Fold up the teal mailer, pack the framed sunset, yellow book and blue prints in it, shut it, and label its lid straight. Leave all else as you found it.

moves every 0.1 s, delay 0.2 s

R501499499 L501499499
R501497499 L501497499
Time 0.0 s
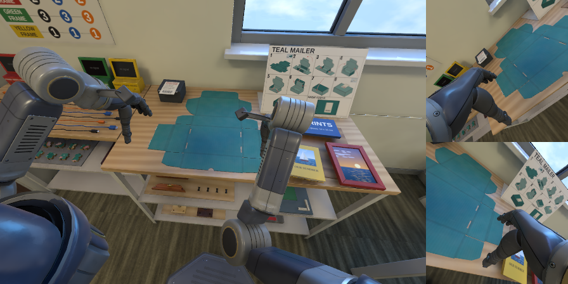C550 R548609343500600500523500597096t515488623i521606624m504606625r487607622l472604602e523612269 L450587339500600500476500403096t515512623i521394624m504394625r487393622l472396602e390581280 E513549

R500492499e500492500 L501491499e500492500
R500484499e500484499 L500483499e500484499
R501477498e500478501 L500477498e500479500
R501473498e499476503 L501473498e500476503
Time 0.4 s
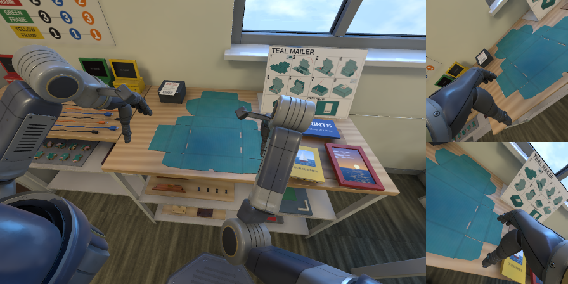C550 R548608343500600500523500597096t515488623i521606624m504606625r487607622l472604602e523612269 L450586339500600500476500403096t515512623i521394624m504394625r487393622l472396602e390580280 E513549

R501475499e499477503 L501474499e500477503
R501480499e500480501 L501479499e500480501
R501482499e501482500 L501482499e500482500
R500481499e501481500 L501481499e500482500
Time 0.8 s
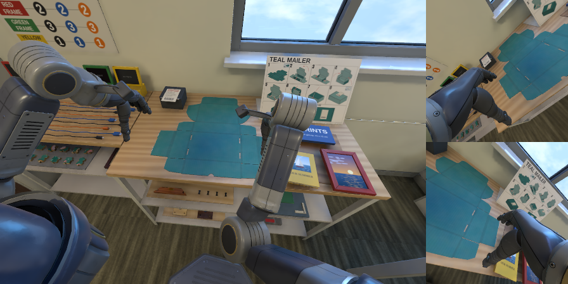C550 R548607343500600500523500597096t515488623i521606624m504606625r487607622l472604602e523612270 L450584339500600500476500403096t515512623i521394624m504394625r487393622l472396602e389580281 E513549

R500480499e500480500 L501480498e500481500
R501480499e500480500 L501480498e500481500
R501484499e501482498 L500484499e500484498
R501491499e501488496 L500491499e500490497
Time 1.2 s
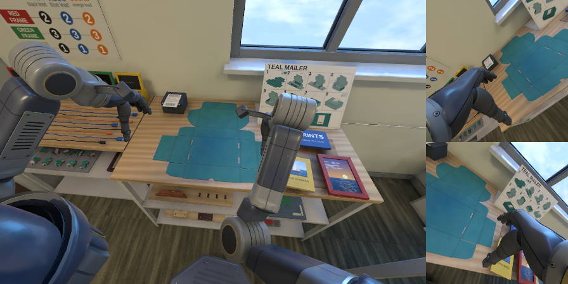C550 R548607343500600500523500597096t515488623i521606624m504606625r487607622l472604602e523611270 L450585339500600500476500403096t515512623i521394624m504394625r487393622l472396602e389579281 E513549

hold
hold
L501498499
hold
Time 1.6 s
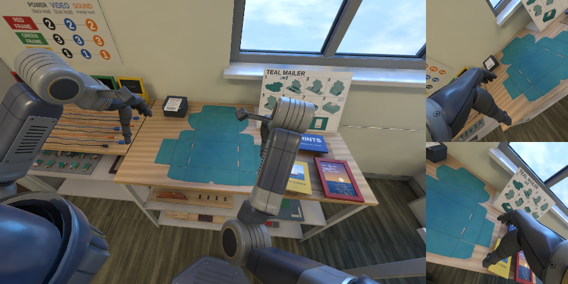C550 R548609343500600500523500597096t515488623i521606624m504606625r487607622l472604602e523612268 L450587339500600499476500403096t515512623i521394624m504394625r487393622l472396602e390581280 E513549

hold
hold
R504498499501500500500
R509498500e507502503
R514498501502499500500e513505505
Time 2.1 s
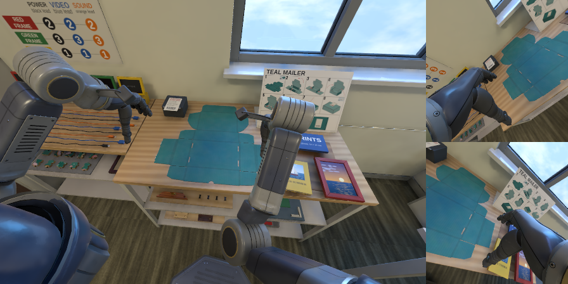C550 R548609343500600500523500597096t515488623i521606624m504606625r487607622l472604602e523612269 L450587339500600500476500403096t515512623i521394624m504394625r487393622l472396602e389580280 E513549

R519497501503498499500e517506505
R523496500504498498500e521508505
R527496499504498498500e526509505
R530497497504497498500e529510504
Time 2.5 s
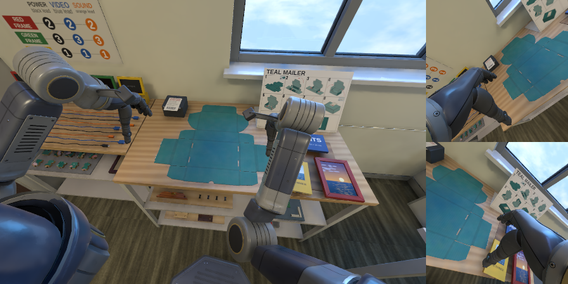C550 R555608344502600503522496598096t515488623i521606624m504606625r487607622l472604602e531615271 L450587339500600500476500403096t515512623i521394624m504394625r487393622l472396602e390581280 E513549

R531497495504496498500e532510501
R532499493504495497500e534511498
R532500490504495497500e535512495
R530502487503494497500e535512492
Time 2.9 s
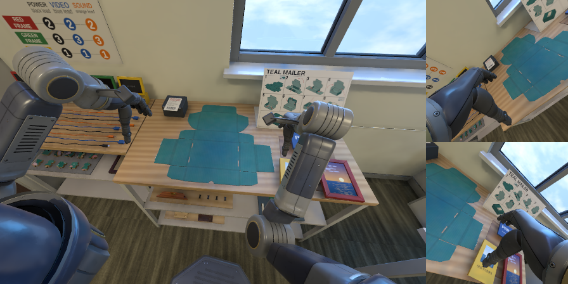C550 R566607344505600509517491598096t515488623i521606624m504606625r487607622l472604602e541618272 L450587339500600500476500403096t515512623i521394624m504394625r487393622l472396602e389580280 E513549

R528503485502493497500e534511488
R525505483502493497500e532510485
R522506480501493498500e529510482
R518507479501493499500e525509481
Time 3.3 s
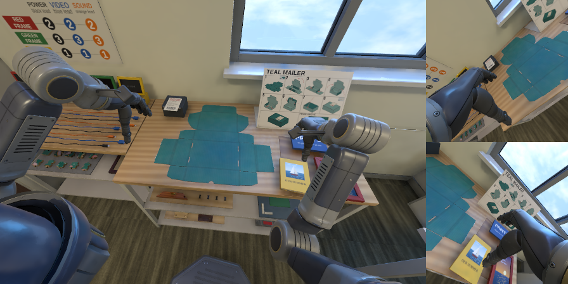C550 R580608339509599514507485599096t515488623i521606624m504606625r487607622l472604602e556624268 L450587339500600500476500403096t515512623i521394624m504394625r487393622l472396602e389581280 E513549

R514507479501492499500e521508480
R510508479500492500500e518507480
R507507480500493500500e514506480
R504506481500494501500e511505482
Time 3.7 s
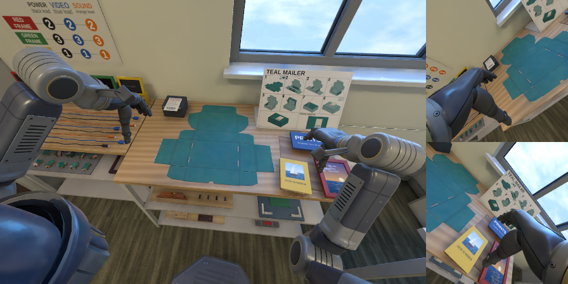C550 R588611329510598517493484598096t515488623i521606624m504606625r487607622l472604602e569629257 L450587339500600500476500403096t515512623i521394624m504394625r487393622l472396602e389581280 E513549

R502505483500494501500e508504484
R501505486500495501500e506504487
R501504489500496501500e504503490
R501502491e502502493
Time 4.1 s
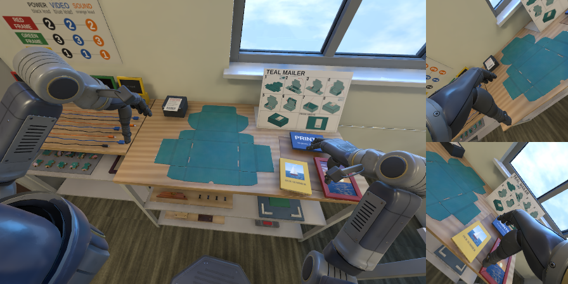C550 R589614322507598518484483597096t515488623i521606624m504606625r487607622l472604602e573631249 L450587339500600500476500403096t515512623i521394624m504394625r487393622l472396602e389581280 E513549

R500500495500499501500e501501496
R500500497
hold
hold
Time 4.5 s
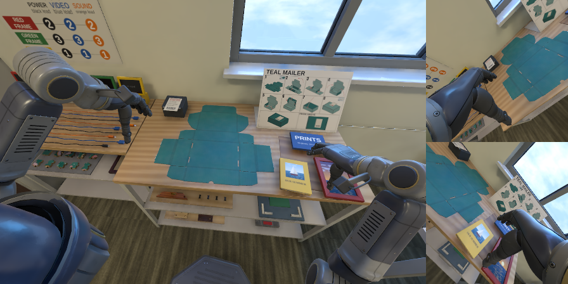C550 R589615319505598518481483597096t515488623i521606624m504606625r487607622l472604602e573631247 L450587339500600500476500403096t515512623i521394624m504394625r487393622l472396602e389581280 E513549

hold
hold
hold
R501499499
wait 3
B500507505
B501521515
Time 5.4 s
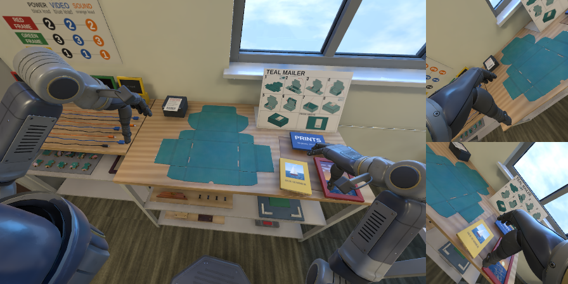C550 R589615319505598518481483597096t515488623i521606624m504606625r487607622l472604602e574631247 L450587339500600500476500403096t515512623i521394624m504394625r487393622l472396602e389581280 E513549

B502535525
B502544531
B501547532
R499499498 B501542529
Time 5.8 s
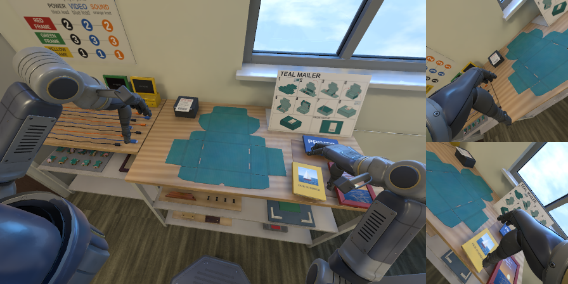C550 R589615319505598518481483597096t515488623i521606624m504606625r487607622l472604602e572631247 L449587340500600500477500403096t515512623i521394624m504394625r487393622l472396602e388581280 E513549

R503499496501500500500 B501530521
B501514510
hold
R506502499
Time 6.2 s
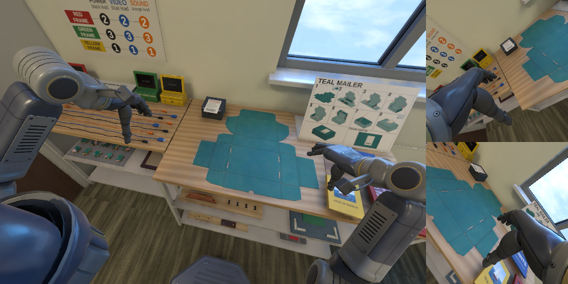C550 R590614318506598519481483597096t515488623i521606624m504606625r487607622l472604602e577631246 L451587339501600499476500403096t515512623i521394624m504394625r487393622l472396602e393581280 E513549

hold
hold
hold
hold
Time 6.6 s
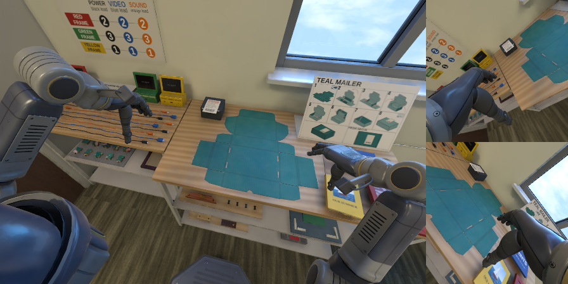C550 R589615319505598519481483597096t515488623i521606624m504606625r487607622l472604602e573631247 L449587339500600500476500403096t515512623i521394624m504394625r487393622l472396602e389581280 E513549

hold
hold
E495501
E475503
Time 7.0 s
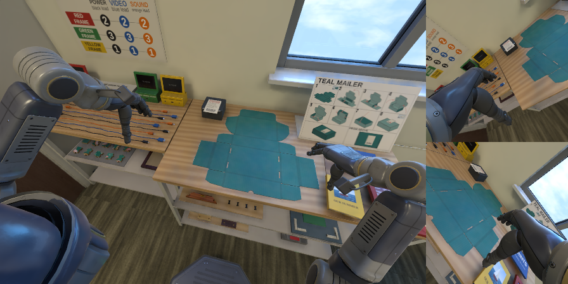C550 R589615319505598519481483597096t515488623i521606624m504606625r487607622l472604602e573631247 L449587339500600500476500403096t515512623i521394624m504394625r487393622l472396602e389581280 E513549

E449506
E432509
E436508
hold
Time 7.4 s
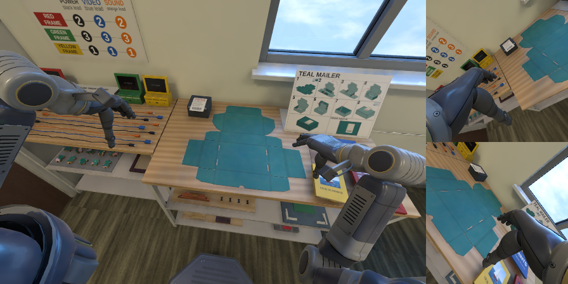C551 R572614332502598519465483592096t515488623i521606624m504606625r487607622l472604602e569631259 L431586329500600500494500400096t515512623i521394624m504394625r487393622l472396602e382580260 E503550

hold
hold
hold
hold
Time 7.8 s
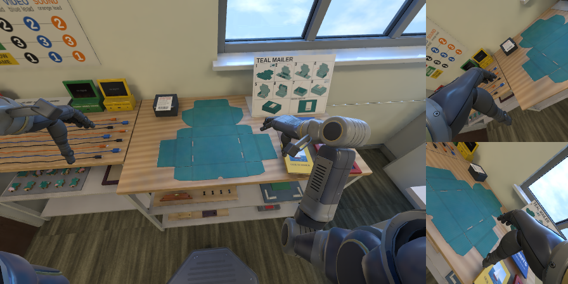C552 R557614341499598519452483586096t515488623i521606624m504606625r487607622l472604602e564631268 L418586318500600500508500400096t515512623i521394624m504394625r487393622l472396602e379580243 E495551

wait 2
R501505506499500499500t500505501i500495501m500494500r500494500l500496502 L506509509499502501500t500495501i500505501m500506500r500506500l500504502
R502510515498499497500t500512501i500488501m500488500r500488500l500491505 L512519519499505502500t500489501i500512501m500512500r500512500l500509505
R503514522497498496500t500512501i500487501m500488500r500488500l500493504 L517527528498507503500t500488501i500513501m500512500r500512500
R504517526496498495500t500512500i500489500m500488500r500488500l501494503 L520533534497509504500t500487500i500511500m500512500r500512500l501506503
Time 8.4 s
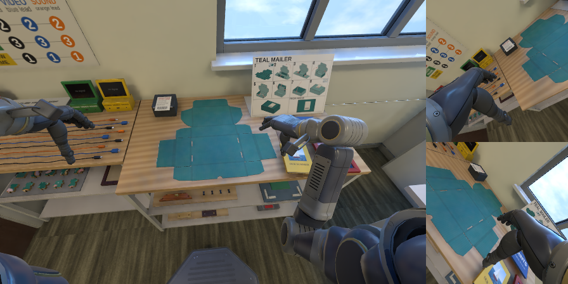C552 R557616344501598518452484586096t515491624i521602625m504603625r488603622l472602604e564630270 L419589321499600499505499400096t515509624i521398625m504398625r488397622l472398604e380581247 E495551

R505520528495499495500t500512500i500489500m500488500r500488500l501490503 L522537538497510505500t500488500i500511500m500512500r500512500l501509503e509506532
R505521531495498494500t500505500i500499500m500499500r500494500l500493502 L525540541498511505500t500496500i500502500m500501500r500506500e512505534
R504522533496498493500t501519499i500491500m500495500r500495500l500493501 L526543543498511506500t501481499i500509500m500505500r500505500l500508501
R505523534496498493500t500502500i500499500m500499500 L527545545497511506500t500497500i500501500m500501500r500503500
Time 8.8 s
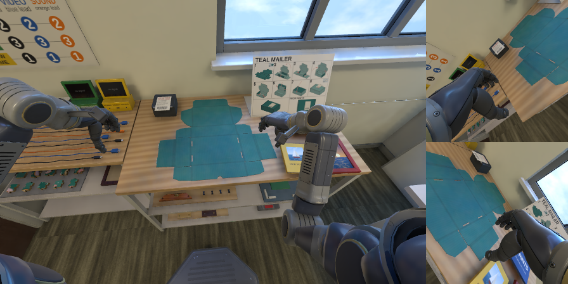C552 R559623354507599512449493586067t515506624i521587626m504588625r488588622l473592608e566628274 L427602334494600495494494400067t515494624i521413626m504412625r488412622l473407608e382583256 E495551

R505524534495498494500t501517498i500489499m500492499 L527545546497512505500t501482498i500510499m500508499
R505523534495498494500t499495500i500500499m500497500 L527544545498512505500t499505500i500500499m500503500
R504521532496498494500i500501500 L525542542498511505500i500499500e529503537
R504520529496498494500 L523538539498510505500e531500535
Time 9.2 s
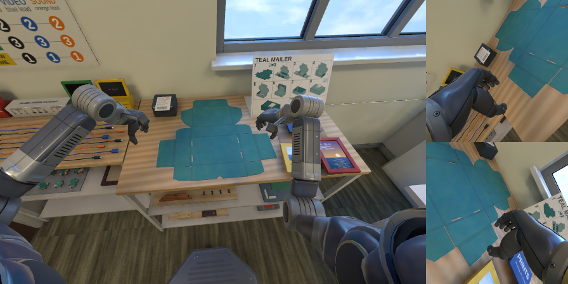C552 R562635370517598502446508584045t516520624i521579625m504582625r488583622l473585609e567621285 L439624356483598491475487404045t516479624i521421625m504418625r488417622l473415609e395587278 E495551

R504517526497499495500t500496500 L520533534499509504500t500504500e531501530
R502514522498499496500 L517528529499508503500
R502510515499499497500 L512520521500506502500
R501506509499499498500 L508512513500503501500
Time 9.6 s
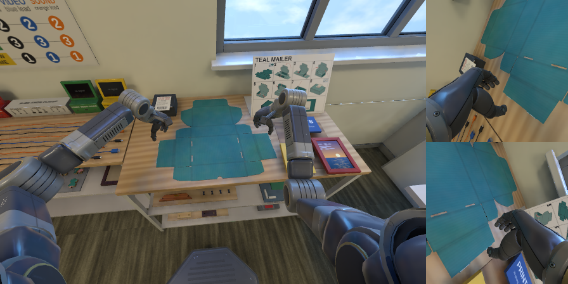C552 R563644383526597496445518581056t515512624i521582626m504582625r488583622l473585609e567614294 L449641373474596490462480410055t515488624i521418625m504418625r488417622l473415609e408587291 E495551

R500502504 L504505505
L501501501501501500500
hold
hold
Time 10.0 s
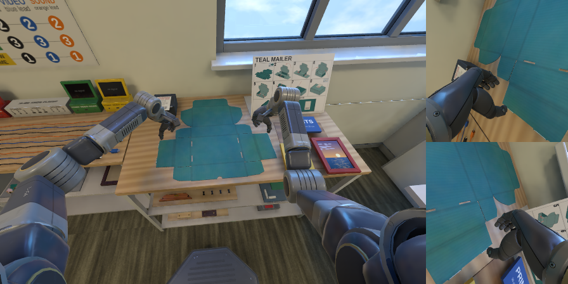C552 R564646387528596494444521580056t515511624i521582626m504582625r488583622l473585609e567612296 L452646378472596490458479412056t515488624i521418625m504418625r488417622l473415609e413587294 E495551

hold
hold
L500498498
R499499499
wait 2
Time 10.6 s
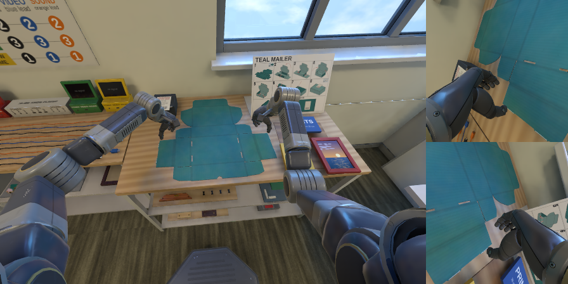C552 R564646387528596495444521581056t515511624i521582626m504582625r488583622l473585609e567612296 L452646378472596491458479412056t515488624i521418625m504418625r488417622l473415609e412587294 E495551

hold
Le504505500
Le508515497
Le513522496
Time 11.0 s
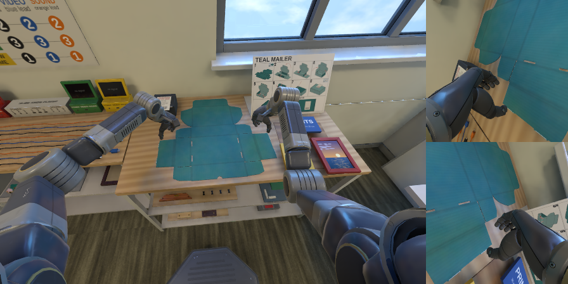C552 R564646387528596495444521580056t515511624i521582626m504582625r488583622l473585609e567612296 L451646378472596491458479412056t515488624i521418625m504418625r488417622l473415609e412587294 E495551

Le515523496
Le517522496
Le518520496
Le519518497
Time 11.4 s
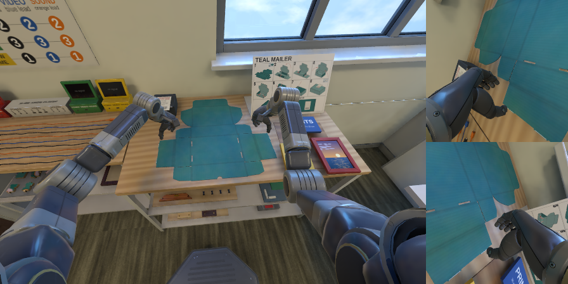C552 R564646387528596495444521580056t515511624i521582626m504582625r488583622l473585609e567612296 L451646378473596490458479412056t515488624i521418625m504418625r488417622l473415609e419598291 E495551

Le520517497
Le521515498
Le521513498
Le521511498
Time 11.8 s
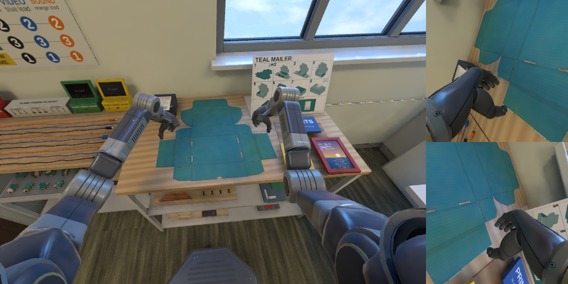C552 R564646387528596495444521580056t515511624i521582626m504582625r488583622l473585609e567612297 L451646378473596491458479412056t515488624i521418625m504418625r488417622l473415609e427606289 E495551

Le522509499
Le522508499
Le522507499
Le522505500
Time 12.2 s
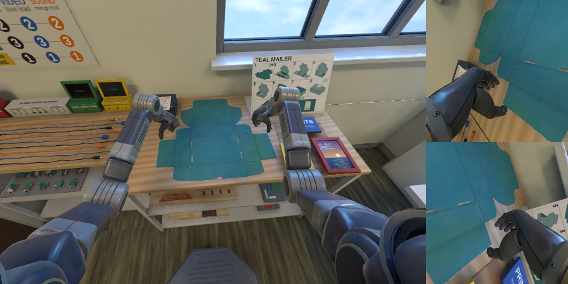C552 R564646387528596495444521581056t515511624i521582626m504582625r488583622l473585609e567612297 L451646378473596491458479412056t515488624i521418625m504418625r488417622l473415609e434610289 E495551

Le523503500
Le523502500
Le522501501
hold
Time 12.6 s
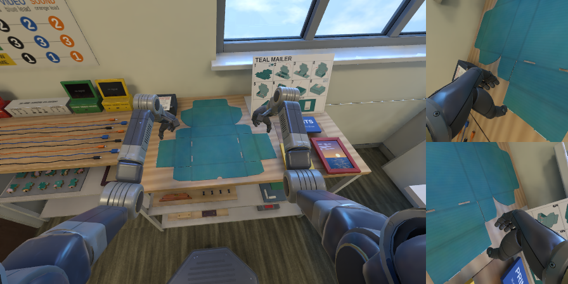C552 R564646387528596495444521581056t515511624i521582626m504582625r488583622l473585609e567612297 L451646378473596491458479412056t515488624i521418625m504418625r488417622l473415609e446614288 E495551

hold
hold
R500508498 L500509498
R500518498 L500518498
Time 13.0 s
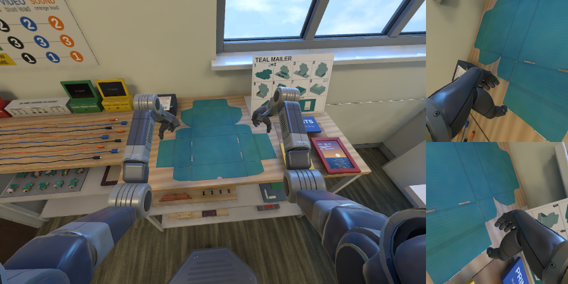C552 R564646387528596495444521580056t515511624i521582626m504582625r488583622l473585609e567612296 L451646378472596491458479412056t515488624i521418625m504418625r488417622l473415609e449614288 E495551

R500521499 L500521498
R499519499 L500519498
R499515498 L500515498
R500511499 L500511499
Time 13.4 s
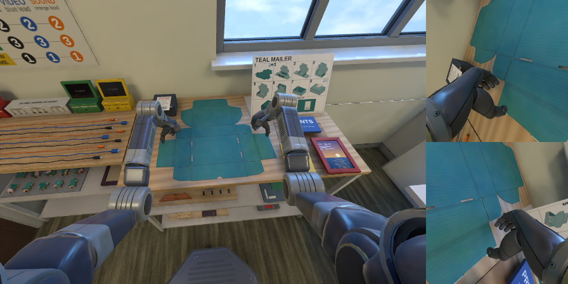C552 R564655387528596495444521580056t515511624i521582626m504582625r488583622l473585609e567614295 L451654378472596490458479412056t515488624i521418625m504418625r488417622l473415609e449616285 E495551

R500506499 L500505499
hold
R501505498499500499500i500502500
hold
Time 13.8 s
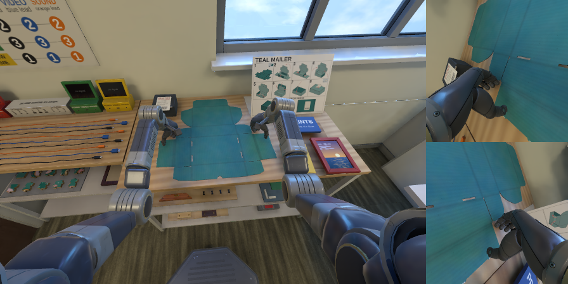C552 R563657388528596496444519581055t515511624i521580625m504582625r488583622l473585609e566614295 L452657378473596492458480412055t515488624i521419625m504418625r488417622l473415609e450616286 E495551

Ri500503500 Li501498500
R501502497i501504500 L499501498
R501500495i501504501 L500499496
R499500490i501504501 L502499490
R497500483 L504499485
R496501477i501501500 L504499480
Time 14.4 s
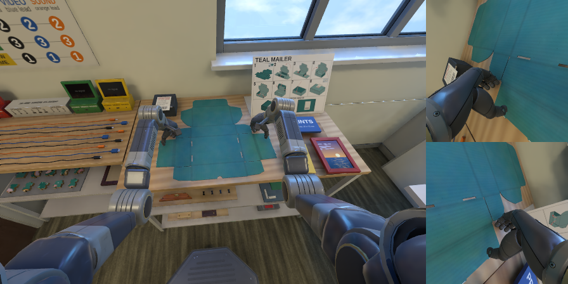C552 R564657387528596496444520581056t515511624i521582625m504582625r488583622l473585609e566615294 L452656378472596491458480412056t515489624i521418625m504418625r488417622l473415609e449617285 E495551

R497501475i501499500 L504500476
R497502471 L502500472
R496502466i501500500 L499500468
R495502464i501499500 L495501466
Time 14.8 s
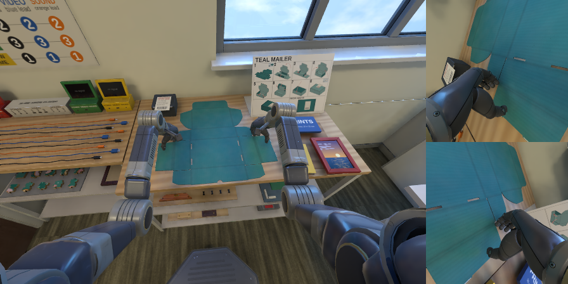C552 R563656379528596496444520581057t515511624i521584626m504582625r488583622l473585609e566620287 L453656370472596491458480412056t515489624i521417625m504418625r488417622l473415609e450622278 E495551

R493502466 L493500468
R488502469 L488500471
R483501472 L483500474i500501500
R481501476i501500500 L481500478
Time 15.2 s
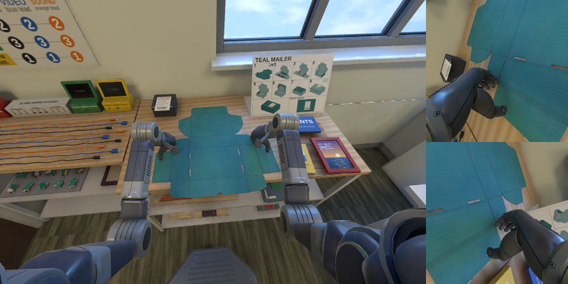C552 R560656364528596496445519581056t515511624i521583625m504582625r488583622l473585609e564629273 L451656354472596491458480412056t515489624i521417625m504418625r488417622l473415609e449629264 E495551

R481501480 L483500482
R482501484 L484500486i500501501
R485501488 L485500489
R492500495 L488499495i500501500
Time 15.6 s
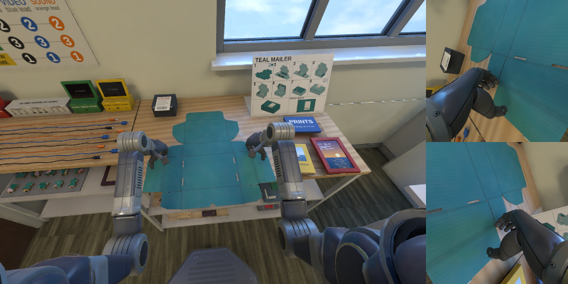C552 R553656355528596496445520581056t515511624i521582625m504582625r488583622l473585609e562631268 L444656346472596491458480412056t515489624i521417625m504418625r488417622l473415609e448631259 E495551

R500496501 L492496501
R502487502i501502500 L496487503
R502477501i500501500 L499477501
R501467500 L501470499
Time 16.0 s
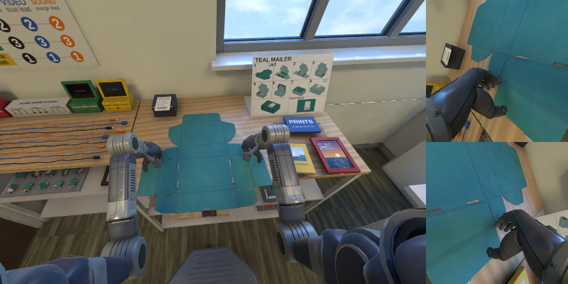C552 R550655353528596495444521580056t515511624i522582625m504582625r488583622l473585609e561631268 L439655344472596491458479412055t515489624i521418626m504418625r488417622l473415609e447631259 E495551

R500462500 L503468498
R500469502499501501500 L508478495500500499500
R500480506498502504500 L512490490501501498500
R500491512495507511500 L519500480503503496500
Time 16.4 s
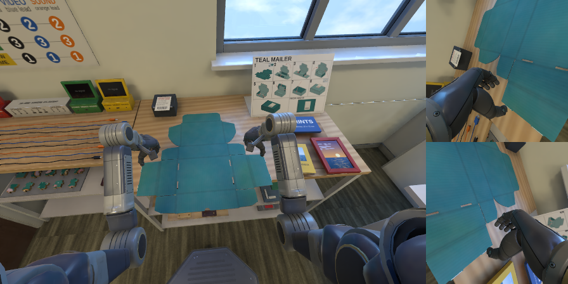C552 R550641354528596495444520581056t515511624i522583625m504582625r488583622l473585609e562628275 L439642344472596491458480412055t515489624i521418625m504418625r488417622l473415609e447629264 E495551

R501497518491513520500 L527506471504504494500
R503501523487519529500 L533510461506506491500
R504503527484523536500 L537512454508508488500
R504504529482526540500 L541514449508509487500
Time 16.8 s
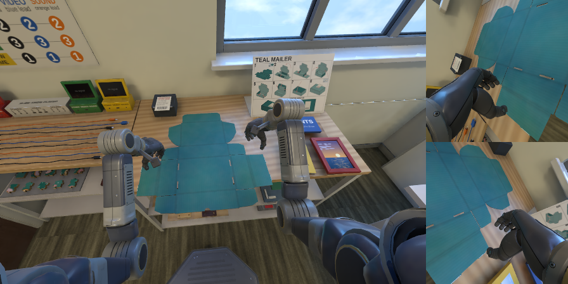C552 R549638360504598482452518586056t515511624i522583625m504582625r488583622l473585609e563623285 L450643334479598497452488413055t515489624i521418625m504418625r488417622l473415609e450634248 E495551

R504505529481527542500 L542515446508509487500
R503507527482527541500 L541516446509509486500
R502507524483526538500 L540517447508509486500e498471419
R501507518486521530500 L536516452507508488500e494466432
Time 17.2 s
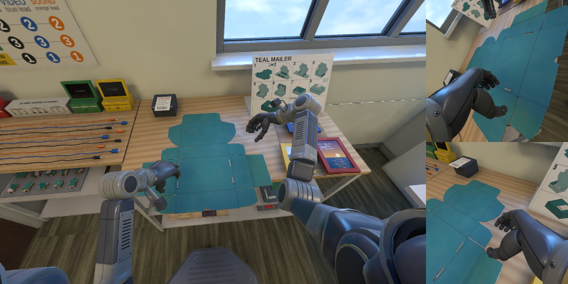C552 R548639373438571468477522595056t515511624i522583625m504582625r488583622l473585609e565615294 L469650312500599512440509421055t515489624i521418625m504418625r488417622l473415609e452631212 E495551

R500506513490515522500 L529515460507506490500e493468448
R500503507495508512500 L519511473505504493500e494478468
R500501502499503503500 L510507485502503496500e495488486
L504503493
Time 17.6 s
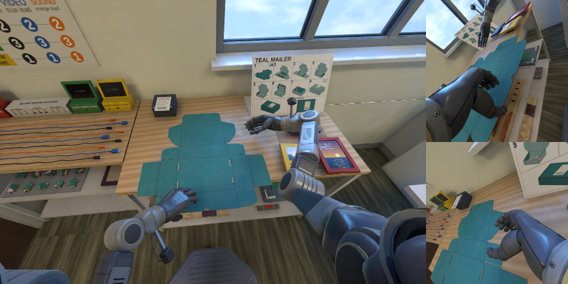C552 R547640381408532480491534594056t515511624i522583625m504582625r488583622l473585609e565613296 L484656293518596522435528429055t515489624i521418625m504418625r488417622l473415609e449617188 E495551

hold
hold
hold
Lt505498501i500496500m500499500
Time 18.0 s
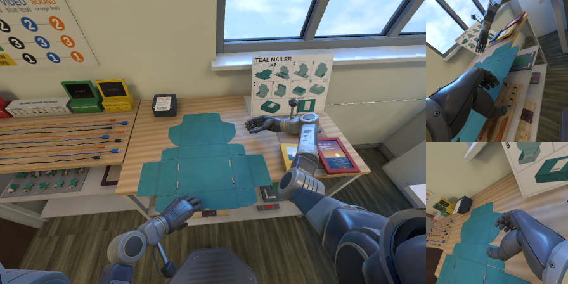C552 R547640381407532481492534594056t515511624i522583625m504582625r488583622l473585609e565613296 L486657290521595522434531431055t515489624i521418625m504418625r488417622l473415609e448616187 E495551

R500499499 Lt529484499i501481498m500488502r500496500l500499500
Lt550460487i503462489m500463499r499485500l497492498
Lt548439469i504454480m500444486r497462494l493480492
Lt519431456i504466481m500451480r496449480l490472485
Lt490445462i502482487r496459477l492475483
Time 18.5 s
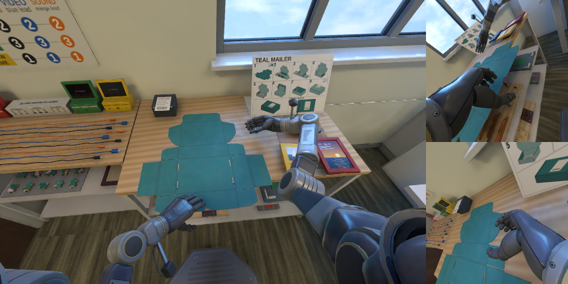C552 R547640381407532481492534594056t515511624i522583625m504582625r488583622l473585609e565613296 L486657290521595522434530431058t558463619i523388619m504390627r487406622l471410608e448616187 E495551

Lt482471481i501491492m500489491l495485487
L500500499t487489494i501493492m500493492r499492492l498493493
Lt493496499l499495495
L501513499
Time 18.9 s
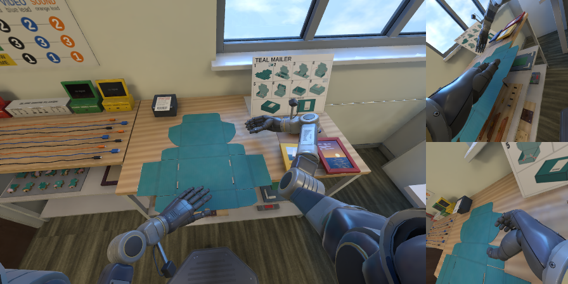C552 R547640381407532481492534594056t515511624i522583625m504582625r488583622l473585609e565613296 L486657291521595522434531431028t559398575i526359600m504350605r483357599l461380589e448616187 E495551

L503537500i500499499
L503545500l499499498
L501534499t501500500
L500521499
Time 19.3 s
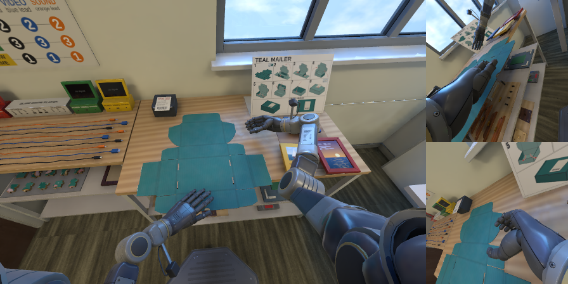C552 R547640381407532481492534594056t515511624i522583625m504582625r488583622l473585609e565613296 L487670291521595522434530431029t555396575i527357597m504347602r482355597l460377586e446617188 E495551

L500514499t501500500r500501501l500499498
L500511499t497499500m500503504r500501502
L500506499t498499500m501501502
Lt500500499m501501502r500502503l500499498
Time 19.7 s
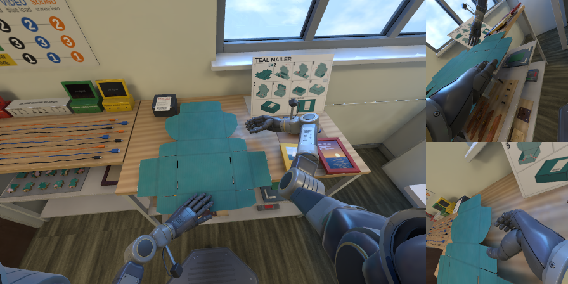C552 R547640381407532481492534594056t515511624i522583625m504582625r488583622l473585609e565613296 L487677291521595523435531431029t556396575i527357597m504346601r482353595l460379587e445618190 E495551

Lt501500500
hold
Ll499498497
Ll499498496
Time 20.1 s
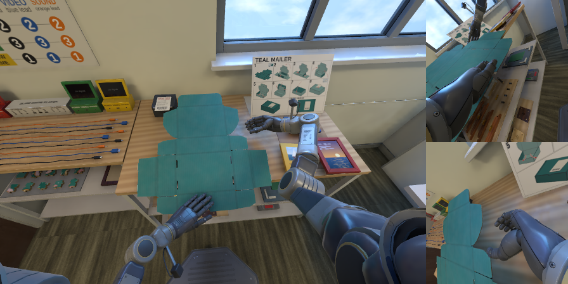C552 R547640381407532481492534594056t515511624i522583625m504582625r488583622l473585609e565613296 L487677291521595523435531431029t556396574i527357597m505347602r482353596l461379588e445618190 E495551

R498501499 Lr500503503l499497496
R494504498 Ll499497495
R486504497 Lr501504504l499498496
R477501497 Lr501504505l500500499
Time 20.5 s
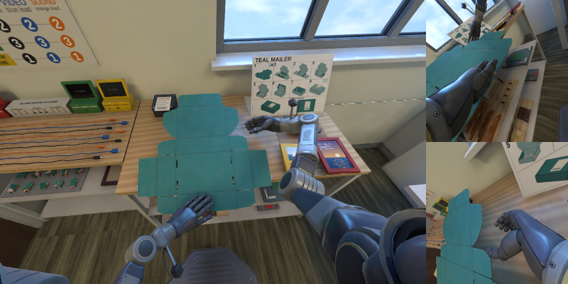C552 R546641381407532481492534594056t515511624i522583625m504582625r488583622l473585609e565614296 L487677291521595523435532431029t556396574i527357597m505347602r482354596l460378587e445618190 E495551

R469500496 Lr501504505
R464499496 Lr500504505l500500499
R469500496 Lr500504505l500497496
R482503497 L499500499r500504505
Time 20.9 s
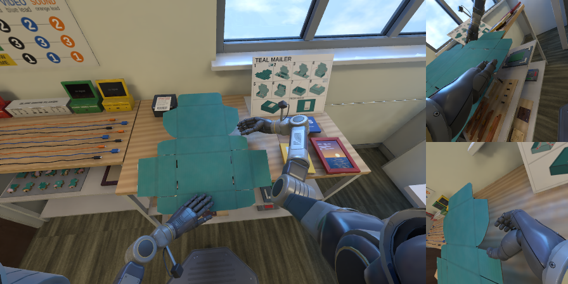C552 R534642380407532481492534594056t515511624i522583625m504582625r488583622l473585609e558618292 L487677291521595523435531431029t556396574i527357597m505347602r483355597l461380589e445618190 E495551

R493506499 L500498499499500500500m500500499r500504504l499497495
R497508499 L500494500r500505505
R499507499 L503487506501498498500l499498497
Ri499499500 L507479516505496495500r500503502
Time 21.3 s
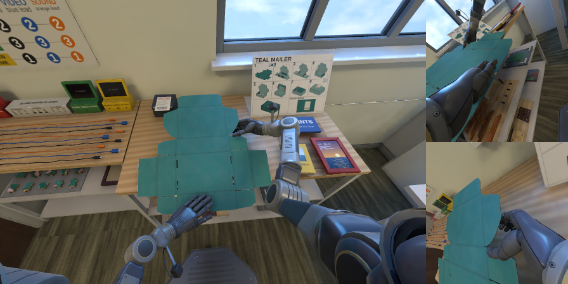C552 R528645380407532481492534594056t515511624i522583625m504582625r488583622l473585609e556619290 L487676291521595523435532431029t556396574i527357597m505347602r483356599l460379588e445618189 E495551

L510478532505496495500r499499498
L511484549r499496496
L509495549501499500500
L505505532
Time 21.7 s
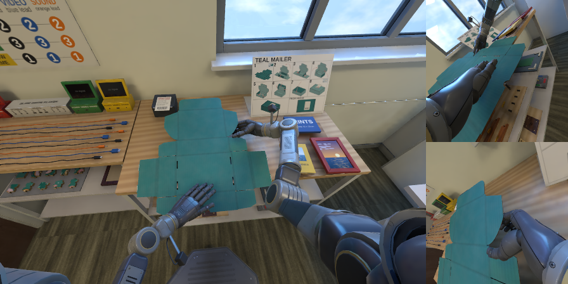C552 R528645380407532481492534594056t515511624i521582625m504582625r488583622l473585609e556619290 L492668306526592529440539430029t556396574i527357597m505347602r482357599l460379588e448625199 E495551

R500498499 L502513515
R500496498501499499500 L501518506
R501489496505495496500i501500500 L500517502
R502479494512490493500 Lm499499500
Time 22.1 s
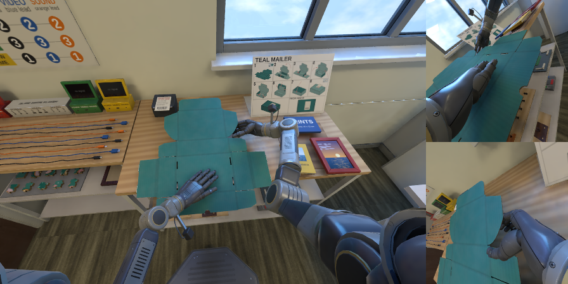C552 R529645379407532480492534594056t515511624i520582625m504582625r488583622l473585609e556619290 L493673315525592530440540430029t556396574i527357597m505346601r482354596l460379587e448629208 E495551

R504473492516485490500 L500506498m499499500r501502502l500499498
R504472489516481489500 Lm499501502r501503504
R505474483514479490500 Lm500503504l499500499
R505478473511477492500i501498500 Lm500505505r500505506l500503503
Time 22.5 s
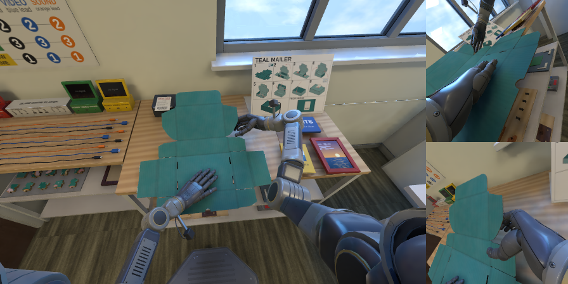C552 R530637376417547472478519596057t515511624i521584625m504582625r488583622l473585609e557618292 L493674316526591533441542431031t556396574i527357596m504343598r482352594l461376585e448629208 E495551

R503484467511476493500 Lm500505506r500504505l499501499
R501492465513477494500i501495500 Lr500504505l499500498
R499500466515478495500 Lm499504505r501505505l499500497
R497506467518479496500i501495500 Lr501504504l499499496
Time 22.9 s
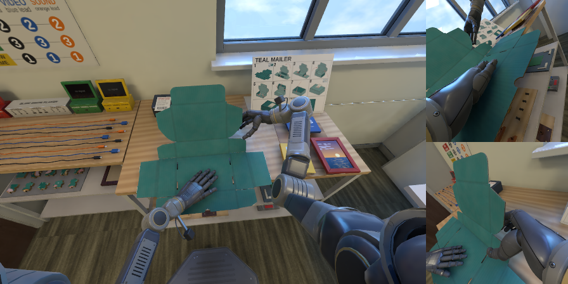C552 R533629362439566457445504583057t515511624i521584625m504582625r488583622l473585609e560617293 L493674316526591533441541431030t556396574i527357596m505345600r482354596l460378586e448629208 E495551

R495510470519479497500 Lr501504504l500499497
R493512473520477497500i500497501 Ll500499500
R491513478520476496500i500499501 Lm499503503r500503503l500499501
R491515481519476494500 Ll501501502
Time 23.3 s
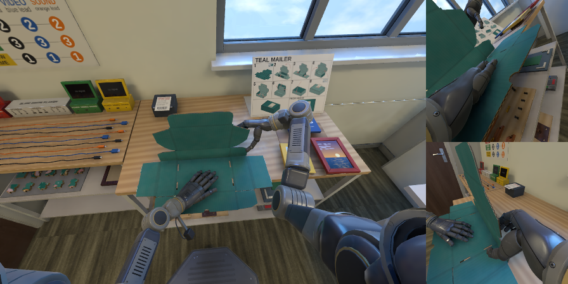C552 R532634349457582461421486559055t515511624i521580625m504582625r488583622l473585609e560622286 L493675316526591531440540431029t556396574i527357596m504347603r483357599l460376583e448629208 E495551

R492515485518477494500i500503500
R495516489516480494500i501506500 Lm500502502r500501501l500501501
R497516493514483494500i501508500 Lr500500501
R498516495513486494500i501510500 Lm501501501
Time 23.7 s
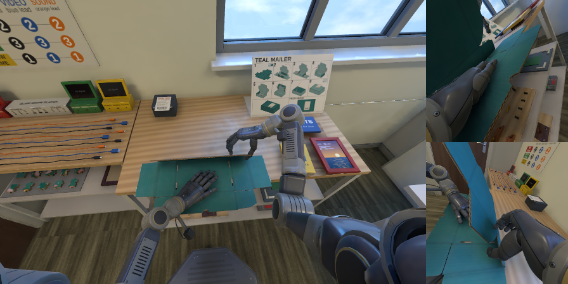C552 R530641343476594475405483524052t515511624i521575625m504582625r488583622l473585609e560624283 L493675316526591531441541431029t556396574i527357596m504348603r482357599l460377585e448629209 E495551

R497516498512490493500i500507500 Lr500501501
R495517501512493491500 Lr500501501
R495515502509496492500
R497511501504498495500
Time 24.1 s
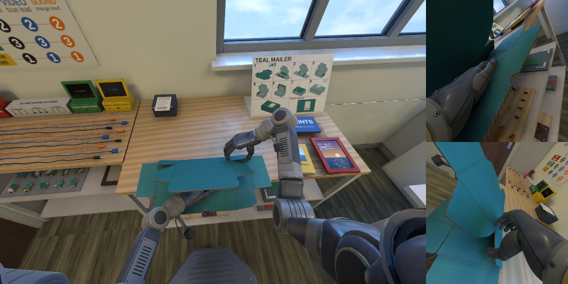C552 R529647343488599489401489506058t515511624i521585625m504582625r488583622l473585609e560625281 L493675316526592531441540430029t556396574i527357596m504347602r482356599l460377585e448630209 E495551

Ri500499501 Lr500501500
Ri499499501
Ri499499501 Li500501501
R500509500500501497500i498498501 Lr501500501
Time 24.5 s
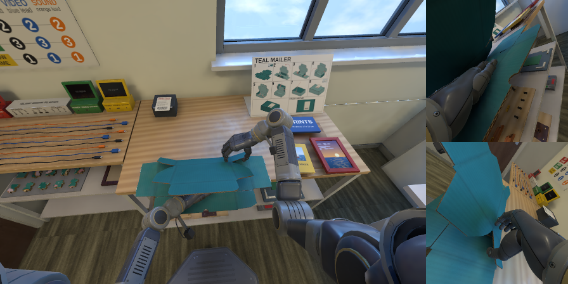C552 R528648345492600495400492502057t515511624i522584625m504582625r488583622l473585609e559626280 L493675316525592531440540430029t556396574i527357596m504347602r482356598l460377585e448630210 E495551

Li500501502m501502502
R502504500500501498500 Li500501502
R504495500499501500500i498498500 Li500500501r500501501
R508486503498501503500i499497500
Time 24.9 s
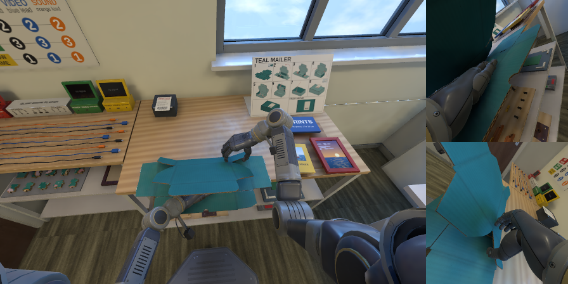C552 R528648344491600495400492501057t515511624i521584626m504582625r488583622l473585609e559626280 L493675316525592531440540430029t556396574i527357597m504347602r483355598l460377585e448630209 E495551

R512477508497502505500t500502500i501501500 Li500499499m501502503
R517475515497503505500t500501500i501499500 Li500501500
R521481524498503505500t499500500
R525488532500504504500t500499500i501497500 Li500499499
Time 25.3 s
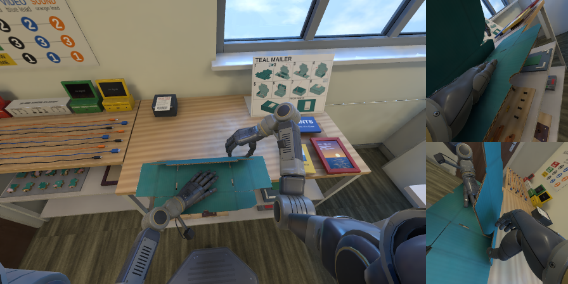C552 R533640348484598491401485505056t515512624i520584626m504582625r488583622l473585609e561622285 L493675316526592531440540430030t556396574i527356597m505346602r483355598l460377585e448629209 E495551

R528493537503504503500 Li500500501
R532496531503503502500 Li500501501
R539497516502502501500 Lr499500500
R536497499i500501500 L500499499m500502502
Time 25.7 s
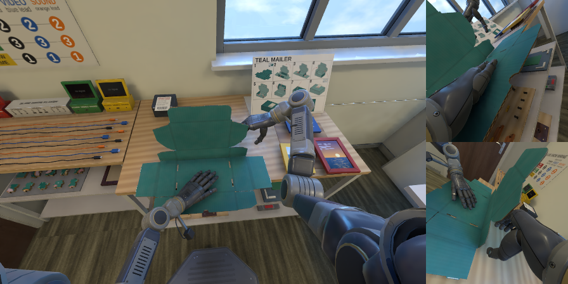C552 R546636362479597494403479509056t515511624i521582626m504582625r488583622l473585609e568613296 L493675316526592531440540430030t556396574i527356597m505346602r483355598l460377585e448629208 E495551

R524497483502501498500 L500495498
R511497468502503496500 L499493496i500499498
R502497455503504494500e502531461 L497492494
R497497447503505493500e507531453 L496492492i500500499m500499499
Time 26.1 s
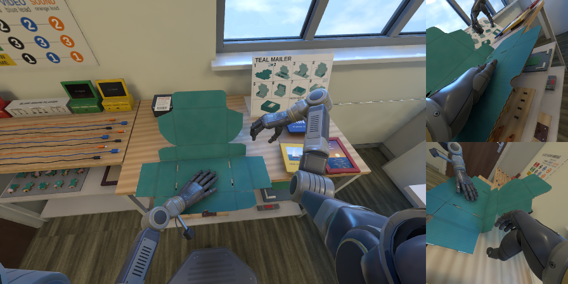C552 R557635356481598497402481512056t515511624i521582626m504582625r488583622l473585609e571616291 L493673315525592530440539430027t556396574i526359600m505348604r482355598l460377585e448629207 E495551

R488499454502504494500e505523458 L492492481499501500500m500498498
R474502474501502495500e497513475 L485494460499503501500i500500499e501482466
R457506491500500495500 L481495444499504501500i501496495e498471452
R437510498499500496500 L480496437499505500500e492462449
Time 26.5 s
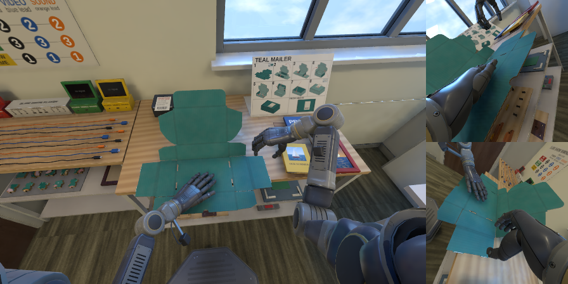C552 R554635339489599502402489517056t515511624i521583626m504582625r488583622l473585609e573625277 L490670308525592529439539431027t556396574i526361602m505347602r482355598l460377585e448627204 E495551

R425514499499500497500 L484498440500505500500e489460455
R423517499499500498500 L493501450500504500500
R430519500500500499500 L500506461500504500500i500497496
R441523502 L503511470501503499500
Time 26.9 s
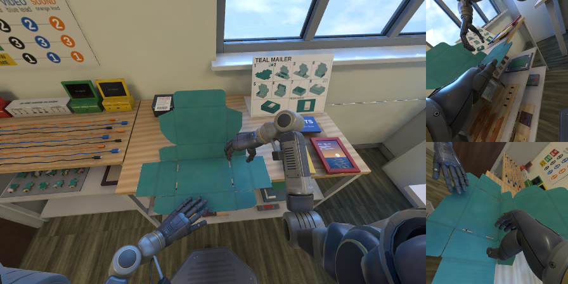C552 R526640339496600501401496516056t515511624i521583626m504582625r488583622l473585609e566628273 L483669282527593527434538435028t556396574i527360601m505346602r482355598l460377585e446612182 E495551

R453527503 L506517480500502499500
R463527502 L511523492
R475522501 L512521500
R489511501 L507512501
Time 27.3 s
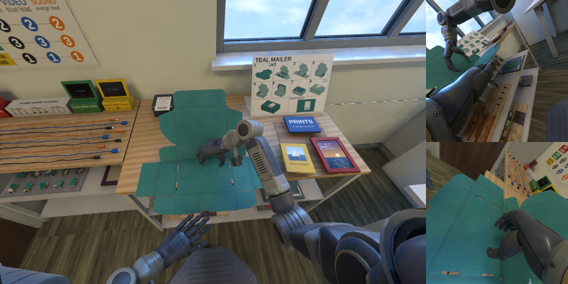C552 R499652340497600500401497516056t515511624i521583626m504582625r488583622l473585609e559629275 L486676271529592526432539438028t556396574i526360601m505346602r482355598l460377585e444604176 E495551

L503504500
hold
hold
hold
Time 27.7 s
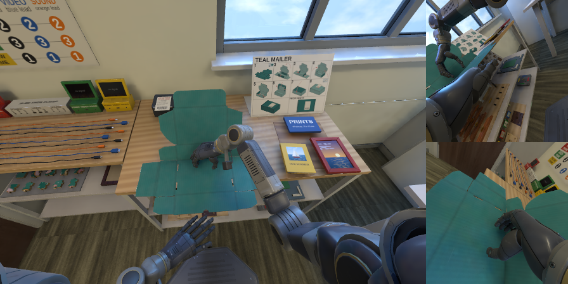C552 R496655340496600501401496517056t515511624i521583626m504582625r488583622l473585609e558629275 L488679272529592526432539438028t556396574i526360601m505346602r482355598l460377585e445606178 E495551

R500505498 L501501505501501500500
R499511496500501500500 L502501510
R498513496 L503501512500501500500
R498511497500501500500 L503499511
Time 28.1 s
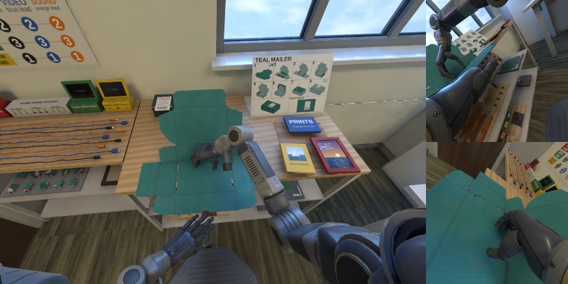C552 R496656340496600501402496517056t515511624i521583626m504582625r488583622l473585609e558629274 L489680274529592527432539438028t556396574i526360601m505346602r482355598l460377585e445607179 E495551

R499511496 L503489508500499500500
Rt501502501 L503478506500497500500
R501510498t502503501 L502473508
L500472511l500498497
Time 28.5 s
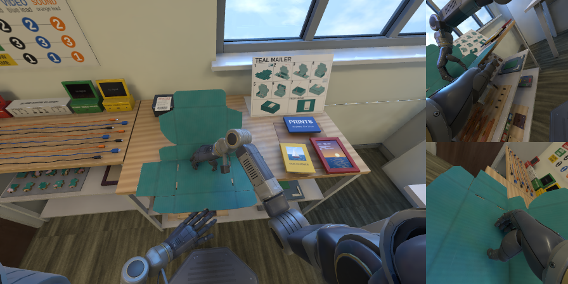C552 R496658340497600501402497518058t513509624i521583626m504582625r488583622l473585609e558629273 L490675278529592526433539437028t556396574i526360601m505346602r482355598l460379587e445609181 E495551

Rt503503501 L500475516r500500499l499497497
Rt503504501 L499479521l499496496
L498483524501499500500r500498498l499496495
L498488527r501500500l499497496
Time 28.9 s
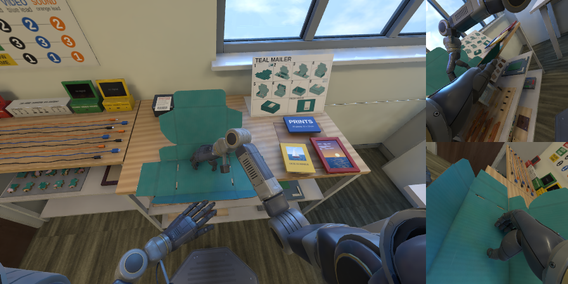C552 R496658340498600501402498518058t513510624i521583626m504582625r488583622l473585609e558629274 L490666283528592526433539437028t556396574i526359601m505346602r482357599l461379588e445610182 E495551

Rt504504500 L498495530l498496495
L498503531r499498498l497496494
Rt504504500 L498510529l497496494
L498513526l497497495
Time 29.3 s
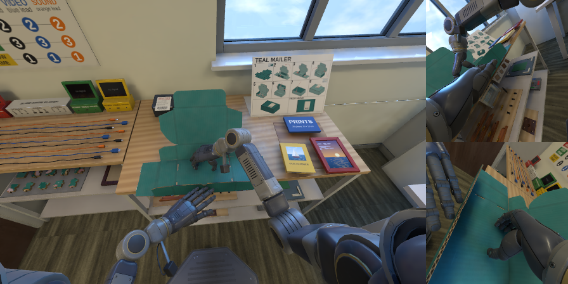C552 R496658340498600501402498518057t514510624i521583626m504582625r488583622l473585609e557629274 L489663295528592527433539437028t556396574i526359601m505346602r484357599l462378587e447618190 E495551

Rt504504501 L498510518r496499499
L499506509l498497495
Rt505505501 L499504504
Lr495500500l498499496
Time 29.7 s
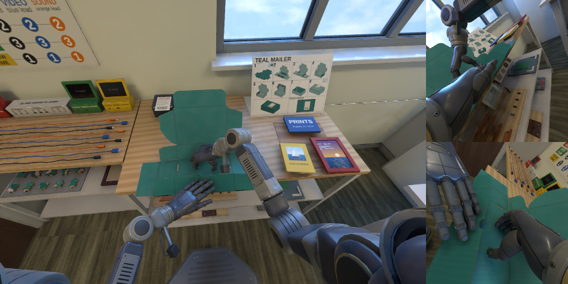C552 R496658340498600501402498518057t514511624i521583626m504582625r488583622l473585609e557629274 L489667303529592528433540437028t556396574i526359601m505346602r485354596l460376584e448625199 E495551

Rt505505500 Ll498498496
L499503502r494501501l498499496
Rt505505500 L499502501r494502502l497498495
L499496495l497498495
L499489486r494502502l498498494
Rt505505501 L498484473497499501500r495501501l500498496
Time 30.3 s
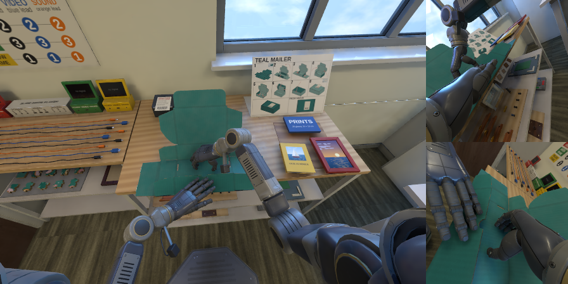C552 R496658340498600501402498518057t514511624i521583626m504582625r488583622l473585609e557629274 L489666303529591529433540438028t556396574i526359601m505346602r483354596l459375583e448624198 E495551

L495482462497499502500l502502502
L489480456495498504500r498502501l502503505e504464459
Rt505505500 L485477460492495506500r501501501l502503505e510463464
L488470488488488505500r503500500e524489490
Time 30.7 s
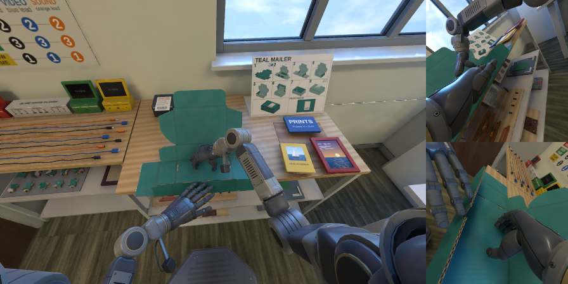C552 R496658340498600501402498518057t515511625i521583626m504582625r488583622l473585609e557629274 L487659290526593526433537436028t556396574i526359601m505346602r478355597l459375581e448612184 E495551

L491464518485482505500r504499499e532523524
Rt505506500 L491467531486481504500e524540545
L492474531488482503500e512542555
Rt505505500 L493477529489483502500e498541564
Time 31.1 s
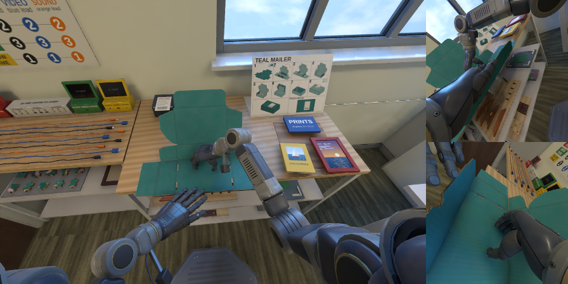C552 R496658340498600501402498518056t515511624i521583626m504582625r488583622l473585609e557629274 L481645288514598513446519418028t556396574i526359600m505346602r481355598l460377585e458618190 E495551

L494477529490483502500e483538576
L495478529490483502500
L495480530491484502500
L496482528492486502500
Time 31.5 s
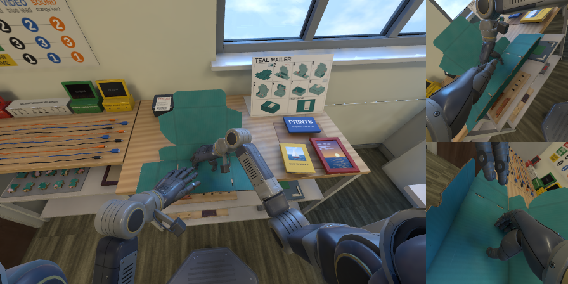C552 R496658340498600501402498518056t515511624i521583626m504582625r488583622l473585609e557629274 L479634300509600500469503405028t556396574i526359600m505346602r482355597l460377585e453634223 E495551

L498489517495492501500
Rt504506501 L500496505
L501499499
L501499499501500500500
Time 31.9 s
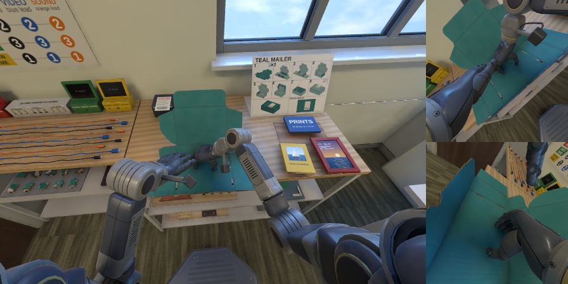C552 R496658340498600501402498518057t516511624i521583626m504582625r488583622l473585609e557629273 L477628309507599491485492401028t556396574i526359600m505346602r482355597l460377585e445634244 E495551

hold
hold
Rt504506500
hold
hold
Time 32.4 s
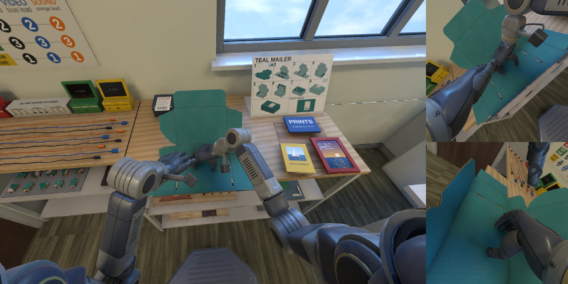C552 R496658340498600501402498518056t515511624i521583626m504582625r488583622l473585609e557629273 L477628309507599492485493401028t556396574i526359600m505346602r482355597l460377585e445634244 E495551

L499500500
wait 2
Rt504507501
Lt504503501i500499499m500501501
Rt504507500 Lt520522513i498508508m499508508r501503503l500501501
Lt520551532i496519516m499521516r502512511l502504505
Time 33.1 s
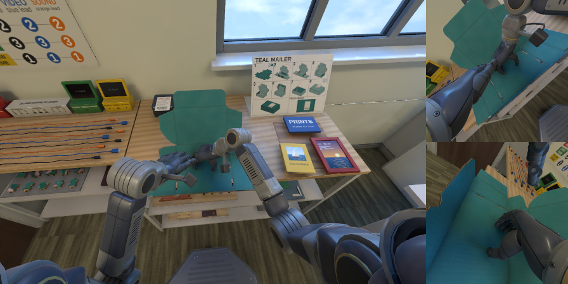C552 R496658340498600501402498518056t515511625i521583626m504582625r488583622l473585609e557629273 L477628309507599492485493401029t556397575i526359601m505347602r482355597l460377585e445634244 E495551

Lt495577544i496529520m499535519r504522518l506510511
Rt503507500 Lt451588537i497522513m500536514r504530519l508511512
L500500500t446565518i498516508m500524507r503523512l508511510
Lt459537501m500511502r501515506
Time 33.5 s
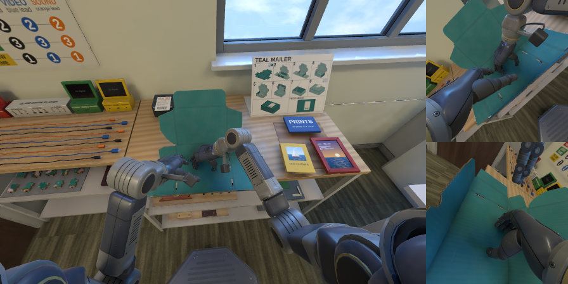C552 R496658340498600501402498518056t515511624i521583626m504582625r488583622l473585609e557629273 L477628309507599492485493401075t558474622i522387621m504383623r486378616l466386595e445634244 E495551

Lt483516497l503506504
Lt492506498
Ll502503502
hold
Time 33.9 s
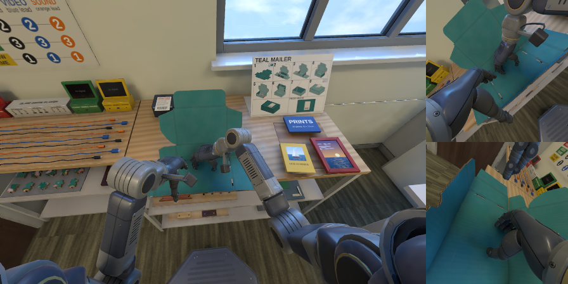C552 R496658340498600501402498518056t515511624i521583626m504582625r488583622l473585609e557629273 L477628310507599492485493401096t517512623i521394624m504393625r487393621l471395601e445634244 E495551

hold
Ll500499500
hold
hold
hold
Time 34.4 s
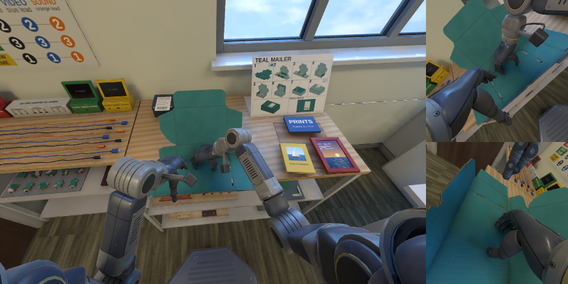C552 R496658340498600501402498518056t515511624i521583626m504582625r488583622l473585609e557629273 L477628310507599492485493401096t515512623i521394624m504393625r487393622l472396602e445634244 E495551

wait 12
Rt503507500
hold
hold
hold
hold
hold
hold
hold
hold
hold
hold
hold
L500511500494500501500t500492501i500506501m500504500r500504500l500503502
L501522500488500501500t500491501i500515501m500512500r500512500l500510505
Rt503507500 L501528501486500502500t500492501m500512500r500512500
L501530501485500502500t500494500i500504500m500505500r500505500l500504502
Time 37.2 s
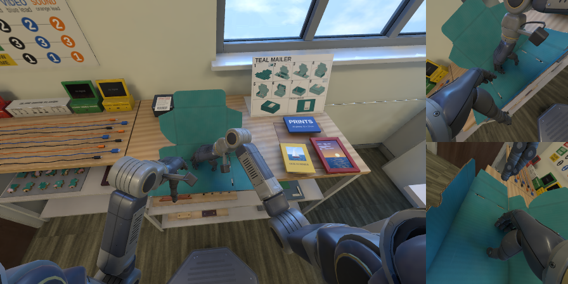C552 R496658340498600501402498518056t515511624i521583626m504582625r488583622l473585609e557629274 L477632309506599486485487402094t515507624i521399625m504396625r487396622l472399604e445634246 E495551

L501528502487500502500i501500500r500505500l500502501
L500524504491500501500t500490501i500505500m500502500l500501500
L500520507493500501500t499498500i500501500m500504500r500503500
L499517510494499501500t500492500i500503500m500503500
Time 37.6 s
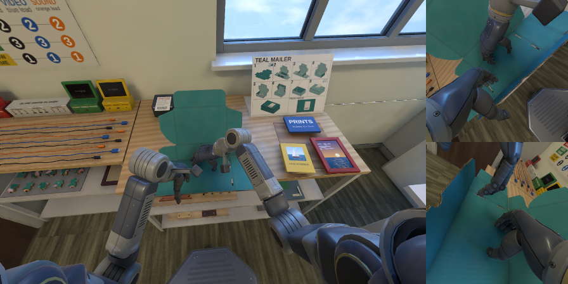C552 R496658340498600501402498518056t515511624i521583626m504582625r488583622l473585609e557629273 L478643309503594467486468406079t515500624i521407625m504404625r487405622l472406607e444634248 E495551

L499512511t500502499i500498500m500502500
L499508510499500500500t500503500
L499506508
L499505507t500501500
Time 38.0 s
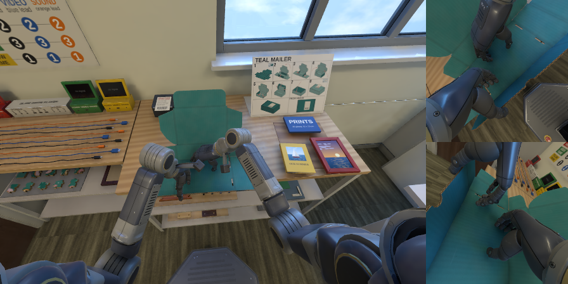C552 R496658340498600501402498518056t515511624i521583626m504582625r488583622l473585609e557629273 L478650313503591459487460410070t515494624i521411625m504408625r487408622l473410609e444633251 E495551

L500508504
L500511502t499497500
L500509500t499496501
Re495504491 Lt499496501
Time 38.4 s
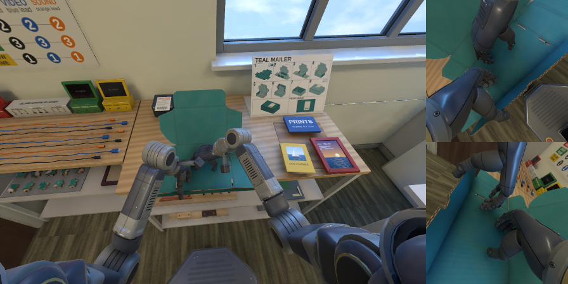C552 R496658340498600501402498518056t515511624i521583626m504582625r488583622l473585609e557629273 L477654316502591458487459410077t516501624i521409625m504409625r487408622l473410609e443633252 E495551

Lt499495501i500498500m500497501
R499502497e493503493
R499485497 L499507499t500496500i500497500m500496501
R500466499 L499508498m500495501
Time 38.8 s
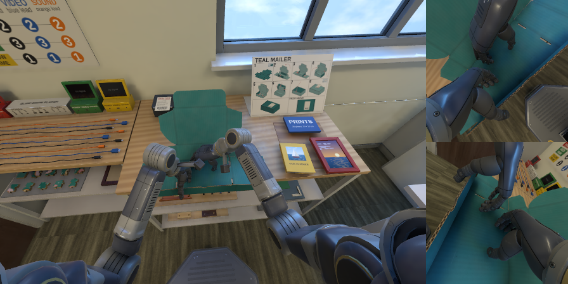C552 R496658340498600501402498518055t514512624i521583626m504582625r488583622l473585609e555630273 L478654317503592460487461409073t515499624i521411625m504411625r487408622l473410609e444633252 E495551

R502456500t499496500 Lt500497500i500495500m500493501
R514459496500504501500t498494500 Li500494500m500492501r500498500
R537469490501509502500t498494500 Li500493499
R560478482501515503500 Lt500499500m500491500r500497500
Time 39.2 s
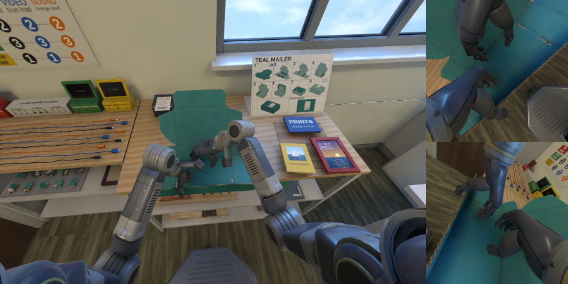C552 R496646339496600501402496518050t517517624i521583626m504582625r488583622l473585609e554628276 L478654317503592461486462409069t515496624i521412626m504413625r487409622l473410609e444633251 E495551

R580483475501522504500t499499500 Li499492499m500490500
R584486471502525505500 Lt500500501i499492499m500489500
R573490469502525506500 Li499491499m499489501
R550497471503523506500 Lm500489501r501498500
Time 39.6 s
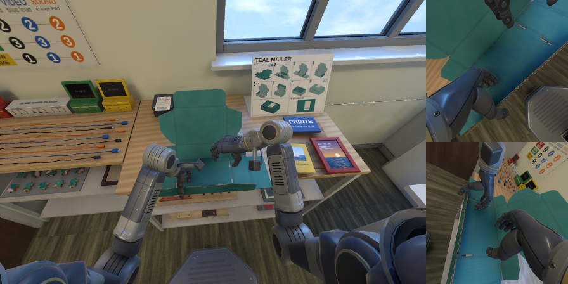C552 R521634332492600505409491540056t516512624i521583626m504582625r488583622l473585609e558633263 L477654317503592461486462409069t515496624i521411625m504412625r487409622l473410609e444633251 E495551

R522504474505520507500 Lt500499500i499491499m500489501
R501510477508518508500 Lt500500499m500488501
R491516479510516509500
R489517483510513508500e475472426 Li499490499m500487501
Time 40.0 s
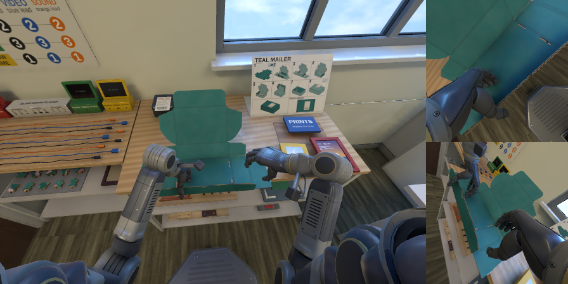C552 R543633318483597518433475570056t515511624i521583626m504582625r488583622l473585609e550633231 L477654317502592461486462409071t515497625i521410625m504411625r488408621l473410609e443633251 E495551

R491512489507509505500e487476450
R495507495504505503500e495485473 Lm500487501r500499500
R497504499e499493489 Lt501500500m500487501
Re500498498 Lm500486501
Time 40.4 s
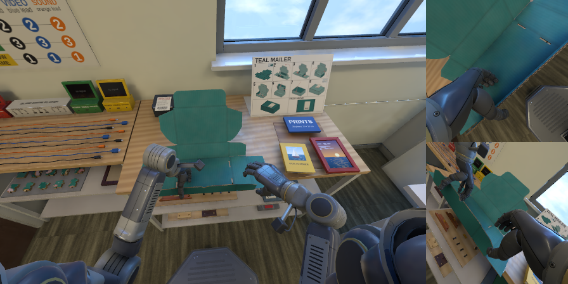C552 R539638312477592533449460576056t515511624i521583626m504582625r488583622l473585609e542623208 L478654317503592461486462409073t515498624i521409625m504410625r488407622l473410609e444633252 E495551

Li500490499
Lr499500500
Lt500499501m500485501r499501500
Lr500501500
R500501503
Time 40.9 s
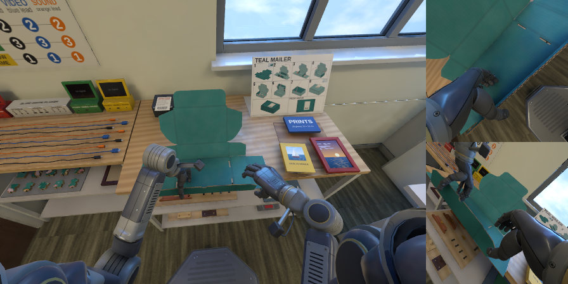C552 R538639312477591534450459576056t515511624i521583626m504582625r488583622l473585609e542623207 L477654317503592461486462409073t516498624i521409626m504410625r487407622l473410609e444633251 E495551

R500502503 Lt499500500m500486501
Lt500496500i500498499m500498500r500506500l499502500
Lt500490500i500503500m500502500
Lt500485500i500505500m500504500
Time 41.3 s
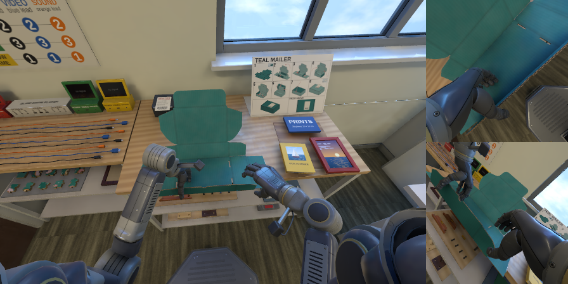C552 R538639312477591534450459576056t515511624i521583626m504582625r488583622l473585609e542623207 L477654317503592461486462409073t515498625i521409626m504410625r488409622l473411609e444633251 E495551

Lt500492500i500502500m500501500
Lt500494500i500504500m500504500r500506500l500502499
Li500504500m500505500r500508500l500504499
R499501500 Lt500499500
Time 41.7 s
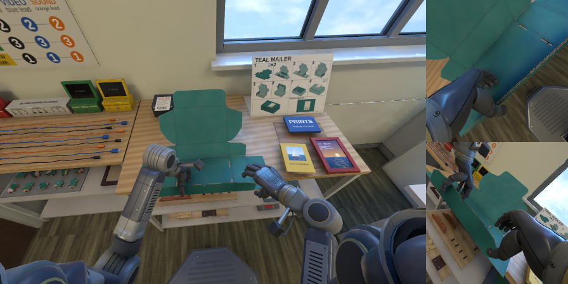C552 R538639312477591534450459576056t515511624i521583626m504582625r488583622l473585609e542623207 L478654317503592461486462409059t515488625i521413625m504414625r488414622l473415610e444633251 E495551

R498509505 Lr500504500l499502498
R497517511 Lt500501499
R496514521500499501500 Li500502500
R495507529499497502500 Lt500499500i500503500m500501500r500502500l500501500
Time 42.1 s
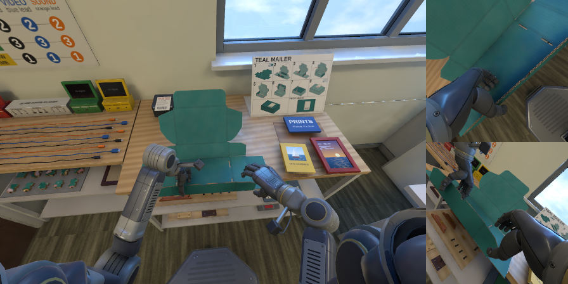C552 R538643315477591534450459576056t515511624i521583626m504582625r488583622l473585609e543624208 L478655317503592461486462409056t516488624i521415625m504419625r488422622l473420609e444633251 E495551

R491503534498494503500 Lm500502500l500502500
R486501535496491504500
R477501529490487503500 Lt499500500
R468501520485483501500
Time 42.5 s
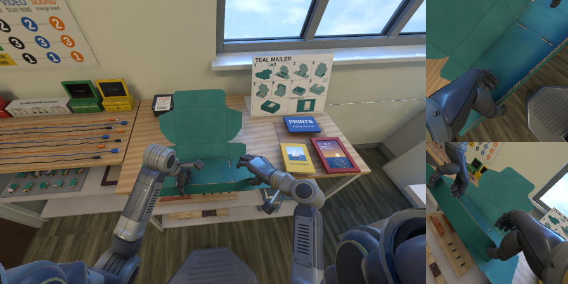C552 R533645329470591528445460573057t515510624i521583626m504582625r488583622l473585609e550632227 L477655317503592461487462409054t516488624i521416625m504421625r488424622l472422609e444633251 E495551

R463502512480483500500
R461503505476485500500 Li500501501
R464505496473490500500t501502500
R469507489471497500500t502504500
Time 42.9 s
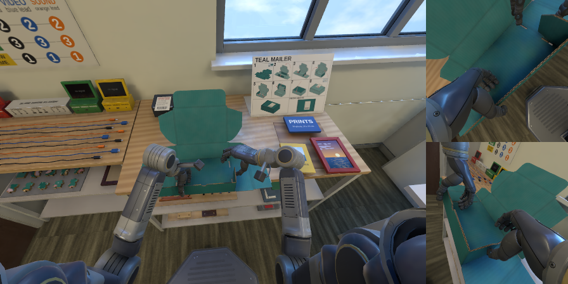C552 R518647334466594491428480566058t513509624i521583626m504582625r488583622l473585609e557634253 L477655317503592461487461409055t515489624i521418625m504421625r488424622l472422609e444633250 E495551

R477507484474503497500
R485504482480506495500t502503500
R495491491492507497500t502502500
R503476502503506500500t502500500
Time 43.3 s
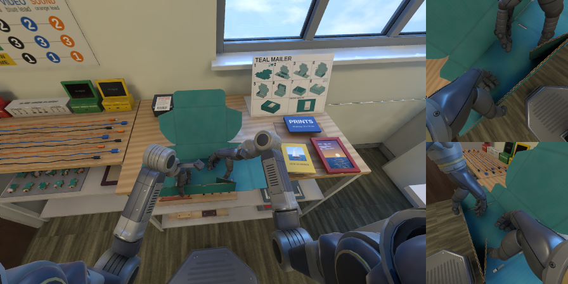C552 R507649327469584456428510569055t514513624i521583626m504582625r488583622l473585609e557633262 L477655316503592461487461409055t515489624i521418625m504421625r488424622l472422609e444633250 E495551

R511471510506505502500t502499500
R521472514506506503500
R545481517503509505500t500498500
R568492517499512507500t499498500
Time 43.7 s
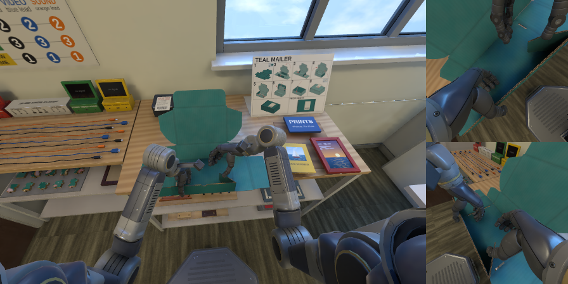C552 R512638331463586464435504576055t516513624i521583626m504582625r488583622l473585609e558632265 L477655317503592461487461409055t515489624i521418625m504421625r488424622l472422609e444633250 E495551

R577497518497514508500
R573499521497515508500
R551503529498514505500
R527509537499513501500
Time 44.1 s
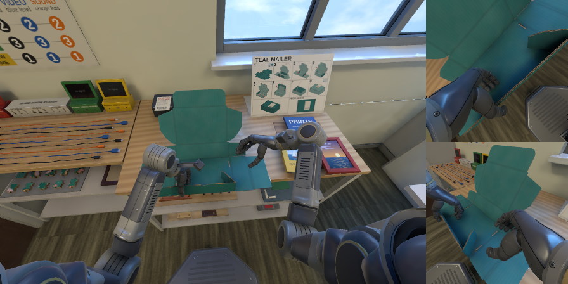C552 R543635339447580472452499588056t516511624i521583626m504582625r488583622l473585609e563631268 L477655317503592461487461409054t515489624i521418625m504421625r488424622l472422609e444633250 E495551

R512518542500511499500
R503525541500510500500
R491528526499509501500
R481527509499507503500
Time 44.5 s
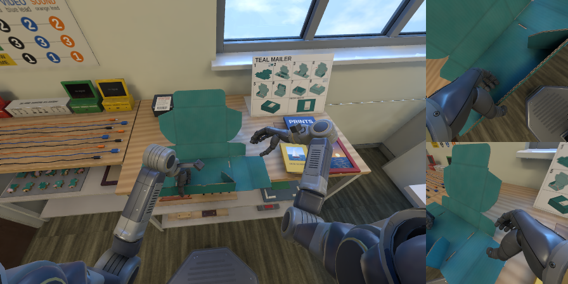C552 R551643357440578480468500595056t515511624i521583626m504582625r488583622l473585609e565627275 L477655317503592461487461409054t515489624i521418625m504421625r488424622l472422609e444633250 E495551

R479520497500505505500
R481510489501503505500
R487501475502502505500
R491495462504501506500
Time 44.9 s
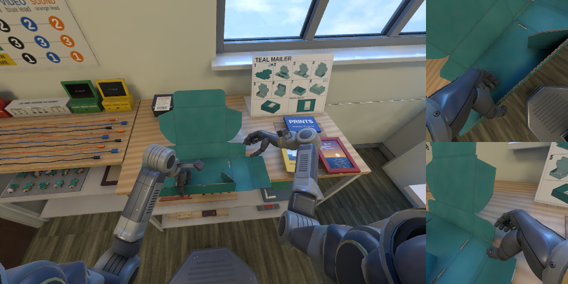C552 R543651358434573484476499597056t515511624i521583626m504582625r488583622l473585609e562630269 L477655316503592461487461409055t515489624i521418625m504421625r488424622l472422609e444633250 E495551

R487491462507500505500i500499500
R479490470509500503500
R470493479509504500500
R464497486508509497500i500499499
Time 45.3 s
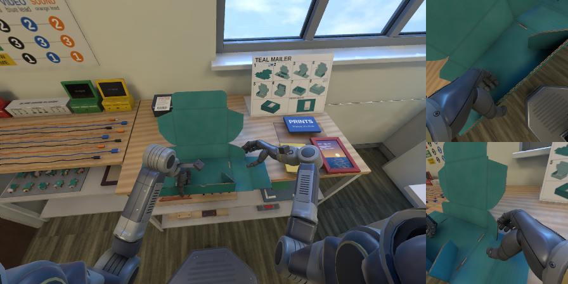C552 R537648343429570493478488597056t515511624i521583626m504582625r488583622l473585609e556634252 L477655317503592461487461409055t515489624i521418625m504421625r488424622l472422609e444633250 E495551

R463500492506515493500
R464503498504519490500
R468504502506519489500
R474506506509516490500
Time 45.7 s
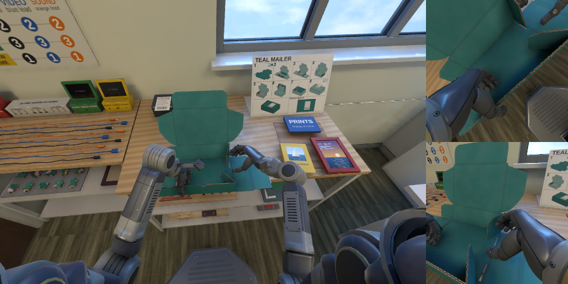C552 R522648341438577514497480598056t515511624i521582625m504582625r488583622l473585609e554634233 L477655317503592461487461409055t515489624i521418625m504421625r488424622l472422609e444633251 E495551

R479508508510514491500i501500501
R483508508510510492500e499498495
R488507507510506494500e497499497
R494505504507503497500
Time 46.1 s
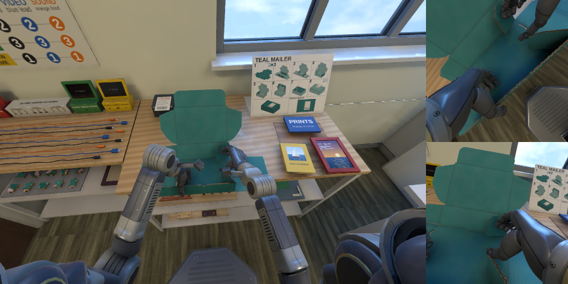C552 R513651344452581535513468594056t515511624i521582625m504582625r488583622l473585609e556633228 L477655317503592461487461409055t515489624i521418625m504421625r488424622l472422609e444633251 E495551

R497502501503501499500
Ri500501500
R500501500
R500500499
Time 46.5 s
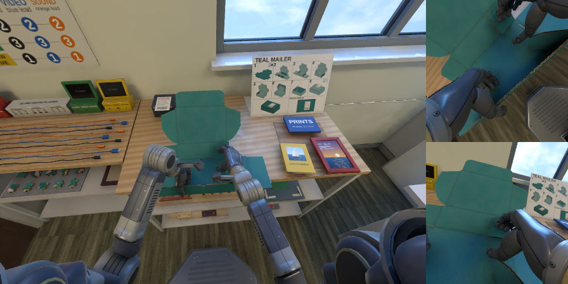C552 R511652346457580543515459590056t515511624i521582626m504582625r488583622l473585609e556633228 L477655317503592461487461409055t515489624i521418625m504421625r488424622l472422609e444633250 E495551

R504486493495496500500
R508465483488490500500
R511458479488484499500
R516464481492478497500
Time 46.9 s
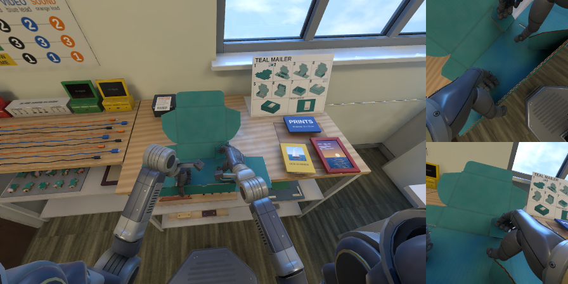C552 R513645343455583533509468594056t515511624i521582626m504582625r488583622l473585609e556633229 L477655317503592461487461409055t515489624i521418625m504421625r488424622l472422609e444633250 E495551

R528475487497473495500
R544485495503470495500
R556490499508468495500
R567492500512466494500
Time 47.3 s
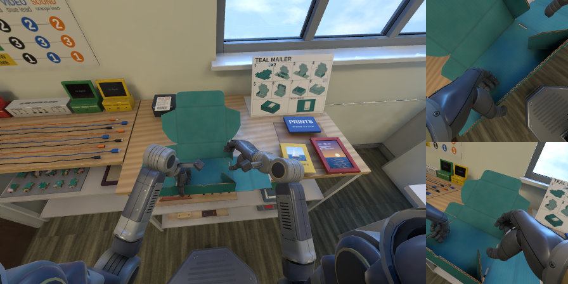C552 R526635336452587511471473592056t515511624i521582626m504582625r488583622l473585609e555635240 L478655317503592461487461409055t515489624i521418625m504421625r488424622l472422609e444633250 E495551

R571494498515468495500
R561498492517477498500
R548508482519486501500
R537526466522493506500
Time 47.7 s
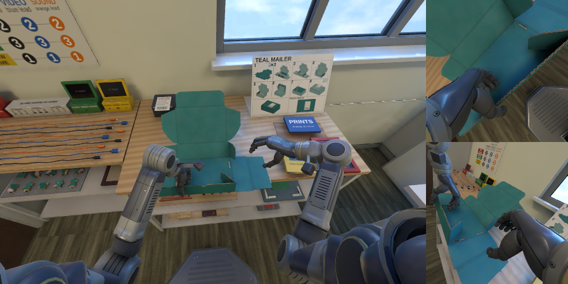C552 R554632334454588510434459563056t515511624i521582626m504582625r488583622l473585609e561633258 L477655316503592461487461409055t515490624i521419625m504421625r488424622l472422609e444633250 E495551

R528541459523497509500
R516547468518498508500
R506546483510499506500
R497540494504500504500
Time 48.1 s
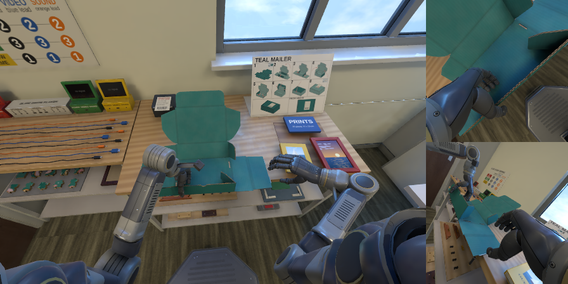C552 R566648321444576533436435540056t515511624i521582626m504582625r488583622l473585609e556635249 L477655317503592461487461409055t515489624i521418625m504421625r488424622l472422609e444633251 E495551

R489530501502500502500
R482514504
R480500505
R486489504
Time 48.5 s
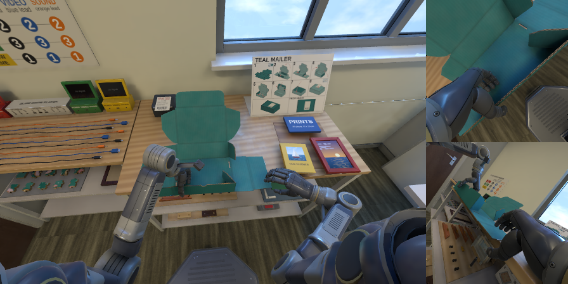C552 R562660321440571537439430537056t515511624i521582626m504582625r488583622l473585609e554635246 L477655317503592461487461409055t515489624i521418625m504421625r488424622l472422609e444633250 E495551

R493480502499499500500
R494471502499498499500
R491465504499497497500
R483460507496496493500
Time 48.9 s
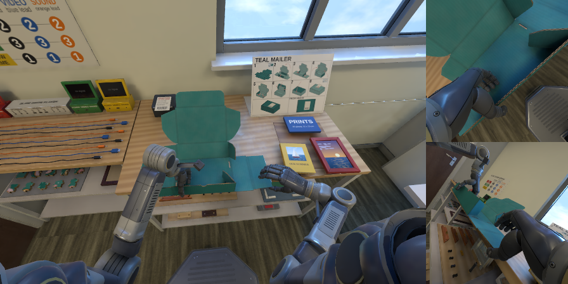C552 R557652322441573535437431537057t515510624i521582626m504582625r488583622l473585609e553635244 L477655317503592461487461409055t515489624i521418625m504421625r488424622l472422609e444633250 E495551

R473459510494494489500t500501500
R463461511493490484500t500502500
R456465510492488481500
R450472508493487480500
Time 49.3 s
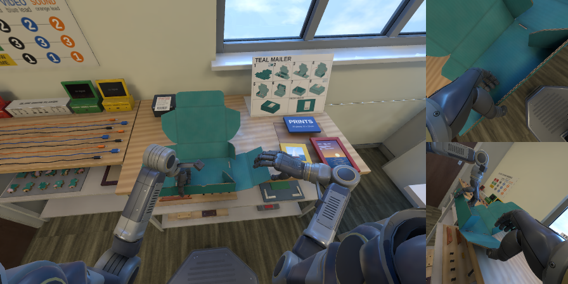C552 R546635326452585522423447535058t515510624i521582626m504582625r488583622l473585609e557635250 L477655317503592461487461409055t515489624i521418625m504421625r488424622l472422609e444633250 E495551

R449480507494487482500t499503501
R454487505495489485500
R463492503497492489500t500504500
R480496501499496495500
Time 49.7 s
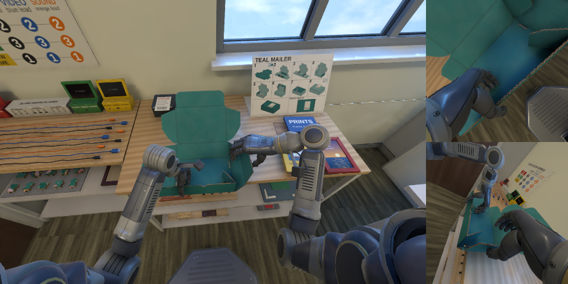C552 R526626329475597506406474522057t515510625i521582626m504582625r488583622l473585609e560632265 L477655317503592461487461409055t515489624i521418625m504421625r488424622l472422609e444633250 E495551

hold
R500500499
hold
hold
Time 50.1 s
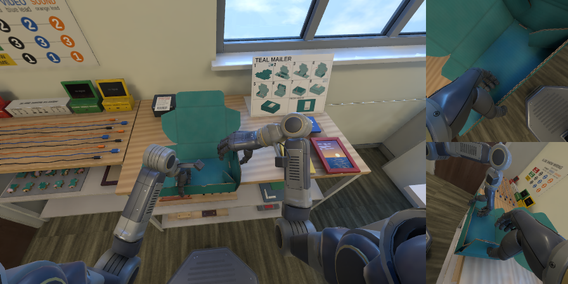C552 R521626329480598504404479519055t515512625i521582626m504582625r488583622l473585609e560631269 L477655317503592461487461409055t515489624i521418625m504421625r488424622l472422609e444633250 E495551

hold
R500499498
hold
Rt500501500
hold
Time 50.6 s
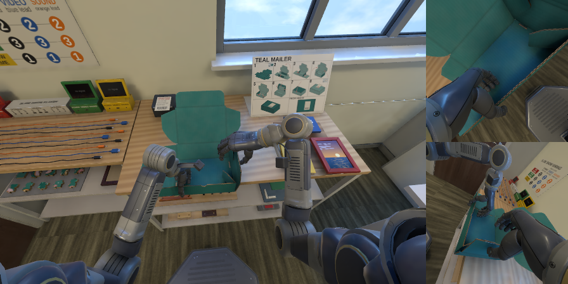C552 R521626329479598504404479519055t515512624i521582626m504582625r488583622l473585609e560631268 L477655317503592461487461409055t515489624i521418625m504421625r488424622l472422609e444633250 E495551

hold
R515490505500501500500t501500500
R533481511500502500500
R545487509500504500500e521493512
R551498504500507500500e529497498
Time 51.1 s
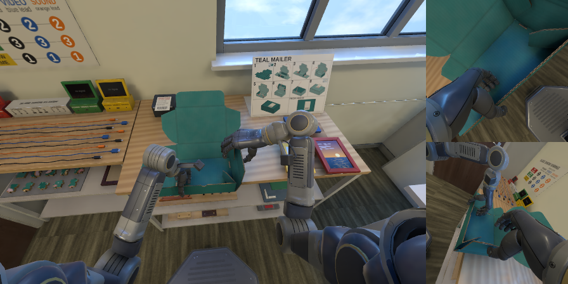C552 R526623331479598504404479520055t515512625i521582626m504582625r488583622l473585609e561630270 L478655317503592461487461409055t515489624i521418625m504421625r488424622l472422609e444633250 E495551

R556507500500511500500e531500485
R557513499500514499500t500499500e524502479
R557523499500515499500e511504479
R554532499499514499500e501505480
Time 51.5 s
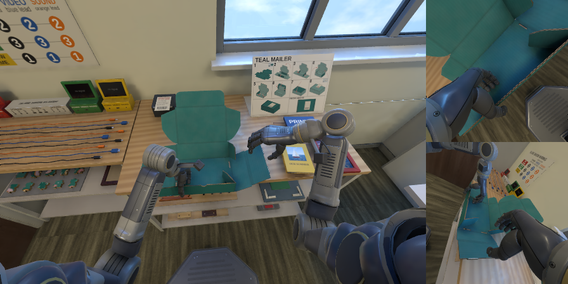C552 R553624332480598508409479536055t515512624i521582626m504582625r488583622l473585609e574629267 L477655317503592461487461409055t515490624i521418625m504421625r488424622l472422609e444633250 E495551

R538537499499512498500
R517538498499509497500
R496535497499506497500
R481527497500503499500
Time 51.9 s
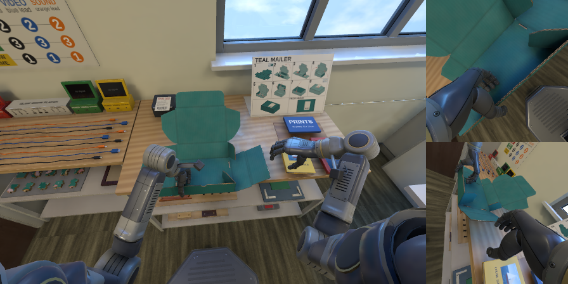C552 R570640332483598510417481552056t515511624i521582626m504582625r488583622l473585609e571632259 L477655317503592461487461409055t515490624i521418625m504421625r488424622l472422609e443633250 E495551

R476507499503496503500
R478488501505488507500
R477477504505480510500
R473473505504476512500
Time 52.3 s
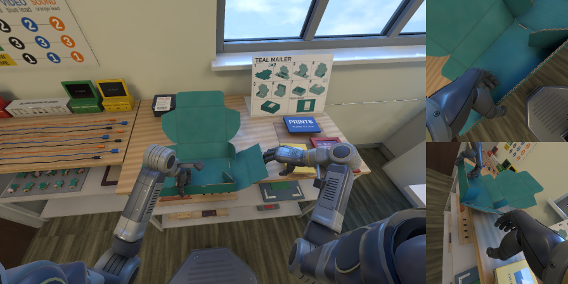C552 R563645332480597511416477549056t515511624i521582626m504582625r488583622l473585609e566633254 L477655317503592461487461409055t515489624i521418625m504421625r488424622l472422609e444633250 E495551

R467474505503476511500
R461478504502478508500
R458484502501483504500
R459490500500488501500
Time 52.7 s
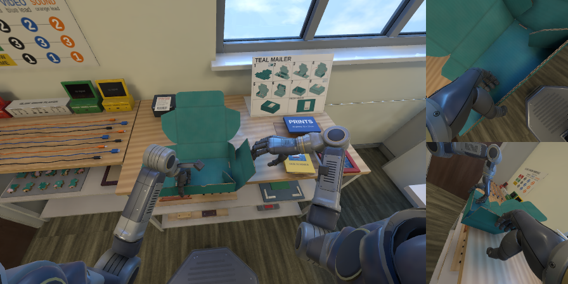C552 R549634334462592506409461516056t515511624i521582626m504582625r488583622l473585609e572630264 L477655317503592461487461409055t515490624i521418625m504421625r488424622l472422609e444633250 E495551

R464496499500494499500
R469501498501499497500m500501500
R471506497500501494500
R472512497500500493500m500502500
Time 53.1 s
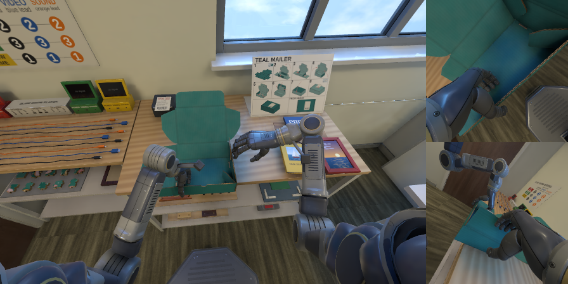C552 R531631334462592501408462502055t515511624i521582626m504581625r488583622l473585609e571629270 L477655317503592461487461409055t515490624i521418625m504421625r488424622l472422609e444633250 E495551

R477518498500500491500i500502500
R482520498500500490500i500503500m499500500
R488516498500500492500i500504500m500499500
R493511498500500495500
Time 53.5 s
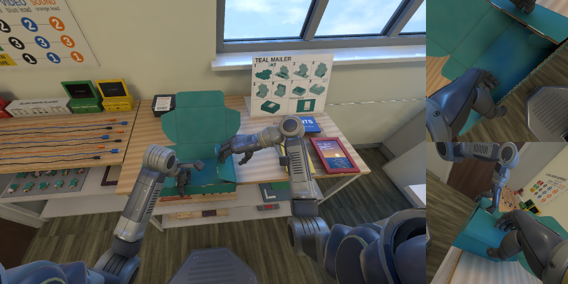C552 R522637334472596500404472502055t515511624i521580625m504583625r488583622l473585609e568629270 L477655317503592461487461409055t515489624i521418625m504421625r488424622l472422609e444633250 E495551

R496506499500500497500i500505500
hold
R500503499m500502501
Ri500501500m500503501
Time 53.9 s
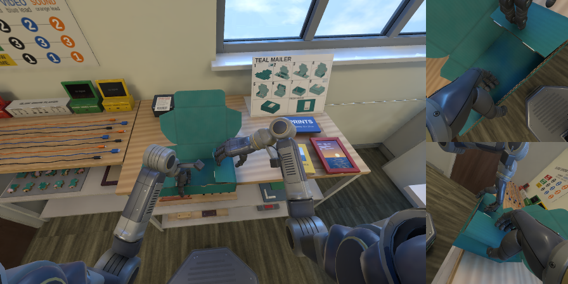C552 R519640333478598501402478502056t515511624i521584625m504580624r488583622l473585609e567630270 L477655317503592461487461409055t515489624i521418625m504421625r488424622l472422609e444633250 E495551

R500503499500500499500 L500502496
Ri500499500m501504502 L500492496m500499500r500499500l500498500
L500480496t500499500m500498500r500496500l500495500
L500469497m500497500r500494500l500495500
Ri500499500m500505502 L501464495501501500500r500495500l500495500
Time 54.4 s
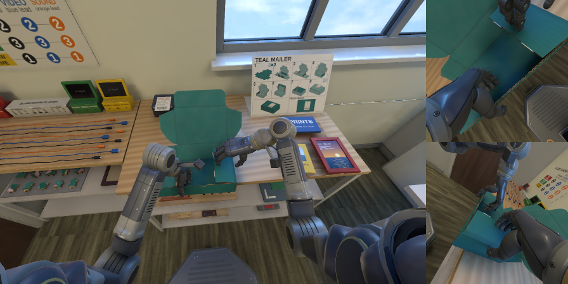C552 R519640333478598501402478502056t515511624i521584625m504580624r488583622l473585609e567630269 L477652316503591459487460409054t515488624i521417626m504421625r488423622l472421609e444633251 E495551

Ri500499500 L500463492510501499500
Rm500506502 L497464491517500497500
Ri500498500 L487470497513497494500
Ri500499500m500506502 L473476509506494490500
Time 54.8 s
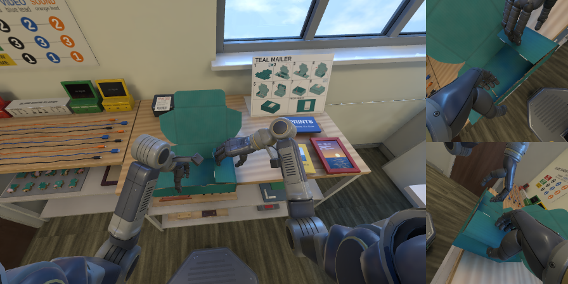C552 R519640333478598501402478502056t515511624i521583625m504581625r488583622l473585609e567630269 L477635313504596473486473405055t515488624i521417626m504418625r488418622l472415609e443632254 E495551

L448481526501490484500
L428484540498488478500
Rm499504502 L432488547498488476500
L448493551499489478500
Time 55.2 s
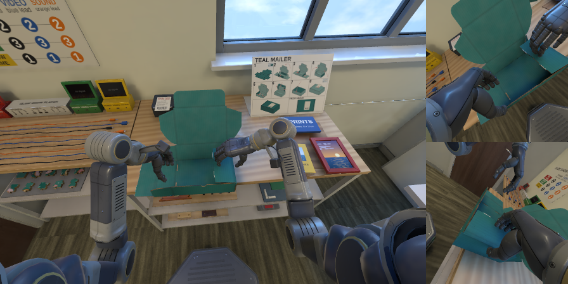C552 R519640333478598501402478502056t515511624i521582625m505583625r488583622l473585609e567630269 L457626324530593478494479402055t515488624i521417626m504418625r488418622l472415609e438630259 E495551

Rm499503501 L470499557500491481500
L487503563501492485500
L494505566501493487500
L495506564501493489500
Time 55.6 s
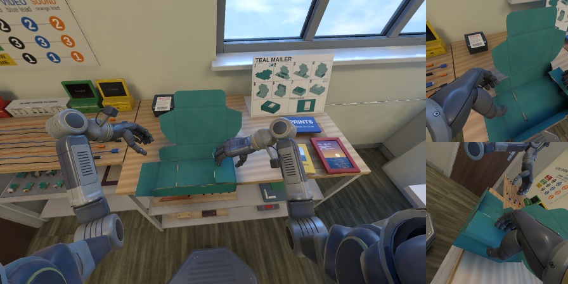C552 R520640333479598501402479502056t515511624i521582625m504583626r488583622l473585609e568630269 L443624347557580483500479402055t515488624i521417626m504418625r488418622l472415609e432625269 E495551

L497506550501495492500
L503504534501497495500
Rm499503501 L522502518
L539500504
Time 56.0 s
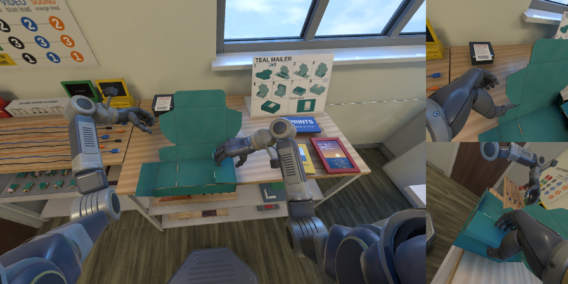C552 R520640333479598501402479502056t515511624i521582625m504583626r488583622l473585609e568630269 L442625373572569489505479402055t515488624i521417626m504418625r488417622l472415609e429613284 E495551

L536494491500499501500
L523486481
Rm500502501 L512479466
L507476454
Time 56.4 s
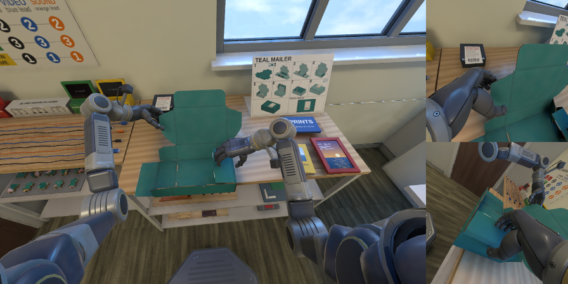C552 R519640333478598501402478502057t515511624i521582625m504584626r488583622l473585609e567630269 L454623372571569490506479402055t515488624i521417626m504418625r488417622l472415609e433615283 E495551

Rm500501500 L505480449
Rm500501500 L504486450i500501500
L503492462
L502496477
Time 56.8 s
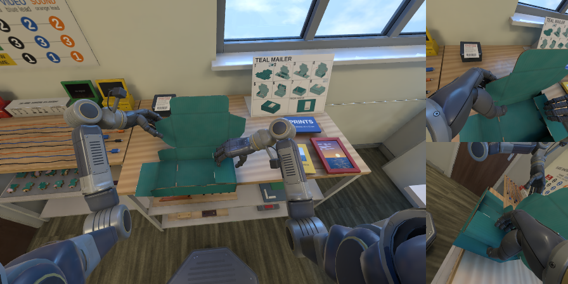C552 R519640333479598501402479502057t515511624i521582625m504584626r488583622l473585609e567630269 L458613350571570491507480402056t515488624i521417626m504418625r488417622l472415609e436624272 E495551

R501502500m500499500 L500499489
R501504500500500498500
R500511501500501495500m500498500
R500517501500501494500m500497500
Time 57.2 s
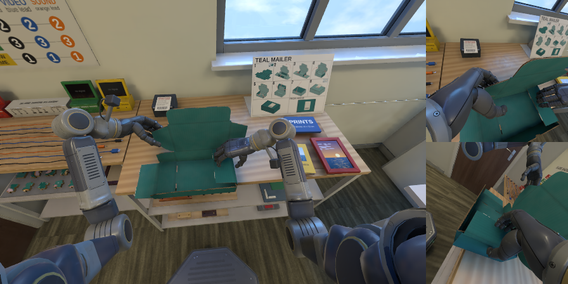C552 R520641333480598501402480502057t515511624i521582625m504585625r488583622l473585609e567630269 L458612343571569490506480402055t515488624i521418626m504418625r488417622l472415609e437626269 E495551

R501513500500500496500
R501504500500500498500m499497500
L501499499
hold
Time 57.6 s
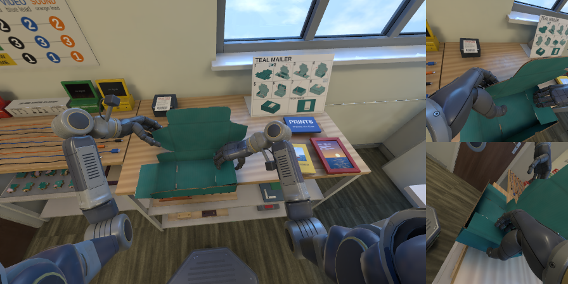C552 R520646333485599500401485502057t515511624i521582625m504583625r488583622l473585609e567630268 L458613343571569490506479402055t515488624i521418626m504418625r488417622l472415609e437626269 E495551

hold
hold
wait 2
Rm500498500 L501499499
hold
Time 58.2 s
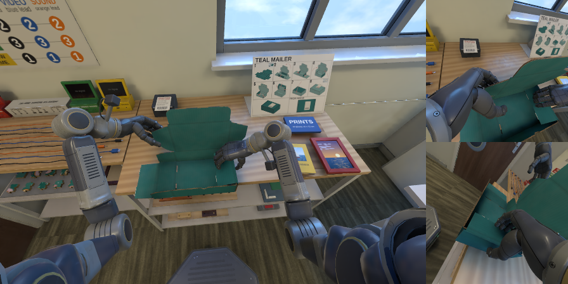C552 R520646333486599500401486502056t515511624i521582625m504582625r488583622l473585609e567630268 L458612343571569489506479402055t515488624i521418626m504418625r488417622l472415609e437626269 E495551

hold
hold
Rm500499501
R500503500500498498500t500505500i500495500m500495500r500495500l500495500
R500507502500493496500
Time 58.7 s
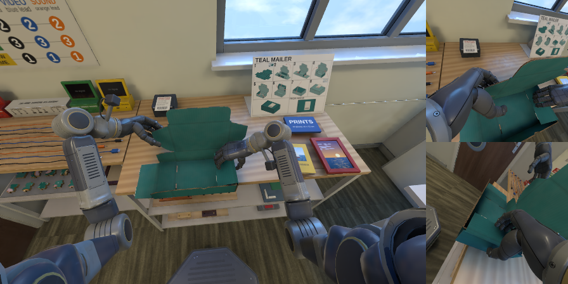C552 R520646333486599501401486503056t515511624i521582625m504581625r488583622l473585609e567630268 L458612343571569489506479402055t515488624i521418626m504418625r488417622l472415609e437626269 E495551

R500510502500491494500t500505500i500495500m500500499r500495500l500495500
R501511502500491494500t500504500i500495500m500502500r500495500l500495500 L500500499
R501512501501492494500t500504500i500499500r500495500l500495500
R502513500501494494500t500504500i500501500r500495500l500495500
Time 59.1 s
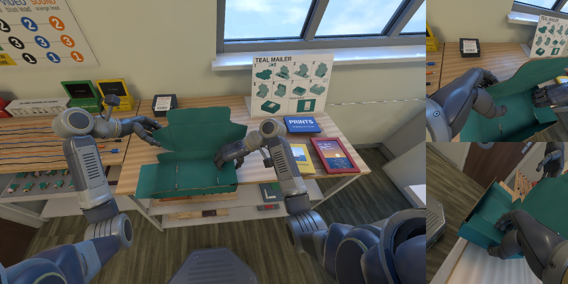C552 R520650334493600499401493491047t515517625i521577625m504580625r488577622l473578609e568628273 L458612343571569489506479402055t515488624i521418626m504418625r488417622l472415609e437626269 E495551

R502512500501496496500t500504500r500495500l500495500
R502508500501498498500t500504500r500499500l500495500
R503504500t500504500l500495500
R503502499500500499500t500505500r500501500l500495500
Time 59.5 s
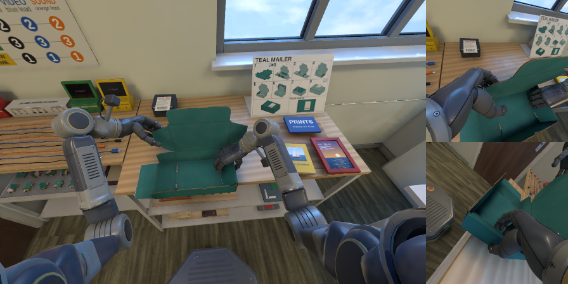C552 R521654335499600500401499484043t515521625i521578625m504581625r488572622l473572609e568627274 L458612343571569489506479402055t515488624i521418626m504418625r488417622l472415609e437626269 E495551

R503502499t500505500l500495500
R503502499t500505500l500495500
R503501499t500507498i500495500m500498500l500509500
R503500499t502522492i500486498m500493499r500498499
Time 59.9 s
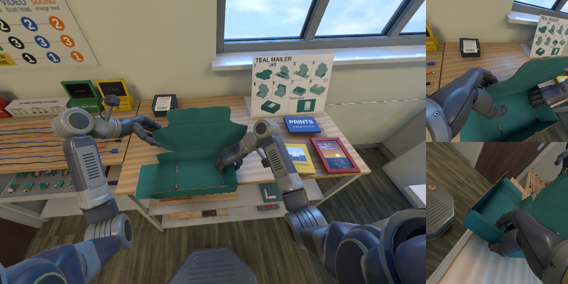C552 R522655335500600500401500484038t515526625i521578625m504581625r488573622l472565609e568627274 L458612343571569489506479402055t515488624i521418626m504418625r488417622l472415609e437626269 E495551

R503500499t504535484i499478495m500489497r500496499
R503499499t504534483i499477494m500490497r500498500
R503499499t504530485i499474492m500490498r500494499l500499500
R503499499l500497500
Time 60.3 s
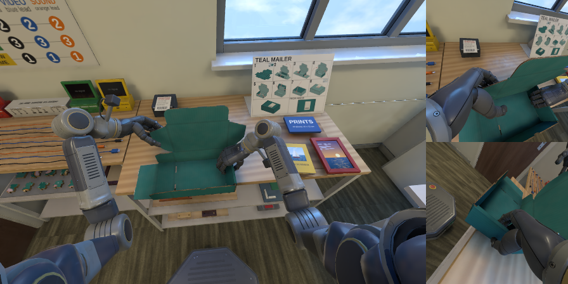C552 R523655335500600500401500484021t516538621i521574625m504573624r487572621l472576609e569628273 L458612343571569489506479402055t515488624i521418626m504418625r488417622l472415609e437626269 E495551

R503499499t504528486i500474492m501491498r501494499l500495500e505499502
R503499499t504527486i500477492m501493498r501495499l500495500
Rt503521490i499479493m500494499r500497500l500495500
R501500499t503521489i499478492
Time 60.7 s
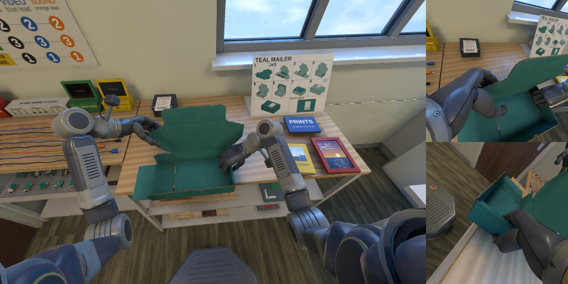C552 R525655335500600500401500484003t516547619i521565624m504566622r488565620l472571609e570627273 L458612343571569489506479402055t515488624i521418626m504418625r488417622l472415609e437626269 E495551

R501500499t503523488i499477491m500493498r500497500l500497500
Rt503524487i499476491m501492497r500496499
R501499499
hold
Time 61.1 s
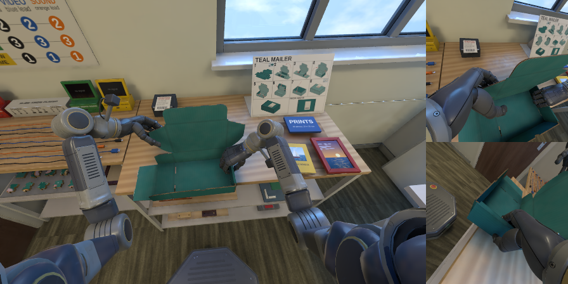C552 R525655335500600500401500484003t516546620i520565624m504565623r488564621l472567609e570627273 L458612343571569489506479402055t515488624i521418626m504418625r488417622l472415609e437626269 E495551

Rt504526486i502476490m500492497r500496499l500498500
hold
hold
hold
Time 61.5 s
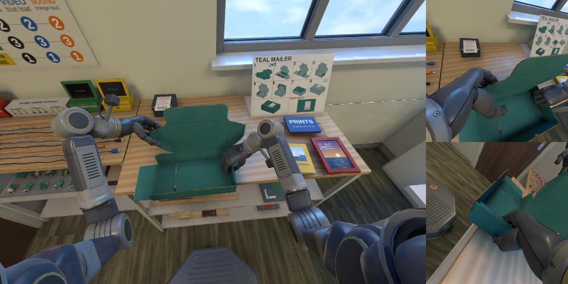C552 R525655335500600500401500484003t517545621i525564625m504564623r487563621l472565609e570627273 L458612343571569489506479402055t515488624i521418626m504418625r488417622l472415609e437626269 E495551

hold
R500500499t500515493i496488496m500496498r500498499
R500502499t499500500i499500500m500500501r500500501
R500503499t500499500i501501500m500502500r500502500l500502500
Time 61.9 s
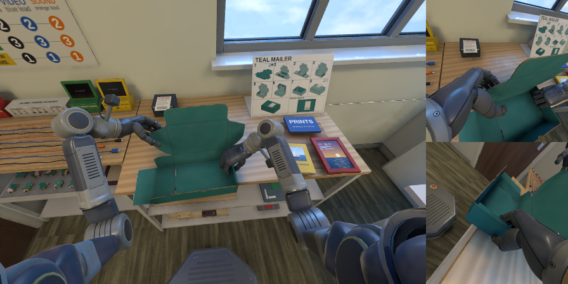C552 R525655335500600500401500484004t518545622i525563624m504564623r487563621l472565609e570627273 L458612343571569489506479402055t515488624i521418626m504418625r488417622l472415609e437626269 E495551

R501502499t500498500i502502500m500503500r500503500l500503500
R501503499t500497500i501503500m500504500r500504500l500505500
Rr500503500
Rm500500499r500499500l500502500
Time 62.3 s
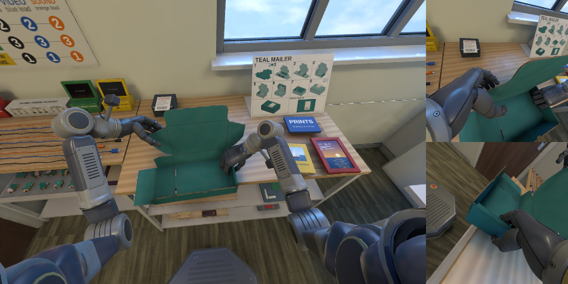C552 R525657335500600500401500484010t517542622i526567625m504567624r487567621l472568609e570628273 L458612343571569489506479402055t515488624i521418626m504418625r488417622l472415609e437626269 E495551

Rt500493501i499501500m500498500r500499500l500501500
Rt499490501i497499500m500498501
Rt498489502i496499501m500499502r500501500
R500500499
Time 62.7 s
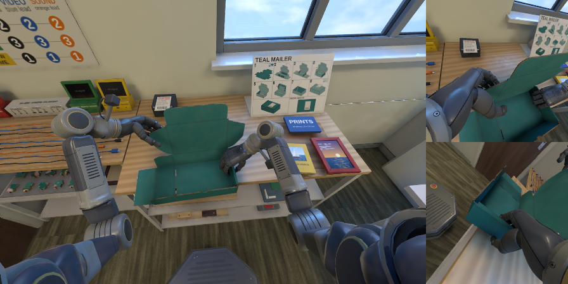C552 R525657335500600500401500484017t517535623i525568625m504567624r487567621l472570609e570628273 L458612343571569489506479402055t515488624i521418626m504418625r488417622l472415609e437626269 E495551

hold
hold
hold
Le505500502
Le510500504
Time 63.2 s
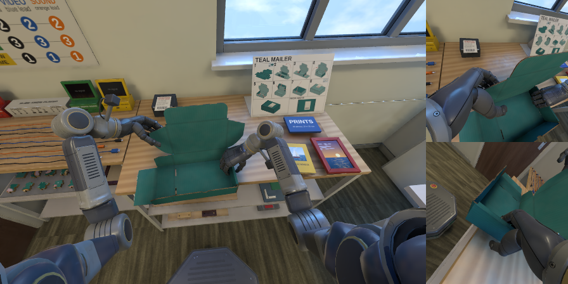C552 R525657335500600500401500484024t516528624i522567626m504566625r487568621l472570609e570628273 L458612343571569489506479402055t515488624i521418626m504418625r488417622l472415609e437626269 E495551

R499497497500502500500 L489499496500499500500
R496493494500504500500 L467499491500496500500
R495484493500505500500t500499500m500501500 L457500488500495500500
R497472496i499500499 L463500486500496500500
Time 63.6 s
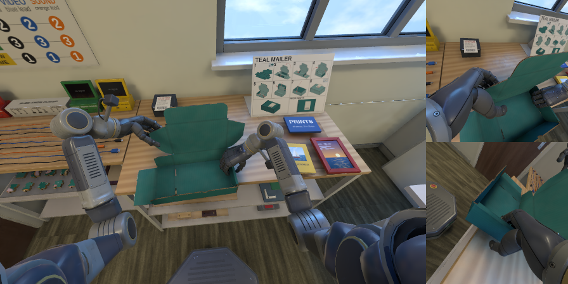C552 R525656334500600500401500486024t516528624i522567626m504566625r487568621l472570609e569628271 L454612342571569490507479402055t515488624i521418626m504418625r488417622l472415609e437626269 E495551

R499465499 L478503485503500504500
R501464500i499501500 L496507484506506509500
R505472499t499499500 L508510481509510514500
R512484500500498500500 L512514477512513519500
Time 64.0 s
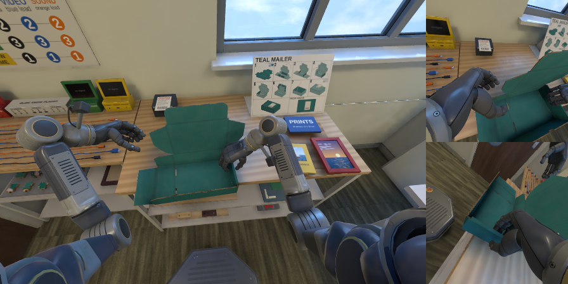C552 R524644333500600500401500489025t516527624i521567625m504567625r487568621l472570609e571626276 L441613337569572495511483402055t515488624i521418626m504418625r488417622l472415609e436627266 E495551

R513494501 L513516474514514521500
R508502500 L515516471514513521500
R503509500 L519515465514512520500
R500515499 L525513458515511518500
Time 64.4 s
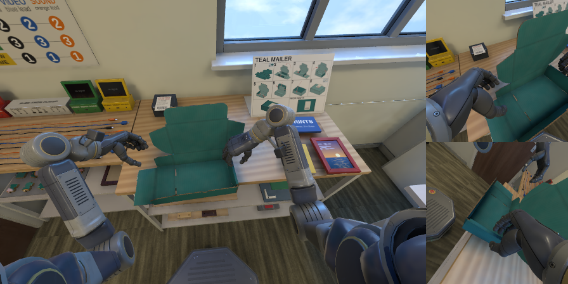C552 R527638333500600500401500488026t515527624i521568626m504567625r487568621l472570609e572625278 L444620328548588498496500400055t515488624i521418626m504418625r488417622l472415609e440631256 E495551

R500515498 L527510456515509516500
R502515499 L525509462513507513500
R502516500m500503502 L522510468511506511500
R502516500m499504503 L517513475511506508500
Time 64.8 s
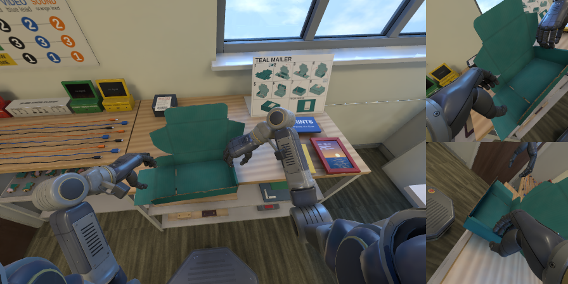C552 R528641334498600501401499488023t515527624i521565624m504565623r487568621l472570609e572626277 L454626310520597517476521405055t515488624i521418626m504418625r488417622l472415609e458633221 E495551

Ri501505502m499506504 L509518484511505504500
R502513500 L501521493510504501500
R502507500i501506503m500508505 L495522498507503498500
R501498500i501506503 L493517500505502497500
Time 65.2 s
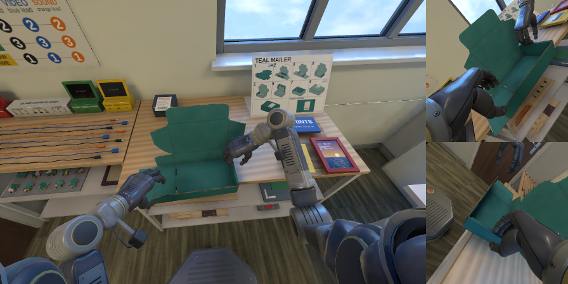C552 R528641335498600501401498487022t515527624i521564624m504564623r487568621l472570609e571626278 L459633301512594532466534413055t515488624i521418626m504418625r488417622l472415609e470620197 E495551

R500487500i501505501m499507504 L496508501
R499481499i500501500m499506503
R500486498i500498499m500498499e506494507
R500494498i499497499m501496498e507496503
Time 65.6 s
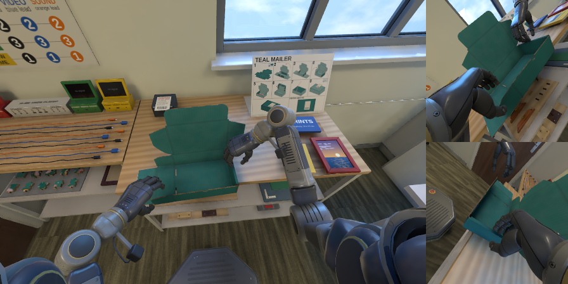C552 R528638334499600500401499488029t515526624i522570627m504571627r487568621l472570609e571625278 L457638300516591538465541416055t515488624i521418626m504418625r488417622l472415609e471618194 E495551

R500498499m501496498
L500500499
hold
hold
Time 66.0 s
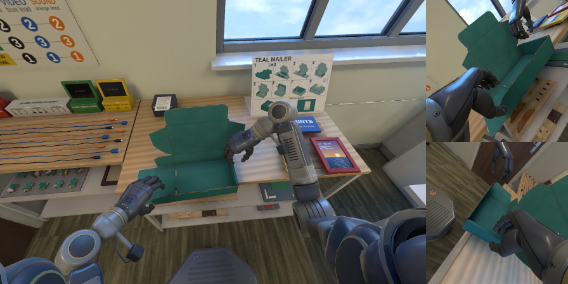C552 R528634334500600500401500488026t515526624i521568625m504568626r487568621l472570609e573623280 L457638300516591538465541416055t515488624i521418626m504418625r488417622l472415609e471618194 E495551

hold
R480500497500507492500t500496500i500503500m500503499r500504500l500503500 L501500499
R460500496500514484500t500488500i500512500m500512499r500512500l500512500 L501500498500499500500
R456500495501515483500t500486500i500514500m500514500r500514500l501511500 L501500498e497496494
R464502496501513486500l501508500 L501500498e494496493
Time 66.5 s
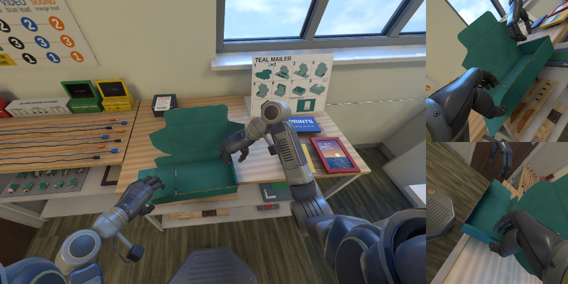C552 R522635333509600499400509495030t515524624i521569625m504570625r487570621l472572609e572623281 L457638300516591537465541416055t515488624i521418626m504418625r488417622l472415609e471618194 E495551

R480511497501507492500l500505500 Le496498495
R494523498 L502500499500499500500
R500533499500500500500
R501538500 L501499499
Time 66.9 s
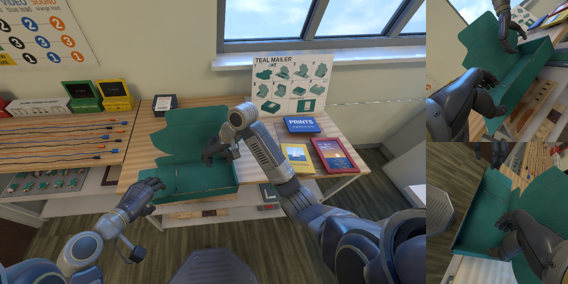C552 R511640332526597497404526510055t515512624i521582625m504582625r487582621l472585609e566622285 L459639300515591538466541415055t515488624i521418626m504418625r488417622l472415609e470617191 E495551

R500534499
R500527499
R501518499
R501512499
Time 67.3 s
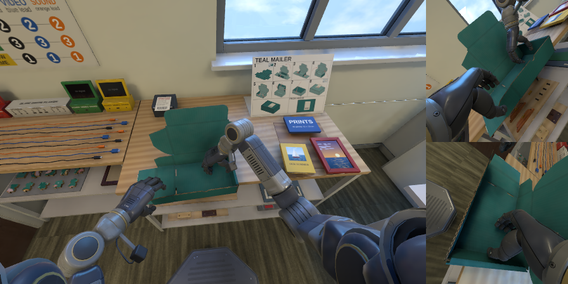C552 R510655332526597497404526510055t515512624i521582625m504582625r487582621l472585609e566626278 L458638300515591538466540415055t515488624i521418626m504418625r488417622l472415609e470616191 E495551

R501509499
Ri500503501
Ri501504501m499503500
Ri501505501
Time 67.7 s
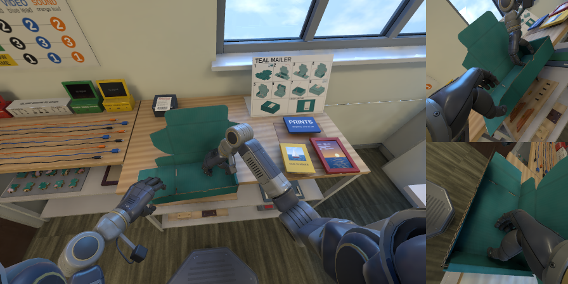C552 R510657333524597498403524510053t515512624i521579625m504580625r487582621l472585609e566627277 L459639300515591538466541415055t515488624i521418626m504418625r488417622l472415609e470617192 E495551

Ri501506501m499504501
Ri500507501
Ri500508501
Ri500508501 L500500501
Ri500509501m500503501
Rm500503501
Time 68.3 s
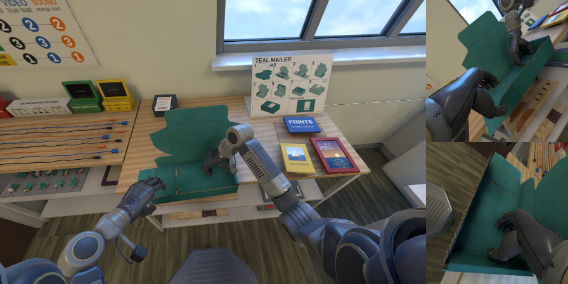C552 R510657333523597498403523510054t515511624i521579625m504582625r487582621l472585609e566627277 L458639300515591538466541415055t515488624i521418626m504418625r488417622l472415609e470617192 E495551

Ri500510501
Rm500503501
Ri500511500 L500505503
L501514508
Ri500511500 L500516517500501500500
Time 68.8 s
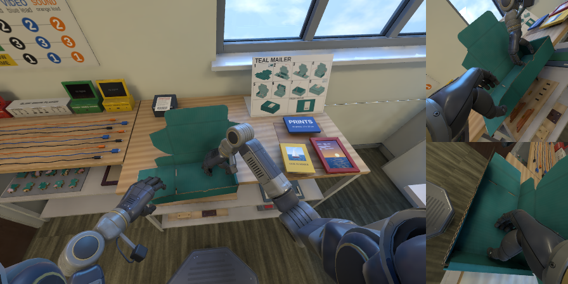C552 R510656333523597498403523510055t515511624i521580626m504582625r487582621l472585609e565627277 L458639301515591538466541415055t515488624i521418626m504418625r488417622l472415609e469617192 E495551

Ri500512500 L499511526500502499500
Rm501503501 L500505533499504497500
L503502538498507495500
Ri500513500 L511501537494511495500
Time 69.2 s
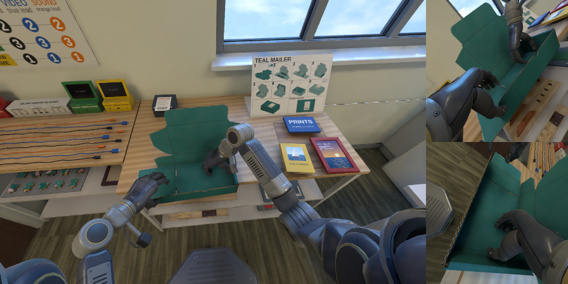C552 R510656333523597498403523510055t515511624i521580625m504583625r487582621l472585609e565627277 L459644311519591536464541416056t515489624i521418626m504418625r488417622l472415609e464625203 E495551

L522502532488516496500
Ri500514500 L530502524483517496500
Rm500502501 L534503518478516495500
L536505510475512494500
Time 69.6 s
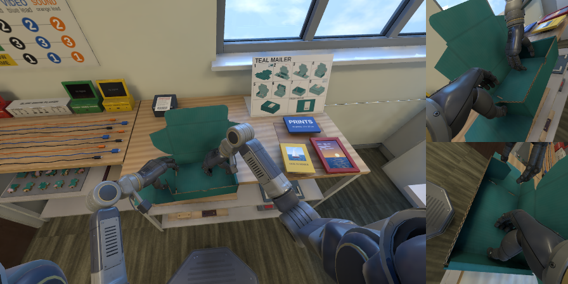C552 R510656333523597498403523510055t515511624i521580625m504583625r487582621l472585609e566627277 L466645324530594519451532419057t515490624i521418626m504418625r488417622l472415609e455633222 E495551

Ri499515500 L534506501472507494500
L529507492472500496500t501498501
L522507487476494499500
Ri499516499 L512499489485493501500
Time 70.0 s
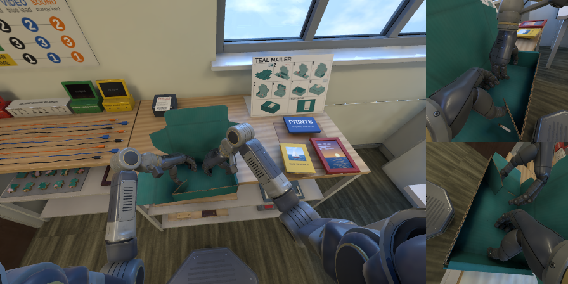C552 R510656333523597498403523510055t515511624i521580626m504583625r487582621l472585609e566627277 L482648324537590476440504420056t514489624i521418626m504418625r488417622l472415609e448634246 E495551

L501483497498494501500t502499500
Ri499516499 L491472505505495499500t502500500
Ri499517499 L483470509507495498500
Rm500501501 L465476510505493497500t500501500
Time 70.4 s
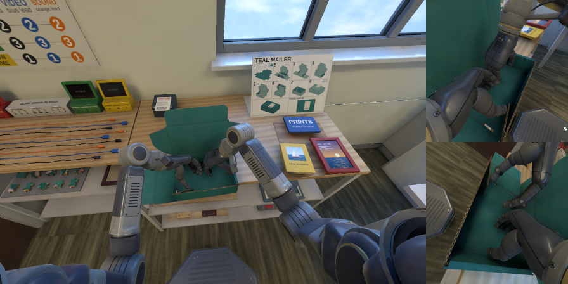C552 R510656333523597498403523510056t515511624i521581625m504583625r487582621l472585609e565627277 L485642322541585467448492415054t516487625i521418626m504418625r488417622l472415609e448634250 E495551

L439487506502489494500t499502500
Ri499517499 L424495503500486492500
Rm500500501 L420498502498485492500
Ri499518499 L432501509499486493500
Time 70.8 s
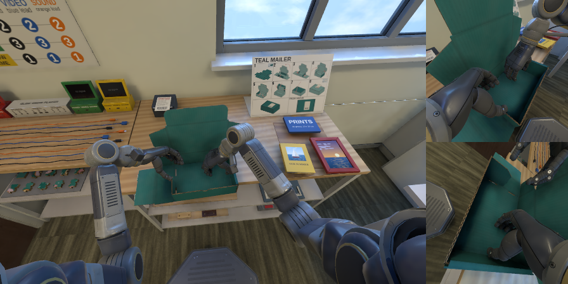C552 R510656333523597498403523510056t515511624i521581625m504583625r487582621l472585609e565627277 L461635325552583479463499407056t515488625i521418626m504418625r488417622l472415609e445633252 E495551

L455507519499487497500
L474514527499488499500
Ri499519498 L485522531500489500500
L496527526500491500500
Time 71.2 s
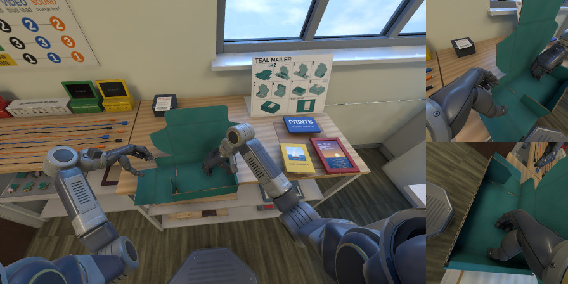C552 R510656333523597498403523510056t515511624i521581625m504583625r487582621l472585609e566627277 L441637331560579488481500402056t515489625i521418626m504418625r488417622l472415609e442632256 E495551

L510529516500492498500
L519525506500494496500
Rm500500501 L521516498501496495500
L519508484502498495500
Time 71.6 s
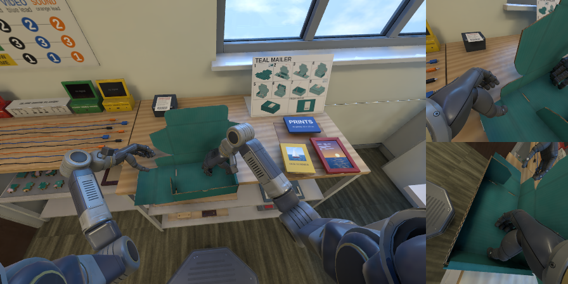C552 R510656333523597498403523510056t515511624i521583625m504583625r487582621l472585609e566627277 L441648341564577496494500400056t515489625i521418626m504418625r488417622l472415609e443632256 E495551

Ri500517499 L516502465504499495500
L518500459507500496500
L524501467509501497500
L531502479509498500500
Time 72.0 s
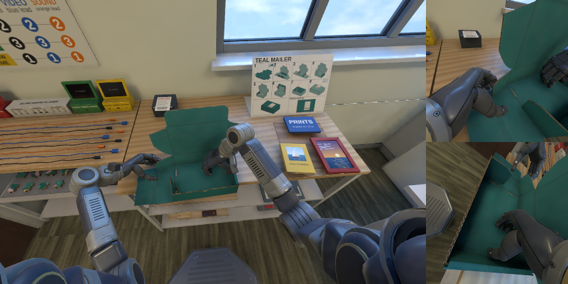C552 R510656333523597498403523510056t515511624i521583625m504583625r487582621l472585609e566627277 L449651331570572501497505400057t515489625i521416626m504418625r488417622l472415609e449635244 E495551

L536503488508493503500
L537502495506489506500i500503499
L533502503503484509500
Ri500516500 L530501507502482510500t500500499i500501500
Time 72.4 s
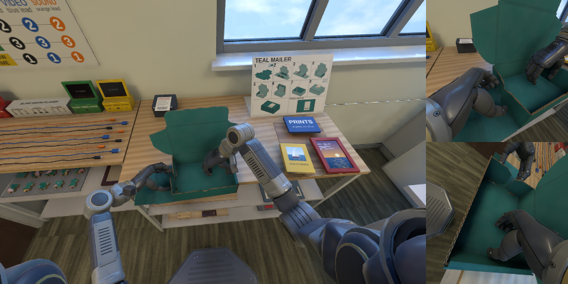C552 R510656333523597498403523510057t515511624i521583625m504583625r487582621l472585609e566627277 L464652323566573518506519402056t515489625i521418625m504418625r488417622l472415609e457632218 E495551

L527501510504482511500e508492480
Rm500499500 L523502514507484512500e518494489
L519502517509486512500t501500500i501499500e526494496
Ri501516499 L513502515509491509500i501498500e524495499
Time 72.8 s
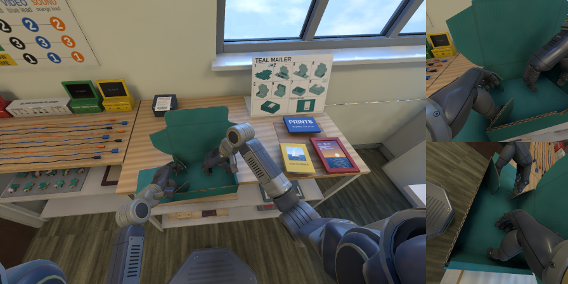C552 R510656333523597498403523510056t515511624i521583626m504583626r487582621l472585609e566627278 L475653328545581538527528408055t514488624i521420625m504418625r488417622l472415609e461628208 E495551

L508502511508495507500t501500500e517496500
L503502506e509498500
L500501502502499501500i500498500
L499501501t500501500
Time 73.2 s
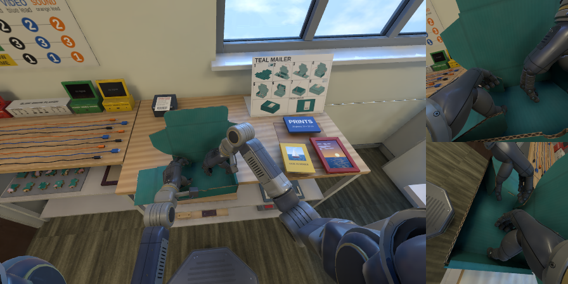C552 R510656333523597498403523510056t515511624i521583626m504582626r487582621l472585609e565627277 L479653333533580550532540414055t515488624i521419625m504418625r488417622l472415609e469626207 E495551

Ri500515499
Li500499501
L498495500498502499500t500501501
L495474497492507498500
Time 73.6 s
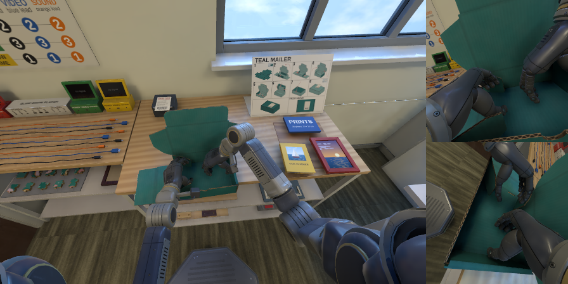C552 R510656333523597498403523510056t515511624i521583626m504582626r487582621l472585609e565627277 L479653333532580551533541415056t515489624i521418625m504418625r488417622l472415609e469626207 E495551

L491456494487513497500i499499500
Ri501514498 L487458491488518499500t500499500
L480468490493523502500t500496499i500502499m500501500
Ri501514499 L466480489499528505500t500488499i500506499m500503500
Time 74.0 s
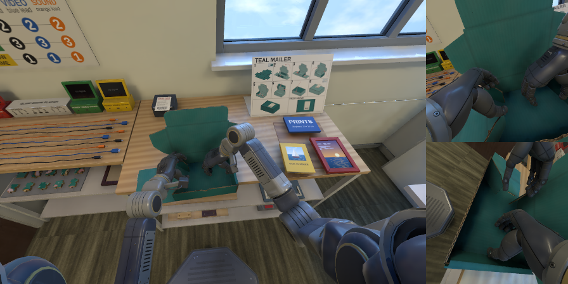C552 R510656333523597498403523510056t515511624i521583626m504582626r487582621l472585609e565627277 L476639330541585532517527405057t515489625i521417626m504418625r488417622l472415609e459632217 E495551

L453488489504531507500t500500499i501500500m500500501
Rm500501500 L442491488508532507500t500504500i500498500m500499500
L431493485511534508500m500498500
Ri500513500 L434496481514529507500
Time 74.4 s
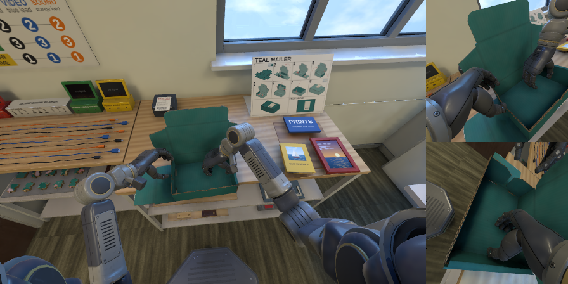C552 R510656333523597498403523510056t515511624i521583625m504582625r487582621l472585609e565627277 L457632324544588517472531409052t515486624i521418625m504419625r488417622l472415609e452635233 E495551

L447500477516519505500
L463516467520511501500
L475535454525506497500
L485545457523502496500
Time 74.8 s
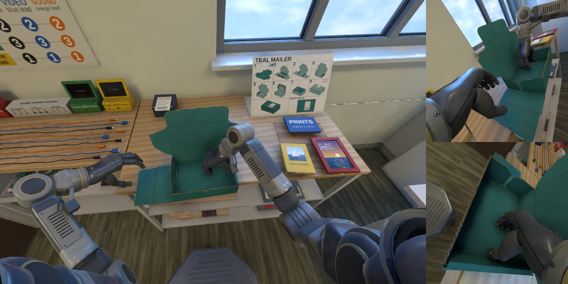C552 R510656333523597498403523510056t515511624i521582625m504582625r487582621l472585609e566627277 L434634314543586526444549433055t515488624i521418625m504418625r488417622l472415609e446635241 E495551

L493547472516501496500
Ri500513500 L500544488509501496500
L506538499504500497500
L512525505
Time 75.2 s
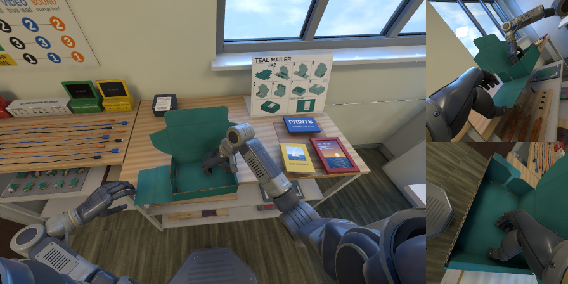C552 R510656333523597498403523510056t515511624i521583625m504583625r487582621l472585609e566627277 L430651302549574546446567450055t515488624i521418625m504418625r488417622l472415609e454635236 E495551

L518509509
L516496509
L509486506500500500500
Ri501513501 L505477504500501500500
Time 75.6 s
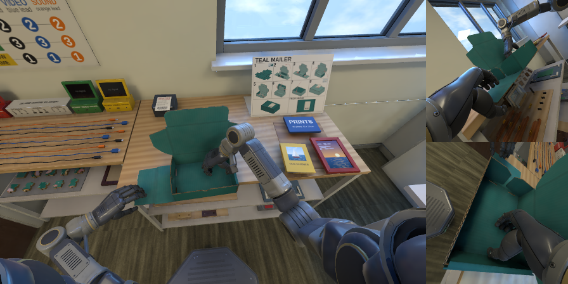C552 R510656333523597498403523510056t515511624i521583625m504583625r487582621l472585609e566627277 L436658305550572547447569451055t515488624i521418625m504418625r488417622l472415609e458634233 E495551

L505469504499502501500
L511463508497504504500
L518459514493505508500t499499500
Ri501514499 L528460518490508512500
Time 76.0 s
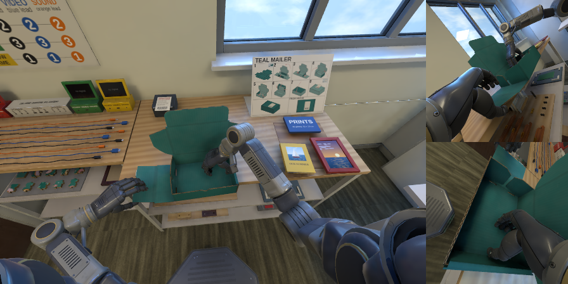C552 R510656333523597498403523510056t515511624i521582627m504583625r487582621l472585609e566627277 L440645308550575544443566451057t516490624i521418625m504418625r488417622l472415609e457634232 E495551

L537463520489511515500
L543469520488513517500e468500523
Ri501514498 L548476519489514517500t500497500
L546484516491512516500
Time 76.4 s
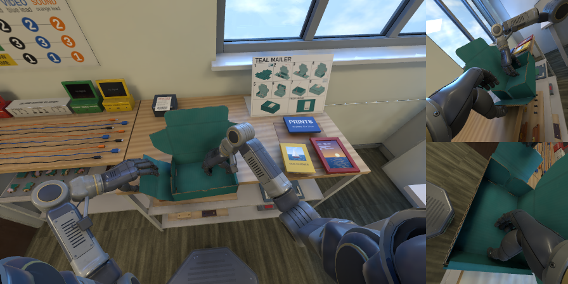C552 R510656333523597498403523510056t515511624i521582626m504583625r487582621l472585609e566627277 L455630315536591523423542453058t515490624i521418625m504418625r488417622l472415609e447635240 E495551

Ri500514499 L542490514493509513500t500496500
L529494509497505508500
L512498503
hold
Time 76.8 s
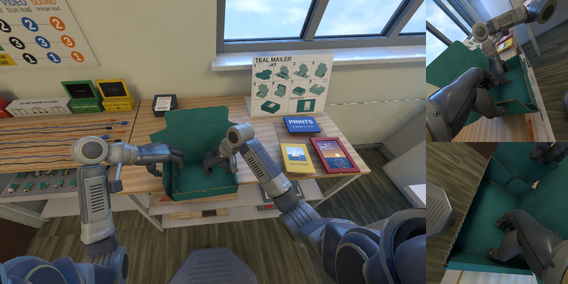C552 R510656333523597498403523510056t515511624i521582625m504583625r487582621l472585609e566627277 L470625320519598509410521461056t515489624i521418625m504418625r488417622l472415609e438632252 E495551

Ri500513500 L499500500500500499500
hold
hold
hold
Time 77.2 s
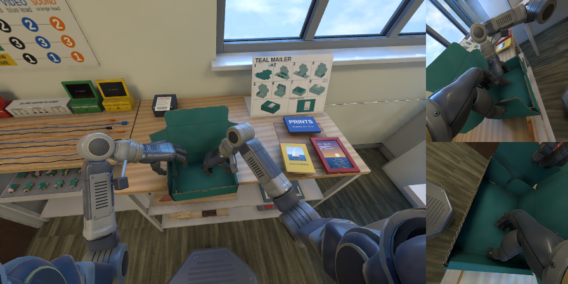C552 R510656333523597498403523510056t515511624i521582625m504583625r487582621l472585609e566627277 L472625320519598508410520462055t515488624i521418625m504418625r488417622l472415609e437632254 E495551

L483490502
L465482504500499500500
L454487500500496500500
L448497493500493500500t500499500
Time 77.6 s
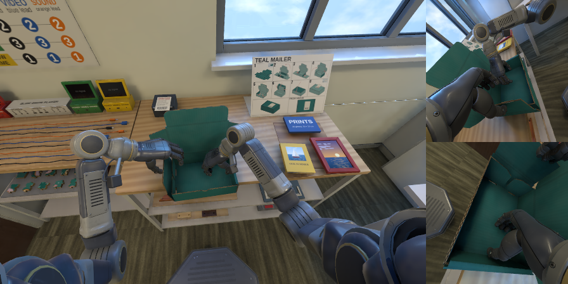C552 R510656333523597498403523510056t515511624i521583625m504583625r487582621l472585609e565627277 L466622321519598509410521461055t515488624i521418625m504418625r488417622l472415609e436631255 E495551

Ri500513500 L445507488500489500500t500501500
L444514487499486500500t500502500
L443524487499485501500
L446533488499486501500
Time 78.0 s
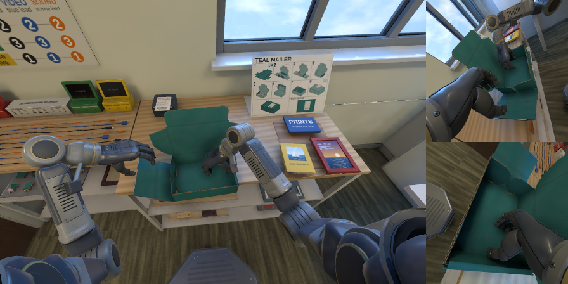C552 R510656333523597498403523510056t515511624i521582625m504583625r487582621l472585609e566627277 L440623317518598512418521447055t515488624i521418625m504418625r488417622l472415609e432631253 E495551

L463537491499488502500
L484538495498491502500
L505535499498493502500
L519528502
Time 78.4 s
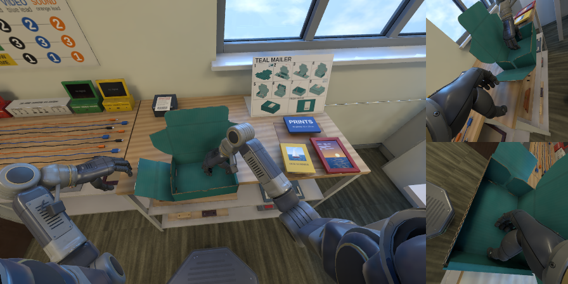C552 R510656333523597498403523510056t515511624i521582625m504583625r487582621l472585609e566627277 L423639314514598513429519432056t515489624i521418625m504418625r488417622l472415609e438633245 E495551

L522508504503505498500
L521488506506513494500
L522477509507520491500
L525474511507524489500
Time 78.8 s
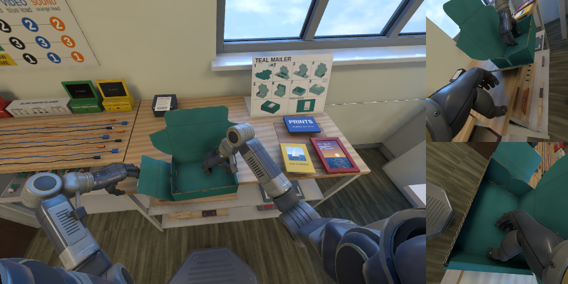C552 R510656333523597498403523510056t515511624i521582626m504583625r487582621l472585609e565627277 L430644315517597515427522435056t515489624i521418625m504418625r488417622l472415609e443634241 E495551

L531476512506524490500
L536480513504522493500
L540485512501517497500
L540490509500511499500e495497511
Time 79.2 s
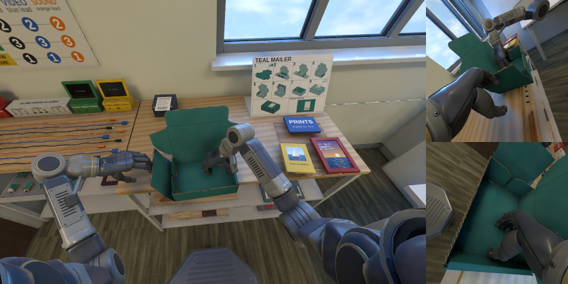C552 R510656333523597498403523510056t515511624i521582626m504583625r487582621l472585609e566627277 L446632321537592513413540470055t515489624i521418625m504418625r488417622l472415609e434632251 E495551

L535496506500506501500
L530501505500501503500
L528507505499500505500
Ri501514499 L527512504498500507500
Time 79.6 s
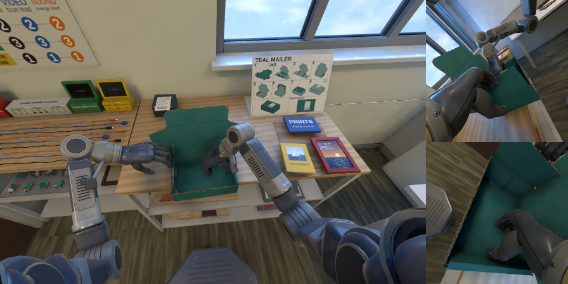C552 R510656333523597498403523510056t515511624i521582626m504583625r487582621l472585609e566627277 L462630324537593509410538479055t515489624i521420625m504418625r488417622l472415609e434631254 E495551

L523516503498499508500
L518519502498499509500i500495501
L512521502498500509500
L506521501498500509500i500496500
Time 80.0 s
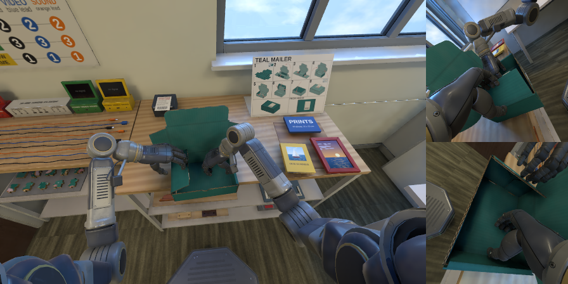C552 R510656333523597498403523510056t515511624i521583625m504583625r487582621l472585609e566627277 L471637325525597506406526478055t515489624i521420625m504418625r488417622l472415609e436631254 E495551

Ri500513500m500499500 L502518500499500508500
L502515500499500505500i500500499
L501508500t501497500i500501500
Li500502500
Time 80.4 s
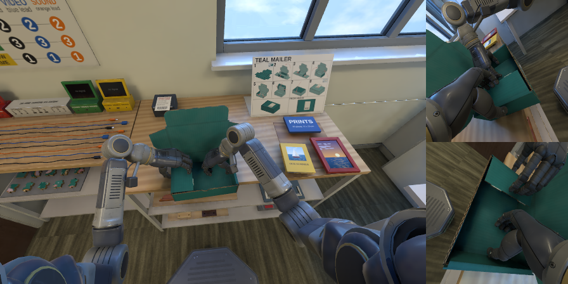C552 R510656333523597498403523510056t515511624i521583625m504582625r487582621l472585609e566627277 L472645325514599503404514478059t514491624i521416625m504418625r488417622l472415609e437632254 E495551

Lt501496500
hold
Ri500513500 L500501500500501501500t501498500i500504500m500504500r500504500l500504500
L500505502500505503500t500499500i500505500m500505500r500505500l500505500
L500509503499508505500i500505500r500505500l500505500
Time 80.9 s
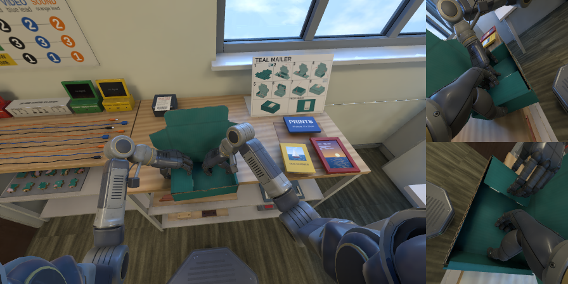C552 R510656333523597498403523510056t515511624i521582625m504582625r487582621l472585609e566627277 L472645325513599503403514478058t515491624i521418625m504418625r488417622l472415609e437632254 E495551

L499511503499509505500i500505500m500505500r500505500l500505500
L499512502499508506500t500499500i500505500m500500501r500505500l500505500
L498513501499507506500t500498500i501500500m500499500r500504500l500504500
L498513501499506505500t500491500i500502500m500501500
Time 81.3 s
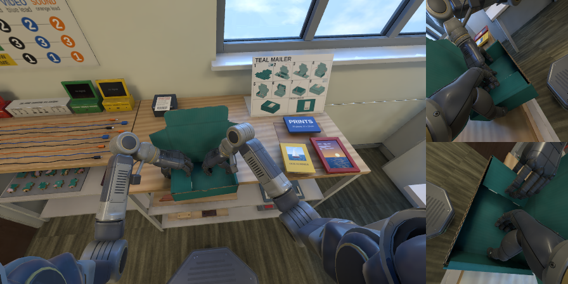C552 R510656333523597498403523510056t515511624i521583625m504582625r487582621l472585609e566627277 L472648326508600501401508488052t515491624i521424625m504423625r488423622l472421609e436630257 E495551

L497510501500503503500t500491500i500503500m500503500r500502500l500502500
L497506500500501502500t500492500m500503500r500503500l500502500
L498504499t500493500i500505500m500503500r500504500l500504500
L498503499t500493499i500506499m500504499r500504500l500504500
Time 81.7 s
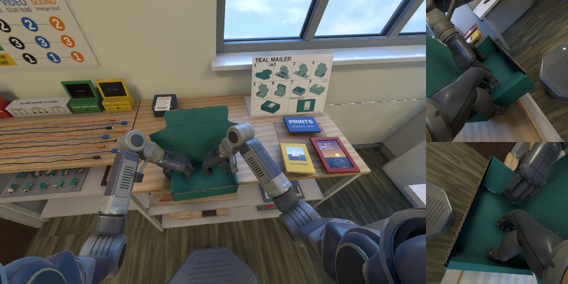C552 R510656333523597498403523510056t515511624i521583625m504582625r487582621l472585609e566627277 L471653326500600500400500496045t515485624i521426625m504424625r488428622l472426609e435630260 E495551

L498502499t501492499i500507499m500504499r500503500l500504500
L497501500t501491499i500507499m500504500r500503500
Ri501512500 L497501499t501490499i500508499m500503500l500502500
L498500499t501490499i499509499m500503500r500502500l500502500
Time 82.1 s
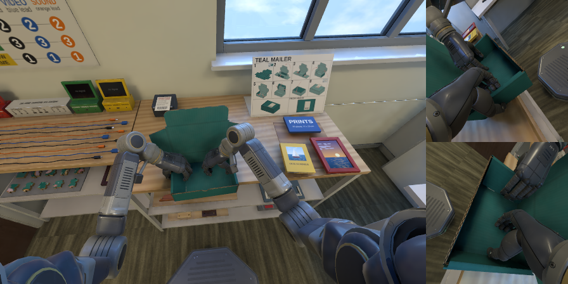C552 R510656333523597498403523510056t515511624i521582625m504582625r487582621l472585609e566627277 L470654326500600500400500496036t515481624i521429625m504429624r488433622l472431609e435630259 E495551

L498500499t501489498i499510498m500504499r500503500l500503500
L497500499t501488498i500510498m500505500r500503500l501504500
L497500499t501487497i500510498m500505500r500504500
L498500499t502487497i500510498m500504500l500503500
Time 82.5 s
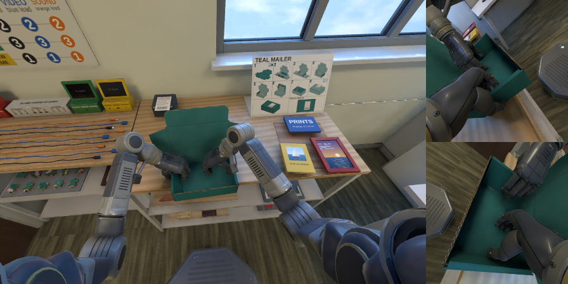C552 R510656333523597498403523510056t515511624i521582625m504582625r487582621l472585609e566627277 L469655326500600500400500496028t515476624i521434625m504432624r488435622l472433609e435630259 E495551

Ri500512500 L497500499t502486497i499513497m500505499r500503500l500503500
L497500499t502484496i499514496m500506498r500503499l500503500
L497500499t502483495i500515495m500506498r500503499l500503500
Lt503482495i500516495m500507498r500504499
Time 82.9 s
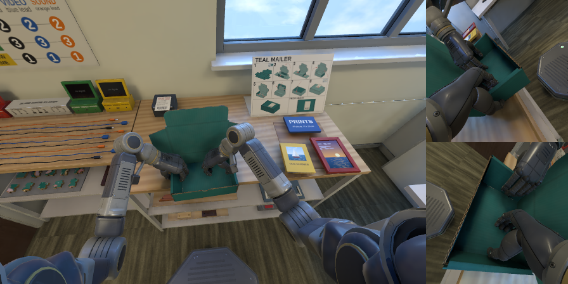C552 R510656333523597498403523510056t515511624i521582625m504582625r487582621l472585609e565627277 L468655326500600500400500496021t515472624i521435625m504436625r488438622l472437609e434630258 E495551

L497500499t503481494i500517495
Lt503480494
Lt503479493i499518494
hold
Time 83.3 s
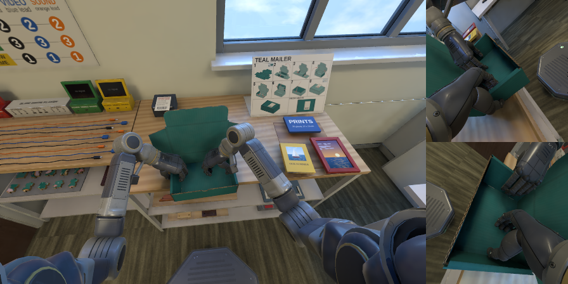C552 R510656333523597498403523510056t515511624i521583625m504582625r487582621l472585609e565627277 L467654325500600500400500497020t515471624i521436626m504437625r487439622l472440609e434630258 E495551

Ri499511500 Lt503477492i499519493m500508497r501504498
hold
Lt504475491i499520493
hold
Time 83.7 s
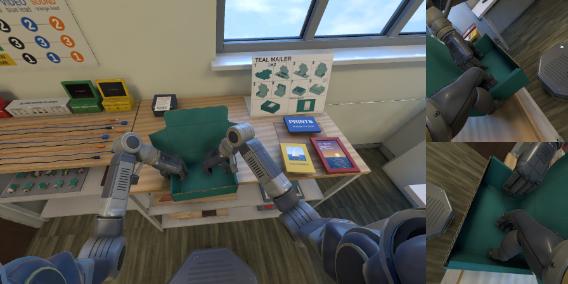C552 R510656333523597498403523510056t515511624i521583625m504582625r487582621l472585609e565627277 L467654325500600500400500497019t515471624i521436626m504437625r487440622l472440609e434630258 E495551

Lt504472489i499522492m501510496r500503499l500502500
Lt504471489i500522492l500503500
Lt505471488m501509497
Ri500512500 Lt506471488i500520492m500508497r500502500l500502500
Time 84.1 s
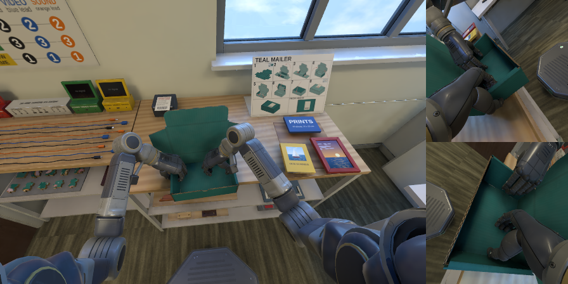C552 R510656333523597498403523510056t515511624i521582625m504582625r487582621l472585609e566627277 L467655325500600500400500497014t514469623i519439625m504440624r488442621l472441609e435630258 E495551

Lt505472488i499517493m500505499l500503500
Ri501513500 Lt505471486i499518492m500506498
Lt505469485i500520491m500507498r500502499l500503500
Ri501514500 Lt505467484i497521490m500508497
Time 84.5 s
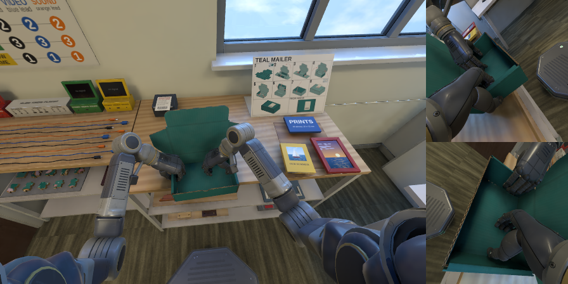C552 R510656333523597498403523510055t515511624i521581625m504582625r487582621l472585609e566627277 L467655325500600500400500496004t514464623i520445624m504446623r488444620l472445609e435630258 E495551

R501505499 Lt503465482
R501498502i500514500
R500494506 L502500500t504464481i497522489m501508496r500501500
R498496510 L501500502
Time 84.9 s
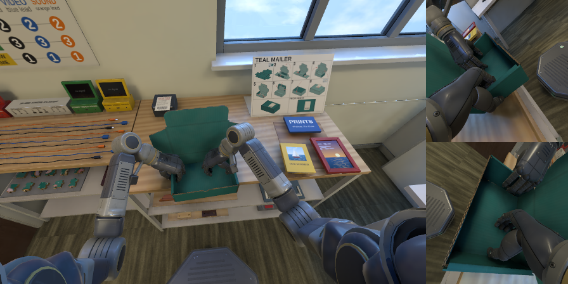C552 R510656333524597498403524510056t515511624i521583626m504582625r487582621l472585609e566626278 L467654325500600500400500496003t516464623i523446625m503447623r488446619l472447609e435630258 E495551

R497498517i500493500 L499500509t504463480i497524488m502510495
R496498527i500489500 L497500522
R495499535i500490500 L495500533
R494499539 L494500540
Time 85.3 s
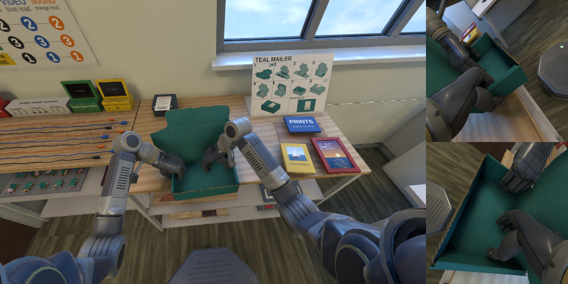C552 R509654339526597497404526509060t515511624i521590626m504582625r487582621l472585609e564622285 L467654328500600500400500496003t515463623i521445625m504446624r488446620l472447609e433628262 E495551

R495499534 L495500537
R497499523 L496500526
R498499512 L498500514
R499499504 L499500505
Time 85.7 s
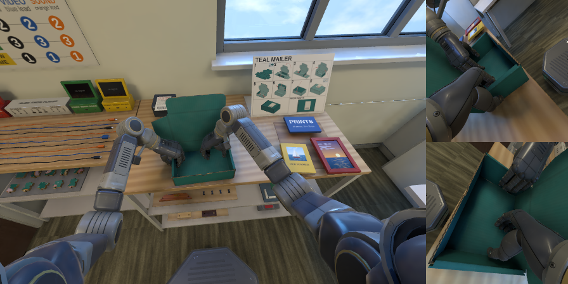C552 R507654354526597497404526510056t515511624i521583626m504582625r487582621l473585609e561614295 L464654344500600499400500496003t516463623i522445625m505446624r488446620l472447609e431620275 E495551

L500500500t504464480m500511494r500502500
hold
hold
Lt504464481r501503499
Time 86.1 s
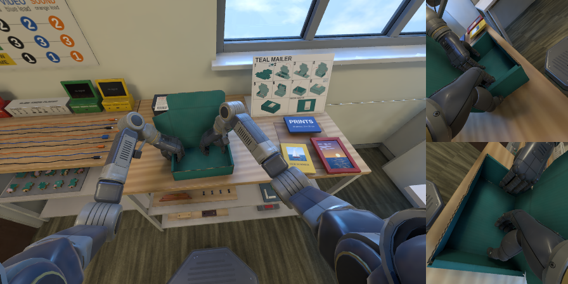C552 R507654357526597498404526510056t515511624i521583626m504582625r487582621l472585609e560613296 L464654347500600500400500496003t516464623i522445625m505446624r488447620l472447609e430620276 E495551

hold
L500501498
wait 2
L500502498t501479491i498514494m500507496r500502499
L500503498t500498500i500501500m500501500r500501500
L500505498t500501500i500499500m500499500r500498500l500498500
L499506499t500502500i500497500m500497500r500497500l500497500
L499505499t500503500i500497500m500496500r500496500l500495500
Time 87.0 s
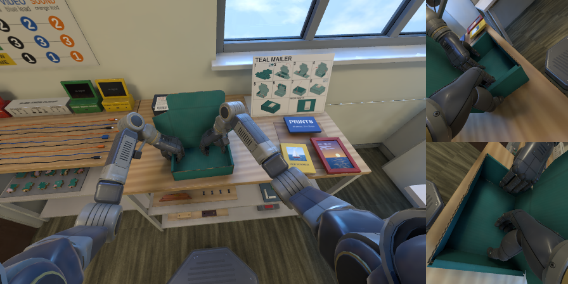C552 R507654357526597498404526510056t515511624i521583626m504582625r487582621l472585609e560613296 L464654347500600500400500496004t516465624i523445625m505446624r488447620l472447609e430620276 E495551

L500502499t500506500i500492500m500492501r500492501l500491500
Lt500507500i500489499m500490501r500490501l500487500
R501499499 Li499492500m499493501r499491501
Li499497500l500494500
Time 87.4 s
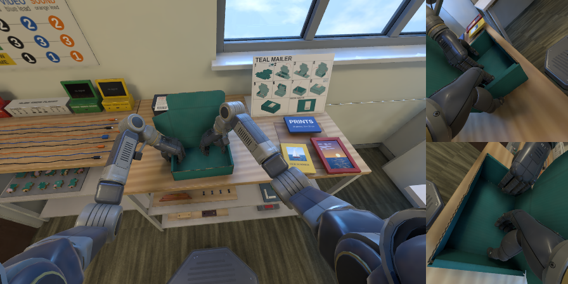C552 R507654357526597498404526510056t515511624i521583626m504582625r487582621l472585609e560613296 L464656347500600500400500496017t516470624i523438625m505439625r488440621l472439609e431620276 E495551

Lm499499500
Lt499500501i499501500
Lm500499500
hold
hold
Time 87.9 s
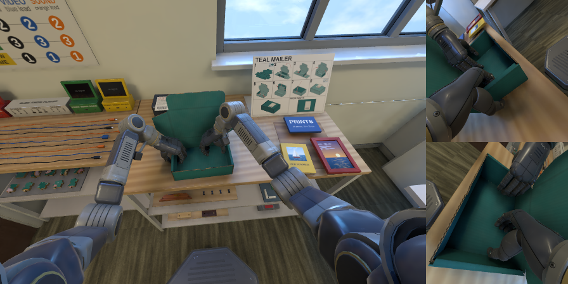C552 R507654357526597498404526510056t515511624i521583626m504582625r487582621l472585609e560613296 L464656347500600500400500496026t515474624i521433625m504433625r487433622l472431609e431620276 E495551

hold
hold
Rl500500499
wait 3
R503495491500502500500l500500501 L501495498500495500500
R505489484500503500500 L501489498500490500500
R503476487 L500477498501493500500
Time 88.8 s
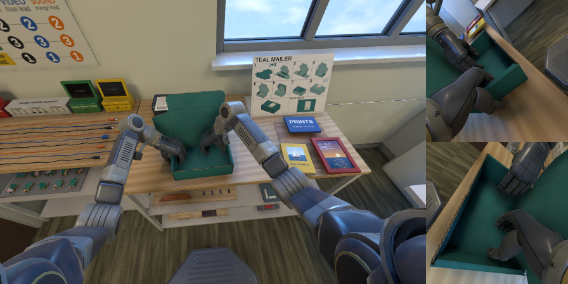C552 R507653355526597497404526511056t515511624i521583626m504582625r487582621l472585609e561614295 L464656347500600500400500493025t515473625i521433625m504433625r487433622l472431609e431621275 E495551

R501462495e503489511 L500467498
R500454500 L500464499
R502454500 L499467500
R509467496501503503500 L493477498
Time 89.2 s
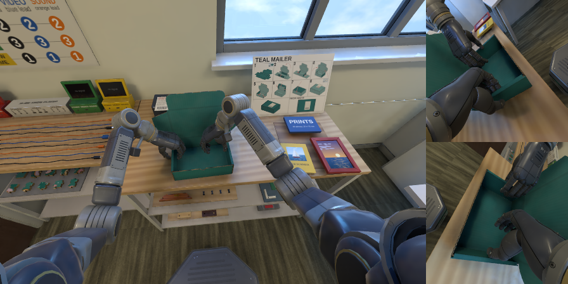C552 R508639353526597497404526512056t515511624i521583626m504582625r487582621l473585610e563612298 L464643347500600501401500487025t515473625i521433625m504433625r487433622l472431609e430620276 E495551

R520482492502508507500 L487489497499501500500
R544492485504516515500 L490498498
R566497478507523521500 L496504499500501500500
R570499476508524522500 L500511498e497501496
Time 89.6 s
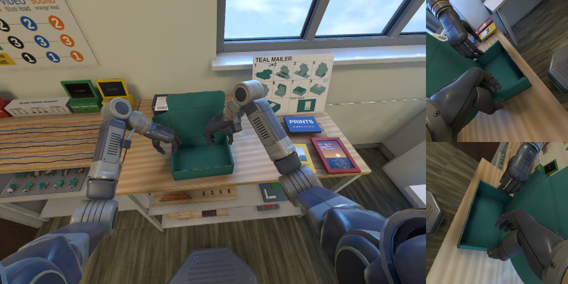C552 R515629350517598498404517521056t515511624i521583626m504582625r487582621l473585610e566612297 L460637346500600500401500488025t515473625i521433625m504433625r487433622l472431609e428618278 E495551

R562499479507521520500 L501516498
R538500487504514512500 L500514499
R513501495501505504500 L498513500
L497512500m500496504
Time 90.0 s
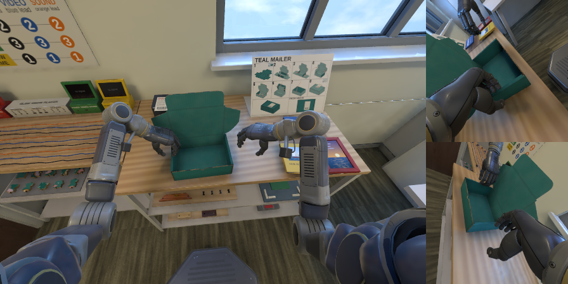C552 R542628342485598510417483554056t515511624i521583626m504582625r487582621l473585610e570630267 L459641347501600501401501489024t515473625i521433625m504436622r487433622l472431609e427619277 E495551

hold
L498505499
R499500500 L499498498m499490506
L500488499m499488507
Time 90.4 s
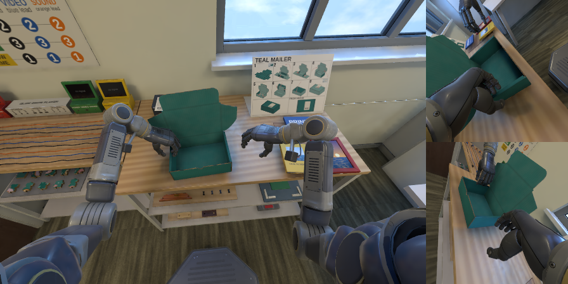C552 R542629341485598509418483554056t515511624i521583626m504582625r487582621l473585610e571630266 L459642347501600501401501489022t515473625i521433625m505439621r487433622l472431609e427618277 E495551

L500479499m499491505
L500479499m500501500
L501489498m500505497
hold
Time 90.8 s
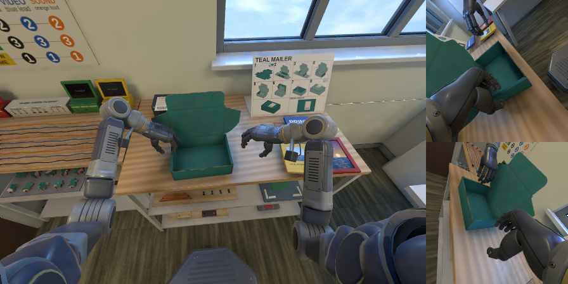C552 R542629341485599509417483554056t515511624i521583626m504582625r487582621l473585610e571630265 L460635346500600500401500488028t515474625i521433625m503427629r487433622l472431609e427617278 E495551

L500499499
hold
hold
R515501495504505502500t500503500i500498500m500498500r500498500l500499500 L485498490502492498500
R531502491507509504500t500511500i500489500m500489500r500489500l500490500 L469497480504483497500
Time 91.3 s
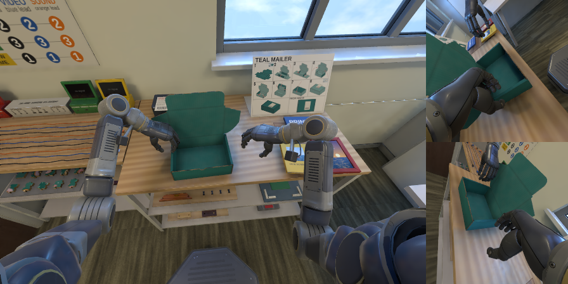C552 R542629341485599509417483554056t515511624i521583626m504582625r487582621l473585610e571630266 L460634346500600500401500488026t515474625i521433625m504432625r487433622l472431609e427616279 E495551

R543502487509512505500t500512500i500488500m500488500r500488500l500489500 L457495471505476495500
R551503486510514506500t501503500i500498500m500499500r500495500l500494499 L448495467505471493500
R559505484512516507500t502517497i499492498m500496499r500497500l500496500 L442495464505467493500
R564506483513518507500t500502500i500496500m500497500 L439495462506465493500
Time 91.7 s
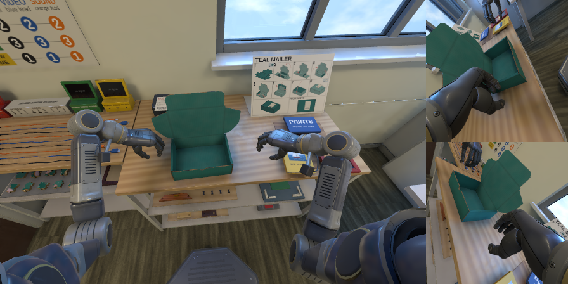C552 R560630337481595525430469564036t515521624i521573626m504572625r487572621l473574609e566634254 L442632336507599508411510455026t515473625i521433625m504432625r487433622l472431609e427626262 E495551

R568507483513519507500t500501500i500497500m500498500 L439495461506466493500
R570507482514520508500t501513496i500491498m500495499l500499500 L442495462506467493500
R570507482514520508500t500498501i500501500m500499500 L449496467505471494500
R569507482514519508500i500502500 L457497473504476495500
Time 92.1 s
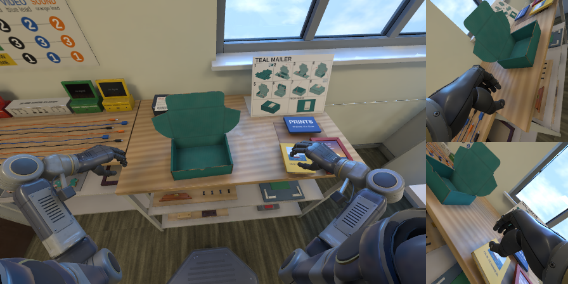C552 R590632331481584551456447572024t516529623i521567625m504570625r487570621l473572610e559635247 L415630320510597523448525418026t515473625i521433625m504432625r487433622l472431609e435633246 E495551

R566507484514519507500i500505501 L470498482502483497500
R560506485512518506500 L483498490501490498500
R553505486510515506500 L493499495
R545504488509513505500
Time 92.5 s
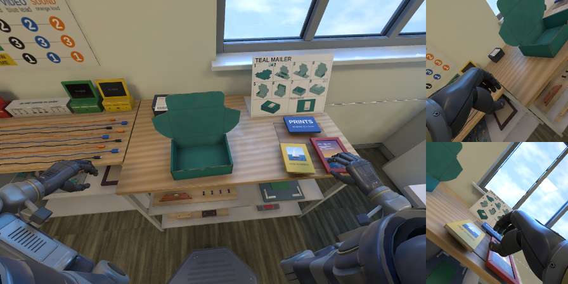C552 R617634325489571569480430569029t515525625i521569625m504569625r487570621l473572609e561635249 L401629312508595529472530409026t515473625i521433625m504432625r487433622l472431609e438634243 E495551

R533504491507510504500
R521502495505507502500
R510500497
R503500498500501500500e502500496
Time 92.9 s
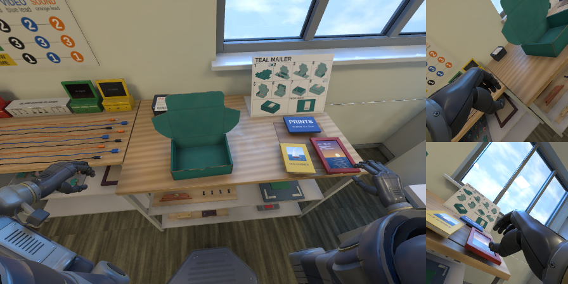C552 R636636320498560580498420560030t515525625i521569625m504569625r487570621l473572609e567634251 L400629311508595529474531408026t515473625i521433625m504432625r487433622l472431609e438634243 E495551

hold
hold
R500512502502500500500
R501525505504500500500
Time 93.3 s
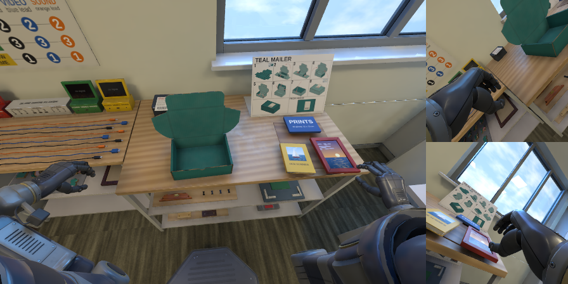C552 R637636320498560580499420560030t515525625i521569625m504569625r487570621l473572609e568634250 L401629311508595529474531408026t515473625i521433625m504432625r487433622l472431609e438634243 E495551

R501531507505500500500
R501531509505499500500
R501525510504499500500
R500517511502500500500
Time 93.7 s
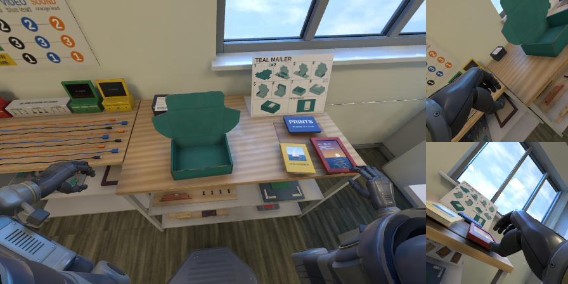C552 R637647323498555583499417555030t515525625i521569625m504569625r487570621l473572609e568633251 L401629311508595529474531408026t515473625i521433625m504432625r487433622l472431609e438634243 E495551

R499510513
R499505515
R499502518
R499500520
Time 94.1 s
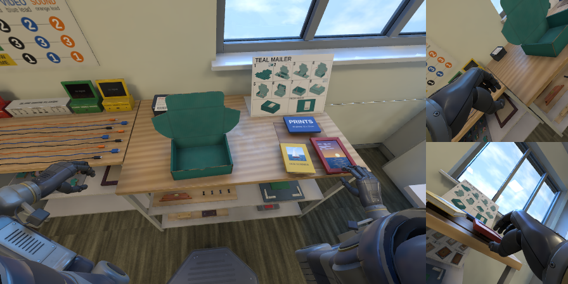C552 R637654330497553585499415553030t515525625i521569625m504569625r487570621l473572609e572632253 L401629311508595529474531408026t515473625i521433625m504432625r487433622l472431609e438634243 E495551

R500499517
R500499512
R499499505
hold
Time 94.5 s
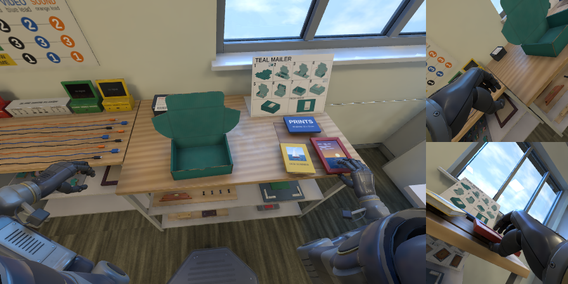C552 R637654337497553585499415553030t515524625i521569625m504569625r487570621l473572609e574632255 L401629311508595529474531408026t515473625i521433625m504432625r487433622l472431609e438634242 E495551

hold
Rt500502499i500496500m500495500r500496500l500495500
hold
Ri500496500m500495500r500496500l500495500
Rt500499500i500496500m500495500r500496500l500495500
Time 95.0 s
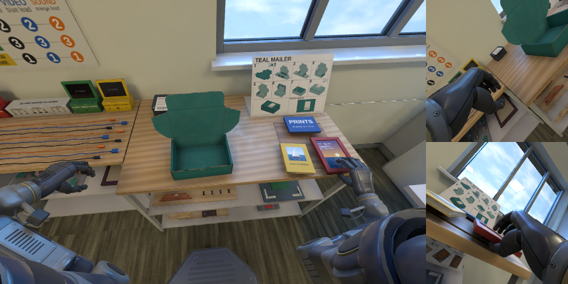C552 R637654338498553585499415553027t515525624i521567625m504566625r487568621l473569610e573632255 L401629311508595529474531408026t515473625i521433625m504432625r487433622l472431609e438634243 E495551

Ri500496500m500495500r500496500l500494500
Ri500496500m500495500r500496500l500494500
Ri500496500m500495500r500496500l500494500
Ri500496500m500495500r500496500l500494500
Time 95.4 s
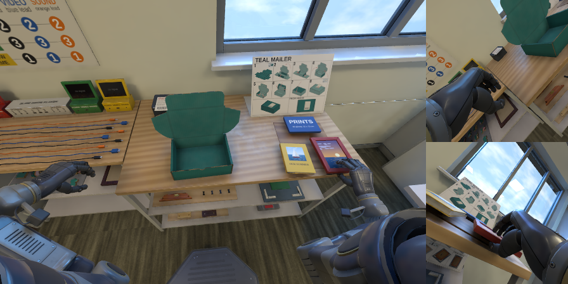C552 R637654338498553585499415553023t515524624i521563625m504561625r487564621l473563610e573632255 L401629311508595529474531408026t515473625i521433625m504432625r487433622l472431609e438634243 E495551

Ri500495500m500495500r500495500l500494500
Ri500495500m500495500r500495500l500495500
Ri500495500m500498500r500495500
Ri500495500m500500499r500495500
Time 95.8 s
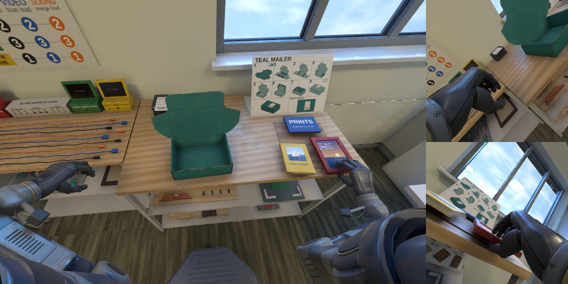C552 R637654338498553585499415553017t515524624i521558625m504555625r487558621l473556610e573632255 L401629311508595529474531408026t515473625i521433625m504432625r487433622l472431609e438634243 E495551

R500500500t500510498i500497498m500497498r500493500l500497500
Rt502527492i499489494m500492496
Rt504540483i498482490m501488494
Rt505541481i498480490m501485493r502492496
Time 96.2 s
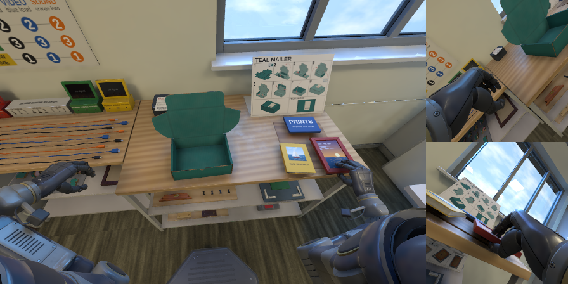C552 R637654338498553585499415553014t515524624i521553626m504554625r487552622l473552610e573632256 L401629311508595529474531408026t515473625i521433625m504432625r487433622l472431609e438634243 E495551

Rt505538482i497479489m501483491r503489495l500497499
Rt504537483i496479489
hold
Rr501490495l501499499
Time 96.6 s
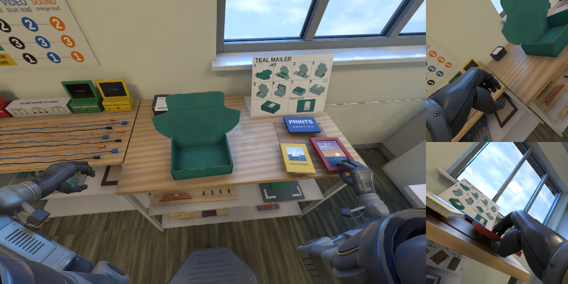C552 R637653338498551586498414551008t516531623i522553624m504554626r487551623l472550610e574632256 L401629311508595529474531408026t515473625i521433625m504432625r487433622l472431609e438634243 E495551

hold
R501500499
R501491499t504536483r503490495l501498499
R501481498
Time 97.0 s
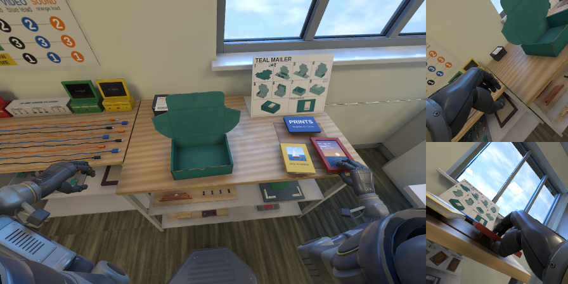C552 R637653338498551586497414551007t516531623i521553625m503554626r486551622l473549609e574632256 L401629311508595529474531408026t515473625i521433625m504432625r487433622l472431609e438634243 E495551

R500473496
R500464494
R501456492t502534483i498478488m501488493r500495497
R500455491499500501500
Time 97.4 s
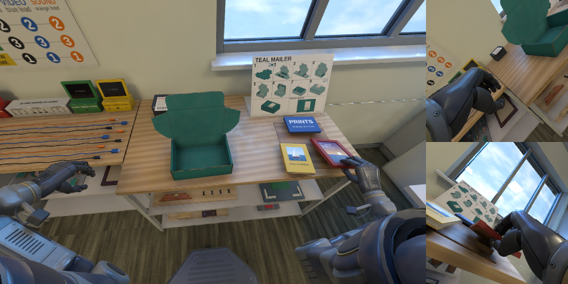C552 R637643337497553585498415553003t517533623i521552624m504550624r489547621l474548608e571632254 L401629311508595529474531408026t515473625i521433625m504432625r487433622l472431609e438634242 E495551

R500458492498500501500t500533484i498477488m500491495l499501500
R496465495499498500500
R488475498500493499500
R477482501500485499500
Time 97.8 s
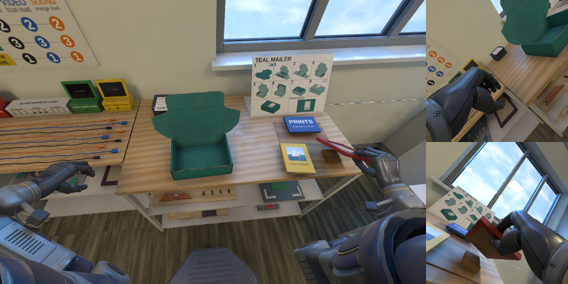C552 R637625334497555583499416555002t519534622i521553625m505549624r488545620l473548608e572632254 L401629311508595529474531408026t515473625i521433625m504432625r487433622l472431609e438634243 E495551

R466485504500477500500
R455487505500470500500t499533484i498476487e519494506
R446487506500464500500
R440489507500462500500
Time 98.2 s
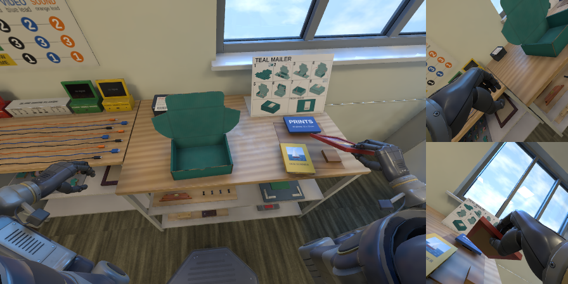C552 R627618335480556580486417554002t518534622i521553625m504549624r488545620l473549608e575631256 L401629311508595529474531408026t515473625i521433625m504432625r487433622l472431609e438634243 E495551

R434490509500461500500
R432492510500462500500t498533484 L499500499
R432494510500464500500
R434496510501470500500
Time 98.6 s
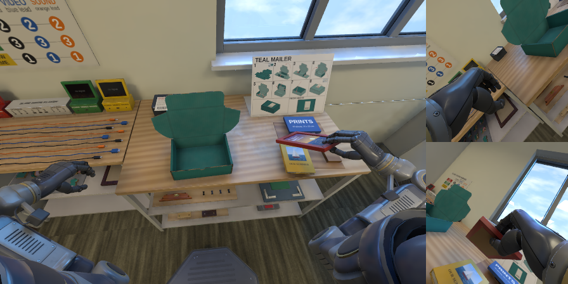C552 R595613338436557552456418536002t518534622i521553625m504549624r488546620l473549608e583627264 L400628311508595529474531408026t515473625i521433625m504432625r487433622l472431609e438634243 E495551

R437497509501476500500
R436498509500480501500e491498514
R433500510500482501500e490498514
R431501511501483500500
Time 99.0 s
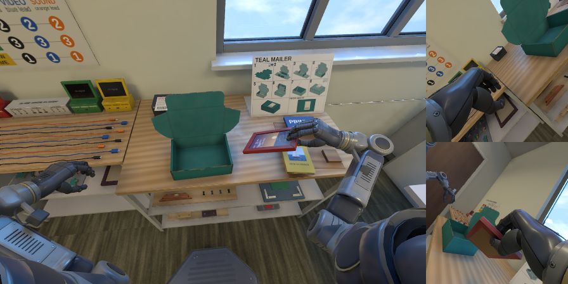C552 R565612341421558520444418514002t518533622i521553625m504549624r488546620l473549608e581625272 L400629311508595529474531408026t515473625i521433625m504432625r487433622l472431609e438633242 E495551

R431501511501485500500t497533485r501497499
R436501510500487501500
R444501508500490501500
R458501506501493501500
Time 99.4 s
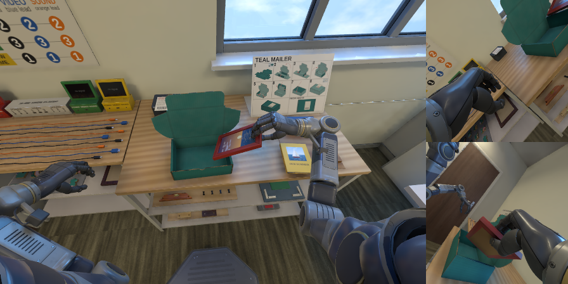C552 R534613346418558498442418499002t517533623i521552625m504549624r488546620l473549608e574623280 L401629311508595529474531408026t515473625i521433625m504432625r487433622l472431609e438633242 E495551

R476500504501496501500
R490499502
R498499500
hold
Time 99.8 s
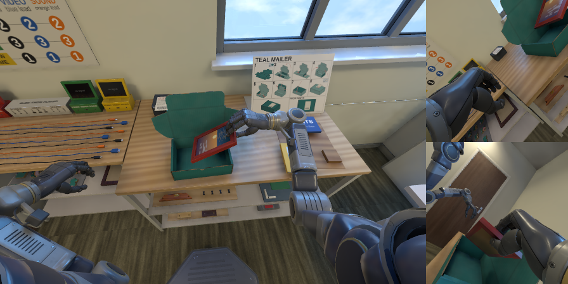C552 R519613348419558490443418493002t517533623i521552625m504549624r488547621l473549608e571621285 L401629311508595529474531408026t515473625i521433625m504432625r487433622l472431609e438633242 E495551

Rt497533484r500495497
hold
R494502500502498501500
R482508500505494500500
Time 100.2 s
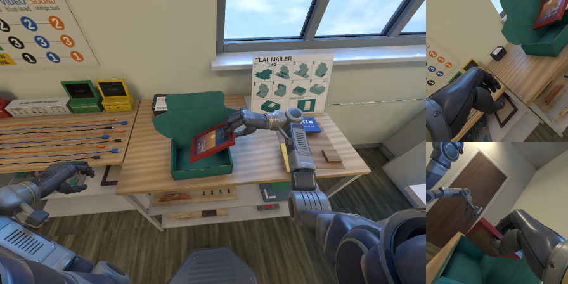C552 R518613348419557490443418493002t517533623i521552625m504549624r488546621l473549608e571621285 L401629311508595529474531408026t515473625i521433625m504432625r487433622l472431609e438633242 E495551

R473514501508492500500
R470519501509491500500
R474521501507493500500
R482522500504497500500
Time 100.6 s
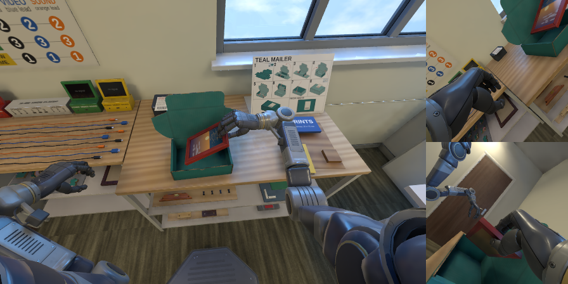C552 R511617349420558488444419483002t517533623i521552625m504549624r487546620l473549608e568619288 L401629311508595529474531408026t515473625i521433625m504432625r487433622l472431609e438634242 E495551

R489523500502499500500
R493524500
R496521500t496533484r502495498
R498516499
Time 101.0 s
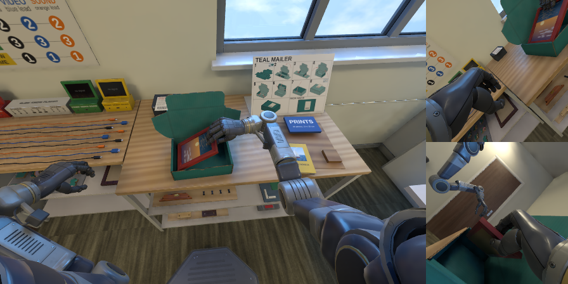C552 R502628350421559487445421474002t516533623i521552625m504549624r487546620l473549608e564617292 L401629311508595529474531408026t515473625i521433625m504432625r487433622l472431609e438633242 E495551

R500510499
R500504499
hold
hold
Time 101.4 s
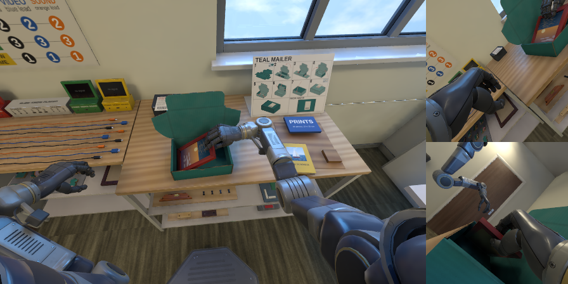C552 R501636350421560487445421473003t516533623i521552625m504549624r488547621l473549608e563616293 L401629311508595529474531408026t515473625i521433625m504432625r487433622l472431609e438633242 E495551

hold
R501500499497503499500t497518494i499488495m501495498r500497498e505502496
R500501500494507497500t501500500i500499500m500499500r500499500
R500503500493509495500t500499500i500501500m500501500r500502500l500502500
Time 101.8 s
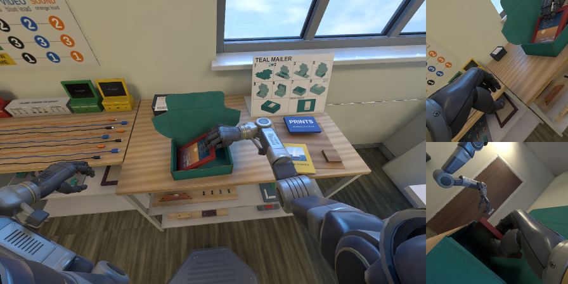C552 R500636350421560487444421474003t516533623i521552625m504549624r488547621l473549608e564617292 L401629311508595529474531408026t515473625i521433625m504432625r487433622l472431609e438633242 E495551

R500504499494509493500t500498500i500503500m500503500r500503500l500503500
R500506499496506492500t500499499i500505500m500504499r500505500l499504500
R500508499498504491500t499495499i500511500m500512500r500508500l499511500
R499511499500502488500t499485500i500518500m500519500r500524501l499521501
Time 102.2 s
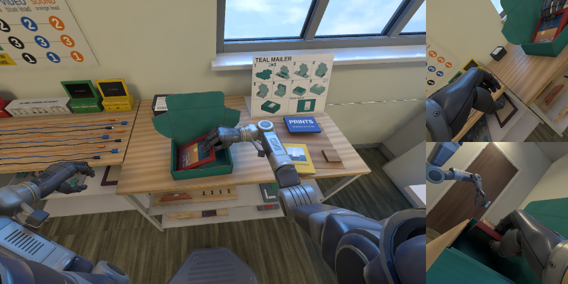C552 R500638350424565490436424488008t516529624i521553625m504551625r488549621l473550608e565621287 L401629311508595529474531408026t515473625i521433625m504432625r487433622l472431609e438634242 E495551

R499514499502500485500t499475500i500524501m500521501r500525500l499525502
R500515499503500484500t499469499i500526501m500528501r500526500l500526501
R499515499502500485500t500468496i500527500m500529500r500526500l498526496
R499515499502500485500t501472493i500522499m500528500r500525500l501519494
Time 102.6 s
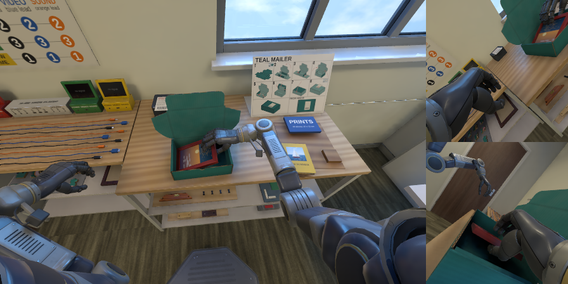C552 R500645350440579493421439490053t515507624i521577626m504573625r487574622l471576610e566621286 L401629311508595529474531408026t515473625i521433625m504432625r487433622l472431609e438634242 E495551

R499513499502500485500r500517499l502514493
R500511499502500487500t500502501i500507499r500510499l501510495
R502508500502500488500t499511505r500505500
R504505500502500488500r500503500
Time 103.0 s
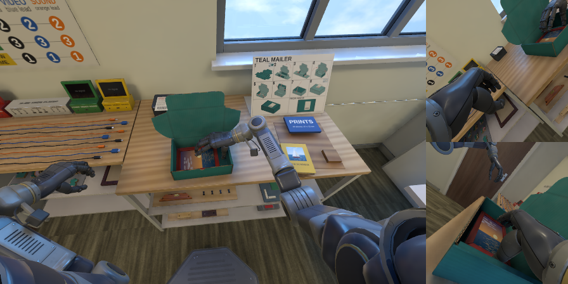C552 R501652350459591495409459489096t516475618i521604625m504605626r487603622l473599605e566621287 L401629311508595529474531408026t515473625i521433625m504432625r487433622l472431609e438634242 E495551

R504502499502500489500
R503495499501500491500t500503501
R501488499501500493500
R500488499501500495500
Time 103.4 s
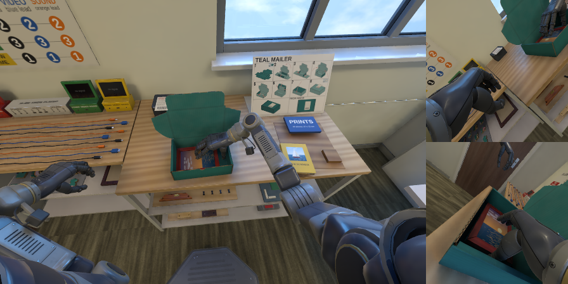C552 R503654351476597497404476488096t515487623i521604625m504606625r487607622l472604602e567619289 L401629311508595529474531408026t515473625i521433625m504432625r487433622l472431609e438633242 E495551

R500491499500500497500
hold
hold
hold
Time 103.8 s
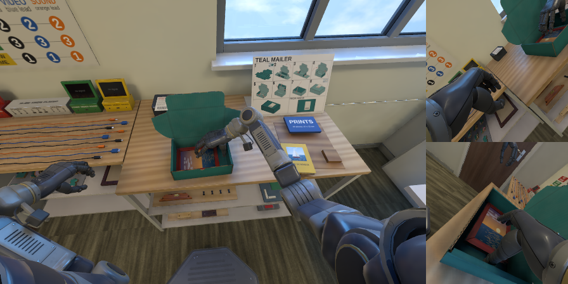C552 R503650351483598498402483488096t515488623i521604625m504606625r487607622l472604602e567618290 L401629311508595529474531408026t515473625i521433625m504432625r487433622l472431609e438634242 E495551

R501499499
hold
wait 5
R474497500500500506500
R452495501499500512500e483495509
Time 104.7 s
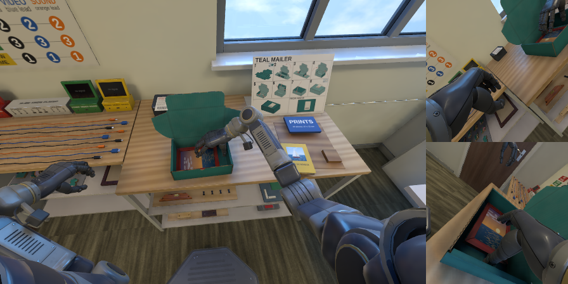C552 R503650351483598498402482488096t515488623i521604625m504606625r487607622l472604602e567618290 L401629311508595529474531408026t515473625i521433625m504432625r487433622l472431609e438634242 E495551

R464501500499500509500e487496507
R487507500e494500502
R501508500500500501500
R507505500
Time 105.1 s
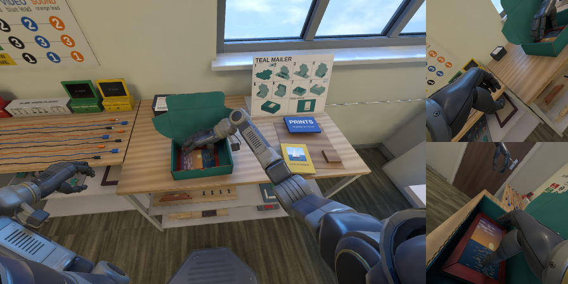C552 R488650351471596496405471488096t515488623i521604625m504606625r487607622l472604602e562617292 L401629311509595529474531408026t515473625i521433625m504432625r487433622l472431609e439634242 E495551

R511502500
R513500500
R512499501
R510499501
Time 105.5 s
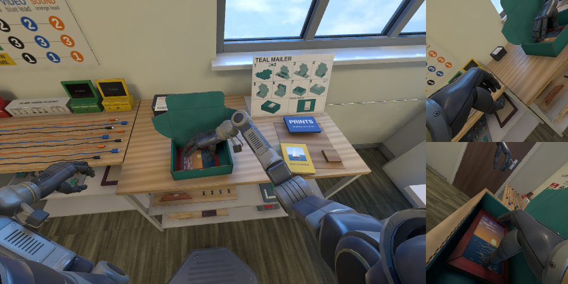C552 R492652352471596496405471488096t515489623i521604625m504606625r487607622l472604602e563618291 L401629311508595529474531408026t515473625i521433625m504432625r487433622l472431609e438634242 E495551

R505496500t500498500
R500492499
R497490499
R497490498
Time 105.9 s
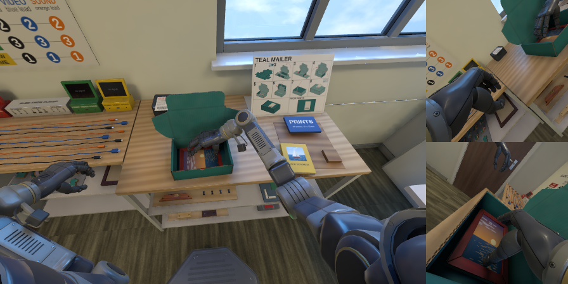C552 R494651352471596496405471488096t515488623i521604625m504606625r487607622l472604602e564618291 L401629311508595529474531408026t515473625i521433625m504432625r487433622l472431609e438634242 E495551

R498493499
hold
hold
hold
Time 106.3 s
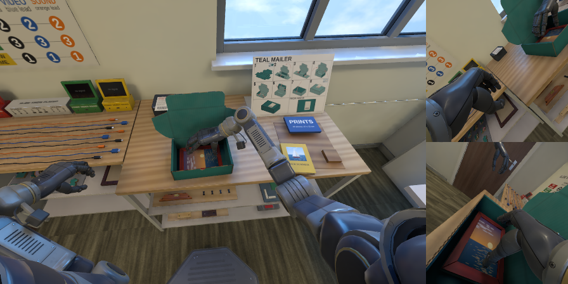C552 R493647352471596496405471488096t515487623i521604625m504606625r487607622l472604602e564617292 L401629311508595529474531408026t515473625i521433625m504432625r487433622l472431609e438634242 E495551

R501483499t500512502i500492501m500492500r500492500l500494503
R502465499t500516502i500488501m500488500r500488500l501491505
R504458499m500489500r500489500
R505460499i500495498m500488500r500489500l500494503
R506473499i500494499m500488500r500488500l500492503
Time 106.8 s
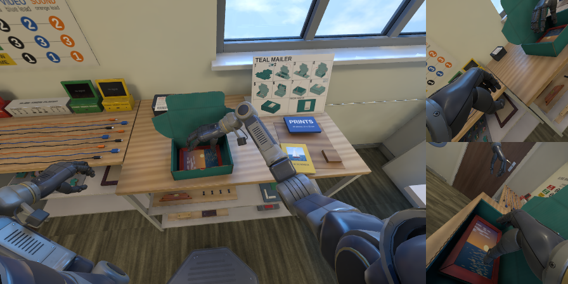C552 R494638352471596497405471488081t515499625i521593627m504596625r487597622l472597606e565615294 L401629311508595529474531408026t515473625i521433625m504432625r487433622l472431609e438634242 E495551

R509487499500502501500t500502498i500490500m500488500r500489500l500491502
R517496498501505502500t500508499i500488500m500488500r500488500l500489501
R526500497502508503500t500510500i500489500m500488500r500488500l500488500
R536502496504511503500t500511500i500488500m500490500r500489500l500489500
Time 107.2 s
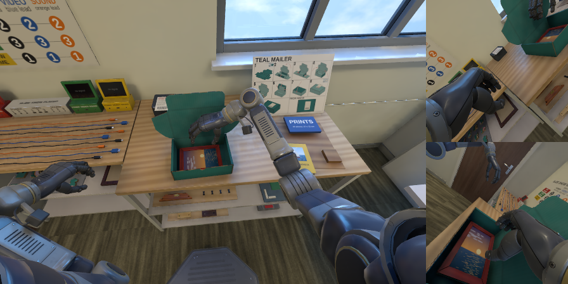C552 R497628352470595498405470490062t515506625i521584626m504582626r487583622l473587609e567615294 L401629311508595529474531408026t515473625i521433625m504432625r487433622l472431609e438633242 E495551

R543502495504513504500t500511500i500495500r500495500l500495500e517519467
R550502494504516505500t500510500i500495500m500497500r500497500l500495500
R556503493505519506500t500508499i500493499m500496499
R562504492506521507500t500501500i500498500m500499500
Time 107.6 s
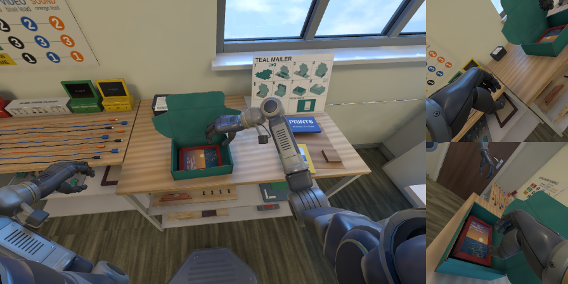C552 R514629351465593509407465506037t515519625i521572626m504570626r487571622l473575609e573624279 L401629311508595529474531408026t515473625i521433625m504432625r487433622l472431609e438633242 E495551

R566504492507523507500t500507498i500496499m500498499
R569504492507524507500t499500500i500502500m500501500
R572505491507525507500
R573505491507526508500
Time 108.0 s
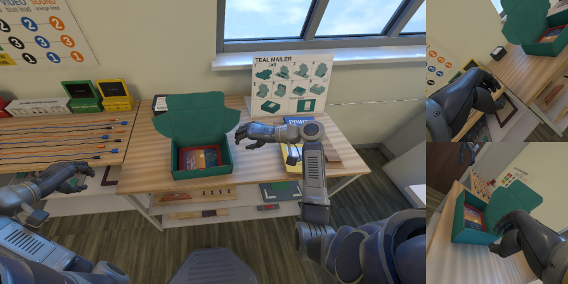C552 R542630348462587531418453533026t515526623i521567625m504568625r487570622l473572609e570632259 L401629311508595529474531408026t515473625i521433625m504432625r487433622l472431609e438634242 E495551

R574505491507526508500
R574505492507526508500
R573506492507526508500
R570506492507526507500
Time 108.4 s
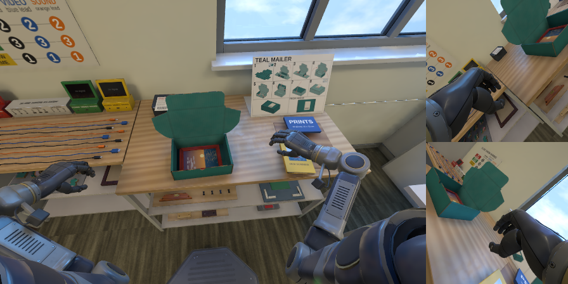C552 R575632345469578555443439555030t515524624i521569625m504569625r487570622l473572609e563634250 L401629311508595529474531408026t515473625i521433625m504432625r487433622l472431609e438634243 E495551

R567505492507525507500
R563504493507523507500
R559504494506522506500
R553504494505520505500
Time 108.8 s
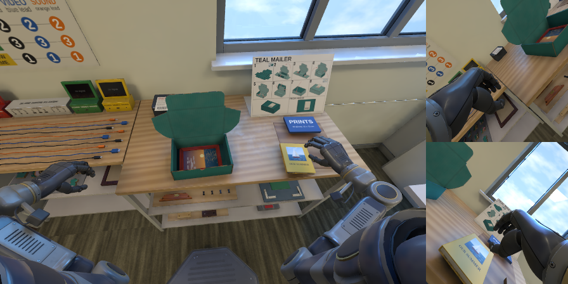C552 R606634342485568572475427564030t515524624i521569625m504569625r487570622l473572609e563634249 L400629311508595529474531408026t515473625i521433625m504432625r487433622l472431609e438634243 E495551

R546504495505517505500
R535503496504513504500
R523502497502509502500
R511500498501505501500
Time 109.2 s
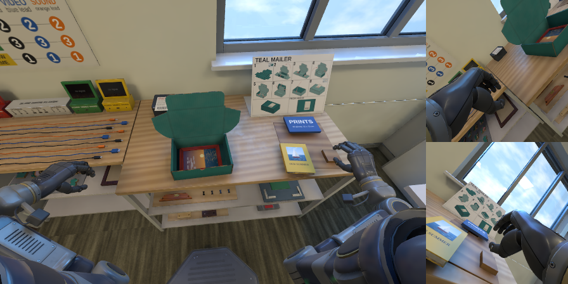C552 R629636340501561579499421561030t515524624i521569625m504569625r487570622l473572609e565634251 L400629311508595529474531408026t515473625i521433625m504432625r487433622l472431609e438634243 E495551

R503499499
hold
hold
hold
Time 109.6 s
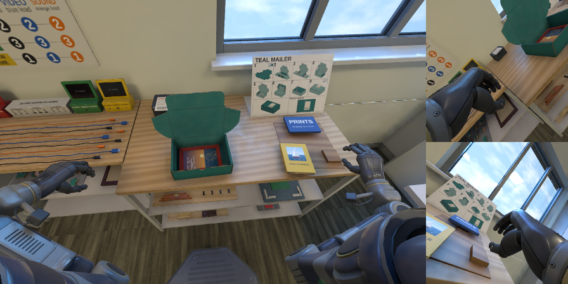C552 R634636340505560580504420560030t515524624i521569625m504569625r487570622l473572609e565634251 L400629311508595529474531408026t515473625i521433625m504432625r487433622l472431609e438634243 E495551

hold
R499500500
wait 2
R499499499
hold
B500501500
B497508500
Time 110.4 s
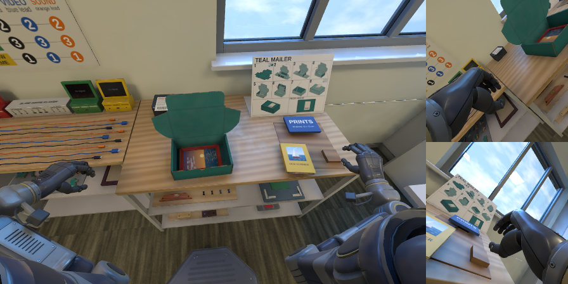C552 R633636340505560580504420560030t515524624i521569625m504569625r487570622l473572609e565634251 L400629311508595529474531408026t515473625i521433625m504432625r487433622l472431609e438634243 E495551

B492520501
B487533501
B484544501
B481551501
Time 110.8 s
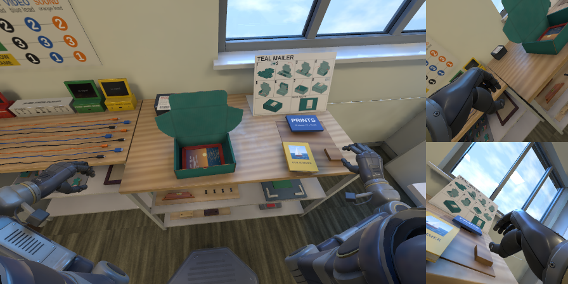C552 R632637340504560580504420560030t515524624i521569625m504569625r487570622l473572609e563634250 L399628310508595529474530408026t515473625i521433625m504432625r487433622l472431609e436633242 E495551

B480553501
B481551501
B484544500
B487534500
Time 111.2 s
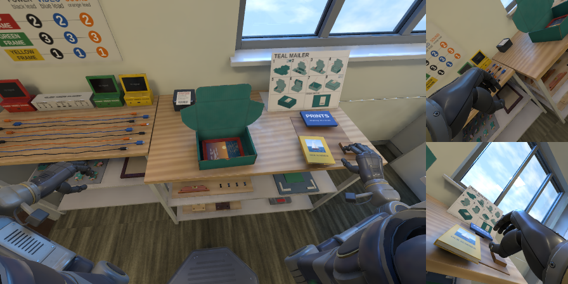C552 R634636340505560580504420560030t515524624i521569625m504569625r487570622l473572609e566634251 L401629311509595530474531408026t515473625i521433625m504432625r487433622l472431609e439634243 E495551

B492521501
hold
hold
hold
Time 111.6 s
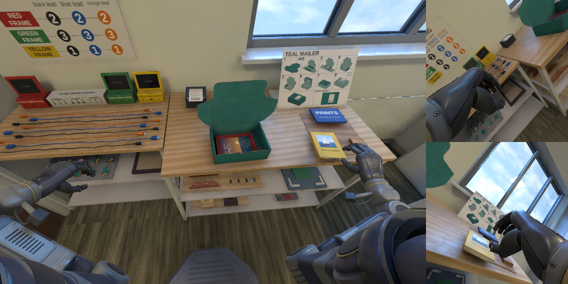C552 R634635341505560580504420560030t515524624i521569625m504569625r487570622l473572609e567634252 L401629312509595530474531409026t515473625i521433625m504432625r487433622l472431609e440634243 E495551

hold
hold
hold
hold
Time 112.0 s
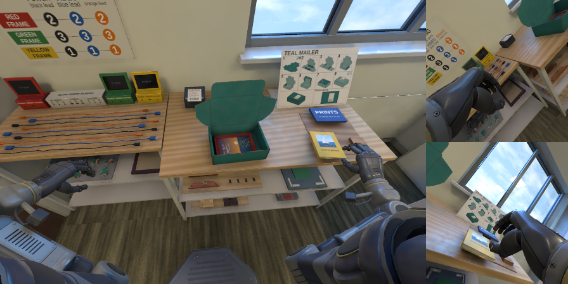C552 R633636340505560580504420560030t515524624i521569625m504569625r487570622l473572609e565634251 L400629311508595529474531408026t515473625i521433625m504432625r487433622l472431609e438634243 E495551

hold
hold
hold
R499511500502500500500
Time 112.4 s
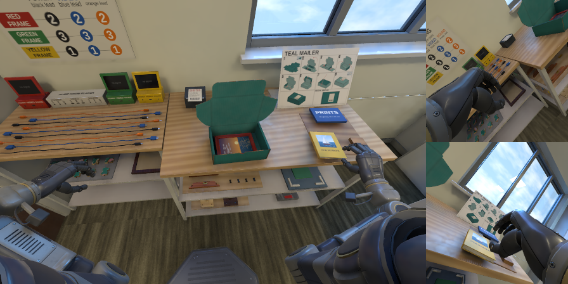C552 R633636340505560580504420560030t515524624i521569625m504569625r487570622l473572609e565634251 L400629311508595529474531408026t515473625i521433625m504432625r487433622l472431609e438634243 E495551

R499524502504500499500
R499531505505501499500
R500531507505501500500
R500525508504500500500
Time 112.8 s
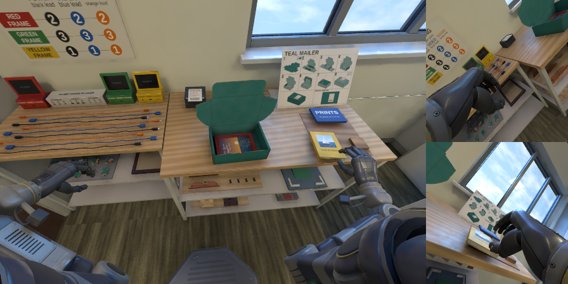C552 R633645342506556583504417556030t515524624i521569625m504569625r487570622l473572609e565634251 L400629311508595529474531408026t515473625i521433625m504432625r487433622l472431609e438634243 E495551

R499517509
R500510512
R501505515500501500500
R501501518
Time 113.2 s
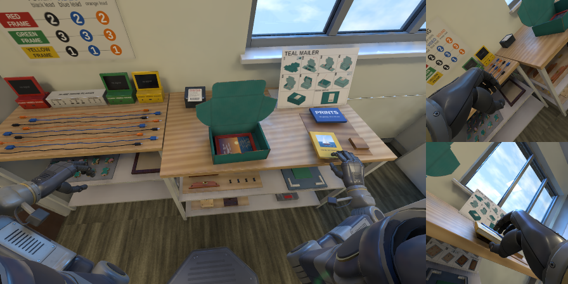C552 R633654346506553585504415553030t515524624i521569625m504569625r487570622l473572609e568633254 L400629311508595529474531408026t515473625i521433625m504432625r487433622l472431609e438634243 E495551

R501500519
R501499517
R501499512
R500499506t501500500
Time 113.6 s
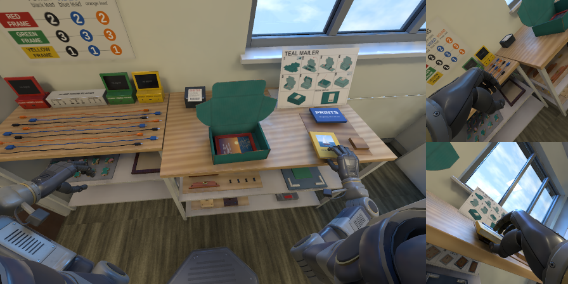C552 R634654355506553585504415553030t514524624i521569625m504569625r487570622l473572609e571632258 L400629311508595529474531408026t515473625i521433625m504432625r487433622l472431609e438634242 E495551

hold
hold
hold
R500499499t500501500
hold
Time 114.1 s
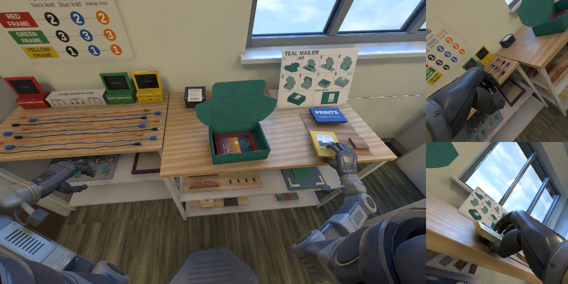C552 R634654356506553585504415553030t515524624i521569625m504569625r487570622l473572609e571632259 L400629311508595529474531408026t515473625i521433625m504432625r487433622l472431609e438634242 E495551

R501499499
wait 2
R500499499
Rt500501500
Rt499500500i500496500m500496500r500494500l500495500
Rt500499500
Ri500496500m500495500r500494500l500495500
Ri500496500m500495500r500494500l500495500
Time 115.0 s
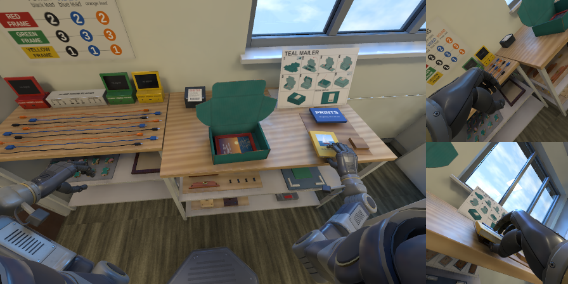C552 R634654356506553585504415553028t515524624i521567625m504567625r487567622l473569609e572632259 L400629311508595529474531408026t515473625i521433625m504432625r487433622l472431609e438634242 E495551

Ri500496500m500495500r500494500l500495500
Ri500495500m500495500r500494500l500495500
Ri500495500m500495500r500494500l500495500
Ri500495500m500495500r500494500l500495500
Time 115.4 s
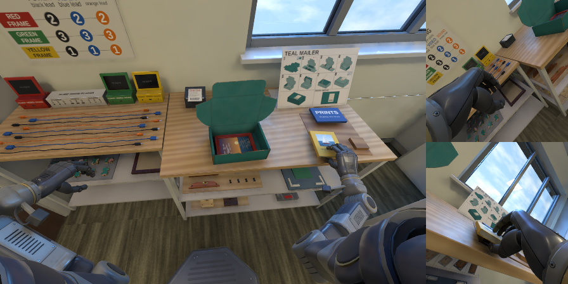C552 R634654356506553585504415553024t515523624i521562625m504561625r487559622l473563609e572632259 L400629311508595529474531408026t515473625i521433625m504432625r487433622l472431609e438634242 E495551

Ri500495500m500500499r500499499l500495500
Ri500495500m500501500l500495500
Rt500511498i500496498m500497499r501497499
Rt502527492i499488494m501492497r501497499
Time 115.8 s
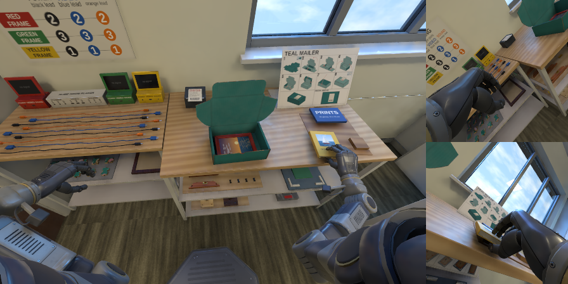C552 R634654356506553585504415553021t515522624i521557626m504558625r487555622l473556609e572632259 L400629311508595529474531408026t515473625i521433625m504432625r487433622l472431609e438634243 E495551

Rt504541484i499480490m501488495r501495498
Rt505541482i499477489m501485493r501493497
Rt504536484i500476488m501483492r501491496l500499500
Ri500475488
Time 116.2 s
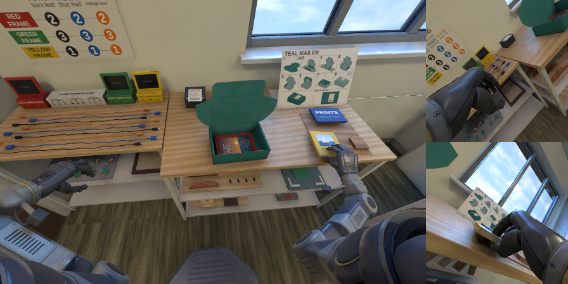C552 R634653356507552585504415552013t516530623i519557625m504559626r488556622l473554609e572632259 L401629311508595529474531408026t515473625i521433625m504432625r487433622l472431609e438634243 E495551

hold
Rm498482491
hold
R499500499
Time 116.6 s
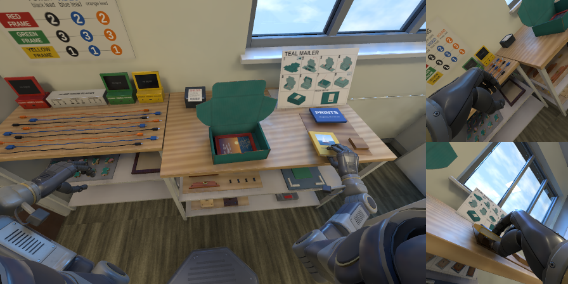C552 R635653356507551586503414551012t517531623i522557625m507559626r488556622l473553609e572632259 L401629311508595529474531408026t515473625i521433625m504432625r487433622l472431609e438634243 E495551

R500491498
R500481497
R500472496
R499463494m502488493
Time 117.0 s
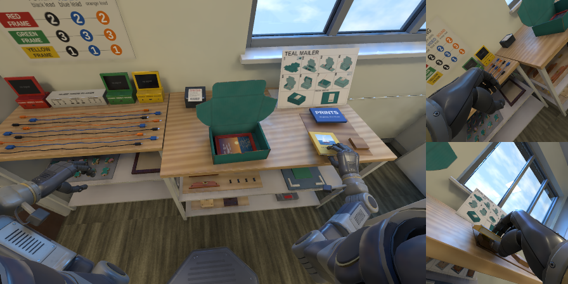C552 R634649356506552585503415552010t516531623i522555625m503556625r488554621l473553609e570632258 L400629311508595529474530408026t515473625i521433625m504432625r487433622l472431609e438634242 E495551

R500455493
R500454492499500500500
R499458492
R496468494500499500500
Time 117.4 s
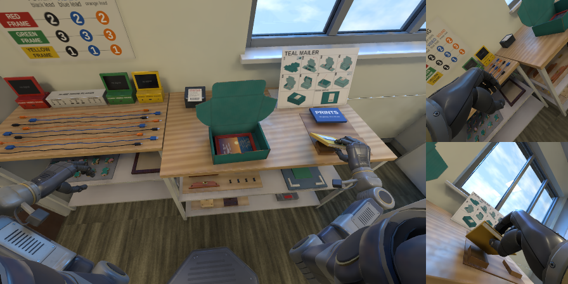C552 R634635354506553584504415553007t518532623i522555625m506553624r488551620l473553609e569633256 L400629311508595529474531408026t515473625i521433625m504432625r487433622l472431609e438634242 E495551

R491481496500496500500
R483489497500493500500t500534484r500497499
R474491497500491500500
R465492496500487500500
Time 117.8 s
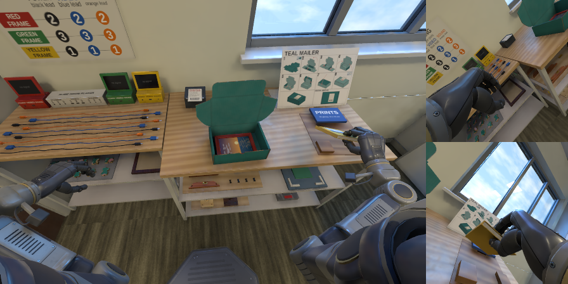C552 R631621352503555584502416555007t518532623i522555625m506553624r488551620l473553609e569633255 L400629311508595529474531408026t515473625i521433625m504432625r487433622l472431609e438634242 E495551

R457492495500483500500e498501494
R450493495500480500500
R445494494500478500500
R439494495500475500500
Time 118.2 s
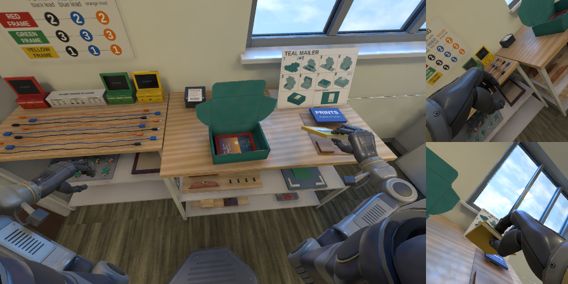C552 R613618350485556582490417555007t518532623i522555625m506553624r488551620l473553609e567633253 L400629311508595529474531408026t515473625i521433625m504432625r487433622l472431609e438634242 E495551

R435494495500474500500
R432495495500472500500
R430495494500471500500
R428495495500471500500
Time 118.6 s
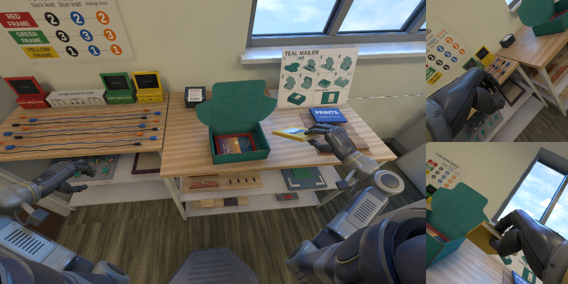C552 R588616348460556572472417549007t518532623i522555625m506553624r488551620l473553609e566634252 L400629311508595529474531408026t515473625i521433625m504432625r487433622l472431609e438634242 E495551

R427496495500471500500
R428497496500471500500t499534484r501496498
R430497496500472500500e510495517
R433497496500473500500
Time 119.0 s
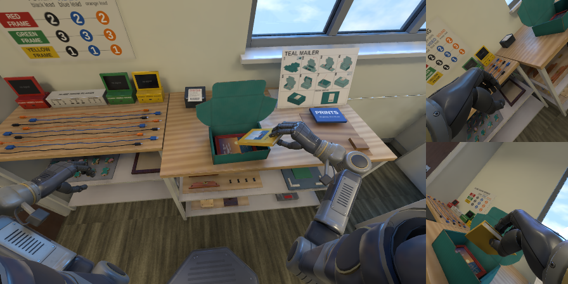C552 R555615346433557548453418532007t518532623i522555625m506553624r488551620l473553609e566633255 L400629311508595529474531408026t515473625i521433625m504432625r487433622l472431609e438634242 E495551

R436497497500475500500
R440498497500477501500
R445498497500479501500
R453498498500482500500
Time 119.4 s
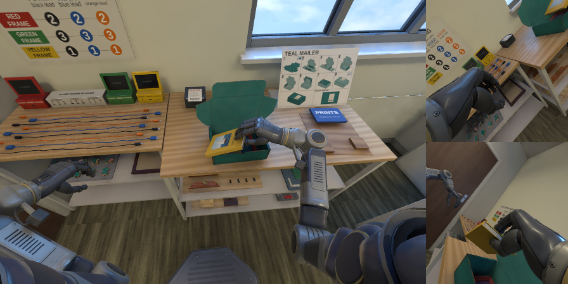C552 R521614343419558512443418508008t518532623i522555625m506553624r488551620l473553609e570629268 L400629311508595529474531408026t515473625i521433625m504432625r487433622l472431609e438634242 E495551

R463498499500486500500
R477499499500492501500
R491499499501497501500
hold
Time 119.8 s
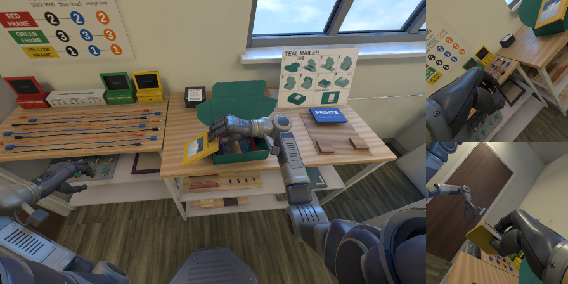C552 R501614341419558490442418494008t518532623i522555625m506553624r488551620l473553609e568625279 L401629311508595529474531408026t515473625i521433625m504432625r487433622l472431609e439634242 E495551

hold
R501499499
B501497500
Rt498533484i497477487 B504489500
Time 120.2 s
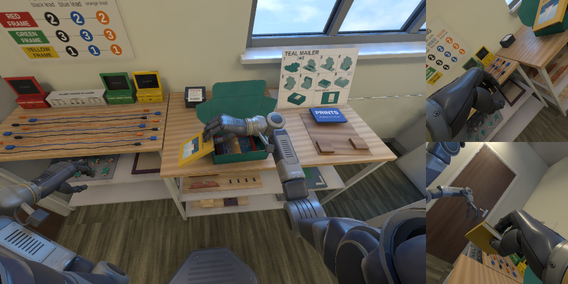C552 R500614341419558490443418492008t518532623i522555625m506553624r488551620l473553609e568625280 L401629311508595529474531408026t515473625i521433625m504432625r487433622l472431609e438634242 E495551

B508477499
B512465499
B516455499
B518448499
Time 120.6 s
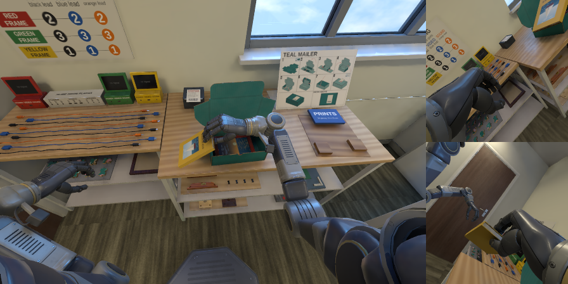C552 R501614342419558490442419492008t517531623i522555625m506553624r488551620l473553609e570625280 L401629311509595530474531408026t515473625i521433625m504432625r487433622l472431609e440634243 E495551

B519444498
B520442498
B520444499
B518448499
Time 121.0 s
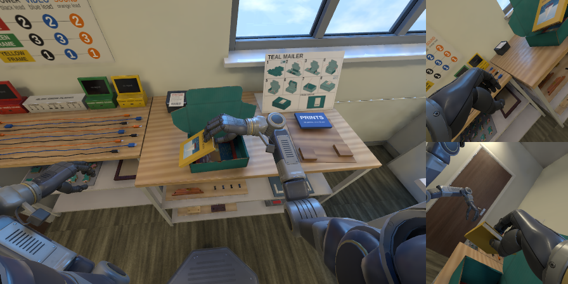C552 R500614342419558490443418493008t517531623i522555625m506553624r488551620l473553609e571625281 L401629311508595529474531408026t515473625i521433625m504432625r487433622l472431609e442634244 E495551

B515454499
B513462499
B509473499
B505486499
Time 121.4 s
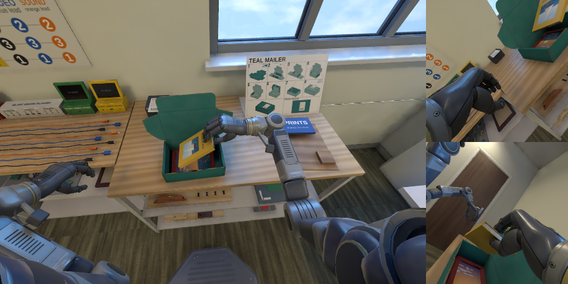C552 R500614341419557490443418493008t517531623i522555625m506553624r488551620l473553609e569625280 L400629310508595529474530408026t515473625i521433625m504432625r487433622l472431609e439634243 E495551

hold
hold
hold
hold
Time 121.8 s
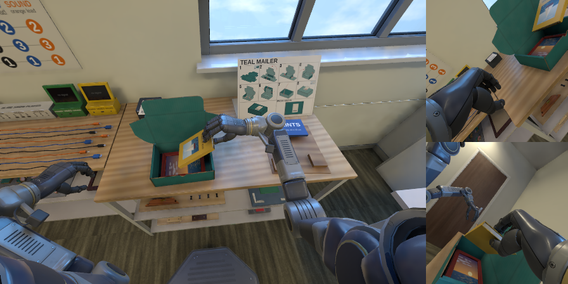C552 R500614341419558490443418492008t517531623i522555625m506553624r488551620l473553609e567625279 L400629310508595529474531408026t515473625i521433625m504432625r487433622l472431609e438633242 E495551

hold
hold
hold
hold
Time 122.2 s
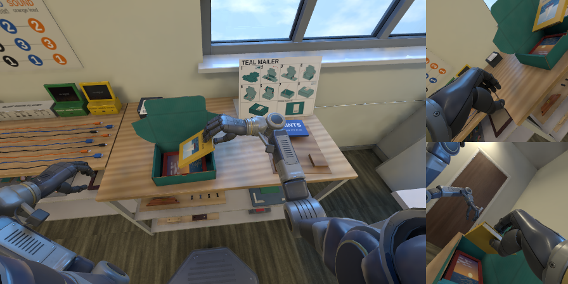C552 R500614341419558490443418493008t517531623i522555625m506553624r488551620l473553609e568625280 L400629311508595529474531408026t515473625i521433625m504432625r487433622l472431609e438634242 E495551

R488506501503499500500
R475513503506499500500
R469518504507498501500
R470521504507498501500
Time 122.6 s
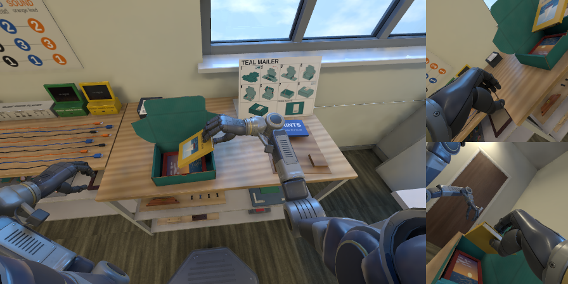C552 R496616342419558491443419489008t517531623i522555625m506553624r488551620l473553609e566624281 L401629311508595529474531408026t515473625i521433625m504432625r487433622l472431609e438634242 E495551

R477523503505499500500
R485523502503500500500
R492524501
R495524500
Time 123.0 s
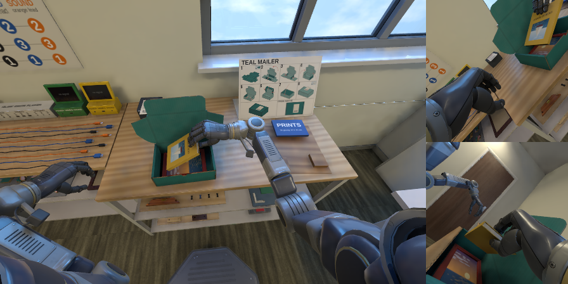C552 R485626344419559494443420481008t517531623i522555625m506553624r488551620l473553609e562623284 L401629311508595529474531408026t515473625i521433625m504432625r487433622l472431609e439634242 E495551

R497519499
R499513499
R500506499
R501501499
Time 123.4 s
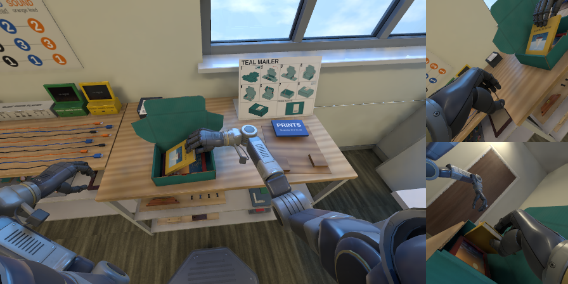C552 R482636345419558494443420481008t517531623i522555625m506553624r488551620l473553609e560623284 L401629311508595529474531408026t515473625i521433625m504432625r487433622l472431609e439634242 E495551

R501499499
hold
hold
R500502499497501498500t498518494i498488494m499494497r500497499
R500504500495502496500t499500500i500499500m500499500r500499500
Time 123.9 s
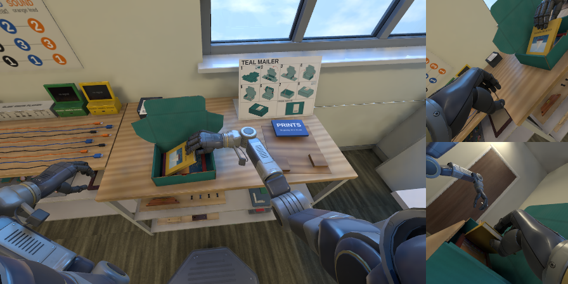C552 R482637345419558495443420481008t517531623i522554625m506553624r488551620l473553609e560623284 L401629311508595529474531408026t515473625i521433625m504432625r487433622l472431609e438634242 E495551

R500506500494502493500t500499500i500502500m500502500r500502500l500502500
R500507500494502491500t500499499i501503500m501503500r500503500l500503500
R500509500497502490500t500499499i501505500m501504500r500504500l500505500
R499510499499502490500t500495500i500510501m501511501r500512501l500508500
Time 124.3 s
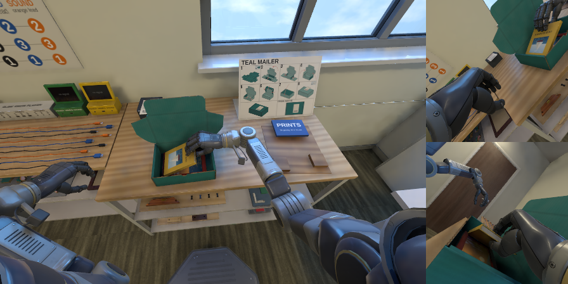C552 R482640345425566491435425490013t517527623i522556624m506555624r488553621l473555609e560623284 L401629311508595529474531408026t515473625i521433625m504432625r487433622l472431609e438634242 E495551

R498510499501501488500t499486501i500518501m499515501r500522501l500517500e505497503
R498509499502500485500t499476501i499524501m498519501r500525501l499523501
R500508499502500485500t499469499i499526500m498528500r500527500l498527499
R502507499502500486500t499465494i499526499m499524501r500519501l499524496
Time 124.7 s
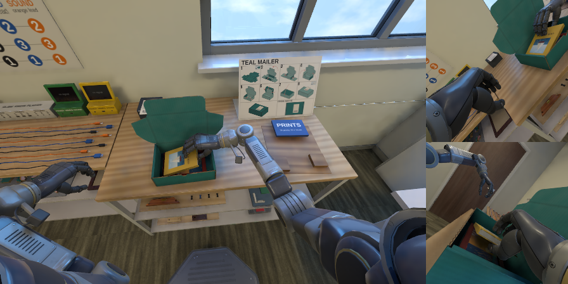C552 R482646345439579493422439491046t516512624i522575626m506571625r488575622l472573610e562623285 L401629311508595529474531408026t515473625i521433625m504432625r487433622l472431609e439634242 E495551

R504505500502500487500t501473492i499521498m499526499r500520500l501517494
R506504500502500487500t500490497m499516499l501513494
R505501499502500486500t500503502i500505499r499511499l500509496
R503496499502500486500t499510505
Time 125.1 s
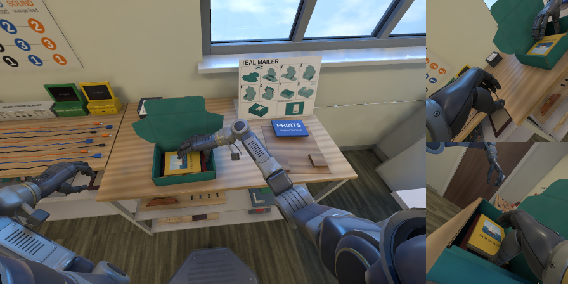C552 R484649345457590495411457489096t516477618i521604624m504604625r488601622l472600605e563621287 L401629311508595529474531408026t515473625i521433625m504432625r487433622l472431609e439634242 E495551

R501491500501500488500
R500489499501500490500t500505502
hold
hold
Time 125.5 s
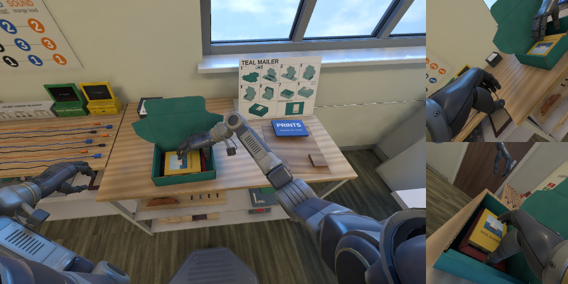C552 R485646346475597497404475489096t515487623i521606624m504606625r487607622l472603603e564618291 L401629311508595529474531408026t515473625i521433625m504432625r487433622l472431609e439634242 E495551

R501499499500500500500
hold
R501496499
R502482498501500498500
R504468496501500496500
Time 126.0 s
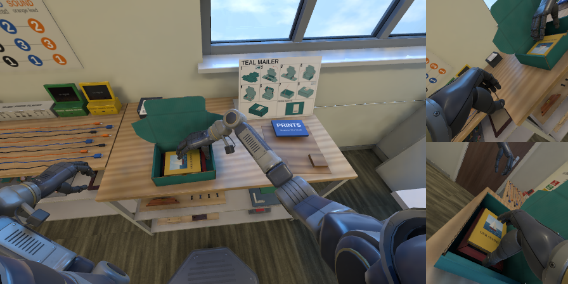C552 R485646345476597497404476489096t515487623i521606624m504606625r487607622l472603603e564618291 L401629311508595529474531408026t515473625i521433625m504432625r487433622l472431609e439634242 E495551

R507465494500500496500
R511468493500501496500e509491509
R522479493500505496500
R535490493499511497500
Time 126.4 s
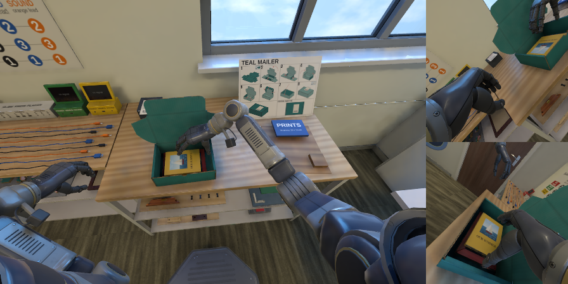C552 R487633344481598498402481489096t515487623i521606624m504606625r487607622l472603603e566614295 L401629311508595529474531408026t515473625i521433625m504432625r487433622l472431609e439634242 E495551

R550496492498519498500
R562497493498524498500
R565498497498526499500
R563499501498526498500
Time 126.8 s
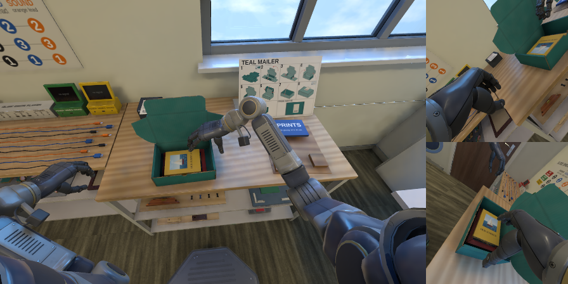C552 R505628341485599500402485511096t515487623i521606624m504606625r487607622l472603603e575621283 L401629311508595529474531408026t515473625i521433625m504432625r487433622l472431609e438634242 E495551

R559501507498524498500
R555503514498523498500
R555505521497524497500e511499493
R557507526497524497500
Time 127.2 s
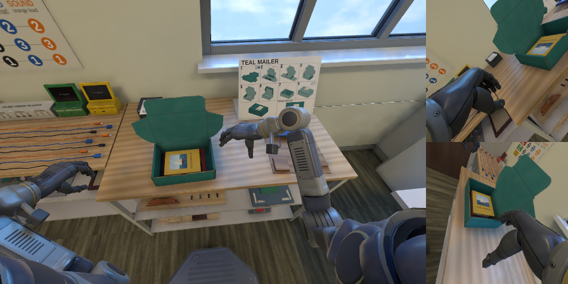C552 R530628342487599503411487544096t515487623i521606624m504606625r487607622l472603603e578625273 L400629311508595529474531408026t515473625i521433625m504432625r487433622l472431609e438634243 E495551

R558508530498524497500
R556509533499524497500
R555510536499524497500
R553511538499524497500
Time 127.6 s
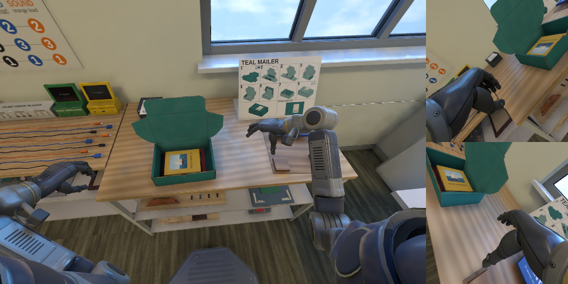C552 R558632355492600502437493577096t515487623i521606624m504606625r487607622l472603603e584624272 L400629311508595529474531408026t515473625i521433625m504432625r487433622l472431609e438634242 E495551

R550512539499523497500
R547512539499521498500
R542511537499519498500e510482520
R537510534500517497500
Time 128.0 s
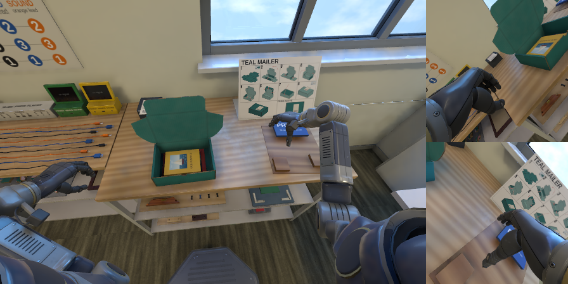C552 R582637372497600501468498595096t515487623i521606624m504606625r487607622l472603603e588618279 L400629311508595529474531408026t515473625i521433625m504432625r487433622l472431609e438634242 E495551

R531508531500514498500
R524507527500512498500
R515505518500508498500
R507502510501504499500
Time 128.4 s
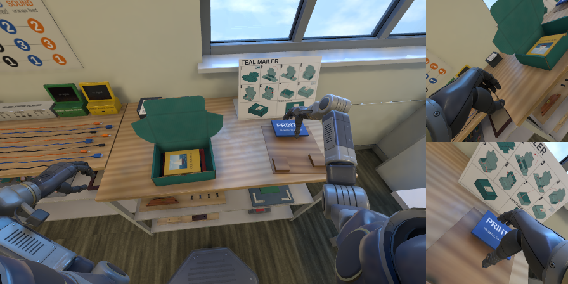C552 R598642387499600500492500600096t515487623i521606624m504606625r487607622l472603603e590609288 L400629311508595529474531408026t515473625i521433625m504432625r487433622l472431609e438634242 E495551

hold
hold
R499500499
hold
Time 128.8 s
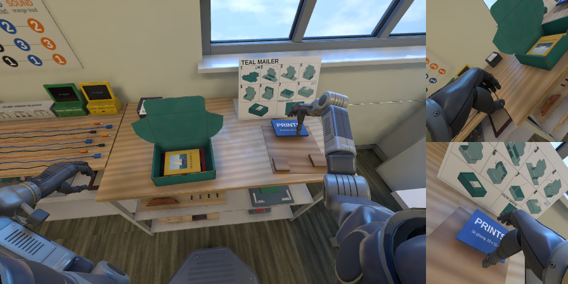C552 R601643391500600500498500600096t515487623i521606624m504606625r487607622l472603603e590608290 L400629311508595529474531408026t515473625i521433625m504432625r487433622l472431609e438634242 E495551

hold
hold
Rt500504501i502515493m500515496r498518492l497507496
Ri502513494m500519494l496505497
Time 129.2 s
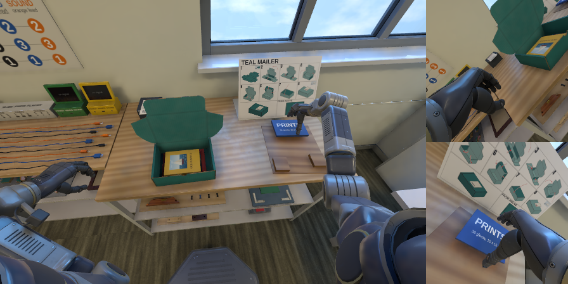C552 R601643391500600500498500600096t515487623i521606624m504606625r487607622l472603603e590608290 L400629311508595529474531408026t515473625i521433625m504432625r487433622l472431609e438634242 E495551

Ri502512494m500517495r498517491l497505497
Ri502512492m500510496r499511493l498505496
Ri501512492m500507498l498505496
Ri501510492m500506498l498505496
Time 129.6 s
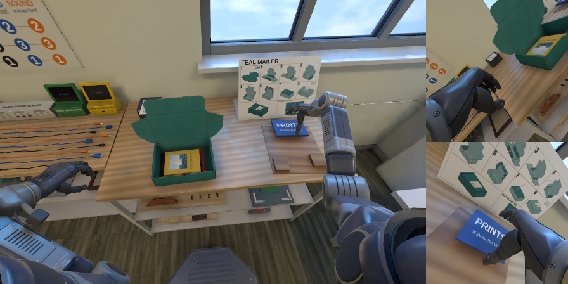C552 R601643391500600500498500600096t515491624i524623616m504627619r485629611l469609599e590608290 L400629311508595529474531408026t515473625i521433625m504432625r487433622l472431609e438634242 E495551

Rm500505498l498505496
Rm500505498l498505496
Rl499505496
Rl499504496
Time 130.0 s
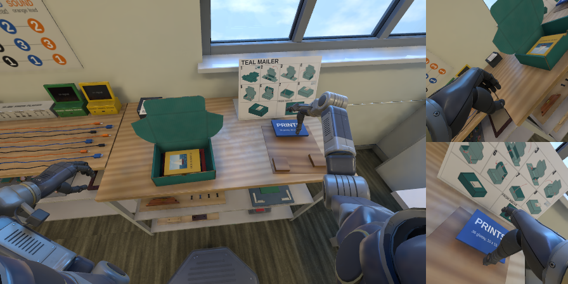C552 R601643391500600500498500600096t515491624i525632608m504634616r485632609l467613596e590608290 L400629311508595529474531408026t515473625i521433625m504432625r487433622l472431609e438634242 E495551

hold
Rl499502498
R499501499l499503497
R499509500
R499519500
R498523500
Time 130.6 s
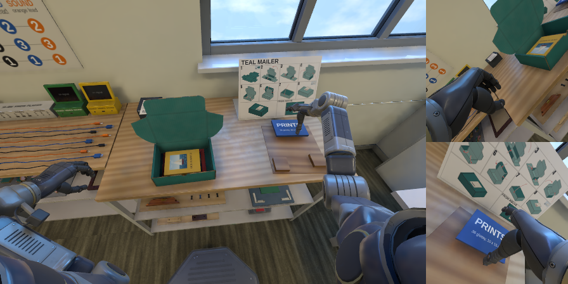C552 R601644391500600500498500600096t515491624i525633608m504636616r485632609l466616594e590608290 L400629311508595529474531408026t515473625i521433625m504432625r487433622l472431609e438634242 E495551

R498523501
R499517502
R499509503500501500500
R499502505
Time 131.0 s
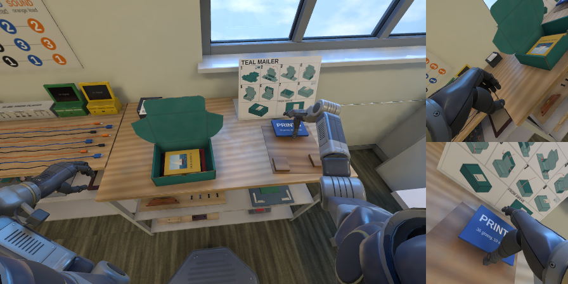C552 R601653392500600500498500600096t515491624i525633608m504636616r485632609l466616594e588609290 L400629311508595529474531408026t515473625i521433625m504432625r487433622l472431609e438634242 E495551

R500500505
R500499503
hold
Rt504501500
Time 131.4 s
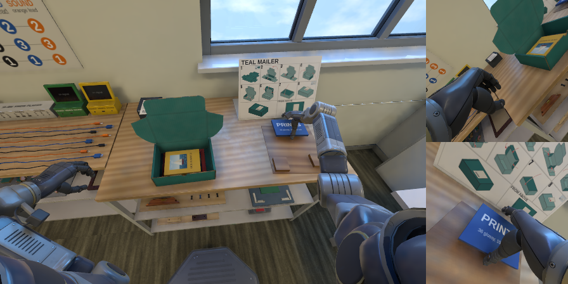C552 R601656394500600500499500600096t515491624i525633608m504636616r485632609l466616593e587608292 L400629311508595529474531408026t515473625i521433625m504432625r487433622l472431609e438634242 E495551

Rt504497498
Rt499500500i498479513m500475509r503474512l504492506
Rt497501501i496462518m500458510r503463513l506479513
Rt497509503i497468514m500475507r502471508l505484510
Rt499522504i498478506m500491501r501493503
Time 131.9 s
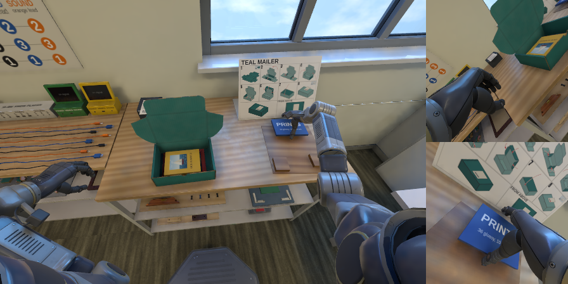C552 R600656394500600500499500600096t517490623i523620616m504621622r486617617l469610599e587608292 L400629311508595529474531408026t515473625i521433625m504432625r487433622l472431609e438634242 E495551

Rt499540506i499481504m500496501r501495501
Rt499543506i499480504m500494501r501495501
Rt500539505r501496501
Rr501494502
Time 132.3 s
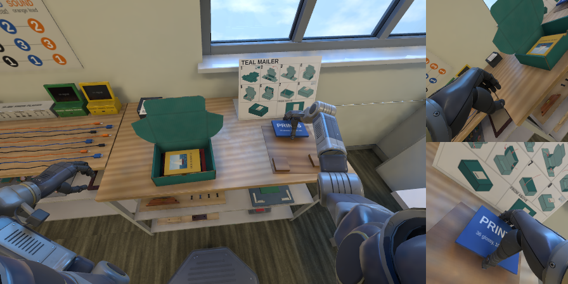C552 R601655394500600500499500600096t516487623i522607623m504607625r487606621l473595607e587608292 L401629311508595529474531408026t515473625i521433625m504432625r487433622l472431609e438634242 E495551

Ri500479505r501494502
hold
Rr500495501
R500500499
R500495499
R500488500t500538504i499478505m500492501
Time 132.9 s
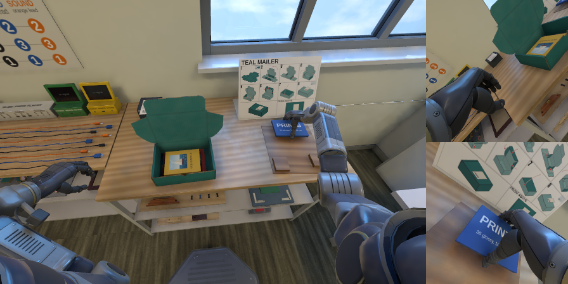C552 R601655394500600500499500600096t516488623i522609622m504608625r487607620l473595607e587608292 L401629311508595529474531408026t515473625i521433625m504432625r487433622l472431609e438634242 E495551

R500476500
R499467499
R499462499
R499462497t500538504i500479505r501494502
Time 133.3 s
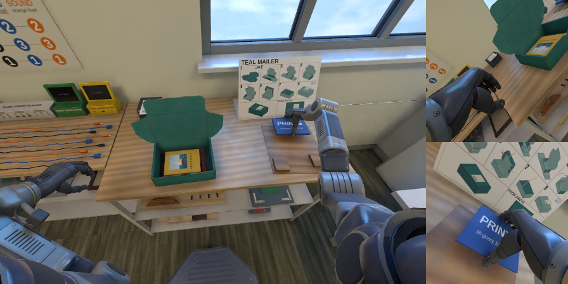C552 R600649394500600500499500600096t516488623i522609622m503608625r486608620l473595607e589607292 L400629311508595529474530408026t515473625i521433625m504432625r487433622l472431609e438634242 E495551

R495471488500499500500e507500495
R489481476
R480486460500499500500
R471487448500498500500
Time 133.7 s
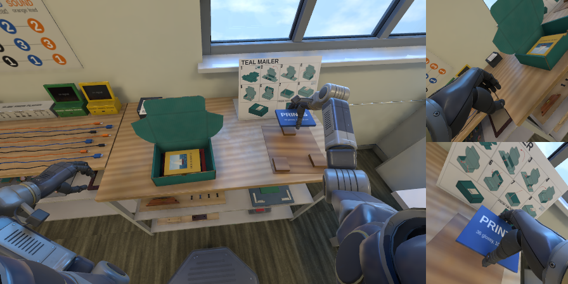C552 R599635390500600500498500600096t516488623i522610622m504609625r487608620l473595607e591607290 L400629311508595529474531408026t515473625i521433625m504432625r487433622l472431609e438634242 E495551

R463490441499497500500
R458492441499497500500
R455494449499498501500
R453495460499498501500t500539504i500480505r500495502
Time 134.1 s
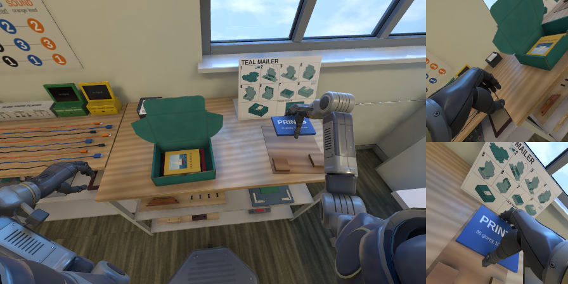C552 R585630368501600501495499600096t516488623i522610622m504609625r487608620l473595607e585621275 L400629311508595529474531408026t515473625i521433625m504432625r487433622l472431609e438634242 E495551

R451496474499497500500e488508492
R448497485499497500500
R444497489499497500500
R439497489499496501500
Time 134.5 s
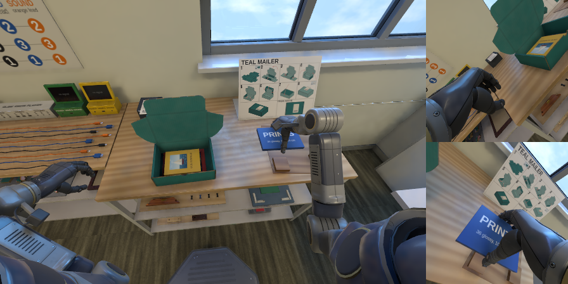C552 R567628354500600501493499600096t516489623i522610622m504609625r487609621l473595607e580626269 L401629311508595529474531408026t515473625i521433625m504432625r487433622l472431609e438634243 E495551

R436497489499496501500t500539503r500496501
R434497488500496500500
R434497489500497500500e485493521
R435497489500497501500e483490525
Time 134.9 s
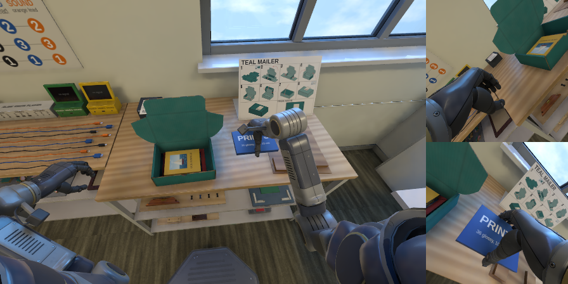C552 R536627349500600500487500599096t516490624i522610622m504609625r487609621l473596607e572626275 L401629311508595529474531408026t515473625i521433625m504432625r487433622l472431609e438634242 E495551

R438497490500497501500e480490525
R441498490500497500500e477489524
R447498491500497500500
R454498492500497501500t500539503i500480505m500489501r500494502
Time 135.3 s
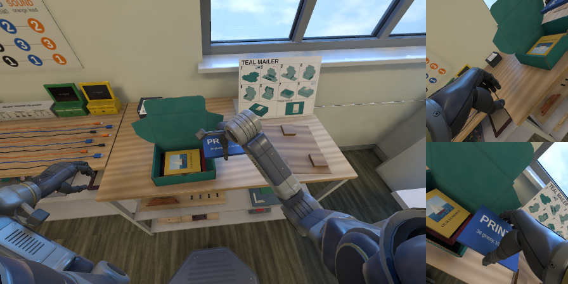C552 R511626345500600500483500599096t516490624i522611622m504610625r486610620l473596607e566623284 L401629311508595529474531408026t515473625i521433625m504432625r487433622l472431609e438634242 E495551

R466498494
R477499495501499501500
R488499497
R497499499500499500500
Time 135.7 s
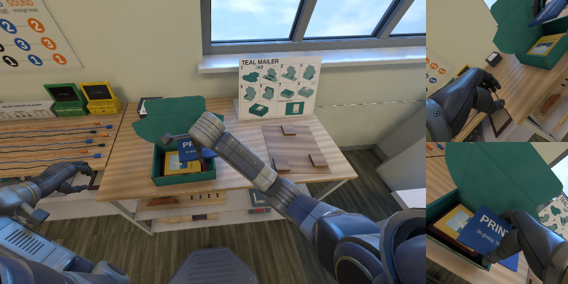C552 R489626342500600500479500598096t516490624i522611621m504610625r486610620l473596606e555618292 L401629311508595529474531408026t515473625i521433625m504432625r487433622l472431609e439634242 E495551

hold
hold
hold
hold
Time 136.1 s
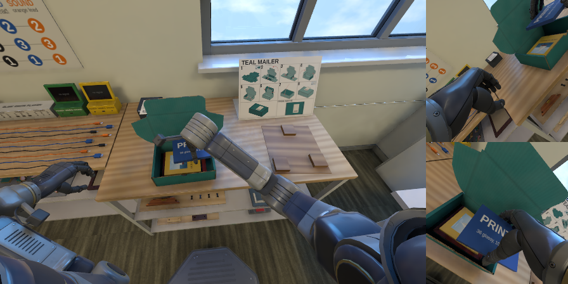C552 R487626342500600500478500598096t516490624i522611621m504610625r486610620l473596606e554617292 L401629311508595529474531408026t515473625i521433625m504432625r487433622l472431609e439634242 E495551

R502499499
hold
hold
hold
B499504498
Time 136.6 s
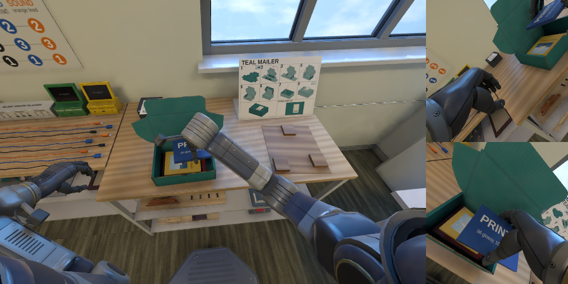C552 R487626342500600500478500598096t516490624i522611621m504610625r486610620l473596606e554618292 L401629311508595529474531408026t515473625i521433625m504432625r487433622l472431609e439634242 E495551

B495516492
B490531484
B487541478
B487543477
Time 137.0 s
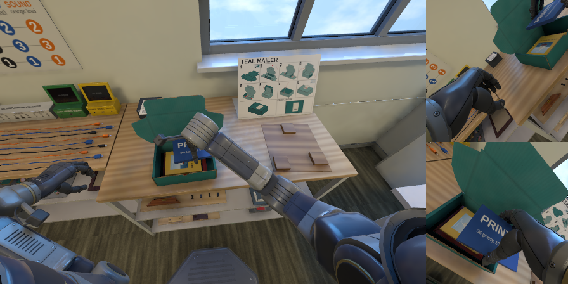C552 R486626341499600499478500598096t516490624i522611621m504610625r486610620l473596606e553618292 L400628310508595529474530408026t515473625i521433625m504432625r487433622l472431609e438633241 E495551

Rt499540503i500481505m500488502r500495502 B488538480
B492526486
hold
hold
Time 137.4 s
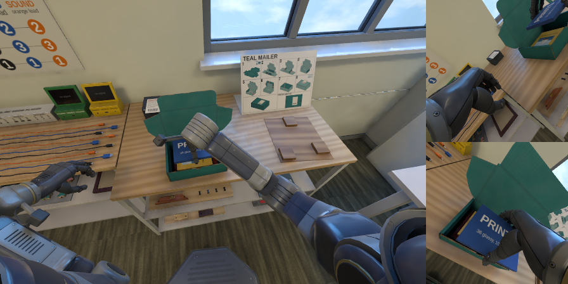C552 R488626342501600500478500598096t516491624i522612621m504610625r486610621l473596606e557618294 L401629311509595530474531408026t515473625i521433625m504432625r487433622l472431609e442634243 E495551

hold
hold
hold
hold
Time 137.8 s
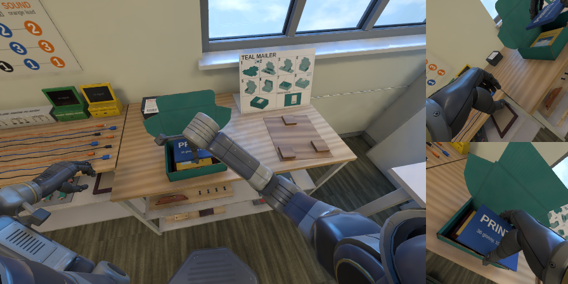C552 R487626342500600500478500598096t516491624i522612621m504610625r486611621l473596606e553618292 L400629311508595529474530408026t515473625i521433625m504432625r487433622l472431609e438634242 E495551

hold
hold
R502501501
R500509507
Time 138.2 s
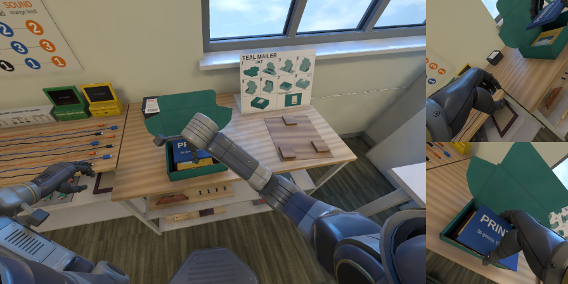C552 R487626342500600500478500598096t516491624i522612621m504610625r486611621l473596606e554618292 L401629311509595529474531408026t515473625i521433625m504432625r487433622l472431609e439634242 E495551

R498519514501499501500
R498526518502499501500
R499529517502499501500
R500527511
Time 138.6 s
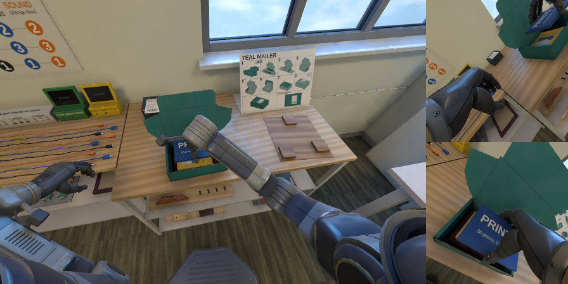C552 R486634347500600501477499597096t516491624i522612621m504610625r486611621l473597606e555619290 L401629311508595529474531408026t515473625i521433625m504432625r487433622l472431609e439634242 E495551

R501524504
R501521500501500500500
R500519499
R501516500
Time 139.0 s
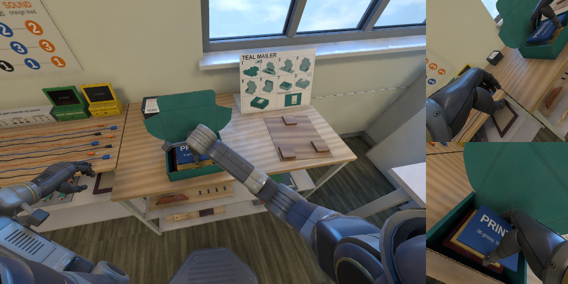C552 R486645351499600502476498597096t516491624i522612621m504610625r486611621l473597606e556622286 L401629311508595529474531408026t515473625i521433625m504432625r487433622l472431609e439634242 E495551

R501513499
R501508499
R501504499
hold
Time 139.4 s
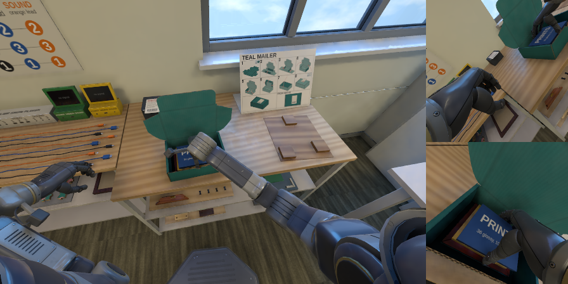C552 R486652351499600502476498597096t516491624i522612621m504610625r486611621l473597606e557624284 L401629311508595529474531408026t515473625i521433625m504432625r487433622l472431609e439634242 E495551

hold
Rt501511502i501501499m500509498r499508497l499506497
Rt500490496i501504497m500512496r498512495l499504498
Rt500484494i502504497m500512496r498511495l499504498
Rt499482493i502506496m500508497r499508496l499504498
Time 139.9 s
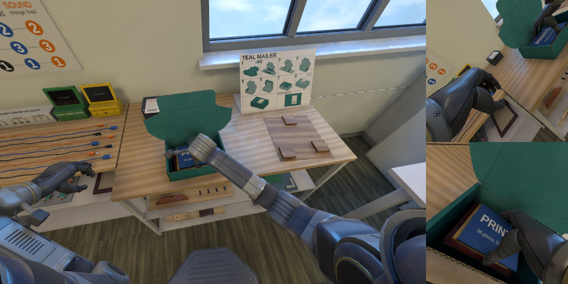C552 R486652351499600502477498597096t516493625i523615619m504615624r486615619l472599605e557624283 L401629311508595529474531408026t515473625i521433625m504432625r487433622l472431609e439634242 E495551

Rt500497499i501508495m500501500r500501499
Rt501506503i499502500m500498502r501498501l499504498
Rt502513505i498498502m500495503r501496502l499504497
Rt502507503m500497502l499504497
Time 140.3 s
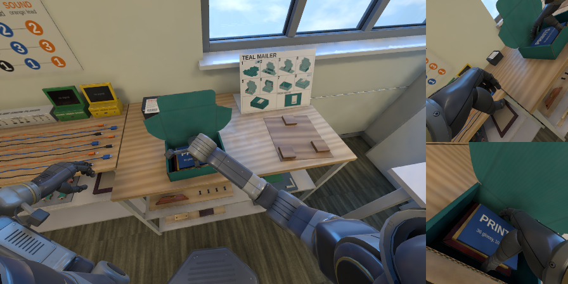C552 R486652351499600502477498597096t516480620i525622615m504623621r485623615l471603603e557624283 L401629311508595529474531408026t515473625i521433625m504432625r487433622l472431609e439634242 E495551

Rt501501500i499499501m500499500r501499500
Ri500499501m500502499
hold
Ri500501500
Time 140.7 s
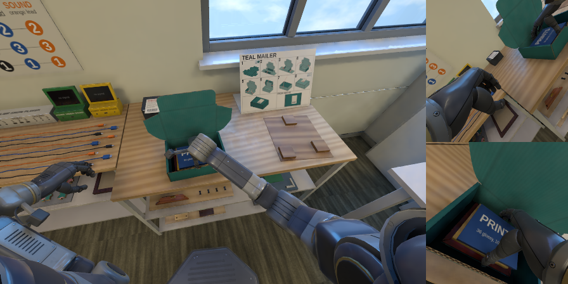C552 R486652351499600502477498597096t518488623i523620617m504620623r486620617l471605602e557624283 L401629311508595529474531408026t515473625i521433625m504432625r487433622l472431609e439634242 E495551

L502497500t500498500r500501500
R501492499t500501501i500502499 L511486506500499497500t500499500i500501500m500501500
R501484499e501494509 L522473513499498494500
R500476499500501500500t500499500 L530464518499498492500
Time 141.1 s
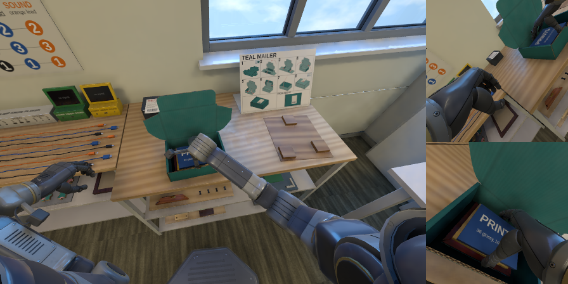C552 R486652351499600502477498597096t518487622i523621617m504622623r486621616l471605602e557624284 L401628311509595529475531408025t515473625i521433625m504432625r487433622l472431609e438633243 E495551

R501472498499501500500 L534459522499497490500
R501469496498501500500 L536456525498496488500
R504470495498502500500 L538455527498496487500
R515476496499500503500 L540455530499496487500
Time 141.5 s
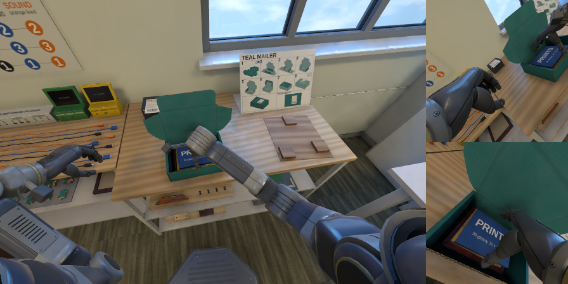C552 R486641350499600501478499597096t518486623i523620617m504622623r486621616l471605602e556620289 L415612320521594528483531407024t515472625i521434625m504433625r487433622l472431609e430630251 E495551

R531483499500498507500 L541457531499496486500
R552487502499496511500 L540461531498495485500
R567489505499495516500 L538466531498495485500
R572490506499495519500l499504498 L535473531499495485500
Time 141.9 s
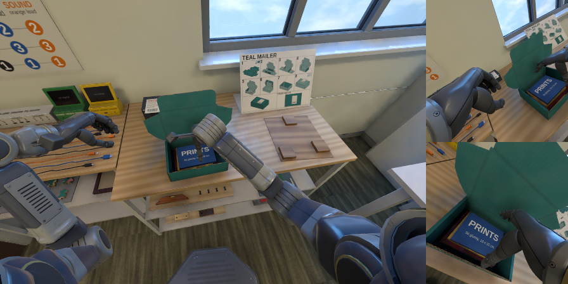C552 R496631349492600500477498597096t518486622i523620617m504622623r486621616l471605602e563623284 L433592334538589527495531405024t515472625i521434625m504433625r487433622l472431609e424623267 E495551

R569489507498495520500e523509472 L531481530499495485500
R556486510497497520500l499504497e519500489 L525490530499496486500
R542482514496499519500l499504497e515494505 L521497531498496486500
R528473527494502519500l499503498e515485524 L518500531498495486500
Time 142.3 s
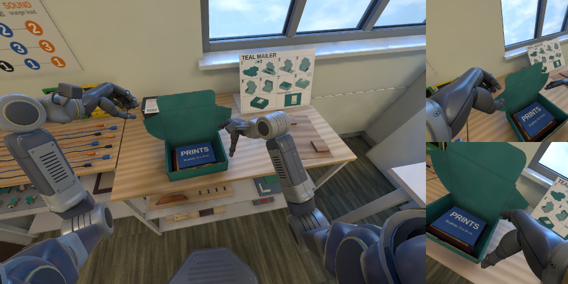C552 R525626352464593496471492595096t518486622i523620617m504622623r486621616l470608600e573628271 L448581348555579527508527404024t515472625i521434625m504433625r487434622l472431609e426618277 E495551

R519465542492505520500 L514501528499495487500
R512462550491507520500 L508500518500497491500
R507464550491508518500 L503500508500498495500
R502472537493506512500
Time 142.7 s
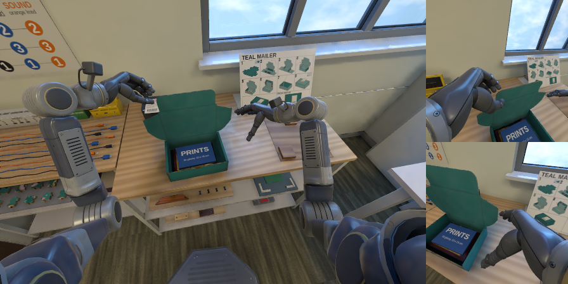C552 R535613367437577490478494597096t518486622i523620617m504622623r486621616l469612597e579618285 L457581361568568528519521404024t515472625i521434625m504433625r487434622l472431609e431618279 E495551

R500483521496504507500 L500500499
R499492509
hold
hold
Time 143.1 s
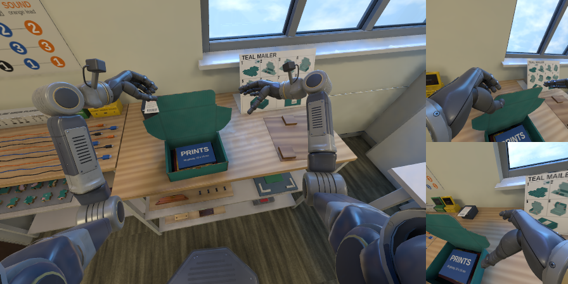C552 R537602381424564488485500599096t518486622i523620617m504622622r486621616l469612597e579610295 L457581363570566529521521404024t515472625i521434625m504433625r487434622l472431609e432618279 E495551

hold
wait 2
R498500498
hold
hold
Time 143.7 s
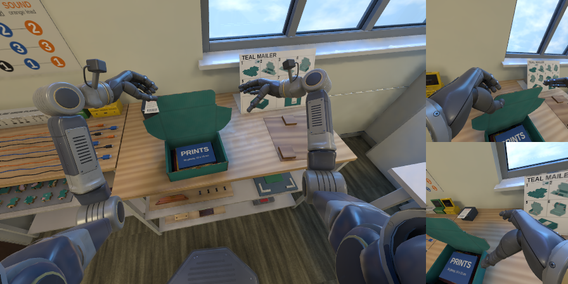C552 R536602382424564489486500599096t518486622i523620617m504622623r486621616l469612597e579610294 L457581363569566529521521404024t515472625i521434625m504433625r487434622l472431609e431618279 E495551

hold
L508507503
L517515508
L522520512
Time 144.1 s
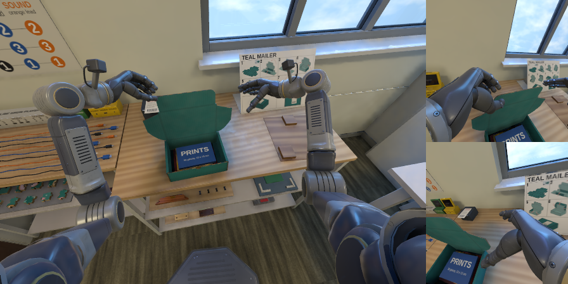C552 R536602381424564489486500599096t518486622i523620617m504622623r486621616l469612597e579610294 L457581363569566529521521404024t515472625i521434625m504433625r487434622l472431609e431618279 E495551

L522520512
L516514507
R500499499 L508507503
hold
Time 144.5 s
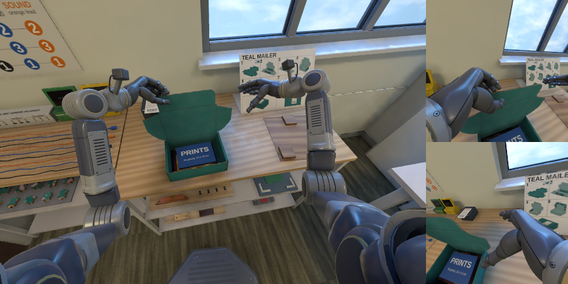C552 R536602381424564489486500599096t518486622i523620617m504622623r486621616l469612597e579610294 L467590368570566529520520404024t515472625i521434625m504433625r487434622l472431609e437621276 E495551

L500500499
hold
hold
Rt497506502i498485507m500481503r501482506l503490506 Lt500495500i500504500m500504500r500504500l500505500
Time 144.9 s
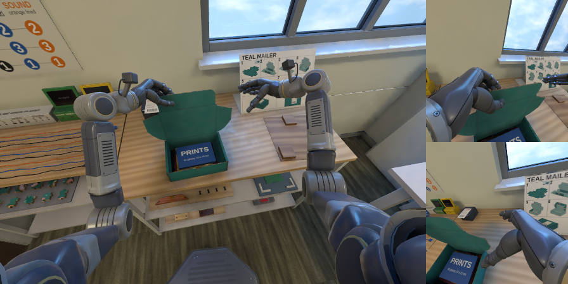C552 R536602382424564489486500599096t518486622i523620617m504622623r486621616l469612597e579610294 L468591369569566529521521404024t515472625i521434625m504433625r487434622l472431609e437622276 E495551

Rt497514502i498474508m500473503r501474506l503484509 Li500505500m500505500r500505500l500506500
Lt500495500i500505500m500505500r500505500l501506500
Rt499513500i500486501m500488500r500487500 Lt500495500i500505500m500505500r500505500l501506500
Rt500510500i500489500m500488500r500489500l501493503 Lt500495500i500505500m500505500r500505500l500506500
Rt500509500i500488500m500488500r500488500l501486503 Lt500495500i500505500m500505500r500505500l500506500
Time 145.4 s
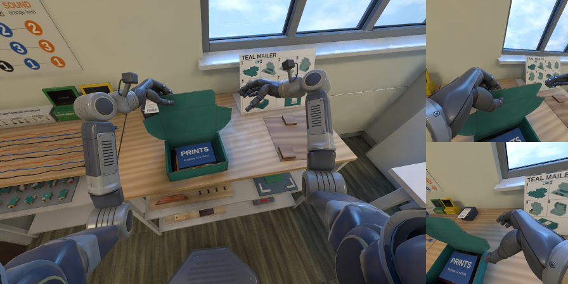C552 R536602382424564489486500599084t515498625i521596626m504597625r487597622l472597606e579610294 L468591369569566529521521404014t515468625i521439625m504438625r487438622l472436609e437622276 E495551

Rt500509500i500488500m500488500r500488500l500481502 Lt500495500i500505500m500505500r500505500l500506500
Rt500510500i500488500m500488500r500488500 Lt500495500i500506500m500505500r500505500l500505500
Rt500509500i500494500m500490500r500495500l500495500 Li500502500m500506500r500505500
Rt500508500i500495500m500495500r500495500l500498500 Lt501484493i499509496m501503498r500505500l500503500
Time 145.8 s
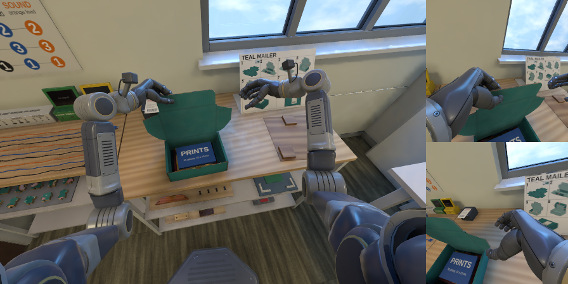C552 R536602381424564489486500599058t515510625i521582625m504583625r487582622l473582609e579610294 L468591369569566529521521404003t515462625i521444626m504444625r487444622l472444610e437622276 E495551

Rt500503499i500496499r500496500 Lt504468483i499517491m501506495r500503500
Rt501516496i500488498m500494498r500497500 Lt506459474i498524487m501509493
Rt500503500i500498500m500498500 Lm501510494r501507497
Rt501513497i500495499m500496499 Lt504462476i496525487r502508496
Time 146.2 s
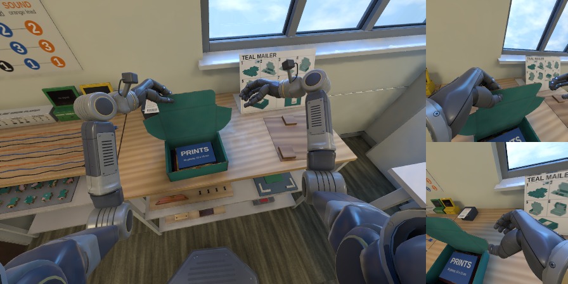C552 R536602381424564489486500599038t515520624i521572625m504573625r487573622l472575609e579610294 L468591369569566529521520404000t516458624i523445626m504447624r487449622l472448610e437622276 E495551

Rt500494502i500505501m500502501 Lr502508496
Lt505463477
hold
hold
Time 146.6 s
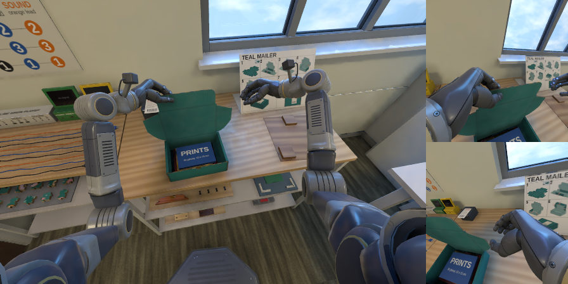C552 R536602381424564489486500599024t516530623i521568624m504570625r487573622l472575609e579610294 L468591369569566529521521404000t516457623i521445626m505447624r487450622l472449610e437622276 E495551

hold
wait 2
L500499497504500501500
L501499494509500502500
L502501491516500503500
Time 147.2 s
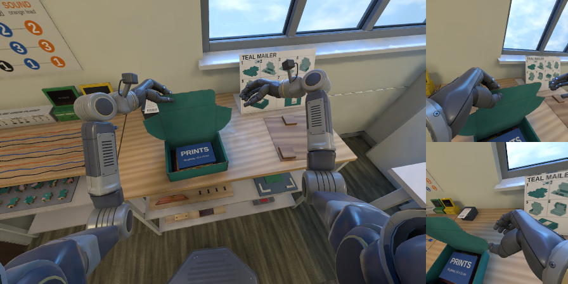C552 R536602381424564489486500599035t515522625i521572625m504572625r487573622l472575609e579610294 L468591369569565530520522405000t516457623i521445626m505447624r487450622l472449610e437623275 E495551

L503502489522500505500
L502504489525500506500
L502507491525500506500t503464478i498527486
L501510494524500505500
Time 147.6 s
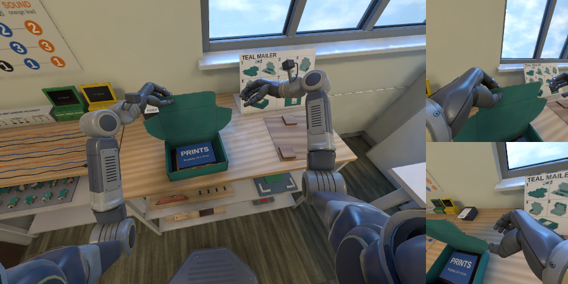C552 R536602381424564489486500599035t515522625i521572625m504572625r487573622l472575609e579610294 L469592366566559547518548414000t517457623i521444626m505448624r488452621l472449610e441630261 E495551

L501514496522500505500i498529485m499509496e504508470
L501518498520500505500
L501521499518500505500t500466479i497531484
L501524500517500504500t502465478i498528487m501509495r501503498
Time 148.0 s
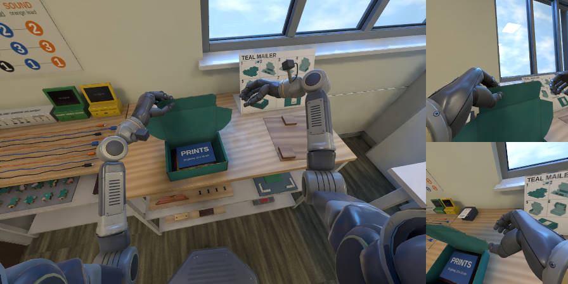C552 R536602382424564489486500599035t515522625i521572625m504572625r487573622l472575609e579610295 L469593364562542566513577438000t519455622i522442626m504448624r488453620l472449610e444634248 E495551

L501526501517500504500
L501529501518500505500
L501529500516500504500t502468479m502513493r501507497l501503499
L501519499505500500500
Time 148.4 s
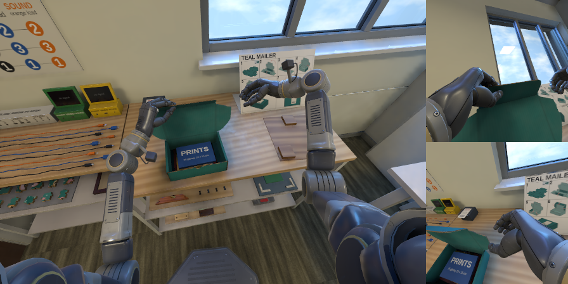C552 R536602382424564489486500599035t515522625i521572625m504572625r487573622l472575609e579610296 L469599364560525576507593463000t520452621i520441627m503444626r487447623l472447610e446634244 E495551

L501507497492500497500
L502500496484500496500
L502496496481500495500
L502493496480501494500
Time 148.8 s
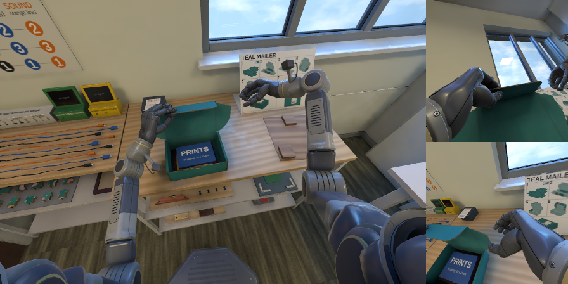C552 R536602382424564489486500599035t515522625i521572625m504572625r487573622l472575609e579610295 L469601362559522578506595469000t519454622i520442626m504443626r487444624l470445611e447635242 E495551

L502492496479501494500
L502490497480500494500t503466477l502504498
L501492498483499495500
L501496498490499497500t502466477i499528486r501506497l501501500
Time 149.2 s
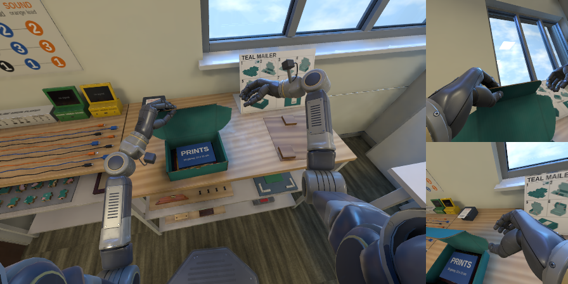C552 R536602382424564489486500599035t515522625i521572625m504572625r487573622l472575609e579610295 L470596360561539569511582444000t519453622i520442627m504444625r487447623l471448610e446634243 E495551

L501500498496500499500
hold
Li498529486r501504498l499500500
Lt500478489i499518493m500507497r500503499
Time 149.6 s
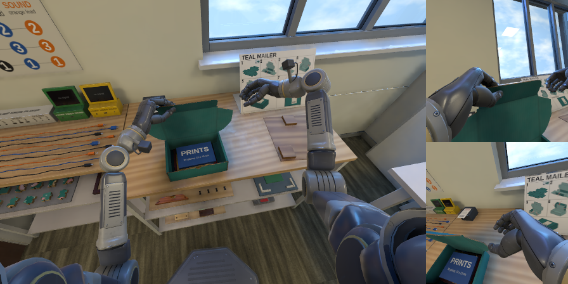C552 R536602382424564489486500599035t515522625i521572625m504572625r487573622l472575609e579610295 L470595359562545565514575435000t520453622i521442627m504445625r487448622l472449610e445634244 E495551

Lt500496498i499503499m500501499r500501500l501500500
Lt500501500i499499500m500499500r500499500l501499500
Lt500502500i500498500m500498500r500498500l500497500
L500500500t500503500i500497500m500497500r500496500l501498499
Lt499507500i500495499m500494499r500495500l500493500
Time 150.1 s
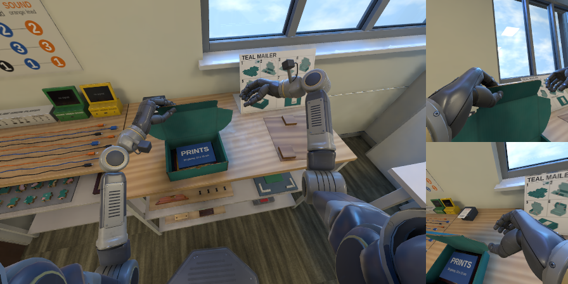C552 R536602382424564489486500599035t515522625i521572625m504572625r487573622l472575609e579610295 L470595359562545564514575435000t520455622i520440627m504443626r487447623l472448610e445634245 E495551

L500499499t497519501i500489498m500486499r501487499l500484500
Lt497520502i500490499r500483499l500485500
Lt497515501m500492500r500488499
Lt498507501i501498500r500494500l501492499
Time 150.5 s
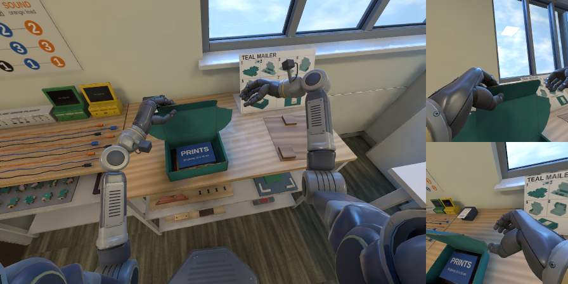C552 R536602382424564489486500599035t515522625i521572625m504572625r487573622l472575609e579610295 L470595359562545564514574435013t519463623i520434626m504436625r487440622l472439610e445634245 E495551

hold
hold
Ll500499500
hold
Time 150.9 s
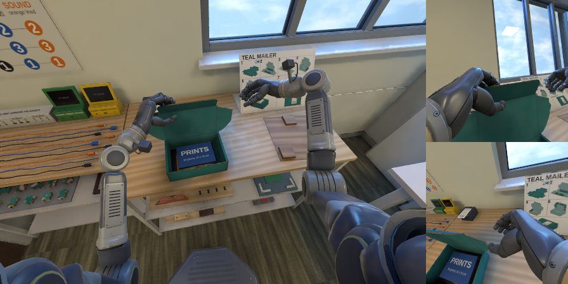C552 R536602382424564489486500599035t515522625i521572625m504572625r487573622l472575609e579610295 L470595359562545564514574435035t516478624i521428625m504428625r487427622l473426609e445634245 E495551

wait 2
L497496495
L492489487499500499500
L484483479497500499500
L474480475495500499500
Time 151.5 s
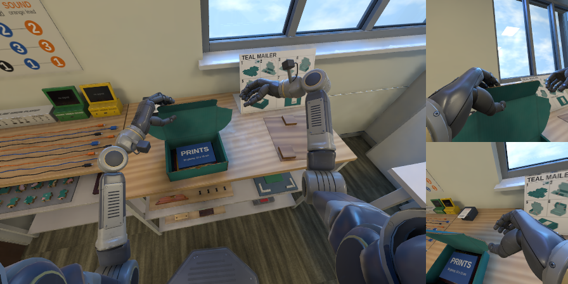C552 R536602382424564489486500599035t515522625i521572625m504572625r487573622l472575609e579610295 L468593357562545564514574434036t515478625i521428625m504428625r488427622l473425609e445634244 E495551

L457487479490500497500
L430505491479500493500
L418519504470500490500
L434525513467499489500e455480538
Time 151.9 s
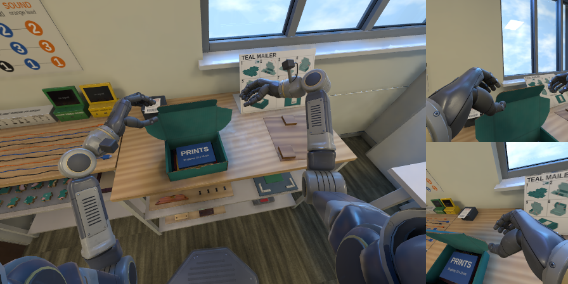C552 R536602382424564489486500599035t515522625i521572625m504572625r487573622l472575609e579610295 L453588349564551558517564425036t515478625i521428625m504428625r488427622l473425609e444634246 E495551

R498500499 L461525518468498491500
R497503498 L487522519473498493500
R496505498 L503517518479497496500
R495506498 L507511513487498498500
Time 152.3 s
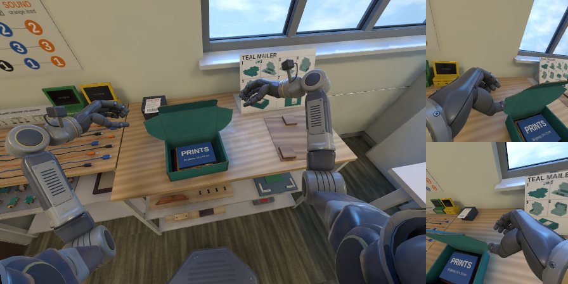C552 R535603381424565489486500599035t515522625i521572625m504572625r487573622l472575609e579611294 L430601355573562529526514404036t515478625i521428625m504428625r488427622l473425609e426625263 E495551

R494505498 L506505507494499499500
L503502502497499500500
hold
hold
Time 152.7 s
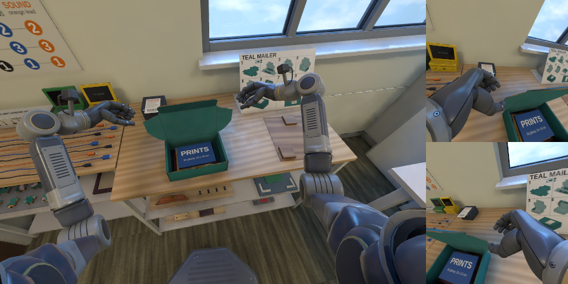C552 R533605381424564489486500599035t515522625i521572625m504572625r487573622l472575609e578612293 L432605359573564522528500404036t515478625i521428625m504428625r488427622l473425609e424622267 E495551

hold
hold
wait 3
R491507496501501501500t500506500i500495500m500495500r500495500l500495500 L510508501501499500500t500494500i500505500m500504500r500505500l500505500
R481516494501503501500 L520516503
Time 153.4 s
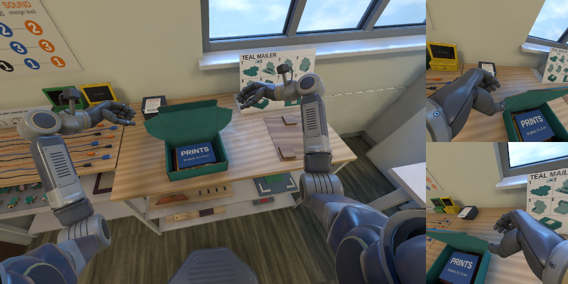C552 R533605381424564489486500599035t515522625i521572625m504572625r487573622l472575609e578612293 L432605359573565522528500404036t515478625i521428625m504428625r488427622l473425609e424622267 E495551

R477520492500504500500t500506500i500495500m500494500r500495500l500495500 L524520504500498500500t500494500i500505500m500504500r500505500l500505500
R478519492500504500500t500505500i500495500m500495500r500495500l500495500 L523520504500497500500t499495500i500505500m500504500r500506500l500505500
R484514494t500505500i500495500m500495500r500495500l500495500 L516513502t499495500i500505500m500504501r500505500l500505500
R492507497500501500500t499505500i500495500m500494500r500495500l500495500 L508506501t500496500i500505500m500504500r500506500l500505500
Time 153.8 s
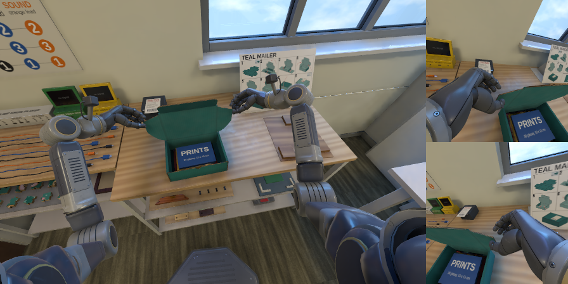C552 R525612379423564493490499600023t516528625i521567625m504566626r487568622l472570609e574617289 L440612361573565524531501405024t516472625i521433625m504432625r488433622l473431609e429626264 E495551

Rt499505500i500495500m500494500r500495500l500495500 L503502500t500495500i500505500m500505500r500506500l500505500
Rt500505500i500495500m500494500r500495500l500495500 Lt500495500i500505500m500505500r500506500l500505500
Rt500506500i500495500m500494500r500494500l500495500 Lt500495500i500506500m500505500r500506500l500505500
Rt500506500i500495500m500494500r500494500l500495500 Lt500495500i500506500m500505500r500506500l500505500
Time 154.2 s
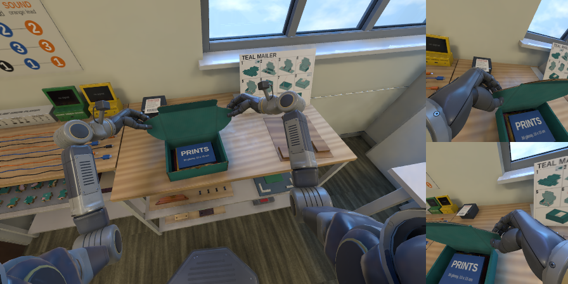C552 R522615378423564494492500600008t515535625i521559625m504558626r487560622l472562609e572620286 L444615362572564525531501405011t515465625i521440626m504439625r488442622l472438609e432627262 E495551

Rt500506500i500495500m500494500r500494500l500495500 Lt500495500i500506500m500505500r500506500l500505500
Rt500501499i500494500m500499499r500495500l500495500 Lt500498500i500506500m500505500r500500499l500505500
Rt501511496i500496498m500496497r500494500l500493500 Lt500500499m500505500l500504500
R499500498500501500500t503528487i499489494m501492495 Lt501489497i499505498m500502499r500503499l500505500
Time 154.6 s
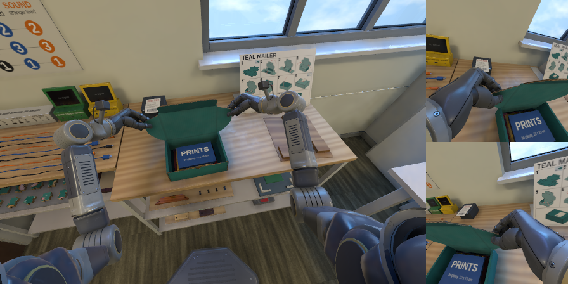C552 R522615378423564494492499600001t515538626i521554626m504554627r487553622l472556609e572619287 L444615362572564525531501405001t515462625i521447626m504445626r487446623l472445609e432627262 E495551

R500499498500502500500t506541477i498482490m501488494r501494497 L501499498500498500500t503472489i498513494m500505497r501503499
R500499497500504500500t506543473i498480489m501486493r502492496 L501499497500495500500t505459478i498521489m501509494r501505498
R500499494500512500500t506542474 L502500494500487500500t506457474i498525487m501511494r501507497
R500500490500519500500r502493497 L504500490500480500500i498526486m501512493r501507497l501501500
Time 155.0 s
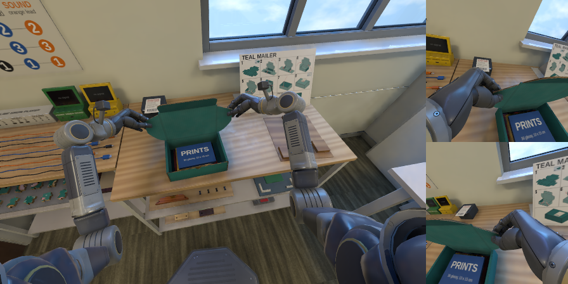C552 R522615378423564497495499600000t515541624i522553625m503553626r487551622l472550609e571620285 L444615361572564527535501406000t515459624i520447626m504446625r488446622l472449609e433628261 E495551

R500500487500521501500 L506501487500477500500
R499501487499521501500 L507501487500477500500l500501500
R496502486499521501500 L510502488500479499500
R494502484499521501500 L512502488499480499500
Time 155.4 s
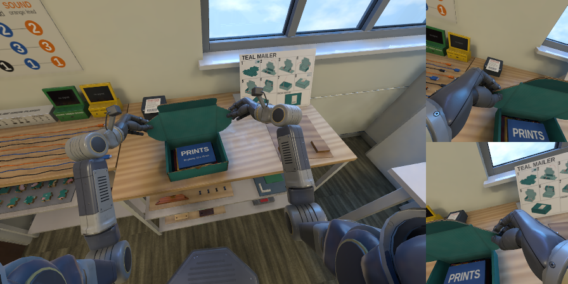C552 R522615375426564520525499597000t515541624i522552625m501553626r487551622l472550609e567627275 L445615358559564549563501423000t515458624i522447626m504446625r488446622l473450609e441633252 E495551

R492503483499519501500 L515503488499482500500
R489502485499516501500 L516503490500484500500
R486502486499514501500 L518503492500486499500
R484502487499513501500 L520502494499487499500
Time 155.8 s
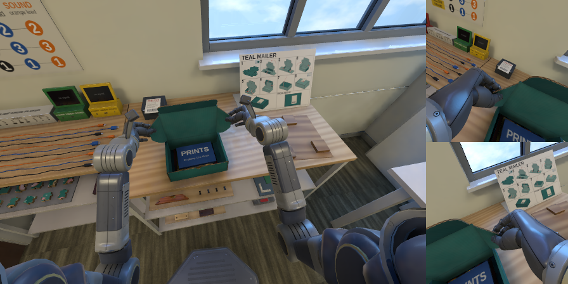C552 R520615369435564541552499585000t515541624i522553625m501553626r487550622l472550609e561631266 L450615354542564564583501444000t516458624i522446626m504447625r488447621l472451609e446634245 E495551

R482503489499511500500 L522503497499489500500t505460475i497529485m501511494r500504498
R480503490500509500500t504541475i498477488m504487493r500497498 L524503499500491500500
R479503491500508501500 L525504500499493499500i497529486r500501500
R480505491500506501500i498474487r500499500e497499505 L525505500499496499500
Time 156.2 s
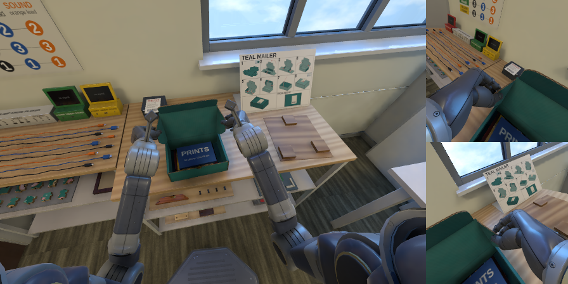C552 R515615365444563554568498573000t517542624i521556625m501552625r488546620l472550609e558632264 L455615352528563573593502463000t517457624i521444627m503447624r488451620l472451609e447634247 E495551

R485508489500503501500e500500498 L522508497500499500500t504460474i498530485r500501500
R490511486t502539476i499475488r501498500 L519511492501502500500
R492516482500497501500 L518516487501504499500
R493519479501497502500 L517520484501504499500t503462476r500502499
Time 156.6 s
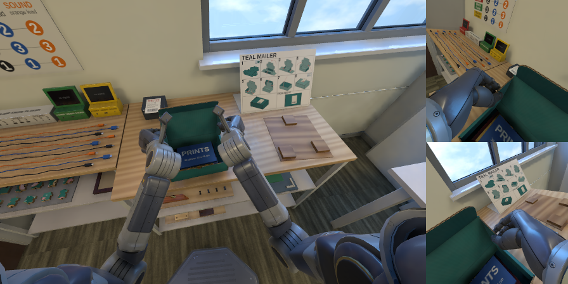C552 R512617361450562561576497565000t517543624i521558626m502553626r488545620l472550609e557633262 L459617350519561577596504473000t518455623i521440628m503445625r488451620l472451609e448634247 E495551

R495522480501496502500t501538477m503486492 L515523483501505499500
R497524482501495501500 L513525485501505498500
R499524485500496501500t499537478i497469485 L510525487500505498500
R500521490500496502500t496536478i497470485m496484491 L507526489499505499500
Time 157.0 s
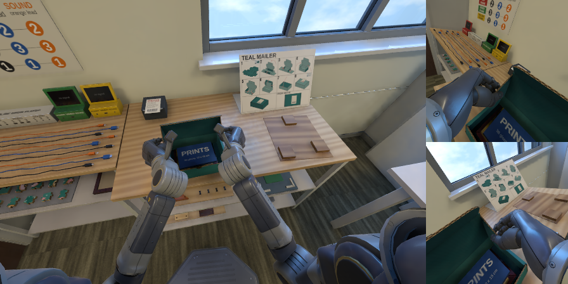C552 R514624354450558565576494564000t521544624i522559626m509556627r489544620l472550609e558635247 L461623343518557580596507474000t519453623i522438628m503443626r488453619l472451609e448635233 E495551

R502521492500496502500 L503526490499505499500
R503521494500496501500m498482490 L500524492499504499500
R503516497 L498519496
R503512499 L497514498497502498500
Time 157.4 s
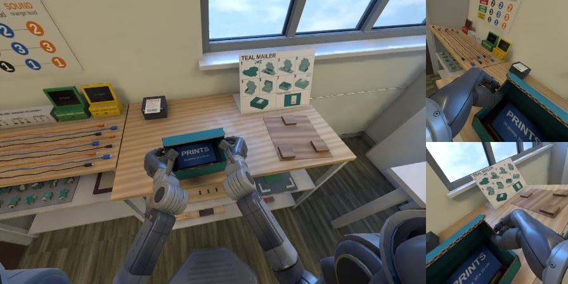C552 R515630350448554566575493565000t517544623i521558626m502554626r489544620l472550609e558634237 L461630339519554582596508472000t520454623i522438628m503443626r488453619l472451609e449634224 E495551

hold
Rt497538477i498473486m500485492 L496510500
hold
hold
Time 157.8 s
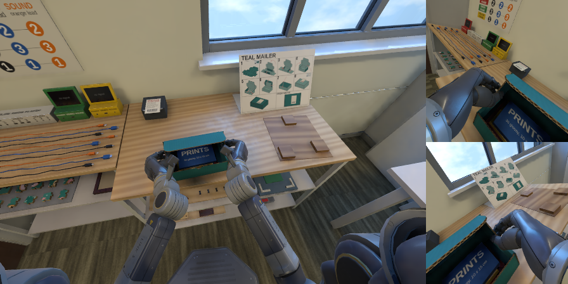C552 R516632350448554566575492566000t519542624i521557626m506554626r489544620l472550609e558634233 L461632338520553582595509471000t521455623i522439628m503444626r488453619l472451609e449633220 E495551

R504506501t497521491i499486494m499492496 L497509497496501499500
R506506500498497500500t500501500i499500500m499500500 L497509495496500499500
R506506500t500499500i500502500m500502500r500502500l500502500 L497508495
Rt500499499i500503500m501505500r500503500l500503500 L497507495497501498500
Rt498500499i500505500m501505500r500505500l500505500
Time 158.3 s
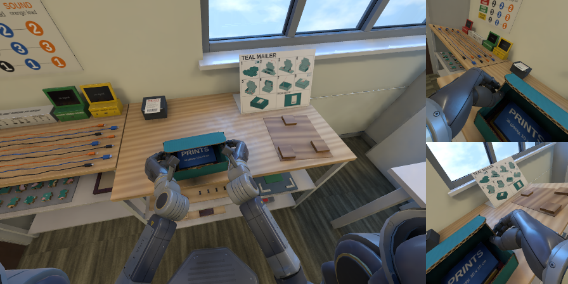C552 R517633349446554565574493567003t521538625i521557626m505554625r489544620l472551609e558634231 L461632336519553582596509473000t522454623i522439628m503445625r488453619l472451609e449633219 E495551

R503502499t497495499i500508500m500508500r500508500l500512500 Lt498462476i496533485m502512494
R503502496t495485499i500514500m499515500r499524502l500518500 L497506497
R504501491499499500500t494475498i500520500m499517500r499527502l499522501
R507498481499498500500t494471497i500519500m499520500r499528502l498522501
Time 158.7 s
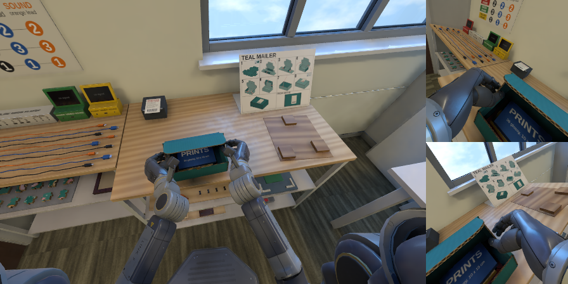C552 R518633348446555564573493568022t519529625i521567626m505565625r489556620l472564609e557633230 L461632336518554582596509473000t522454623i523440628m504444626r488453619l472451609e449632218 E495551

R511495474500496499500t498484500i500511500m499514500l500516500
R518494481500492499500t500497501r500510500
R525494491500488499500
R528493498500486498500t501504501l501501499
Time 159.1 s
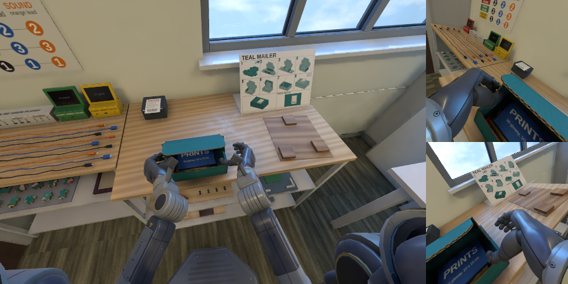C552 R523632340442556560569493573065t514505624i521585626m504584625r488584622l472587610e557630218 L461633336519554582596508473000t522454623i523440628m504444626r488453619l472451609e449632218 E495551

R526491502500485497500
R523490504501485497500
R519484508502482491500
R512473516504478479500 Lt497463476
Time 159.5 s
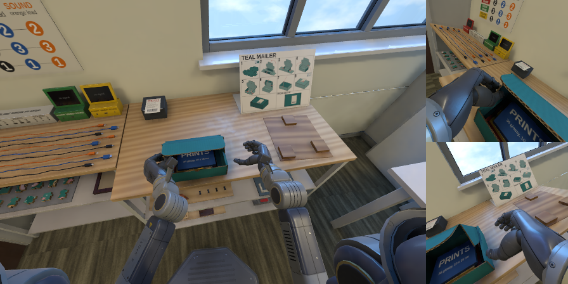C552 R533629339434558548553491584062t515508625i521585626m504585625r488586622l473588609e558630218 L460633336519554582596508473000t522454623i523440628m504444626r488453619l472451609e449632217 E495551

R504464521507476470500
R499463521508476467500
R487464516508478470500
R469464507508481475500
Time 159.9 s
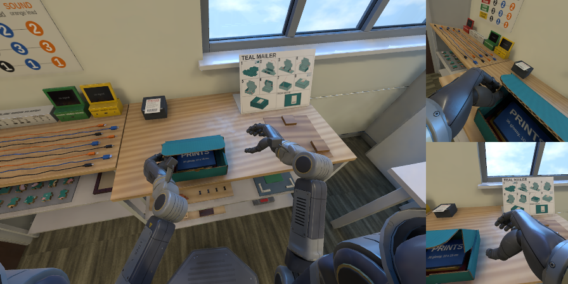C552 R538615347447579530510470595062t515508625i521585626m504585625r488586622l473588609e552635250 L460633335519554582596508473000t522454623i523440628m504444626r488453619l472451609e449632217 E495551

R454467500507483479500e484488543
R444474495507483483500
R435482491506483486500
R427489487506483489500
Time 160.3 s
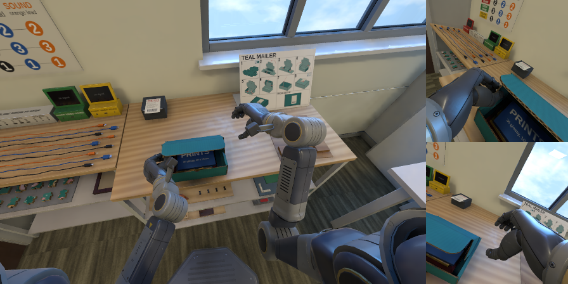C552 R523603349466590528476463590062t515508625i521585626m504585625r488586622l473588609e548631267 L460633335519554582596508473000t522454623i523440628m504444626r488453619l472451609e449632217 E495551

R422494485506483491500
R423496484505484493500
R437498486504488496500
R463501490502493498500 Lt496462476i496531486
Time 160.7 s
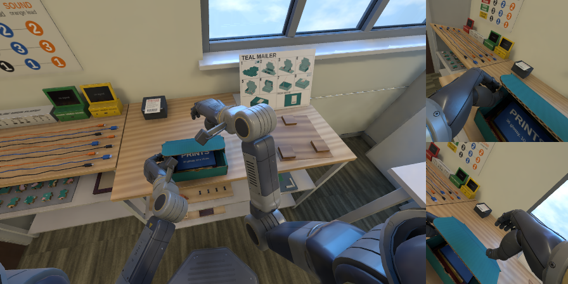C552 R487598343475593528445463575062t515508625i521585626m504585625r488586622l473588609e538626276 L461633335519554582596508473000t522454623i523440628m504444626r488453619l472451609e449632217 E495551

R485506494
R497510496500499501500
R501510496
R502505498
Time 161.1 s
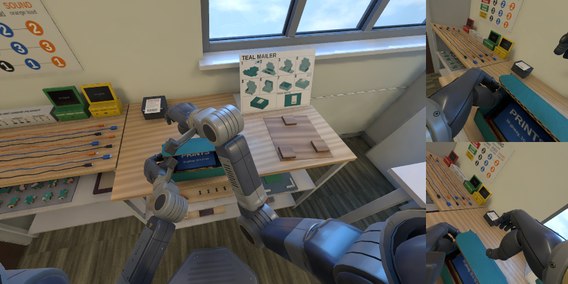C552 R476601340476593528439463570062t515508625i521585626m504585625r488586622l473588609e536626275 L461633335519554582596508473000t521454623i522440628m504444626r488453619l472451609e449632217 E495551

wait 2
R500500499 Lt499469482i498526490m500511495
Lt498487494i499510497m500504498
Lt500501500i501499500m500499500r500499500l500499500
Lt500502500i501498500m501498500r500498500l500498500
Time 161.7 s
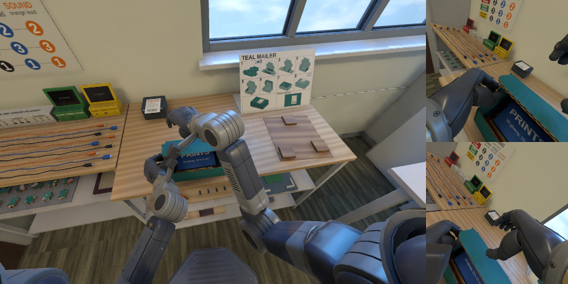C552 R477602339475593528439462570062t515508625i521585626m504585625r488586622l473588609e537627274 L461633335519554582596508473000t520454623i520440628m504444626r488453619l472451609e449632217 E495551

Lt500503500i500497500m501497500r500496500l500496500
Lt499503500i500497500m500496500r500495500l500495500
Lt497513501i500492498m500489500r499487501l499485501
Lt496521501i499486497m500485499r500483502l500478500
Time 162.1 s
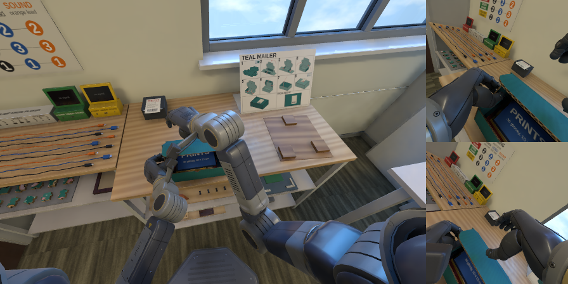C552 R477602339475593528439463570061t515509625i521585626m504585625r488586622l473588609e537627274 L461634335520555581596507472004t521457623i521436628m505441626r488450619l472448609e449632217 E495551

Lt496527501i499482498m500481500r500473502l500477500
Lt497528500i500480499m500480500r500472502l500475499
Lt498528500i500479500m500474500r500478502l500478497
Lt499525498i500478498m500475499r500475500l501482494
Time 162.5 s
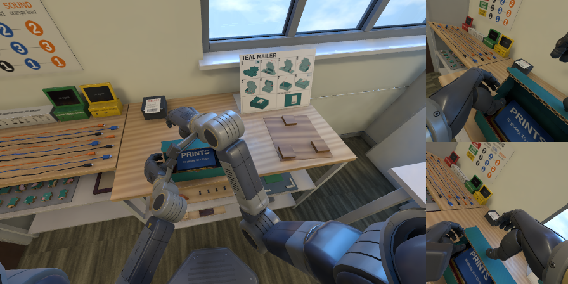C552 R477602339475593528439463570061t515509625i521585626m504585625r488586622l473588609e537627274 L461634335520555581596507471046t517482625i521419626m505422626r488425621l472422610e449632217 E495551

Lt500517498i500486498r500482499l501489495
Rt500499499 Lr500488499l500492496
Ll499493496
Lr500498500
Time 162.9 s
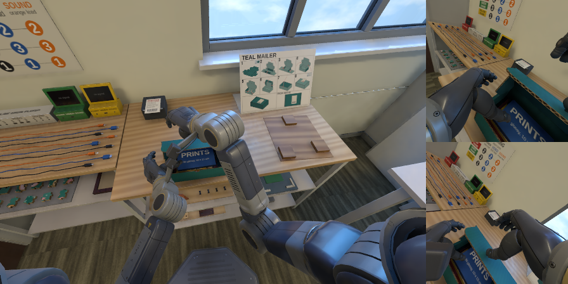C552 R477602339475593528439463570061t515509625i521585626m504585625r488586622l473588609e537627274 L461634335520555581596507471096t515511623i521395624m504394625r487396622l472401605e449632217 E495551

Ll500498499
hold
hold
Rt500500501
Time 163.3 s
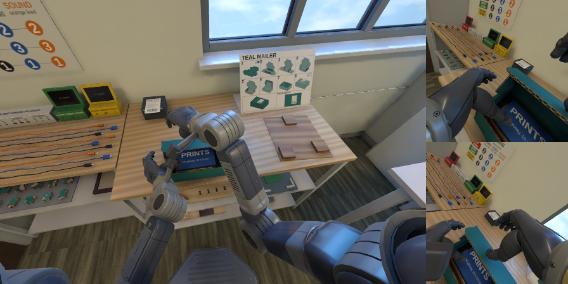C552 R477602339475593528439463570062t515508624i521585626m504585625r488586622l473588609e537627274 L461634335520555581596507471096t516512623i521395624m504394625r487393622l472397603e449632217 E495551

hold
L501499495
L502498490500501500500
L503496480500502500500
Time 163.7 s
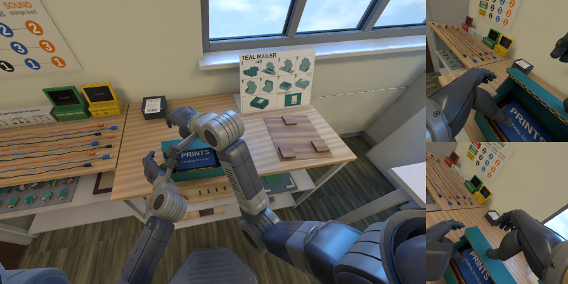C552 R477602339475593528439463570062t515508625i521585626m504585625r488586622l473588609e537627274 L461634335520555581596507471096t516512623i521395624m504394625r487393622l472396602e449632216 E495551

L502494472500503500500
L491493472500508501500
L477492476499513502500
L473491483499516502500
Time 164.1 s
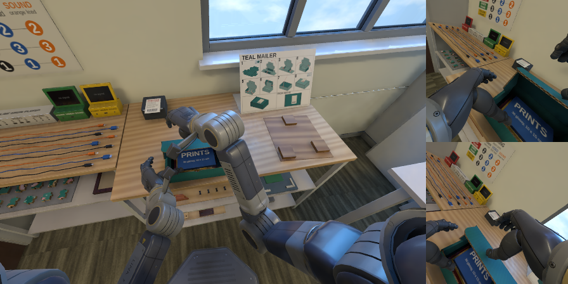C552 R477602339475593528439463570061t515509625i521585626m504585625r488586622l473588609e537627274 L460632325526556579593507465096t516512623i521395624m504394625r487393622l472396602e449627203 E495551

L477491490499517502500
L480491496499517504500
L483490510496518509500e474509519
Rt500500499 L488490524492519514500e492528549
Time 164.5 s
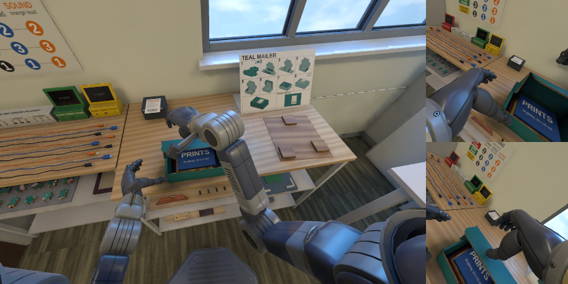C552 R477602339475593528439463570061t515508625i521585626m504585625r488586622l473588609e537627274 L451629320541558570583509445096t516512623i521394624m504393625r487393622l472396602e446621193 E495551

L492490530490520516500e515535570
L494492530491521516500
L495494530493521516500
L494496530494520516500
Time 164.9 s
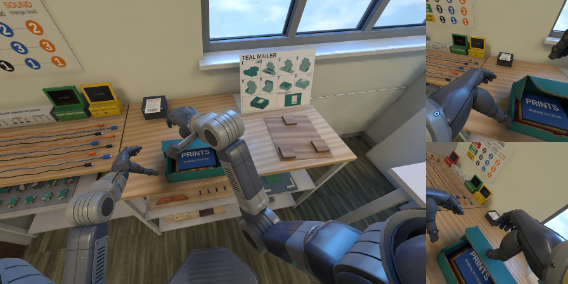C552 R477602339475593528439463570061t515509624i521585626m504585625r488586622l473588609e537626274 L446625331546576546556516418096t516512623i521394624m504393625r487393622l472396602e447633220 E495551

L491497532495522516500e527494583
L488499534497525515500
L486500533498526514500
Rt500499501 L488502531499526513500
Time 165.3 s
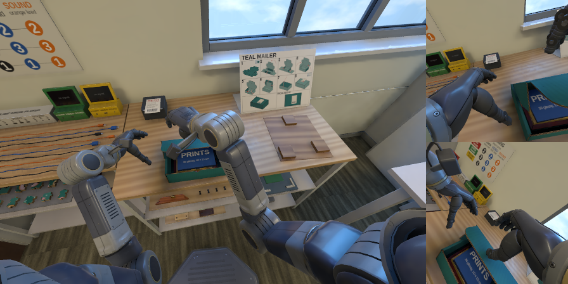C552 R477602339475593528439462570061t515509624i521585626m504585625r488586622l473588609e537627273 L441625345539589525520518404096t516512623i521394624m504393625r487393622l472396602e459632256 E495551

L490503527500526512500
L494506524501527511500
L501512522502529511500
L508517521503530511500
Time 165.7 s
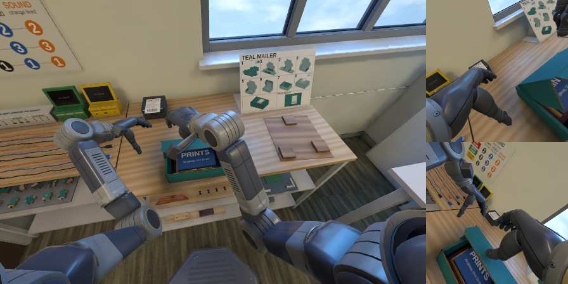C552 R477602339475593528439463570061t515509625i521585626m504585625r488586622l473588609e537627273 L437627357529595509476517404096t516512623i521394624m504393625r487393622l472396602e453623277 E495551

L513520518504528510500
L517521514503525508500
L525520508502522506500
Rt500499499 L532519504502518504500
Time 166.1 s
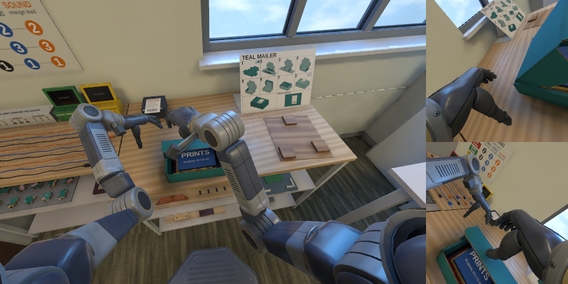C552 R477602339475593528439463570061t515509625i521585626m504585625r488586622l473588609e537627273 L442636365518598502435514425096t516512623i521394624m504393625r487393622l472396602e448617285 E495551

L534517502501513503500
L532514501500509503500
L520507500500505501500
L507502499501502500500
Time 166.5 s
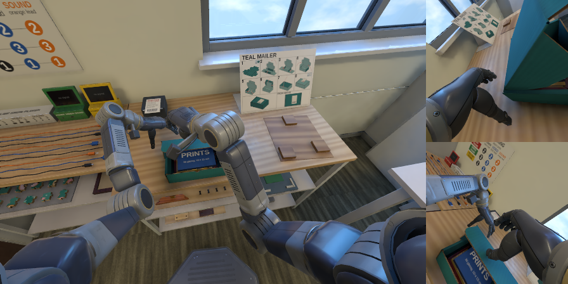C552 R477602339475593528439463570062t515508624i521585626m504585625r488586622l473588609e537627273 L455644367512599500420510441096t516512623i521394624m504393625r487393622l472396602e451616285 E495551

Rt500500501
hold
L500498499
hold
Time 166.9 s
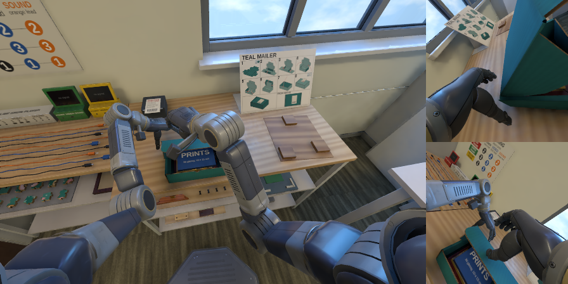C552 R477602339475593528439463570062t515508625i521585626m504585625r488586622l473588609e537627273 L457645367512599500418510443096t516512623i521394624m504393625r487393622l472396602e451616285 E495551

R501500499500501500500 L501499499
R500500499500509500500 L504503497500502500500
R500501498500517500500 L509507495500505500500
R500501497501522500500t501500499 L510507494500506500500
R501503496501524500500 L509506493500505500500
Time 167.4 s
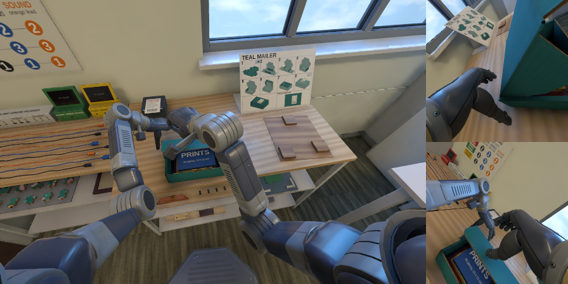C552 R477602339478593530446463576061t515508625i521585626m504585625r488586622l473588609e536627272 L458646366513599500417510445096t516512623i521394624m504393625r487393622l472396602e452617285 E495551

R503512491500521500500 L506503493
R505522485500516500500 L503501494
R506530486500512499500t501498500 L501499496
R505535490500509499500 L501499497
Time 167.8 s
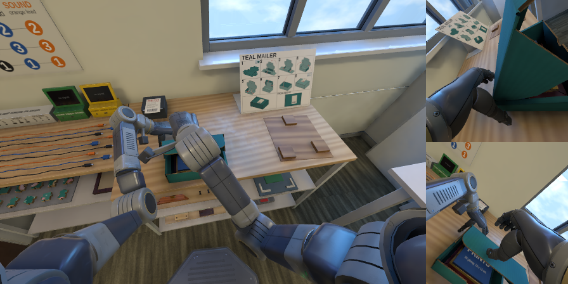C552 R478606336488593536474463589060t515510624i521585626m504585625r488586622l473588609e535629266 L461648364513599499414510450096t516512623i521394624m504393625r487393622l472396602e453618283 E495551

R503535496500507500500
R501532500501505500500
R500525505502502500500 Li502501500
R499517509503501500500t500502501
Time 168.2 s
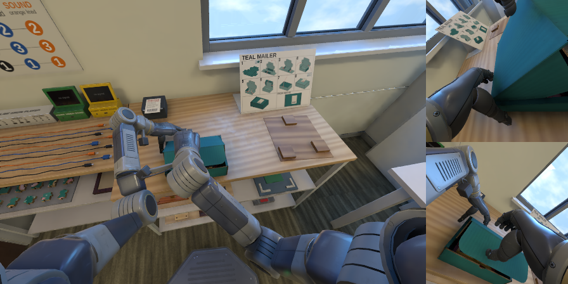C552 R480619333493593537485463592063t516507624i521585626m504585625r488586622l473588609e540632260 L461648363513599499414511449096t516512623i520394624m504393625r487393622l472396602e453618283 E495551

R499513513498500500500t500504501
R499511515492500499500t500506501 Li503502501
R499510514489500498500t500508501 Li503504502
R499510511489500499500t500509501 Li503506502
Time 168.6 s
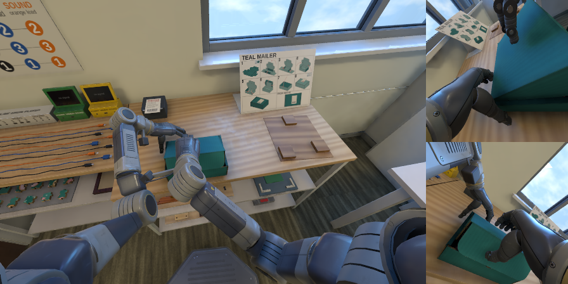C552 R479629337495594535486465593068t515502624i521585626m504585625r488586622l473588609e541632260 L461648363513599499415510449096t516512623i520394623m504393625r487393622l472396602e453618283 E495551

R500512505498500500500t500510501 Li502507502
R502514498508500501500t501511500 Li502507502
R502512494511500502500 Li502508502
R502510493508500501500t500507500i499496500m500497500r500494500l500494500 Li502508502
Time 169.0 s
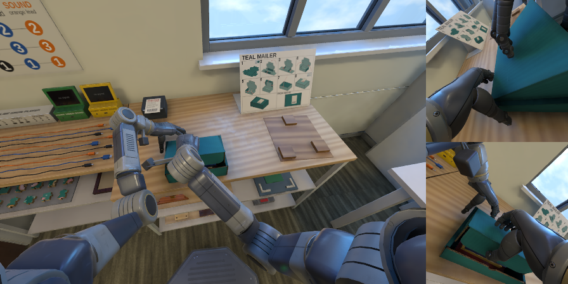C552 R479634340496596527486473595065t515505625i521585626m504585625r488586622l473588609e542632260 L461648363513599499415511449096t516512623i521397624m504393625r487393622l472396602e453618283 E495551

R502506493496500499500t500503500m500495499 L500500498i502509502
R502504492484500498500 Li501509502
R502504491479500497500i500494500m500493500r500500499 Li501508502
R502506490480499497500i500495500m500493500 Li500506502
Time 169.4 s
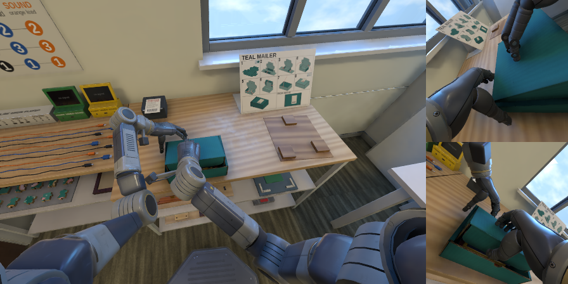C552 R479637337496596529486471595066t515506625i521586626m504588625r488583622l473582609e542632259 L461648363513599499414511449096t516512623i522404626m504393625r487393622l472396602e452618283 E495551

R502508491483499498500t501508500m500494500r500499500 Li500504501
R502510493485500498500t500508500i500497500r500503500l500499501 Li500501500
R501506495491500498500t500509500l500506500 Li500495499
Rt500495500i500503500m500503500r500504500 Li500490498
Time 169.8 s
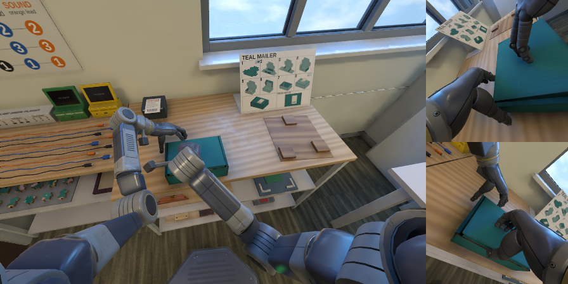C552 R480640332499600502486498599056t515512625i521582626m504583625r488582621l473582609e537630264 L461648363513599499414510450096t516512623i522410628m504393625r487393622l472396602e453618283 E495551

R500503498498500500500t500493500i500504500 Li499489497
Li499491497
hold
hold
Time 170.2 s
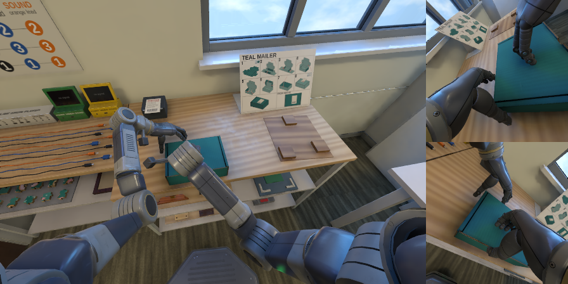C552 R480641332500600497486503599060t515510625i521584625m504585625r488586621l473588609e536629265 L461648363513599499414511450096t516512623i521399625m504393625r487393622l472396602e452618283 E495551

Ri501503500 Li500499500
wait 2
Lm499505501r500501500
Ri501504500m499501501 Li498500500m499528497r500519501l500505503
Li496500500m501554477r501551488l503531506
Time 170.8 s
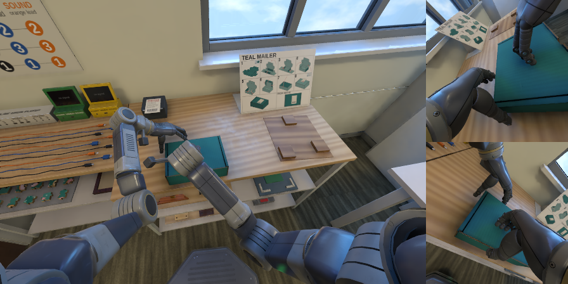C552 R480641332500600497486502599061t515509625i521584625m504585625r488586621l473588609e536629265 L461648363513599499414511450096t516512623i521394624m504394625r487393622l472396602e452618283 E495551

Li495500500m502552460r502560463l507559489
R501503499 Lm501530456r502541448l507556460
Rm500502501 Ll502529454
Lr501502484l501505471
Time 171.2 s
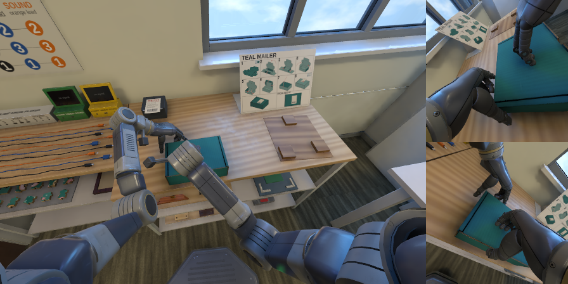C552 R480641332500600497486502599062t515509625i521586625m504585625r488586621l473588609e536629265 L461648363513599499414511450074t516512623i516395624m505452593r489454596l477446600e452618283 E495551

Lm501500497r501500498l501499492
R501502499t500503500i500498500m500498501r500497500l500496500 L499498500t499497501i499503501r500500496l501499497
R501494499t500511500i500488500m500489500r500488500l500488500 L488485501t499489501i499512501m500500499
R501485500t500511500 L475471502t500489501i500512501
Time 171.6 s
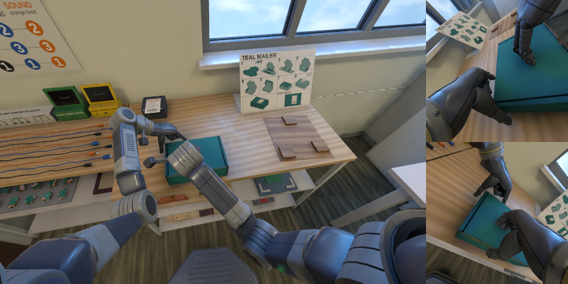C552 R480641332500600497486502599062t515509625i522586625m504585625r488586621l473588609e536629265 L461648363513599499414511450071t516512623i515396624m506456575r490460570l479462562e452618283 E495551

R502478502500498500500t500503500i499499500m500499500r500496500l499497500 L469469505t500487500i500511500e489483519
R507479503501495500500t501517497i499493499m500497499r500498500l500498500 L471475507500499500500t500489500i500510500e488482518
R522481513502486501500t500499500i500499500m500499500l500499500 L476486510503494499500t500487500i500511500
R537484524502475502500t501513497i500490499m500493499 L481495512507489498500t500487500i500511500
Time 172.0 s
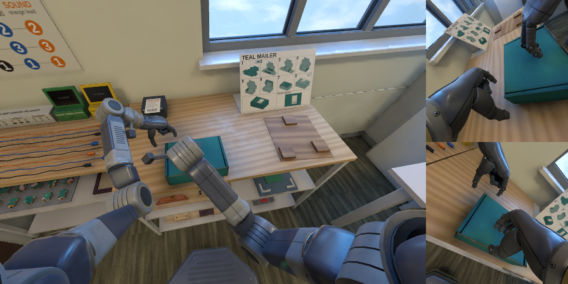C552 R481634332501600497484503599045t515518625i521578625m504578625r488576622l473578609e535628268 L450637365513599500414511449049t515498624i515411626m506456574r490460567l479461560e448612290 E495551

R550487532503467503500t499495501i500500501m500498501 L484499515512482496500t500489500i500511500
R557488537504462504500i500501500m500499500 L486500517516476495500t500490500i500512500
R558490537505461504500 L487501517519471494500t500491500i500506500
R555492535505463503500i500501500 L487501518521467492500t500496500i500503500
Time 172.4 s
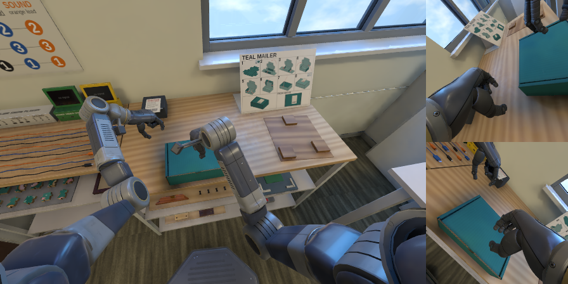C552 R498628344498600500445499584032t515525624i521572625m504573625r488574622l473576609e543628274 L442635372516597516428523434027t515483624i515425626m506457574r490460567l479461560e449616285 E495551

R541494526504472502500 L488501518522465492500t500493499i501511498m500500499r500500499l500500499
R524496515502483502500 L490501518522465492500t500499500i500503500m500500501l500501500
R511498506501492501500 L492501515521467493500t500494499i500507499m500499500l500501500
L494501513520470494500t500499500i499497500m500500501
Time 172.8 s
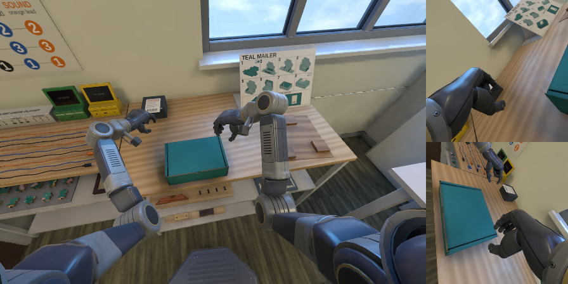C552 R519625357492600504413492549037t515521625i521574625m504573625r488574622l473576609e549622286 L435635382509585552471552420013t515474624i516435625m506457574r490460566l479461559e458627269 E495551

L497501510515477495500
L499501506509485497500t500502501l500499500
L501501503505493499500
hold
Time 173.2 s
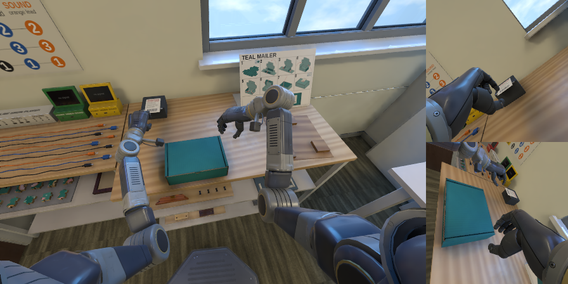C552 R520624358492600504411491545037t515521625i521574626m504573625r488574622l473576609e550621287 L432635389492569572507572431013t515473624i515434625m506457575r490460566l479462560e463629262 E495551

hold
L501499499500500500500
hold
hold
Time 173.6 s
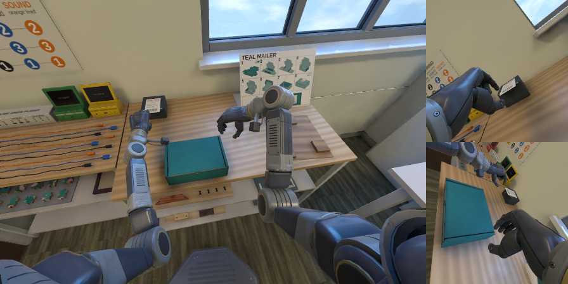C552 R520624358492600504411491545037t515521625i521574626m504573625r488574622l473576609e550621287 L432635389489567573509574434014t515474625i515433625m506457575r490460566l478461559e463629261 E495551

hold
B506500500
B518501500
B527502500
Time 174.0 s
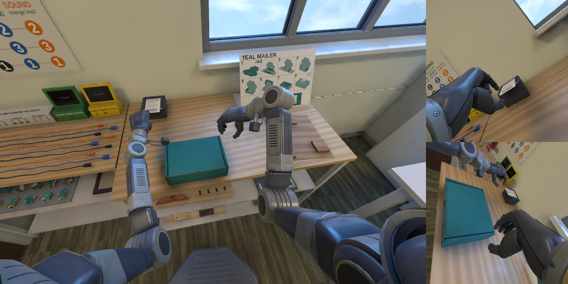C552 R520624359492600504411491545037t515521625i521574626m504573625r488574622l473576609e549621288 L432635390489567574510574434014t515474625i515433625m506457575r490460566l478461559e463629262 E495551

B528502500
B521501501
hold
hold
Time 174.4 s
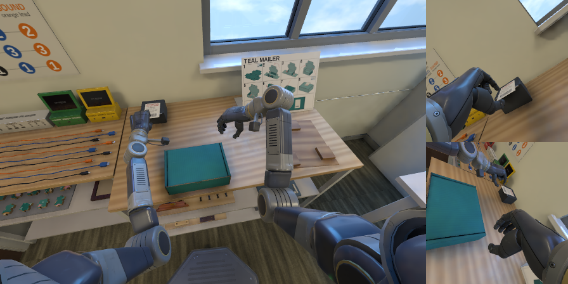C552 R520625358492600503411491545037t515521625i521574626m504573625r488574622l473576609e550621285 L432636389489568573510574433014t515474625i515433625m506457575r490460566l478461559e463629259 E495551

hold
hold
hold
hold
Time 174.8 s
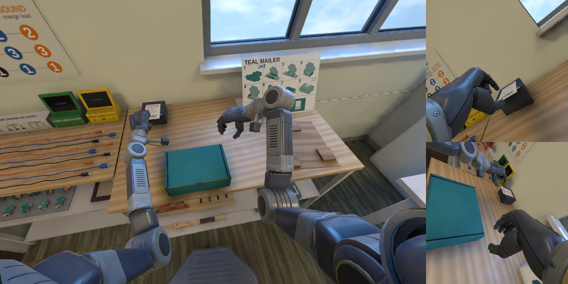C552 R520624358492600504411491545037t515521625i521574626m504573625r488574621l473576609e549622288 L432634389489567574509574434014t515474625i515433625m506457575r490460566l478461559e463630262 E495551

hold
hold
hold
hold
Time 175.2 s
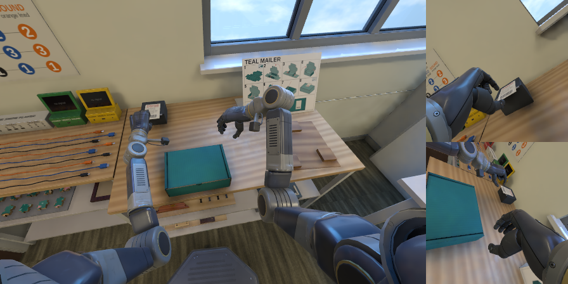C552 R520624358492600504411491545037t515521625i521574626m504573625r488574622l473576609e550621287 L432635389489567573510574434014t515474625i515433625m506457575r490460566l478461559e463629261 E495551

L500502505502500500500
L498505509503500500500
L497505510504500501500e476501503
L497508508
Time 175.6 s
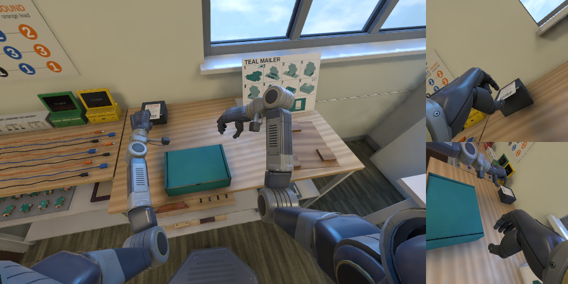C552 R520625358492600504411491545037t515521625i521574626m504573625r488574622l473576609e549621287 L432636392489565575510576435014t515474625i515433625m506457575r490460566l478461559e459630262 E495551

L495511506e489498507
L497507507501500500500e512494513
L500502510502500500500e519492517
L500503509502500500500e515491517
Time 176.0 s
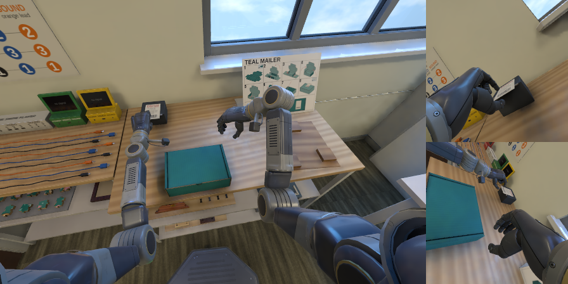C552 R520624358492600504411491545037t515521625i521574626m504573625r488574622l473576609e550621287 L430640396489563577509577437014t515474625i515433625m506457575r490460566l478461559e455629265 E495551

L499502511e510490517
L498501513e505489519
L499500510e502492514
L499499504e501495508
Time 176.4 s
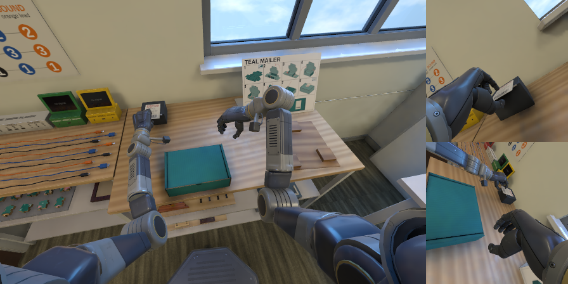C552 R520624358492600504411491545037t515521625i521574626m504573625r488574622l473576609e550621287 L430642401489562578509579439014t515474625i515433625m506457575r490460566l478461559e459626270 E495551

Le501498504
hold
L500499499
hold
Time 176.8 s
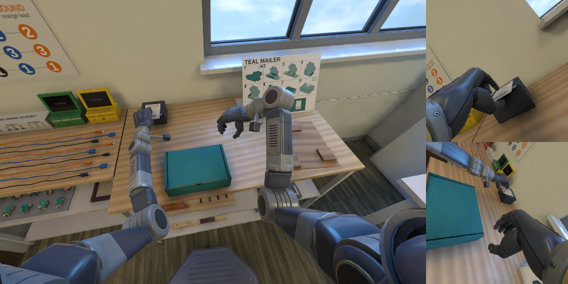C552 R520624358492600504411491545037t515521625i521574626m504573625r488574622l473576609e550621287 L430642403489562578509579439014t515474625i515433625m506457575r490460566l478461559e460624274 E495551

Lt500495500i500501501
Lt500493500i500504501
Lt500493500i500505500
Lt500494500i501507500
Lt500495500i501507500
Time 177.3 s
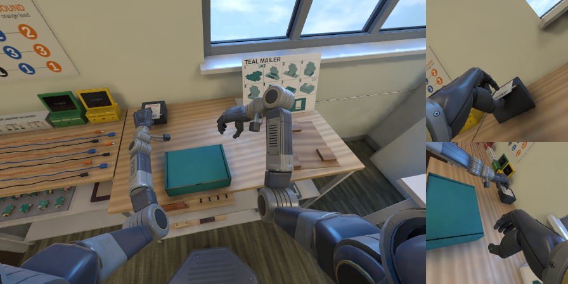C552 R520624358492600504411491545037t515521625i521574626m504573625r488574622l473576609e550621287 L430642403489562578509578439008t515469625i515435626m506457575r490460566l478461559e460624274 E495551

Lt500494500i501506500
Lt500494500i501507500
Lt500494500i501506500
Lt500497499i500504499
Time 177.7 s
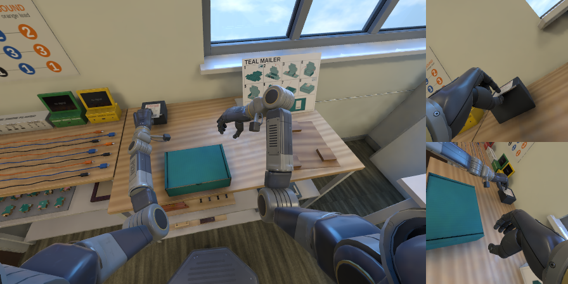C552 R520624358492600504411491545037t515521625i521574626m504573625r488574621l473576609e550621287 L430642403489562578509578439000t515463625i516442626m506457575r490460566l478461559e460624274 E495551

Lt501494497i501507497m500500498l501500499
Lt501490496i502511495m500500497r500500497l501500497
Lt501488495i502511495m500500497
L500500498t501489496m500500497r500500497l501500497
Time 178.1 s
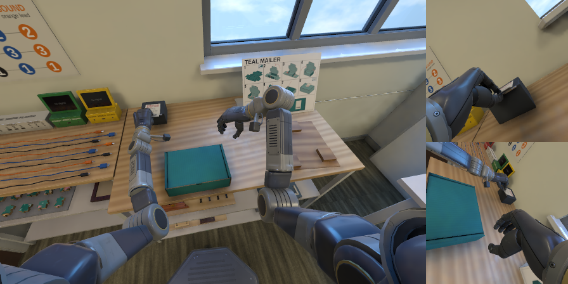C552 R520624358492600504411491545037t515521625i521574626m504573625r488574622l473576609e550621287 L430641403489562578509579439000t515460625i516446626m506457574r490460566l478461559e460624274 E495551

Lm500500497r500500497l501500498
L500499498t501492497m500500497l500500498
L500493498m500500497r500500497l500500498
L500484498498500500500
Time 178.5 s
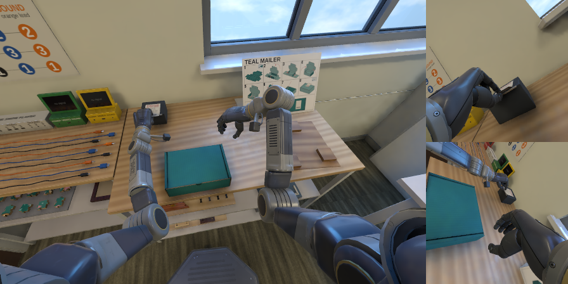C552 R520624358492600504411491545037t515521625i521574626m504573625r488574622l473576609e550621287 L430641403489562578509579439000t515457623i516445626m506457569r490460561l479460555e460624274 E495551

L501481497m500500497r500499497l500499498e483505493
L500484496499500500500e496501498
L500487498499500500500m500500497l500499498e507498503
L501487499499500499500e513495506
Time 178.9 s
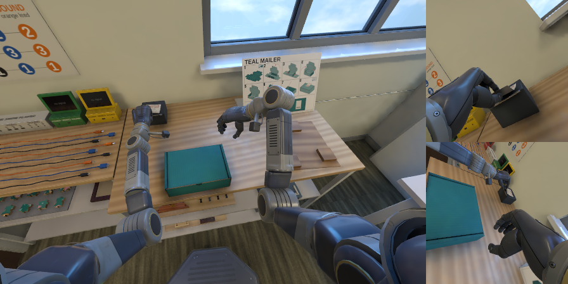C552 R520624358492600504411491545037t515521625i521574626m504573625r488574621l473576609e550621287 L430636402489563577509577437000t515457623i516447625m506456566r490460558l478460553e456625272 E495551

L501488498498500499500m500499498r500499499l500499499e515494507
L500489498498500500500e514494507
L500489498498500500500
L501480496497500500500r500498499
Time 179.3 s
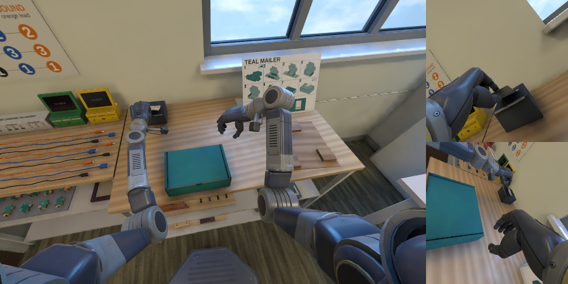C552 R520625358492600504411491545037t515521625i521574626m504573625r488574622l473576609e550621287 L430631402489565575510576435000t515457623i516447625m506456564r490459557l478459551e462623274 E495551

L502470493494500499500
L502467491492500499500
L502472486493499499500
L504479481496499500500
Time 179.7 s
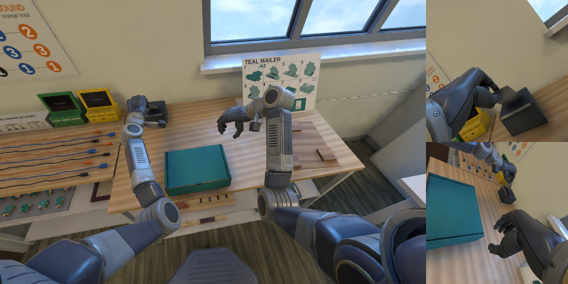C552 R520624358492600504411491545037t515521625i521574626m504573625r488574621l473576609e550621287 L430621400490570571510571431000t515457623i516447625m506455563r490457556l478458551e473616279 E495551

L513485472e520501486
L523490462500499500500
L532493454501498500500
L539495450501498501500
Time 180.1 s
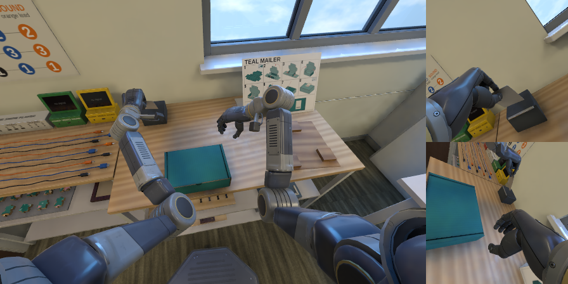C552 R520624358492600504411491545037t515521625i521574626m504573625r488574622l473576609e550621287 L433614392490574567511568427000t515457623i516447625m506455563r490457556l478458551e480615277 E495551

L540496450502498501500
L538496453502498500500
L537496457502498500500
L536497459502498501500
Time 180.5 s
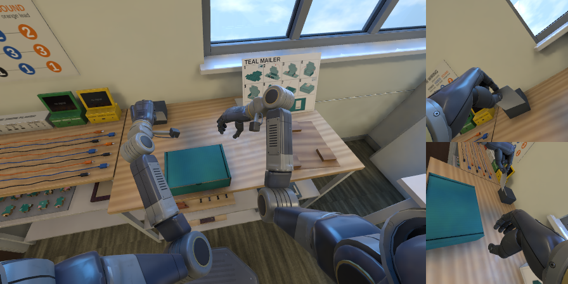C552 R520624358492600504411491545037t515521625i521574626m504573625r488574622l473576609e549621287 L450611368487572569513570430000t515457623i516447625m506455563r490457556l478458551e492621247 E495551

L533499462501498501500
L523500473
L512500486
L504500495
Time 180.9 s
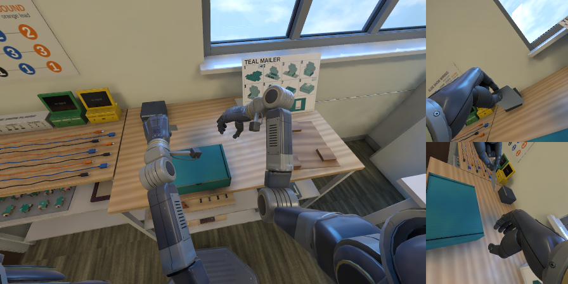C552 R520624359492600504411491545037t515521625i521574626m504573625r488574622l473576609e549621287 L465610351485570570515572432000t515457623i516447625m506455563r490457556l478458551e502613226 E495551

L501500499500500500500
hold
L500500499
B499501499
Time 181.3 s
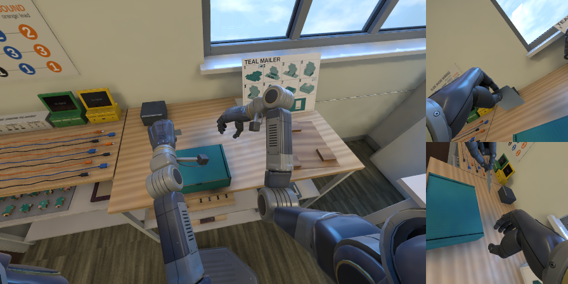C552 R520624359492600504411491545037t515521625i521574626m504573625r488574622l473576609e549621287 L467610349484570570515572432000t515457623i516447625m506455563r490457556l478458551e503612224 E495551

B490505493
B477511484
B467516478
B466517477
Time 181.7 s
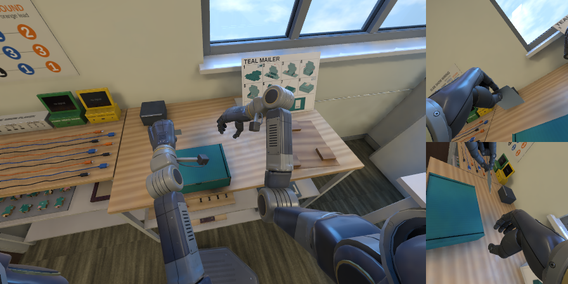C552 R520625358492600503411491545037t515521625i521574626m504573625r488574621l473576609e549621286 L467611348484570570515571432000t515457623i516447625m506455563r490457556l478458551e503612223 E495551

B474513482
hold
hold
hold
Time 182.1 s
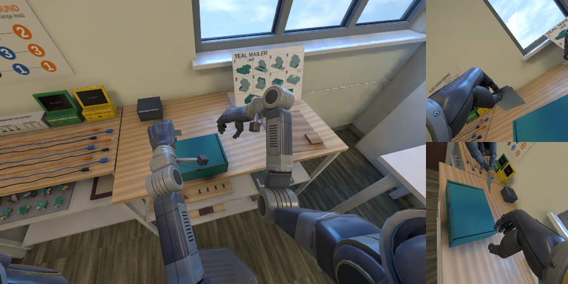C551 R520623360492600505411491545037t515521625i521574626m504573625r488574622l473576609e550621290 L467610350485569571515572433000t515457623i516447625m506455563r490457556l478458551e504612228 E495551

hold
hold
hold
hold
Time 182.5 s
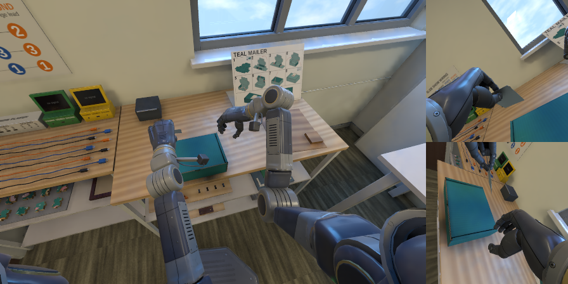C552 R520625358492600504411491545037t515521625i521574626m504573625r488574622l473576609e549621286 L467611349484570570515571432000t515457623i516447625m506455563r490457556l478458551e503612223 E495551

hold
hold
hold
hold
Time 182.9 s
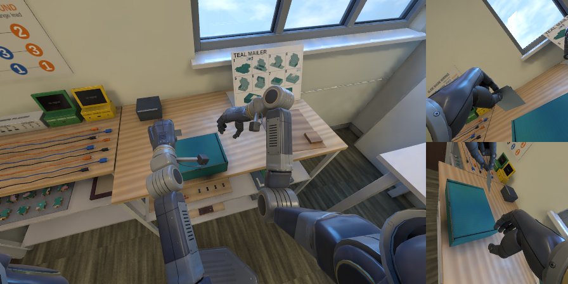C552 R520624359492600504411491545037t515521625i521574626m504573625r488574622l473576609e549621287 L467610349484570570515572432000t515457623i516447625m506455563r490457556l478458551e503612225 E495551

Le493506500
Le486513499
Le483515499
Le482516500
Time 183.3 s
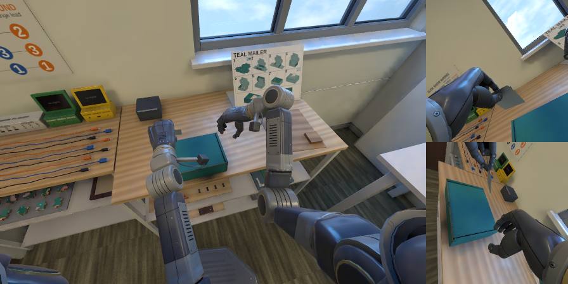C552 R520624359492600504411491545037t515521625i521574626m504573625r488574622l473576609e549621287 L467610349484570570515572432000t515457623i516447625m506455563r490457556l478458551e502613224 E495551

Le479516500
Le477517501
Le474517502
Le471517503
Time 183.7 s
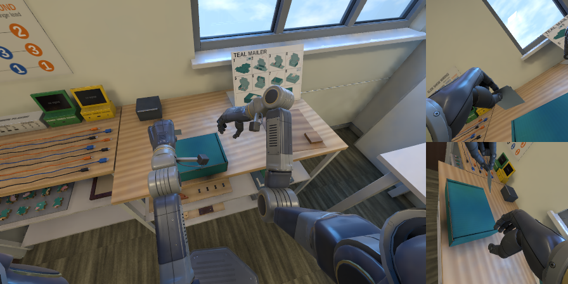C552 R520624359492600504411491545037t515521625i521574626m504573625r488574622l473576609e549621287 L467610349484570570515572432000t515457623i516447625m506455563r490457556l478458551e491622224 E495551

Le469517505
Le467516506
Le465514508
Le464512509
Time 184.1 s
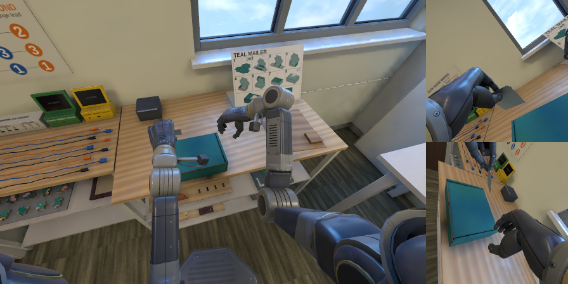C552 R520624359492600504411491545037t515521625i521574626m504573625r488574622l473576609e549621287 L467610349484570570515572432000t515457623i516447625m506455563r490457556l478458551e477629226 E495551

Le465510510
Le469507510
Le475505509
Le482503507
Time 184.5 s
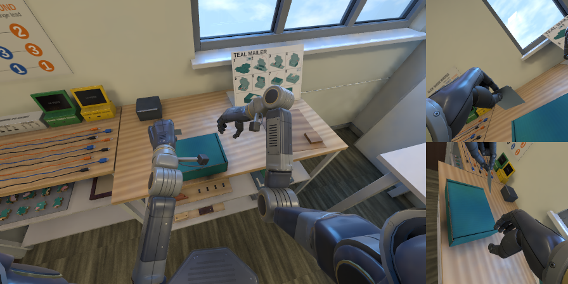C552 R520624359492600504411491545037t515521625i521574626m504573625r488574622l473576609e549621287 L467610349484570570515572432000t515457623i516447625m506455563r490457556l478458551e465633229 E495551

Le487501505
Le491501504
Le493501504
hold
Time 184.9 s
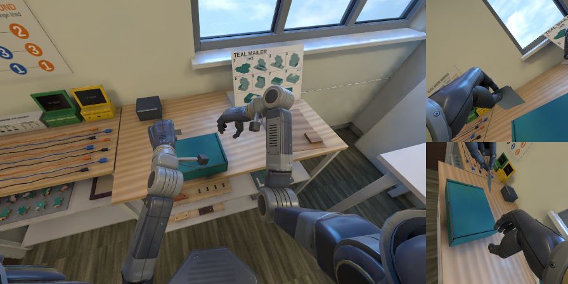C552 R520624359492600504411491545037t515521625i521574626m504573625r488574621l473576609e549621287 L467610349484570570515572432000t515457623i516447625m506455563r490457556l478458551e456635232 E495551

Le497500502
L501500499
R499500501500496498500 L506504498502500501500
R497501503499491496500 L515509496505500501500
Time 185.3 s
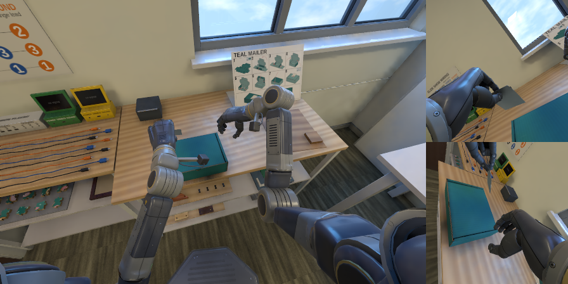C552 R520624359492600504411491545037t515521625i521574626m504573625r488574621l473576609e549621287 L467610349484570570515572432000t515457623i516447625m506455563r490457556l478458551e453635233 E495551

R496502505499487495500 L520513494508500501500
R495502506499484494500 L524516493509500502500
R494502506498483493500 L526517493510500503500
R495502506498484493500 L526517494510500502500
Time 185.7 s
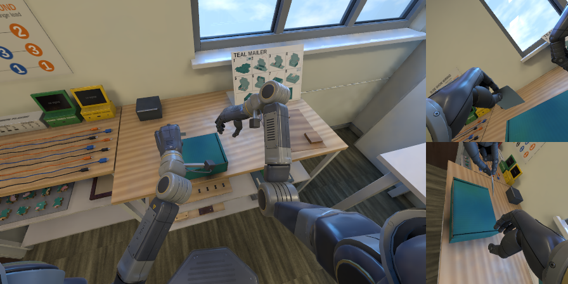C552 R519625361498600502405497531037t515521625i521574626m504573625r488574622l473576609e550616293 L474615347483563576514578439000t515457623i516447625m506455563r490457556l478458551e446634231 E495551

R496501505499486494500 L522514495508500501500
R496501503500489496500 L517510495506500501500
R498500501500494498500 L510506496
L504502498501501500500
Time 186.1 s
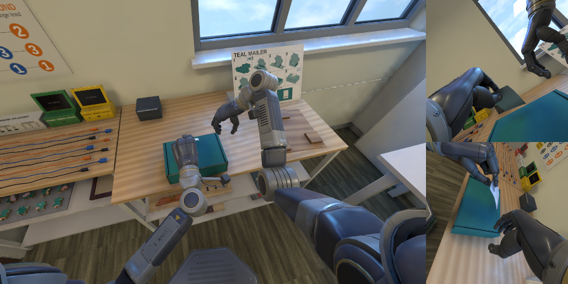C552 R518626363508600500401508508037t515521625i521574626m504573625r488574621l473576609e549610300 L484621345481552584512586450000t515457623i516447625m506455563r490457556l478458551e445634232 E495551

R500499499 L500499499
hold
hold
hold
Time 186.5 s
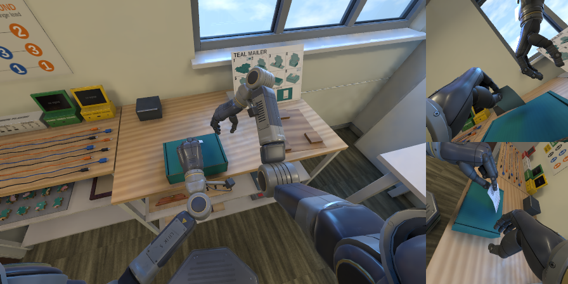C552 R517626364509600500400509504037t515521625i521574626m504573625r488574622l473576609e549609301 L486622345482550585511587451000t515457623i516447625m506455563r490457556l478458551e445634232 E495551

L499500499
hold
L499500499
hold
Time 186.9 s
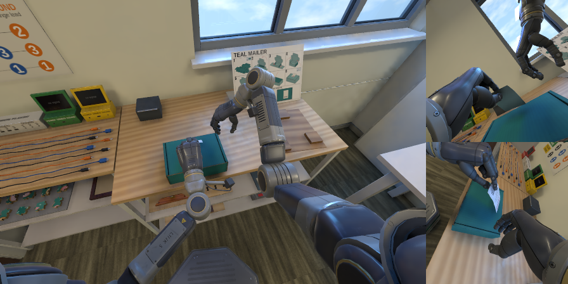C552 R517626364509600500400509504037t515521625i521574626m504573625r488574621l473576609e549609301 L486623345482550585511587451000t515457623i516447625m506455563r490457556l478458551e444634232 E495551

hold
L501500502501497498500
L502501504501494495500
L502502503501495495500
L502504501501497497500
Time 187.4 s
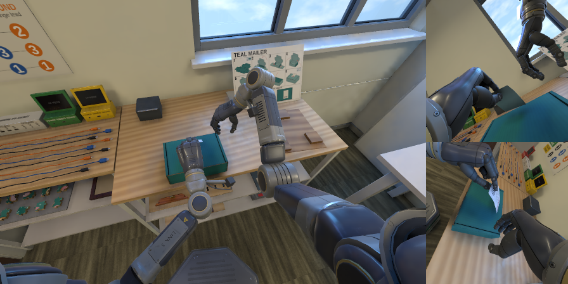C552 R517626364509600500400509504037t515521625i521574626m504573625r488574621l473576609e549609301 L486623346480550584516586452000t515457623i516447625m506455563r490457556l478458551e448635232 E495551

L501509495501498498500
L502514490
L503517488
L503518488
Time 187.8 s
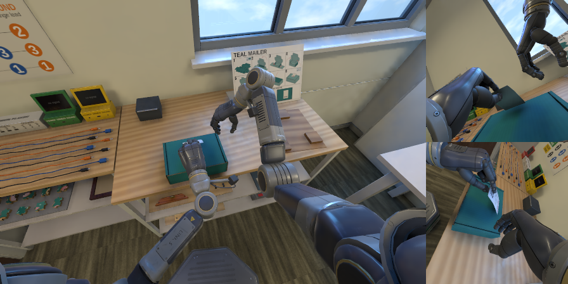C552 R517626364509600500400509504037t515521625i521574626m504573625r488574622l473576609e549609300 L486626345479550584521586454000t515457623i516447625m506455563r490457556l478458551e449635233 E495551

L502519490499500500500
L502517493498500500500
L501512495
L500506497
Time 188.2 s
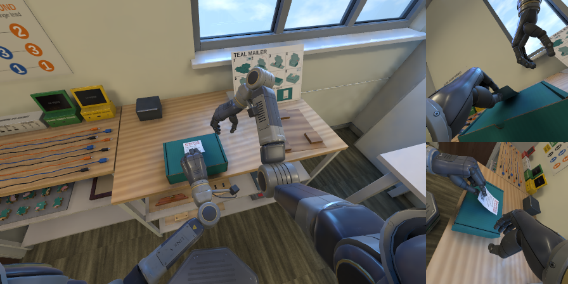C552 R517626364509600500400509504037t515521625i521574626m504573625r488574622l473576609e549609301 L488635341479551584521586453000t515457623i516447625m506455563r490457556l478458551e445635232 E495551

hold
L500500499
hold
hold
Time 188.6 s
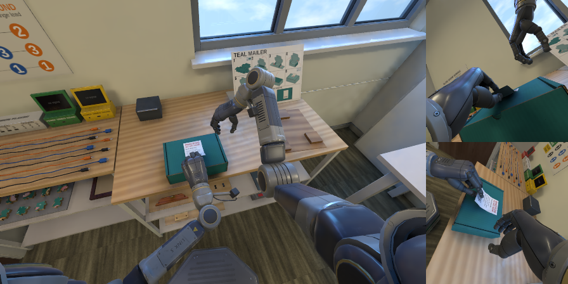C552 R517626364509600500400509504037t515521625i521574626m504573625r488574622l473576609e549609301 L488637340479551583521586453000t515457623i516447625m506455563r490457556l478458551e445634232 E495551

R475503494501496502500
R449507488502492505500
R437511485502490506500
R438513486501490505500
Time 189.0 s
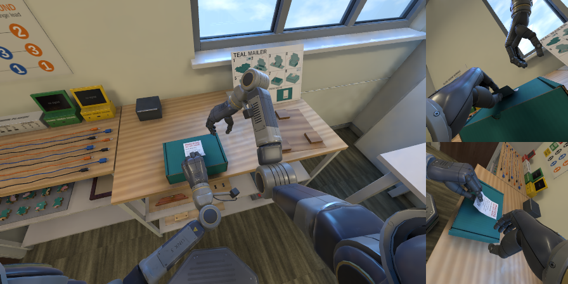C552 R506628361505600502400505498037t515521625i521573626m504573625r488574621l473576609e545610299 L488637340479551583521586453000t515457623i516447625m506455563r490457556l478458551e444634232 E495551

R452513489501492504500
R470514493500495503500
R487515497497498500500
R497515500495499497500
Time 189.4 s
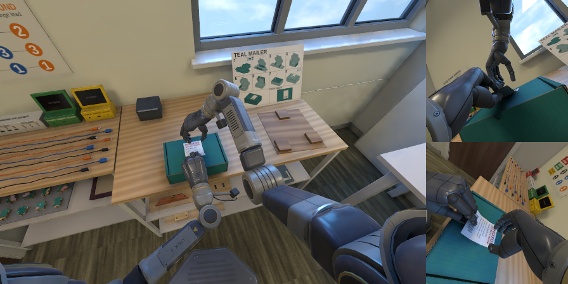C552 R485634357499600502401499486037t515521625i521573626m504573625r488574622l473576609e538610298 L488637340479551583521586453000t515457623i516447625m506455563r490457556l478458551e445635232 E495551

R500514500496500497500
R500511499
R500506498504500501500
R501505497508500501500m500502501
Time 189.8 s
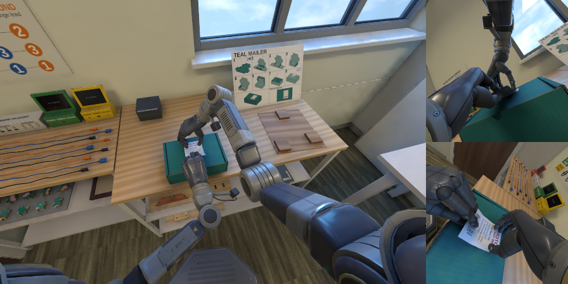C552 R483640357502600497401502486037t515521625i521573625m504572624r488574622l473576609e537608299 L488637340479551583521586453000t515457623i516447625m506455563r490457556l478458551e445634232 E495551

R502505498507500502500
R502505499503500503500
R503505499500500503500
R502505499499500504500i500501500
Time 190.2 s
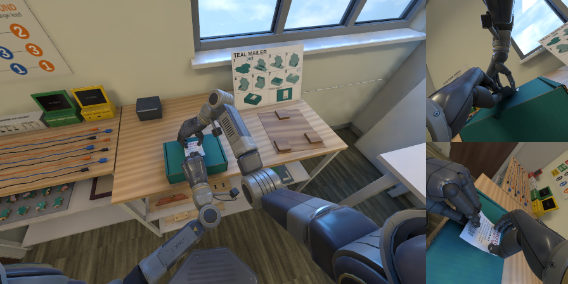C552 R483640358498600506401499486037t515521624i521573625m504574625r488574621l473576609e538612296 L488637341479551583521586453000t515457623i516447625m506455563r490457556l478458551e445635233 E495551

R502506499499500503500t500499500 Lt502492498
R501506499
hold
Rt499498500
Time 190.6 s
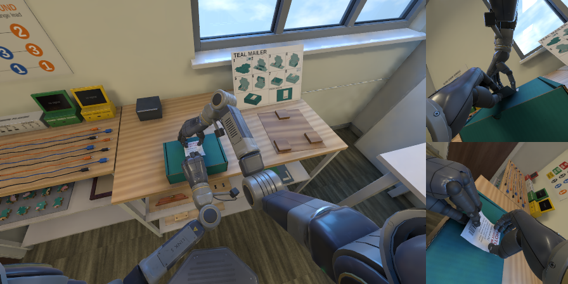C552 R484640358495600505401495486037t515521624i521574625m504574625r488574622l473576609e539613295 L488637341479551583521586453000t515457624i516447625m506455563r490457556l478458551e445635233 E495551

R501506499499500500500 Lt501494498i501508497
R500506499497500498500t499498501 Lt500498499i500503499
R500506499496499496500 Lt500501500i500499500
R500506499496499496500 Lt500502500i500498500
R501506499497500496500 Lt500503500i499496500
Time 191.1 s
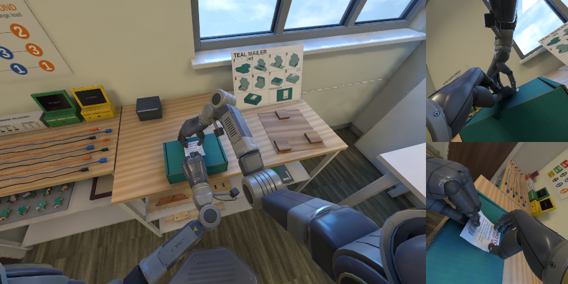C552 R483640358497600503401498486038t515521624i521574625m504574625r488574621l473576609e538611297 L488637340479551583521586453000t515458624i516446625m506455563r490457556l478458551e445635233 E495551

Lt500504500i499495500
R502507499500500501500m500500501 Lt500509500i499495500m500500502r500502504l501502502
R503507498501500502500t500501500 Lt500509500i500496500m500501507r500501504l501503503
R503507498502500502500 Lt500508500m500501505r500502507l500502505
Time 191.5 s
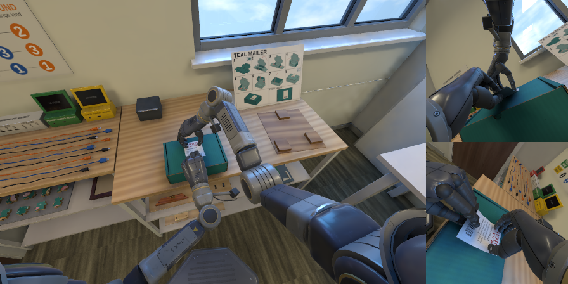C552 R483640358501600500401501486039t515519625i521573625m504573625r488574621l473576609e537609298 L488637340479551583521586453000t515461624i516443625m506455563r490457556l478458551e445635233 E495551

Li500499500
L501499499m500501504r499500503l501501503
Lr500500502l501500502
Lt500499500r500500502
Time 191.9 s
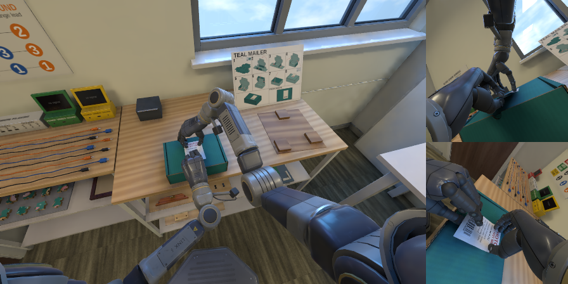C552 R483640358498600502401499486038t515520624i521574625m504573626r488574621l473576609e538611297 L488637341479551583521586453008t515471624i516439625m506456569r490460563l478461556e445635233 E495551

Lm500500502l500500501
L501499496t500498500m500499502r500500501l500500501
L502499493l500500501
Rt499500500 L503498490t500498500
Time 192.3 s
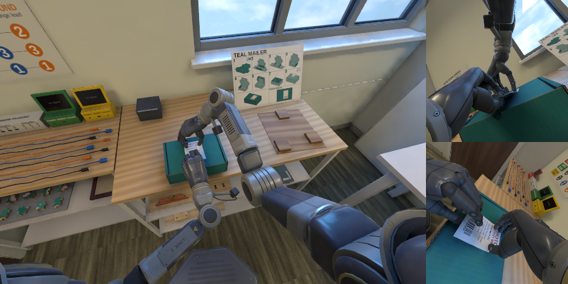C552 R483640358499600502401499486038t515520624i521574625m504573626r488574621l473576609e538611297 L488637341479551583521586453007t515471624i516439625m506457573r490460565l479461558e445635233 E495551

L504497487t500498500
Rm500501500 L505497485
Rt496499500 L505497484t499498499
Rt495498500 L504498485
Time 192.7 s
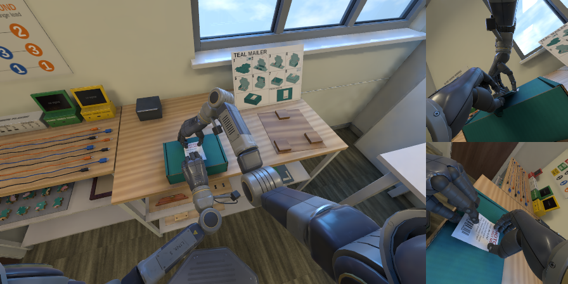C552 R483640357499600502401499486037t518521624i521573625m504573625r488574622l473576609e538611297 L488637337479551583521586453006t516469625i516439625m506457574r490460566l479461559e443634233 E495551

L502499489t499500500
Rt495498500 L501500494
Rt494498500i500499500 L500500498
Rt494497500
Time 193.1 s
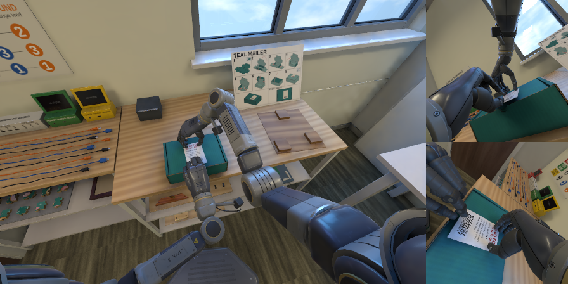C552 R483640358498600502401499486037t517521624i521573625m504573625r488574621l473576609e538611297 L490636331479551583521586453005t515467624i516439625m506457574r490460566l479461559e440634234 E495551

hold
Rt493497500
Rt493497501
Rt493497501 L501500501
Rt493497501i501500500
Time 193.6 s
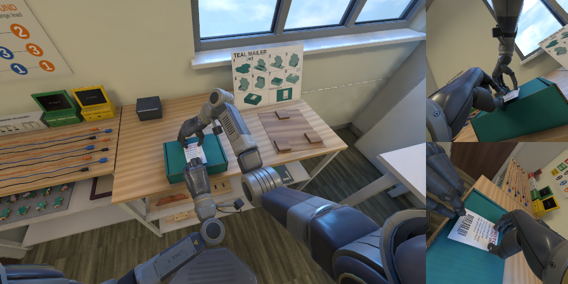C552 R483640358498600502401499486037t516521624i521573625m504573625r488574621l473576609e538611297 L490636331479551583521586453005t515468624i516439625m506457574r490460566l479461559e440634234 E495551

Ri500501500
Rt493496500
L501500500
hold
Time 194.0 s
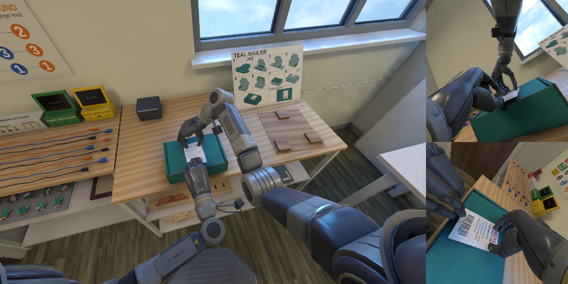C552 R483640358499600502401499486037t516521624i521573625m504574625r488574621l473576609e538611297 L490636331479551583521586453005t515468624i516439625m506457574r490460566l479461559e440634234 E495551

R502504500 L498497497
R502497500t493496500 L495491493
R502492496 L489486490499500500500
R503488488t500499500 L483482490
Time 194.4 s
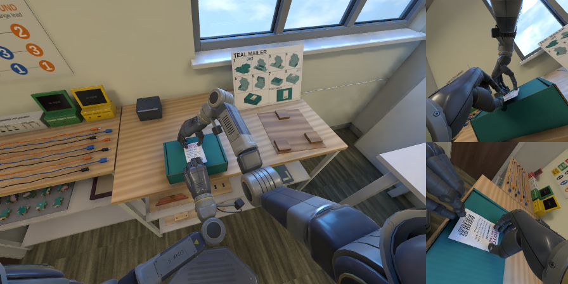C552 R483640357499600502401499486038t513521624i521574625m504574625r488574621l473576609e538611297 L490635330479551583521586453005t515468624i516439625m506457574r490460566l479461559e438634233 E495551

R505490479501500501500t505502500 L472480490497501500500
R507493472t506502500 L459479490492502501500
R505499476499500499500t504502500 L452479492489502501500
R501506489495500496500 L451481493489502501500
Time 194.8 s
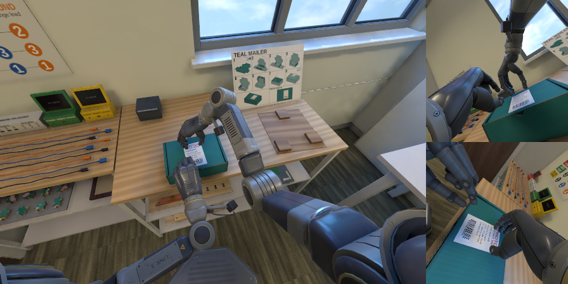C552 R485636351498600503401498486040t512519624i521574625m504574625r488574621l473576609e540616291 L480627326480555581520583448005t515468624i516439625m506457574r490460566l479461559e424630231 E495551

R500511498494500496500 L463486495491502501500
R501513500 L482492497495502501500
R501511499501500500500 L495497498
R502505498505500500500
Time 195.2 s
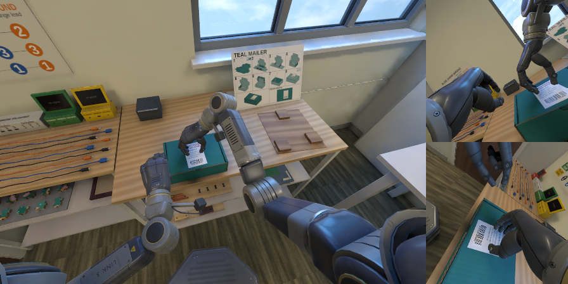C552 R486639346502600497401502486039t515520624i521574625m504574625r488574622l473576609e540616291 L462620323482567572517575435005t515468624i516439625m506457574r490460566l479461559e412622225 E495551

R502504498507500501500
R502504499506500502500i500499500
R503503499503500503500
R503503500499500504500
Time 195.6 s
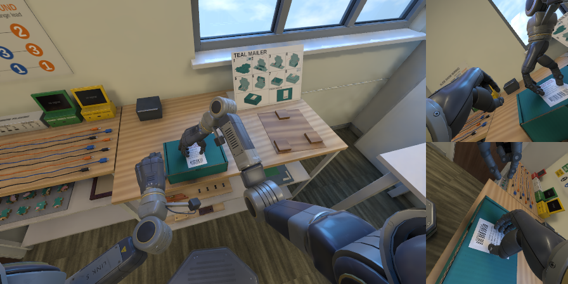C552 R486640346500600505401500486039t515520624i521574625m504574625r488574622l473576609e541619288 L461620323482567572516574435005t515468624i516439625m506457574r490460566l479461559e411622225 E495551

R501499500
R500493500498500499500
R501489493499500498500
R505488482
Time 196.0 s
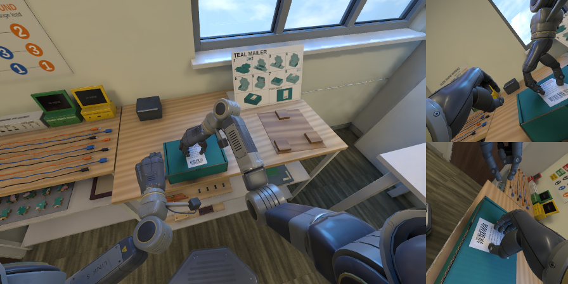C552 R486640346496600504401497486037t515521624i521573625m504574625r488574621l473576609e541620288 L461620323482567572516574435005t515468624i516439625m506457574r490460566l479461559e411622225 E495551

R506492477
R505497481498500499500
R503503488496500498500
R501509496495500497500
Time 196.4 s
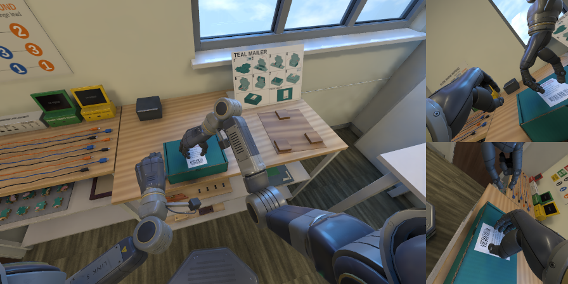C552 R488636339498600503401498486038t515520624i521573625m504574625r488574621l473576609e542622285 L461620323482567572516574435005t515468624i516439625m506457574r490460566l479461559e411622224 E495551

R501512500496500497500
R501511500498500498500
R501508498502500500500
R501503497508499501500
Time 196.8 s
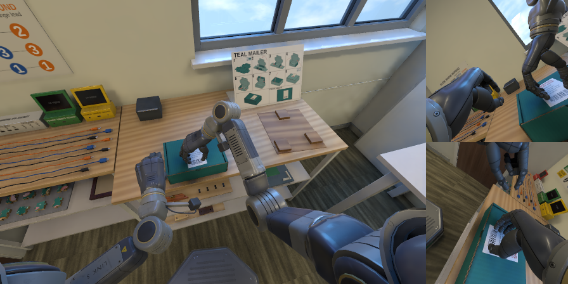C552 R489640337502600497401502486038t515520624i521573625m504574625r488574621l473576609e542622284 L461620323482567572516574435005t515468624i516439625m506457574r490460566l479461559e411622224 E495551

R502503497508500502500
R502503499504500504500
R502503500500500504500
R502503500499500504500
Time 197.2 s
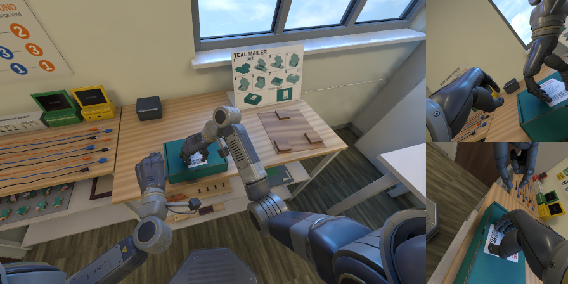C552 R488641337499600506401500486038t515521624i521573625m504574625r488574621l473576609e544624281 L461620323482567572516574435005t515468624i516439625m506457574r490460566l479461559e411622225 E495551

R501503500499500503500
hold
hold
R500498499499500499500t499494500i500505500m500504500r500505500l500504500 Lt500504500i499495500
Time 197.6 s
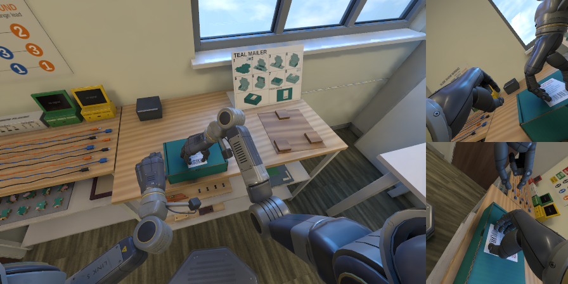C552 R488640338495600505401495486038t516521624i521573625m504574625r488574621l473576609e544625281 L461620323482567572516574435005t515468624i516439625m506457574r490460566l479461559e411622225 E495551

R500491499499500497500t499484500i500513500m500513500r500513500l500513500 Lt500513500i499487500
R500481499499499498500t500482500i500515500m500515500r500515500l500514499 Lt500520500i499480500
R500475499t500489500l500509499
R502474499500501500500t500497500r500504500 Li500492500
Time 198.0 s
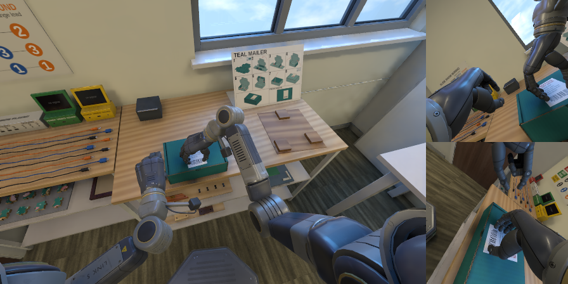C552 R489638337498600504401498486057t515511624i521582625m504582625r488583622l473586609e543623283 L461620323482567572516574435017t515476625i515430625m506456574r490460566l479461559e411622224 E495551

R506474500500502500500
R520478506500508502500
R536484513500515504500
R553487518500521505500e513505495
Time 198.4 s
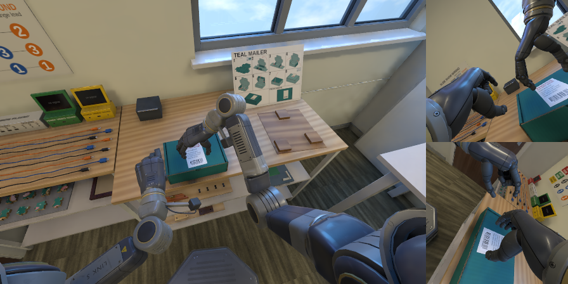C552 R490626338497600504401498488070t515504624i521589625m504589625r488590622l473592608e543621287 L461620323482567572516574435036t515488624i515418625m506456574r490460566l479461559e411622224 E495551

R564489522500525506500e515505495 L501499499
R568491523499527507500
R566493522499527506500
R553495518500522505500
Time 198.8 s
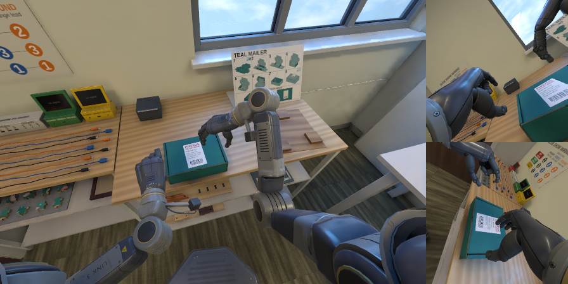C552 R515621347490599506403489523070t515504624i521589625m504589625r488590622l473591608e550623284 L461620323482567572516574435036t515489624i515418625m506456574r490460566l479461559e411622224 E495551

R537497513500515503500
R519498506500508501500
R505499501
R500500499
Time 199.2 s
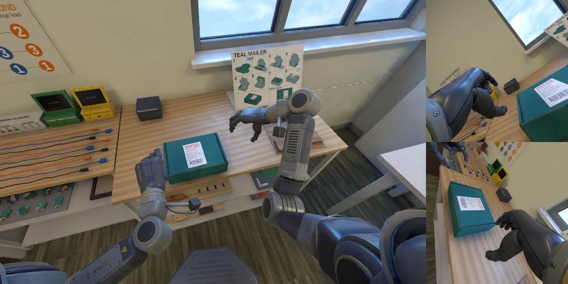C552 R534619354485598508414483549070t515504624i521589625m504589625r488590622l473591608e553623284 L461620323482567572516574435036t515489624i515418625m506456574r490460566l479461559e411622224 E495551

hold
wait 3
L500499498
hold
hold
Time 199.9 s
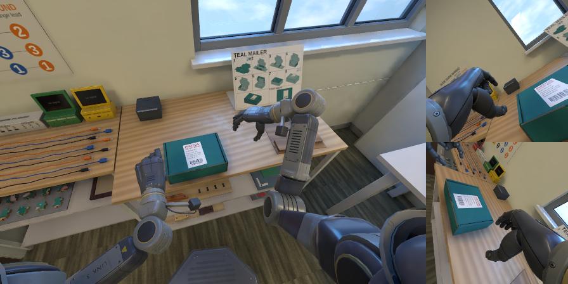C552 R536619354485599509415483551070t515504624i521589625m504589625r488590622l473591608e554623284 L461620323482567572516574435036t515489624i515418625m506456574r490460566l479461559e411622224 E495551

hold
hold
hold
hold
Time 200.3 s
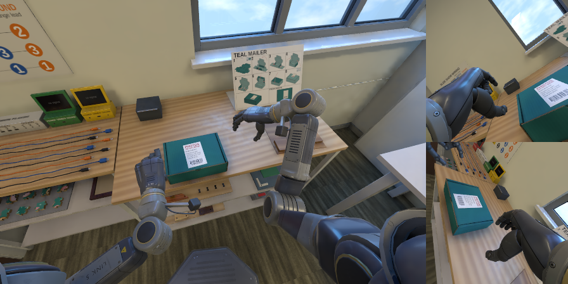C552 R536619354485599509415483550070t515504624i521589625m504589625r488590622l473591608e554623284 L461620323482567572516574435036t515489624i515418625m506456574r490460566l479461559e411622224 E495551

hold
hold
hold
hold
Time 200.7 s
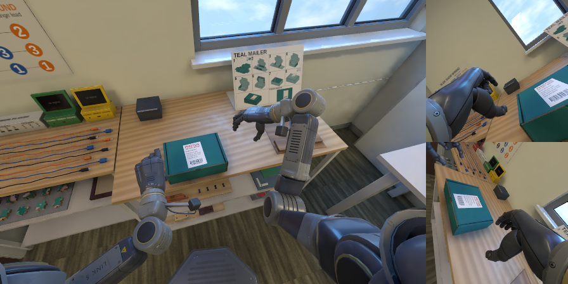C552 R536619354485599509415483550070t515504624i521589625m504589625r488590622l473591608e554623284 L461620323482567572516574435036t515489624i515418625m506456574r490460566l479461559e411622224 E495551

done
